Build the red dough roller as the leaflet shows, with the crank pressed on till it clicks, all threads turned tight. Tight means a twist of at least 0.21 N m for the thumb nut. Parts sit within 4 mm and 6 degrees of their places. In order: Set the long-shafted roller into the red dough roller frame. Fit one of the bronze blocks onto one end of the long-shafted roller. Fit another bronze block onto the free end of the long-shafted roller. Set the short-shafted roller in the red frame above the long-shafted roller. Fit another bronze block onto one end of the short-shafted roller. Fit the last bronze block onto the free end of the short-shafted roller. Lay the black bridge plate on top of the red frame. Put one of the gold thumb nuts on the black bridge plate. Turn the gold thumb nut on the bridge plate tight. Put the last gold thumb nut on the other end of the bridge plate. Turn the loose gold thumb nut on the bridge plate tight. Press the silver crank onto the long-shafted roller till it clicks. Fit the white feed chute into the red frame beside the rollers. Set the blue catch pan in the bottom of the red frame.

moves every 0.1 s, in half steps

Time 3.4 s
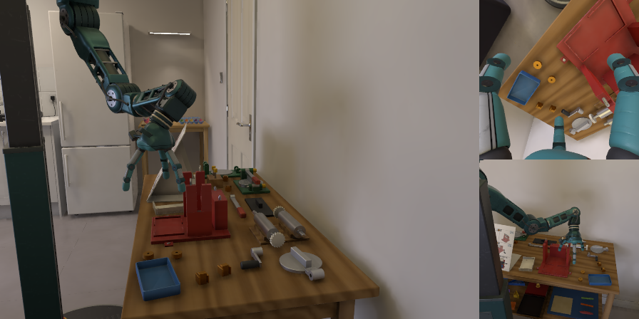C511 R445565492500600500590500544148t500416653i573542653m427542653e411511542

hold
B500500497
B499500489
B499500477
B498500465
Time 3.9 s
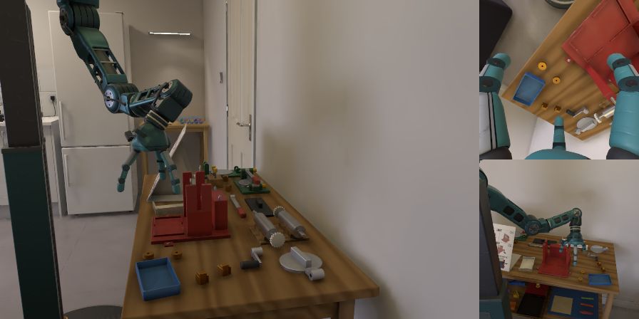C511 R441565488500600500592500540148t500416653i573542653m427542653e409511540

R497500497 B498500454
B497500445
B497500436
B497500430
B497500424
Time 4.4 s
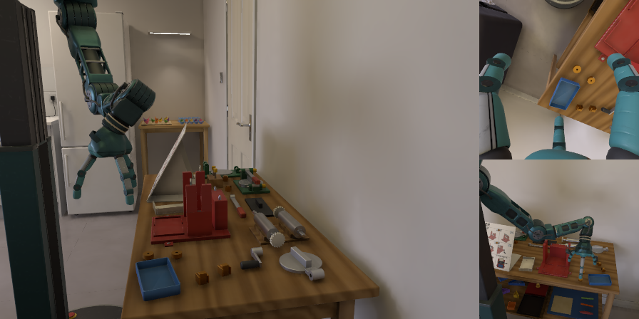C511 R419565468500600500598500519148t500416653i573542653m427542653e400511527

B496500421
B496500419
R497500499 B496500418
B496500419
B496500422
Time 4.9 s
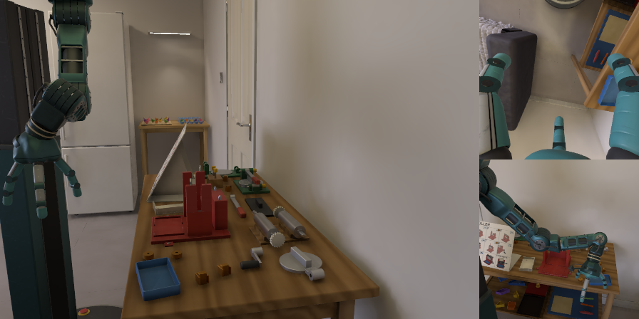C511 R384565451500600500599500490148t500416653i573542653m427542653e384511513

B496500427
B496500434
B497500441
R502498501 B498500450
B498500461
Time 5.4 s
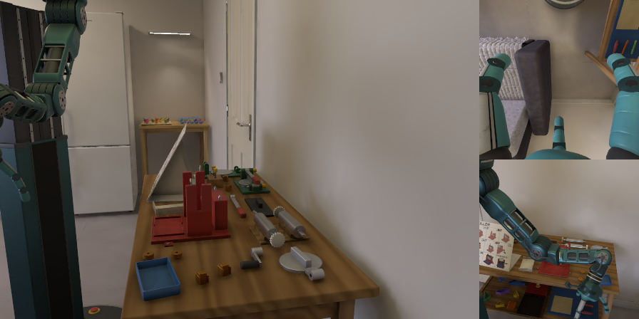C511 R356565446500600500595500468148t500416653i573542653m427542653e368511506

R504500500 B498500472
B499500483
R504500500 B501500495
B508500508
B519500523
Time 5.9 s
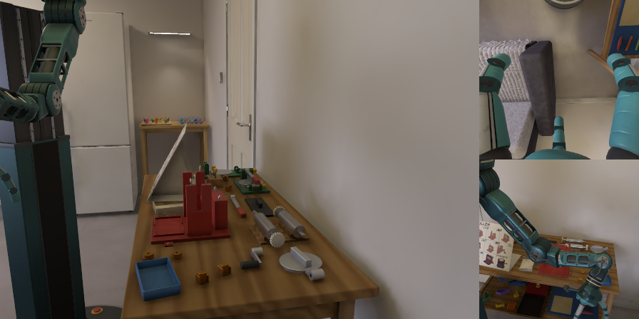C511 R354565445500600500594500466148t500416653i573542653m427542653e366511504

B532501538
B544502551
R513502499 B554503560
B561504566
B565504572
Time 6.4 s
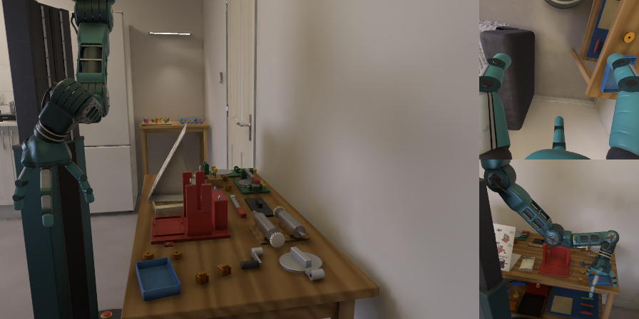C511 R405565443500600500599500485148t500416653i573542653m427542653e400511503

B567505573
B566505573
R500498503 B563504569
B558504562
B551503555
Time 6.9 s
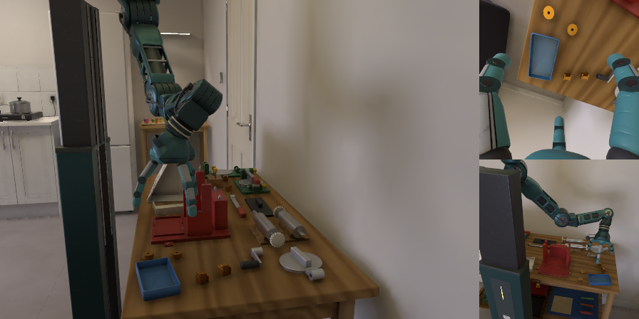C511 R468565455500600500599500511148t500416653i573542653m427542653e448511512

B541502545
R493498500 B530502532
B518501519
R489498497
hold
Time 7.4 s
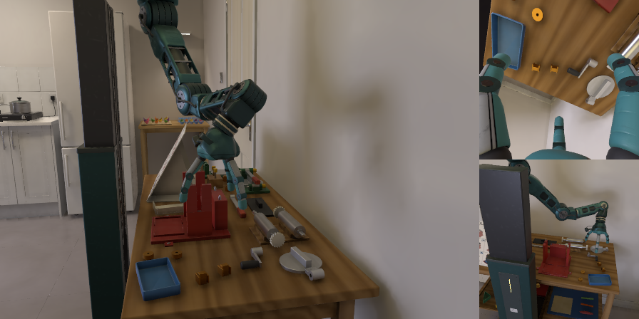C511 R487565462499600500598501519148t500416653i573542653m427542653e467511520

hold
hold
hold
hold
hold
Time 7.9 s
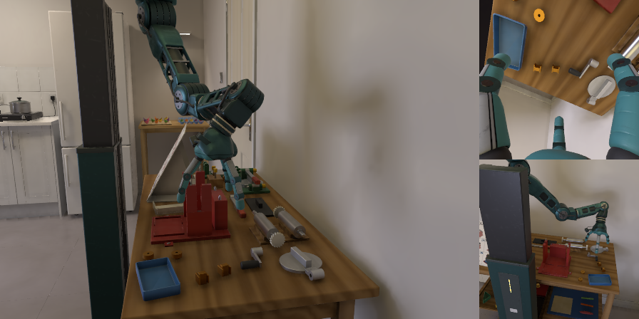C511 R486565462500600500598500519148t500416653i573542653m427542653e466511519

hold
hold
R507504508500494500500
R518510520502486499500t500503500i498499500m502499500
R539520542501480497500t500508500i493496500m507496500
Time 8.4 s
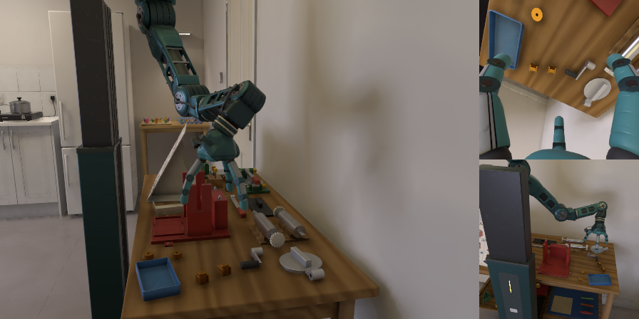C511 R489567465500600501597499525148t500418653i571541653m429541653e466512521

R556530565502478495500t500512500i490494500m510494500
R568536586501478490500t500510500i491495500m509495500
R573540597502482487500t500508500i491495500m509495500
R575540600501488486500t500505500i491495500m509495500
R574540601501494486500t500505500i491495500m509495500
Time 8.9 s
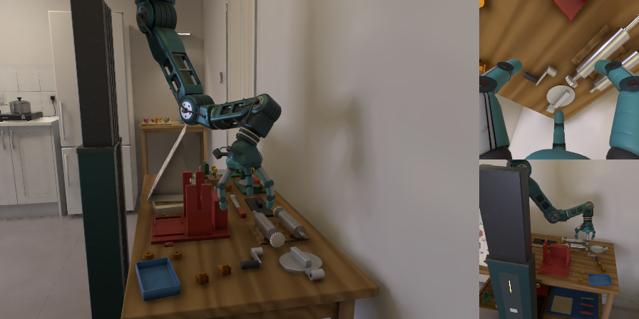C511 R507576488510600502591490540115t500433653i556532653m444532653e468520536

R571542600504504486500t500506500i491495500m509495500
R565542597505512488500t500507500i491495500m509495500
R550536578507522492500t500508500i490494500m510494500
R533530555507526496500t500508500i492495500m508495500
R517528527504520500500t500508500i496498500m504498500
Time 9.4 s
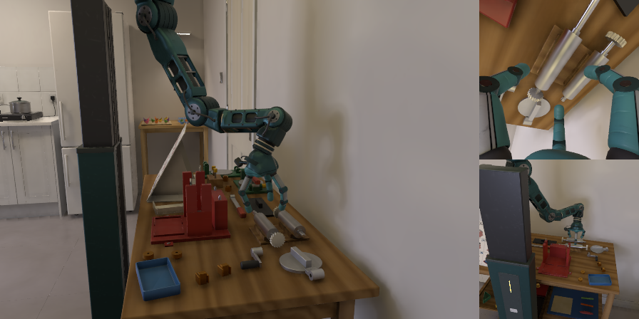C511 R521586508517599503595483525087t500444653i543525653m457525653e471521544

R508530510t500508500i497499500m503499500
R503520501t500498500
R502506499t500505499i488493498m512493498
Rt500502500i499500500m501500500
Rt500505500i502501500m498501500
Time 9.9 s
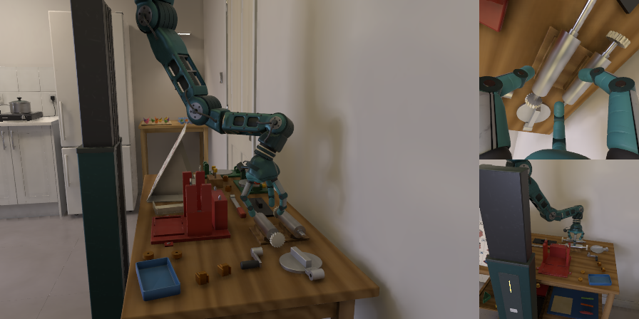C511 R521589509517599504596483523074t500451653i537521652m463521652e472521544

R500502500
R502514499
R504528500
R507542501
R510548501502500499500t500503500i498499500m502499500
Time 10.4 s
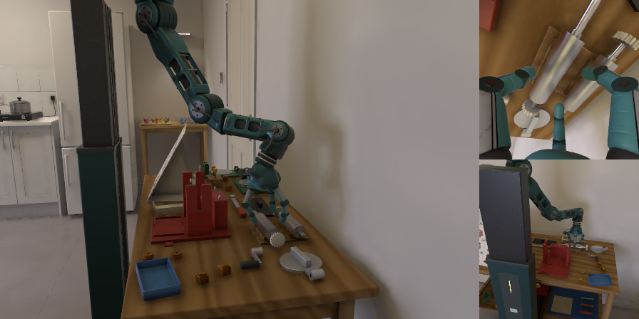C511 R522596509517599504596483523078t500452653i540523652m460523652e474519543

R508544502t500509500i493496500m507496500
R505534502t500512500i490494500m510494500
R504520500t500513500i489494500m510494500
Rt500500499i489494500m511494500
Rt500498499i489494500m511494500
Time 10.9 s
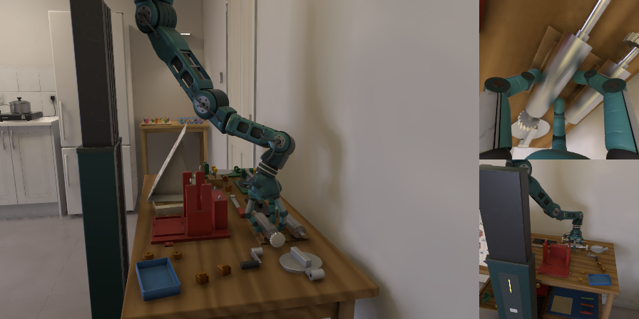C511 R523602509517598505596483523052t500460653i527515653m473516653e479516541

Ri489494500m511494500
Rt500507499i497498498m503499498
R504500500t500517496i490494493m510494493
Rt500527492i480489487m520489487
Rt500532488i475485483m525485483
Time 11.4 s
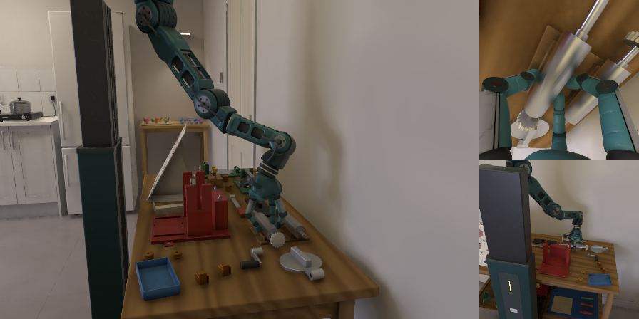C511 R524602509517598505596483523033t500460652i515509648m485509648e479515541

R505500502i479488486m521488486
Rt500534487i482489489m518489489
Ri481489487m519489488
R504500500
hold
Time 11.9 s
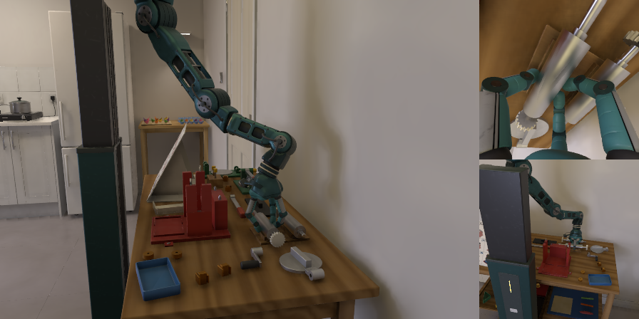C511 R524602509516599504596483523029t500459653i512507647m488507647e479515541

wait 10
Ri483489488m517489488
hold
hold
R503486501
R500474500
R495460498498504496500
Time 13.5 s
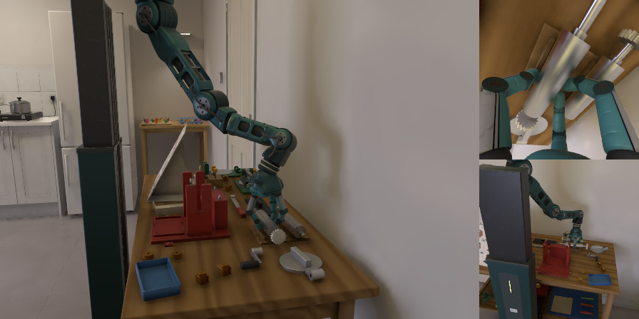C511 R524599509517598504596482523029t500459653i512507647m488507647e478516542

R490452499494510494500
R488450502490520490500
R487456505484528484500
R488462507483534477500
R487464509483540473500
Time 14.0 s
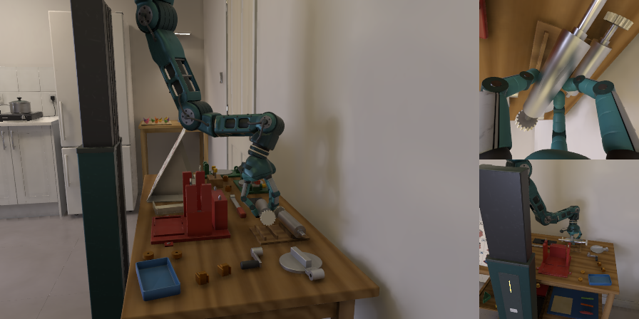C511 R522588509530594488595470504029t500459653i512507647m488507647e465525549

R484460509485548469500
R481456511488556466500i483489488m517489488
R477454513493562463500i483489489m517489488
R475452516499564462500i484489489m517489488
R473452517505566463500i484489489m517489488
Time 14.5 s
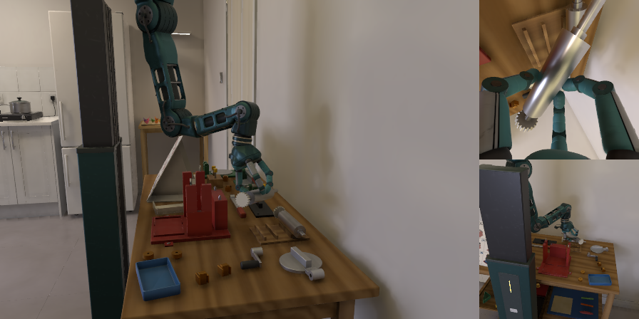C511 R516577512544581461571442460028t500459653i511506647m489507647e448532559

R472452515510568465500i484489488m517489488
R469454515517568468500i484489488m516489488
R467456516522568470500i484489488m516489488
R466458517526568472500i484489488m516488488
R465460515529568475500i484489489m516488488
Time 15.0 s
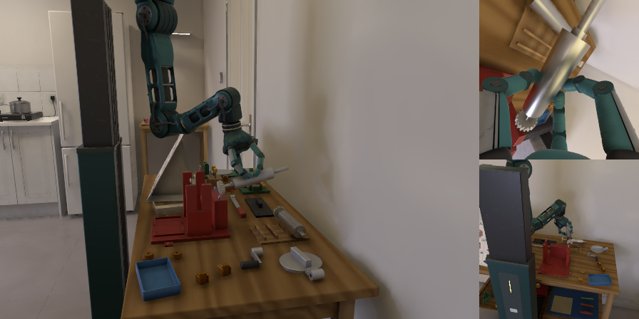C511 R508566516537578449516440421028t500459653i511506647m489507646e438534564

R462462514533568477500i484489488m516488488
R460464515537566480500i484489488m516488488
R458468514538566482500i484489489m516488489
R457472512539566483500i485489489m516488489
R455474513538566486500i485489489m516488489
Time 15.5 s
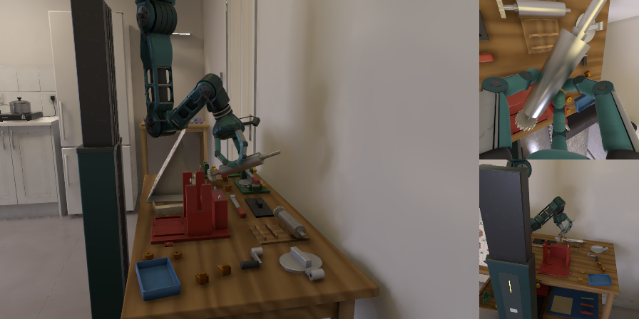C511 R497558520522588459456471415028t500459653i511506647m489506647e434534567

R450476514540564490500i485488489m516488488
R448480513541564491500i485488489m516488488
R446482514541566491500i485488489m516488488
R440488515541566496500i485488489m515488488
R431494515540564498500i485488489m515488488
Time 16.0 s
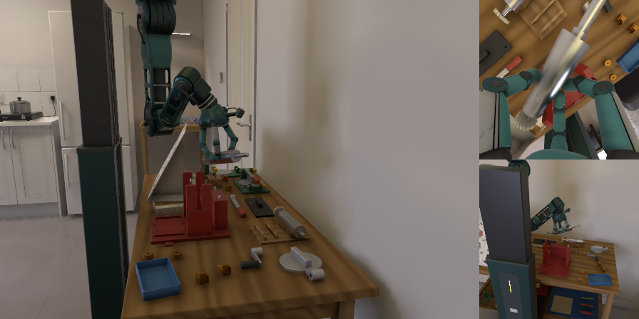C511 R482554524511598484413502450028t500459653i511506647m489506647e431534571

R416506514539562504500i485488489m515488488
R408520512533554509500i485488489m515488488
R416536505518532513500i485488489m515487488
R436548499504512511500i485488489m515487488
R464546497499500507500i485488489m515487488
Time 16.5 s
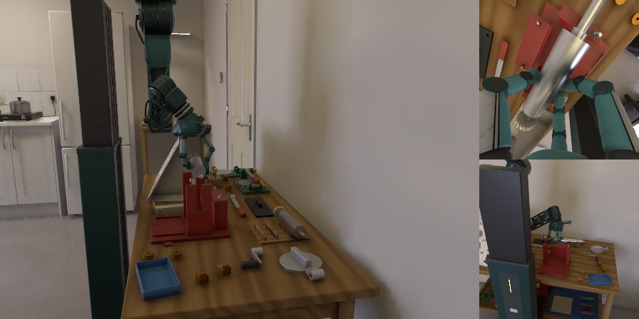C511 R462563526501600501402501481028t500459653i511506647m489506647e430533580

R487534498i485488489m515487488
R499516498i485488489m515487488
R500504500i485487489m515487488
Ri485487489m515487488
Ri485487489m515487488
R500498500i486487489m515487488
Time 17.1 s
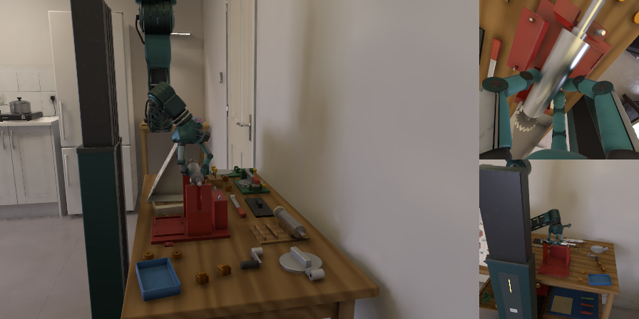C511 R462566526500600500402501480028t500459653i511506647m489506647e430532582

R500506500498500501500i486487489m515487488
R502514499i486487488m515487488
R503518501i486487488m515487488
R502518499i486487488m514487488
R500510500i486487489m514487488
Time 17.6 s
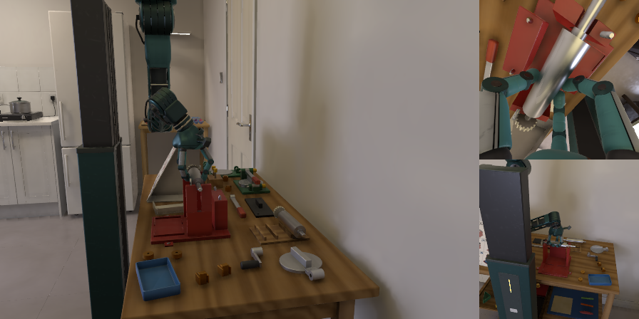C511 R462571526500600500402500480028t500459653i511506647m489506647e429532583

Ri486487489m514487488
Ri486487489m514487488
Ri486487489m514487488
R500498500i486487489m514487488
R500508500i486487489m514487488
R498520501i486487489m514487488
R498536501i486487489m514487488
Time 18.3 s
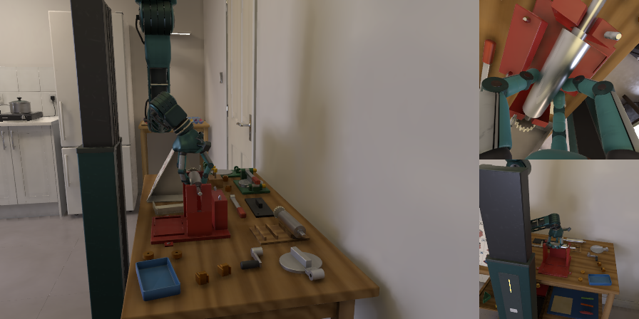C511 R462574526500600500402500480028t500459653i511506647m489506647e429532584

R500546500i486487489m514486488
R499550503i487487489m514487489
R498548501i487487489m513487489
R500540500i487487489m513487489
R500528500i483490488m517490488
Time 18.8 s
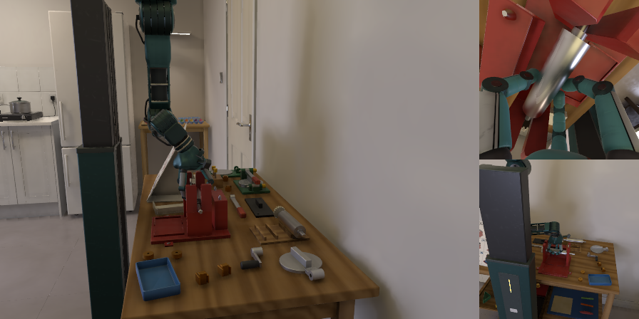C511 R462587526500600500402500480028t500459653i511506647m489506646e428531586

R500514500
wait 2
R500500500t500527491i487492491m513492491
R500498500t500509498i495497497m505497497
Rt500499500i501500500m499500500
Rt500499500i501501500m499501500
Rt500499500i502501500m498501500
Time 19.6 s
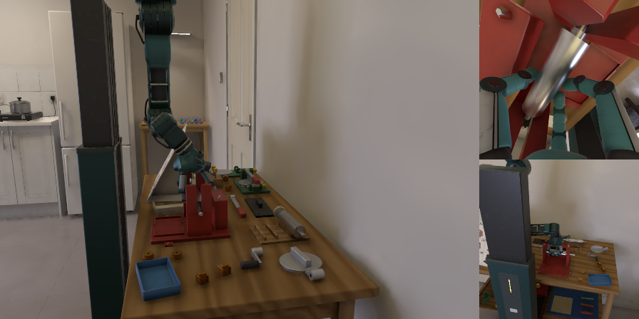C511 R462588526500600500402500480032t500455653i512507647m488507647e428531586

Rt500499500i502501500m498501500
R500500500498500501500t500496500i508505502m492505502
Rt500490499i524514504m476514504
Ri525515504m475515504
Rt500496499i518510503m482510503
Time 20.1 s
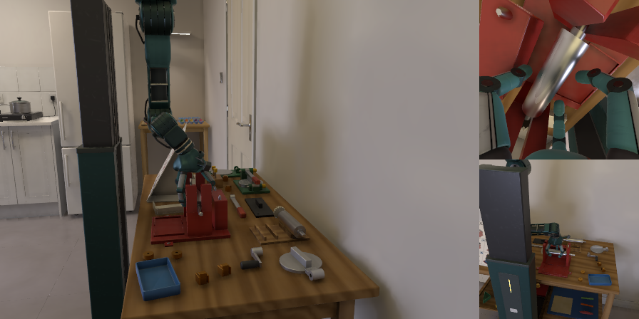C511 R462588526500600499402499480073t500446652i535520651m465520651e428531587

Rt500502500
Rt500504500i503502501
Rt500505501
Rt500504500m499501500
Rt500504500
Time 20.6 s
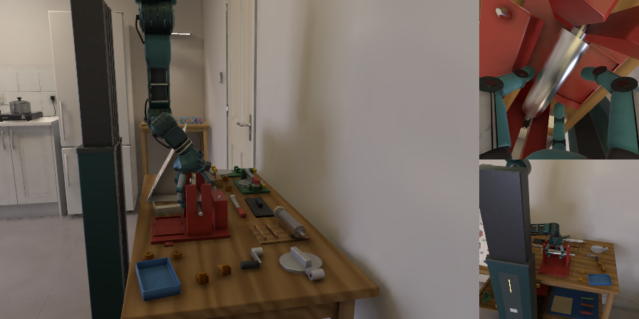C511 R462588526500600499402499480076t500452652i540523652m461523652e428531587

hold
hold
hold
hold
R500486500
R501468502
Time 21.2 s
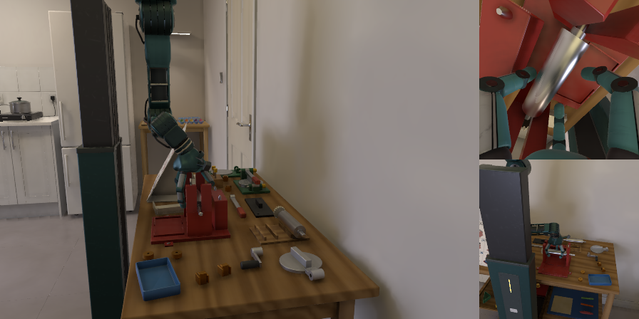C511 R462587526500600499402499480076t500453652i540523652m460523652e428531587

R501444502498496501500
R502428504496490505500t500503500i498499500m502499501
R509416513491474509500t500508500i493496500m507496501
R518414529488462516500t500512500i490494500m510494500
R524426553492466514500t500512500i490494500m511494500
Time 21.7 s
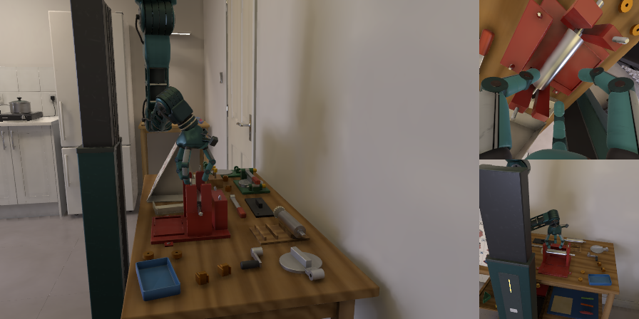C511 R464568528494599492407492464062t500461653i534520653m466520653e426532584

R530442575498474508500t500512500i490494500m511494500
R529462591506478506500t500504499i495497499m505497499
R530478600512474505500t500513496i484491494m516491494
R532490604516466505500t500503500i497498500m503498500
R530500604520458503500t500507498i492495497m509495497
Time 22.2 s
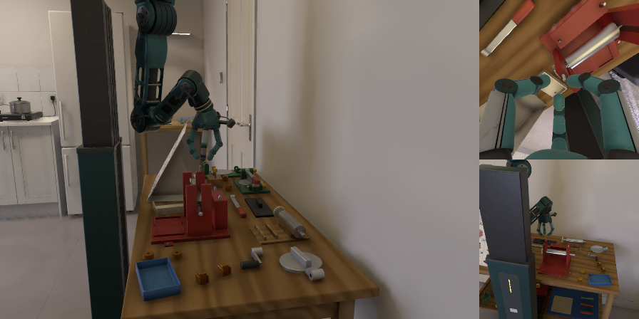C511 R471559552490599493420488441027t500477650i519511650m482511650e417531579

R531508606523452504500t500497502i504502503m496503503
R531512611525446504500
R530516618528440505500m495503502
R530520621528436505500
R528522622528434505500
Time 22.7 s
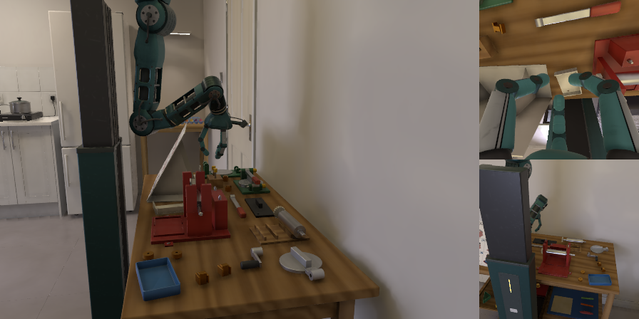C511 R478562581484599507459500409035t500474652i522513653m478513652e421533569

R527524624529434507500
R525526625529436507500
R525528625528438505500
R523528624525440504500
R520528624522442502500
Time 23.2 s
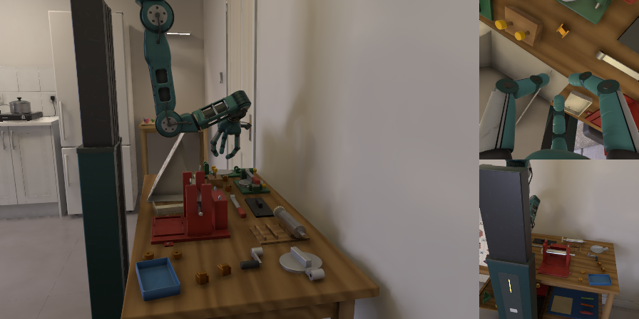C511 R484568613472595515515520403035t500474652i522513653m477513652e441533570

R516528621519444497500
R511530620515444494500
R506532622510444485500
R502532624506442478500
R497534620502440470500
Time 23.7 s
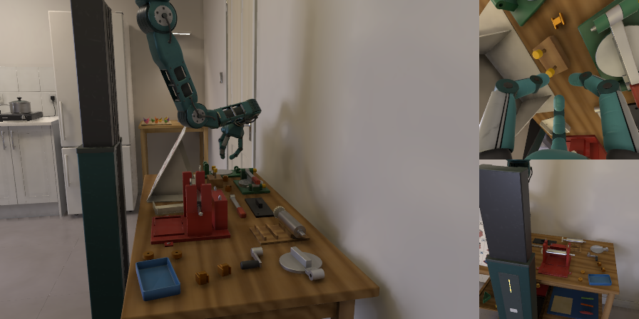C511 R486576645473596509563524426035t500474652i522513653m477513652e460527587

R493534611498440462500
R492532589496448463500
R493528566497460470500
R495526537499476482500
R499524514500490491500
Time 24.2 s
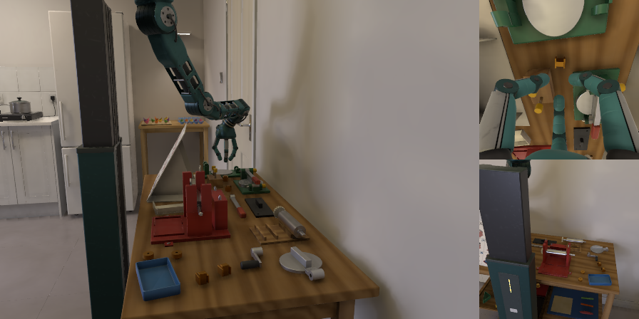C511 R485584666499600499591501459035t500474652i522513653m477513652e462518606

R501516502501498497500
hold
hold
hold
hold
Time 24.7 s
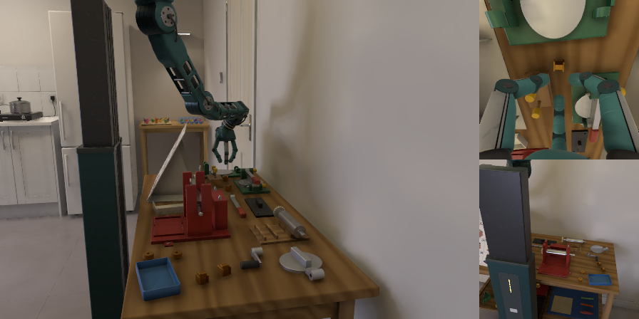C511 R485586666500600499592500460035t500474652i522513653m477513652e462518607

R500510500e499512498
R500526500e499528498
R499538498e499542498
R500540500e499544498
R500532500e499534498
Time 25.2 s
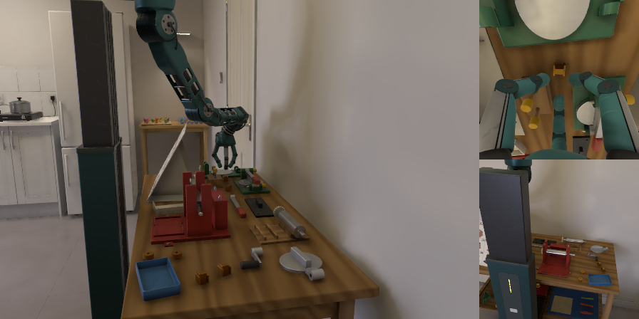C511 R485593666500600499591500460035t500474652i522513653m477513652e462525607

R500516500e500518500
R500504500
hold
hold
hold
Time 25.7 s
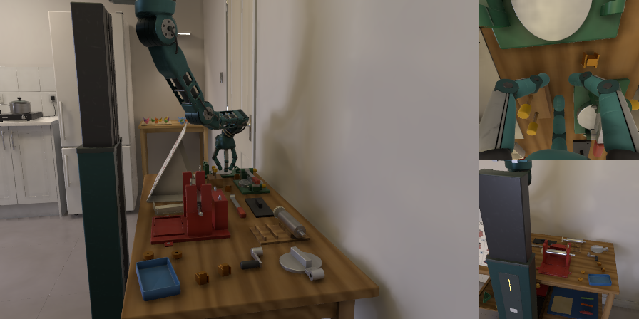C511 R485595666500600499591500460035t500474652i522513653m477513652e462528607

hold
R500496500
R500484500e499484498
R500472500e500470500
R500468500e500464500
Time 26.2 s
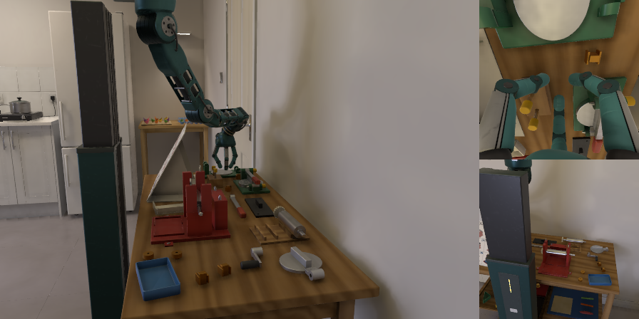C511 R485592666500600500591500460035t500474652i522513653m477513652e462525607

R499476498e500474500
hold
hold
hold
hold
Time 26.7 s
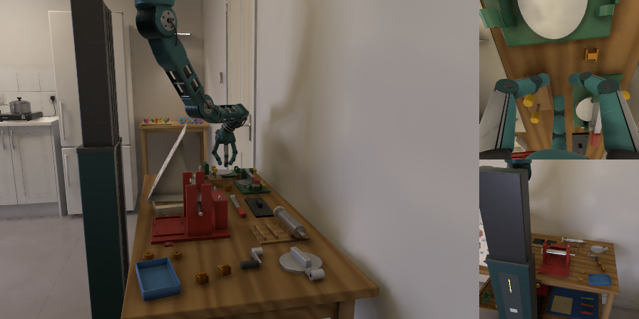C511 R485589666500600499591500460035t500474652i522513653m477513652e462521607

R500500500
R501500502500504500500
R505498504499512498500
R511498508498526496500
R518498513498546496500
R526498518496564497500
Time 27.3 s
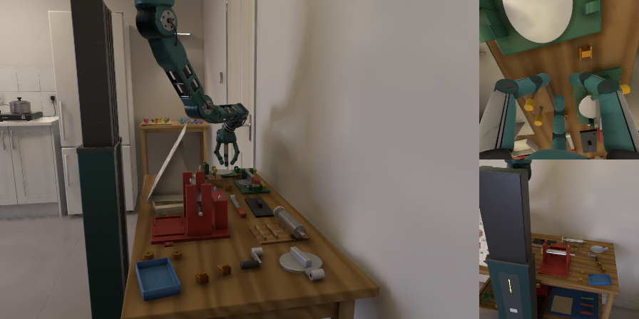C511 R487589668501600498582498443035t500474652i522513653m477513652e462522606

R530498522498572496500
R531498524501576497500
R530502522504578498500
R528508521506572499500
R524516519507560501500
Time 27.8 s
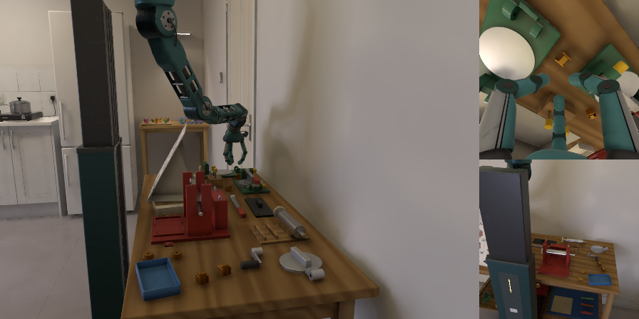C511 R495589673501600498529498404035t500474652i522513653m477513652e461523605

R518522513505544502500
R510528506
R504526503502506499500
R500514500
hold
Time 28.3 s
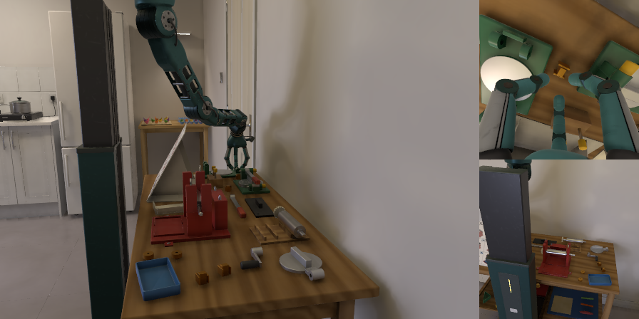C511 R498595675500600500509500400035t500474652i522513653m477513652e461522606

hold
R504510503500496500500
R510522506499494498500
R514534508499494498500
R510540506500494500500t500503500i497498500m502499500
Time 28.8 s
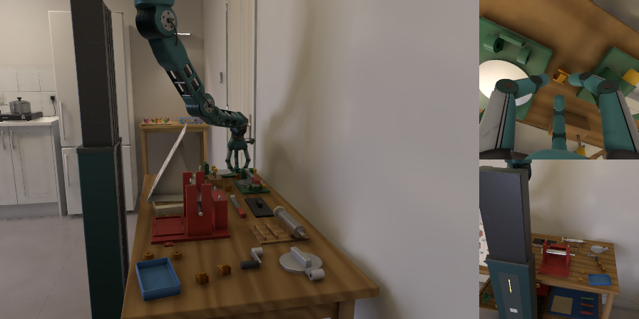C511 R499599676501600500512500401035t500474652i522513653m477513652e464519609

R506538503t500505500i495497500m504498500
R503530501t500505500
R499516498t500505500i495497500m504498500
R499506498t500505500i500500499m499500500
Rt500505500i500500499
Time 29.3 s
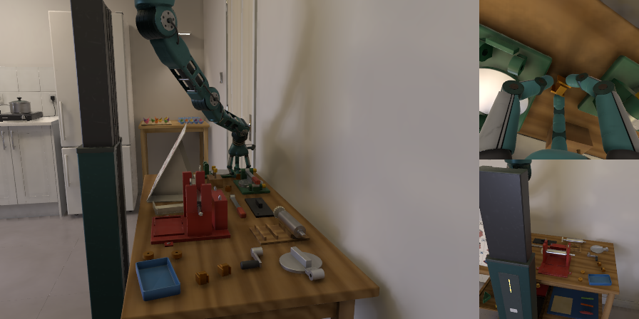C511 R500606677501600500514500401025t500482652i518511653m480512653e468514613

Rt500505500
Rt500505500
Rt500505500
Rt500505500
Rt500505500
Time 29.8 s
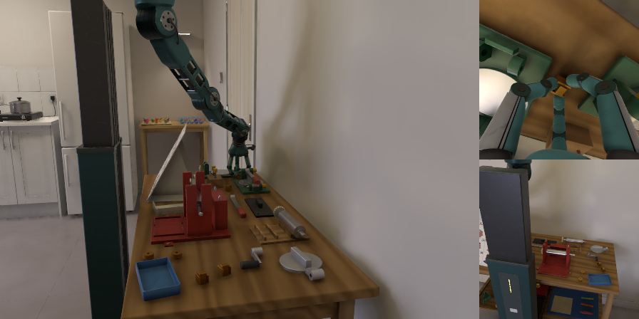C511 R500606677500600500514500401021t500490653i519511652m479512653e468514614

Rt500505500
Rt500501499m502499499
Rt500503498i494497498m506497498
Rt500506496i491495496m510494496
Rt500507496i489494495m511494495
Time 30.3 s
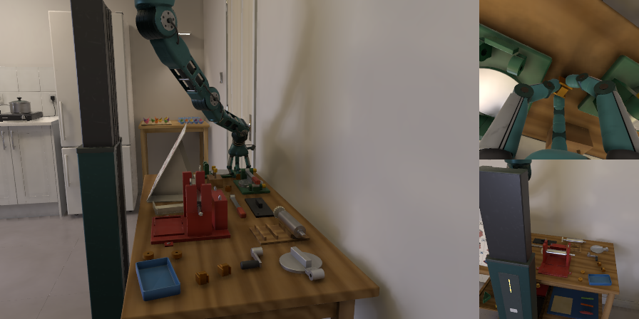C511 R500606677500600500514500401016t500494651i518510652m480511652e468514614

hold
hold
hold
hold
R501488502
R500474500
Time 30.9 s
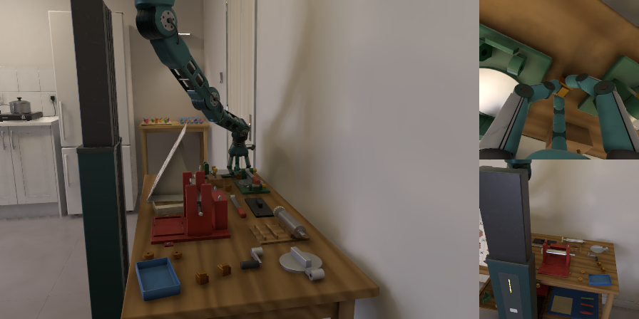C511 R500605677500600500514500401015t500494651i517510652m481511652e467515613

R500458496
R500446488499500503500
R503436473497500506500
R507434455495502507500
R509434438494506510500
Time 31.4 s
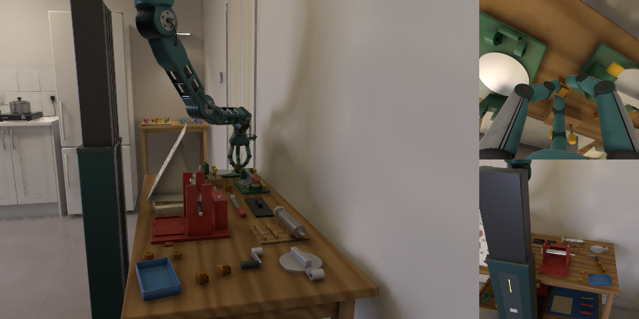C511 R500591671497600499513499401015t500494651i517510652m481511652e463522604

R511434421493508513500
R514436405492510514500
R516440396491514512500
R515446389492516511500
R514448385494518510500
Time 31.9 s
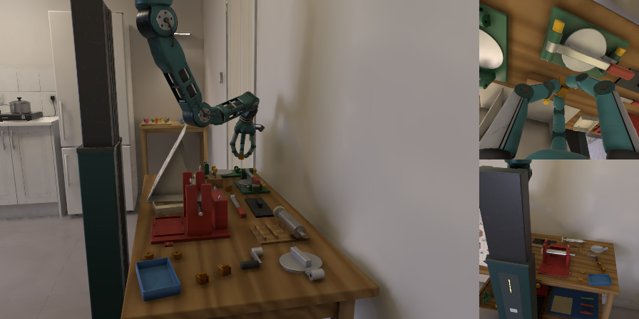C511 R504575647487599494503494400015t500494651i517510652m481511652e462528591

R515454382493522508500
R515458382494526506500
R514462380495530503500
R513462379496534497500t500504498m510494495
R513466379497540495500
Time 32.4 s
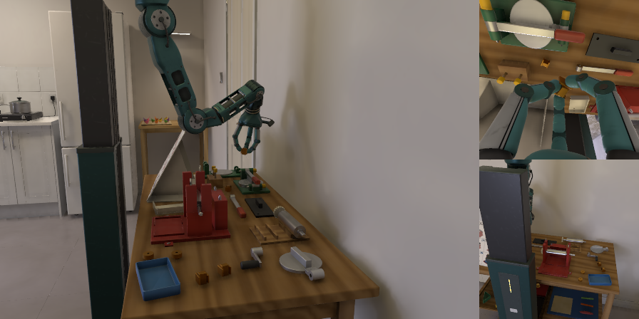C511 R507564616482598495478491403015t500494651i517510652m481511652e458532578

R512468380498542492500
R511470378497544490500
R512470377496546489500
R511472378497548486500
R510474381499548485500
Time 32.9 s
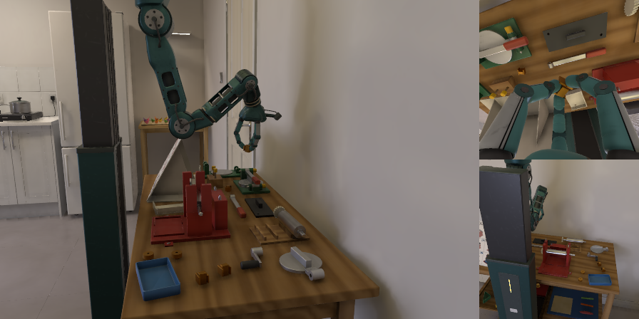C511 R510556584490600500440494420015t500494651i517510652m481511652e451535568

R508478393499542487500
R506482410498536488500
R505488438497526490500
R504492461497516495500
R504496482
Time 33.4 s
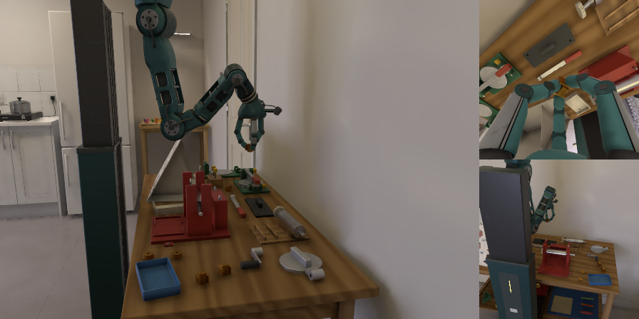C511 R511551564500600501420500440015t500494651i517510652m481511652e447536564

R503498494499502498500
hold
hold
hold
B494500503
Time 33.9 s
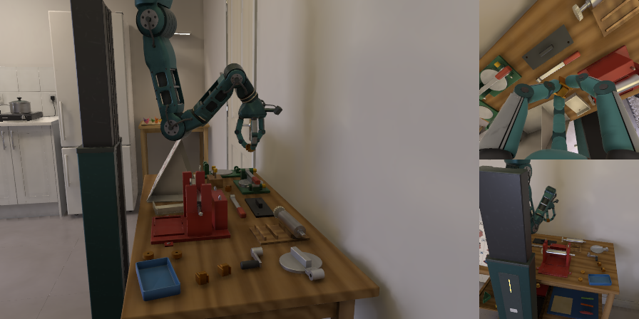C511 R511551563501600500419501441015t500494651i517510652m481511652e447536564

B484500508
B471499518
B460499528
R489496501 B450498535
B443497538
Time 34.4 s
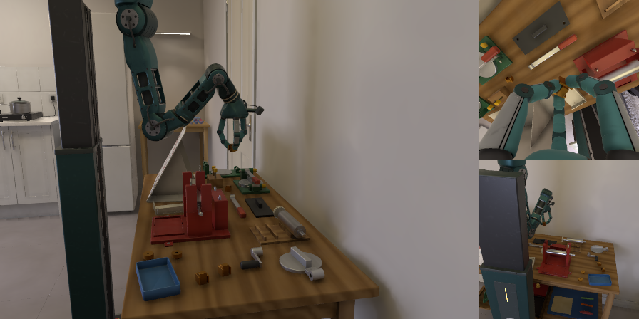C511 R493551565500600500423501436015t500494651i517510652m481511652e431536562

B437496541
B433496540
B431496540
B432496538
B435496536
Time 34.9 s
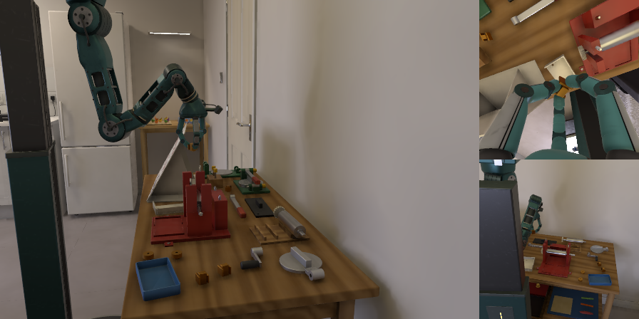C511 R457551567501600501432501426015t500494651i517510652m481511652e398536557

B440496532
B447496527
B456497520
Ri489494494 B466498513
R504502499 B477498507
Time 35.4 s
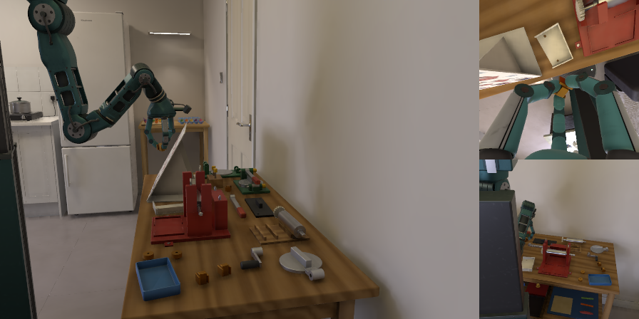C511 R433551565501600501439501421015t500494651i517510651m481511652e373536549

hold
B500498495
B508498487
B514498478
R504500499 B520498468
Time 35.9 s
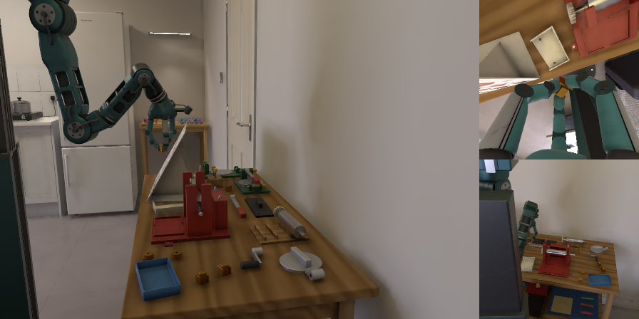C511 R437551561501600501435501424015t500494651i517510651m481511652e373536548

B525497460
B530497451
B535497445
B539497438
B542496431
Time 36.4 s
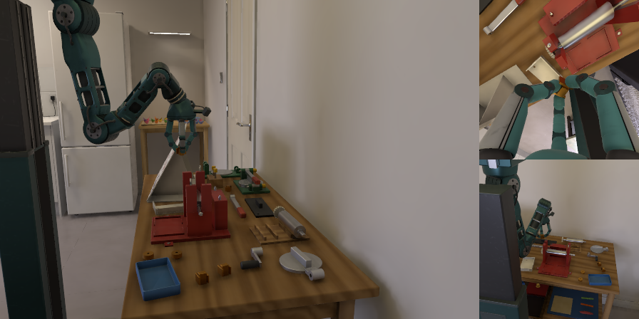C511 R456551545501600500419501441015t500494651i517510651m481511652e390536546

B543496427
R501500497 B544496426
B543496427
B543497428
B541497431
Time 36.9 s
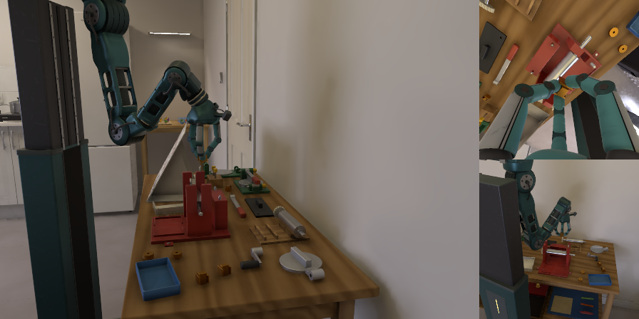C511 R475551517501600500406501467015t500494651i517510651m481511652e412536538

B539497435
B535498440
B531498449
B526499457
B521499467
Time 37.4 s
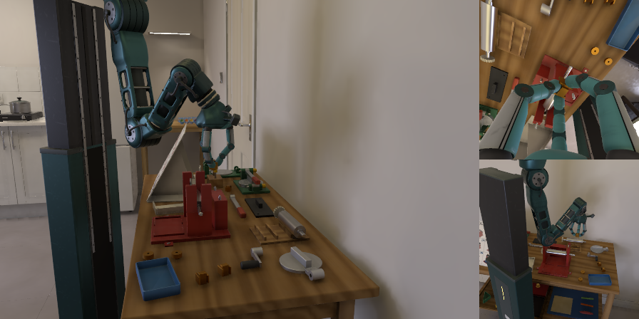C511 R484552494501600500401501488015t500494651i517510651m481511652e427536527

B515499477
R498498503 B509500485
R500498504
R498498503
hold
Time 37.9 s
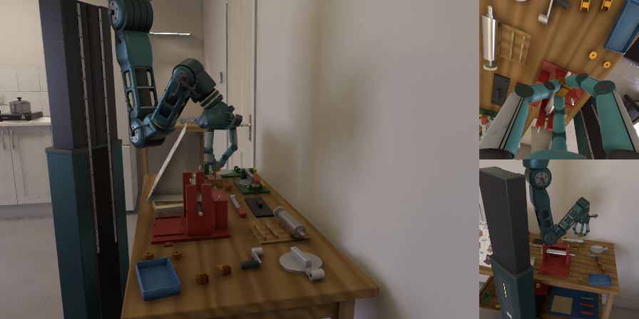C511 R485551491501600500400501491015t500494651i517510651m481511652e431536525

hold
hold
Rt500503499i490494495m511494495
hold
hold
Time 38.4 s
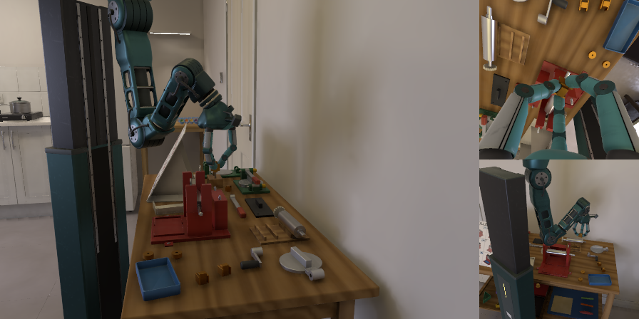C511 R485551490501600500400501491015t500494652i517510651m481511652e431536525

Rt500504498
hold
hold
R494502506500498500500
R487506515500496500500
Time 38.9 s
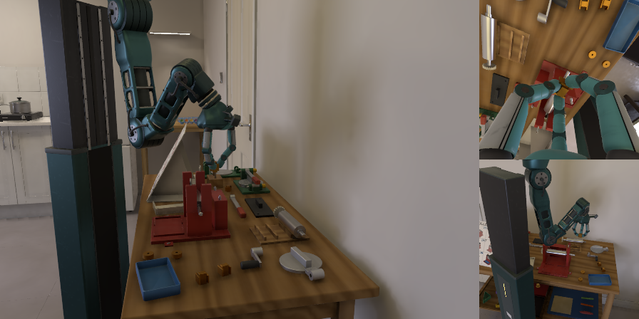C511 R484552491501600500400501490015t500494651i517510651m481511652e430536525

R470514536500492500500
R452524555500488500500
R445532563500488500500
R448536558500488500500
R465536540
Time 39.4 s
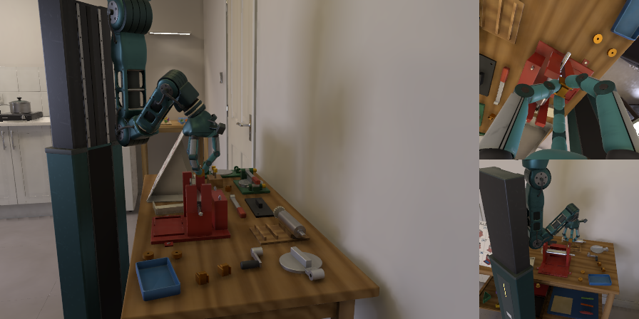C511 R472559505501600500402501481015t500494651i517510651m481511652e416537539

R486534517
R499524502
R501512498
hold
R500500500500498500500
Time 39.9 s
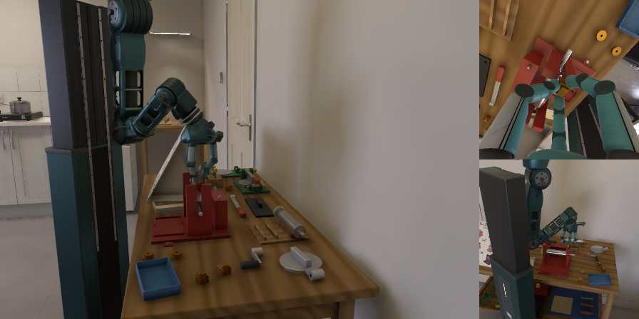C511 R472563506501600500402501481015t500494651i517510651m481511652e412536543

R500498500
hold
hold
R502500501498498503500
R504500500493496508500
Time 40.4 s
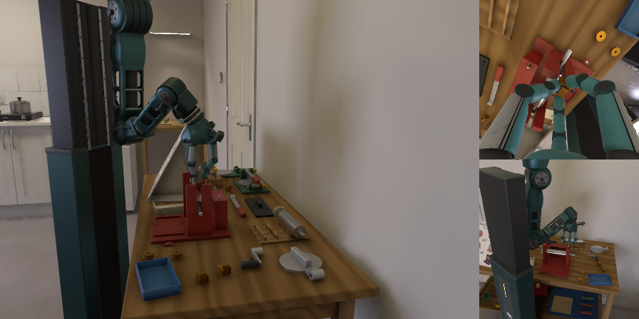C511 R472563506499600499402499479015t500494651i517510651m481511652e412536543

R505506503491496508500
R503512502491498504500
R499514502494498499500
R499512502
R500508500
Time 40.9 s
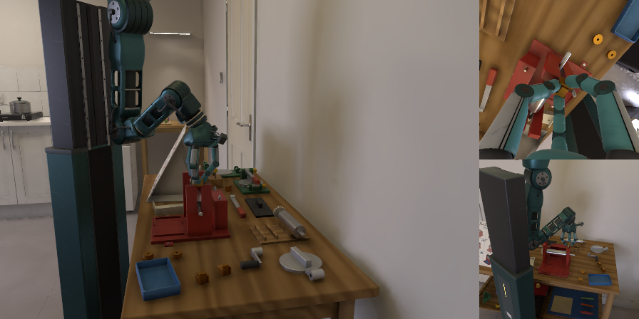C511 R472566506497600493403496477015t500494651i517510651m481511652e410536543

R501504498
R502502497502500501500
R500502496504500500500
R500500496506500501500
R500502496508500502500
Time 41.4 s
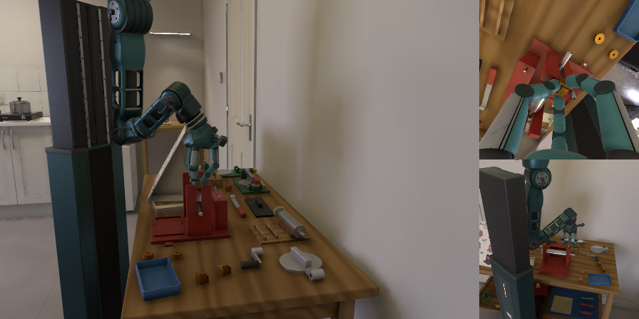C511 R472567505496600497403496477015t500494651i517510651m481511652e412536542

hold
hold
hold
hold
R501500494t500503498i493495496m508495496
R503500490t500501500i498498499m503498499
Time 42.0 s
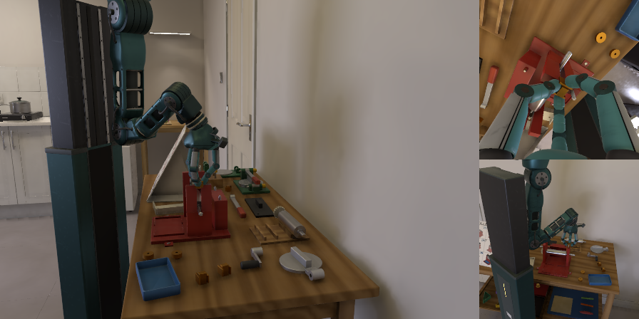C511 R473567505496600499403496477016t500494651i517510651m480511652e413536542

R508498486t500499500i501500500m499500500
R509498484t500498500i501501500
R509500484t500497500i502501500m500500499
R510500483t500498500i503502500m501499499
R509504484t500493500i506503500m500500499
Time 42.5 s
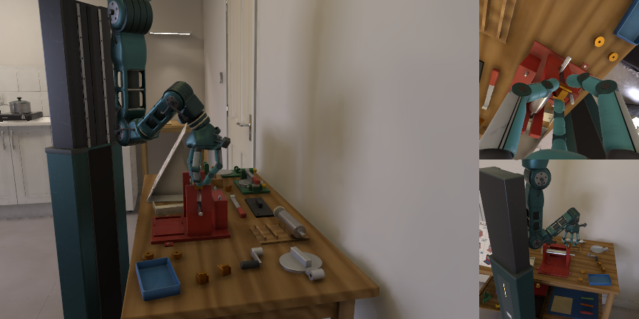C511 R474567503496600499403496477027t500490652i519511651m471517653e416536539

R506516490t500481501i510506501m497502499
R502532492t500479501i512507501m494503498
R501546494i508505500m496503498
R499552497500500500500t500493500i503502501
R500548500i499499500
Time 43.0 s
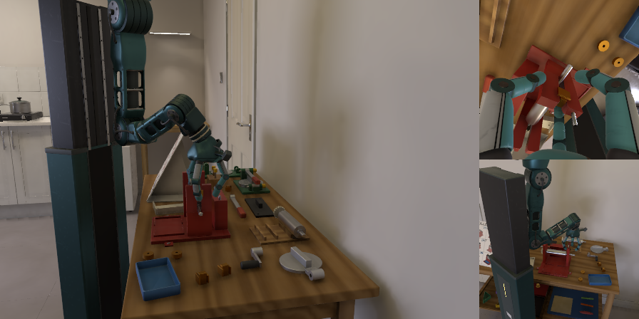C511 R475576501496600499403495477058t500468653i531518653m462522652e414536541

R499538502i497498500
R500522512m502499500
R501508522
R507504525m503498501
R511502520m503498501
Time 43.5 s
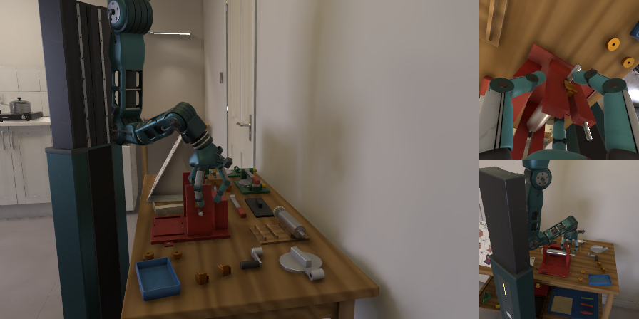C511 R476581505496600499403495477054t500468653i528516652m465520652e411536543

R508502514m504498501
R504500505m504498500
hold
Rm502499500
Rm502499500
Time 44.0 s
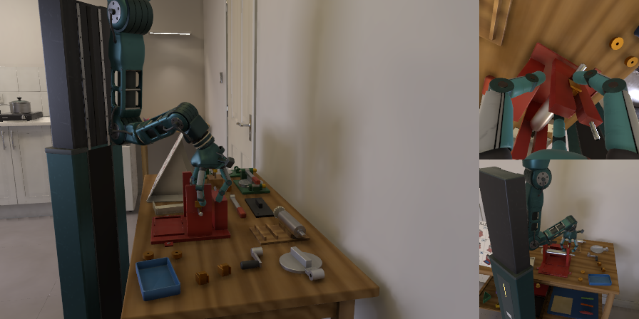C511 R477581506496600499403496477051t500468653i528516652m469518652e411536542

R501500498m502499500
R504502486
R505502471
R504502472
R506502482m501499500
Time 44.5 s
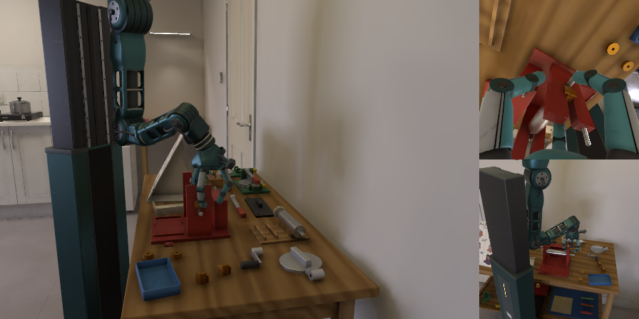C511 R478581503496600499403496477052t500468653i528516652m467519653e414536541

R501504491
R499504497m506496500
R497504510m508496500
R495500520m508495500
R496488519
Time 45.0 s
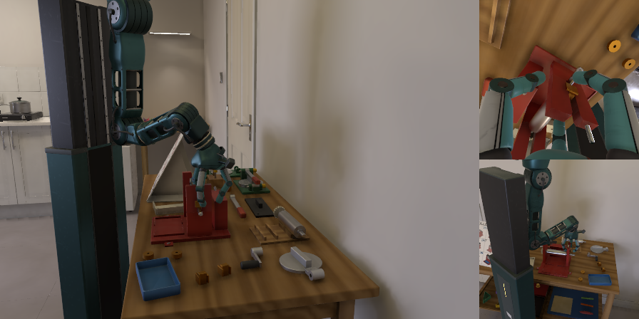C511 R477581505495600499403495477047t500468653i528516652m473515653e412536541

R499468509
R501440503m499500500
R501422503m498501500
R501424510500496500500
R503438523501490503500t500503500i498499500m503498500
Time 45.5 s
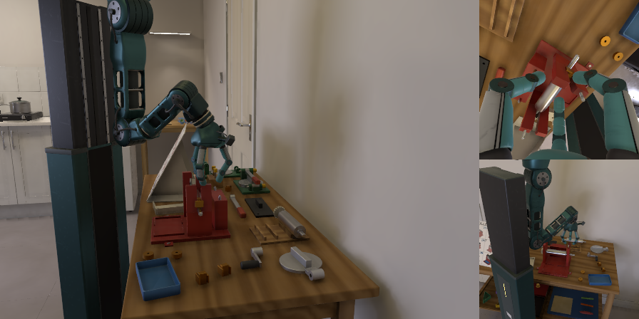C511 R477564507496600498403496475047t500468653i528516652m473516653e415536539

R508456555501478503500t500505500i496498500
R513472586500466504500t500505500i496498500
R515486610501456505500t500501500i499500500
R515496619504452505500t500504499i495497499m506497498
R514506624505450503500t500501500i498499500m501500500
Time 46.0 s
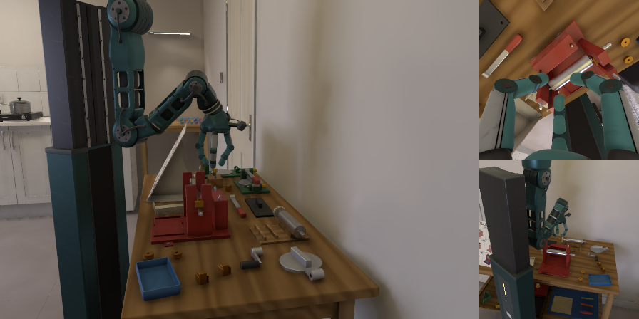C511 R480559532493600497418492444035t500474652i523513652m479512652e416537536

R513512625506448501500t500503499i497498499m503498499
R514520628507446500500t500499501i500500501m498501501
R515524631507448500500
R514528633505448499500
R514532633505448499500
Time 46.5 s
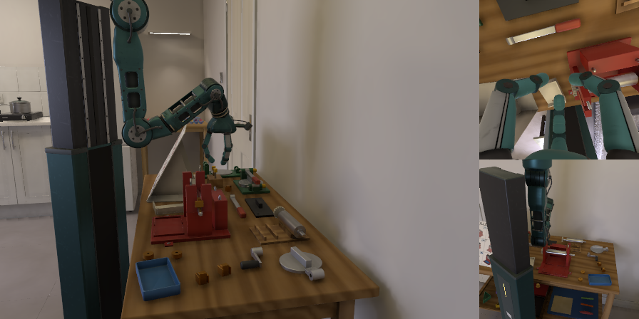C511 R484565565494600497452494412036t500473653i523513653m478513653e422537535

R513536630505450499500
R514538628506452497500
R512542627506452497500
R513544625505452499500
R511548622504454498500
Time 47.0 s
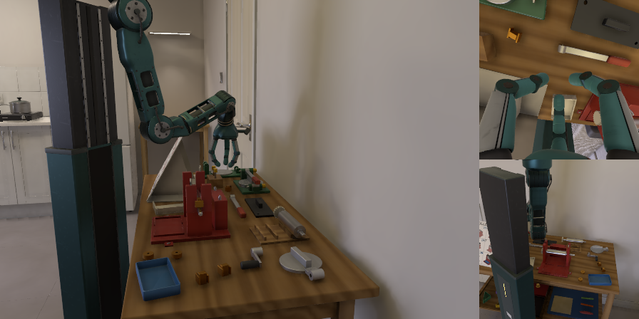C511 R487575598497600497494497400036t500473653i523513653m478513653e435535544

R512550615505458496500
R511552605506460497500
R511550594505464499500
R507552576505470499500
R506552559504478498500
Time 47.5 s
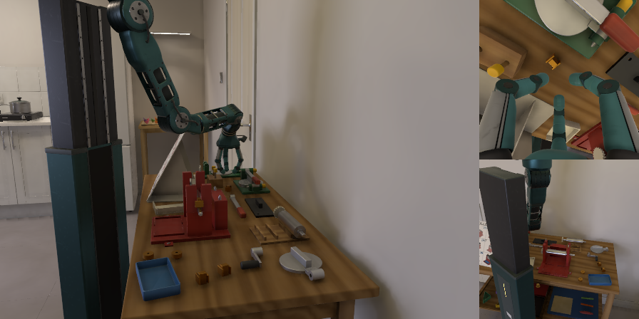C511 R489588622499600499526500403036t500473653i523513653m478513653e446529559

R504546533504488498500
R503536511
R503522499
hold
hold
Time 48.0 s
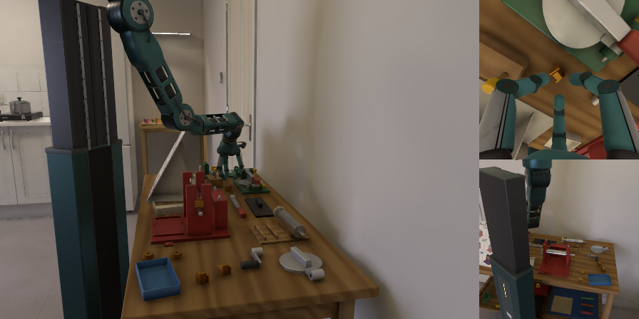C511 R490595625500600500529501404036t500473653i523513653m478513653e449527562

hold
R500512500
R500524500500502500500
R500536500
R500542500500504500500t500504500i497498500m503498500
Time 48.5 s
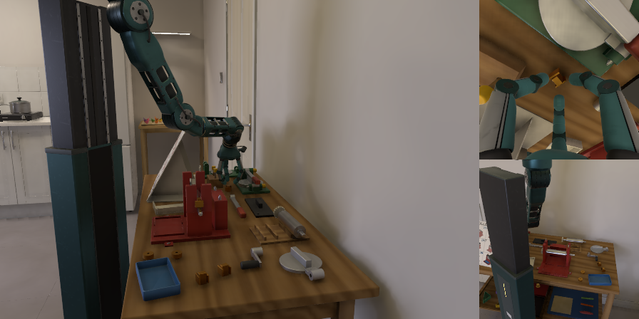C511 R490600625500600500528500404036t500473653i522513653m478513653e449527563

R499540502t500507500i495497500m505497500
R501530503501502498500i495497500
R502516501t500507500i495497500m505497500
Rt500501499i495497499m501500499
Ri495497500
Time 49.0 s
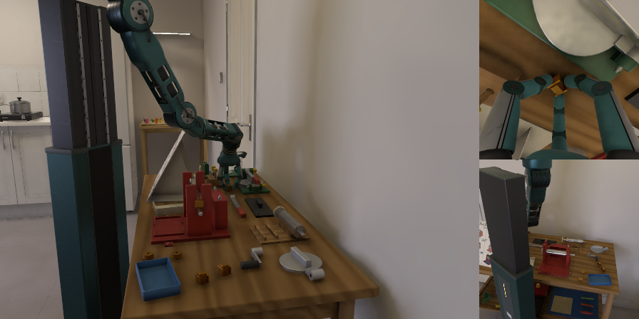C511 R490605625500600501527501404025t500479653i515509653m480512653e450526564

Ri495497500
Ri495497500
Ri495497500
Ri495497500
Ri495497500
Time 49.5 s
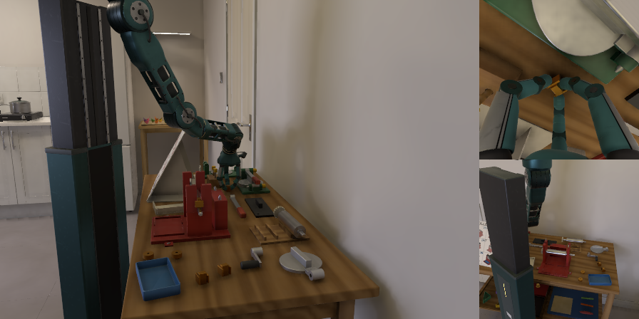C511 R490606625500600501526501404020t500478653i508505653m480512653e450526564

Ri498499499
Rt500505498i495497496m506496498
Rt500508497i493496494m509495496
Rt500507497
Ri494497497
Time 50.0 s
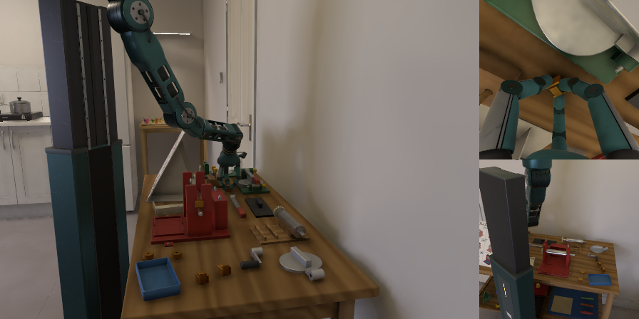C511 R490606625500600501526501404017t500479652i507504651m481511652e450526564

hold
Rm507495497
Rm507495497
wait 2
R500494500
R500482500t500507497m508494496e500484500
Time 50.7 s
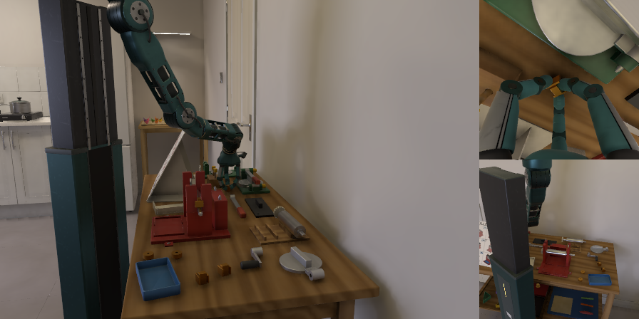C511 R490605625500600501526501404017t500479652i507504652m481511652e450526564

R498470499m508494496e502468501
R500466500m507494496e501462503
R498478499m508494496e502474501
R500490500t500508497i493496496m509493496
Rt500509496i492495495m510493495
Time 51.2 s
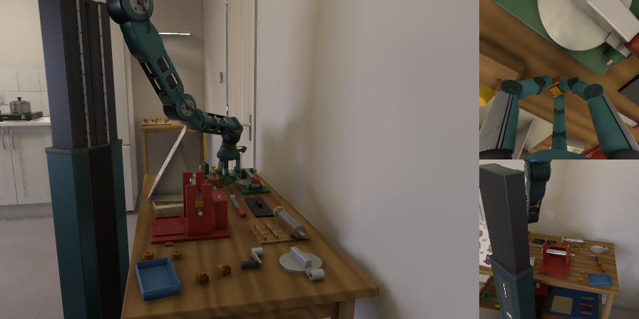C511 R490599625500600501526501404017t500480652i507504652m481511652e450519564

Rm510492495
Rm510492495
Rm510492495
R498498496498496499500m510492495
R497494494499488497500m510492495
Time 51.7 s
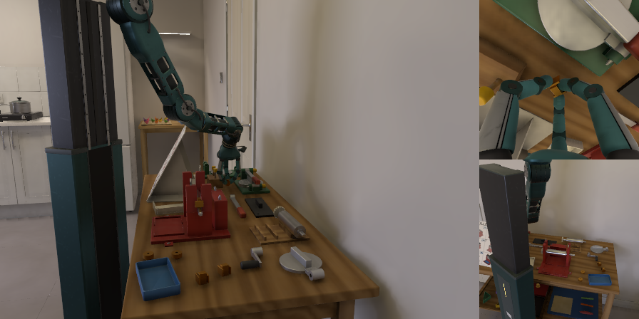C511 R490599625501600500528500404016t500480652i506504652m481511652e450520564

R495492485501472491500m510492495
R492488474502452485500m510492495
R486484464502438480500m510492495
R483482461501430478500m510492495
R483484458500426477500m510492495
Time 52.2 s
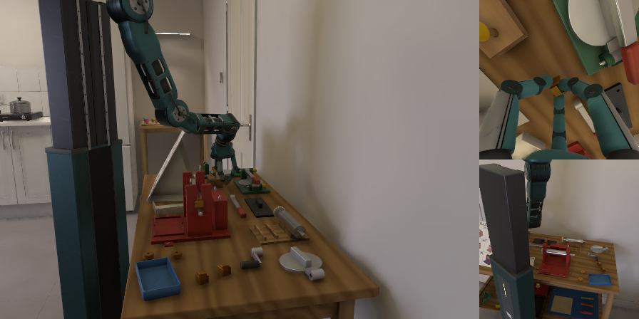C511 R487595617516599506570493429016t500480652i506504652m481511652e444524557

R484484459499426474500m510492495
R484482459499426474500m510491495
R485482457497426473500m510491495
R485480454497428473500m510491495
R483478453495428472500m510491495
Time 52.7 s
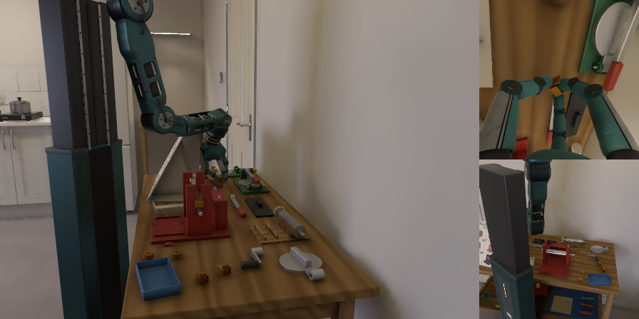C511 R483590606531593521595471487016t500480652i506504652m481511652e435528548

R483478453494428471500m510491495
R481476452492428470500m510491495
R481474452491428472500i493496496m510491495
R481472450489428471500m510491494
R482472448486430471500m510491494
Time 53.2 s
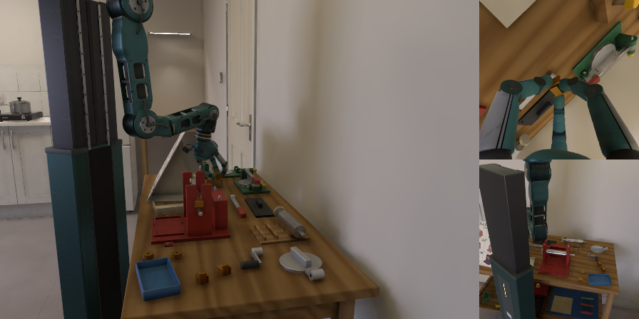C511 R479583593536586537572450548016t500480652i507504652m482511652e424530537

R480468447485430470500m510491494
R477466448481428473500m509491495
R475464447477428475500m509491494
R476462445475430479500m509491494
R477460443473430480500m509491494
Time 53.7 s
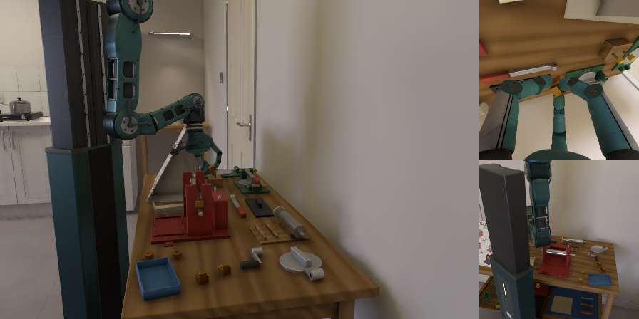C511 R473574579529586542516452587016t500480652i506504652m482511651e413530527

R476458442470430485500m509491495
R473456438468432488500i494496496m509491495
R473454438465434493500m509491495
R472454436463436497500m509491495
R473458434461438500500i494496497m509491495
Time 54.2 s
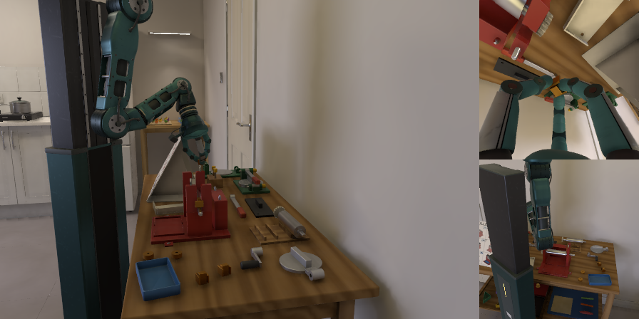C511 R465562562514595527458481589016t500480652i507504652m481511651e406528521

R473462427459442507500i494496497m509491495
R477476427462454510500m509491495
R485498434465472512500m509490495
R491516451473486510500m509490495
R497526477m509490495
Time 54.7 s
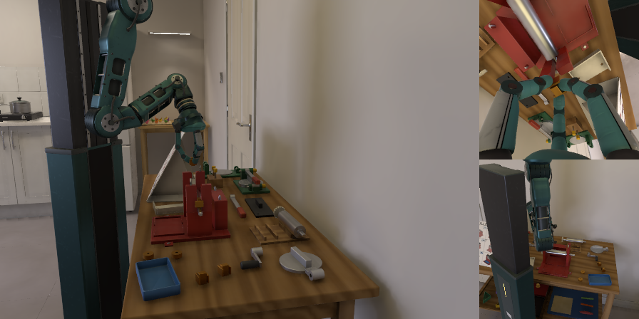C511 R461560545501600501434500575016t500480652i507504652m481511651e402527519

R499526495496498502500t500510496m509490495
Rm509490495
Rm509490495
Rm510490495
Rt499509496m510490495
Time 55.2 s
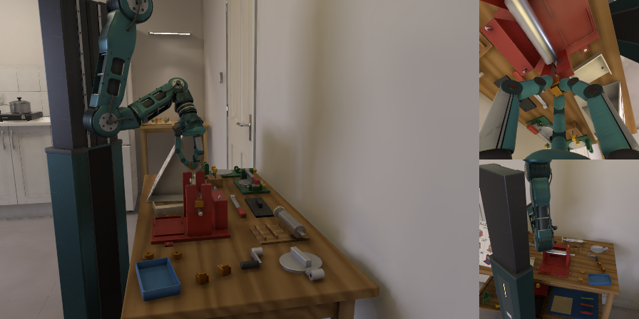C511 R461563545500600500434500575016t500480652i507504652m481511652e401527518

R503500499501502498500m510490494
R505502496m510490494
R506504494505502499500m510490494
R503510495507502500500i494496497m509490495
R502514497506502501500i494496497m509490495
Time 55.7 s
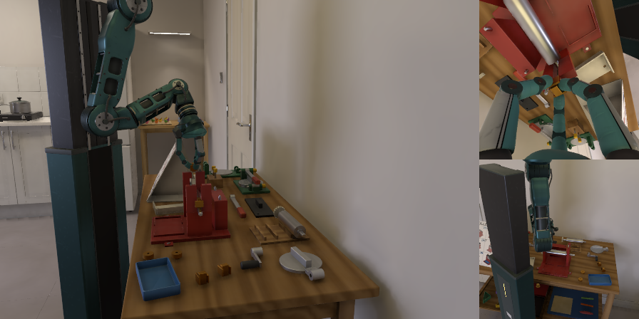C511 R461565544501600504435497576016t500480652i507504652m481511652e399526518

R501512498i494496497m509490495
R502508501i495496496m509490494
R501506503i495496496m510490494
R500504504498500499500i495496497m509490495
R499504506497500498500i495496497m508490495
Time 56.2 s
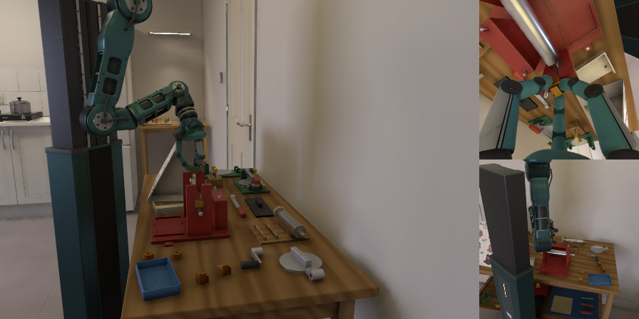C511 R461566545501600504435498576016t500480652i507504652m482511651e399526518

R499504506494500499500i495496497m508490495
R501502503494498499500i495496497m509490495
R501502503494500499500i495496497m509490495
Ri495496497m509490495
Ri495496497m509490495
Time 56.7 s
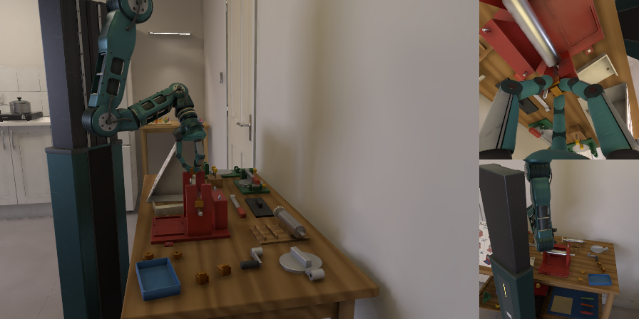C511 R462567545502600499436502576017t500480652i507504652m481511652e401526517

Ri495496497m509490494
Ri495496497m509490494
Ri495496497m509490494
R500500504i495496498m509490495
R498500508t500505498i497498499m505494498
R494498510t500501500i500500499m500499500
R492498514t500499500i501501500m499501500
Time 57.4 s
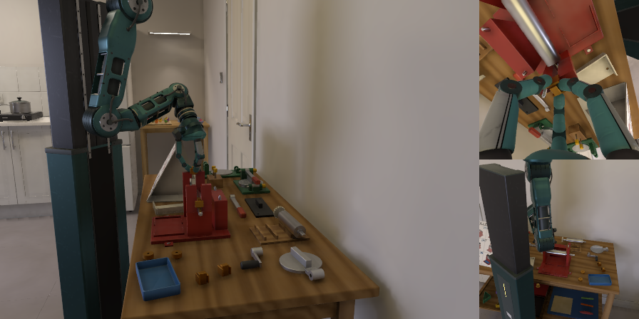C511 R461567546502600499436502576017t500478653i507504652m482511652e402526517

R490498517i502501500m498501500
R490500517t500500499i503502500m497502500
R490502517t500502499m497502500
R491510516t500499498i511506500m493504500
R493522512t500496497i518511500m490506500
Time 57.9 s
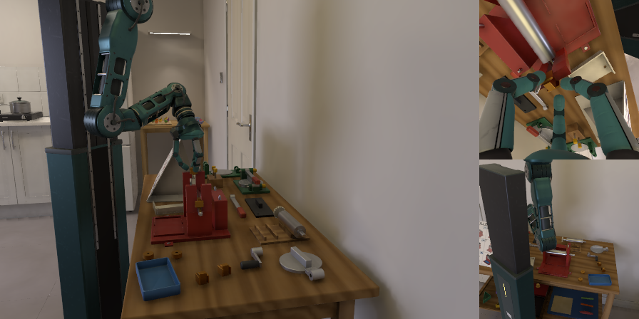C511 R459567548502600499436503577032t500466654i511507652m477513652e404526516

R495538509t500498497m492504501
R499550506m497502501
R500552504502498501500t500504498m501500500
R501546503t500505499i502501501
R501534498t500506499m501499500
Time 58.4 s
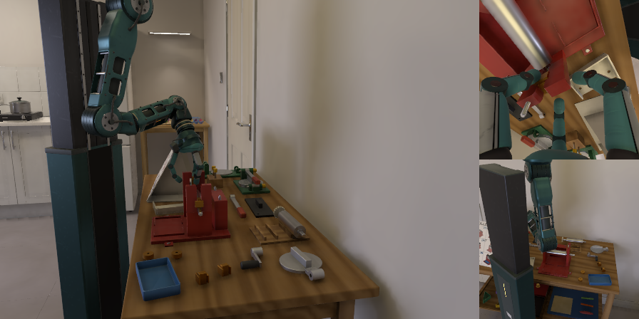C511 R459578549501600499435502576053t500461652i527516652m471517652e402526514

R500518488t500507499
R496506479t500507499
R490502478
R488502484t500501501
R492500491
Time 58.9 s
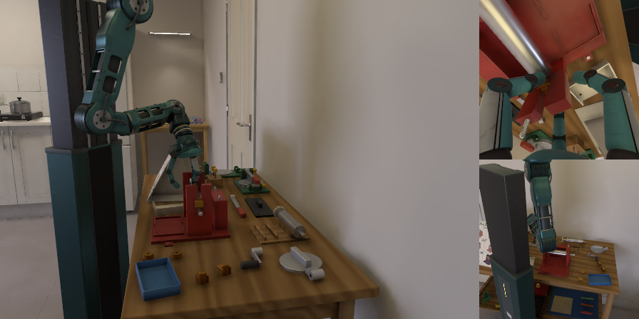C511 R457581545501600500435501576048t500468651i528516653m472516652e398524512

R498500496
hold
hold
hold
hold
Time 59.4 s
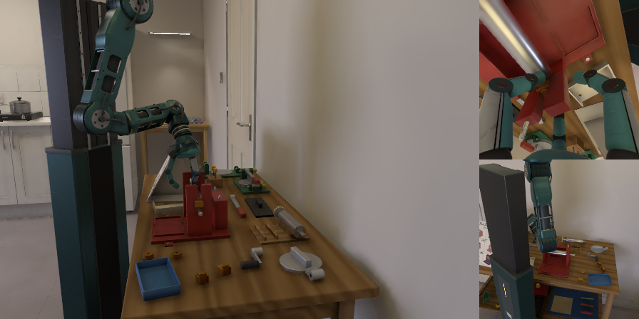C511 R457581544502600500435501576048t500468652i528516653m472516652e397524511

R498500515
R495502529
R496502528
R497502517
R500504512t500505500
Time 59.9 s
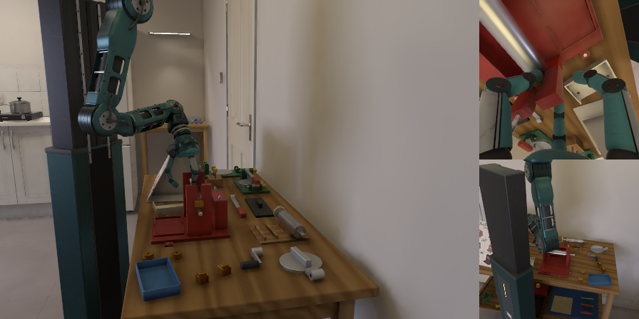C511 R456581548502600499436502576052t500463653i528516653m472516652e402525511

R501504505t500507499
R505504491t500508499
R508500482t500508499
R505488484t500507499
R501470491t500503500
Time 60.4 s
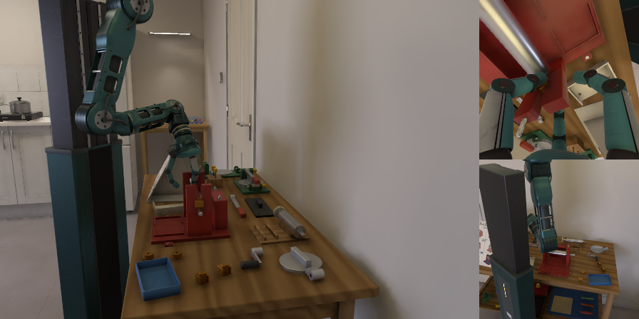C511 R457580545502600499435501576046t500471652i528516653m472516652e399524511

R499442497t500498500
R503422499t500496500
R509424501500502500500
R522438499498504499500t500497500i502501500m498501500
R555456492498508496500t500492500i506504500m494504500
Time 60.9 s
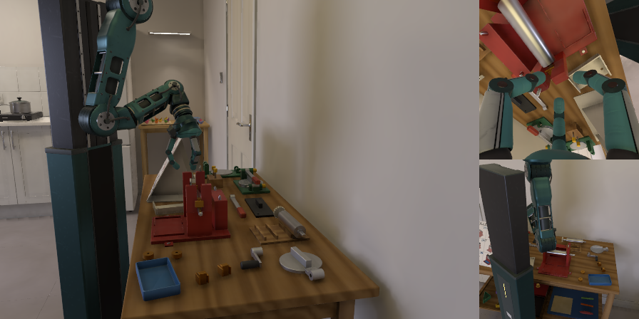C511 R459563545502600500436502577049t500467652i528516653m472516652e401526515

R588472484497512494500t500487500i511506500m489506500
R612492474496512495500t500488500i511506500m489506500
R621508466494508499500
R626520462493504500500
R623526458494500503500
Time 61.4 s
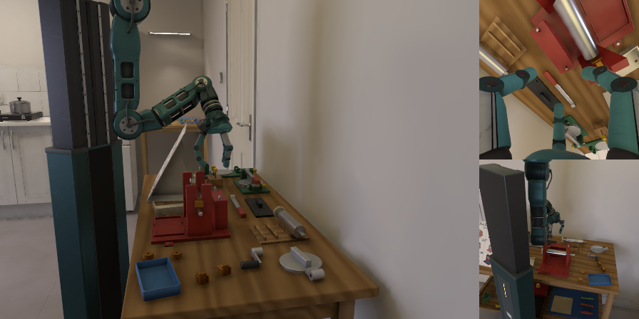C511 R486561538504600496443506582077t500454652i540523653m460523652e417530533

R622532457495496504500
R620536456498494503500
R616540458499492502500
R613542459502492501500
R605542461503490502500
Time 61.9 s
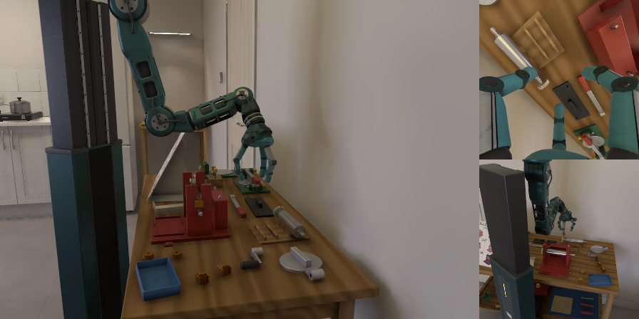C511 R517571526499600494438504578077t500453652i541524653m459523652e442528537

R597542464504490500500
R588544468505490499500
R580546470505492499500
R565548475505492496500
R549550482505494496500
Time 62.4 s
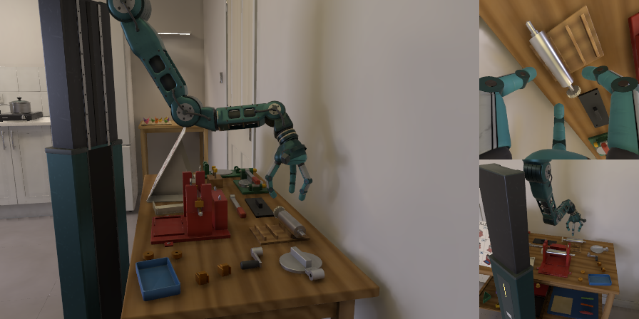C511 R539582517499600499432500573077t500453652i541524653m459523652e462520533

R527546493
R510536499
R499522502
hold
hold
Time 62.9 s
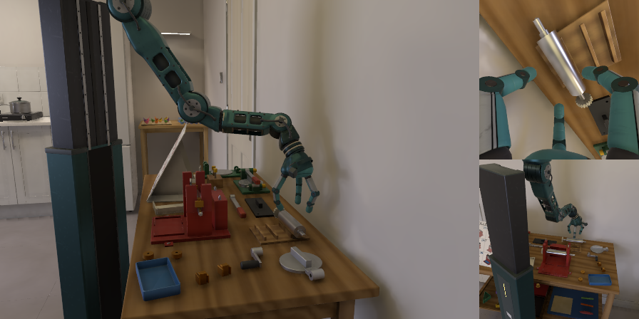C511 R542589516500600500431500573077t500453652i541524653m459523652e466517532

hold
R501516503500498500500
R501532505
R501546505
R500552504501500498500t500503500i497498500m502499500
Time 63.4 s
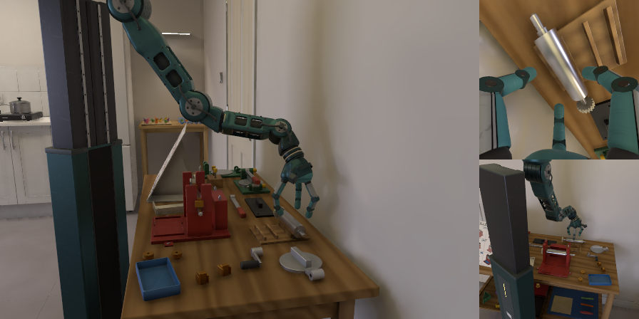C511 R543595517500600500431500572077t500453652i541524653m459523652e468516532

R499550502t500508500i493496500m507496500
R500538500t500512500i489494500m510494500
R503520499t500512500i489494500m510494500
Rt500512500i500500499m511494500
Rt500512500m511494500
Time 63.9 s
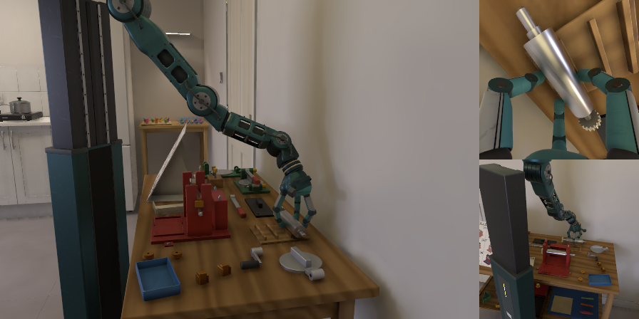C511 R542603517500600500431500572053t500469652i534520653m471517653e473512532

R503500502t500511500m511494500
Rt500501499i493496498m503498498
R502500501t500506496i481489495m510494494
Rt500514491i469482488m520488487
Rt500521488i464479482m526485482
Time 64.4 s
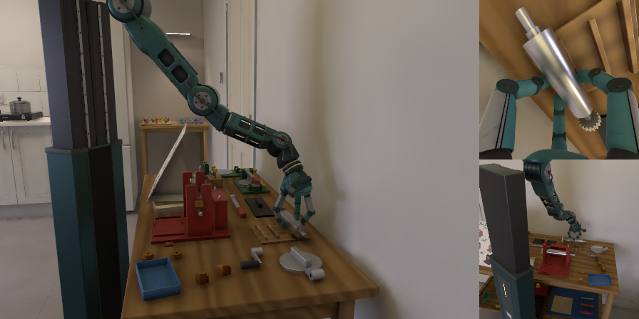C511 R543604517500600500431500572037t500479650i533519652m482511650e474512532

Rt500519490
R503496499t500517492i462478481m523487485
Rm520488487
R500498500i461477480
R500498500i460477479
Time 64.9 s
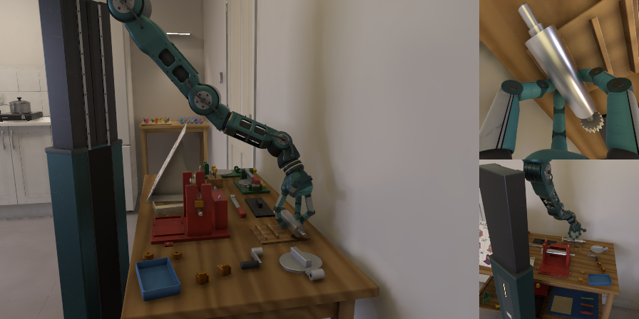C511 R543603517501600500430500572028t500487647i535520653m489506646e474512532

R502498501t500506497i466481485m512493493
Rt500504498i469482487m509495495
Rm510495495
hold
hold
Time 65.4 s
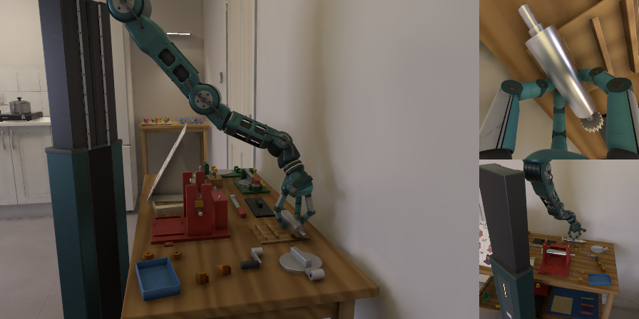C511 R544603517500600500430500572029t500486647i535520653m488507647e475511532

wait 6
Rm511495494
Rm511495494
Rm511495494
Rm511495494
Rm511495494
Rm511495494
Rm511496494
Rm511496494
Rm511496494
Rm512496494
Rm512496494
Rm512496494
R500494500m512496494
R502486501m512496494
R500474500m512496494
R496458500499500502500t500507497i467481486m513495493
R487446502t500509495i464479483m516494490
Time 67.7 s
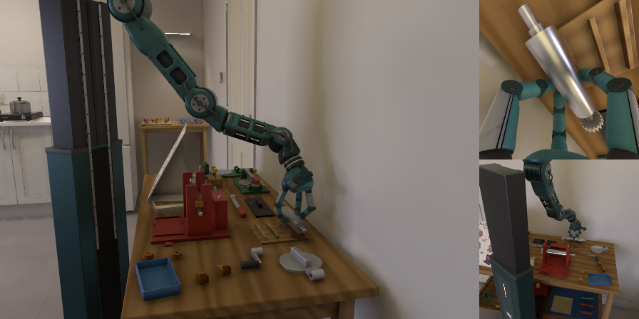C511 R544599517500600500431500572029t500486647i535520653m488507647e470515532

R475438507500502504500t500512494i461477480m519492488
R460442509499504509500t500513493i459476478m520491487
R449444512501506510500i460477479m520492487
R439446513503506511500m519492487
R432444514503504511500t501511493m519492488
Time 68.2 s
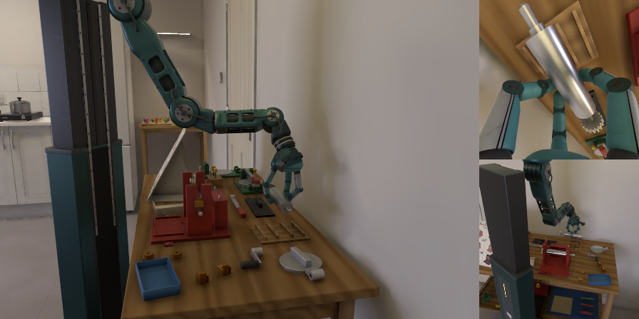C511 R532585520494600501433495574027t500488647i535520653m489506646e458522534

R425444514502502513500m519493488
R415446516502502513500m519493488
R409446517505502512500m519493488
R401446519505502512500m519493488
R397446519505502512500t501511494m519493488
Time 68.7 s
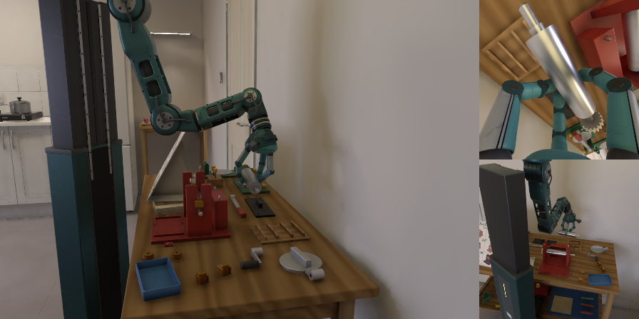C511 R510571524485599504436487575027t500488647i535520653m489506646e443527535

R391450518504500514500t501511494m520493488
R389454517502498513500t501511494m520493488
R385466515497496510500m520494488
R386480510493496508500m519494488
R405502505488498505500m519494488
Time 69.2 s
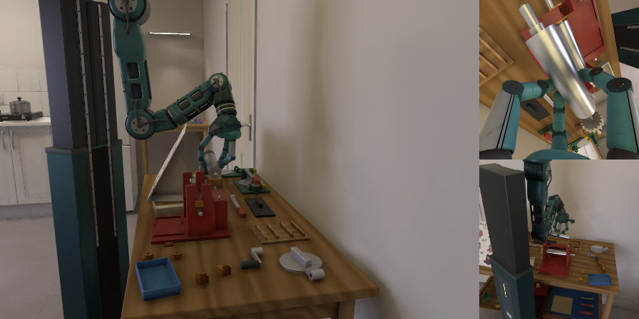C511 R480561529477597503435482574027t500488647i535520653m489506646e423530535

R431522500484498500500t501511494m519494488
R464532498487498499500t501511494m519494488
R489530498t501511493m519494488
R503516499t501511493m519494488
R503504499t501511493m519494488
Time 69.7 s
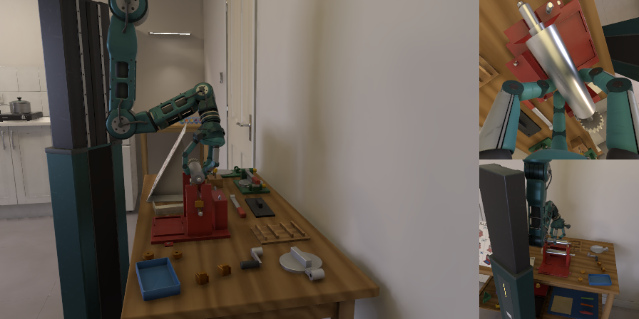C511 R471568528477597495434488575027t500488647i535520653m489506646e411530533

Rt501510494m519494489
Rt501510494m519495488
Rt501510494m519495488
Rt501510494m519495488
R499502502t501510494m519495489
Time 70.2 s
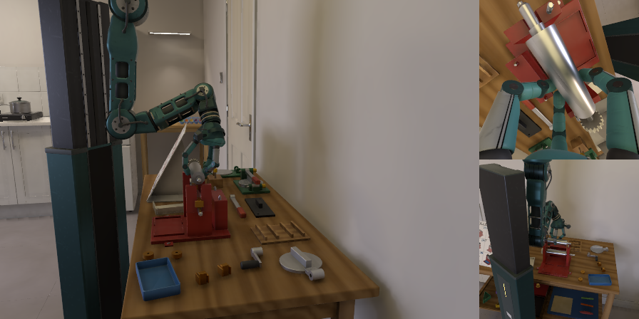C511 R471568528477597495435488575027t500488647i535520653m489506646e411530533

R497512501499500502500t501510494m519495489
R495520501t501510494m519495489
R496522500t501510495m519495489
R497516501t501510495m519495489
Rt501510494m519495489
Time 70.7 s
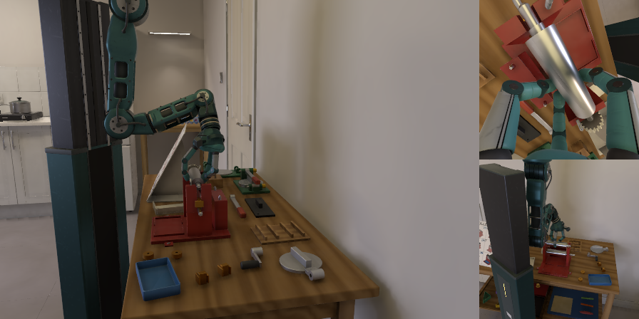C511 R470573528476597495435488575027t500487647i535520653m489506646e409530532

Rt501510494m519495489
R500498500t501510494m519495488
Rt501510494m519496488
R500504500t501510495m519496489
R500518500t501510494m519496489
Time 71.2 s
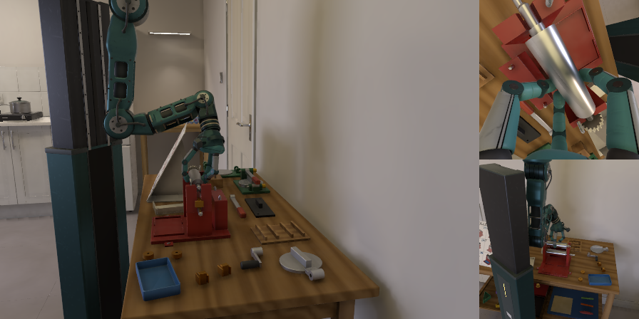C511 R470574528477597495434488575027t500487647i535520653m489506646e409530532

R500530500t501510494m519496489
R500534500t501510494m519496489
R498524499t501510494i459477478m519496489
R498510499t501509494m519496489
Rt501509494m519496489
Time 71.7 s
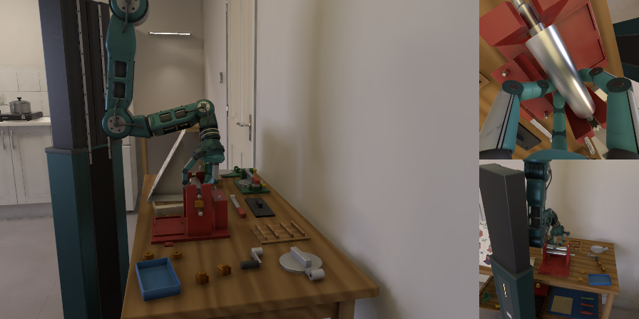C511 R470580528476597495435488575027t500487647i535520653m489506646e408529532

Rt501509495m519497490
Rt501509495m519497489
Rt501509495m519497489
Rt501509495m519497489
Rt501509495m519497489
Rt501509495m519497489
Rt501509495m519497489
Rt501509495m519497489
Rt501509495m519497489
R498500499t501507497i468482486m515498493
Rt500502499i488493497m505499498
Rt500499500i500500501m499500500
Rt500499500i501500500
Rt500498500i501500500m499501500
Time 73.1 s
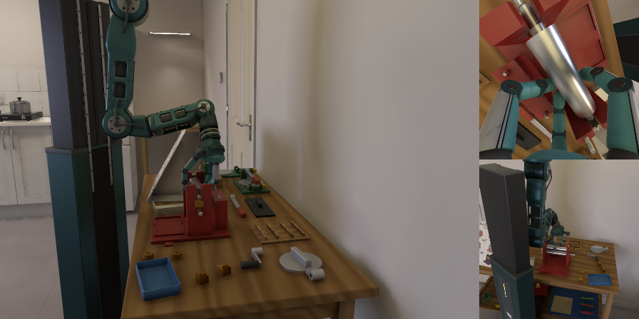C511 R471580528476597495435488575032t500486647i538522654m488507647e408529532

Rt500498500i501500499m498501500
Rt500491501i503502499m492505501
R497500501t500477504i508505499m479512504
Rt500467504i512507499m470517504
Rt500479503i507504499m479512503
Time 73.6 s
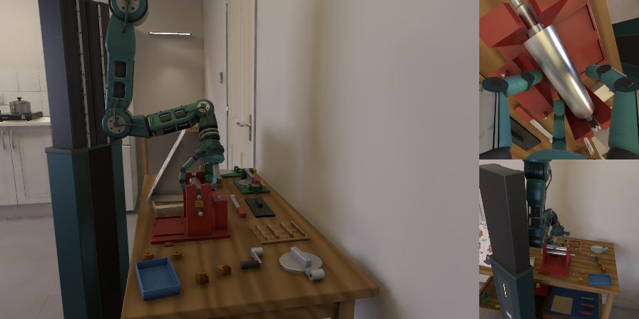C511 R470580528476597495435488575076t500457651i547527653m464521651e408529532

Ri502501499m491505501
Ri498499500m499501501
Ri497498501
Ri496498501
Ri496498500
Ri496498500
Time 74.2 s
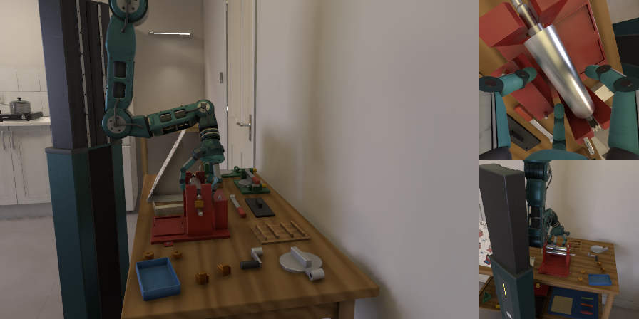C511 R470580528476597495435488575079t500454652i544525653m460523652e408529532

Ri496498500
hold
hold
R502486501
R506470501
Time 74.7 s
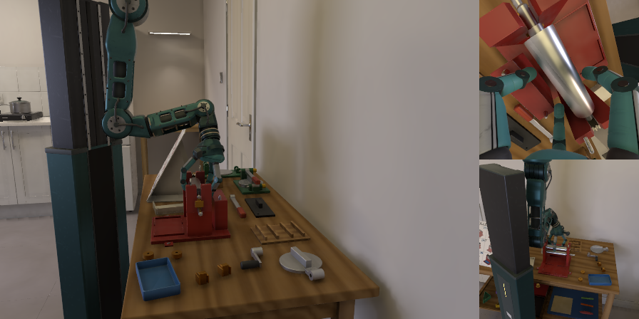C511 R470579528476597495435488575077t500454652i541523653m460523652e408529532

R513452501
R516442496497500501500t500502501i497498500m502499500
R522438474495506501500t500508501i493496500m507496500
R523444444489514503500t500512500i489494499m510494500
R522456413486528504500t500512500i489494500m510494500
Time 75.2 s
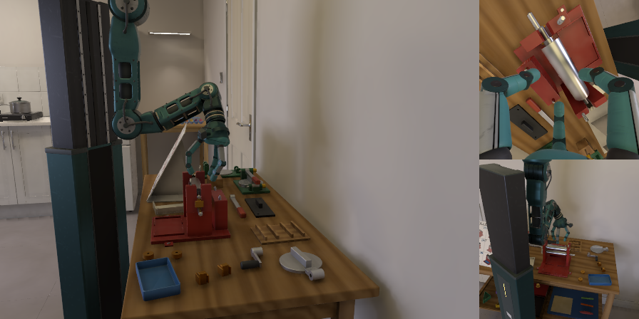C511 R475565523475597492438491578063t500461653i534520653m465520653e416530534

R520470389486542504500t500513500i489494500m510494500
R516488376487552502500t500503499i496498499m504498499
R512506371487556499500t500512496i485491494m515491494
R508522371489558496500t500503500i497498500m503498500
R503534375490558490500t500505499i494496498m506497498
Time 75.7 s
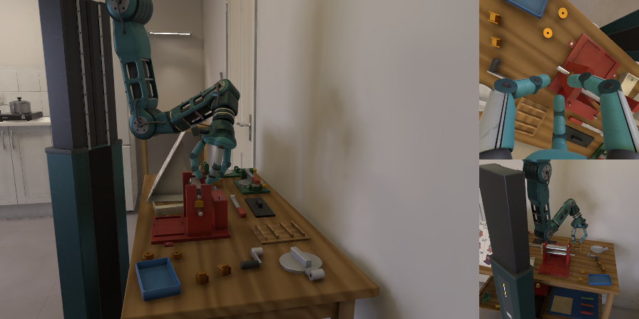C511 R478563492472596495479499598029t500476651i519511650m480511650e432530531

R499544377490556485500t500513495i484491492m515491493
R498550379491556483500t500498501i503502502m498501502
R498558383492554482500
R497564385493552480500
R495568393494550478500
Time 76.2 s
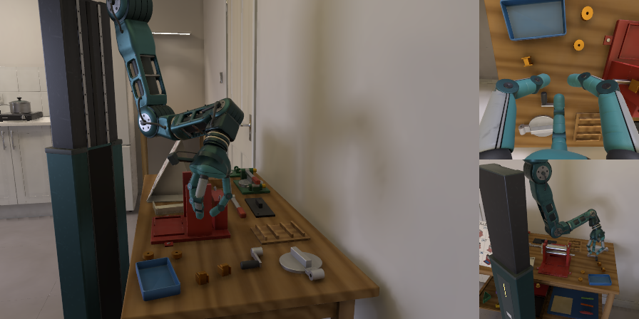C511 R478577461485599501529504596033t500475652i521512652m479512652e441526518

R493568404494546478500
R495566425495536481500
R496562447495526485500
R499550474496514491500
R502538492
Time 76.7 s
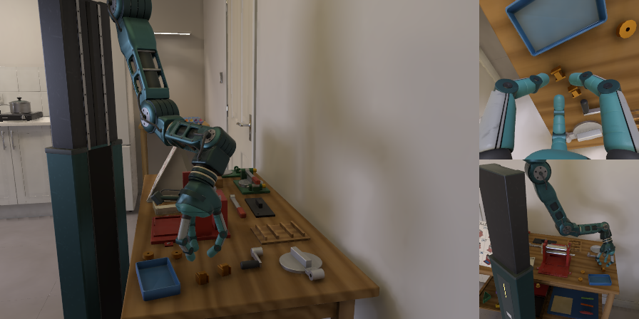C511 R477592443499600501555500583036t500474652i523513653m478513652e445522506

R502522501
R501508503498500499500
hold
hold
R502508501
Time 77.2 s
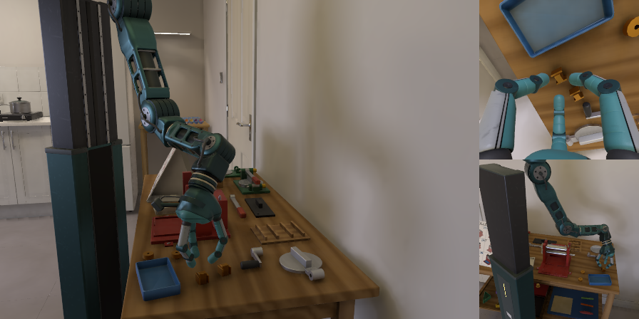C511 R477595443500600500555500583036t500474652i523513653m478513652e445522506

R502520504500502500500
R502534504
R503542502t500502500i497498500m502499500
R502538501t500504500i495497500m504498500
R502528501t500504500m504497500
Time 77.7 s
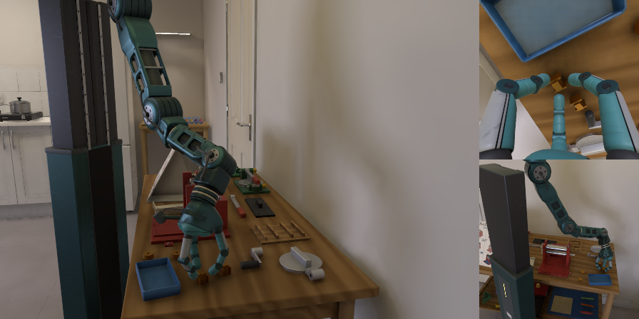C511 R478604444500600500556500583031t500476652i520512653m479512653e448520504

R500514500t500504500i495497500m504497500
Rt500499500i495497500m501500500
Rt500499500i495497500
Ri495497500
Ri495497500
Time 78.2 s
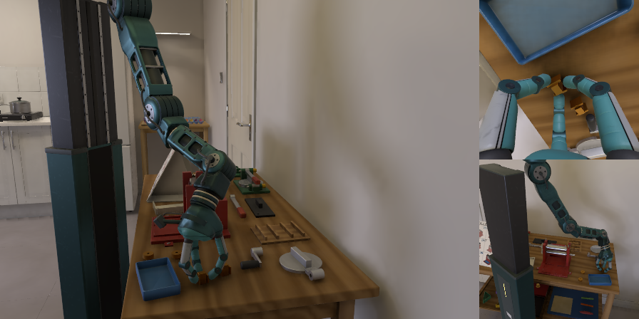C511 R478605444500600500556500583024t500477652i513508653m480511653e449519503

Ri495497500
Ri495497500
Ri494497499
Rt500501500i498499499m502499499
Rt500504498i495497496m506497497
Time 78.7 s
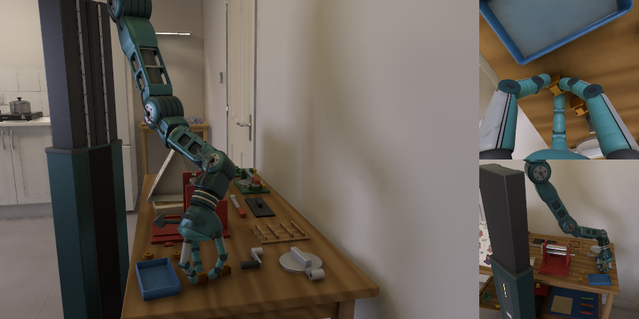C511 R478605444500600500556500583020t500476653i507504653m481511653e448520503

Rt500507497i493496495m509495496
hold
hold
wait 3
Rt500506498i493496496m508495496
hold
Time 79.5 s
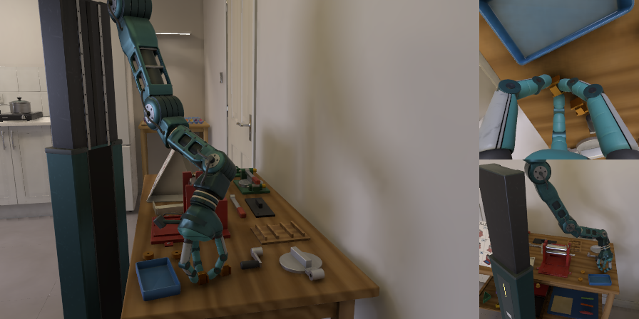C511 R478605444500600500556500583016t500478652i506503651m482510652e449519503

Rm509495496
hold
R500496500t500507497
R500486500m509495496
R499472502m510495496
R500456507500498500500i492495496
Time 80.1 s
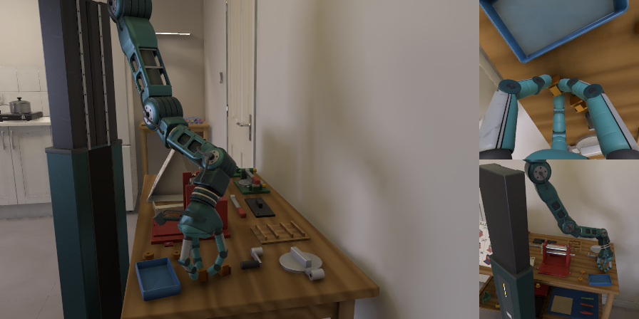C511 R478603444500600500556500583016t500478652i506503651m482510652e447520505

R501444514500494500500t500508497i492495495m511494495
R499440530500488500500
R498444543499484502500
R499446555499478502500
R499446562499474502500
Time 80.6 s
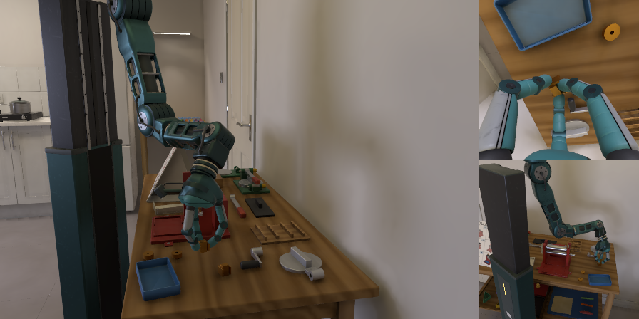C511 R478588452499600499546502589016t500478652i505503651m482510652e440526515

R499446571497472501500
R497446577497470501500
R495442585497466501500
R495440594496462502500
R491442603496460502500
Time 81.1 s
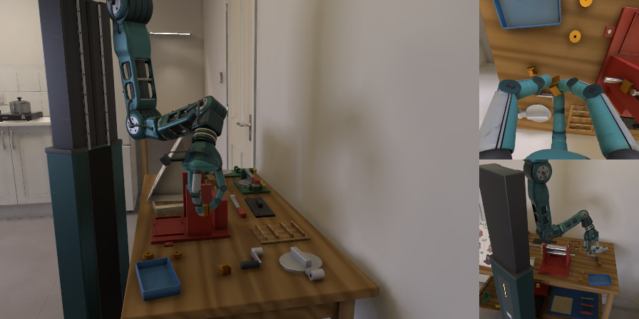C511 R477573473499600495518505598016t500478652i505503651m482510652e427530530

R490444610496460502500
R488448613499458502500
R487454615501458503500
R484460613501458503500
R480468611503460502500
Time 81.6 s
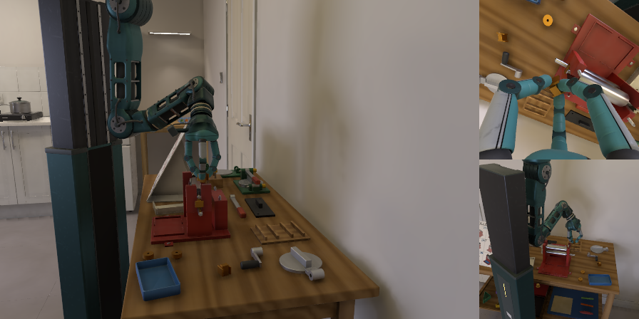C511 R473560503499600491481508598016t500478652i505503651m482510652e411530537

R478478607505462503500
R476484602507464504500
R477490595508466502500
R478496591509468501500
R475502587509468501500
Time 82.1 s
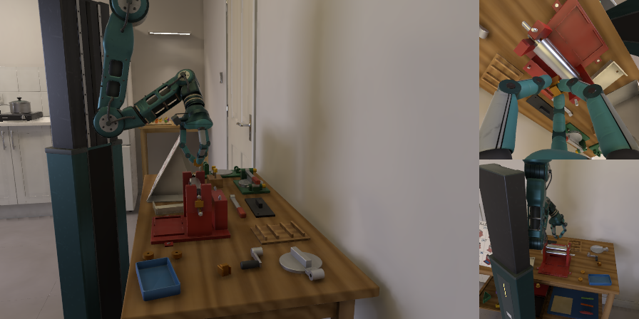C511 R466556529499600495450504587016t500478652i505503651m482510652e402528528

R475508583507470500500
R477518572507476500500i493496496
R482526559507482500500
R489530535504490500500
R496528514
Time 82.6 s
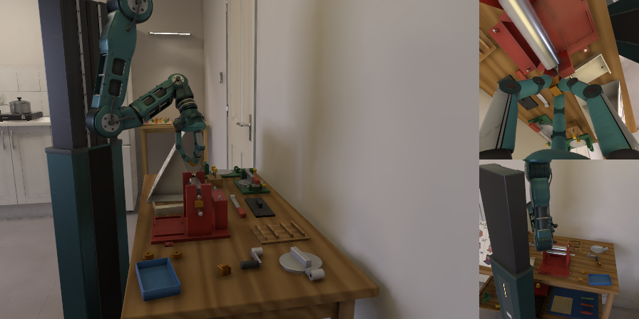C511 R461561545500600499434501575016t500478652i506503652m482510652e402527519

R501518503
hold
hold
hold
R500500500
R500500500501498498500
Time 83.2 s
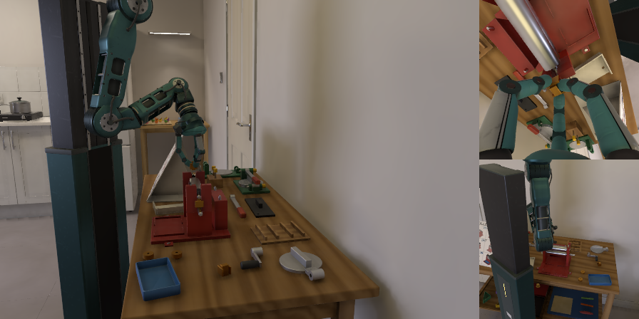C511 R461563545500600500434500575016t500478652i506503652m482510652e402527519

R499502497504498498500
R500504496507498495500
R500508496509498496500
R499512497507498500500
R498514499504500500500
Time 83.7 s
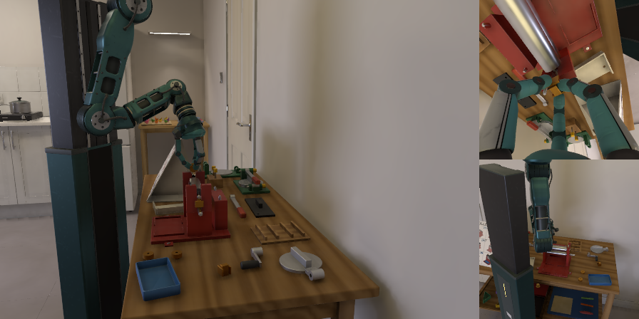C511 R461565545502600506432497574016t500478652i506503652m482510652e397525517

R500512500
R502506501
R501502503498500499500
R500500504497500498500
R500502504494500499500
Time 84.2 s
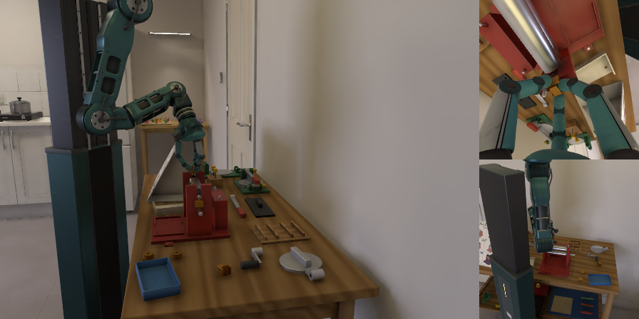C511 R461566545503600505433499574016t500478652i506503652m482510652e397525516

R500502504494500499500
R500502504494500499500
hold
hold
R499494502
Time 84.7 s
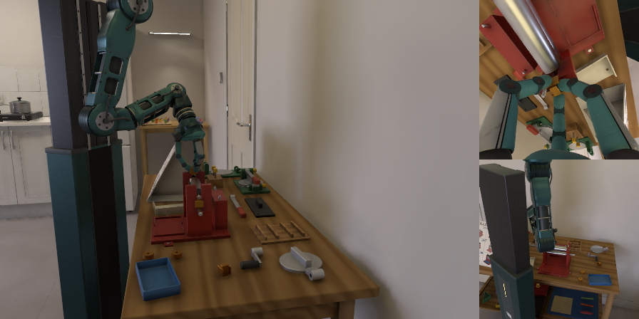C511 R461567545503600501433502574016t500478652i506503652m483510652e399525516

R499488502
R499484502
R500484500
R500488500i494496497
hold
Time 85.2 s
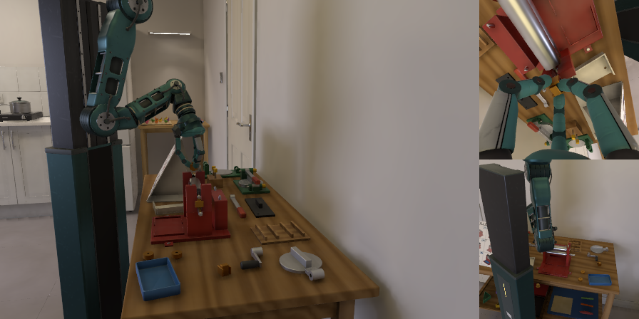C511 R461563546503600501433502574016t500478652i506503652m483510652e400526516

hold
hold
R502500497502500501500
R501498494505500503500
R501504494505500503500
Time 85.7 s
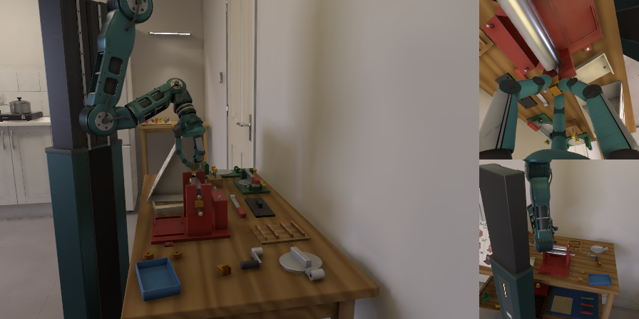C511 R461563545502600503433499574016t500478652i506503652m483510652e399526517

R499512497506500501500
R501514498
R498510499
R500506500
R501504503
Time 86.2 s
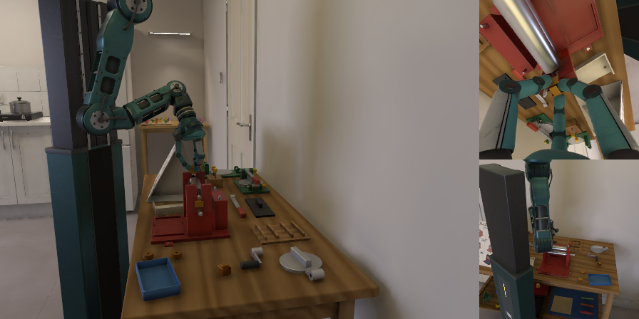C511 R461566545502600506433497574016t500478652i505503652m483510652e397525517

R500504504497500501500
R499504506494500499500
R500506504494500499500
R501502503494500499500
R499500502496500500500
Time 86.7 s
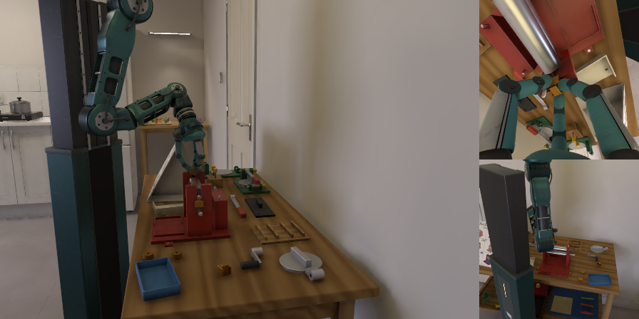C511 R461567545503600501433501574016t500478652i506503652m483510652e399526516

R500500500
Ri495495496
hold
hold
R499498502i495495497
R499500506t500507497i496497497m508495496
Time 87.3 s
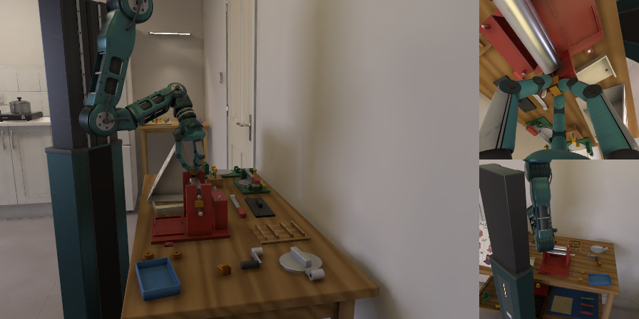C511 R461567545503600500433501574016t500478652i506503652m483510652e400526516

R497500510t500502499i499499499m503498499
R493498512t500499500i501500500m499500500
R489498515t500499500i501501500m499501500
R489498515t500499500i502501500m498501500
R489500515t500501499i502501500m497502500
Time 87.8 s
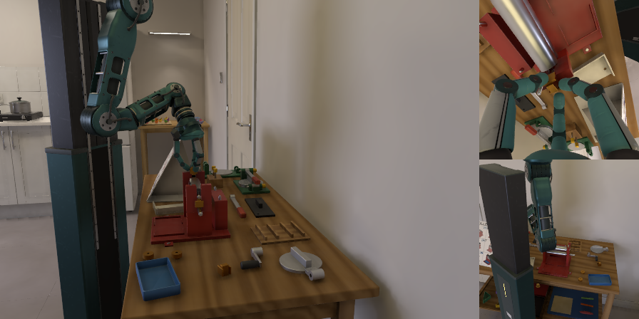C511 R460566547503600500433502574023t500471653i508504652m482511652e401526515

R492502514t500499498i506504499m494503500
R494510510t500495498i516509500m490506500
R495516509t500496498i519511501
R497520505t500497499m496502501
R499520502
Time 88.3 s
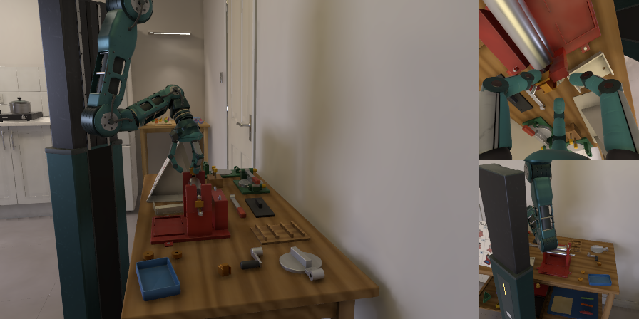C511 R458569549503600500433502574051t500461652i525515652m472516652e402526513

R501514491
R499506478t500503500
R492502474t500503500
R487502479t500503501
Rt500503501
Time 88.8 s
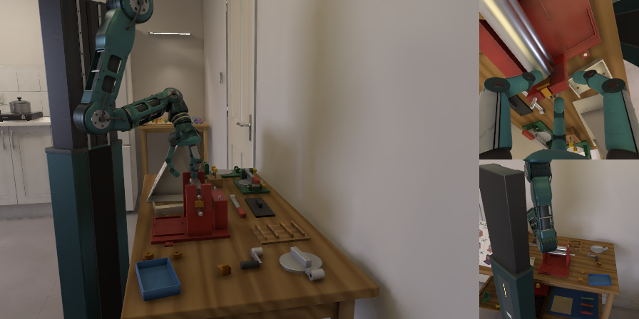C511 R457571544502600500433501574051t500464652i528516653m472516653e397524511

R498500496t500504500
Rt500501499i498499499m502499499
Rt500504499i494497498m506497498
Rt500501500i501500500m499500500
hold
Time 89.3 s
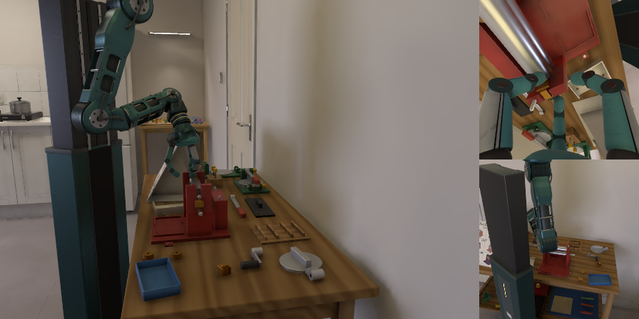C511 R457571544503600500433501574043t500468652i525514651m475514652e397523511

hold
R495500516
R495502529
R496502528
R497502517
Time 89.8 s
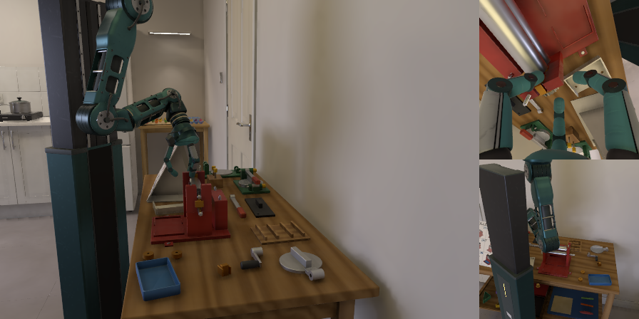C511 R456571547503600500433502574050t500464653i528516652m472516653e401524510

R501504510t500504500
R502504504t500506499
R504504493
R505500482t500506499
R505486482t500505499
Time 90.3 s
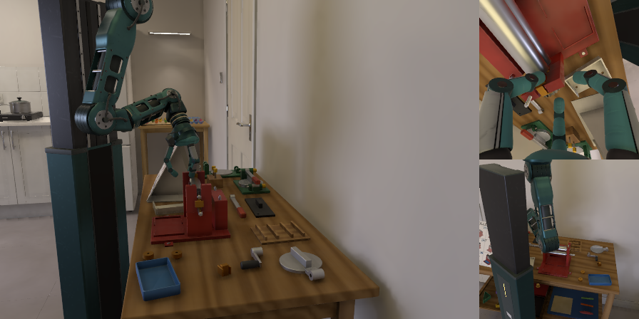C511 R456571546503600500433502574048t500468652i528516652m472516653e399524510

R503470490t500502500
R506456490498502503500t500499500
R511450481496504507500t500501501i498499500m503498500
R521456468495506513500t500504500i496498500m505497500
R527468453494506518500t500504500
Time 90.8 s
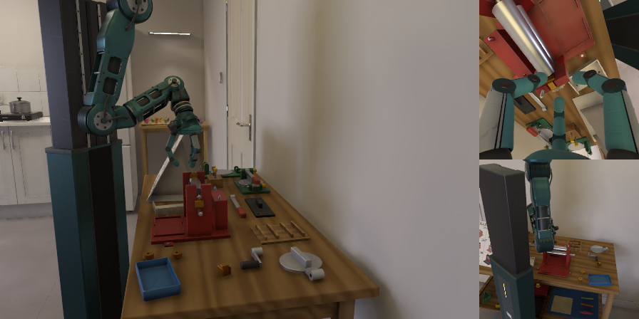C511 R458561541498600498435500576043t500472652i527515652m474515653e399526518

R531478442494504518500t500501500i499500500m501499500
R531484437496502514500t500504499i495497498m505497498
R531490430498498511500t500501500i498499500m501500500
R530496423499496506500t500502499i498499499m503498499
R530502416499496502500t500498501i500500501m499501501
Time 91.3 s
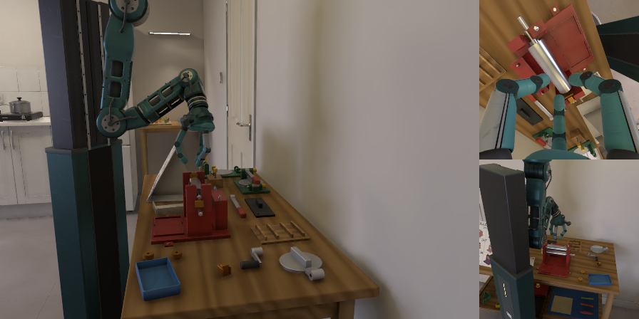C511 R466557524486599497436493576034t500475652i523513652m478513652e405529533

R533506411
R535512403499500497500
R538520395500502496500
R541532385501506494500
R541540381502510492500
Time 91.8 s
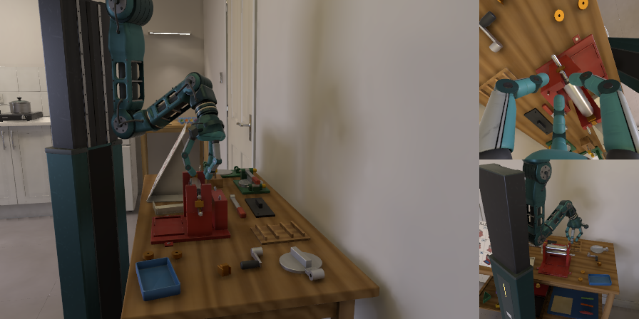C511 R476561498487599499436493577036t500474653i523513652m478513653e417530536

R538550381501512491500
R537556383501514491500
R536562389501518491500
R536564394499520490500
R533568403498518492500
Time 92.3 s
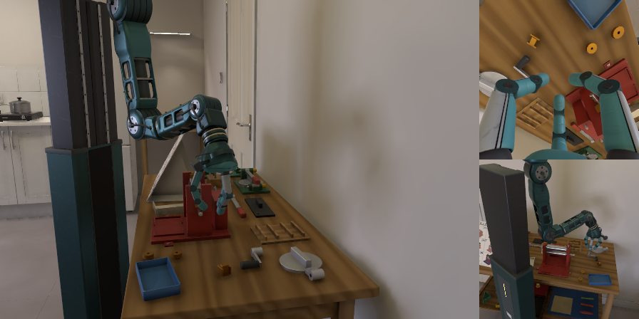C511 R485576467495600502447495585036t500473653i523513652m478513653e431529525

R529568413497516494500
R524568431495514493500
R518566448494512494500
R511556472
R507542492
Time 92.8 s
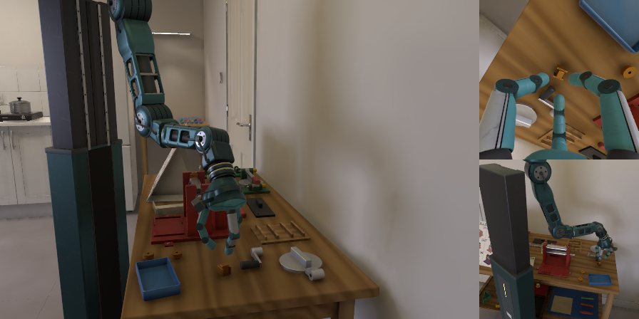C511 R491592450499600500457499590036t500473653i523513652m478513653e439526514

R501524503
hold
R501500503
hold
hold
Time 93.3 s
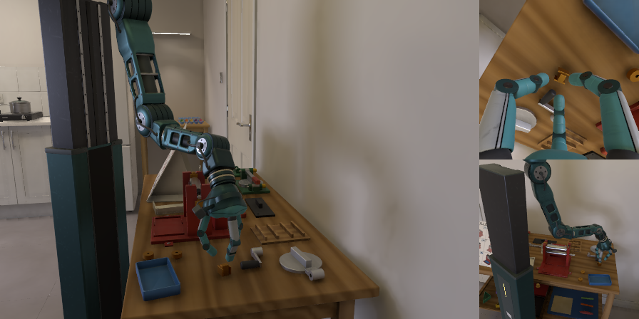C511 R491595451499600499457500590036t500473653i523513652m478513653e440526514

hold
hold
R500502500
hold
R500500500
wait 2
R500510500
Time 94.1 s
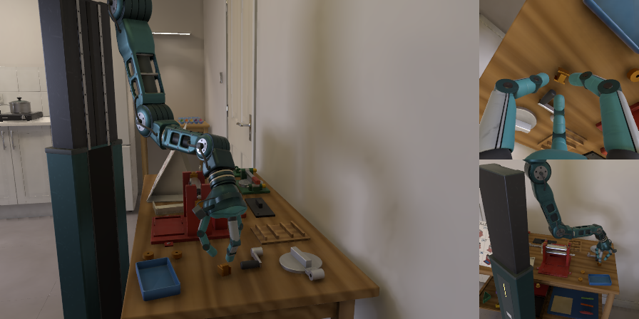C511 R491595451499600499457500590036t500473653i523513652m478513653e440526514

R501522503501502498500
R501534503
R499540502501504498500t500504500i498499500m503498500
R499536502t500506500i496498500m505497500
R499526502t500506500i496498500
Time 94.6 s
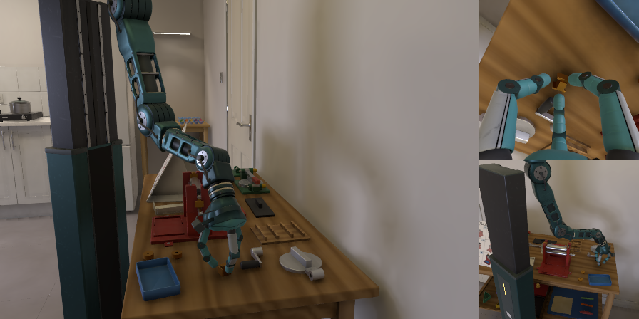C511 R491604451500600500459500591031t500477653i521512652m480512653e441525513

R499514502t500506500i496498500m505497500
Rt500506500i500500499m501500500
Rt500506500i501500500
Rt500506500m500500499
Rt500506500
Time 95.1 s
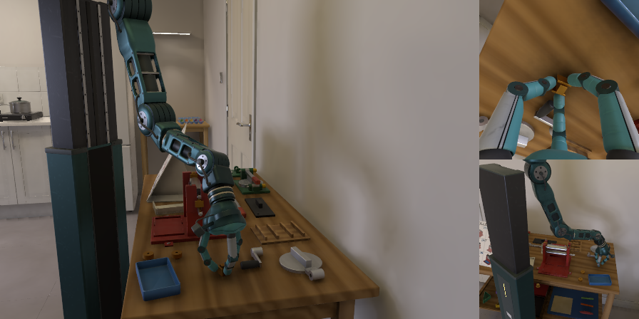C511 R491605451500600500459500591023t500486653i521512653m481511653e441525513

Rt500506500
Rt500506500
Ri499499500
Rt500503498i494497498m506497498
Rm507496497
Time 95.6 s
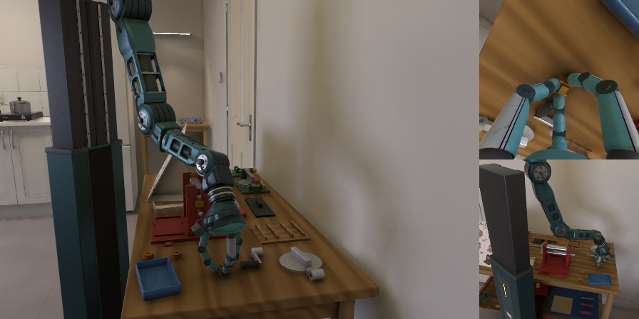C511 R491605451500600500459500591018t500493653i520512653m481511653e441525513

Rt500502497i494497497m507496497
Rt500503498i493496497m507496497
Rt500504498i492496497m508496497
hold
Rm508496496
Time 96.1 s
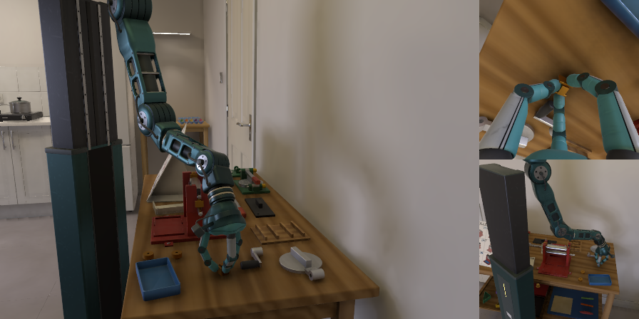C511 R491605451500600500459500591016t500494651i519511652m482510652e441525513

hold
hold
R500486500i492496496
R500468500500504500500i492496496
R497446505502514497500i491496496m508495496
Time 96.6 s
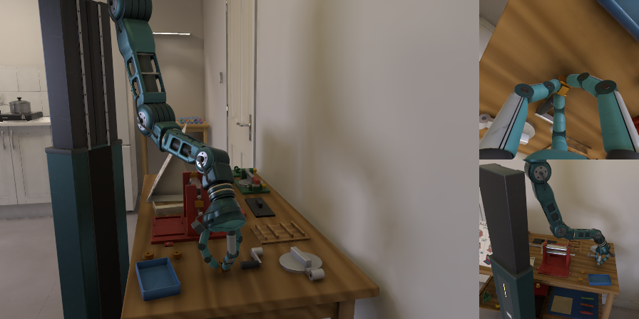C511 R491602451500600500460500592016t500494651i519511652m483510652e441525513

R493430512506528494500i491496496
R488428521510548490500t500504498i490496496m510495496
R484438528512566486500i489495495m511494495
R483452529513576485500t500505497i489495495
R483462529513578482500i489495495
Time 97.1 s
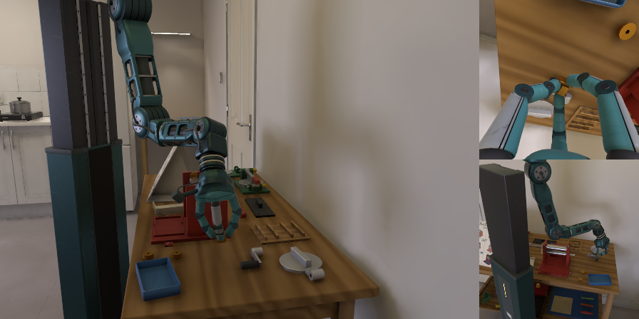C511 R488586457513599505505494600015t500494651i519511652m483510652e436528519

R484468528512578479500i489495495
R484470528512576479500t500504498i489495495
R486474529515576478500i489495495
R486476529513576477500i489495495
R486478529514576476500i489495495
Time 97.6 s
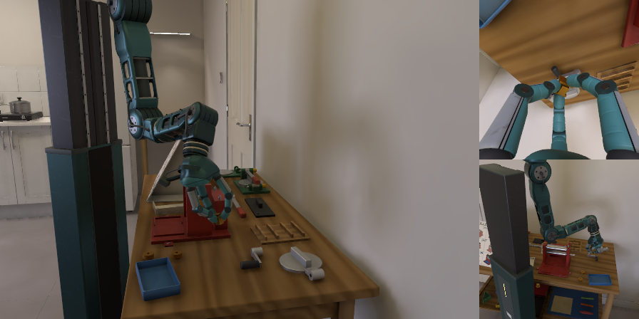C511 R485578464535594499565477572015t500494651i519511652m483510652e431529524

R489478528515574474500i488495495m511494494
R490478529516574472500i488495495
R489480531518574473500i488495495
R488482530518574473500i488495495m511494495
R488482530519572472500i488496495m511494495
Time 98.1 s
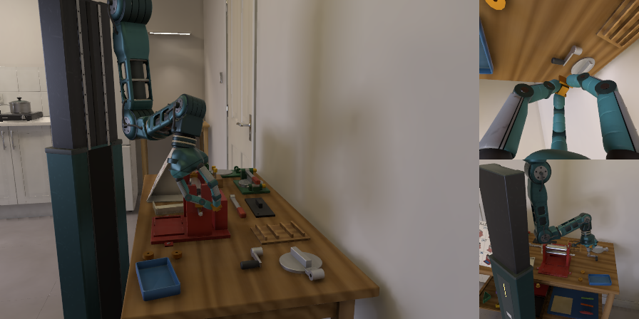C511 R482573472551584482586451513015t500494651i519511652m483510652e424530531

R489482531520572470500i488496495m511494495
R491484532520572470500i488496495
R491484532521572471500i488496495
R491484532525572473500i488496495
R492484530527572474500i488496495
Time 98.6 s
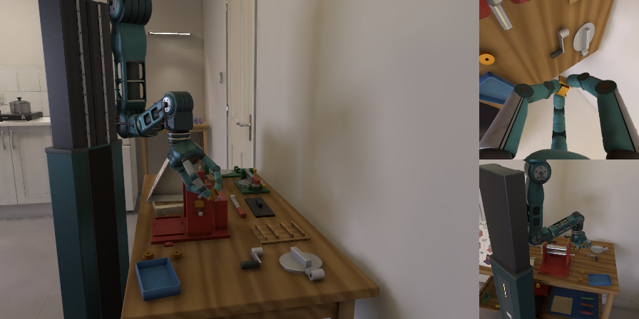C511 R480568480553576462559435452015t500494651i519511652m483510652e416530540

R492484530530570476500i488496495
R492484530533570480500t499503499i488496495
R492484530535570483500i488496495m512494495
R495484529538570485500i488496495
R493484528539570488500i488496495m512494494
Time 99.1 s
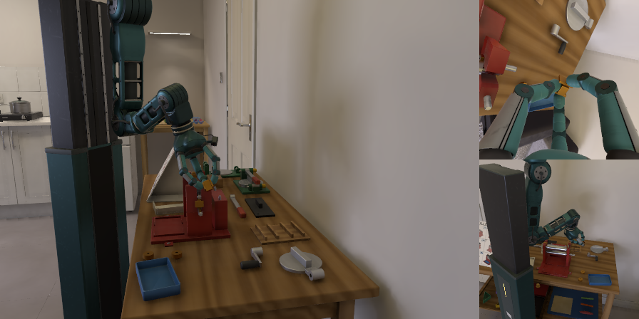C511 R477564488539580455504450414016t500494652i519511652m483510652e412529543

R493482528537568491500i488496495m511494494
R492482530538568494500i488496495
R492482530539570497500i488496495
R493482528540570498500i488496495
R493484528539570500500i488496495
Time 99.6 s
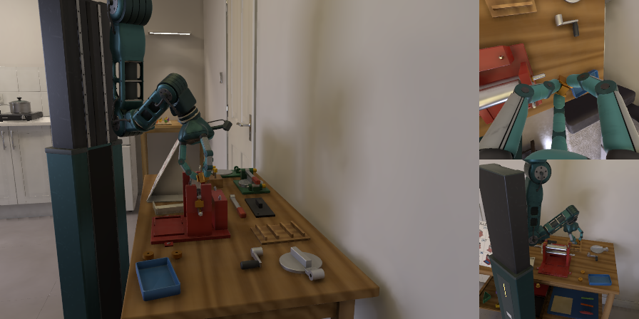C511 R475560496517593467446481418015t500494652i519511652m483510652e413530542

R493486528538572501500t499503498i488496495
R493490528536572502500t499503498i488496495
R491494527535572504500i488496495
R490504526532568505500i488496495
R492516523526560503500t499503499i488496495
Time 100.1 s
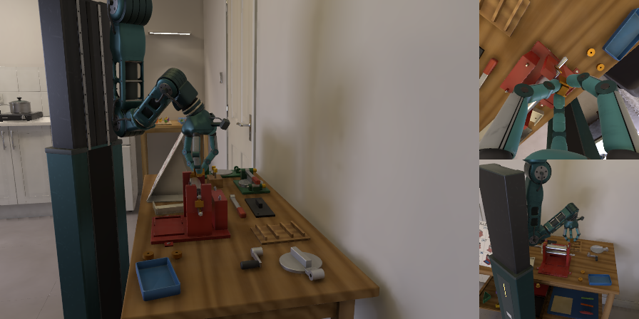C511 R473558503502600493407499464015t500494651i519511652m483510652e413530542

R494526515515538502500t499503499i488496495
R499528506t499503499i488496495
R499518502i488496495
R500508500500500500500t499503498i487496494
Rt499503498i487496494
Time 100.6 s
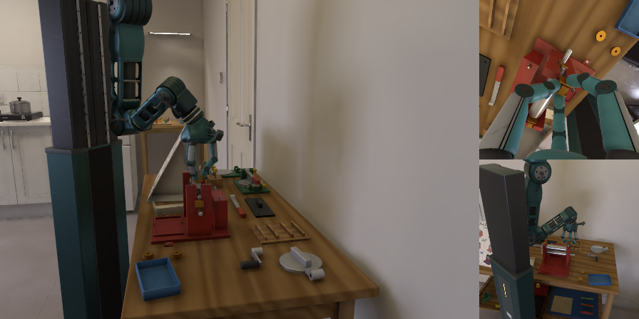C511 R472563506500600500402500480015t500494651i519511652m483510652e410529545

Ri487496495
Rt499503499i488496495
R501500503496500507500t499503499i488496495
R504502505491502511500t499503499i488496495
R504508505492502507500i488496495
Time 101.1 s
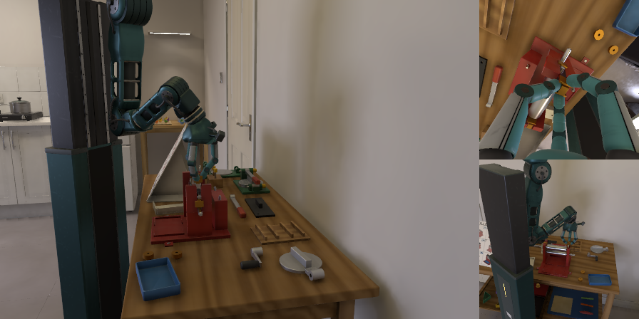C511 R472563506496600497402496481016t500494652i519511652m483510652e410529544

R502514501493502500500t499503498i487496494
R499514502496500500500t499503498i487496494
R499510502i487496495
R501506498t499503499i488497495
Rt499503499i488497495
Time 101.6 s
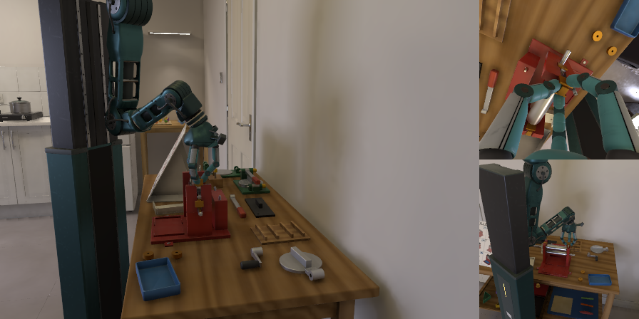C511 R472566506496600494402495482015t500494651i519511652m483510652e408529544

R501504494504500500500t499503499i488497495
R501504494506500501500t499503499i488497495
R503506495506500501500i488497495
R501504498506500501500t499503498i488497495
Rt499503498i488497495
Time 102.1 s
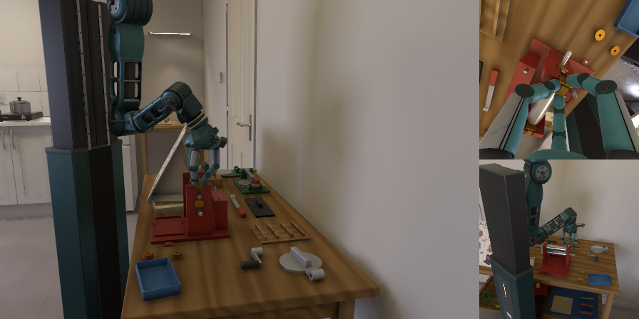C511 R472567506495600498402495481015t500494652i519511652m483510651e410529544

Rt499503498i488497495
Ri488497495
Rt499503499i488497495
Rt499503499i488497495
R500500496i488497495
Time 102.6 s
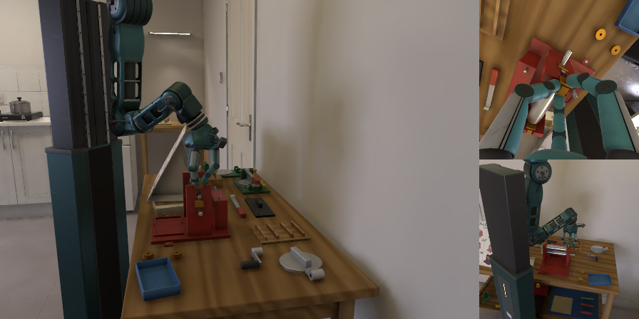C511 R472567506495600499402495481015t500494652i519511652m483510651e410529544

R501500494t499502499i490498497m509495496
R504500489t500501500i497499499m503498499
R506498485t500499500i501500500m499500500
R508498482t500498500i501501500
R508500482t500497500i503502500m500500499
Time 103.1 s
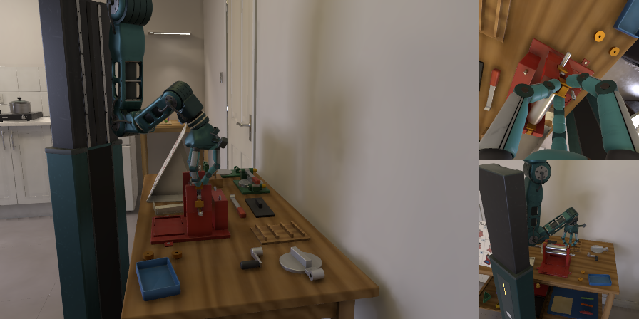C511 R473567504495600499402495481020t500493652i519511652m478513653e412530542

R509500480t500497500i503502500m501499499
R508502482t500493500i505503500m501500499
R506508485t500481500i510506500m497502498
R503516488t500479501i512507501m495503498
R501520491i508505500m496502498
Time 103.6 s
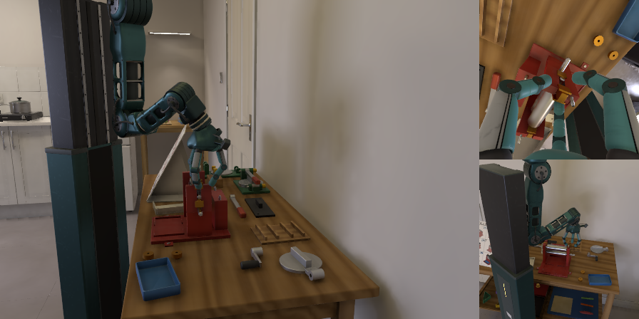C511 R475568502495600499402495482049t500474652i529517652m466519652e414530541

R499518497500500500500i503502500
R501512510i499499500
R501506522i497498501
R506504526i496498500m502499500
R510502522i497498500m503498501
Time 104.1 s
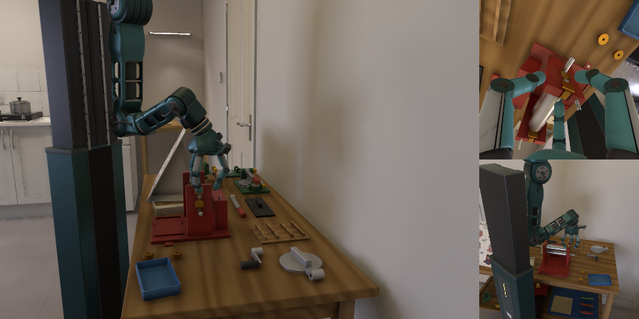C511 R475571505495600499402495482055t500468653i530517653m465520651e412530542

R509502512m504498501
Rm504497501
Rm504497500
Rm504498500
R499500497
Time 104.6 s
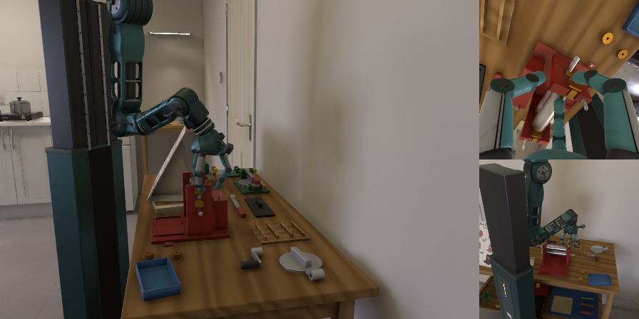C511 R477571506495600499402495482049t500468653i528516652m471517652e411530542

R502500485
R507500472
R508502474
R505502484
Rm505497499
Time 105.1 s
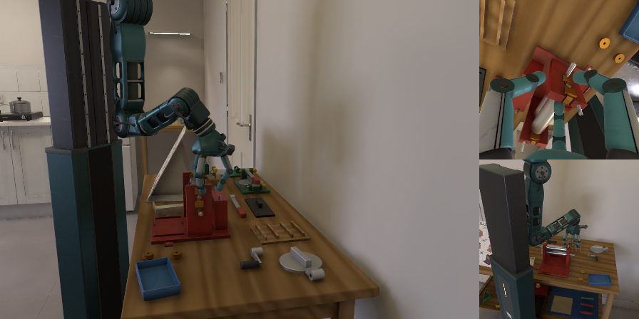C511 R478571502495600500402495482052t500468653i528516652m467519653e415530540

R499504495m507496499
R495502509m508495499
R493498519m509495499
R495488516m508495499
R498474511500498500500
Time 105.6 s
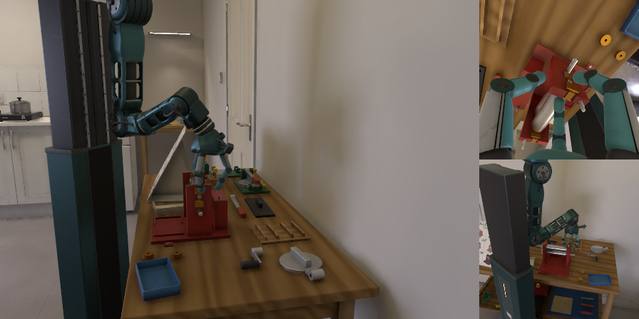C511 R477570505495600499402495482046t500468653i528516652m474515652e412530541

R504462509500496500500m499501500
R512460519502490501500t500504500i498499500m500500501
R527472541503476502500t500503499i498499499m502499499
R545490563506462501500t500506498i493496498m508496498
R560510585508452502500t500501500i500500501m501500500
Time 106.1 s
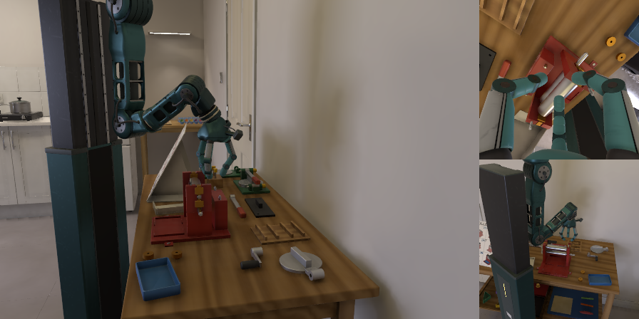C511 R482563513494600500406494466039t500472652i525515651m478513652e416530537

R566524598508446502500t500503499i497499499m502499499
R568532606507444500500t500499501i500500501m496502501
R568538606508448498500
R568542606506452497500
R566544605505456496500
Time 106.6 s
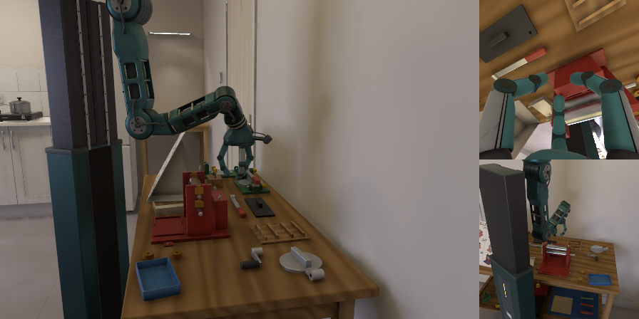C511 R499571540493600502432496426039t500472652i524514652m476514652e429530534

R566546602503460495500
R564550601504462493500
R562554600502466492500
R557558593501470491500
R547556575499478490500
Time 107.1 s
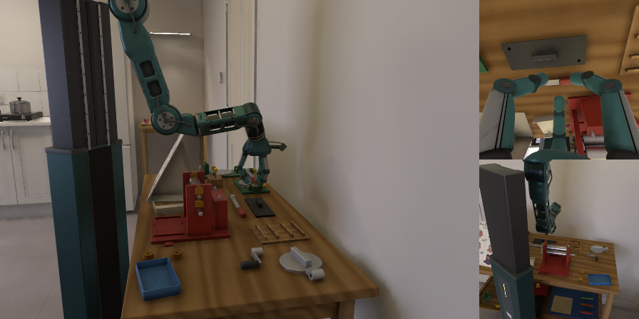C511 R516584566497600501460499408040t500472652i524514652m476514652e445527539

R534552554500484493500
R516546528500492496500
R507536508
R501520498
R501506498
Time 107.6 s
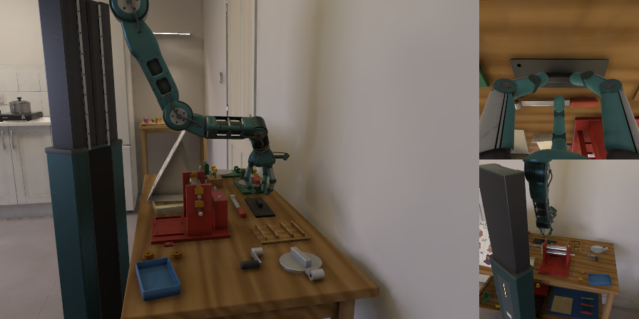C511 R520595573500600500467500406040t500472652i524514652m476514652e452524542

hold
hold
R500512500
R500524500
R500534500
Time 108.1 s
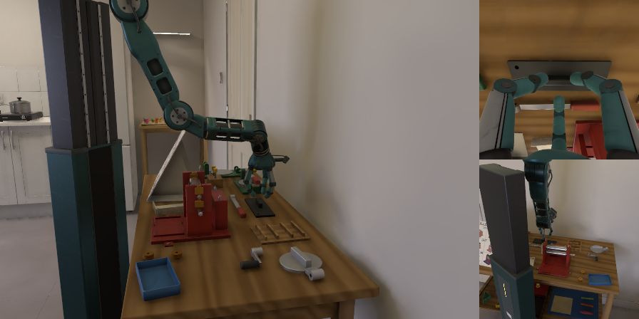C511 R520598573500600500466500406040t500472652i524514652m476514652e452524542

R501540498t500503500i498499500m502499500
R501540498t500505500i496498500m504498500
R502530501t500505500i496498500
R502516501t500505500i496498500m504498500
Rt500505500i496498500m504498500
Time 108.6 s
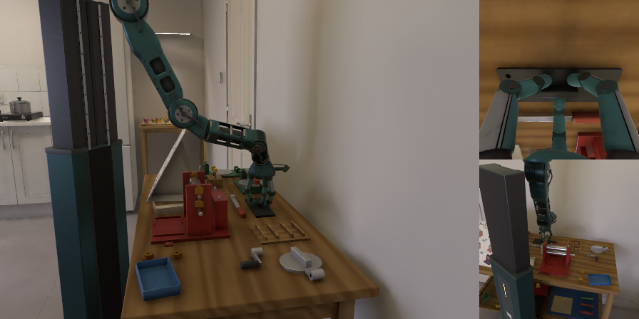C511 R521606573500600500467500406029t500479653i520511652m480512652e455523543

Rt500505500i496498500m501499500
Rt500505500i496497500m499501500
Rt500505500i496497500
Rt500505500i496497500
Rt500505500i495497500
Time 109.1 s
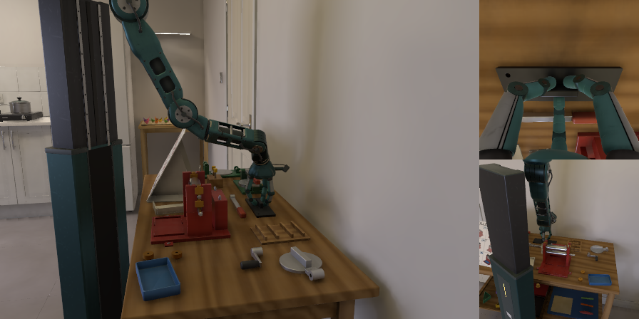C511 R521605573500600500467500406019t500486653i514508653m479512652e455523543

Rt500505500i495497500
Rt500505500i495497500
Rt500501500i495497500
Ri495497500
Rt500501499
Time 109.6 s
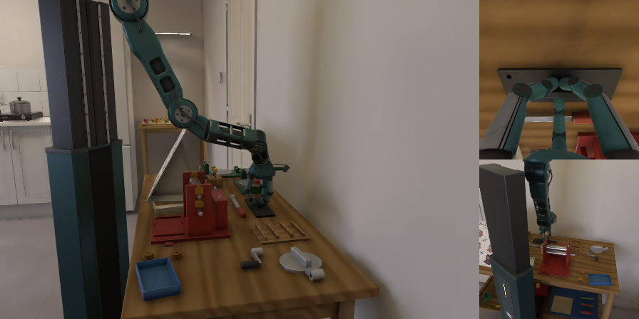C511 R521605573500600500467500406013t500490653i507504653m479512653e455523543

Rt500508496i492495494m509495496
Rt500512495i488493491m514492494
Rt500510495
Rt500511494i486492490m515492493
Rt500513492i484491488m517490491
Rt500514492i483490487m519489490
Ri482490487
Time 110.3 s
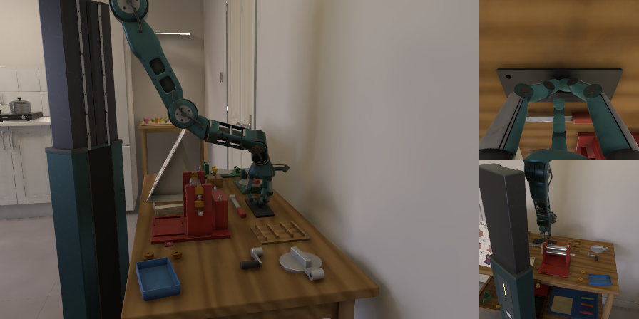C511 R521606573500600500467500406007t500494651i506503652m481511652e455523543

Rt500514492
Ri481489486m520489489
Rt500515491
Ri481489485m521488488
Rt500516491i480488485
R498490499t500516490i479488484m522487487
R498478499
R498458503t500517489i479488483
R496432511502496501500i478487482m523487486
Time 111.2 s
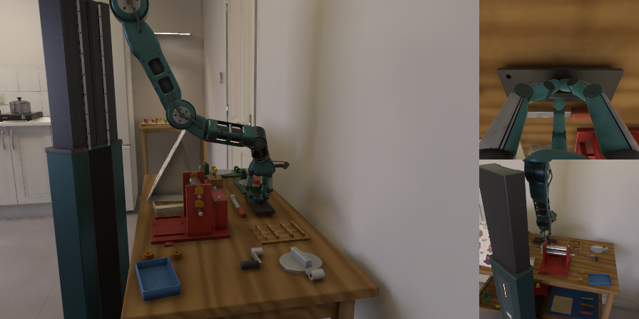C511 R520601574500600500467500406007t500494651i506503651m481511652e453524542

R491412527502488504500t500519488i476486480m525486484
R485400547501480505500i476486481
R479396564501472505500
R474396577501466505500m525486485
R471400583500464504500
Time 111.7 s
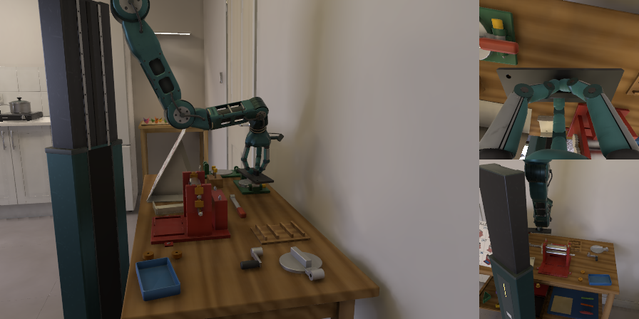C511 R516576586497600501486501401006t500494651i506503651m481511651e453523546

R469402586501464503500
R468406588499462502500
R467406589500462500500
R465408588501464498500
R465408588501466498500
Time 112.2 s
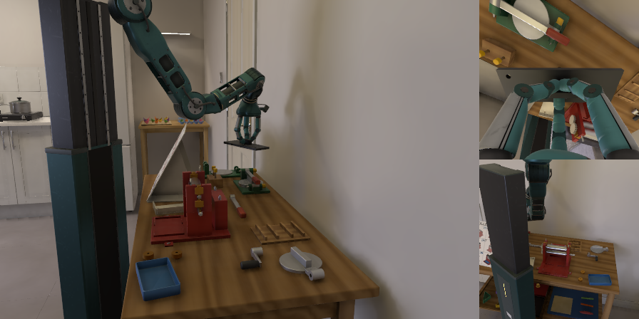C511 R507551609497600500519500402006t500494651i506503651m481511651e460517559

R466414584502470497500
R468424576502474497500
R475440559502480497500
R484460539501486498500
R491478520
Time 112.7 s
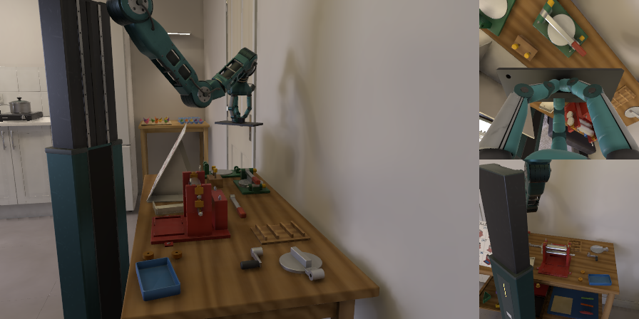C511 R500534627500600500539500408006t500494651i506503651m481511651e464508572

R496490507500498500500
hold
hold
hold
B498500497
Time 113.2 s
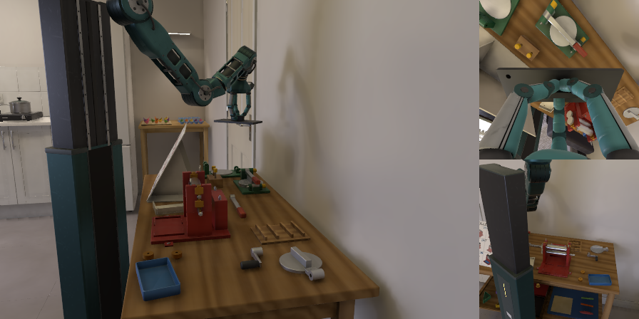C511 R500533628500600500540500408006t500494651i506503651m481511651e464508573

B491500489
B481500477
R497498498 B471501465
B462501455
B454502446
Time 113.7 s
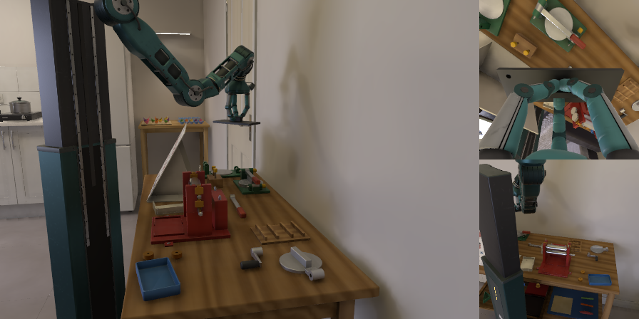C511 R497533621500600500529500404006t500494651i506503651m481511651e457508571

B447503437
B442504429
R500500500 B438504425
B435505422
B434505420
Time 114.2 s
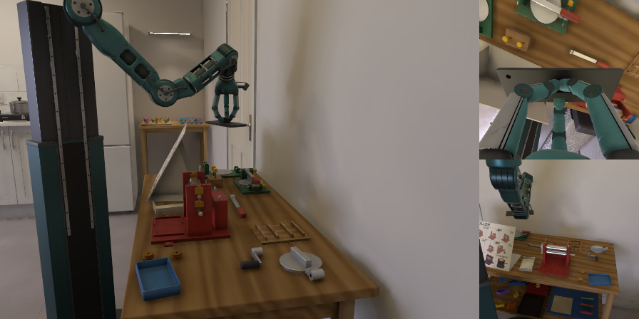C511 R487533607500600500502500400006t500494651i506503651m481511651e435508570

R500498502 B435505421
B437505424
B441504428
B447504436
B453503444
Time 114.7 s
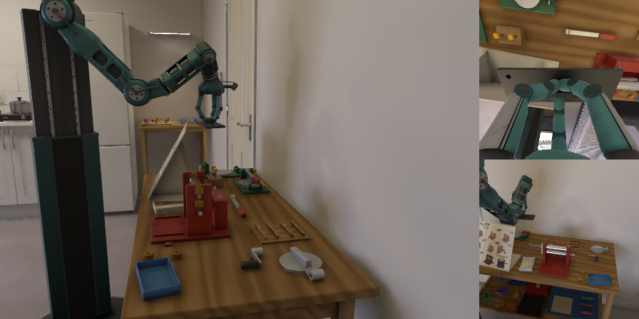C511 R473533597501600500476500403006t500494651i506503651m481511651e414508575

B461502453
R502500500 B470502465
B480501475
B489501487
R503500497 B500501494
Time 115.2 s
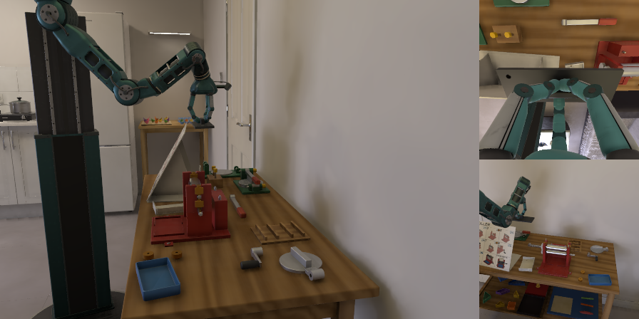C511 R468533596501600500467500406006t500494651i506503651m481511651e405508580

B513501492
B526500484
B537500473
B547499466
R501500489 B556498463
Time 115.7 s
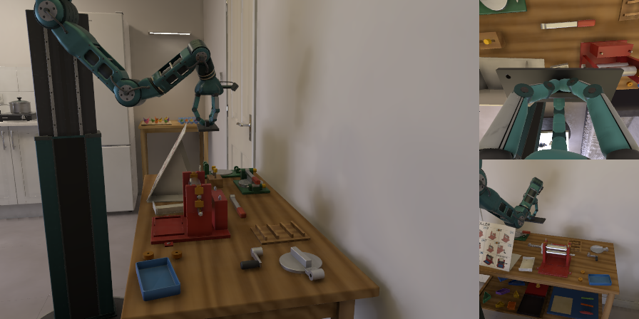C511 R475533573501600500461500408006t500494651i506503651m481511651e410508564

B563498460
B566497460
B567497459
B566497460
B563497464
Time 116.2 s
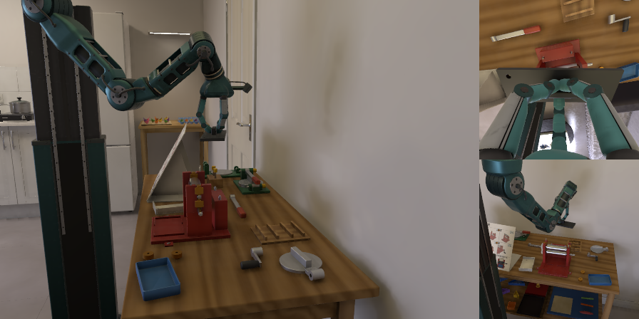C511 R484533522500600500449500414006t500494651i506503651m481511651e418508523

B556497467
B548498473
B538498480
B526498487
R499496510 B513499494
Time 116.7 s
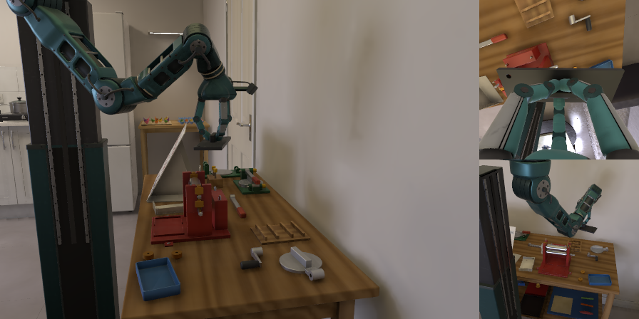C511 R485533490500600500442501419006t500494651i506503651m481511651e420508495

hold
hold
hold
hold
hold
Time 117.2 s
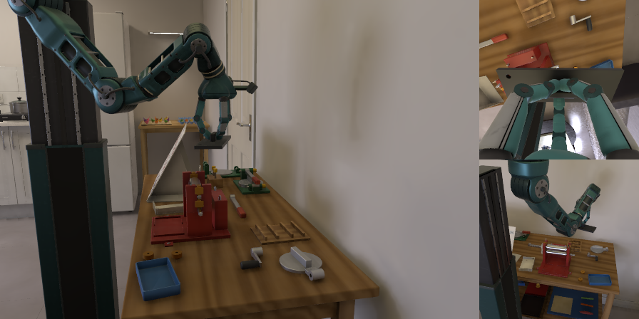C511 R486533492500600500442500418006t500494651i506503651m481511651e420508494

hold
hold
hold
R498498505 B500500500
R494502510500498500500
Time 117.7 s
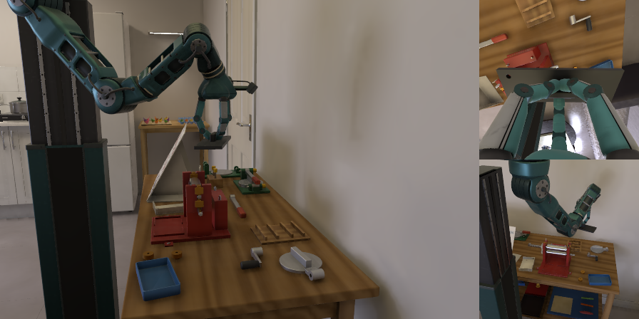C511 R485533492500600500442500418006t500494651i506503651m481511651e420508494

R489508517500494500500
R482518537501490502500
R473528558499486503500
R463538578499482503500
R456544591500478500500
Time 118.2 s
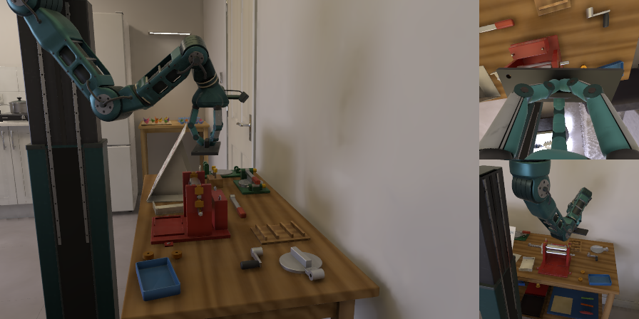C511 R479540506499600499453499412006t500494651i506503651m481511651e415513501

R456548593500476500500
R456548589502478499500
R463544573502482499500
R471538555502486499500
R483532532
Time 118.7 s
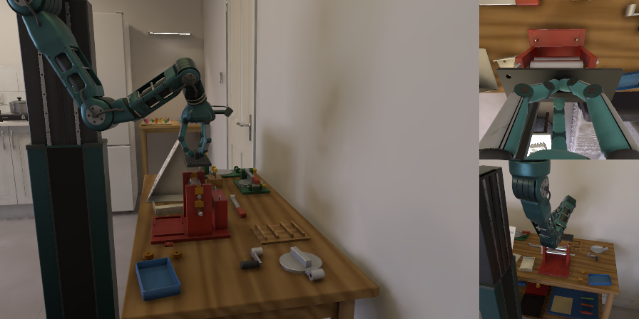C511 R469551525500600500468500405006t500494651i506503651m481511651e404521510

R493524513
R498514501
hold
hold
hold
hold
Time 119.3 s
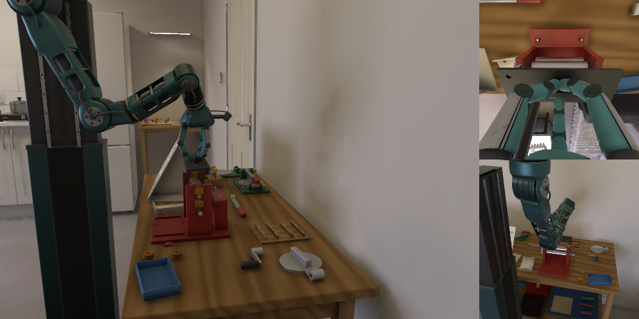C511 R469554526500600500468500405006t500494651i506503651m481511651e402522511

R500506500e500508500
R500518500e500518500
R500522500e500524500
R500514500e500518500
hold
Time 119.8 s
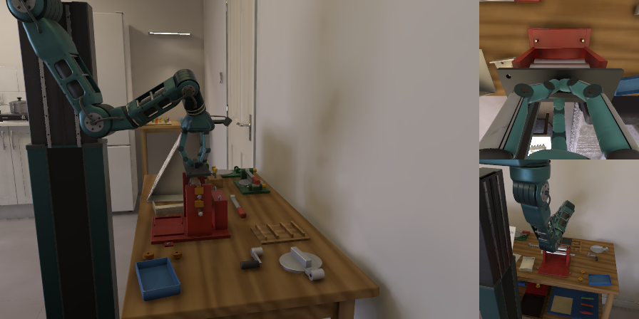C511 R469558526500600500468500405006t500494651i506503651m481511651e402526511

hold
hold
hold
R499506498499498503500
R499514498500498504500
R500522500
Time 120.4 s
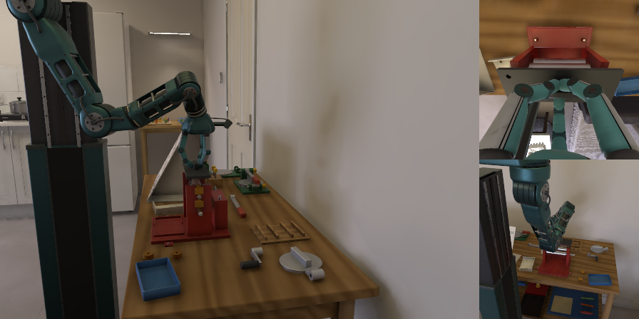C511 R469560526498600500469500405006t500494651i506503651m481511651e403525511

R500524500
R500524500
R500520500
hold
hold
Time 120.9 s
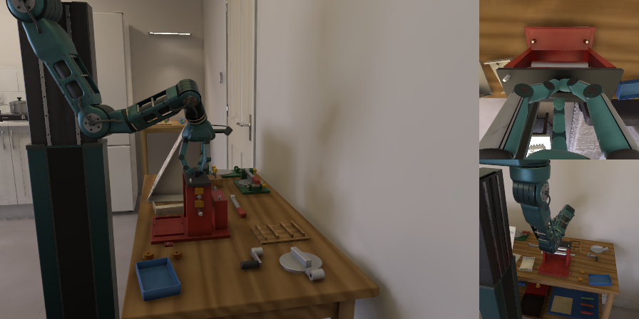C511 R469565526498600500469500405006t500494651i506503651m481511651e401526511

R500500500
hold
Rt500518488i477487481
Rt500510493i486492488m518489490
Rt500493499i503502497m506496497
Rt500482501i515509501m497502500
Rt500480502i517510502m496502501
Rt500485502i517510503m496503501
Rt500495501i507504501
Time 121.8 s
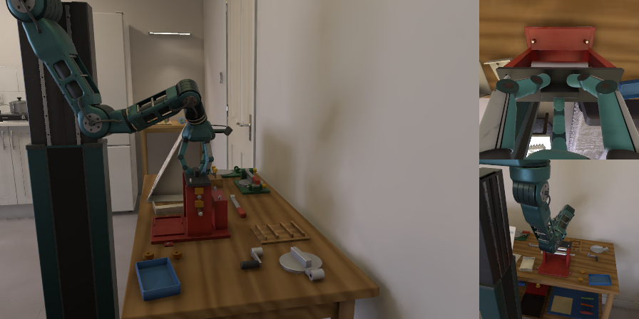C511 R469565526498600500469500405035t500474652i522513652m478513652e401526511

Ri501501500m499500500
Rt500501500
hold
hold
R500486500
R499470498500498500500
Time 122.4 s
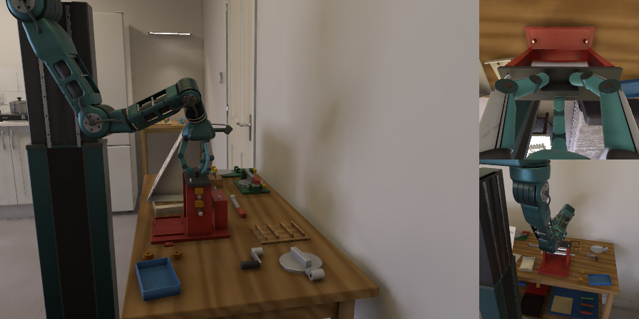C511 R469563526498600500469500405037t500473652i523513652m477513652e402526511

R495454491494492494500
R486452483489484483500
R474466469477468471500
R463486454466454464500
R459504447459444463500
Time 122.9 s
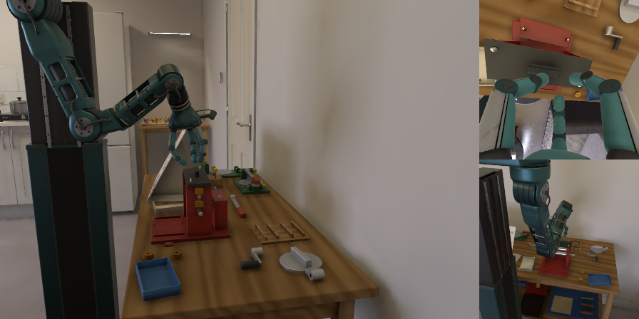C511 R464555518523596484494485401037t500473652i523513652m477513652e395529511

R461514446456440465500
R465522446455440472500
R469528449452440479500
R471530452452438488500
R472532454451438495500
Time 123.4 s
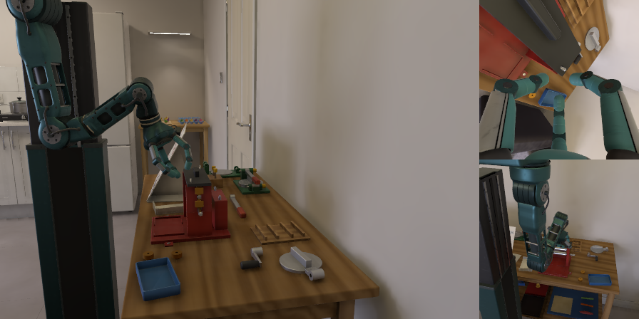C511 R456561504554578470537445425037t500473652i523513652m477513652e373534511

R475532455453438501500
R477534455453436506500
R480536456453434515500
R480536456454434521500
R481536458460436527500
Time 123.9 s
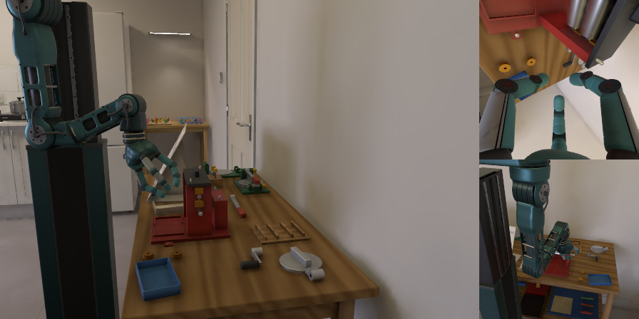C511 R450570492563573474572432485037t500473652i523513652m477513652e364534512

R483538457463436532500
R484540459467436539500
R484540459471436543500
R486542458480438550500
R486542458486440553500
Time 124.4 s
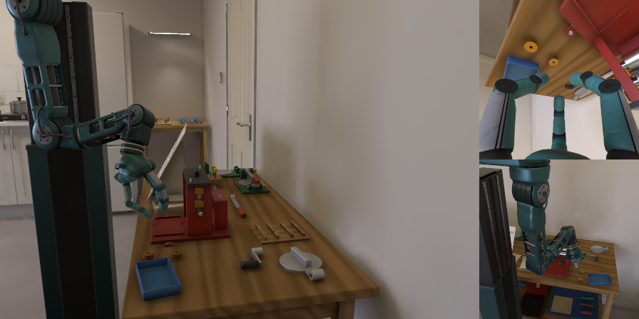C511 R445581481543589487583466545037t500473652i523513652m477513652e370534510

R487544459494442558500
R488548461501446559500
R489550467505454554500
R490552474508464544500
R492546486506478527500
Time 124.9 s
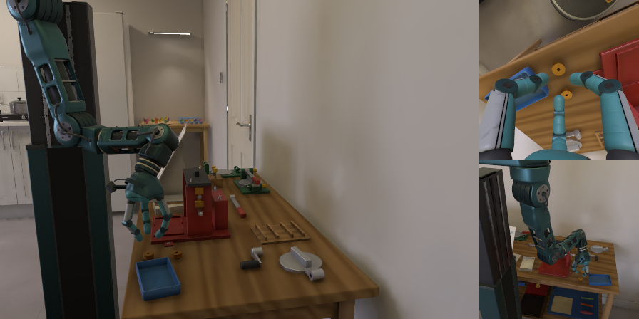C511 R441594472502600500565499576037t500473652i523513652m477513652e387531505

R495536496
R498522501
hold
hold
hold
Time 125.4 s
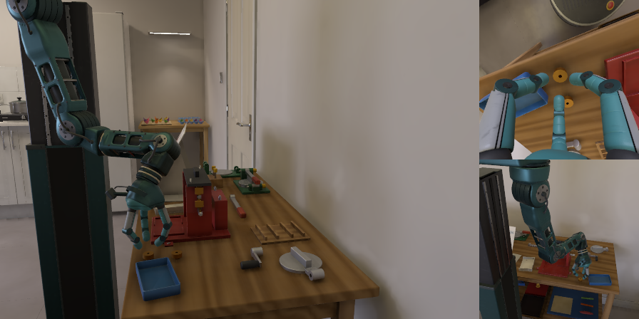C511 R441598472500600500563500577037t500473652i523513652m477513652e390530504

R500510500
R498520501
R499532503
R499538503t500503500i498499500m502499500
R499534503t500505500i496498500m504498500
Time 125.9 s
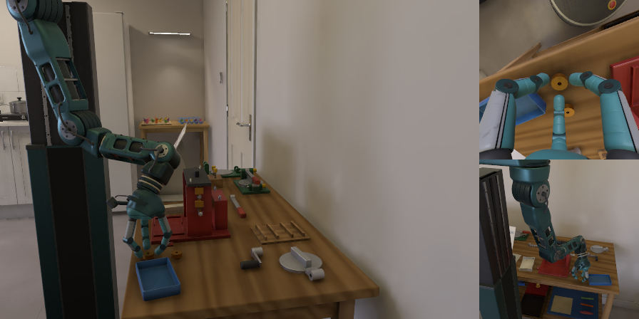C511 R441605472500600500563500577034t500475652i522513652m478513652e391530504

R499524503t500505500
R500514500t500505500i496498500m504498500
Rt500505500i496498500m504498500
R500500500t500505500i496498500m504498500
Rt500501500i499500500m501500500
Rt500504498i494497497m506497497
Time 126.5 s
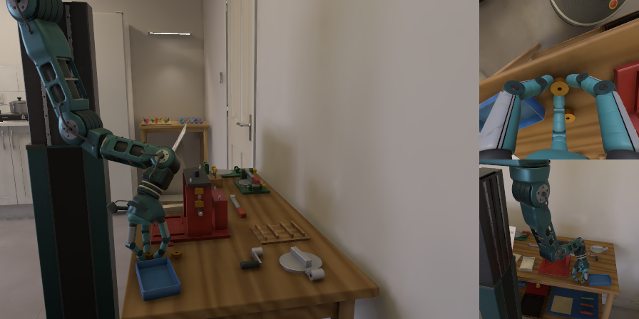C511 R441608473500600500563500577025t500481653i518511653m482511653e391530504

Rt500508495i489494494m511494494
Rt500511495i486492493m514492493
hold
Rm512493494
Rt500510495i488493494
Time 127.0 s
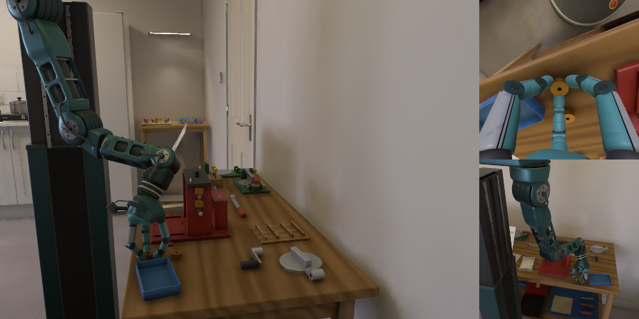C511 R441608473500600500563500577022t500482652i517510652m483510652e391530504

R500496500
R500486500
R500474500
R502454503501494502500
R505436509504486503500
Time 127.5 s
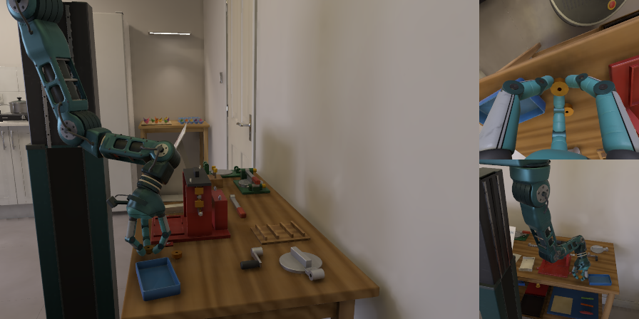C511 R441602473500600500562500578022t500482652i517510652m483510652e390530504

R515422519507468501500
R524414530509450500500
R529412539511436499500
R532414542511430499500
R533420543508426498500
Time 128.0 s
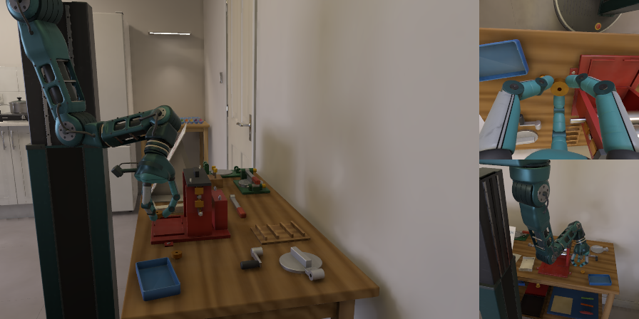C511 R447580481499600508522493597022t500482652i517510652m483510652e388531507

R533426543505424497500
R533434543504426495500
R534440545502426495500
R535446547499426494500
R536452549496426493500
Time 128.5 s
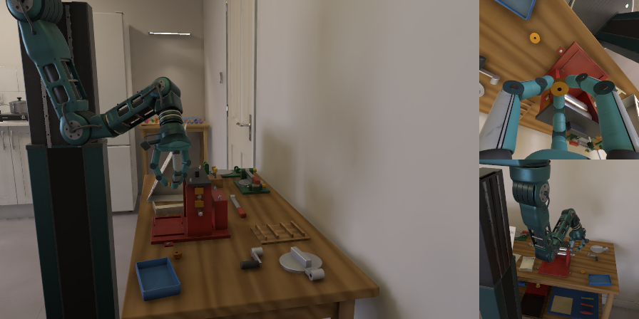C511 R456563493497600508456491589022t500482652i517510652m483510652e390531509

R538460548493428492500
R537470546492432493500
R533484539493444495500
R524498530495460496500
R511514517498478497500
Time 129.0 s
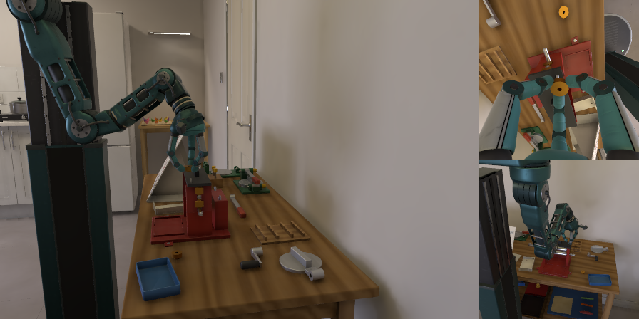C511 R465557504500600500415499553022t500482652i517510652m483510652e392530512

R502522503
R499516498
R499506498
hold
hold
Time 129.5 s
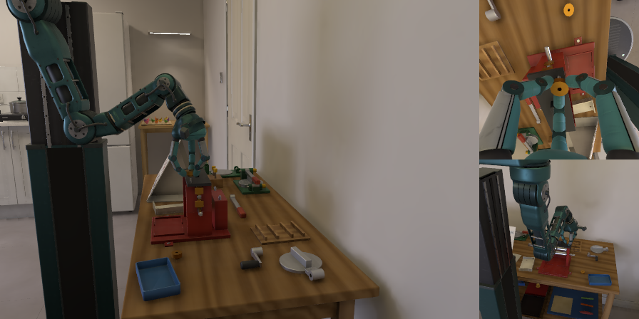C511 R465560504500600500414500550022t500482652i517510652m483510652e390530512

R502506499501500502500
R502514499499500503500
R501518497
R500516500
R500510500
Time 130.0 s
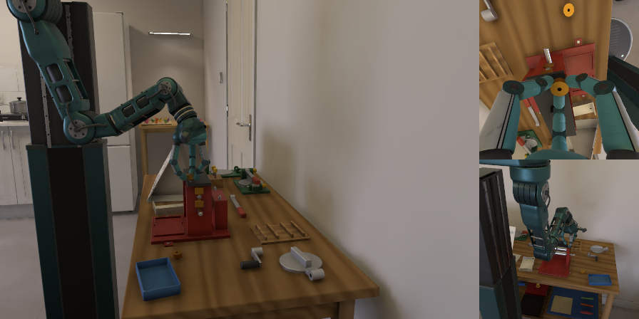C511 R466563504499600500414499550022t500482652i517510652m483510652e390531512

hold
hold
R500500500500524500500
R500500500500550500500
R500500500500572500500
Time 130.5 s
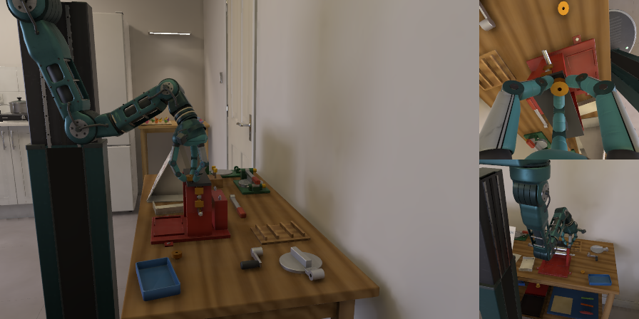C511 R466564504499600500423499564022t500482652i517510652m483510652e391530513

R500500500500586500500
R500500500500590500500
R498500501500586500500t500507497i491494495m509494495
R500500500500564500500t500502499i497498499m503498499
R500500500500540500500t500499500i501500500m499500500
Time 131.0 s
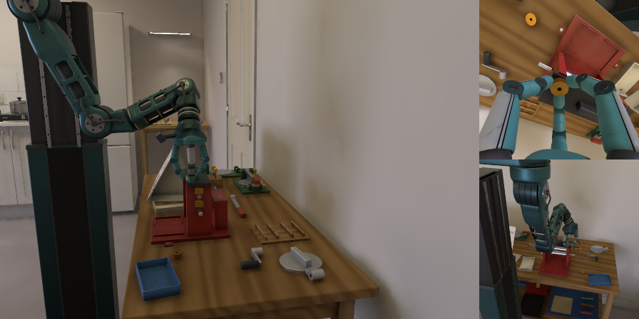C511 R465564504500600501485499599023t500481652i517510652m483510652e400527515

Rt500499500i501501500m499501500
R500500500500498500500t500498500i501501500m498501500
R499500498499478503500t500498500i502501500m498501500
R498500497498460501500t500494500i505503500m495503500
R499500494500440500500t500489500i510505500m491505500
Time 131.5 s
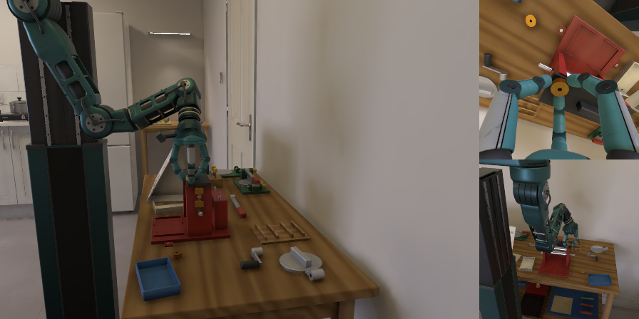C511 R465564504499600500478500598030t500477652i521512652m479512652e399527515

R500500491500426500500t500484500i513508500m487508500
R500500488500420500500t500483500i515509500m485509500
R499502487499422498500t500488500
R499502487501430497500
R501502486499444498500
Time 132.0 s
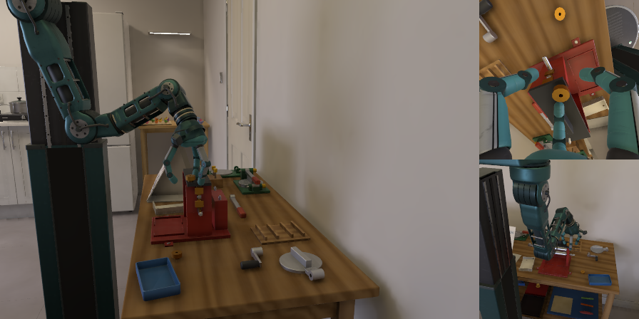C511 R465564501499600500422500563071t500456652i538522652m463522652e390530512

R500500484500468500500
R501500481500488500500
R508500482
R518500483
R522500481m502499500
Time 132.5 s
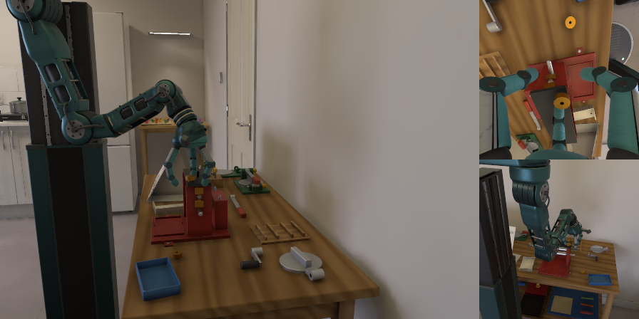C511 R467564497500600500413500550074t500456652i538522652m459524652e391530510

R518500479m504498500
R509500475m505497500
R501500472
R492500473m507496500
R483500477
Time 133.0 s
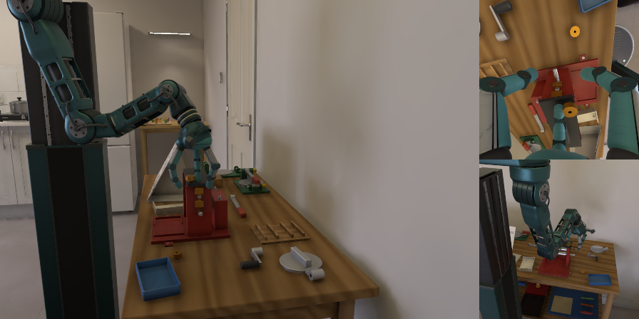C511 R470564491500600500414500551075t500456652i538522652m458524653e393529508

R474500482m508495499
R472500490m504498499
R468502500
R470502508m498501500
R475502516m495503501
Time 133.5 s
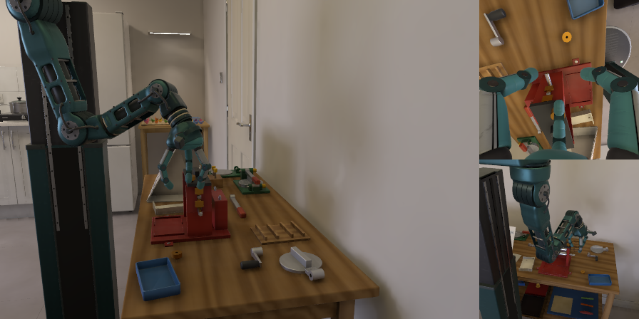C511 R464564488500600500414500551067t500456652i539522652m468518651e388531508

R480504522m494504501
R489504529m492505502
R497504531m490506502
R509504532m488507502
R518502529m487507502
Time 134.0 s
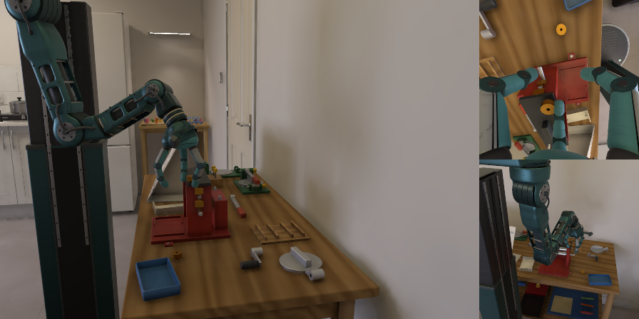C511 R461564494500600500414500550069t500456652i539522652m465520652e386532509

R526500522m489506501
R533500514
R529502502m498501500
R524500494m504498499
R517498486m506497499
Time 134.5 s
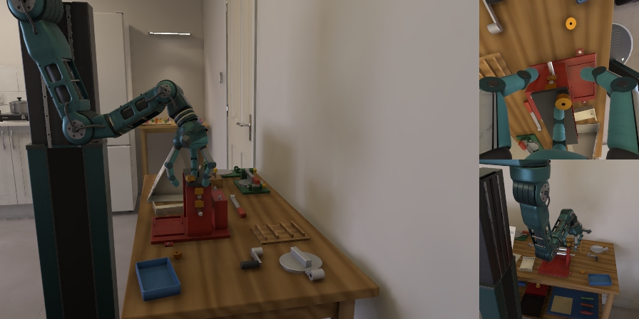C511 R468565496499600499414500550077t500456652i539522652m456525653e391530510

R513498482
R508500477m505497500
R503500473
R494500473m508496499
R484500475m509495499
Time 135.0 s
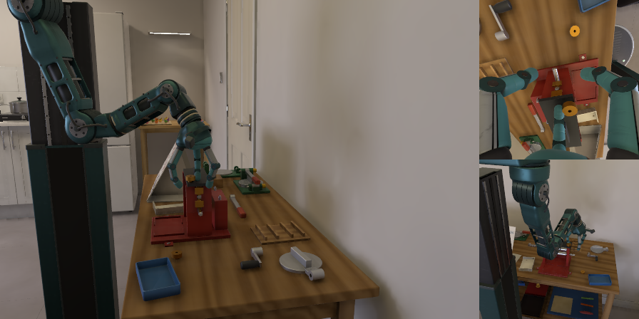C511 R470564491500600500414500551076t500456652i539522652m456525653e393529508

R475500480m510494499
R468500488
R465502499m505497500
R467502507m500500501
R475504516m497502501
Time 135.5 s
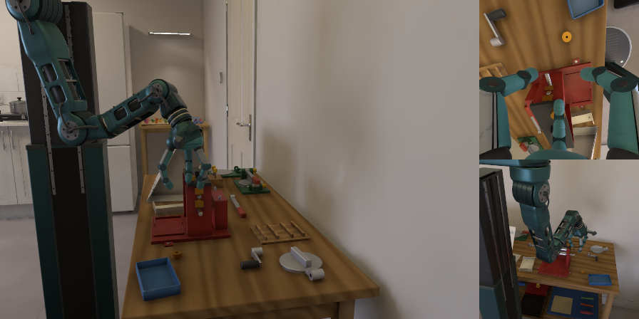C511 R464564488500600500414500551066t500456652i539522652m470518651e388531508

R480504522m494503501
R490504526m492505501
R496504530m490506502
R506504531m487507502
R518504531m485509502
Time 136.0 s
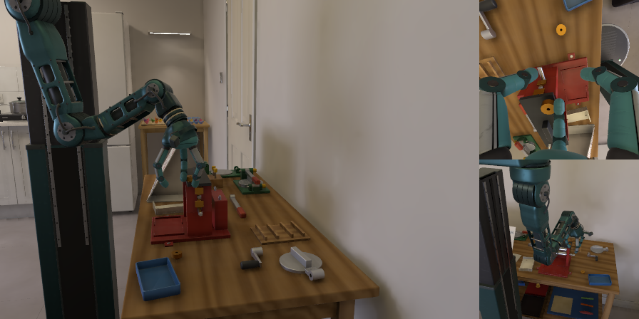C511 R461564493500600500414500550066t500456652i539522652m470518651e386532509

R527502524m485509502
R537500516m487508501
R534502504
R526500493m502499500
R516498484m506496500
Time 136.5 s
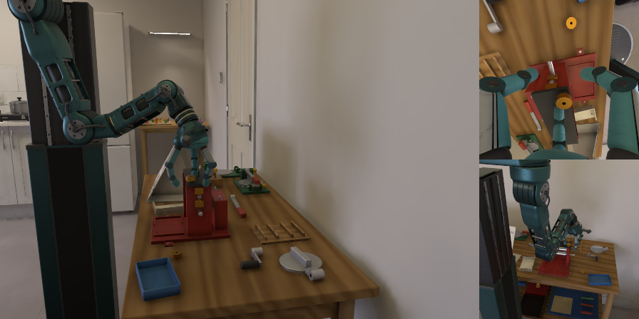C511 R468565496499600499414500550078t500456652i539522652m454526653e391530510

R512498480m507496499
R506500478
R503500476m506497499
R494500473m508495499
R485500474m510494499
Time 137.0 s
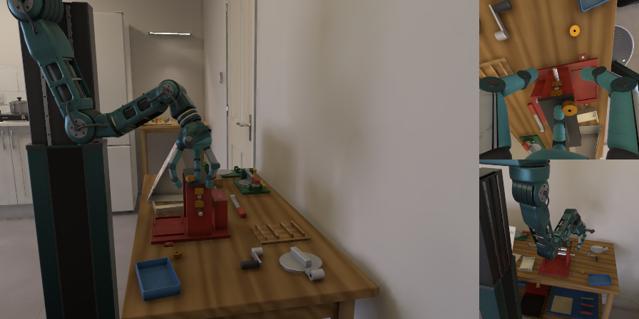C511 R470564492500600500414500551077t500456652i539522652m456526653e393529508

R474500478m510494499
R468500488
R465500499m504498500
R468502509m500500501
R475504516m497502501
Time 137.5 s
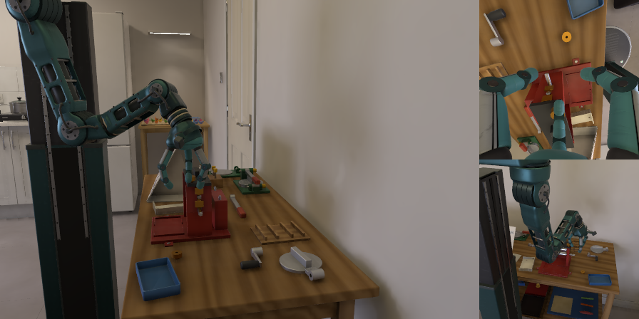C511 R464564488500600500414501551067t500456652i539522652m469518651e388531508

R482504521m495503501
R490504526m492504501
R496504530m490506502
R506504531m487507502
R517504530m485509503
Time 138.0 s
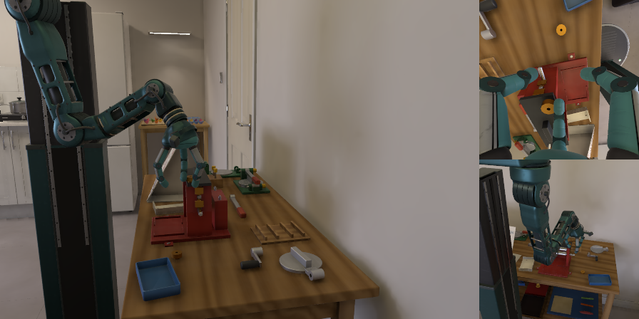C511 R461564493500600500414500550066t500456652i539522652m470517651e386532509

R528502526m484509502
R536500519m484509502
R530500509m490506501
Rm499500500
Rm506497499
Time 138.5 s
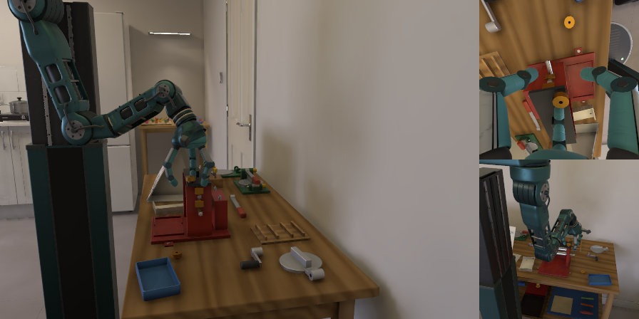C511 R466565497499600499413500550078t500456652i539522652m454527653e389531510

Rm508496499
R496498500
hold
R508502498m504498500
R515500494
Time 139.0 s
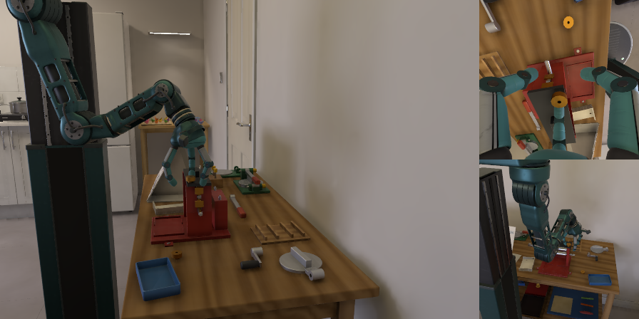C511 R466564497500600499414500550074t500456652i539522652m459524653e389531510

R518498488m504498500
R517498481m505497499
R514500476
R508500473m507496499
R498500471m509495499
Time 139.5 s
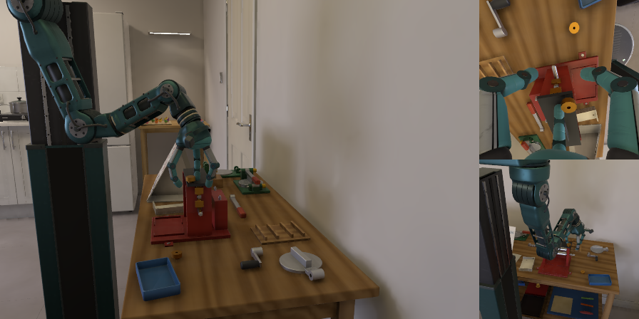C511 R470564493500600500414500551075t500456652i539522652m457525653e393529508

R487500473
R477500476m510494499
R471500484
R468500495
R470502503m499500500
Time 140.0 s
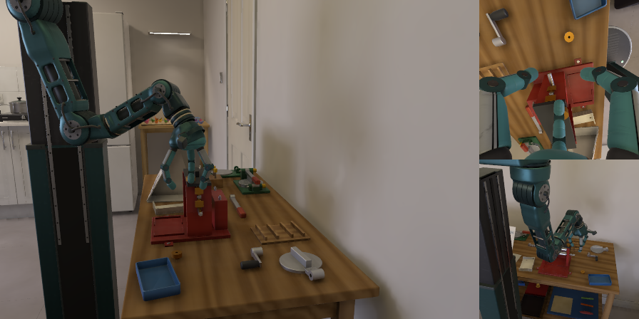C511 R465564488500600500414500551066t500456652i539522652m469518651e390531507

R476502511m496502500
R482502517m495503501
R488502523m493504501
R493502529m491505502
R503502530m489506502
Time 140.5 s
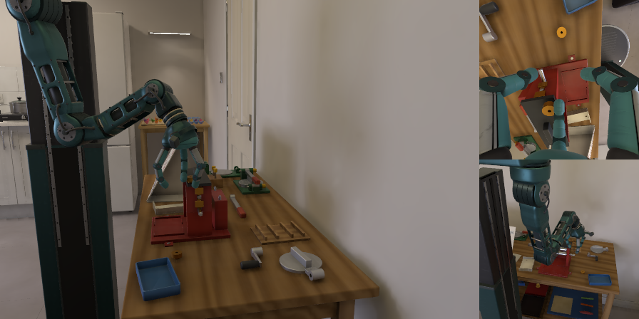C511 R461564492500600500414500551066t500456652i539522652m470517651e385532509

R513502527m488507502
R522500522m489507501
R530498517m490506501
R532500508
R528500496m501500500
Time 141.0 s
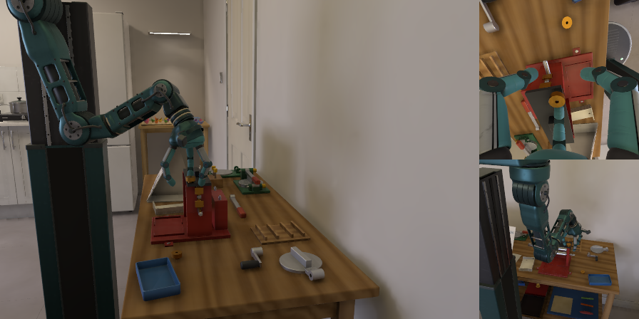C511 R465564497500600499413500550077t500456652i539522652m456526653e389531510

R523500487m505497499
R516498484
R512498480m505497500
R506500474m506497500
R498500471
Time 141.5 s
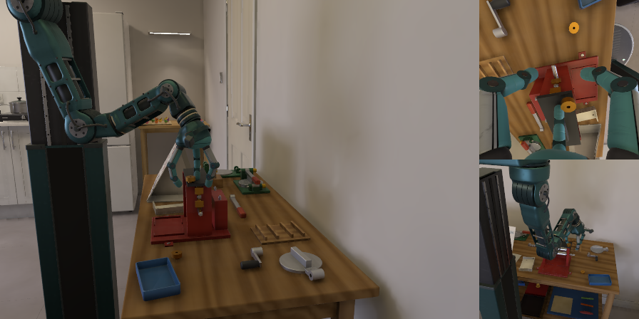C511 R470564493500600500414500551077t500456652i539522652m456525653e393529508

R489500472m509495499
R477500476m510494499
R471500484
R462502494m507496499
R465502503
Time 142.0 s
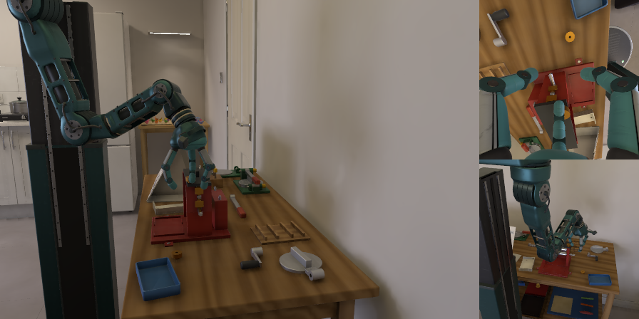C511 R466564488500600500414500551068t500456652i539522652m467519651e390530507

R472502511
R478502519m496502501
R489502522m495503501
R496502525m493504501
R502502529m491505502
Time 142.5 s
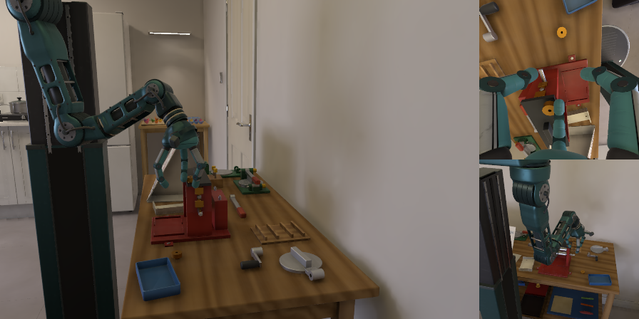C511 R461564492500600500414500551066t500456652i539522652m470517651e385532509

R512502530m489507502
R523502524m488507502
R530500517m488507501
R534500508
R530500497m498501500
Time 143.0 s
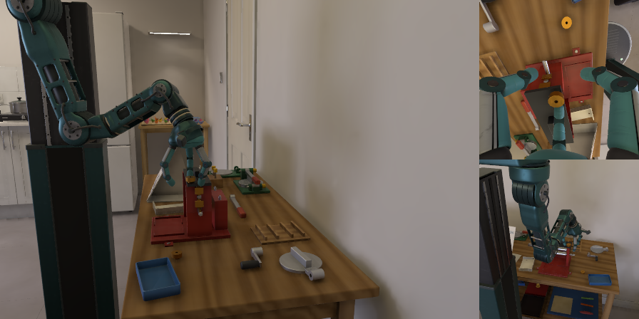C511 R465564497500600499413500550076t500456652i539522652m457525653e389531510

R521498493m504498500
Rm505497500
hold
Rm504498499
hold
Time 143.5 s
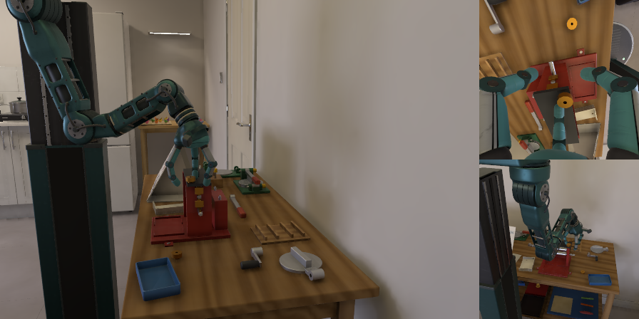C511 R468564496500600499414500551074t500456652i539522652m459524653e391530510

R500502496m504498499
R502500492
R505500488m504497499
R507500487m506497500
R507500487m507496500
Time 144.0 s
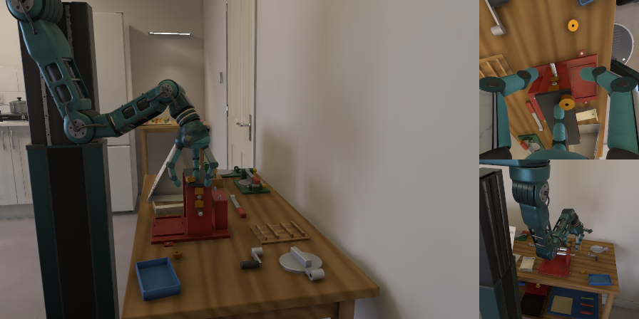C511 R469564495500600500414500550075t500456652i539522652m458524652e392530509

R506500485
R502500483m508495499
R499500482m508495499
R496500484m509495499
R492500486
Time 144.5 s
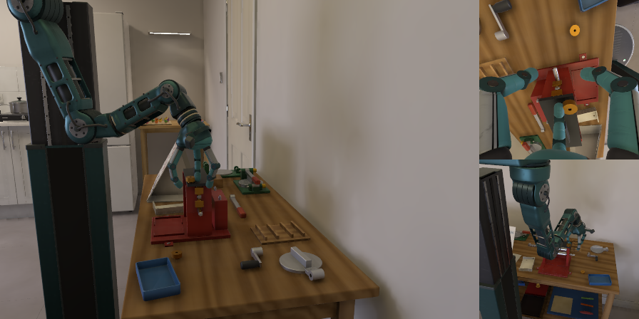C511 R470564492500600500414500551072t500456652i539522652m462522653e393529508

R490500487
R489500488
R487500489
R486500492m501500500
R484502495m498501500
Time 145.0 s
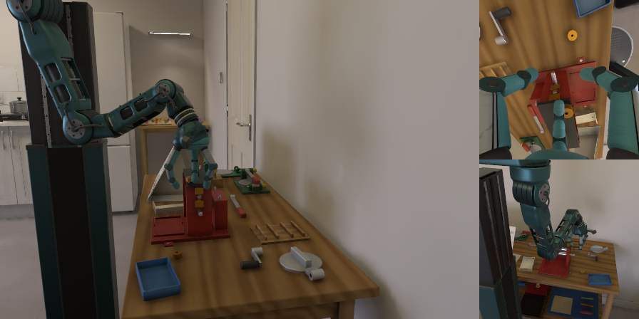C511 R468564489500600500414500551067t500456652i539522652m468519652e392530507

R485502497m497502500
R486502499m495503500
R488502500m494504501
R488502502m493504501
R487502505m492505501
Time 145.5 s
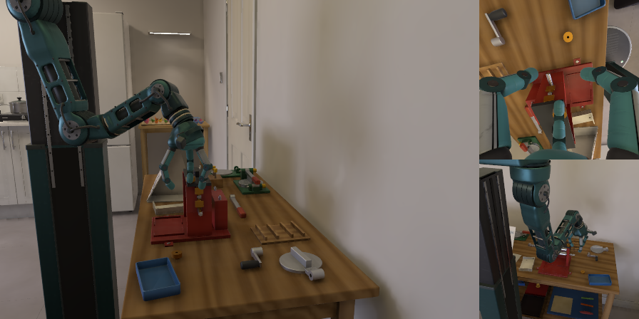C511 R465564488500600500414500551068t500456652i539522652m467519651e389531507

R485502506m491505502
R486502508m490506502
R488502511m489506502
R490504515m489507501
R491504517m488507501
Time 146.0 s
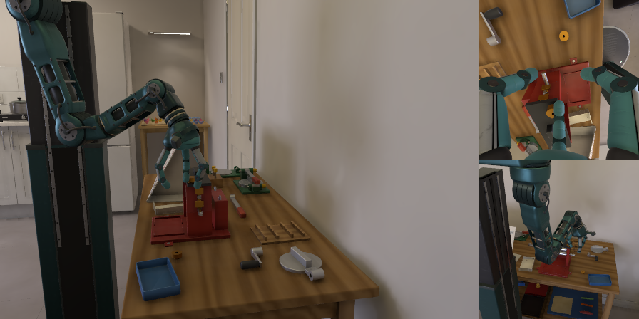C511 R462564489500600500414500551069t500456652i539522652m466520652e387531508

R494504517m487508501
R496504518m486508501
R497504520m485509502
R501504522m483510502
R506500519
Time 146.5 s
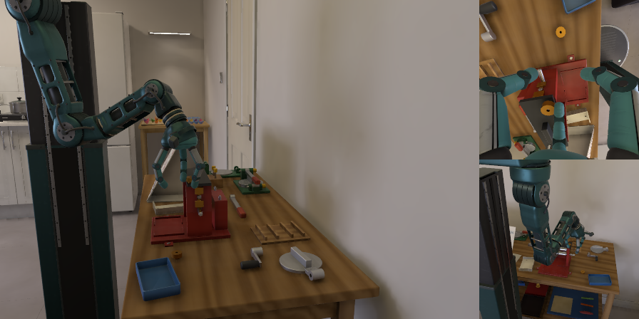C511 R460564492500600500414500550072t500456652i539522652m462522653e385532509

R508500518
R510500515
R509500511m507496499
R508500510m510494499
R507498508m510495499
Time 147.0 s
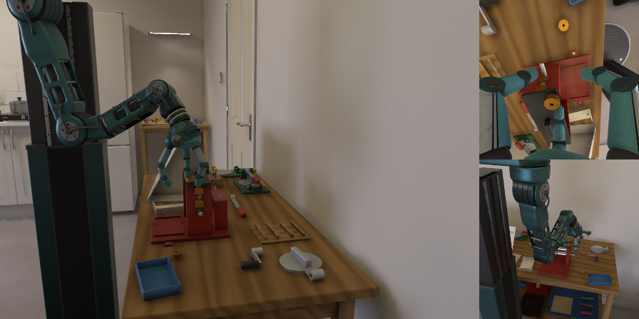C511 R462564496500600499414500550076t500456652i539522652m456525653e386532510

R508498507
R512500505m505497499
R515500503
R514500501m505497499
R512500498m505497500
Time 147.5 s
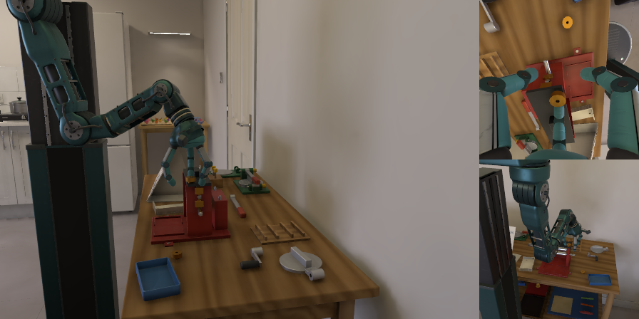C511 R465564497500600499414500550074t500456652i539522652m460523652e389531510

R511500496
R510500494
R512500493m506496500
R511500491
R509500488m507496499
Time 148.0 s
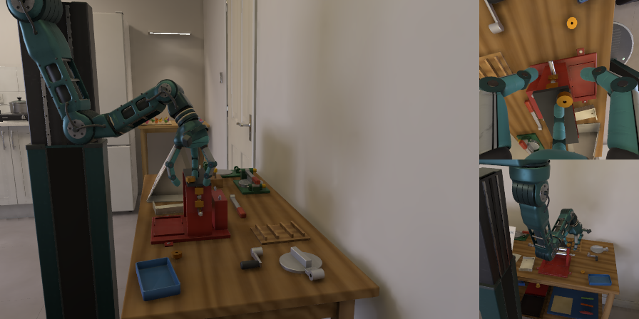C511 R468564497500600500414500550073t500456652i539522652m460523653e391530510

R507500487
R504500486
R504500486m507496499
R502500483
R499500482m509495498
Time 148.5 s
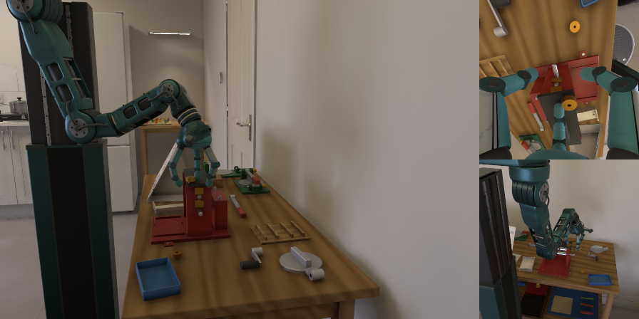C511 R470564494500600500414500551073t500456652i539522652m461523653e393529509

R496502484
R495502487
R490500487
R489500488m504498500
R486502487m502499500
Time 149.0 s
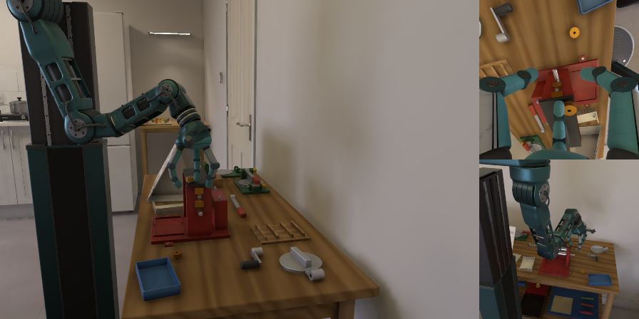C511 R470564491500600499414500551068t500456652i539522652m467519651e393529508

R487502489m499501501
R489502492m497502501
R486502496m496502501
R485502497m496502501
R481502499m495503501
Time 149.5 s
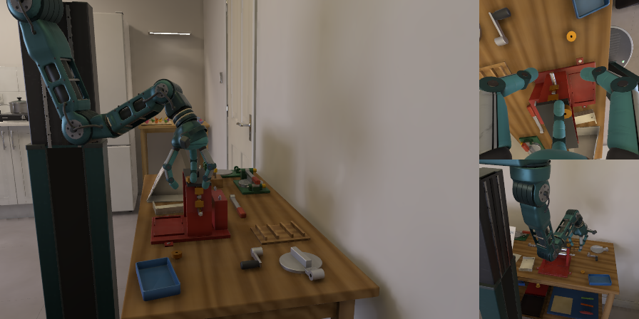C511 R467564489500600500414500551068t500456652i539522652m467519652e391530507

R481504499m494504501
R483504503m493504501
R485504506m492505501
R486504508m491505501
R486504508
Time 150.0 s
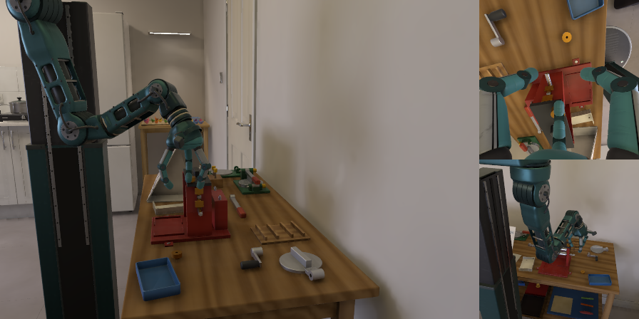C511 R464564488501600500414501551069t500456652i539522652m466519652e388531508

R487504510m489506501
Rm488507502
hold
Rm488507501
R502504503m488507501
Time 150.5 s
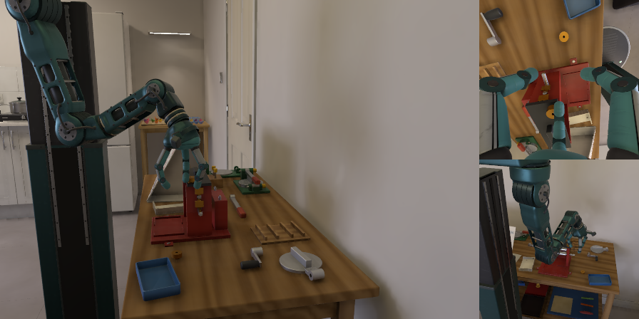C511 R462564488500600500414500551070t500456652i539522652m464521652e387531508

R503504496
R501504490m488507501
R489504504
R477504524
R479502541m494503500
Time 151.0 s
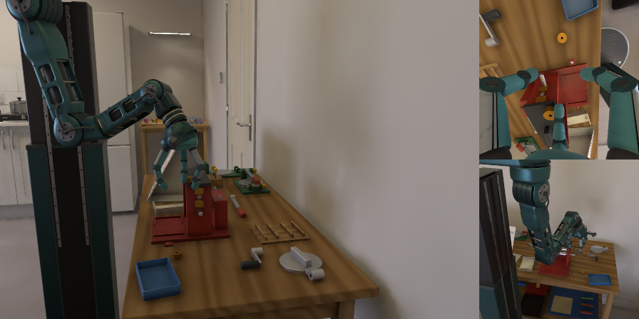C511 R460564489500600500414500550076t500456652i539522652m457525653e385532508

R491500551m497502500
R510500547m506497499
R523500538t500503500i498499500m501500499
R523500524t500508500i493496500m504497499
R515500515t500512500i490494500m508496500
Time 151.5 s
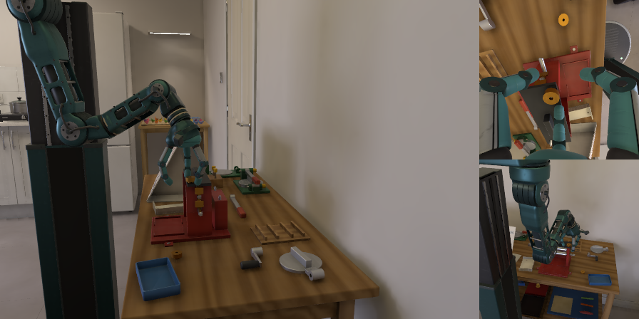C511 R463564499500600499414500550073t500459652i536521652m456525652e386532511

R508502514t500512500i490494500m510494500
R506500515t500512500i490494500m510494500
R507500517t500505500i490494500m510494500
R509500516t500505500i496498500m504497500
R509500511t500505500i496498500m504497500
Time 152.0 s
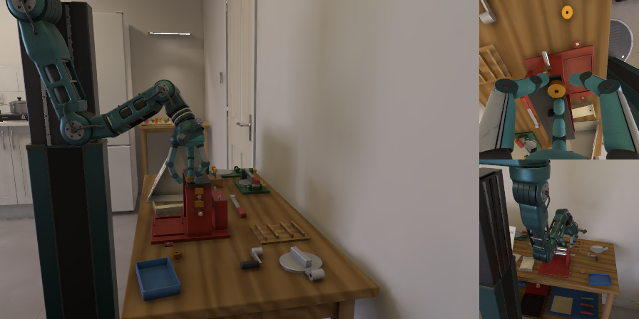C511 R465564503500600499414500550041t500474652i522513652m470517653e388531512

R506500506i496498500m504497500
R502500503t500505500
R499500503t500505500i496497500m504497500
Rt500505500i496497500m504497500
Rt500499500i499500500m504497500
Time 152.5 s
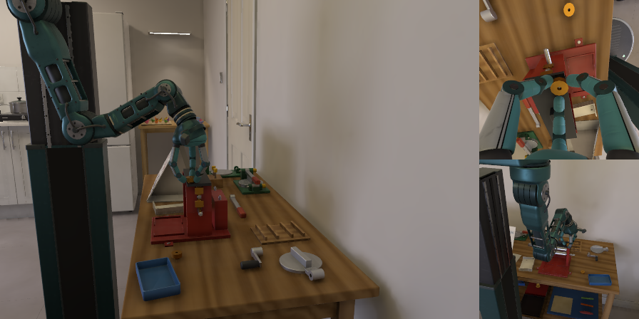C511 R465564504500600499414500551029t500481653i518511653m476514653e389531512

Rt500499499m504497500
Ri500500499m504497500
Rm504497500
Rm505497500
Rm505497500
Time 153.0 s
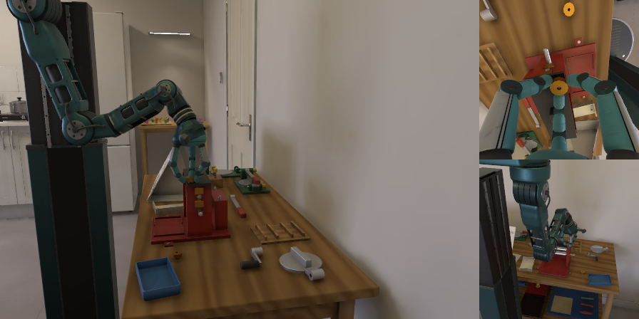C511 R465564504500600499414500550026t500479652i519511653m482510653e389531512

Rm505497500
Rt500505498i492495497m507496496
Rt500517492i478487487m521488486
R499500498500502500500t500527485i467481476m532482475
R502498499500510500500t500522488i473484481m527484481
R502498499500520500500i474485483m526485482
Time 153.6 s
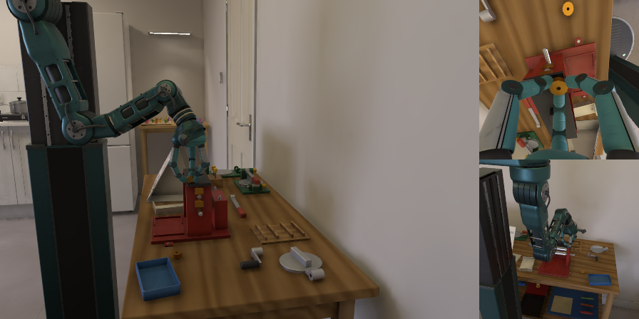C511 R465565504500600500415500553020t500481652i516509651m485509652e389531512

R502498499500534500500t500524486i471483479m529483478
R502498499500544500500t500527484i468481476m532481475
R502498499500550500500t500528483i467481474m533481473
R502498499499552498500
R501498497499552498500
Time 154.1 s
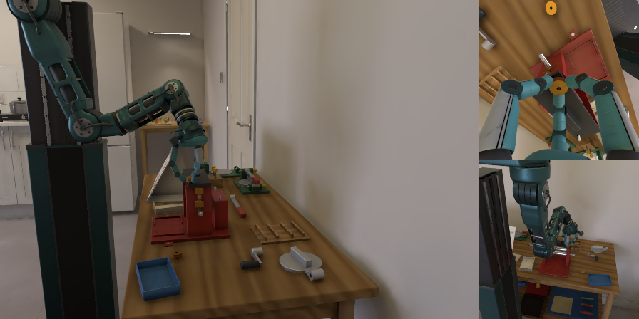C511 R465565504500600500441500581020t500481651i516509651m485508652e393529514

R501498497500552500500
R501498497500552500500
R501498497500550500500
R499498498500540500500
R499498498501528502500
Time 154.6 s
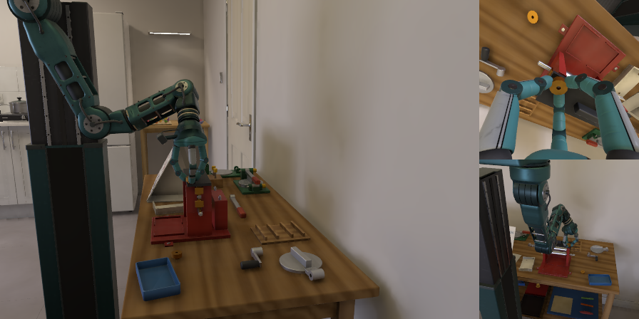C511 R466565504501600500479500598020t500481651i516509651m486508651e399527515

R498498497501522502500i469481475m532481474
R498498497500520500500i469481475m531481474
R498498497498520501500i469480475m531480474
R498498497500518500500i469480475m531480474
R498498497500514500500i469480475m531480474
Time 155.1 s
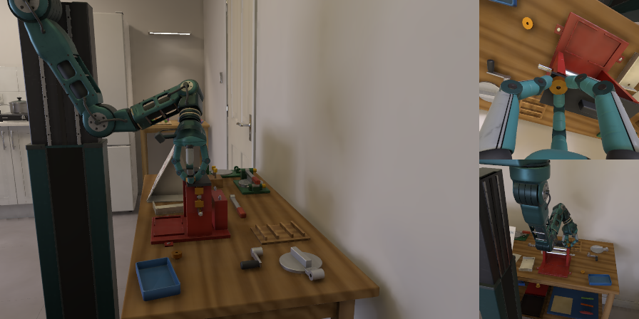C511 R466565505500600499494501600020t500480651i516509651m486508651e402526515

Ri469480475m531480474
R499500498500498500500i469480475m531480474
Ri469480475m531480474
Ri469480475m531480474
Ri469480475m531480474
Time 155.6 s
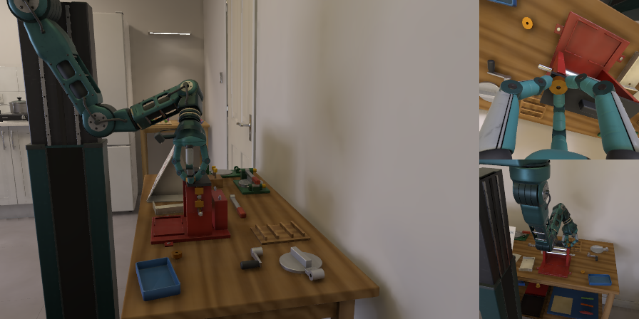C511 R466565505500600499493501600020t500480651i516509651m486508651e402526516

Ri469480475m531480474
Rt500520490i479486486m522486485
R499498498t500505498i494496497m506496497
Rt500499500i501500500m499500500
R499498498t500499500m499501500
Rt500499500i501500500m499501500
Rt500498499i501501499m499501499
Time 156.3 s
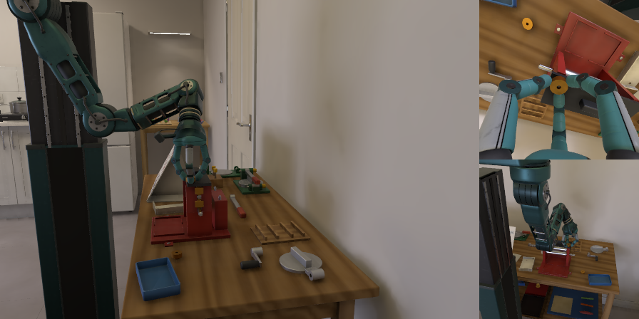C511 R466564504500600499494501600025t500478652i518510652m483510652e402526515

Rt500494500i504502500m494503500
Rt500495500i505503500m493504500
Rt500497501i504502501
R500498500
R500488500m499500500
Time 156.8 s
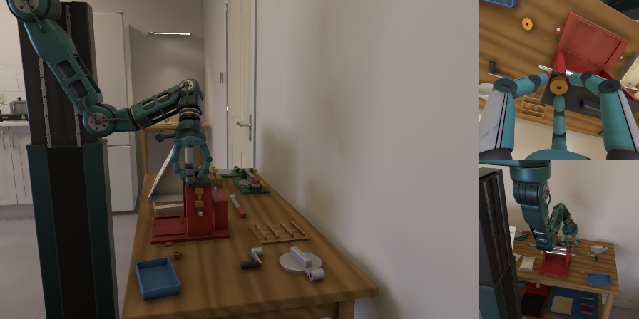C511 R466564504500600499495501600038t500473652i523513652m476514652e402526515

R499474498t500501500m501500500
R499468487502498499500t500503499i496498499m504498499
R501470470503494498500t500501500i499500500m501500500
R502496442505484497500
R498526419505470497500
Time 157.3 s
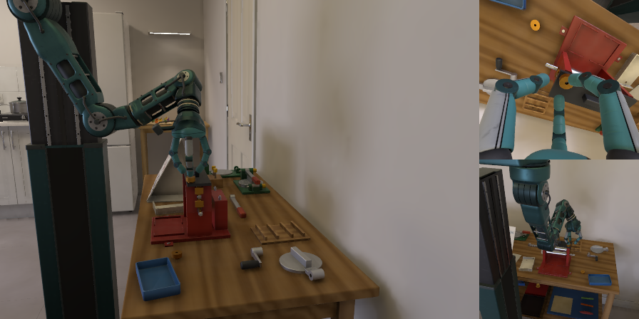C511 R466559498501600502489498599035t500474652i522513652m478513652e402526513

R488564413504454500500
R479590420503444501500
R472606433498440501500
R471612443495442498500
R474608457494452497500
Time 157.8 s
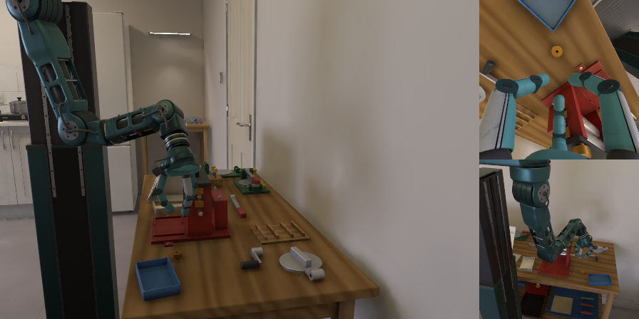C511 R461581478499600503445497583035t500474652i522513652m477513652e388531506

R478598469495464496500
R486574483496478497500
R494548494
R500524500
hold
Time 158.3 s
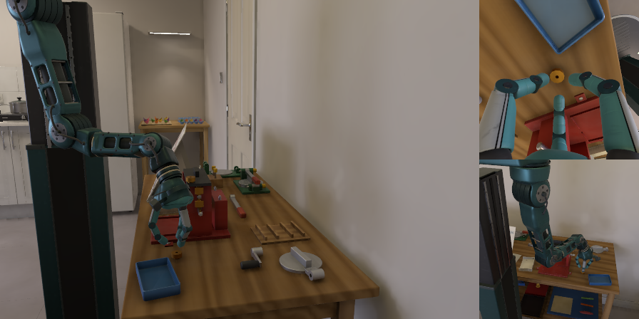C511 R458598474500600501431499572035t500474652i522513652m477513652e383532506

hold
R498500501
hold
hold
R502508499
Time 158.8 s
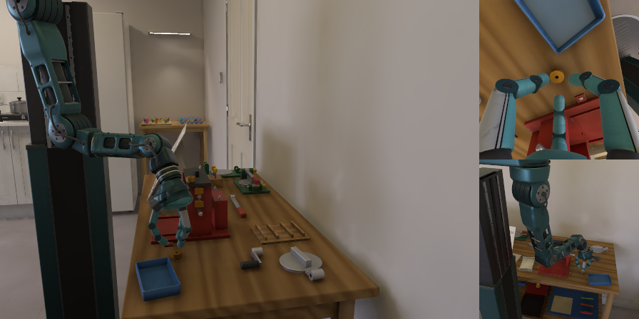C511 R458598474500600501431500572035t500474652i522513652m477513652e383532506

R503518498500498500500
R503532498
R503540498t500503500i498499500m501499500
R502536499t500505500i496498500m503498500
R503524501t500505500
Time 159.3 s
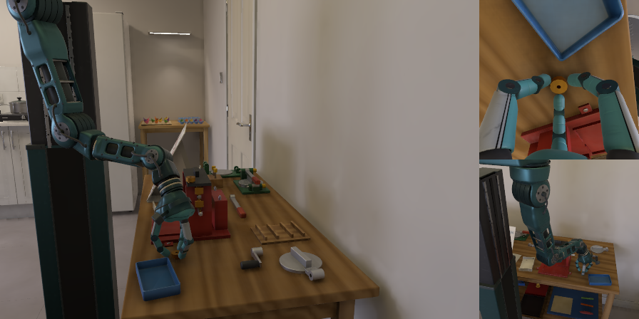C511 R459607474500600501430499572030t500478652i520511652m479512652e386532505

R499514503t500505500i496498500m503498500
R498504501t500505500i496498500m503498500
Rt500501500i496498500m503498500
Rt500501500i499499500m501500500
Rt500505498i494497497m505497498
Rt500510496i489494494m510494495
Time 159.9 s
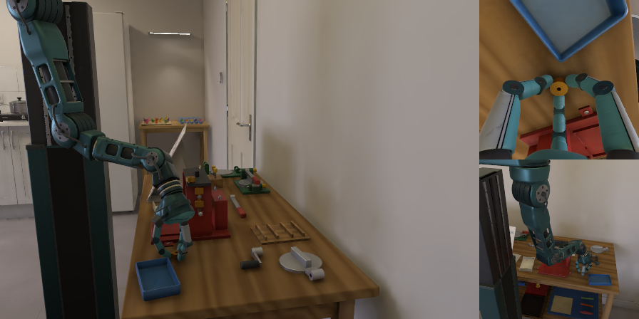C511 R459608474500600501430500572024t500481653i517510653m481511652e386531505

Rt500512494i486492492m513492493
hold
hold
Rt500511495
R502498499t500507497i492495496m507496497
R502486499
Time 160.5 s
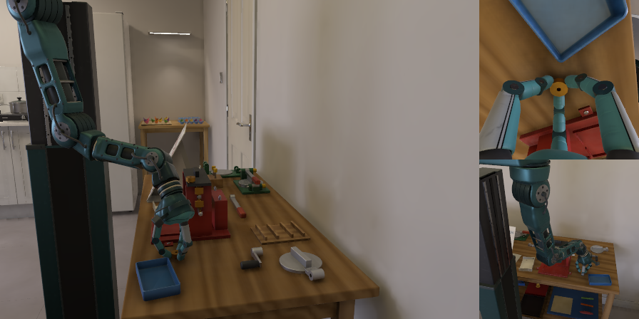C511 R459608474500600501430500572022t500481652i516509652m483510652e386531505

R500472500t500508497
R496454505
R490440515
R482428529500498500500i491494496m508495496
R474424544t500510496i490493495m509494495
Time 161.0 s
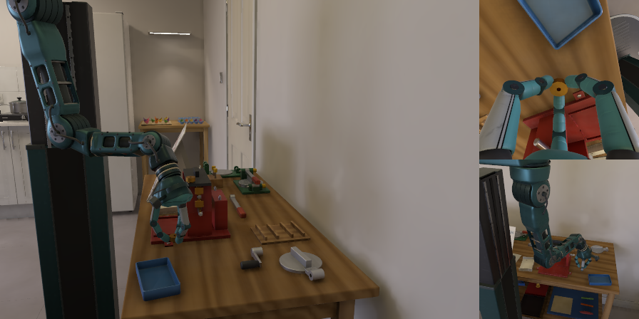C511 R457595477500600500430500572022t500481652i516510652m482510652e381533507

R471418559500498500500t500511495i489493494m511493494
R472416573502496499500i488492493m511493494
R475416583503492498500i488492494m511493495
R482420590504490500500t500511495i488492494m511493495
R492426596504484500500i488492494m511493495
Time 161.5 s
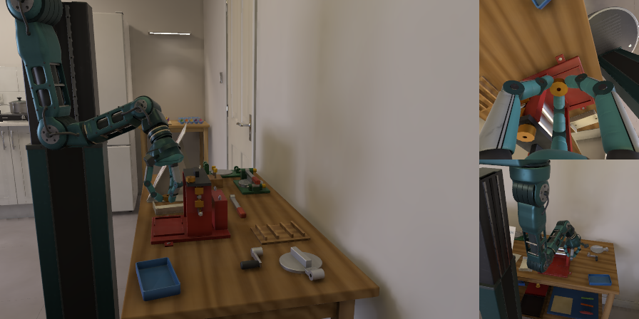C511 R450573496502600501427501568022t500481652i516509652m483510652e373534511

R503432601504476500500
R518438607503468501500
R531446609503464501500
R541456610500458500500
R548466611498456501500i489492494m511492494
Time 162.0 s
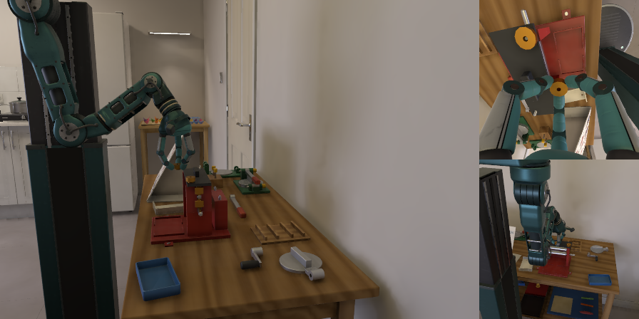C511 R455558523502600503410500544022t500481652i516509652m483510652e382532516

R554478605498456501500i489492494m511492494
R553490596498458501500i489492494m511492494
R544502576497466499500i489492494m511492495
R534512552497478499500i489492494m511492495
R517522527500488500500i489492494m511492495
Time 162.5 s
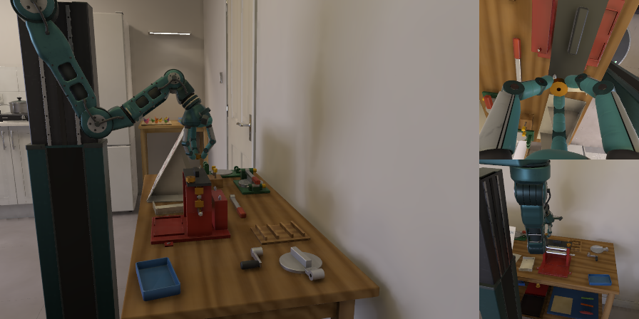C511 R467557545500600500401500513022t500481652i516509652m483510652e395528524

R505526509i489492494m511492494
R499518498t500510495i491493495m509493495
Rt500508496i493494496m506494496
Ri493494496m506494496
Ri493494496m507494496
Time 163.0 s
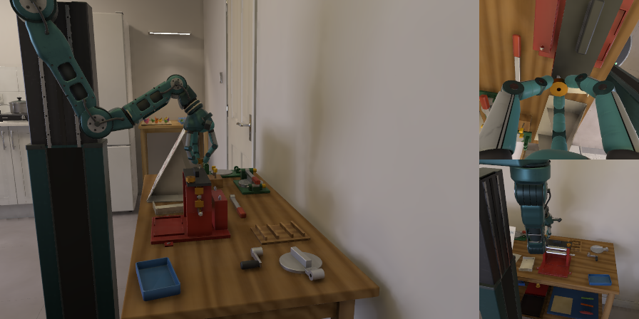C511 R467560546500600500401500511022t500481652i517510652m482510652e394528524

Ri493493497m507494497
R502506499i493493497m507494497
R503512496i493493496m507494496
R501516497498500501500t500508497i493493496m507494496
R500516500i493493496m507494496
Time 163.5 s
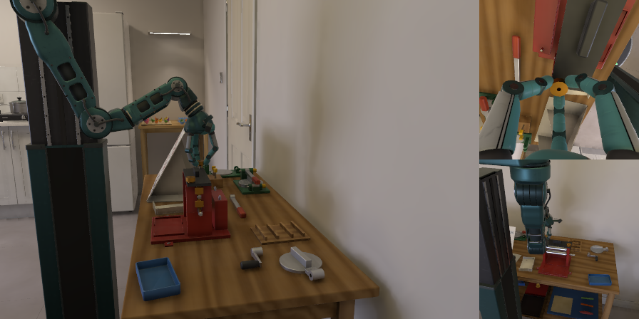C511 R468562546500600500401500511022t500481652i517510652m482510652e394528524

R500510500i493493496m507494497
Ri493493496m506494497
Rt500509496i492493495m507493496
Rt500508496i493493496m507494496
Ri493493496m507494496
Ri493493496m507494496
R500498500500512500500i493493496m507494496
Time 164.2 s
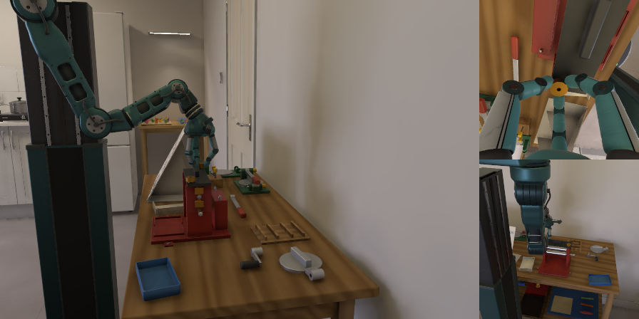C511 R468564546500600500401500511022t500481652i516509652m482510652e393528524

R500498500500536500500t500508497i493493496m507494496
R500500500500560500500i493493496m507494496
R500500500500580500500t500509496i492492495m508493496
R500498500500590500500i493493496m507494496
R500500500500590500500i493493496m507493496
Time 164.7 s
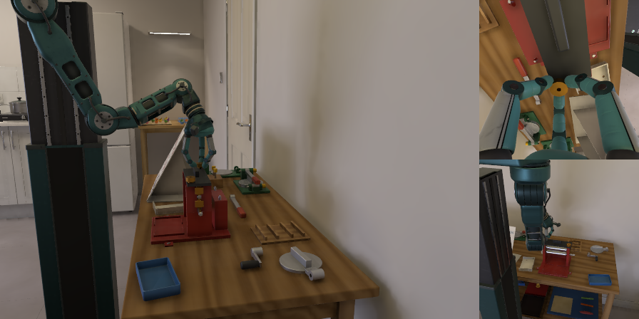C511 R468564546500600500422500562022t500481652i516509652m482510652e398526528

R500500500499576498500t500504498i496496498m504497498
R500498500499552498500t500499500i499500500m501500500
R500498500500528500500i501500500m499500500
R500500500501506502500t500499500i501501500m499501500
R502500499500486500500t500498500i502501500m498501500
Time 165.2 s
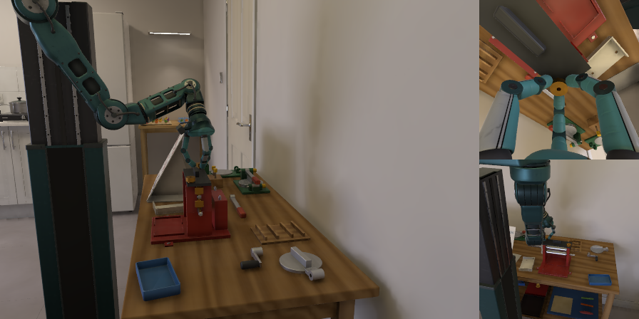C511 R468564546500600500453500588026t500479652i518510652m481511652e403523532

R501500502500468500500t500497500i502501500m498501500
R502500503500450500500t500491500i508505500m493504500
R504502507500434500500t500486500i513507499m488507500
R507502508500424500500t500483500i515509500m484509500
R508502510500420500500t500486500i513508500m486508500
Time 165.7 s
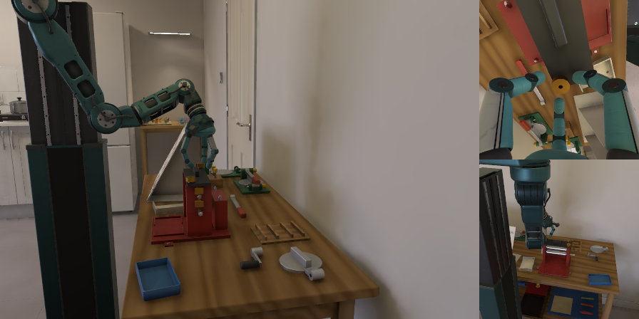C511 R469564547500600500417500556054t500464653i530517652m469518652e398526529

R508500510500424500500t500491500m492504500
R509500511499436498500
R510500513501456497500
R510502513502480499500
R505502518
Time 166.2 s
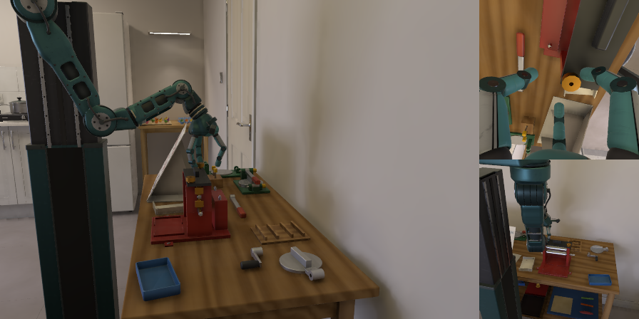C511 R471564551501600500401501512072t500456653i538522652m462522652e396527526

R496500523500500500500
R494500526
R497498527500500500500i497498500
R504498528
R510500526i494496499
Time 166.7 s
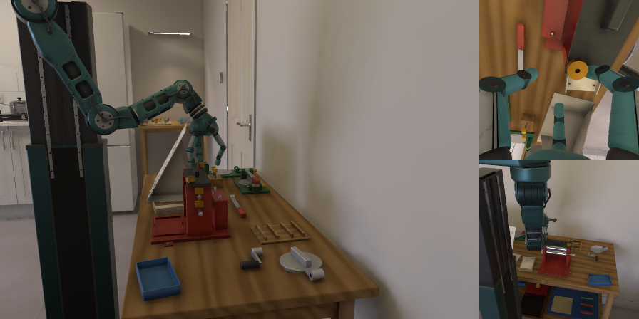C511 R471564556500600499401500511076t500456653i543525653m462522652e397526529

R519500522i492496499
R527498515i491495499
R531498503i490494499
R536498494i490494499
R531500485
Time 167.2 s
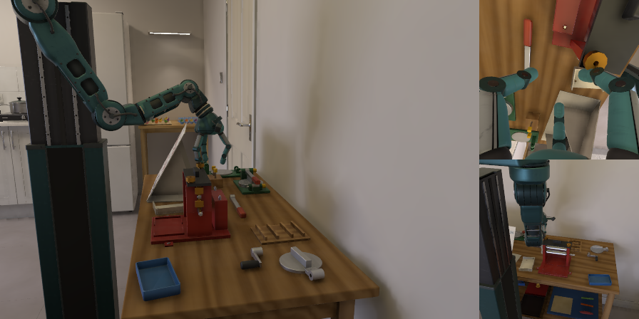C511 R476564560500600500401500512069t500456653i534520652m462522652e402523532

R522502478i499499500
R513502474i502501501
R503502473i505503501
R494502473i507504501
R487502473i509505501
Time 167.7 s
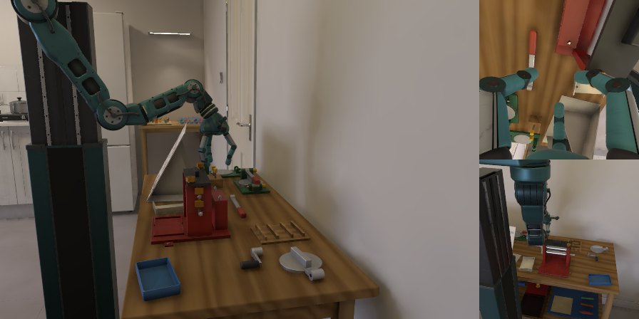C511 R479564555501600500401501511066t500456653i530517651m462522652e403523530

R480502477i510506502
R472504483i512507502
R468502492i511506501
R465502503i510506501
R469502515
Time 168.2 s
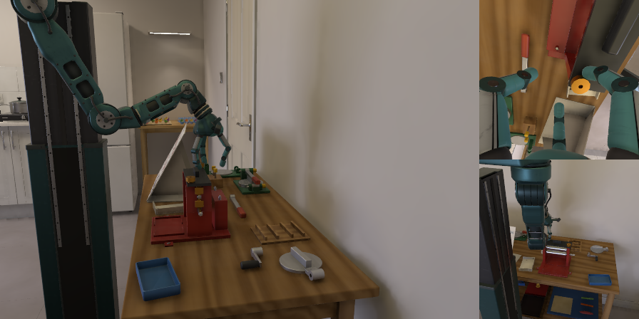C511 R474564551500600500401500511075t500456653i542525653m462522652e398526527

R478500519i500500499
R488500520i496498499
R497500523i495497500
R504500523i495497500
R511500524i494497500
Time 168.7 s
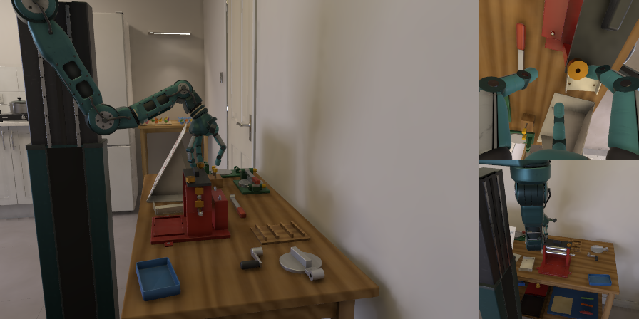C511 R471564556500600499401500511077t500456653i544525653m462522652e397526529

R517500523i492495499
R526498518i491495499
R531498506i489494499
R537498496i489494499
R534500483
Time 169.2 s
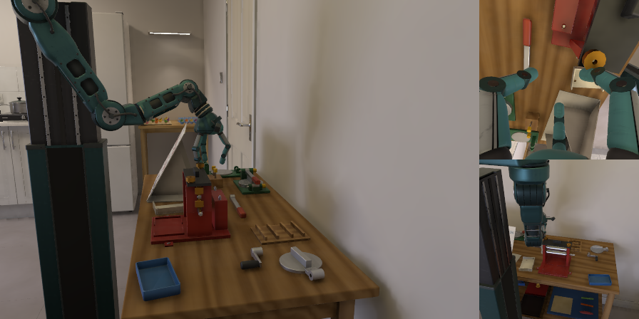C511 R475564560500600500401500512069t500456653i535520652m462522652e402523532

R526502477
R514502472i502501501
R505502472i505503501
R494502473i507504501
R488502475i508505501
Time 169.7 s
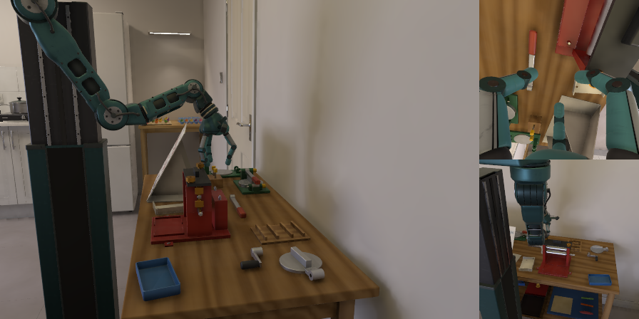C511 R479564555501600500401501511066t500456653i530518651m462522652e403523530

R480504477i510506502
R472504483i512507502
R467504491i512507502
R464504502i512507501
R467502514
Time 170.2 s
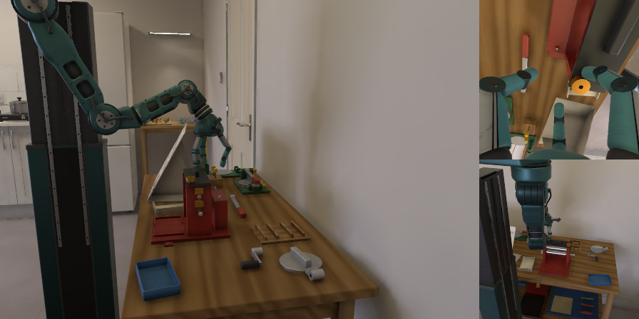C511 R474564551500600500401500511075t500456653i542524653m462522652e398526527

R477500520i501500500
R488500520i496498500
R498500522i495497500
R504500523
R511500524i494497499
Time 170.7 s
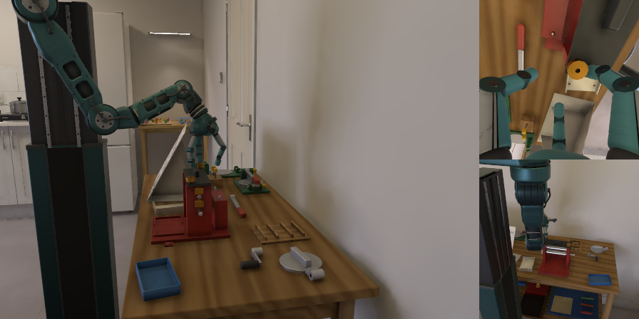C511 R471564556500600499401500511077t500456653i544526653m462522652e397526529

R517500523i492496499
R526498518i491495499
R532498508i489494499
R537498496i488493498
R534500483
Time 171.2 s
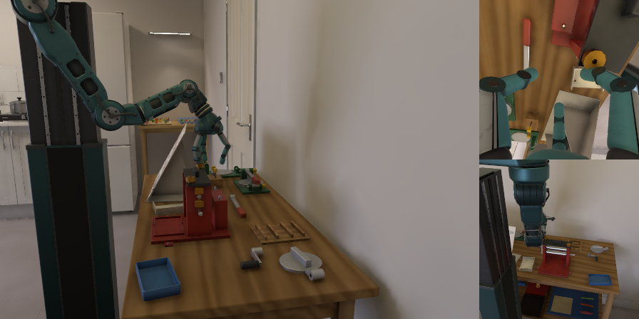C511 R475564560500600500401500512070t500456653i536521652m462522652e402523532

R526502477
R515502473
R505502472i504502501
R494502473i506503502
R488502475i508504502
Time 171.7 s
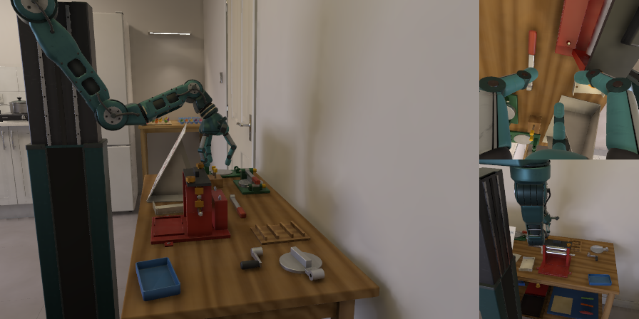C511 R479564554500600500401501511065t500456653i530517650m462522652e403523529

R481502478i510506503
R472504483i512507503
R467502491i513508502
R464504502i514508502
R466502510i511506501
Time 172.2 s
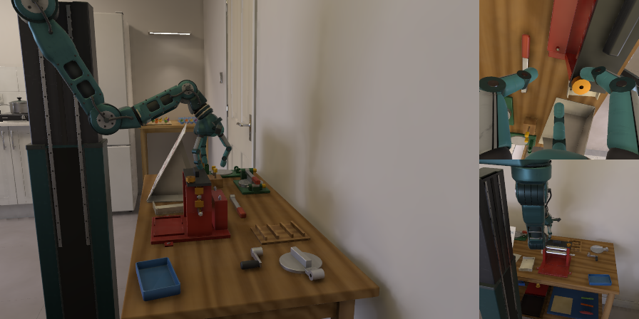C511 R474564551500600500401500511074t500456653i541524653m462522652e399526527

hold
Ri497498499
R504502500i494497499
hold
R497500504i496498500
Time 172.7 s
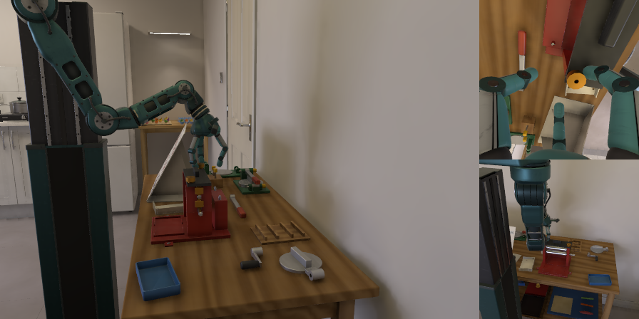C511 R472564552500600500401500511075t500456653i542524653m462522652e397526527

R490498515i495497500
R488500523
R495500528i494497499
R502500529i493496499
R513500527
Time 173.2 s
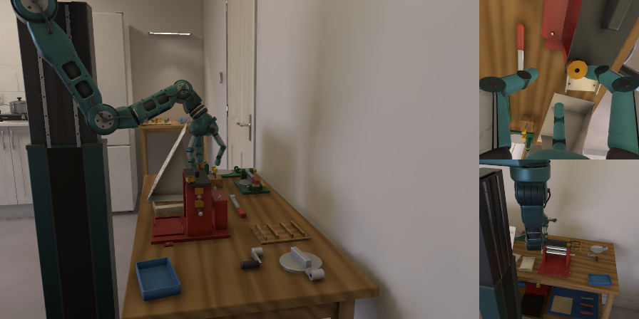C511 R470564556500600499401500511075t500456653i543525653m462522652e397526529

R519500522i491495499
R527498515i490494498
R532498505
R532500496i495497499
R527500487i499500500
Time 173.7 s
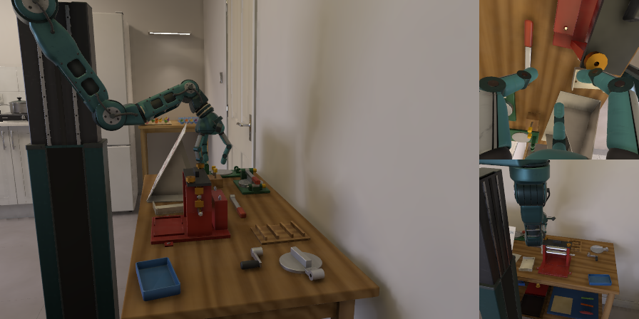C511 R476564560500600500401500512068t500456653i532519651m462522652e402523532

R521502479i502501501
R511502475i504502501
R503502473i506504502
R494502473i508504502
R488502475i509505502
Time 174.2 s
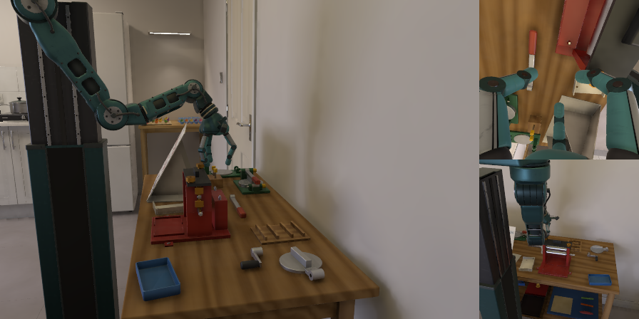C511 R479564555501600500401501511067t500456653i531518651m462522652e403523530

R480502477i510506502
R472504483i511507501
R468502492i511506501
R468502504
R471500514
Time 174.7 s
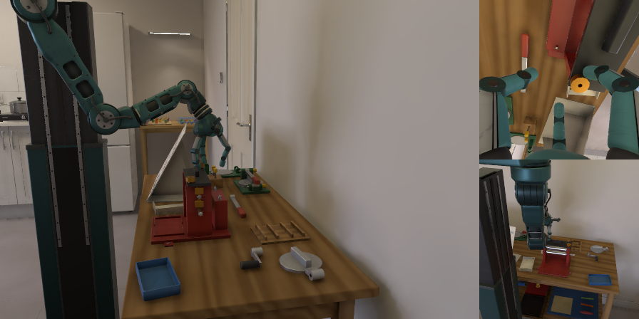C511 R474564551500600500401500511076t500456653i543525653m462522652e399526527

R480500518i497498500
R488502520i495497499
R495500524
R503500526i495497499
R512498525i494496499
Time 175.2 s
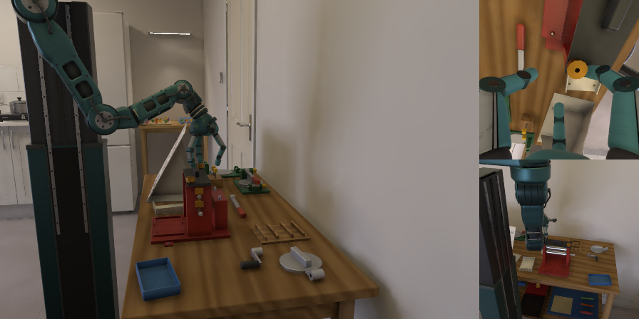C511 R471564556500600499401500511076t500456653i544525653m462522652e397526529

R519498522i492495499
R526498518i490494499
R532498508i489494499
R534500495
R530500484
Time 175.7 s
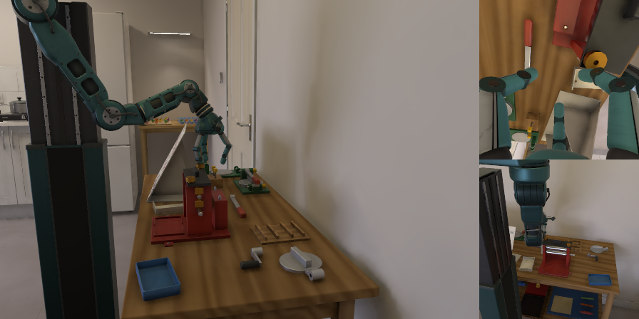C511 R476564560500600500401500512069t500456653i534520652m462522652e402523532

R522502478
R513502474i503502501
R504500475i505503501
R499500478i506504501
Ri508505501
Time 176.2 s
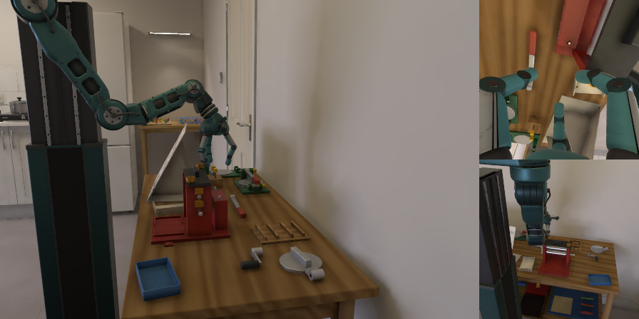C511 R479564555500600500401500511067t500456653i532519651m462522652e404523530

R497502495i508505501
Ri509505502
Ri509505502
Ri509505501
Ri508505501
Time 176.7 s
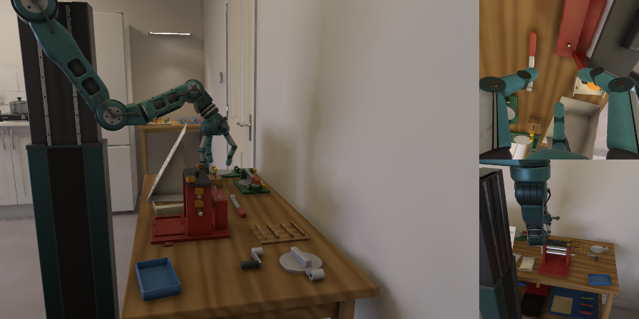C511 R480564554500600500401501511071t500456653i536521653m462522652e404523529

Ri508505501
hold
Ri507504500
R495502498
R493502495
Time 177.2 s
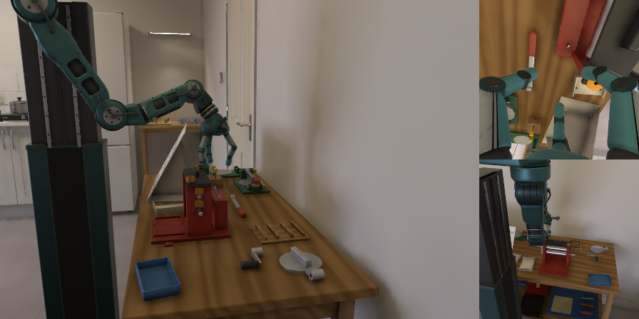C511 R479564554500600500401500511074t500456653i541524653m462522652e403523529

R491500491i504502500
R490500490i503501500
R488500491i502501500
R487500493i501500500
R486500496i500500499
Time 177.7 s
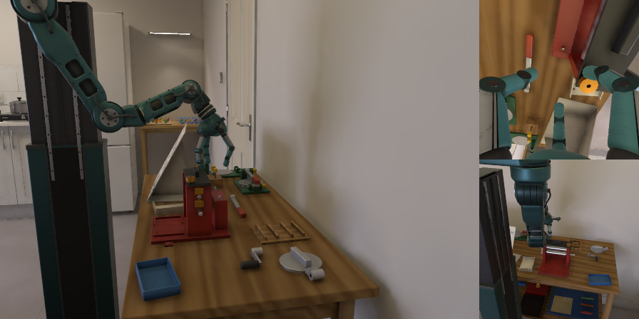C511 R477564552500600500401500511075t500456653i542524653m462522652e401524528

R487500498i499500500
R486500499i499499500
R487500501
R486500503i498499500
R485500506
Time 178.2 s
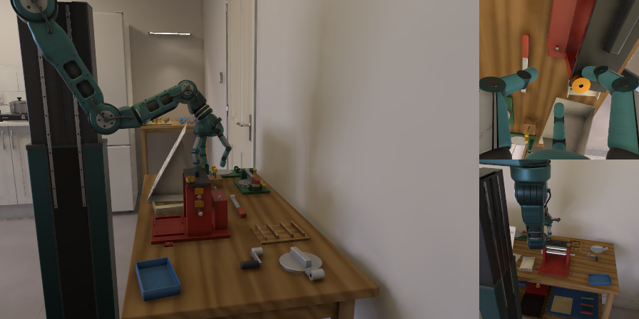C511 R475564551500600499401500511074t500456653i541524653m462522652e399526527

R486500508i497498500
R489500509
R490498510i496498500
R491498512
R492500514i495497499
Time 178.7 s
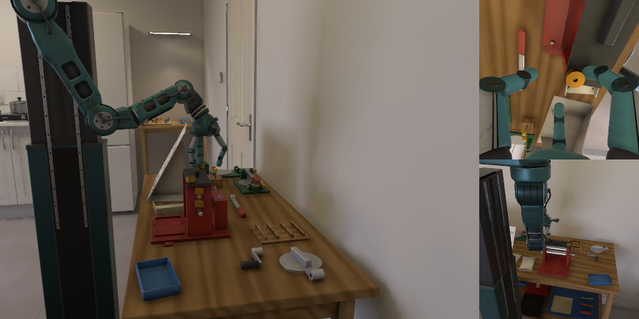C511 R472564552500600499401500511074t500456653i541524653m462522652e397526527

R494500515i494497499
R497498515i494496499
R500498516i493496499
R503498517
R503498517
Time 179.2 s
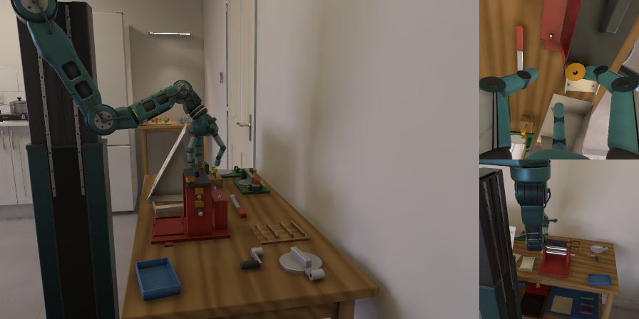C511 R470565555500600499401500511074t500456653i541524653m462522652e397526528

R507498517i492495499
R510498515
R512498514i491495499
R514498513
R515498510i491495499
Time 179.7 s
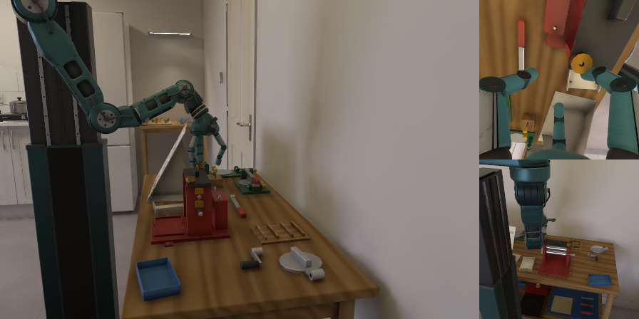C511 R471565559500600500401500512072t500456653i538522652m462522652e399525530

R516498505
R515498503i496498499
R515498503i499499499
R516500500i501501500
R517500497i503502501
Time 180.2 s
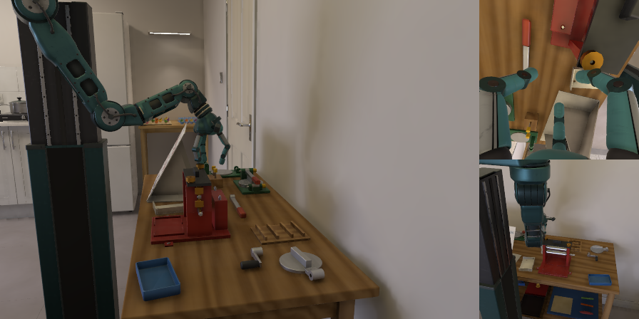C511 R474564560500600500401500512067t500456653i532518651m462522652e401524531

R516500496i504502501
R513500495i505503501
R512500493i506504501
R510502490i507504501
R509502488i508504501
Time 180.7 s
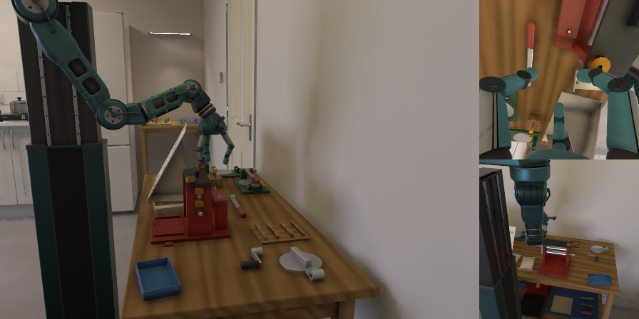C511 R477564559500600500401500512068t500456653i534519652m462522652e403523532

R508502486i508505501
R507502484i509505501
R505502484i510506501
R502502483i510506501
R497502483i511506502
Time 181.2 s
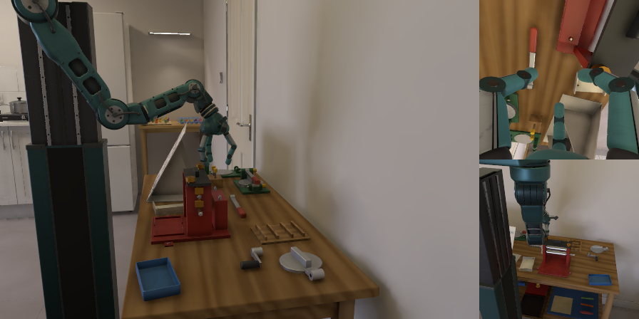C511 R479564557500600500401500511070t500456653i535520652m462522652e404522531

R497504483i511506502
R495504482i512507501
R490504483
R487504484i512507501
R485504485
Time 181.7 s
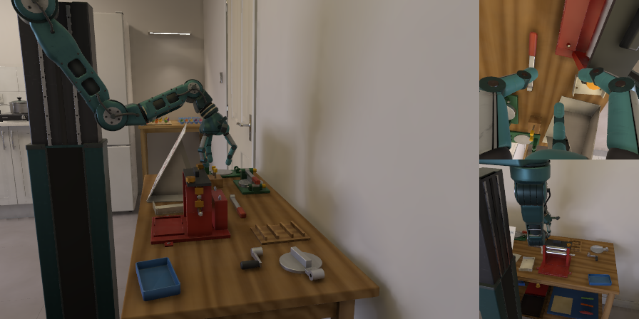C511 R479564554501600500401501511070t500456653i536521652m462522652e403523529

R483504486i513508501
R482504487i514508501
R479504491i513508501
R485498497
R487500498i494497499
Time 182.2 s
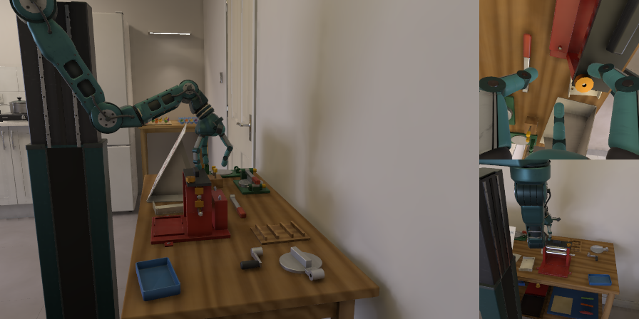C511 R476564551500600500401500511080t500456653i549528653m462522652e400525528

R490502499i490494499
R491502500
R490500503i495497500
R487498505i496498500
R488500507i496497500
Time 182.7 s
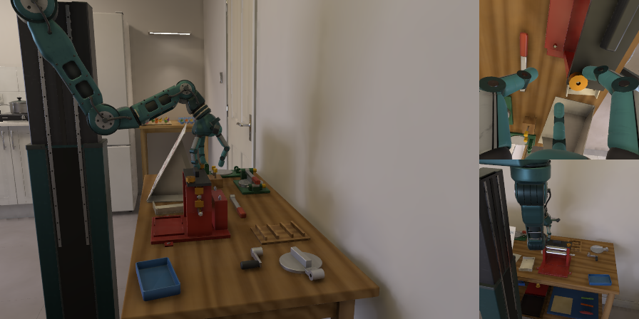C511 R473564551500600500401500511074t500456653i541524653m462522652e398526527

R490500510i495497499
R493500513
R493500513i494497499
R495500512i494496499
R498498513i493496499
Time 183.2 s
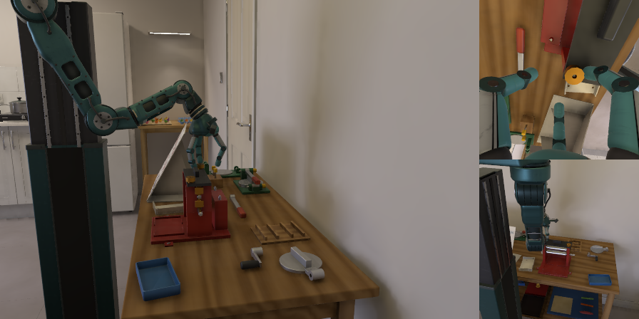C511 R471564553500600499401500511074t500456653i541524653m462522652e397526528

R500498516i493496499
R503498517i492495499
R503498519
Ri490494499
hold
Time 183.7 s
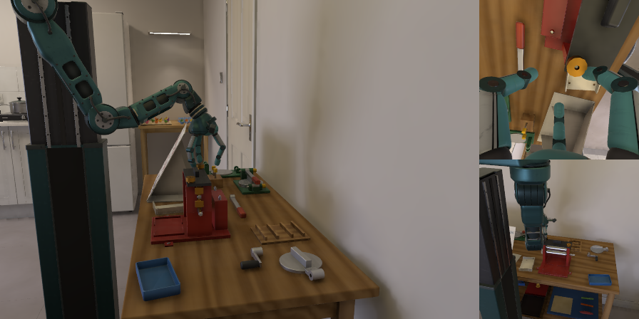C511 R470564557500600499401500512073t500456653i540523653m462522652e397526529

R505500502
hold
Ri491495499
R497500499
R490500494
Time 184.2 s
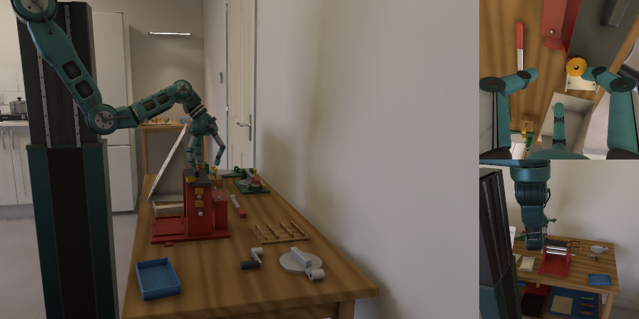C511 R470564556500600500401500512071t500456653i537522653m462522652e397526529

R491500484
R500498475t500501500i494496499m501500500
R502498474t500507500i495497500m505497500
R502500478t500512500i493496501m510494501
R504500479t500512500i497498501m510494500
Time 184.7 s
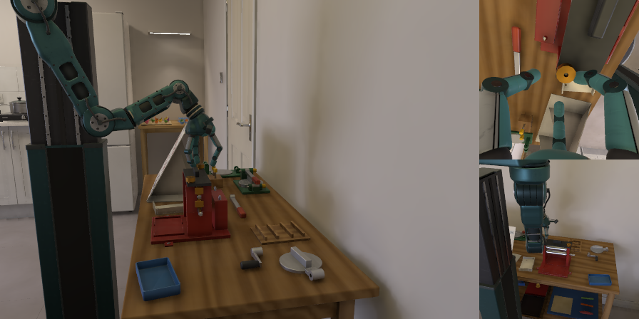C511 R468564552500600500401500512055t500462653i527515652m466520652e395528526

R505500476t500512500i497498501m510494500
R507500476t500508500i499500500m508495500
R504500479t500506497i488493495m509495496
R498500485t500516493i475485488m521488490
R496500489t500524488i466480479m530483481
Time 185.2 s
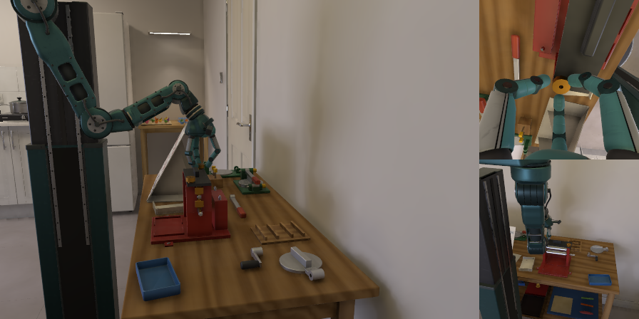C511 R468565547500600500401500512025t500479649i518511650m483510649e393528524

Rt500523487i467481476m528484480
Rt500519490i472484480m524486484
Rt500521489i471483479m525486483
Rt500522488i469482477m526485481
hold
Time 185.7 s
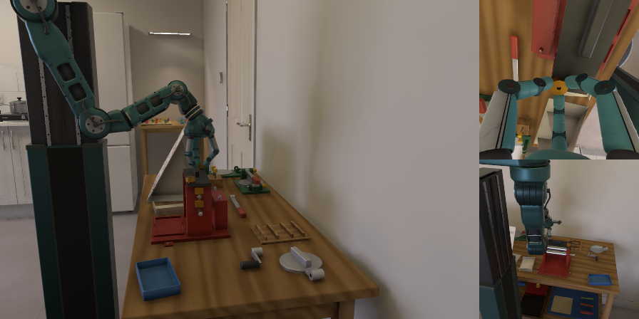C511 R468565547500600500401500511020t500481649i516509650m485509648e393529524

Rt500521488
hold
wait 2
R503496498500510500500
R503496498500522500500
R503496498500534500500
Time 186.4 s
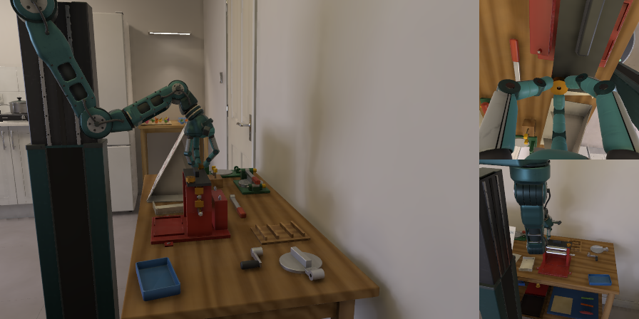C511 R468565547500600500402500521020t500481649i516509650m485509648e394528524

R503498496499546498500
R501498497499552498500
R501496497500552500500
R501496497500552500500
R501498497500552500500
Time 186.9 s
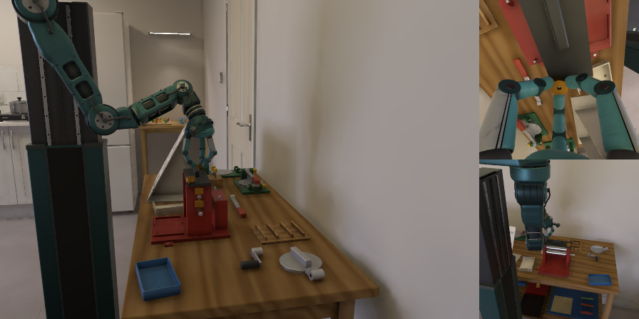C511 R468565547500600500421500561020t500482649i516509650m485509648e397526528

R501496497500554500500
R499496498500554500500
R499498498500552500500
R499496498500548500500
R499496498499532498500
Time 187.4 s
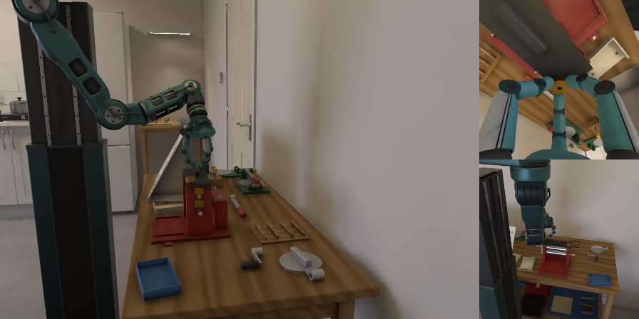C511 R468565546500600500454500589020t500482649i517510651m485509648e403523532

hold
R497498499500504500500i467482475
hold
Rt500515492i474485483m520488487
R497496499t500505498i490495496m507496497
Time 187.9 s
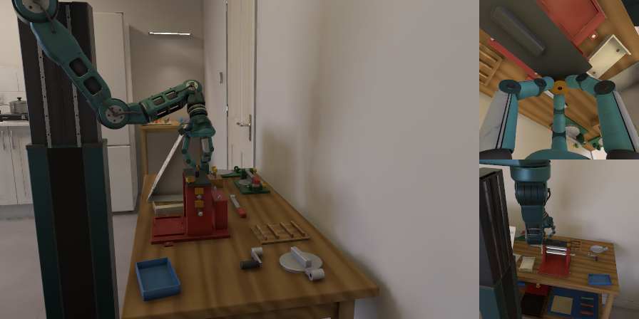C511 R468565546500600499456500590020t500482649i517510651m485509648e404522532

Rt500499500i500500501m500500501
R497496499t500499500i501500500m499500500
Rt500499499
Ri500500499
hold
R500498500
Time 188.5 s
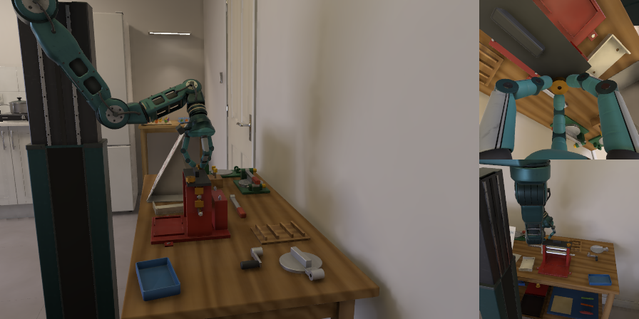C511 R468564546500600499457501590025t500479649i519511651m482510650e404522532

R500486500t500501500m502499499
R501470497m502499498
R508462486m501499499
R519462469499498503500t500495502i505503501m495503502
R538472437500494504500t500493503i506503501m493504504
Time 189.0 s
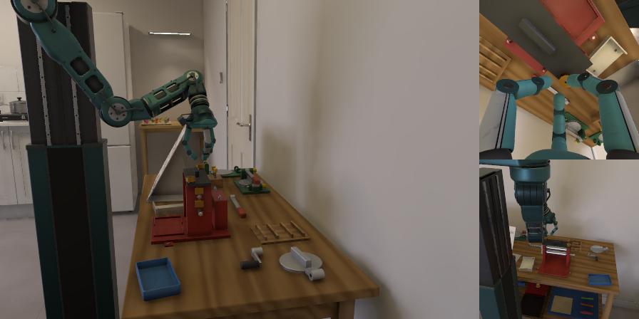C511 R471556542499600499456500590029t500477650i521512651m481511649e406521532

R553484411499490507500t500493503i506503501m493504503
R564496393499488507500m495503502
R568504387500486504500t500497501
R567510385500484500500
R567514385501484497500
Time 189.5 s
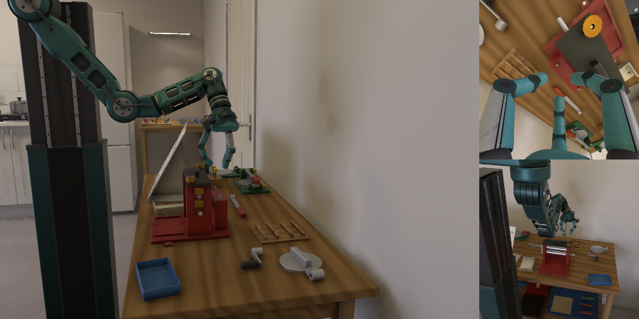C511 R487557514495600499445498584041t500471652i525514652m475514652e417516521

R565518386500484496500
R564520384502482495500
R564524384501480490500
R561526388502482487500
R551528403503486485500
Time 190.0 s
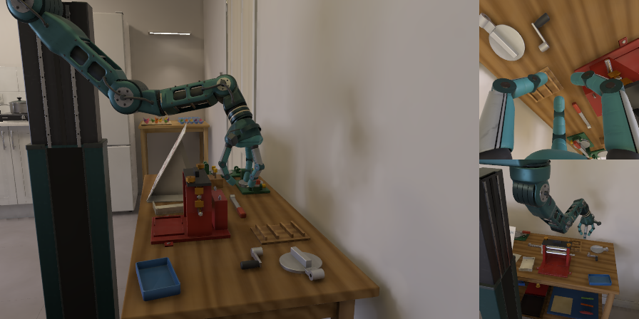C511 R504562484500600501433500574041t500471653i525514652m475514652e426509506

R541528422503488485500
R525528454500492488500
R511526483
R503516498
hold
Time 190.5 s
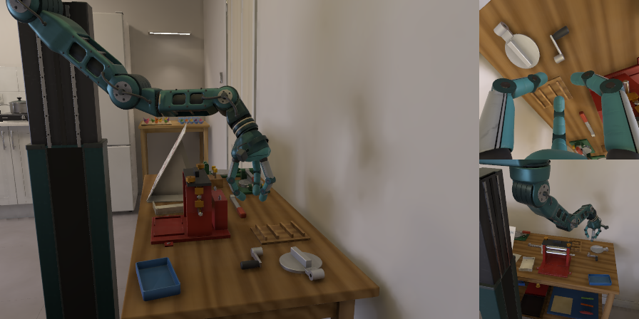C511 R509568475507600502430503571041t500471653i525514652m475514652e428505499

hold
hold
R500504500
R500516500e498516501
R500530500e498534501
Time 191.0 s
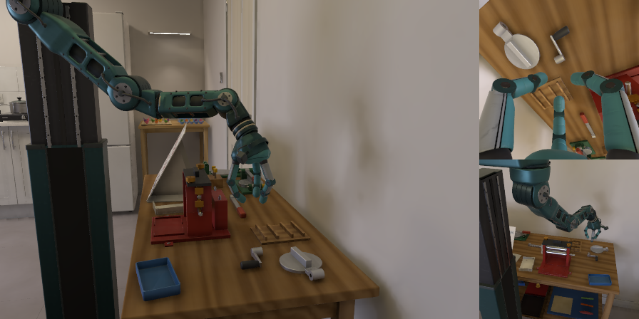C511 R509571475507600502430504571041t500471653i525514652m475514652e428506499

R500544500e498546501
R500552500e500546500
R500558500e500544500
R500550500e500544500
R500542500e500544500
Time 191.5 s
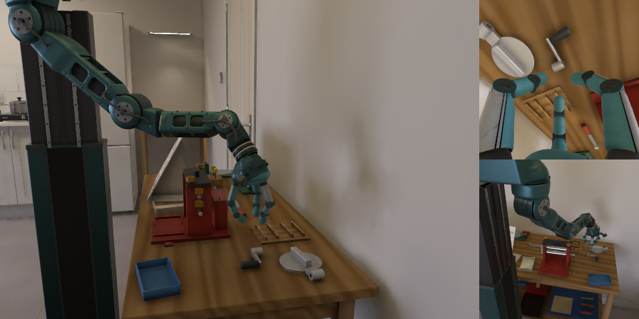C511 R509584475507600502430504571041t500471653i525514652m475514652e428518499

R500542500e498546501
R500544500e498546501
R500546500e498546501
R500540500e498546501
R500528500e498542501
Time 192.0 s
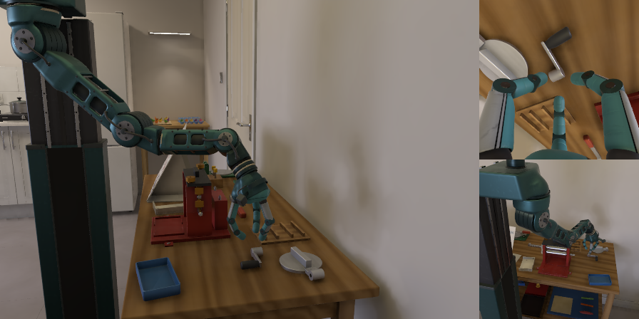C511 R509595475507600502430504571041t500471653i525514652m475514652e428530499

hold
hold
hold
hold
hold
R500512500
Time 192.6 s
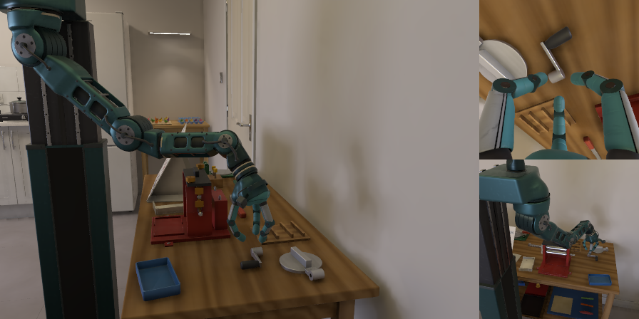C511 R509596475507600502430504571041t500471653i525514652m475514652e428533499

R501526502
R503540501
R504546503t500503500i498499500m502499500
R503542501499502498500t500505500i496498500m504498500
R501532502t500505500
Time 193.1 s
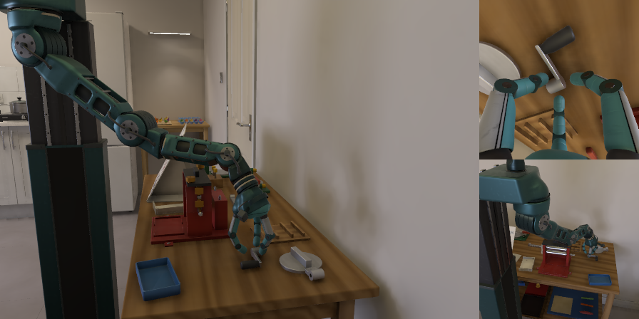C511 R509605476507600502430504571037t500474653i523513652m477513652e431529499

R501516502t500505500i496498500m504498500
Rt500505500i496498500m504498500
Rt500505500i496498500m504498500
Rt500501500i496498500m500500501
Ri496498501
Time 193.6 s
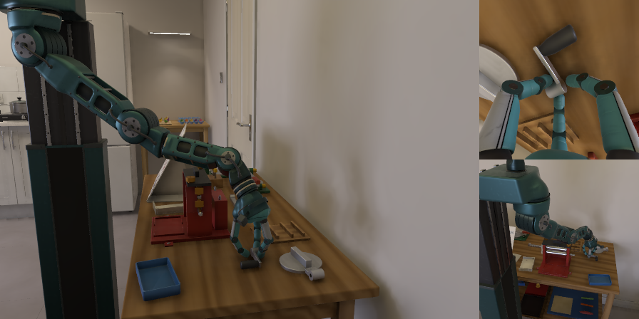C511 R510607476507600501430504571027t500479653i518510652m480512653e432528499

Ri496498500m500500499
Ri495497500m500500499
Ri495497500
Ri495497500
Rt500501500i499499500
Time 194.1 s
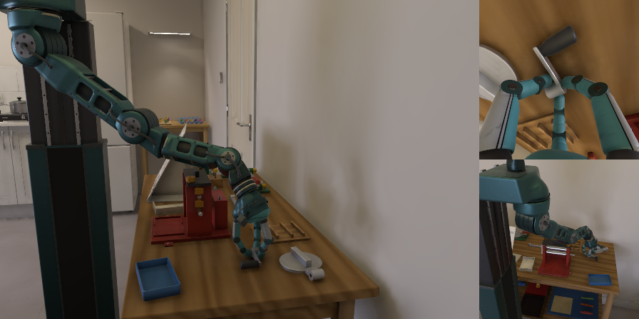C511 R510607476507600501430504571023t500478653i512507653m479512653e432528499

Rt500506498i495497497m506497498
Rt500508497i493496496m508495497
Ri493496496m508495497
Rt500508497i492495495m509494496
Rt500509496i491494494m511493495
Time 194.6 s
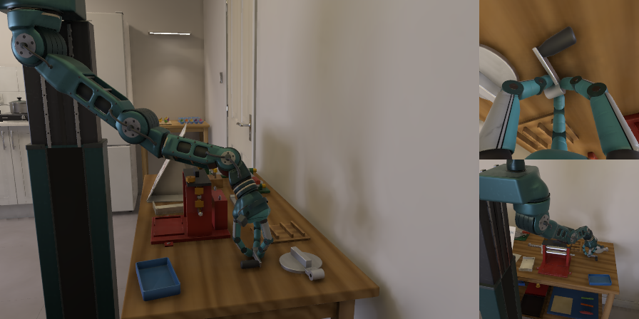C511 R510607476507600501430504571019t500480652i510506652m481511652e432528499

hold
hold
R499486498i492495495
R497470499502502499500
R492454498504512500500
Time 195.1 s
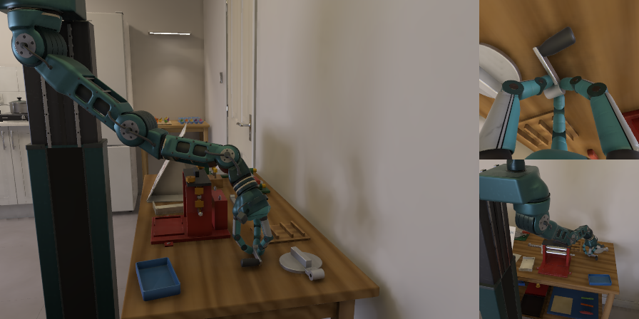C511 R509605476508600502431504572018t500481652i510506651m481511652e430530499

R489446497507526501500
R487454493512548498500t500510495i491494494m512492494
R484470493519566497500t500511495i489493493m513491493
R482486492519576497500t500513494i488492492m515490492
R484490493519578497500i488492492m515490492
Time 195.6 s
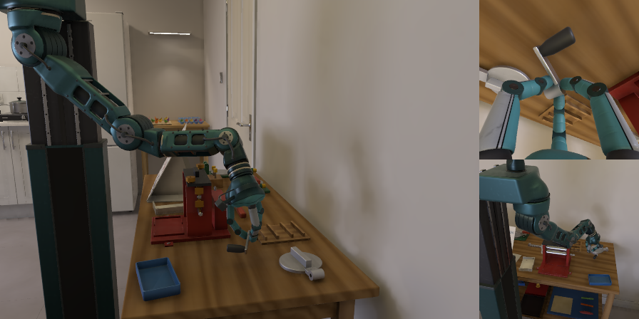C511 R506595475513599510470495595017t500481652i509505651m482511652e429532499

R485496494519578497500m514490492
R487496493519580497500t500512494m514490492
R485500494517580497500i488492493m514490493
R485500494517580497500i488492493m514490493
R486502496518578495500i488492493m514490493
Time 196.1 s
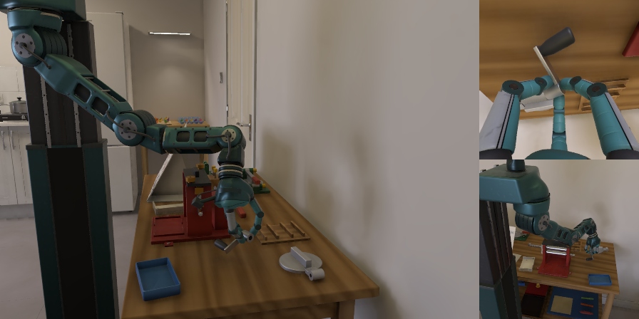C511 R502595473525596512539479589017t500481652i509505651m482510651e431529497

R488502495518578495500i489492493m514490493
R486504496519580497500i489492492m514490492
R486502496517580497500i489492492m514490492
R487502498518580499500i489492493m514490493
R487502498520580498500i489492493m513490493
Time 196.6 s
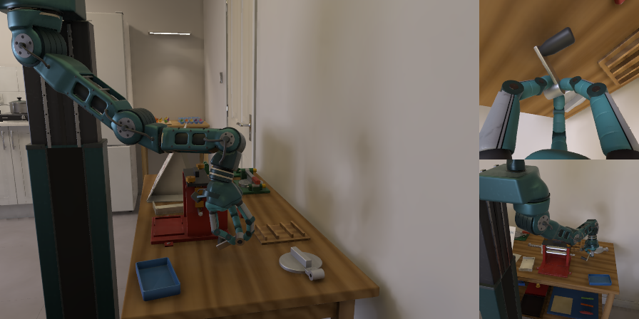C511 R499595472535594505586466537017t500481652i509505651m482510651e431527493

R487502498520578498500i489492493m513490493
R485502497521578500500i489492493m513490493
R486500499522578502500t500513494i489492493m513490493
R486500499520578503500i489492493m513489493
R485500502520580503500i489492493m513489493
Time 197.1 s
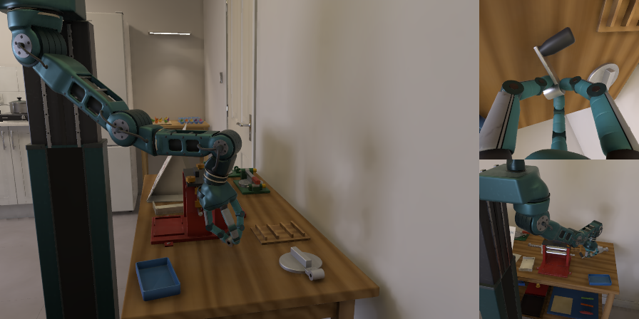C511 R496596472535594496587466466017t500481652i509505651m482510651e429528489

R483500503521580504500i489492493m513489493
R480498502522578506500i490492493m513489493
R480494504522578506500i490492493m513489493
R476492506523578508500i490492493m513489493
R474492507523578508500i490492493m513489493
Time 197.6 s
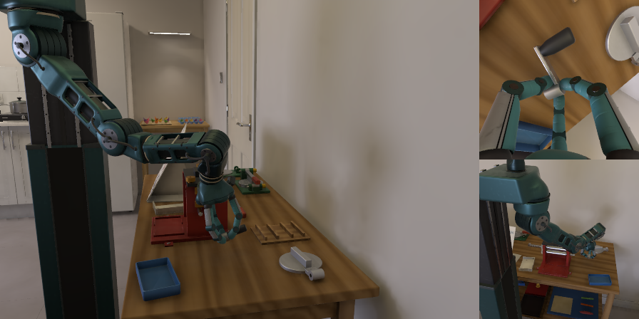C511 R491595473525596492543482411017t500481652i509505651m482510651e423534487

R473488508523578508500i490492493m513489493
R471488509525578509500i490492493m512489493
R467486511527576508500i490492493m512489493
R467484514529576507500i490491493m512489493
R464482518531576506500i490491494m512488493
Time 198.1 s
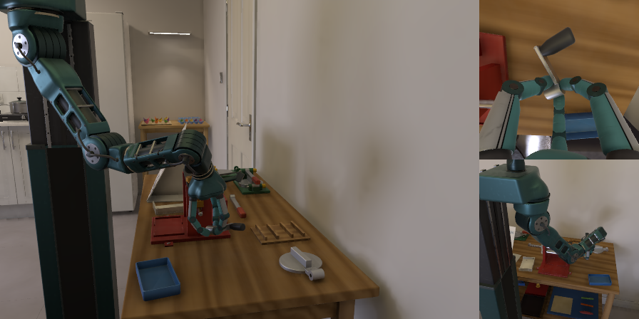C511 R483592476515599501475505403017t500481652i509505651m482510651e411544488

R464482522532574505500i490491494m512488493
R464484529531568503500i490491493m512488493
R467486535529558502500i490491493m512488493
R475490537519536501500i490491493m512488493
R487496535i490491493m512488493
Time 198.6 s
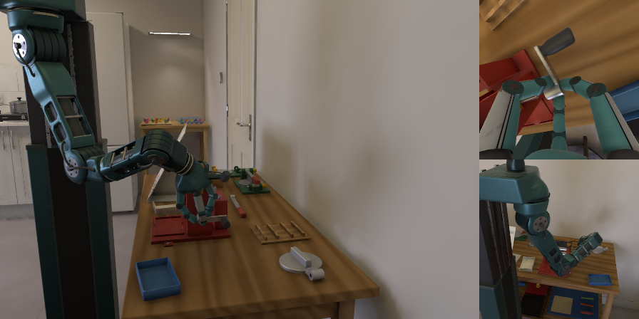C511 R474587484517597517429525434017t500481652i509505651m482510651e397554493

R496500521502502499500i490491493m512488493
Ri491491493m512488493
R500500500i491491493m512488493
Ri491491493m512488493
R500500500498500501500i491491493m512488493
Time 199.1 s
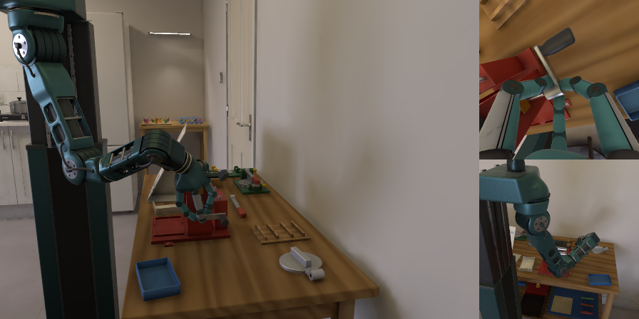C511 R474588487518597518429525435017t500481652i509505651m482510651e395555495

R501502502493500499500t500514493i491491493m512488493
R500502504489500497500i491491494m512488493
R499502510490502499500i491491494m512488493
R497500515495502498500i491491494m512488493
R499500514497500499500i491491494m512488493
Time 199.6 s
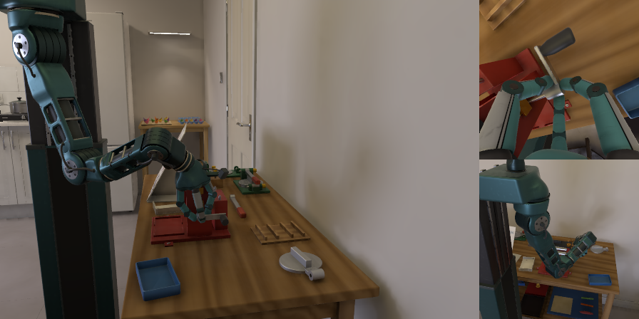C511 R474588488519598511428522434017t500481652i509505651m482510651e394556497

R498500513i491491494m512488493
Ri491491493m512488493
Ri491491494m512488493
Ri491491494m512488493
Ri491491494m512488493
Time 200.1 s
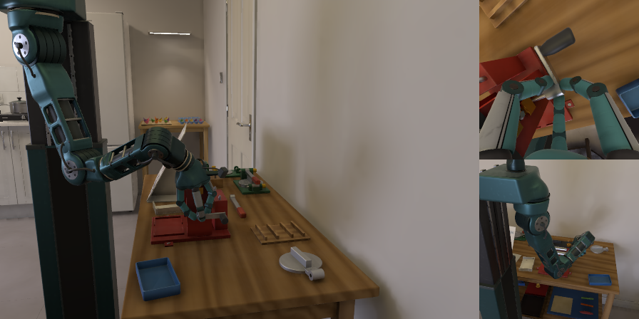C511 R474588490519598511429521433017t500481652i509505651m482510651e393556498

R498500501i491491494m512488493
R498500505i491491494m511488493
R497500511i491491494m511488493
R495500516i491491494m511488493
R495500519i491491494m511488493
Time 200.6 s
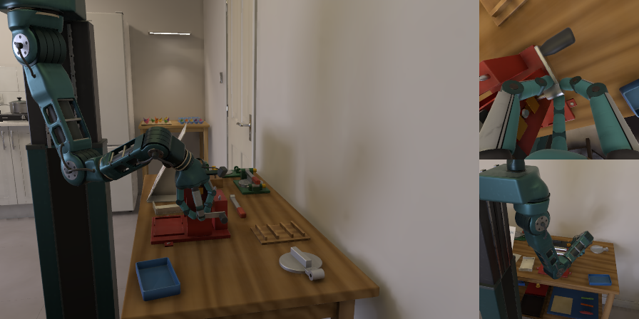C511 R473588492519598511428521434017t500481652i509505652m482510651e392556499

R496500518i491491493m511488493
R496500514i492491494m511488494
R497502511i491491493m511488493
Ri491490494m511488494
Rt500513494i491490494m511488494
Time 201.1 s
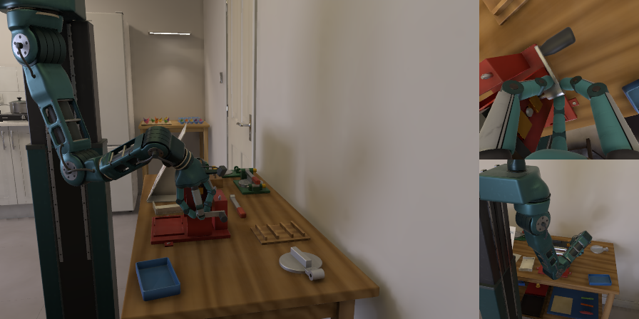C511 R473588494519598511428521434017t500482652i510506652m482510651e392557500

Ri491490494m511488494
Ri491490494m511488494
R497500504i491490494m511488494
R499500498i491490494m511488494
R502502495t500514493i491490494m511488494
R501502490t500515493i492490494m511488494
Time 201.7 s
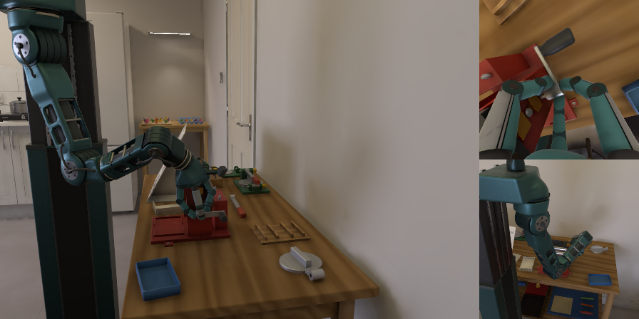C511 R473588493519598511429521433017t500481652i509505651m482510651e392557500

Ri492491494m511487493
Ri493491494m511487493
Rt500514493i493491495m511487494
Ri494491495m511487493
Rt500511495i495493496m509491495
R501500497t500504499i498498499m503497499
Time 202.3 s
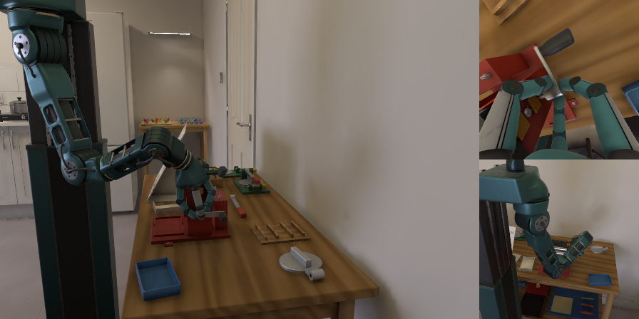C511 R473588493519598512429522433017t500481652i508505651m482510651e392556499

R500500500t500499500i501500500m499500500
R498500501t500499500i501501500m499501500
Rt500499500i502501500m499501500
Rt500499499i502501500m498501500
Rt500495499i507504500m495503500
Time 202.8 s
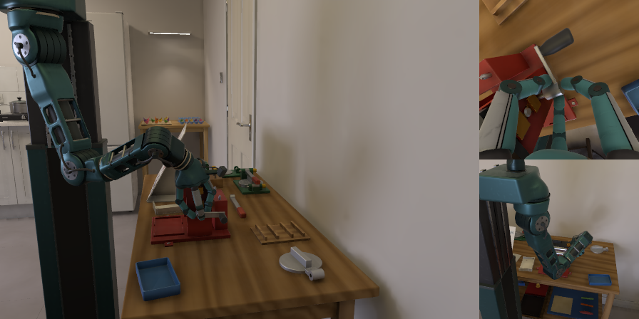C511 R473588493519598511428521434022t500478652i511506651m480512652e392557500

Rt500490500i514508501m493504501
R500500500t500493500
Rm498501501
R500498500i504502500
R497486499i502501500
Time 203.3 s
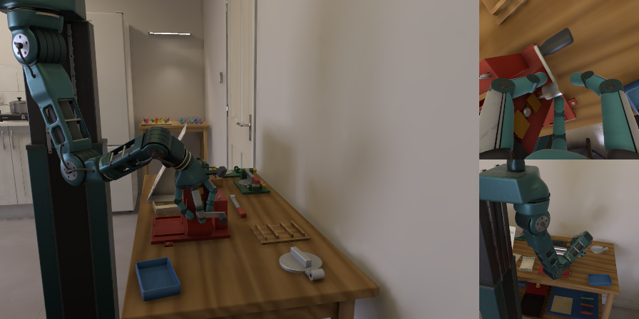C511 R473588493519598511428521434042t500470652i524514652m474515653e392557500

R496470497t500500501
R494452490496498497500
R492440482489494492500t500501501i498499501m503498500
R496440472474478482500t500506500i496498500m505497500
R502450467460462474500i496497500
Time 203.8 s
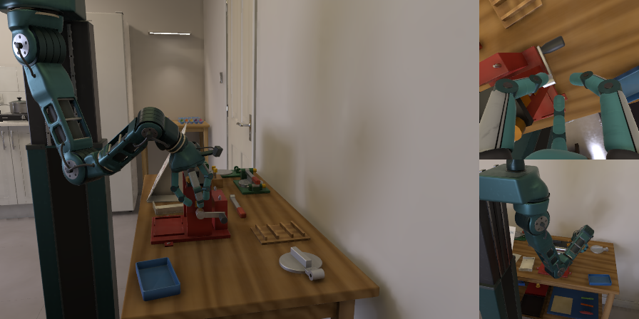C511 R472575488527596501438518424035t500474653i523513653m478513653e394556498

R507462467454450471500t500506500i495497500m505497500
R507472471450444473500t500506500i495497500m505497500
R507480476450442475500t500506500i495497500m505497500
R507486480450444475500t500506500i495497500m505497500
R509488483450442475500t500506500i495497500m505497500
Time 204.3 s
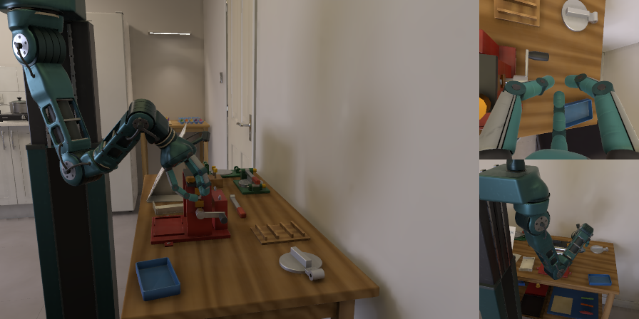C511 R475569481554582481484488402018t500484653i516509653m485509653e392556498

R510492485449442478500t500506500i495497500m505497500
R509496488449442478500t500505500i495497500m505497500
R510498492448442481500t500502499i498499499m502499499
R510500494446442482500t500506497i493496496m507496496
R511504496446442484500t500501500i498499500m502499500
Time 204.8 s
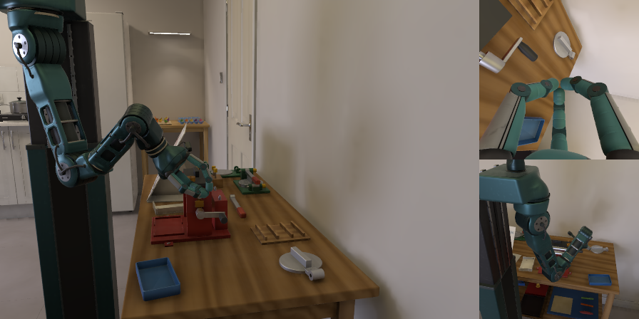C511 R478567478578560483527443422002t500491651i509505651m492505651e388558499

R511506499445442487500
R512504500446442489500
R513506502446442493500
R513508502446442498500
R514508504446440502500
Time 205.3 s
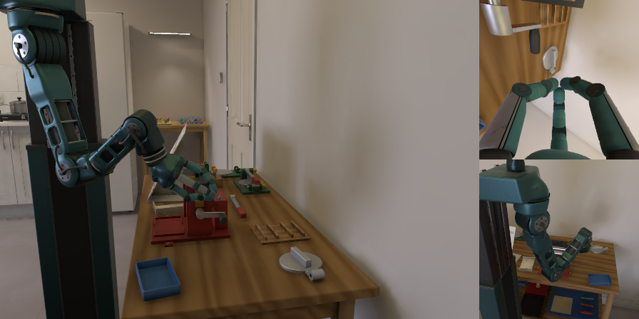C511 R481569479586551500550416479004t500490653i509505653m491505653e388558500

R514508504447440507500
R515510506449438510500
R516510507450438514500
R516510507454436516500
R517510509458436519500
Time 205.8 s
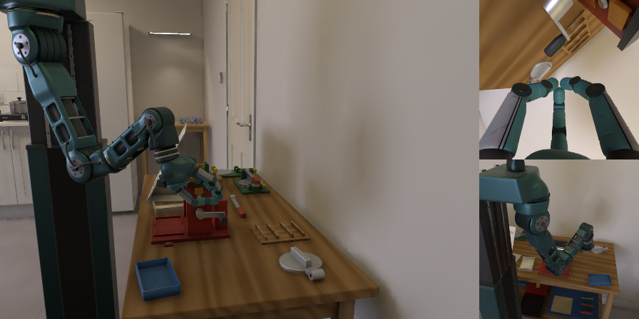C511 R485572481573565522551427545004t500490653i509505653m491505653e397555498

R517510509461434524500
R515512510463434528500
R513512511468432529500
R514512513471432530500
R515512515475430530500
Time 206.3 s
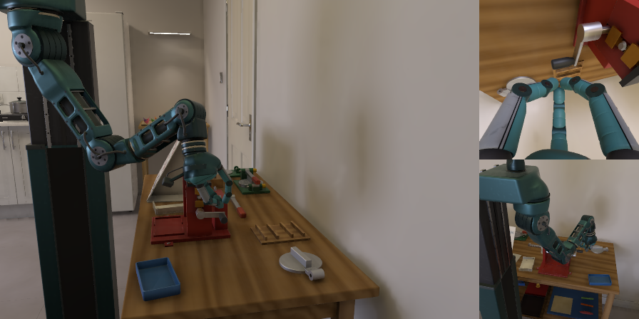C511 R488576484536587533523457587004t500490653i509505653m491505653e412546497

R515514515479430532500
R513514516483432532500
R510516515487436530500
R506518510491454521500
R504518507495474512500
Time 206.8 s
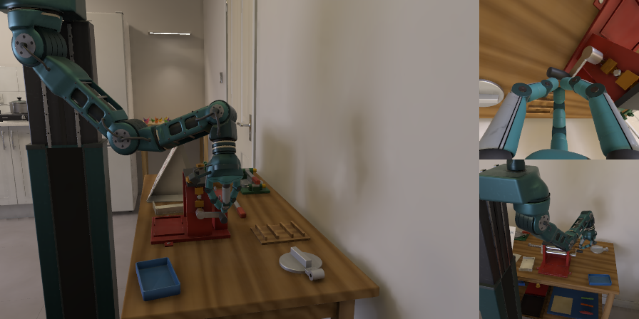C511 R489580487495595531483469594004t500490653i509505653m491505653e426535499

R501526502497490504500
R500536500500496500500
R498554501
R497566499
R484568495
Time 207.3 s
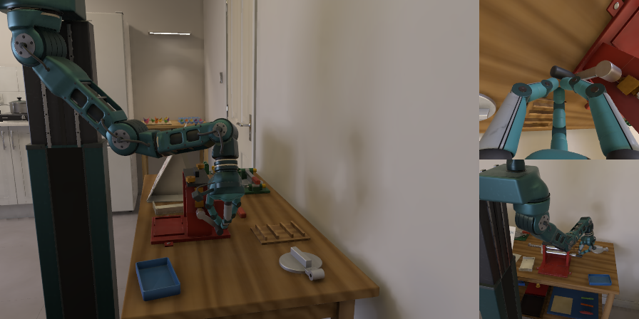C511 R489593487493595530480469593004t500490653i509505653m491505653e425536499

R469562494
R464546493
R468528492
R481514495
hold
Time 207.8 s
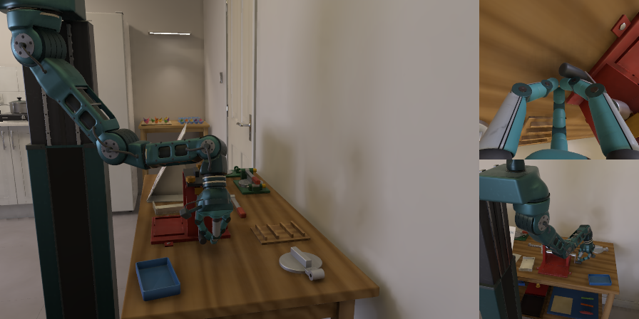C511 R482602485494595530481469593004t500490653i509505652m491505653e418542499

hold
hold
R502492499
R503480496
R508464493
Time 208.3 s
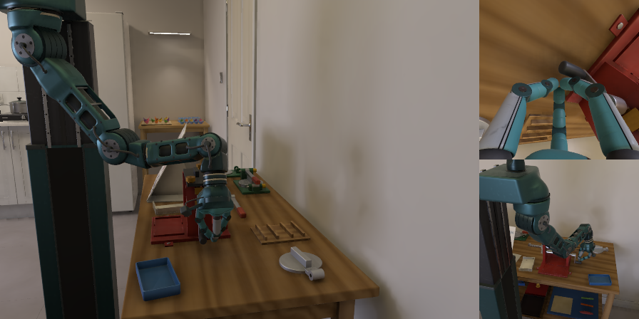C511 R482599485494595530481469593004t500490653i509505653m491505653e418542499

R511456491
R511460491
R508472493
R503486496
hold
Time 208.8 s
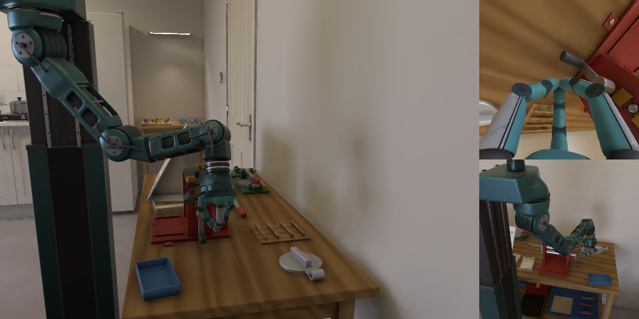C511 R485592483494595530481469593004t500490653i509505653m491505653e421539498

R500500500
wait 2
R500492500e500492500
R500478500e500478500
R500464500e500464500
R500452500e500458500
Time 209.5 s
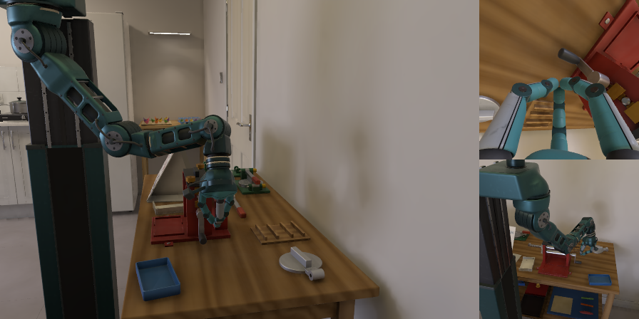C511 R485588483494595530481469593004t500490653i509505653m491505653e421535498

R498446501e500456500
R500448500e500456500
R500456500e500458500
R500462500e500458500
R500460500e500458500
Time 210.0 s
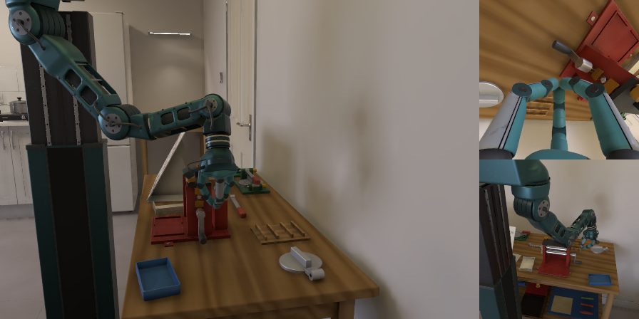C511 R485575483494595530481469593004t500490653i509505653m491505653e421524498

R500460500e500458500
R500458500e500458500
R500458500e500458500
R500458500e500458500
R500462500e498458501
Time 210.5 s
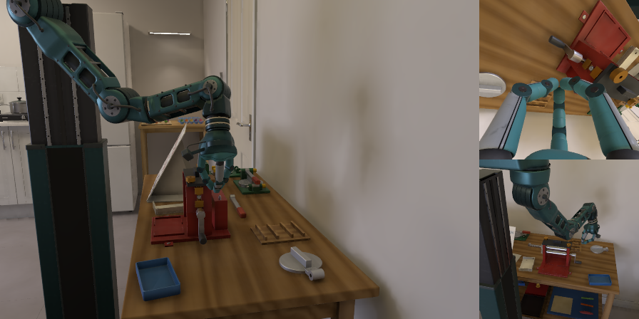C511 R485564484494595530481469593004t500490653i509505653m491505653e421513498

R500474500e498462501
hold
hold
hold
hold
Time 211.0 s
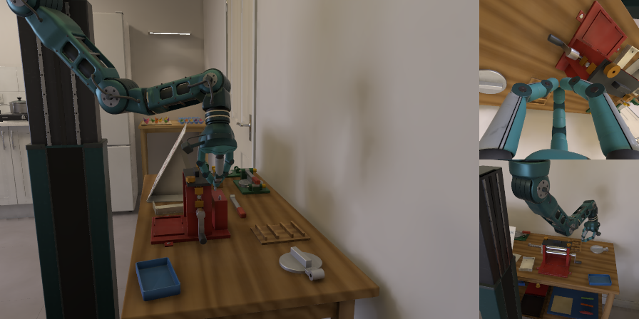C511 R485561484494595530481469593004t500490653i509505653m491505653e421508498

hold
R494494490500504500500t500495500i504503500m496503500
R489488476498506501500t500489500i509505500m491505500
R481482453499512503500t500486500i512507500m488507500
R475474434501516502500
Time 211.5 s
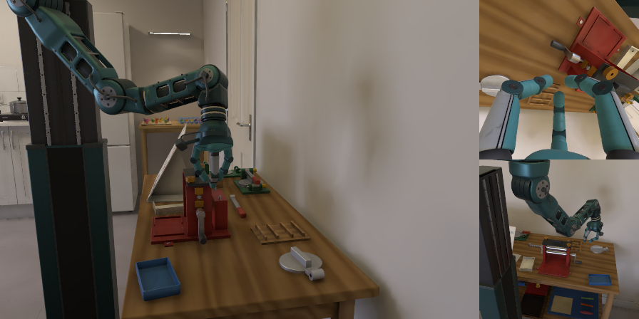C511 R482558477495595530487469594026t500478653i518510652m482510653e420508496

R468466413501522502500
R462462402500524500500
R462462407500524500500
R466468423499520498500
R477478446499514498500
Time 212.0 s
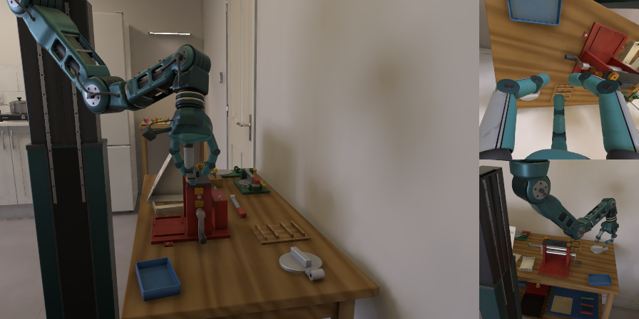C511 R473549454502595531505469595034t500475653i522512653m478512653e417507484

R486486467
R494492485500502500500
hold
hold
hold
B494500504
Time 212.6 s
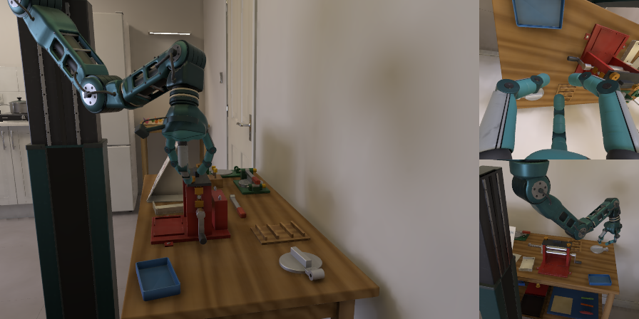C511 R472548452502595531507469595034t500475653i522512653m478512653e417506482

B483500511
B470499519
B459499526
R500496513 B448499531
B441498535
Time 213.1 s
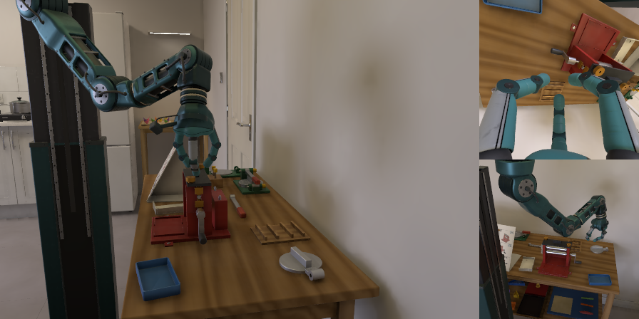C511 R474548475500595531500469595034t500475653i522512653m478512653e417506502

B436498540
R499498503 B434498540
B433498540
B436498540
B441498537
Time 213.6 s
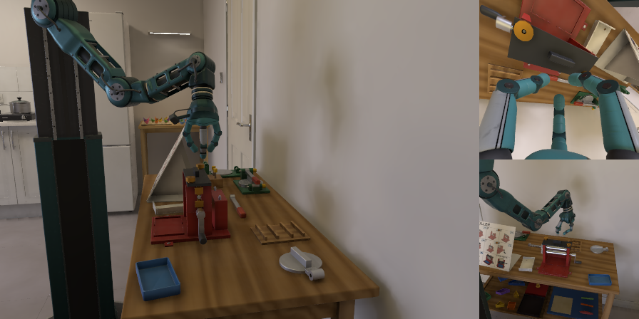C511 R472548527496595531486469594034t500475653i522512653m478512653e412506544

R499500498 B448498532
B457499526
B468499519
B480499512
R502502489
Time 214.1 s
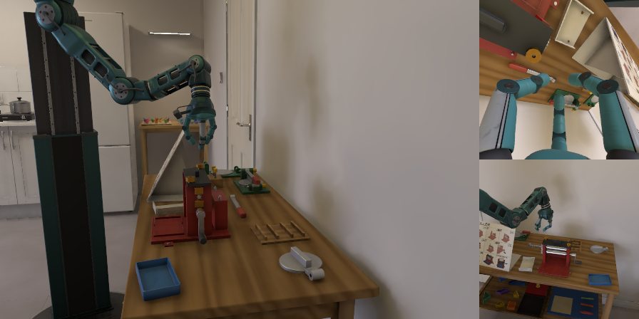C511 R467548557493595530478469593034t500475653i522512653m478512653e406506568

B500500504
B505500511
B506500521
R500500502 B508500529
B510500537
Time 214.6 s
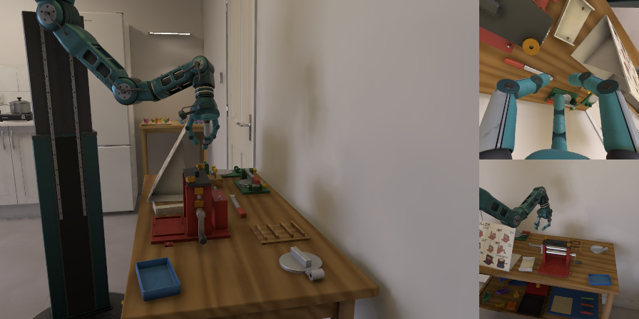C511 R470548561491595530473469591034t500475653i522512653m478512653e408506570

R501500506 B513500545
B514500553
B516500559
B518501564
B519501570
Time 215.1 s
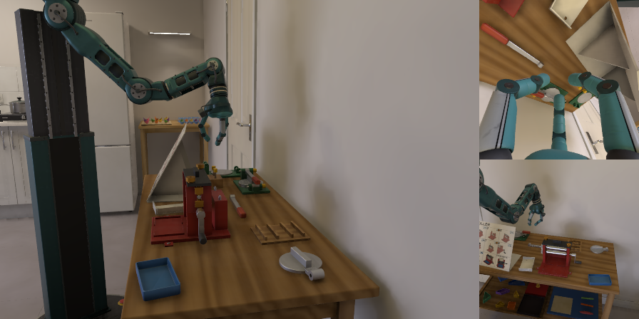C511 R479548581486595528456469584034t500475653i522512653m478512653e417506578

R500498502 B520501575
B522501579
R500500502 B523501582
B524502586
B524502589
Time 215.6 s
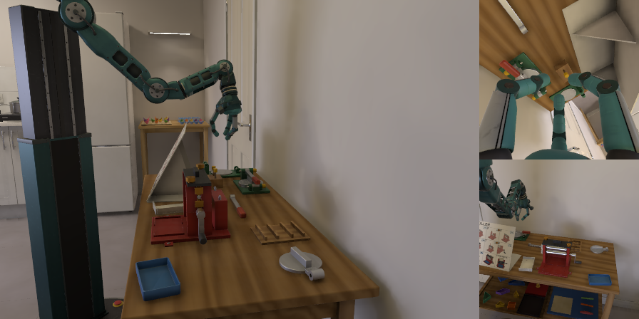C511 R485548612479595523434469569034t500475653i522512653m478512653e426506591

B524502589
R499500502 B524502588
B524502588
B524502587
B523502584
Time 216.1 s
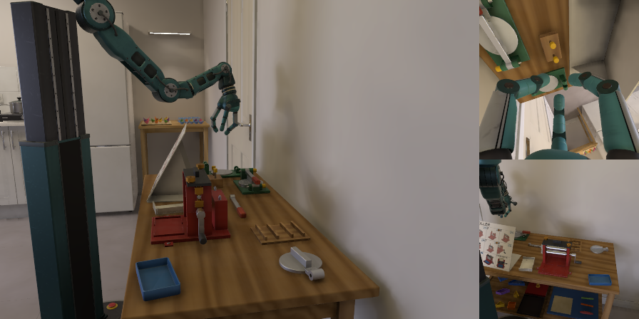C511 R481548648473595515416469545034t500475653i522512653m478512653e431506609

B523502580
B522502576
B520502571
B518502565
B516501558
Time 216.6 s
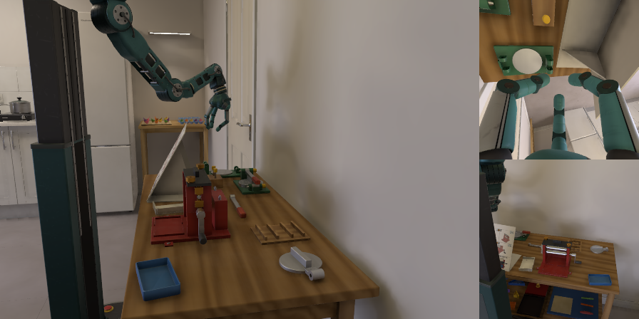C511 R469548676470595507407469521034t500475653i522512653m478512653e431506625

R499498498 B515501552
B513501545
B511501539
R502500499 B509501530
B506501522
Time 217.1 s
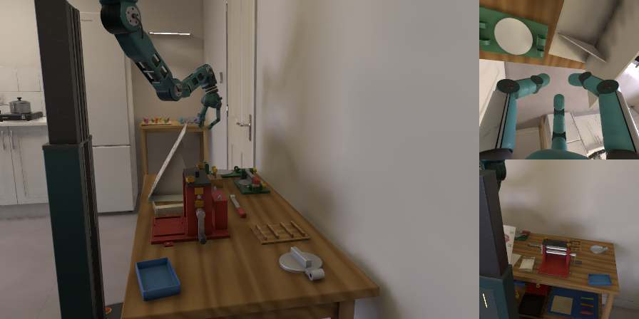C511 R459548690469595502405469506034t500475653i522512653m478512653e429506634

B504501514
R501500497
hold
hold
hold
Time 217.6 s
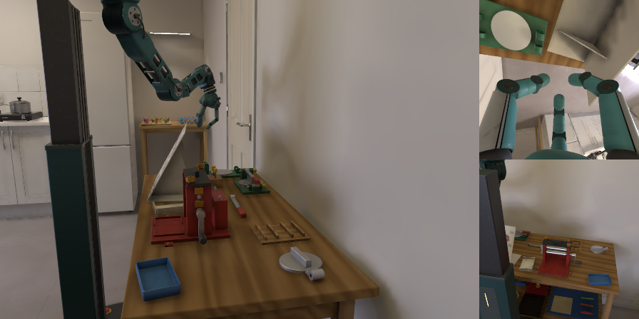C511 R457548692469595501405469504034t500475653i522512653m478512653e429506636

hold
R503504487500502500500 B500500500
R503508471498506501500
R508516444498510501500
R513524419497516499500
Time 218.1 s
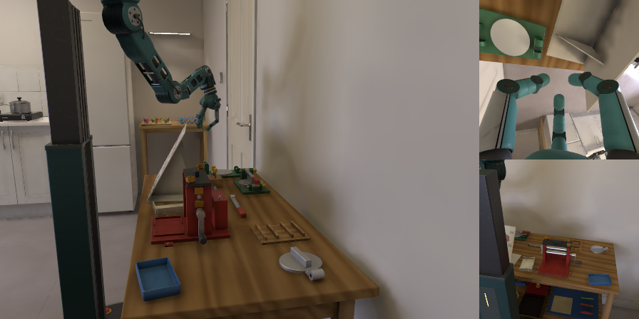C511 R458550686469595502405469507034t500475653i522512653m478512653e429510631

R514532396496522500500
R514534383496524502500
R513536376496526502500
R511536377496530502500
R510536378496532502500
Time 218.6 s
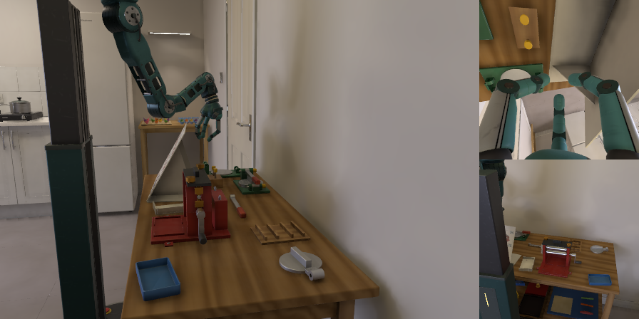C511 R462559656469595507410469530034t500475653i522512653m478512653e424523610

R507534377496534500500
R504534377494538501500
R503534377494542501500
R500534377494546501500
R498532377493552499500
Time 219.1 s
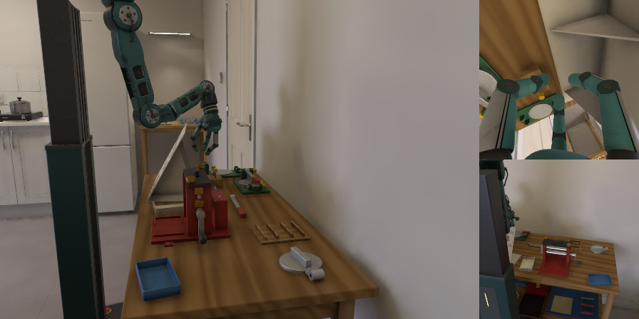C511 R463568624472595514427469561034t500475653i522512653m478512653e415529591

R494532378490556498500
R489532378488560499500
R484534380487566500500
R478534383486572498500
R472534388482574496500
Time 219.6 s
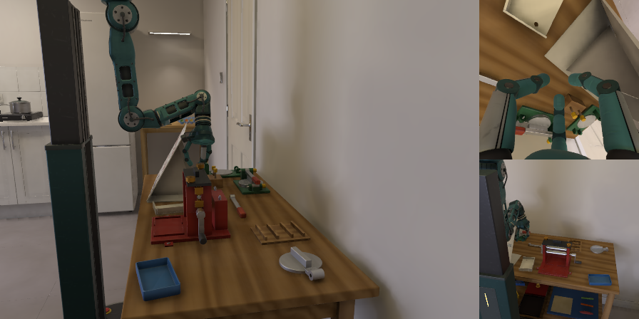C511 R459576592482597519473477593034t500475653i522512653m478512653e402531583

R466534394479574495500
R461534401479576495500
R460536408479576495500
R458538418479574495500
R459540429478570496500
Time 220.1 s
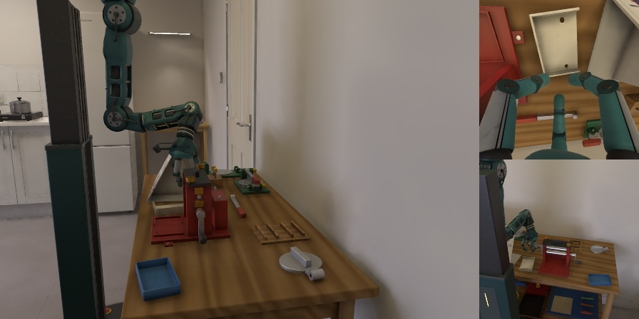C511 R450585567497599510538492592034t500475653i522512653m478512653e392530583

R467540445481556498500
R476540463487542500500
R488536481493524499500
R496532493
R500520500
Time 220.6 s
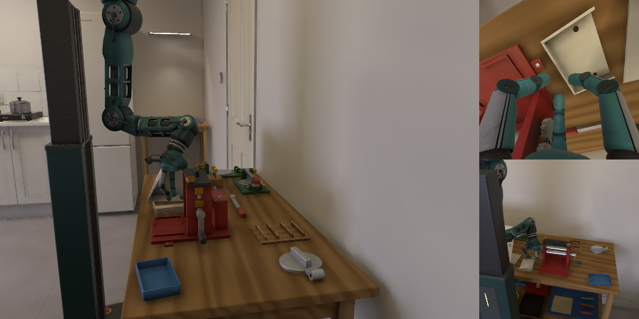C511 R444595558500600500566500575034t500475653i522512653m478512653e391530584

hold
hold
hold
R498508501
R496520502
R496536500
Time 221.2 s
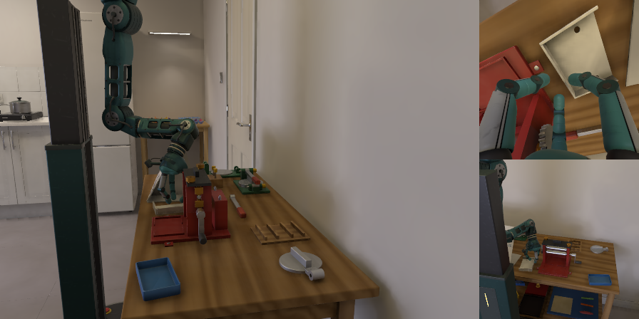C511 R444598558500600500565500576034t500475653i522512653m478512653e391530584

R496544500t500503500i497498500m503498500
R498538501t500505500i495497500m505497500
R500528500t500505500
Rt500505500i495497500m505497500
R500504500t500505500i495497500m505497500
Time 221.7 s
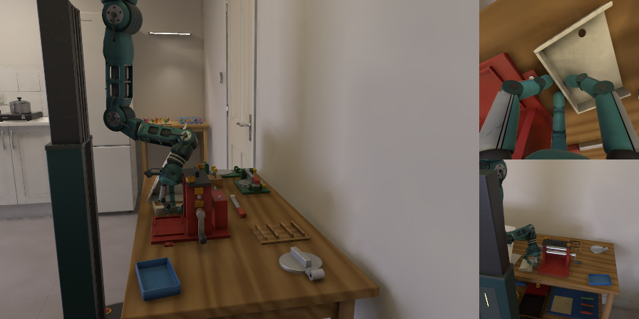C511 R443607558500600500565500576022t500481653i517510653m483510653e393530584

Rt500505500i495497500m505497500
Rt500505500i495497500m505497500
Rt500505500i495497500m505497500
Rt500505500i495497500m506497500
Rt500506500i499499499m506497499
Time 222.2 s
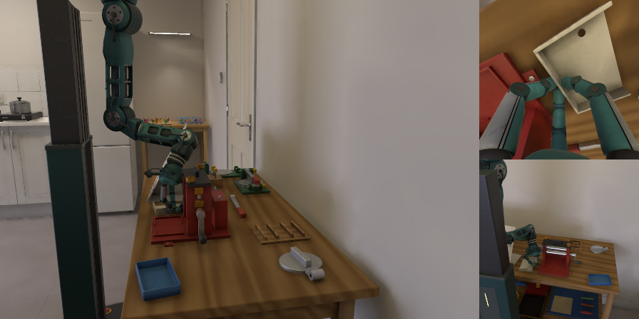C511 R443606558500600500565500576007t500488653i511506654m490506654e393530584

Rt500501500i497498499
R500502500501500502500t500505497i490494495m508495495
Rt500509494i483490490m513493491
R500500500t500512493i480488487m516491489
Ri481489488m516491489
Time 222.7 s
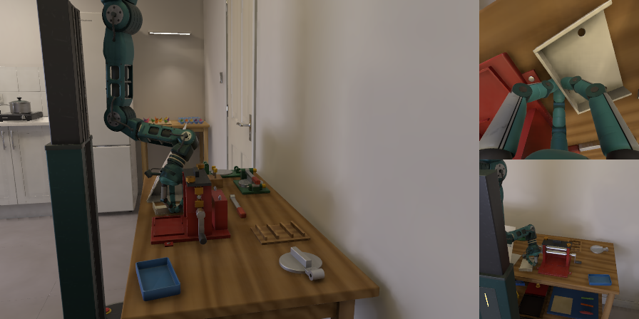C511 R443607558500600500565500576002t500492651i510506653m493504652e393530584

hold
hold
hold
R500486500
R502470499498498501500
R503446501496488502500
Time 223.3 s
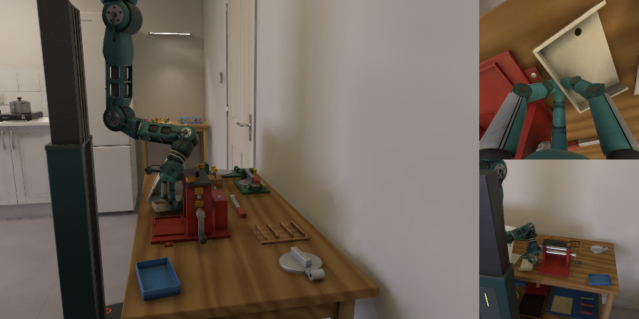C511 R444602558499600500564501577001t500492651i510506653m494504652e392530584

R505426502496476505500
R513404503493456508500
R520392503491440513500
R530392501492434520500
R539398498492434524500
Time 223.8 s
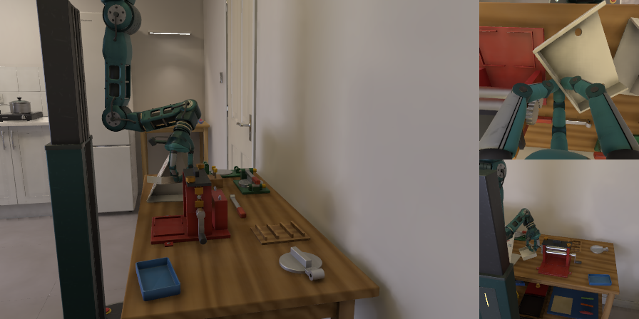C511 R448576558490599491523511597001t500492651i510506653m494504652e392530583

R552408492494438528500
R562418484496444531500
R577428474499446537500
R588436466502446544500
R599448456506446546500
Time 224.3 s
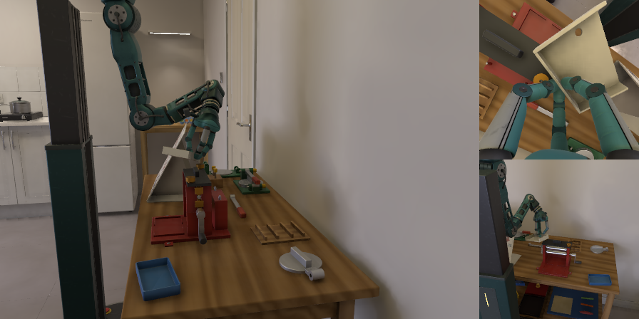C511 R467557552466592479469510594001t500492651i510506653m494504652e416530582

R605464451512444546500
R605484446518444540500
R603502443524446530500
R593528444530454510500
R578550447532466488500
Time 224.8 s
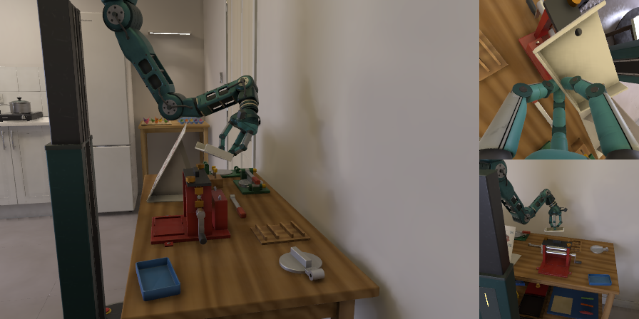C511 R493557538454586477431481570001t500492651i510506653m494504652e443520576

R551566458530486467500
R526570471526506451500
R505564484521520449500
R496552493517524453500
R493542499510516470500
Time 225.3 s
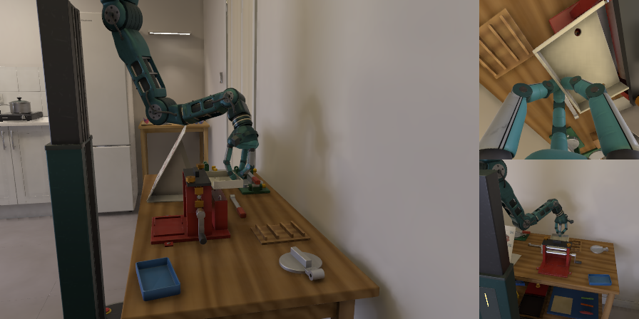C511 R499572532489599497432494573001t500493651i510506653m494504652e434523570

R494534501
R500520500501502497500
hold
hold
hold
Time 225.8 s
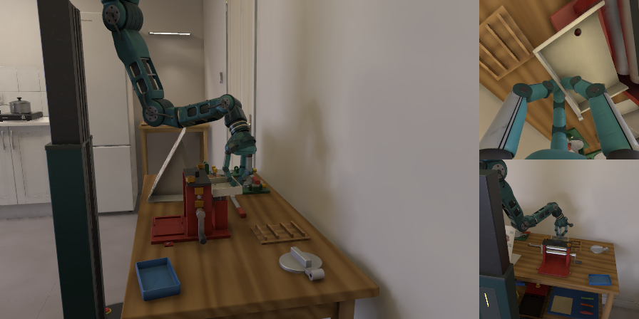C511 R499576532492600498433496574001t500493651i510506653m494504652e431525570

hold
hold
R498500501498504505500
R496502500497508508500
R497508499498508505500
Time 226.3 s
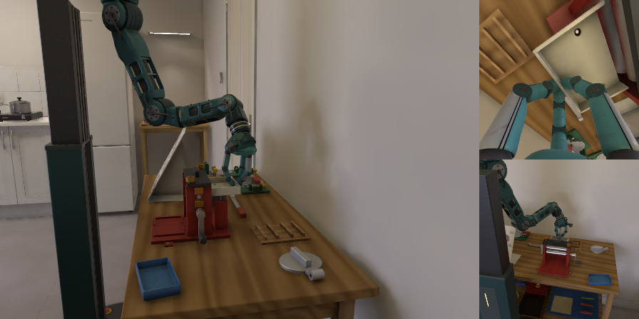C511 R498576532488599498436494577001t500493651i510506653m494504652e432524570

R497514499499504503500
R497518499
R497516499
R497514499
hold
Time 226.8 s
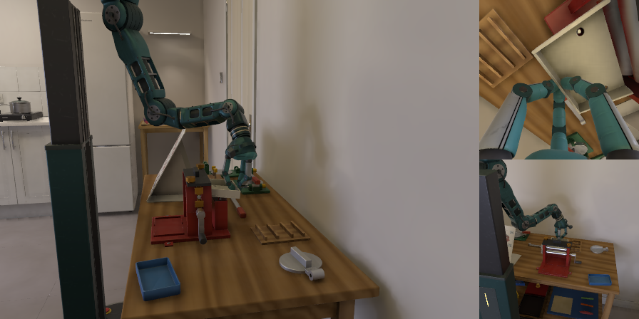C511 R498580532487599497437494577001t500492651i510506653m494504652e432524570

R495506498
hold
hold
hold
R496492500
R496482500
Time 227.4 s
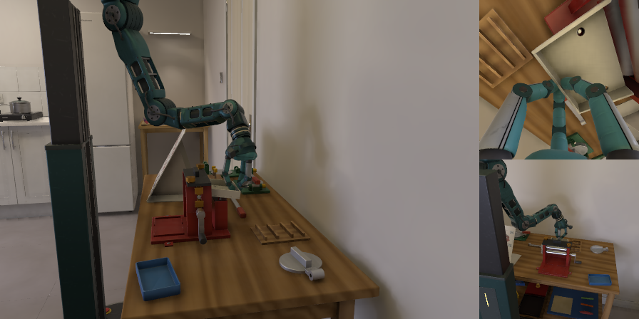C511 R498580532487599497437494577001t500492651i510506653m494503652e432524571

R496476500
R496476500
R500484500
hold
hold
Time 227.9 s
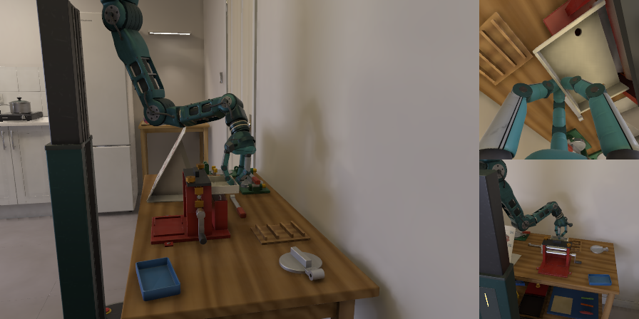C511 R497575532487599497437494577001t500493651i510506653m494503652e432524570

hold
hold
hold
R502502499502500499500
R504506498503500496500
R504512498
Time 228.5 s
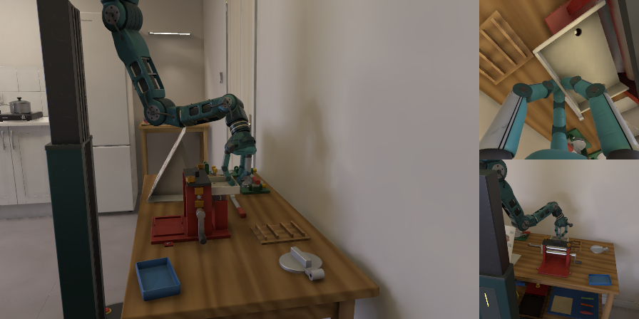C511 R498576532489599498437494577001t500493651i510506653m494503652e432524570

R500514500
R498516501
R497516499
R497512499
R498508501
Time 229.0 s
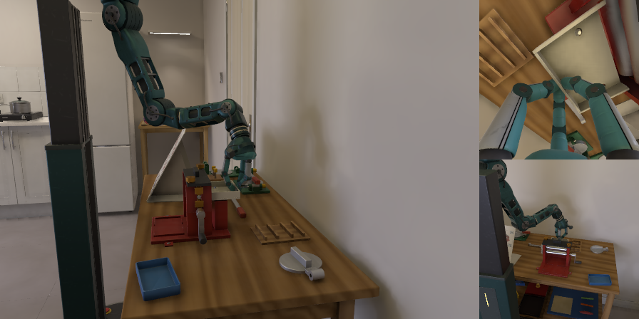C511 R498580532489599499437494577001t500493651i510506653m494503652e432524570

R498504501
hold
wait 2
Ri482489488
Rt500503497i488493492m508496494
Rt500492500i501501497m495503499
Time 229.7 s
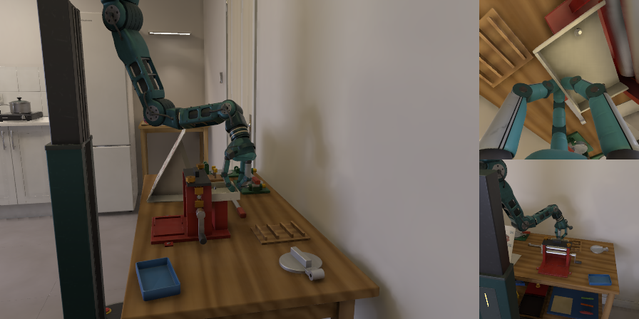C511 R498580532489599499437494577001t500492651i510506653m494503652e432524570

Rt500484502i510506499m486508501
Rt500484503i511506500m484509502
Rt500490501i510506501m487508502
Rt500497500i504502501m495503501
Rm499500500
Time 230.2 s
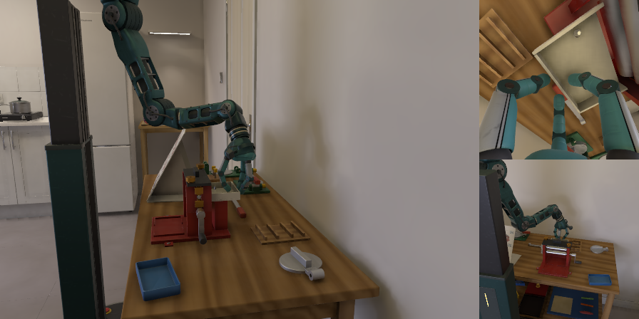C511 R498580532489599499437494577033t500475653i522512653m478513653e432524570

hold
hold
R502484499
R504468498
R503450492499500503500
R499438480498502510500t500498500i502501500m498501500
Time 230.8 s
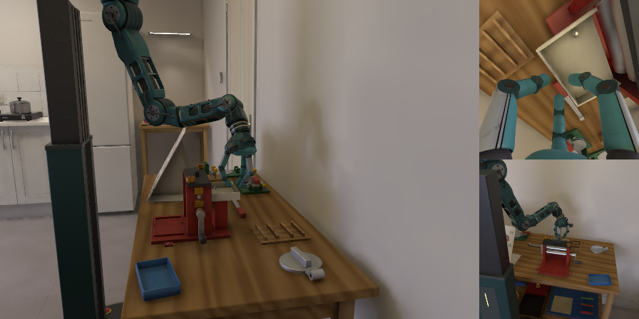C511 R498575531488599498437494577033t500475653i521512653m478512653e433524570

R489428452497508515500t500492500i507504500m494504500
R476428422496516518500t500487500i511507500m489506500
R461438401498524514500t500484500i514508500m486508500
R449450391500528509500t500483500i515509500m484509500
R440462387500532504500t500483500i516509500m484509500
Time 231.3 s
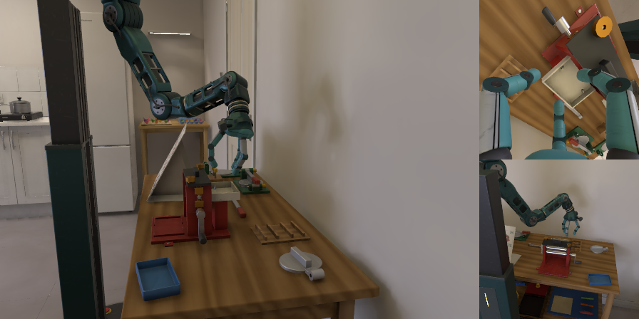C511 R490558511477597500451489586068t500457653i536521653m464521653e440518559

R437468386500534500500t500483500i516509500m484509500
R436472387498534496500t500483499i516509499m484509499
R434476388497534495500t500483499i516509499m484509499
R432482389496532493500t500487499i512507499m488507499
R432484389495532491500t500493500m493504500
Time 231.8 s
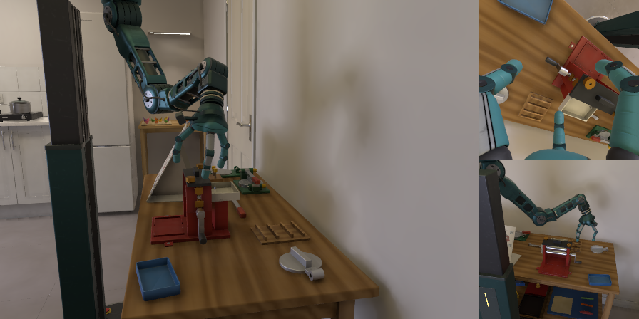C511 R473551481481598506479490597122t500430652i560535653m440535652e438511542

R430488390493532490500
R428490389492530488500
R427492391491528487500
R428494395490528485500
R437502411490524485500
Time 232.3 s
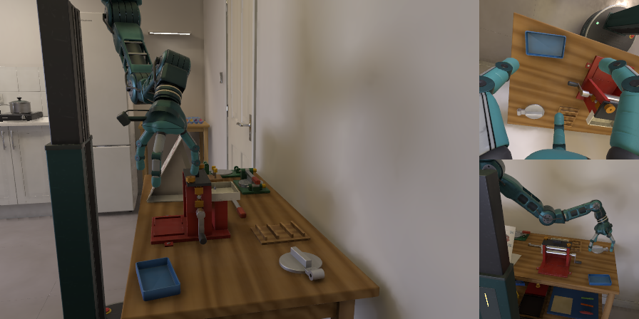C511 R455549452493600504506497600128t500428652i562536652m437536653e430503526

R450508429492518488500
R470516459494510492500
R489518483
R497516499499502498500
hold
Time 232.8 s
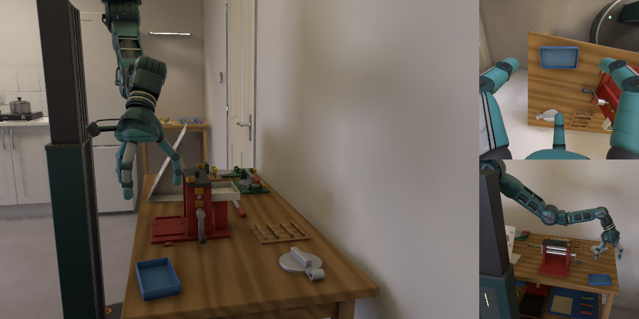C511 R448552442500600500515500599128t500428652i562536652m437536653e426499521

hold
hold
hold
R500506500e502506499
R500516500e502516499
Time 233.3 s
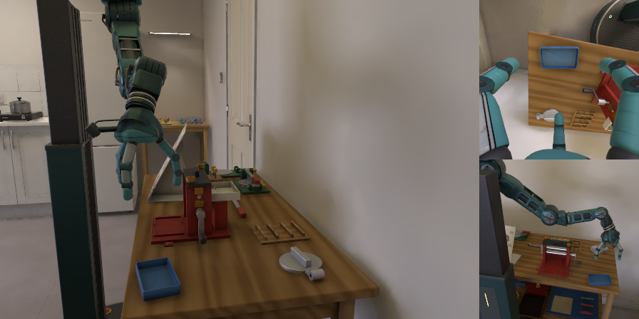C511 R448553442501600500515500599128t500428652i562536652m437536653e426500521

R501530502e502530499
R500540500e502538499
R500550500e501542502
R500548500e500542500
R500544500e500542500
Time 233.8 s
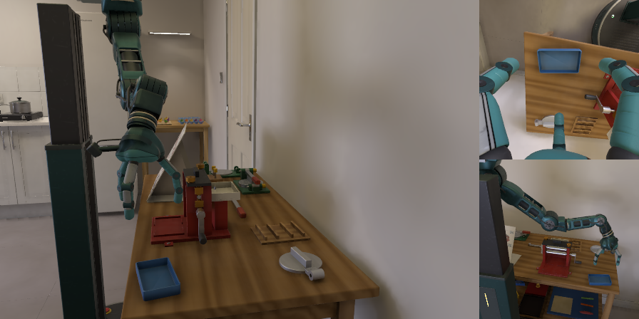C511 R448564442501600500515500599128t500428652i562536652m437536653e426509521

R500544500e502542499
R500542500e502542499
R500542500e500542500
R500542500e501542502
R500540500e500542500
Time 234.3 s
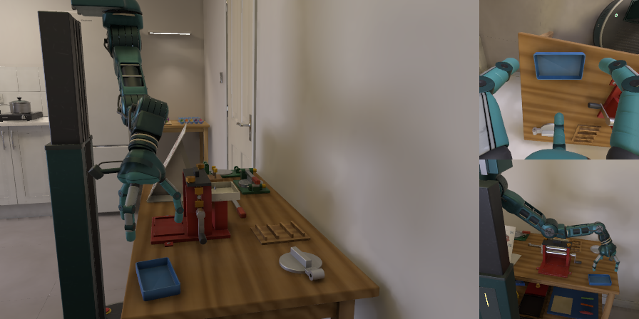C511 R448575442501600500515500599128t500428652i562536652m437536653e426520521

R501540502e500542500
R501540502e500542500
R500540500e500542500
R500540500e500544500
R500542500e500544500
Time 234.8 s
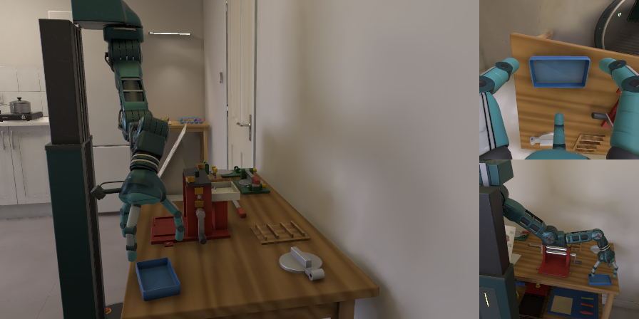C511 R448586442501600500515500599128t500428652i562536652m437536653e426531521

R500544500e500544500
R500542500e500544500
R498534501e500544500
R498522501e500534500
R500510500e502516499
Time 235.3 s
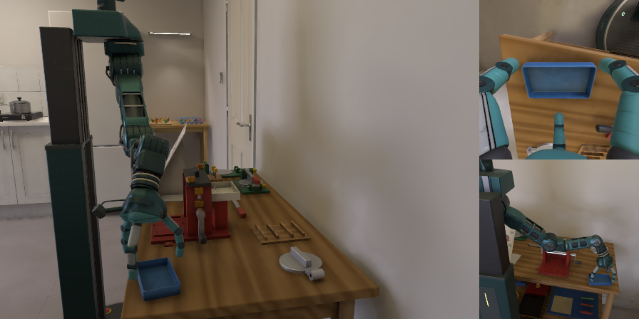C511 R448595442500600500515500599128t500428652i562536652m437536653e426542521

hold
hold
hold
hold
R501512502
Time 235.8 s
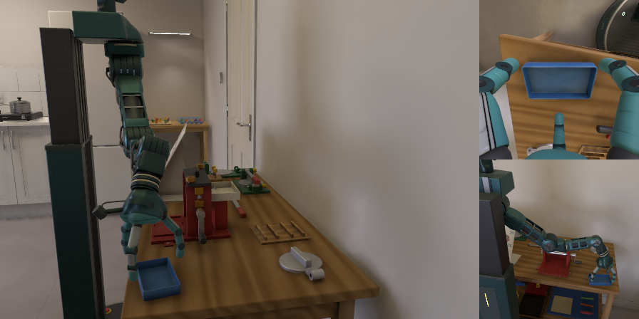C511 R448596442501600500515500599128t500428652i562536652m437536653e426543521

R499524503
R499536503499500503500
R500542500t500505500i497498500m502499500
R501538502t500507500i495497500m504498500
R501528502i495497500m504498500
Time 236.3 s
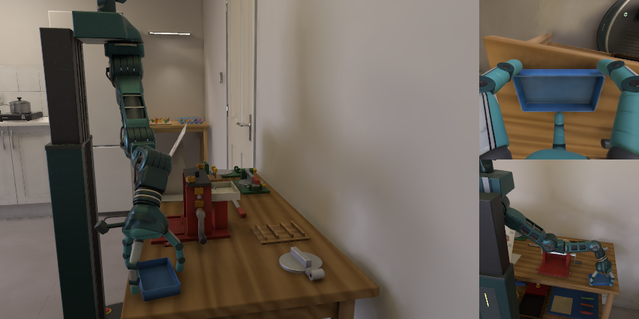C511 R448605443499600500515500599120t500433652i559534652m440535653e426543521

R501516502t500502500i495497500m504498500
Ri495497500m504498500
Rt500501500i495497500m504498500
Rt500502500i495497500m504498500
Rt500503500i495497500m504497500
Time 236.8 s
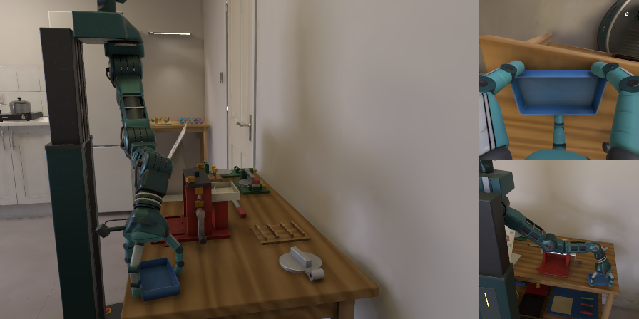C511 R448606443499600500515500599110t500435652i552530652m444532652e426543521

Rt500504500i495497500m501500500
Rt500504500i500500501
Rt500504500
Rt500504500
Rt500504500
hold
Rt500503500i501500499
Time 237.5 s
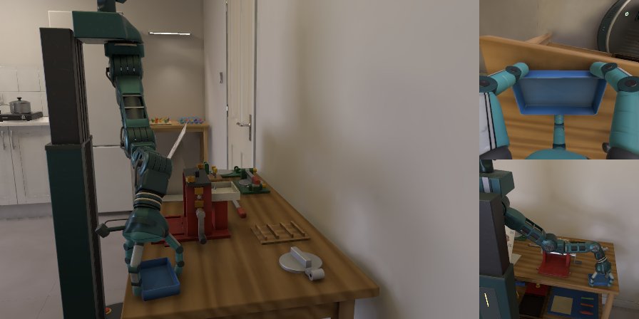C511 R448606443499600500515500599106t500442652i552530653m443533652e426543521

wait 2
Rt500499500i497498500m504498500
Rt500505501i490494501m511494501
Rt500510500i484491500m517490501
Rt500512499i484491499m518489500
R500498500t500510499
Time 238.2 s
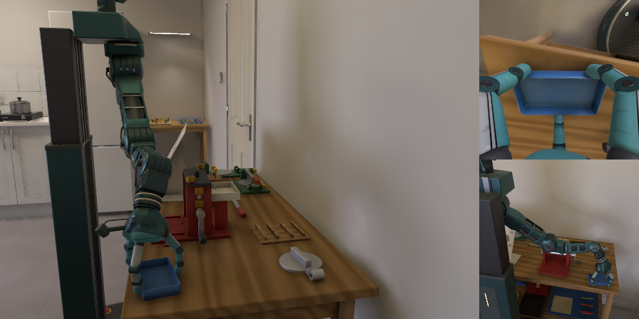C511 R448606443499600500515500599098t500445652i546526653m444532652e426543521

R500486500i488493499
R498470501
R496456509500502500500
R493452522503504501500
R489458544504504503500
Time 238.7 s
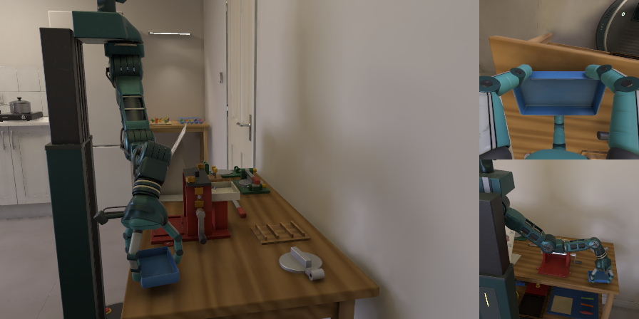C511 R447598445499600500516500599097t500447652i545526653m444533652e426545523

R485470564502506504500
R482480579502506504500
R479484587501506502500
R477490595501508502500
R478494601501508502500
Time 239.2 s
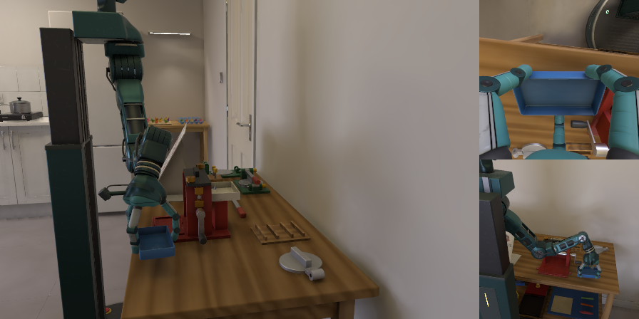C511 R442593465497600500522500598097t500447652i545526653m444533652e422559538

R478496610500508500500
R480498618500506500500
R481500626500506500500
R489504632500506500500
R498508632501508497500
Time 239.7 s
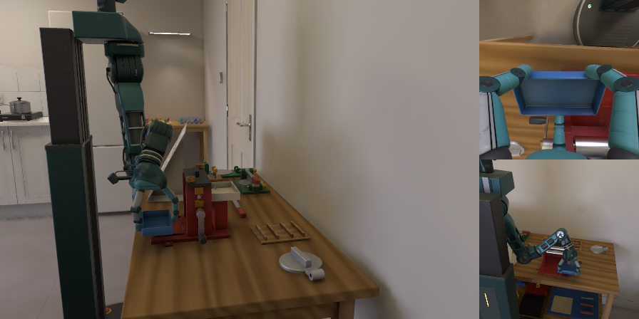C511 R437592496498600499528502596097t500447652i545526653m444533652e415570561

R506514627
R513520605502504499500
R516526579502504499500
R511530544
R505530515
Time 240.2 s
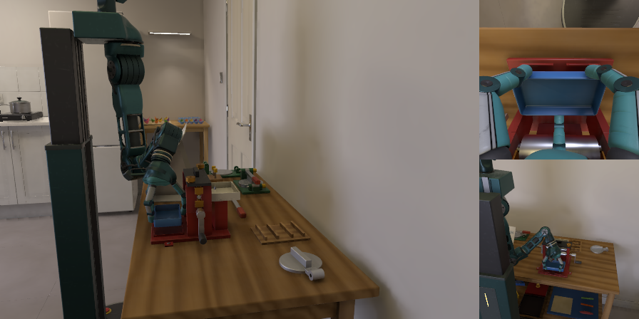C511 R440597520499600499532501595097t500447652i545526653m444533652e406574577

R503520501
R500508500502500499500
hold
hold
R501502497501498497500
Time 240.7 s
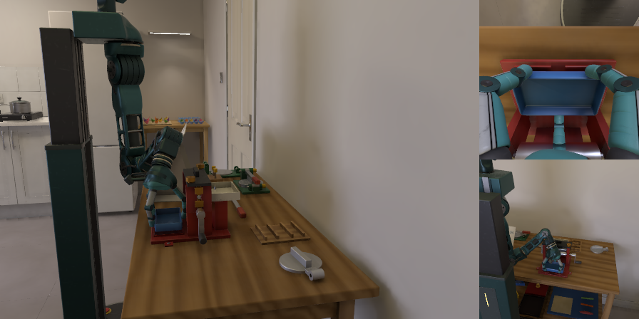C511 R440600520500600500532500595097t500447652i545526653m444533652e405574578

R500504496499498494500
R498506496496498493500
R499504498496500493500
R496504502497500495500
R495504503
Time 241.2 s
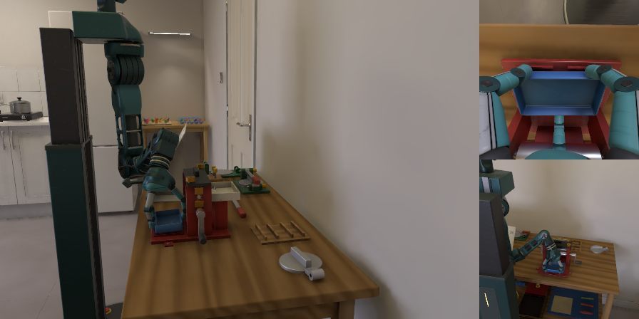C511 R440601520505600498531500595097t500447652i545526653m444533652e403574581

R495502503501500502500
R496500502502500504500
R498502501504500507500
R500506500504500507500
R502506499504500507500
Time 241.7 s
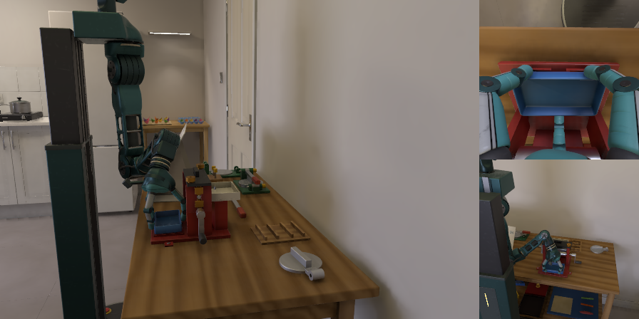C511 R440602520502600500531500595096t500448652i544525653m443533652e404574580

R504506498
hold
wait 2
R502500499t500503500i493496499m517490500
Rt500493502i504502501m507496502
Rt500484501i517510500m496502501
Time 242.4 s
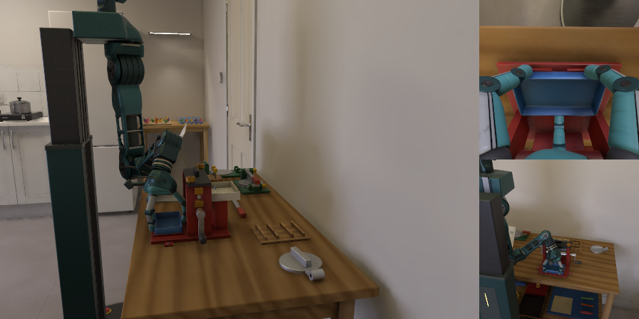C511 R440603520500600501531500595098t500446653i544526653m443533652e405574579

Rt500481500i521512499m492505500
Rt500482498i518511498m491505499
Rt500491499i508505499m495503499
hold
hold
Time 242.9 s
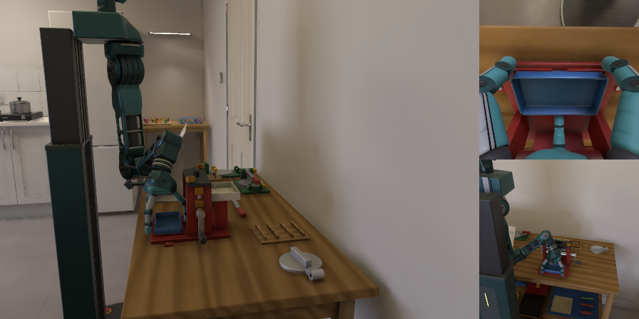C511 R440603520500600501531499595135t500424652i566538652m435538652e405574579

Rt500501500
hold
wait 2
R500486500
R499472498
R495460494501500502500
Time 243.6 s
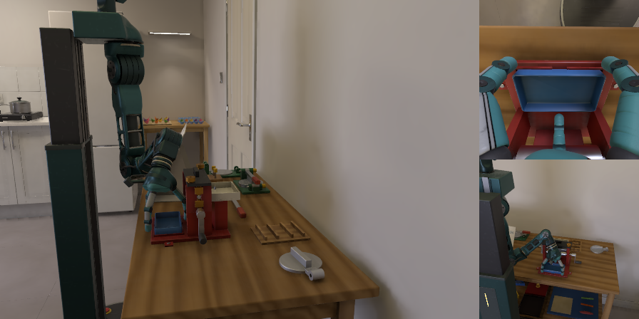C511 R440600520500600500531500595135t500425652i566538652m435538652e405574578

R485452488
R468444467501502502500
R451442449
R442446440
R444456443500498500500
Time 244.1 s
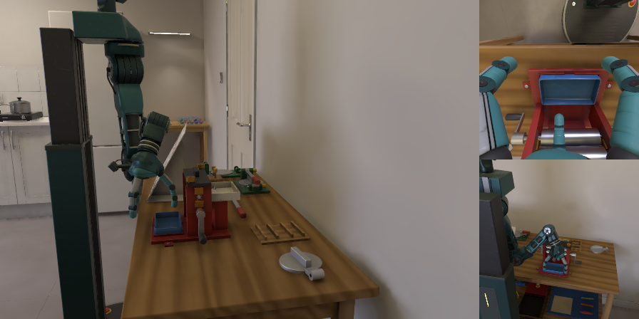C511 R431587510499600501532499595135t500425652i566538652m435538652e410572568

R458470457
R473482473498498501500
R487492488
hold
hold
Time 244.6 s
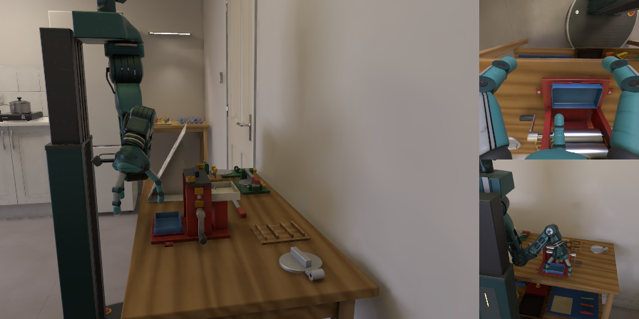C511 R424582504499600501530500595135t500425652i566538652m435538652e411571562

hold
hold
hold
hold
hold
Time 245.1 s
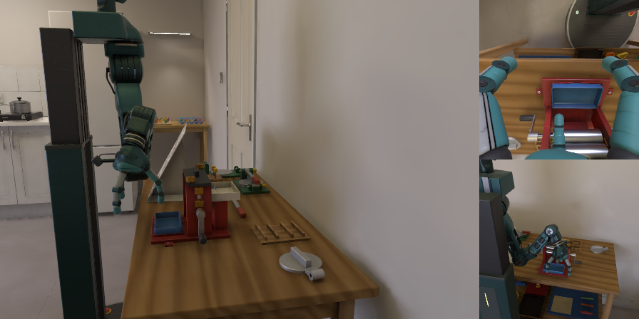C511 R424582504499600501530500595135t500425652i566538652m435538652e411571562

hold
hold
hold
hold
hold
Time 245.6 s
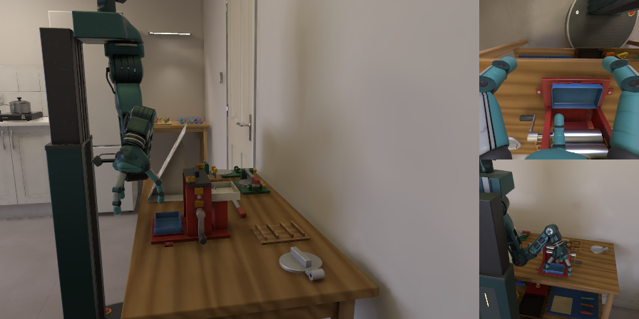C511 R424582504499600501530500595135t500425652i566538652m435538652e411571562

done
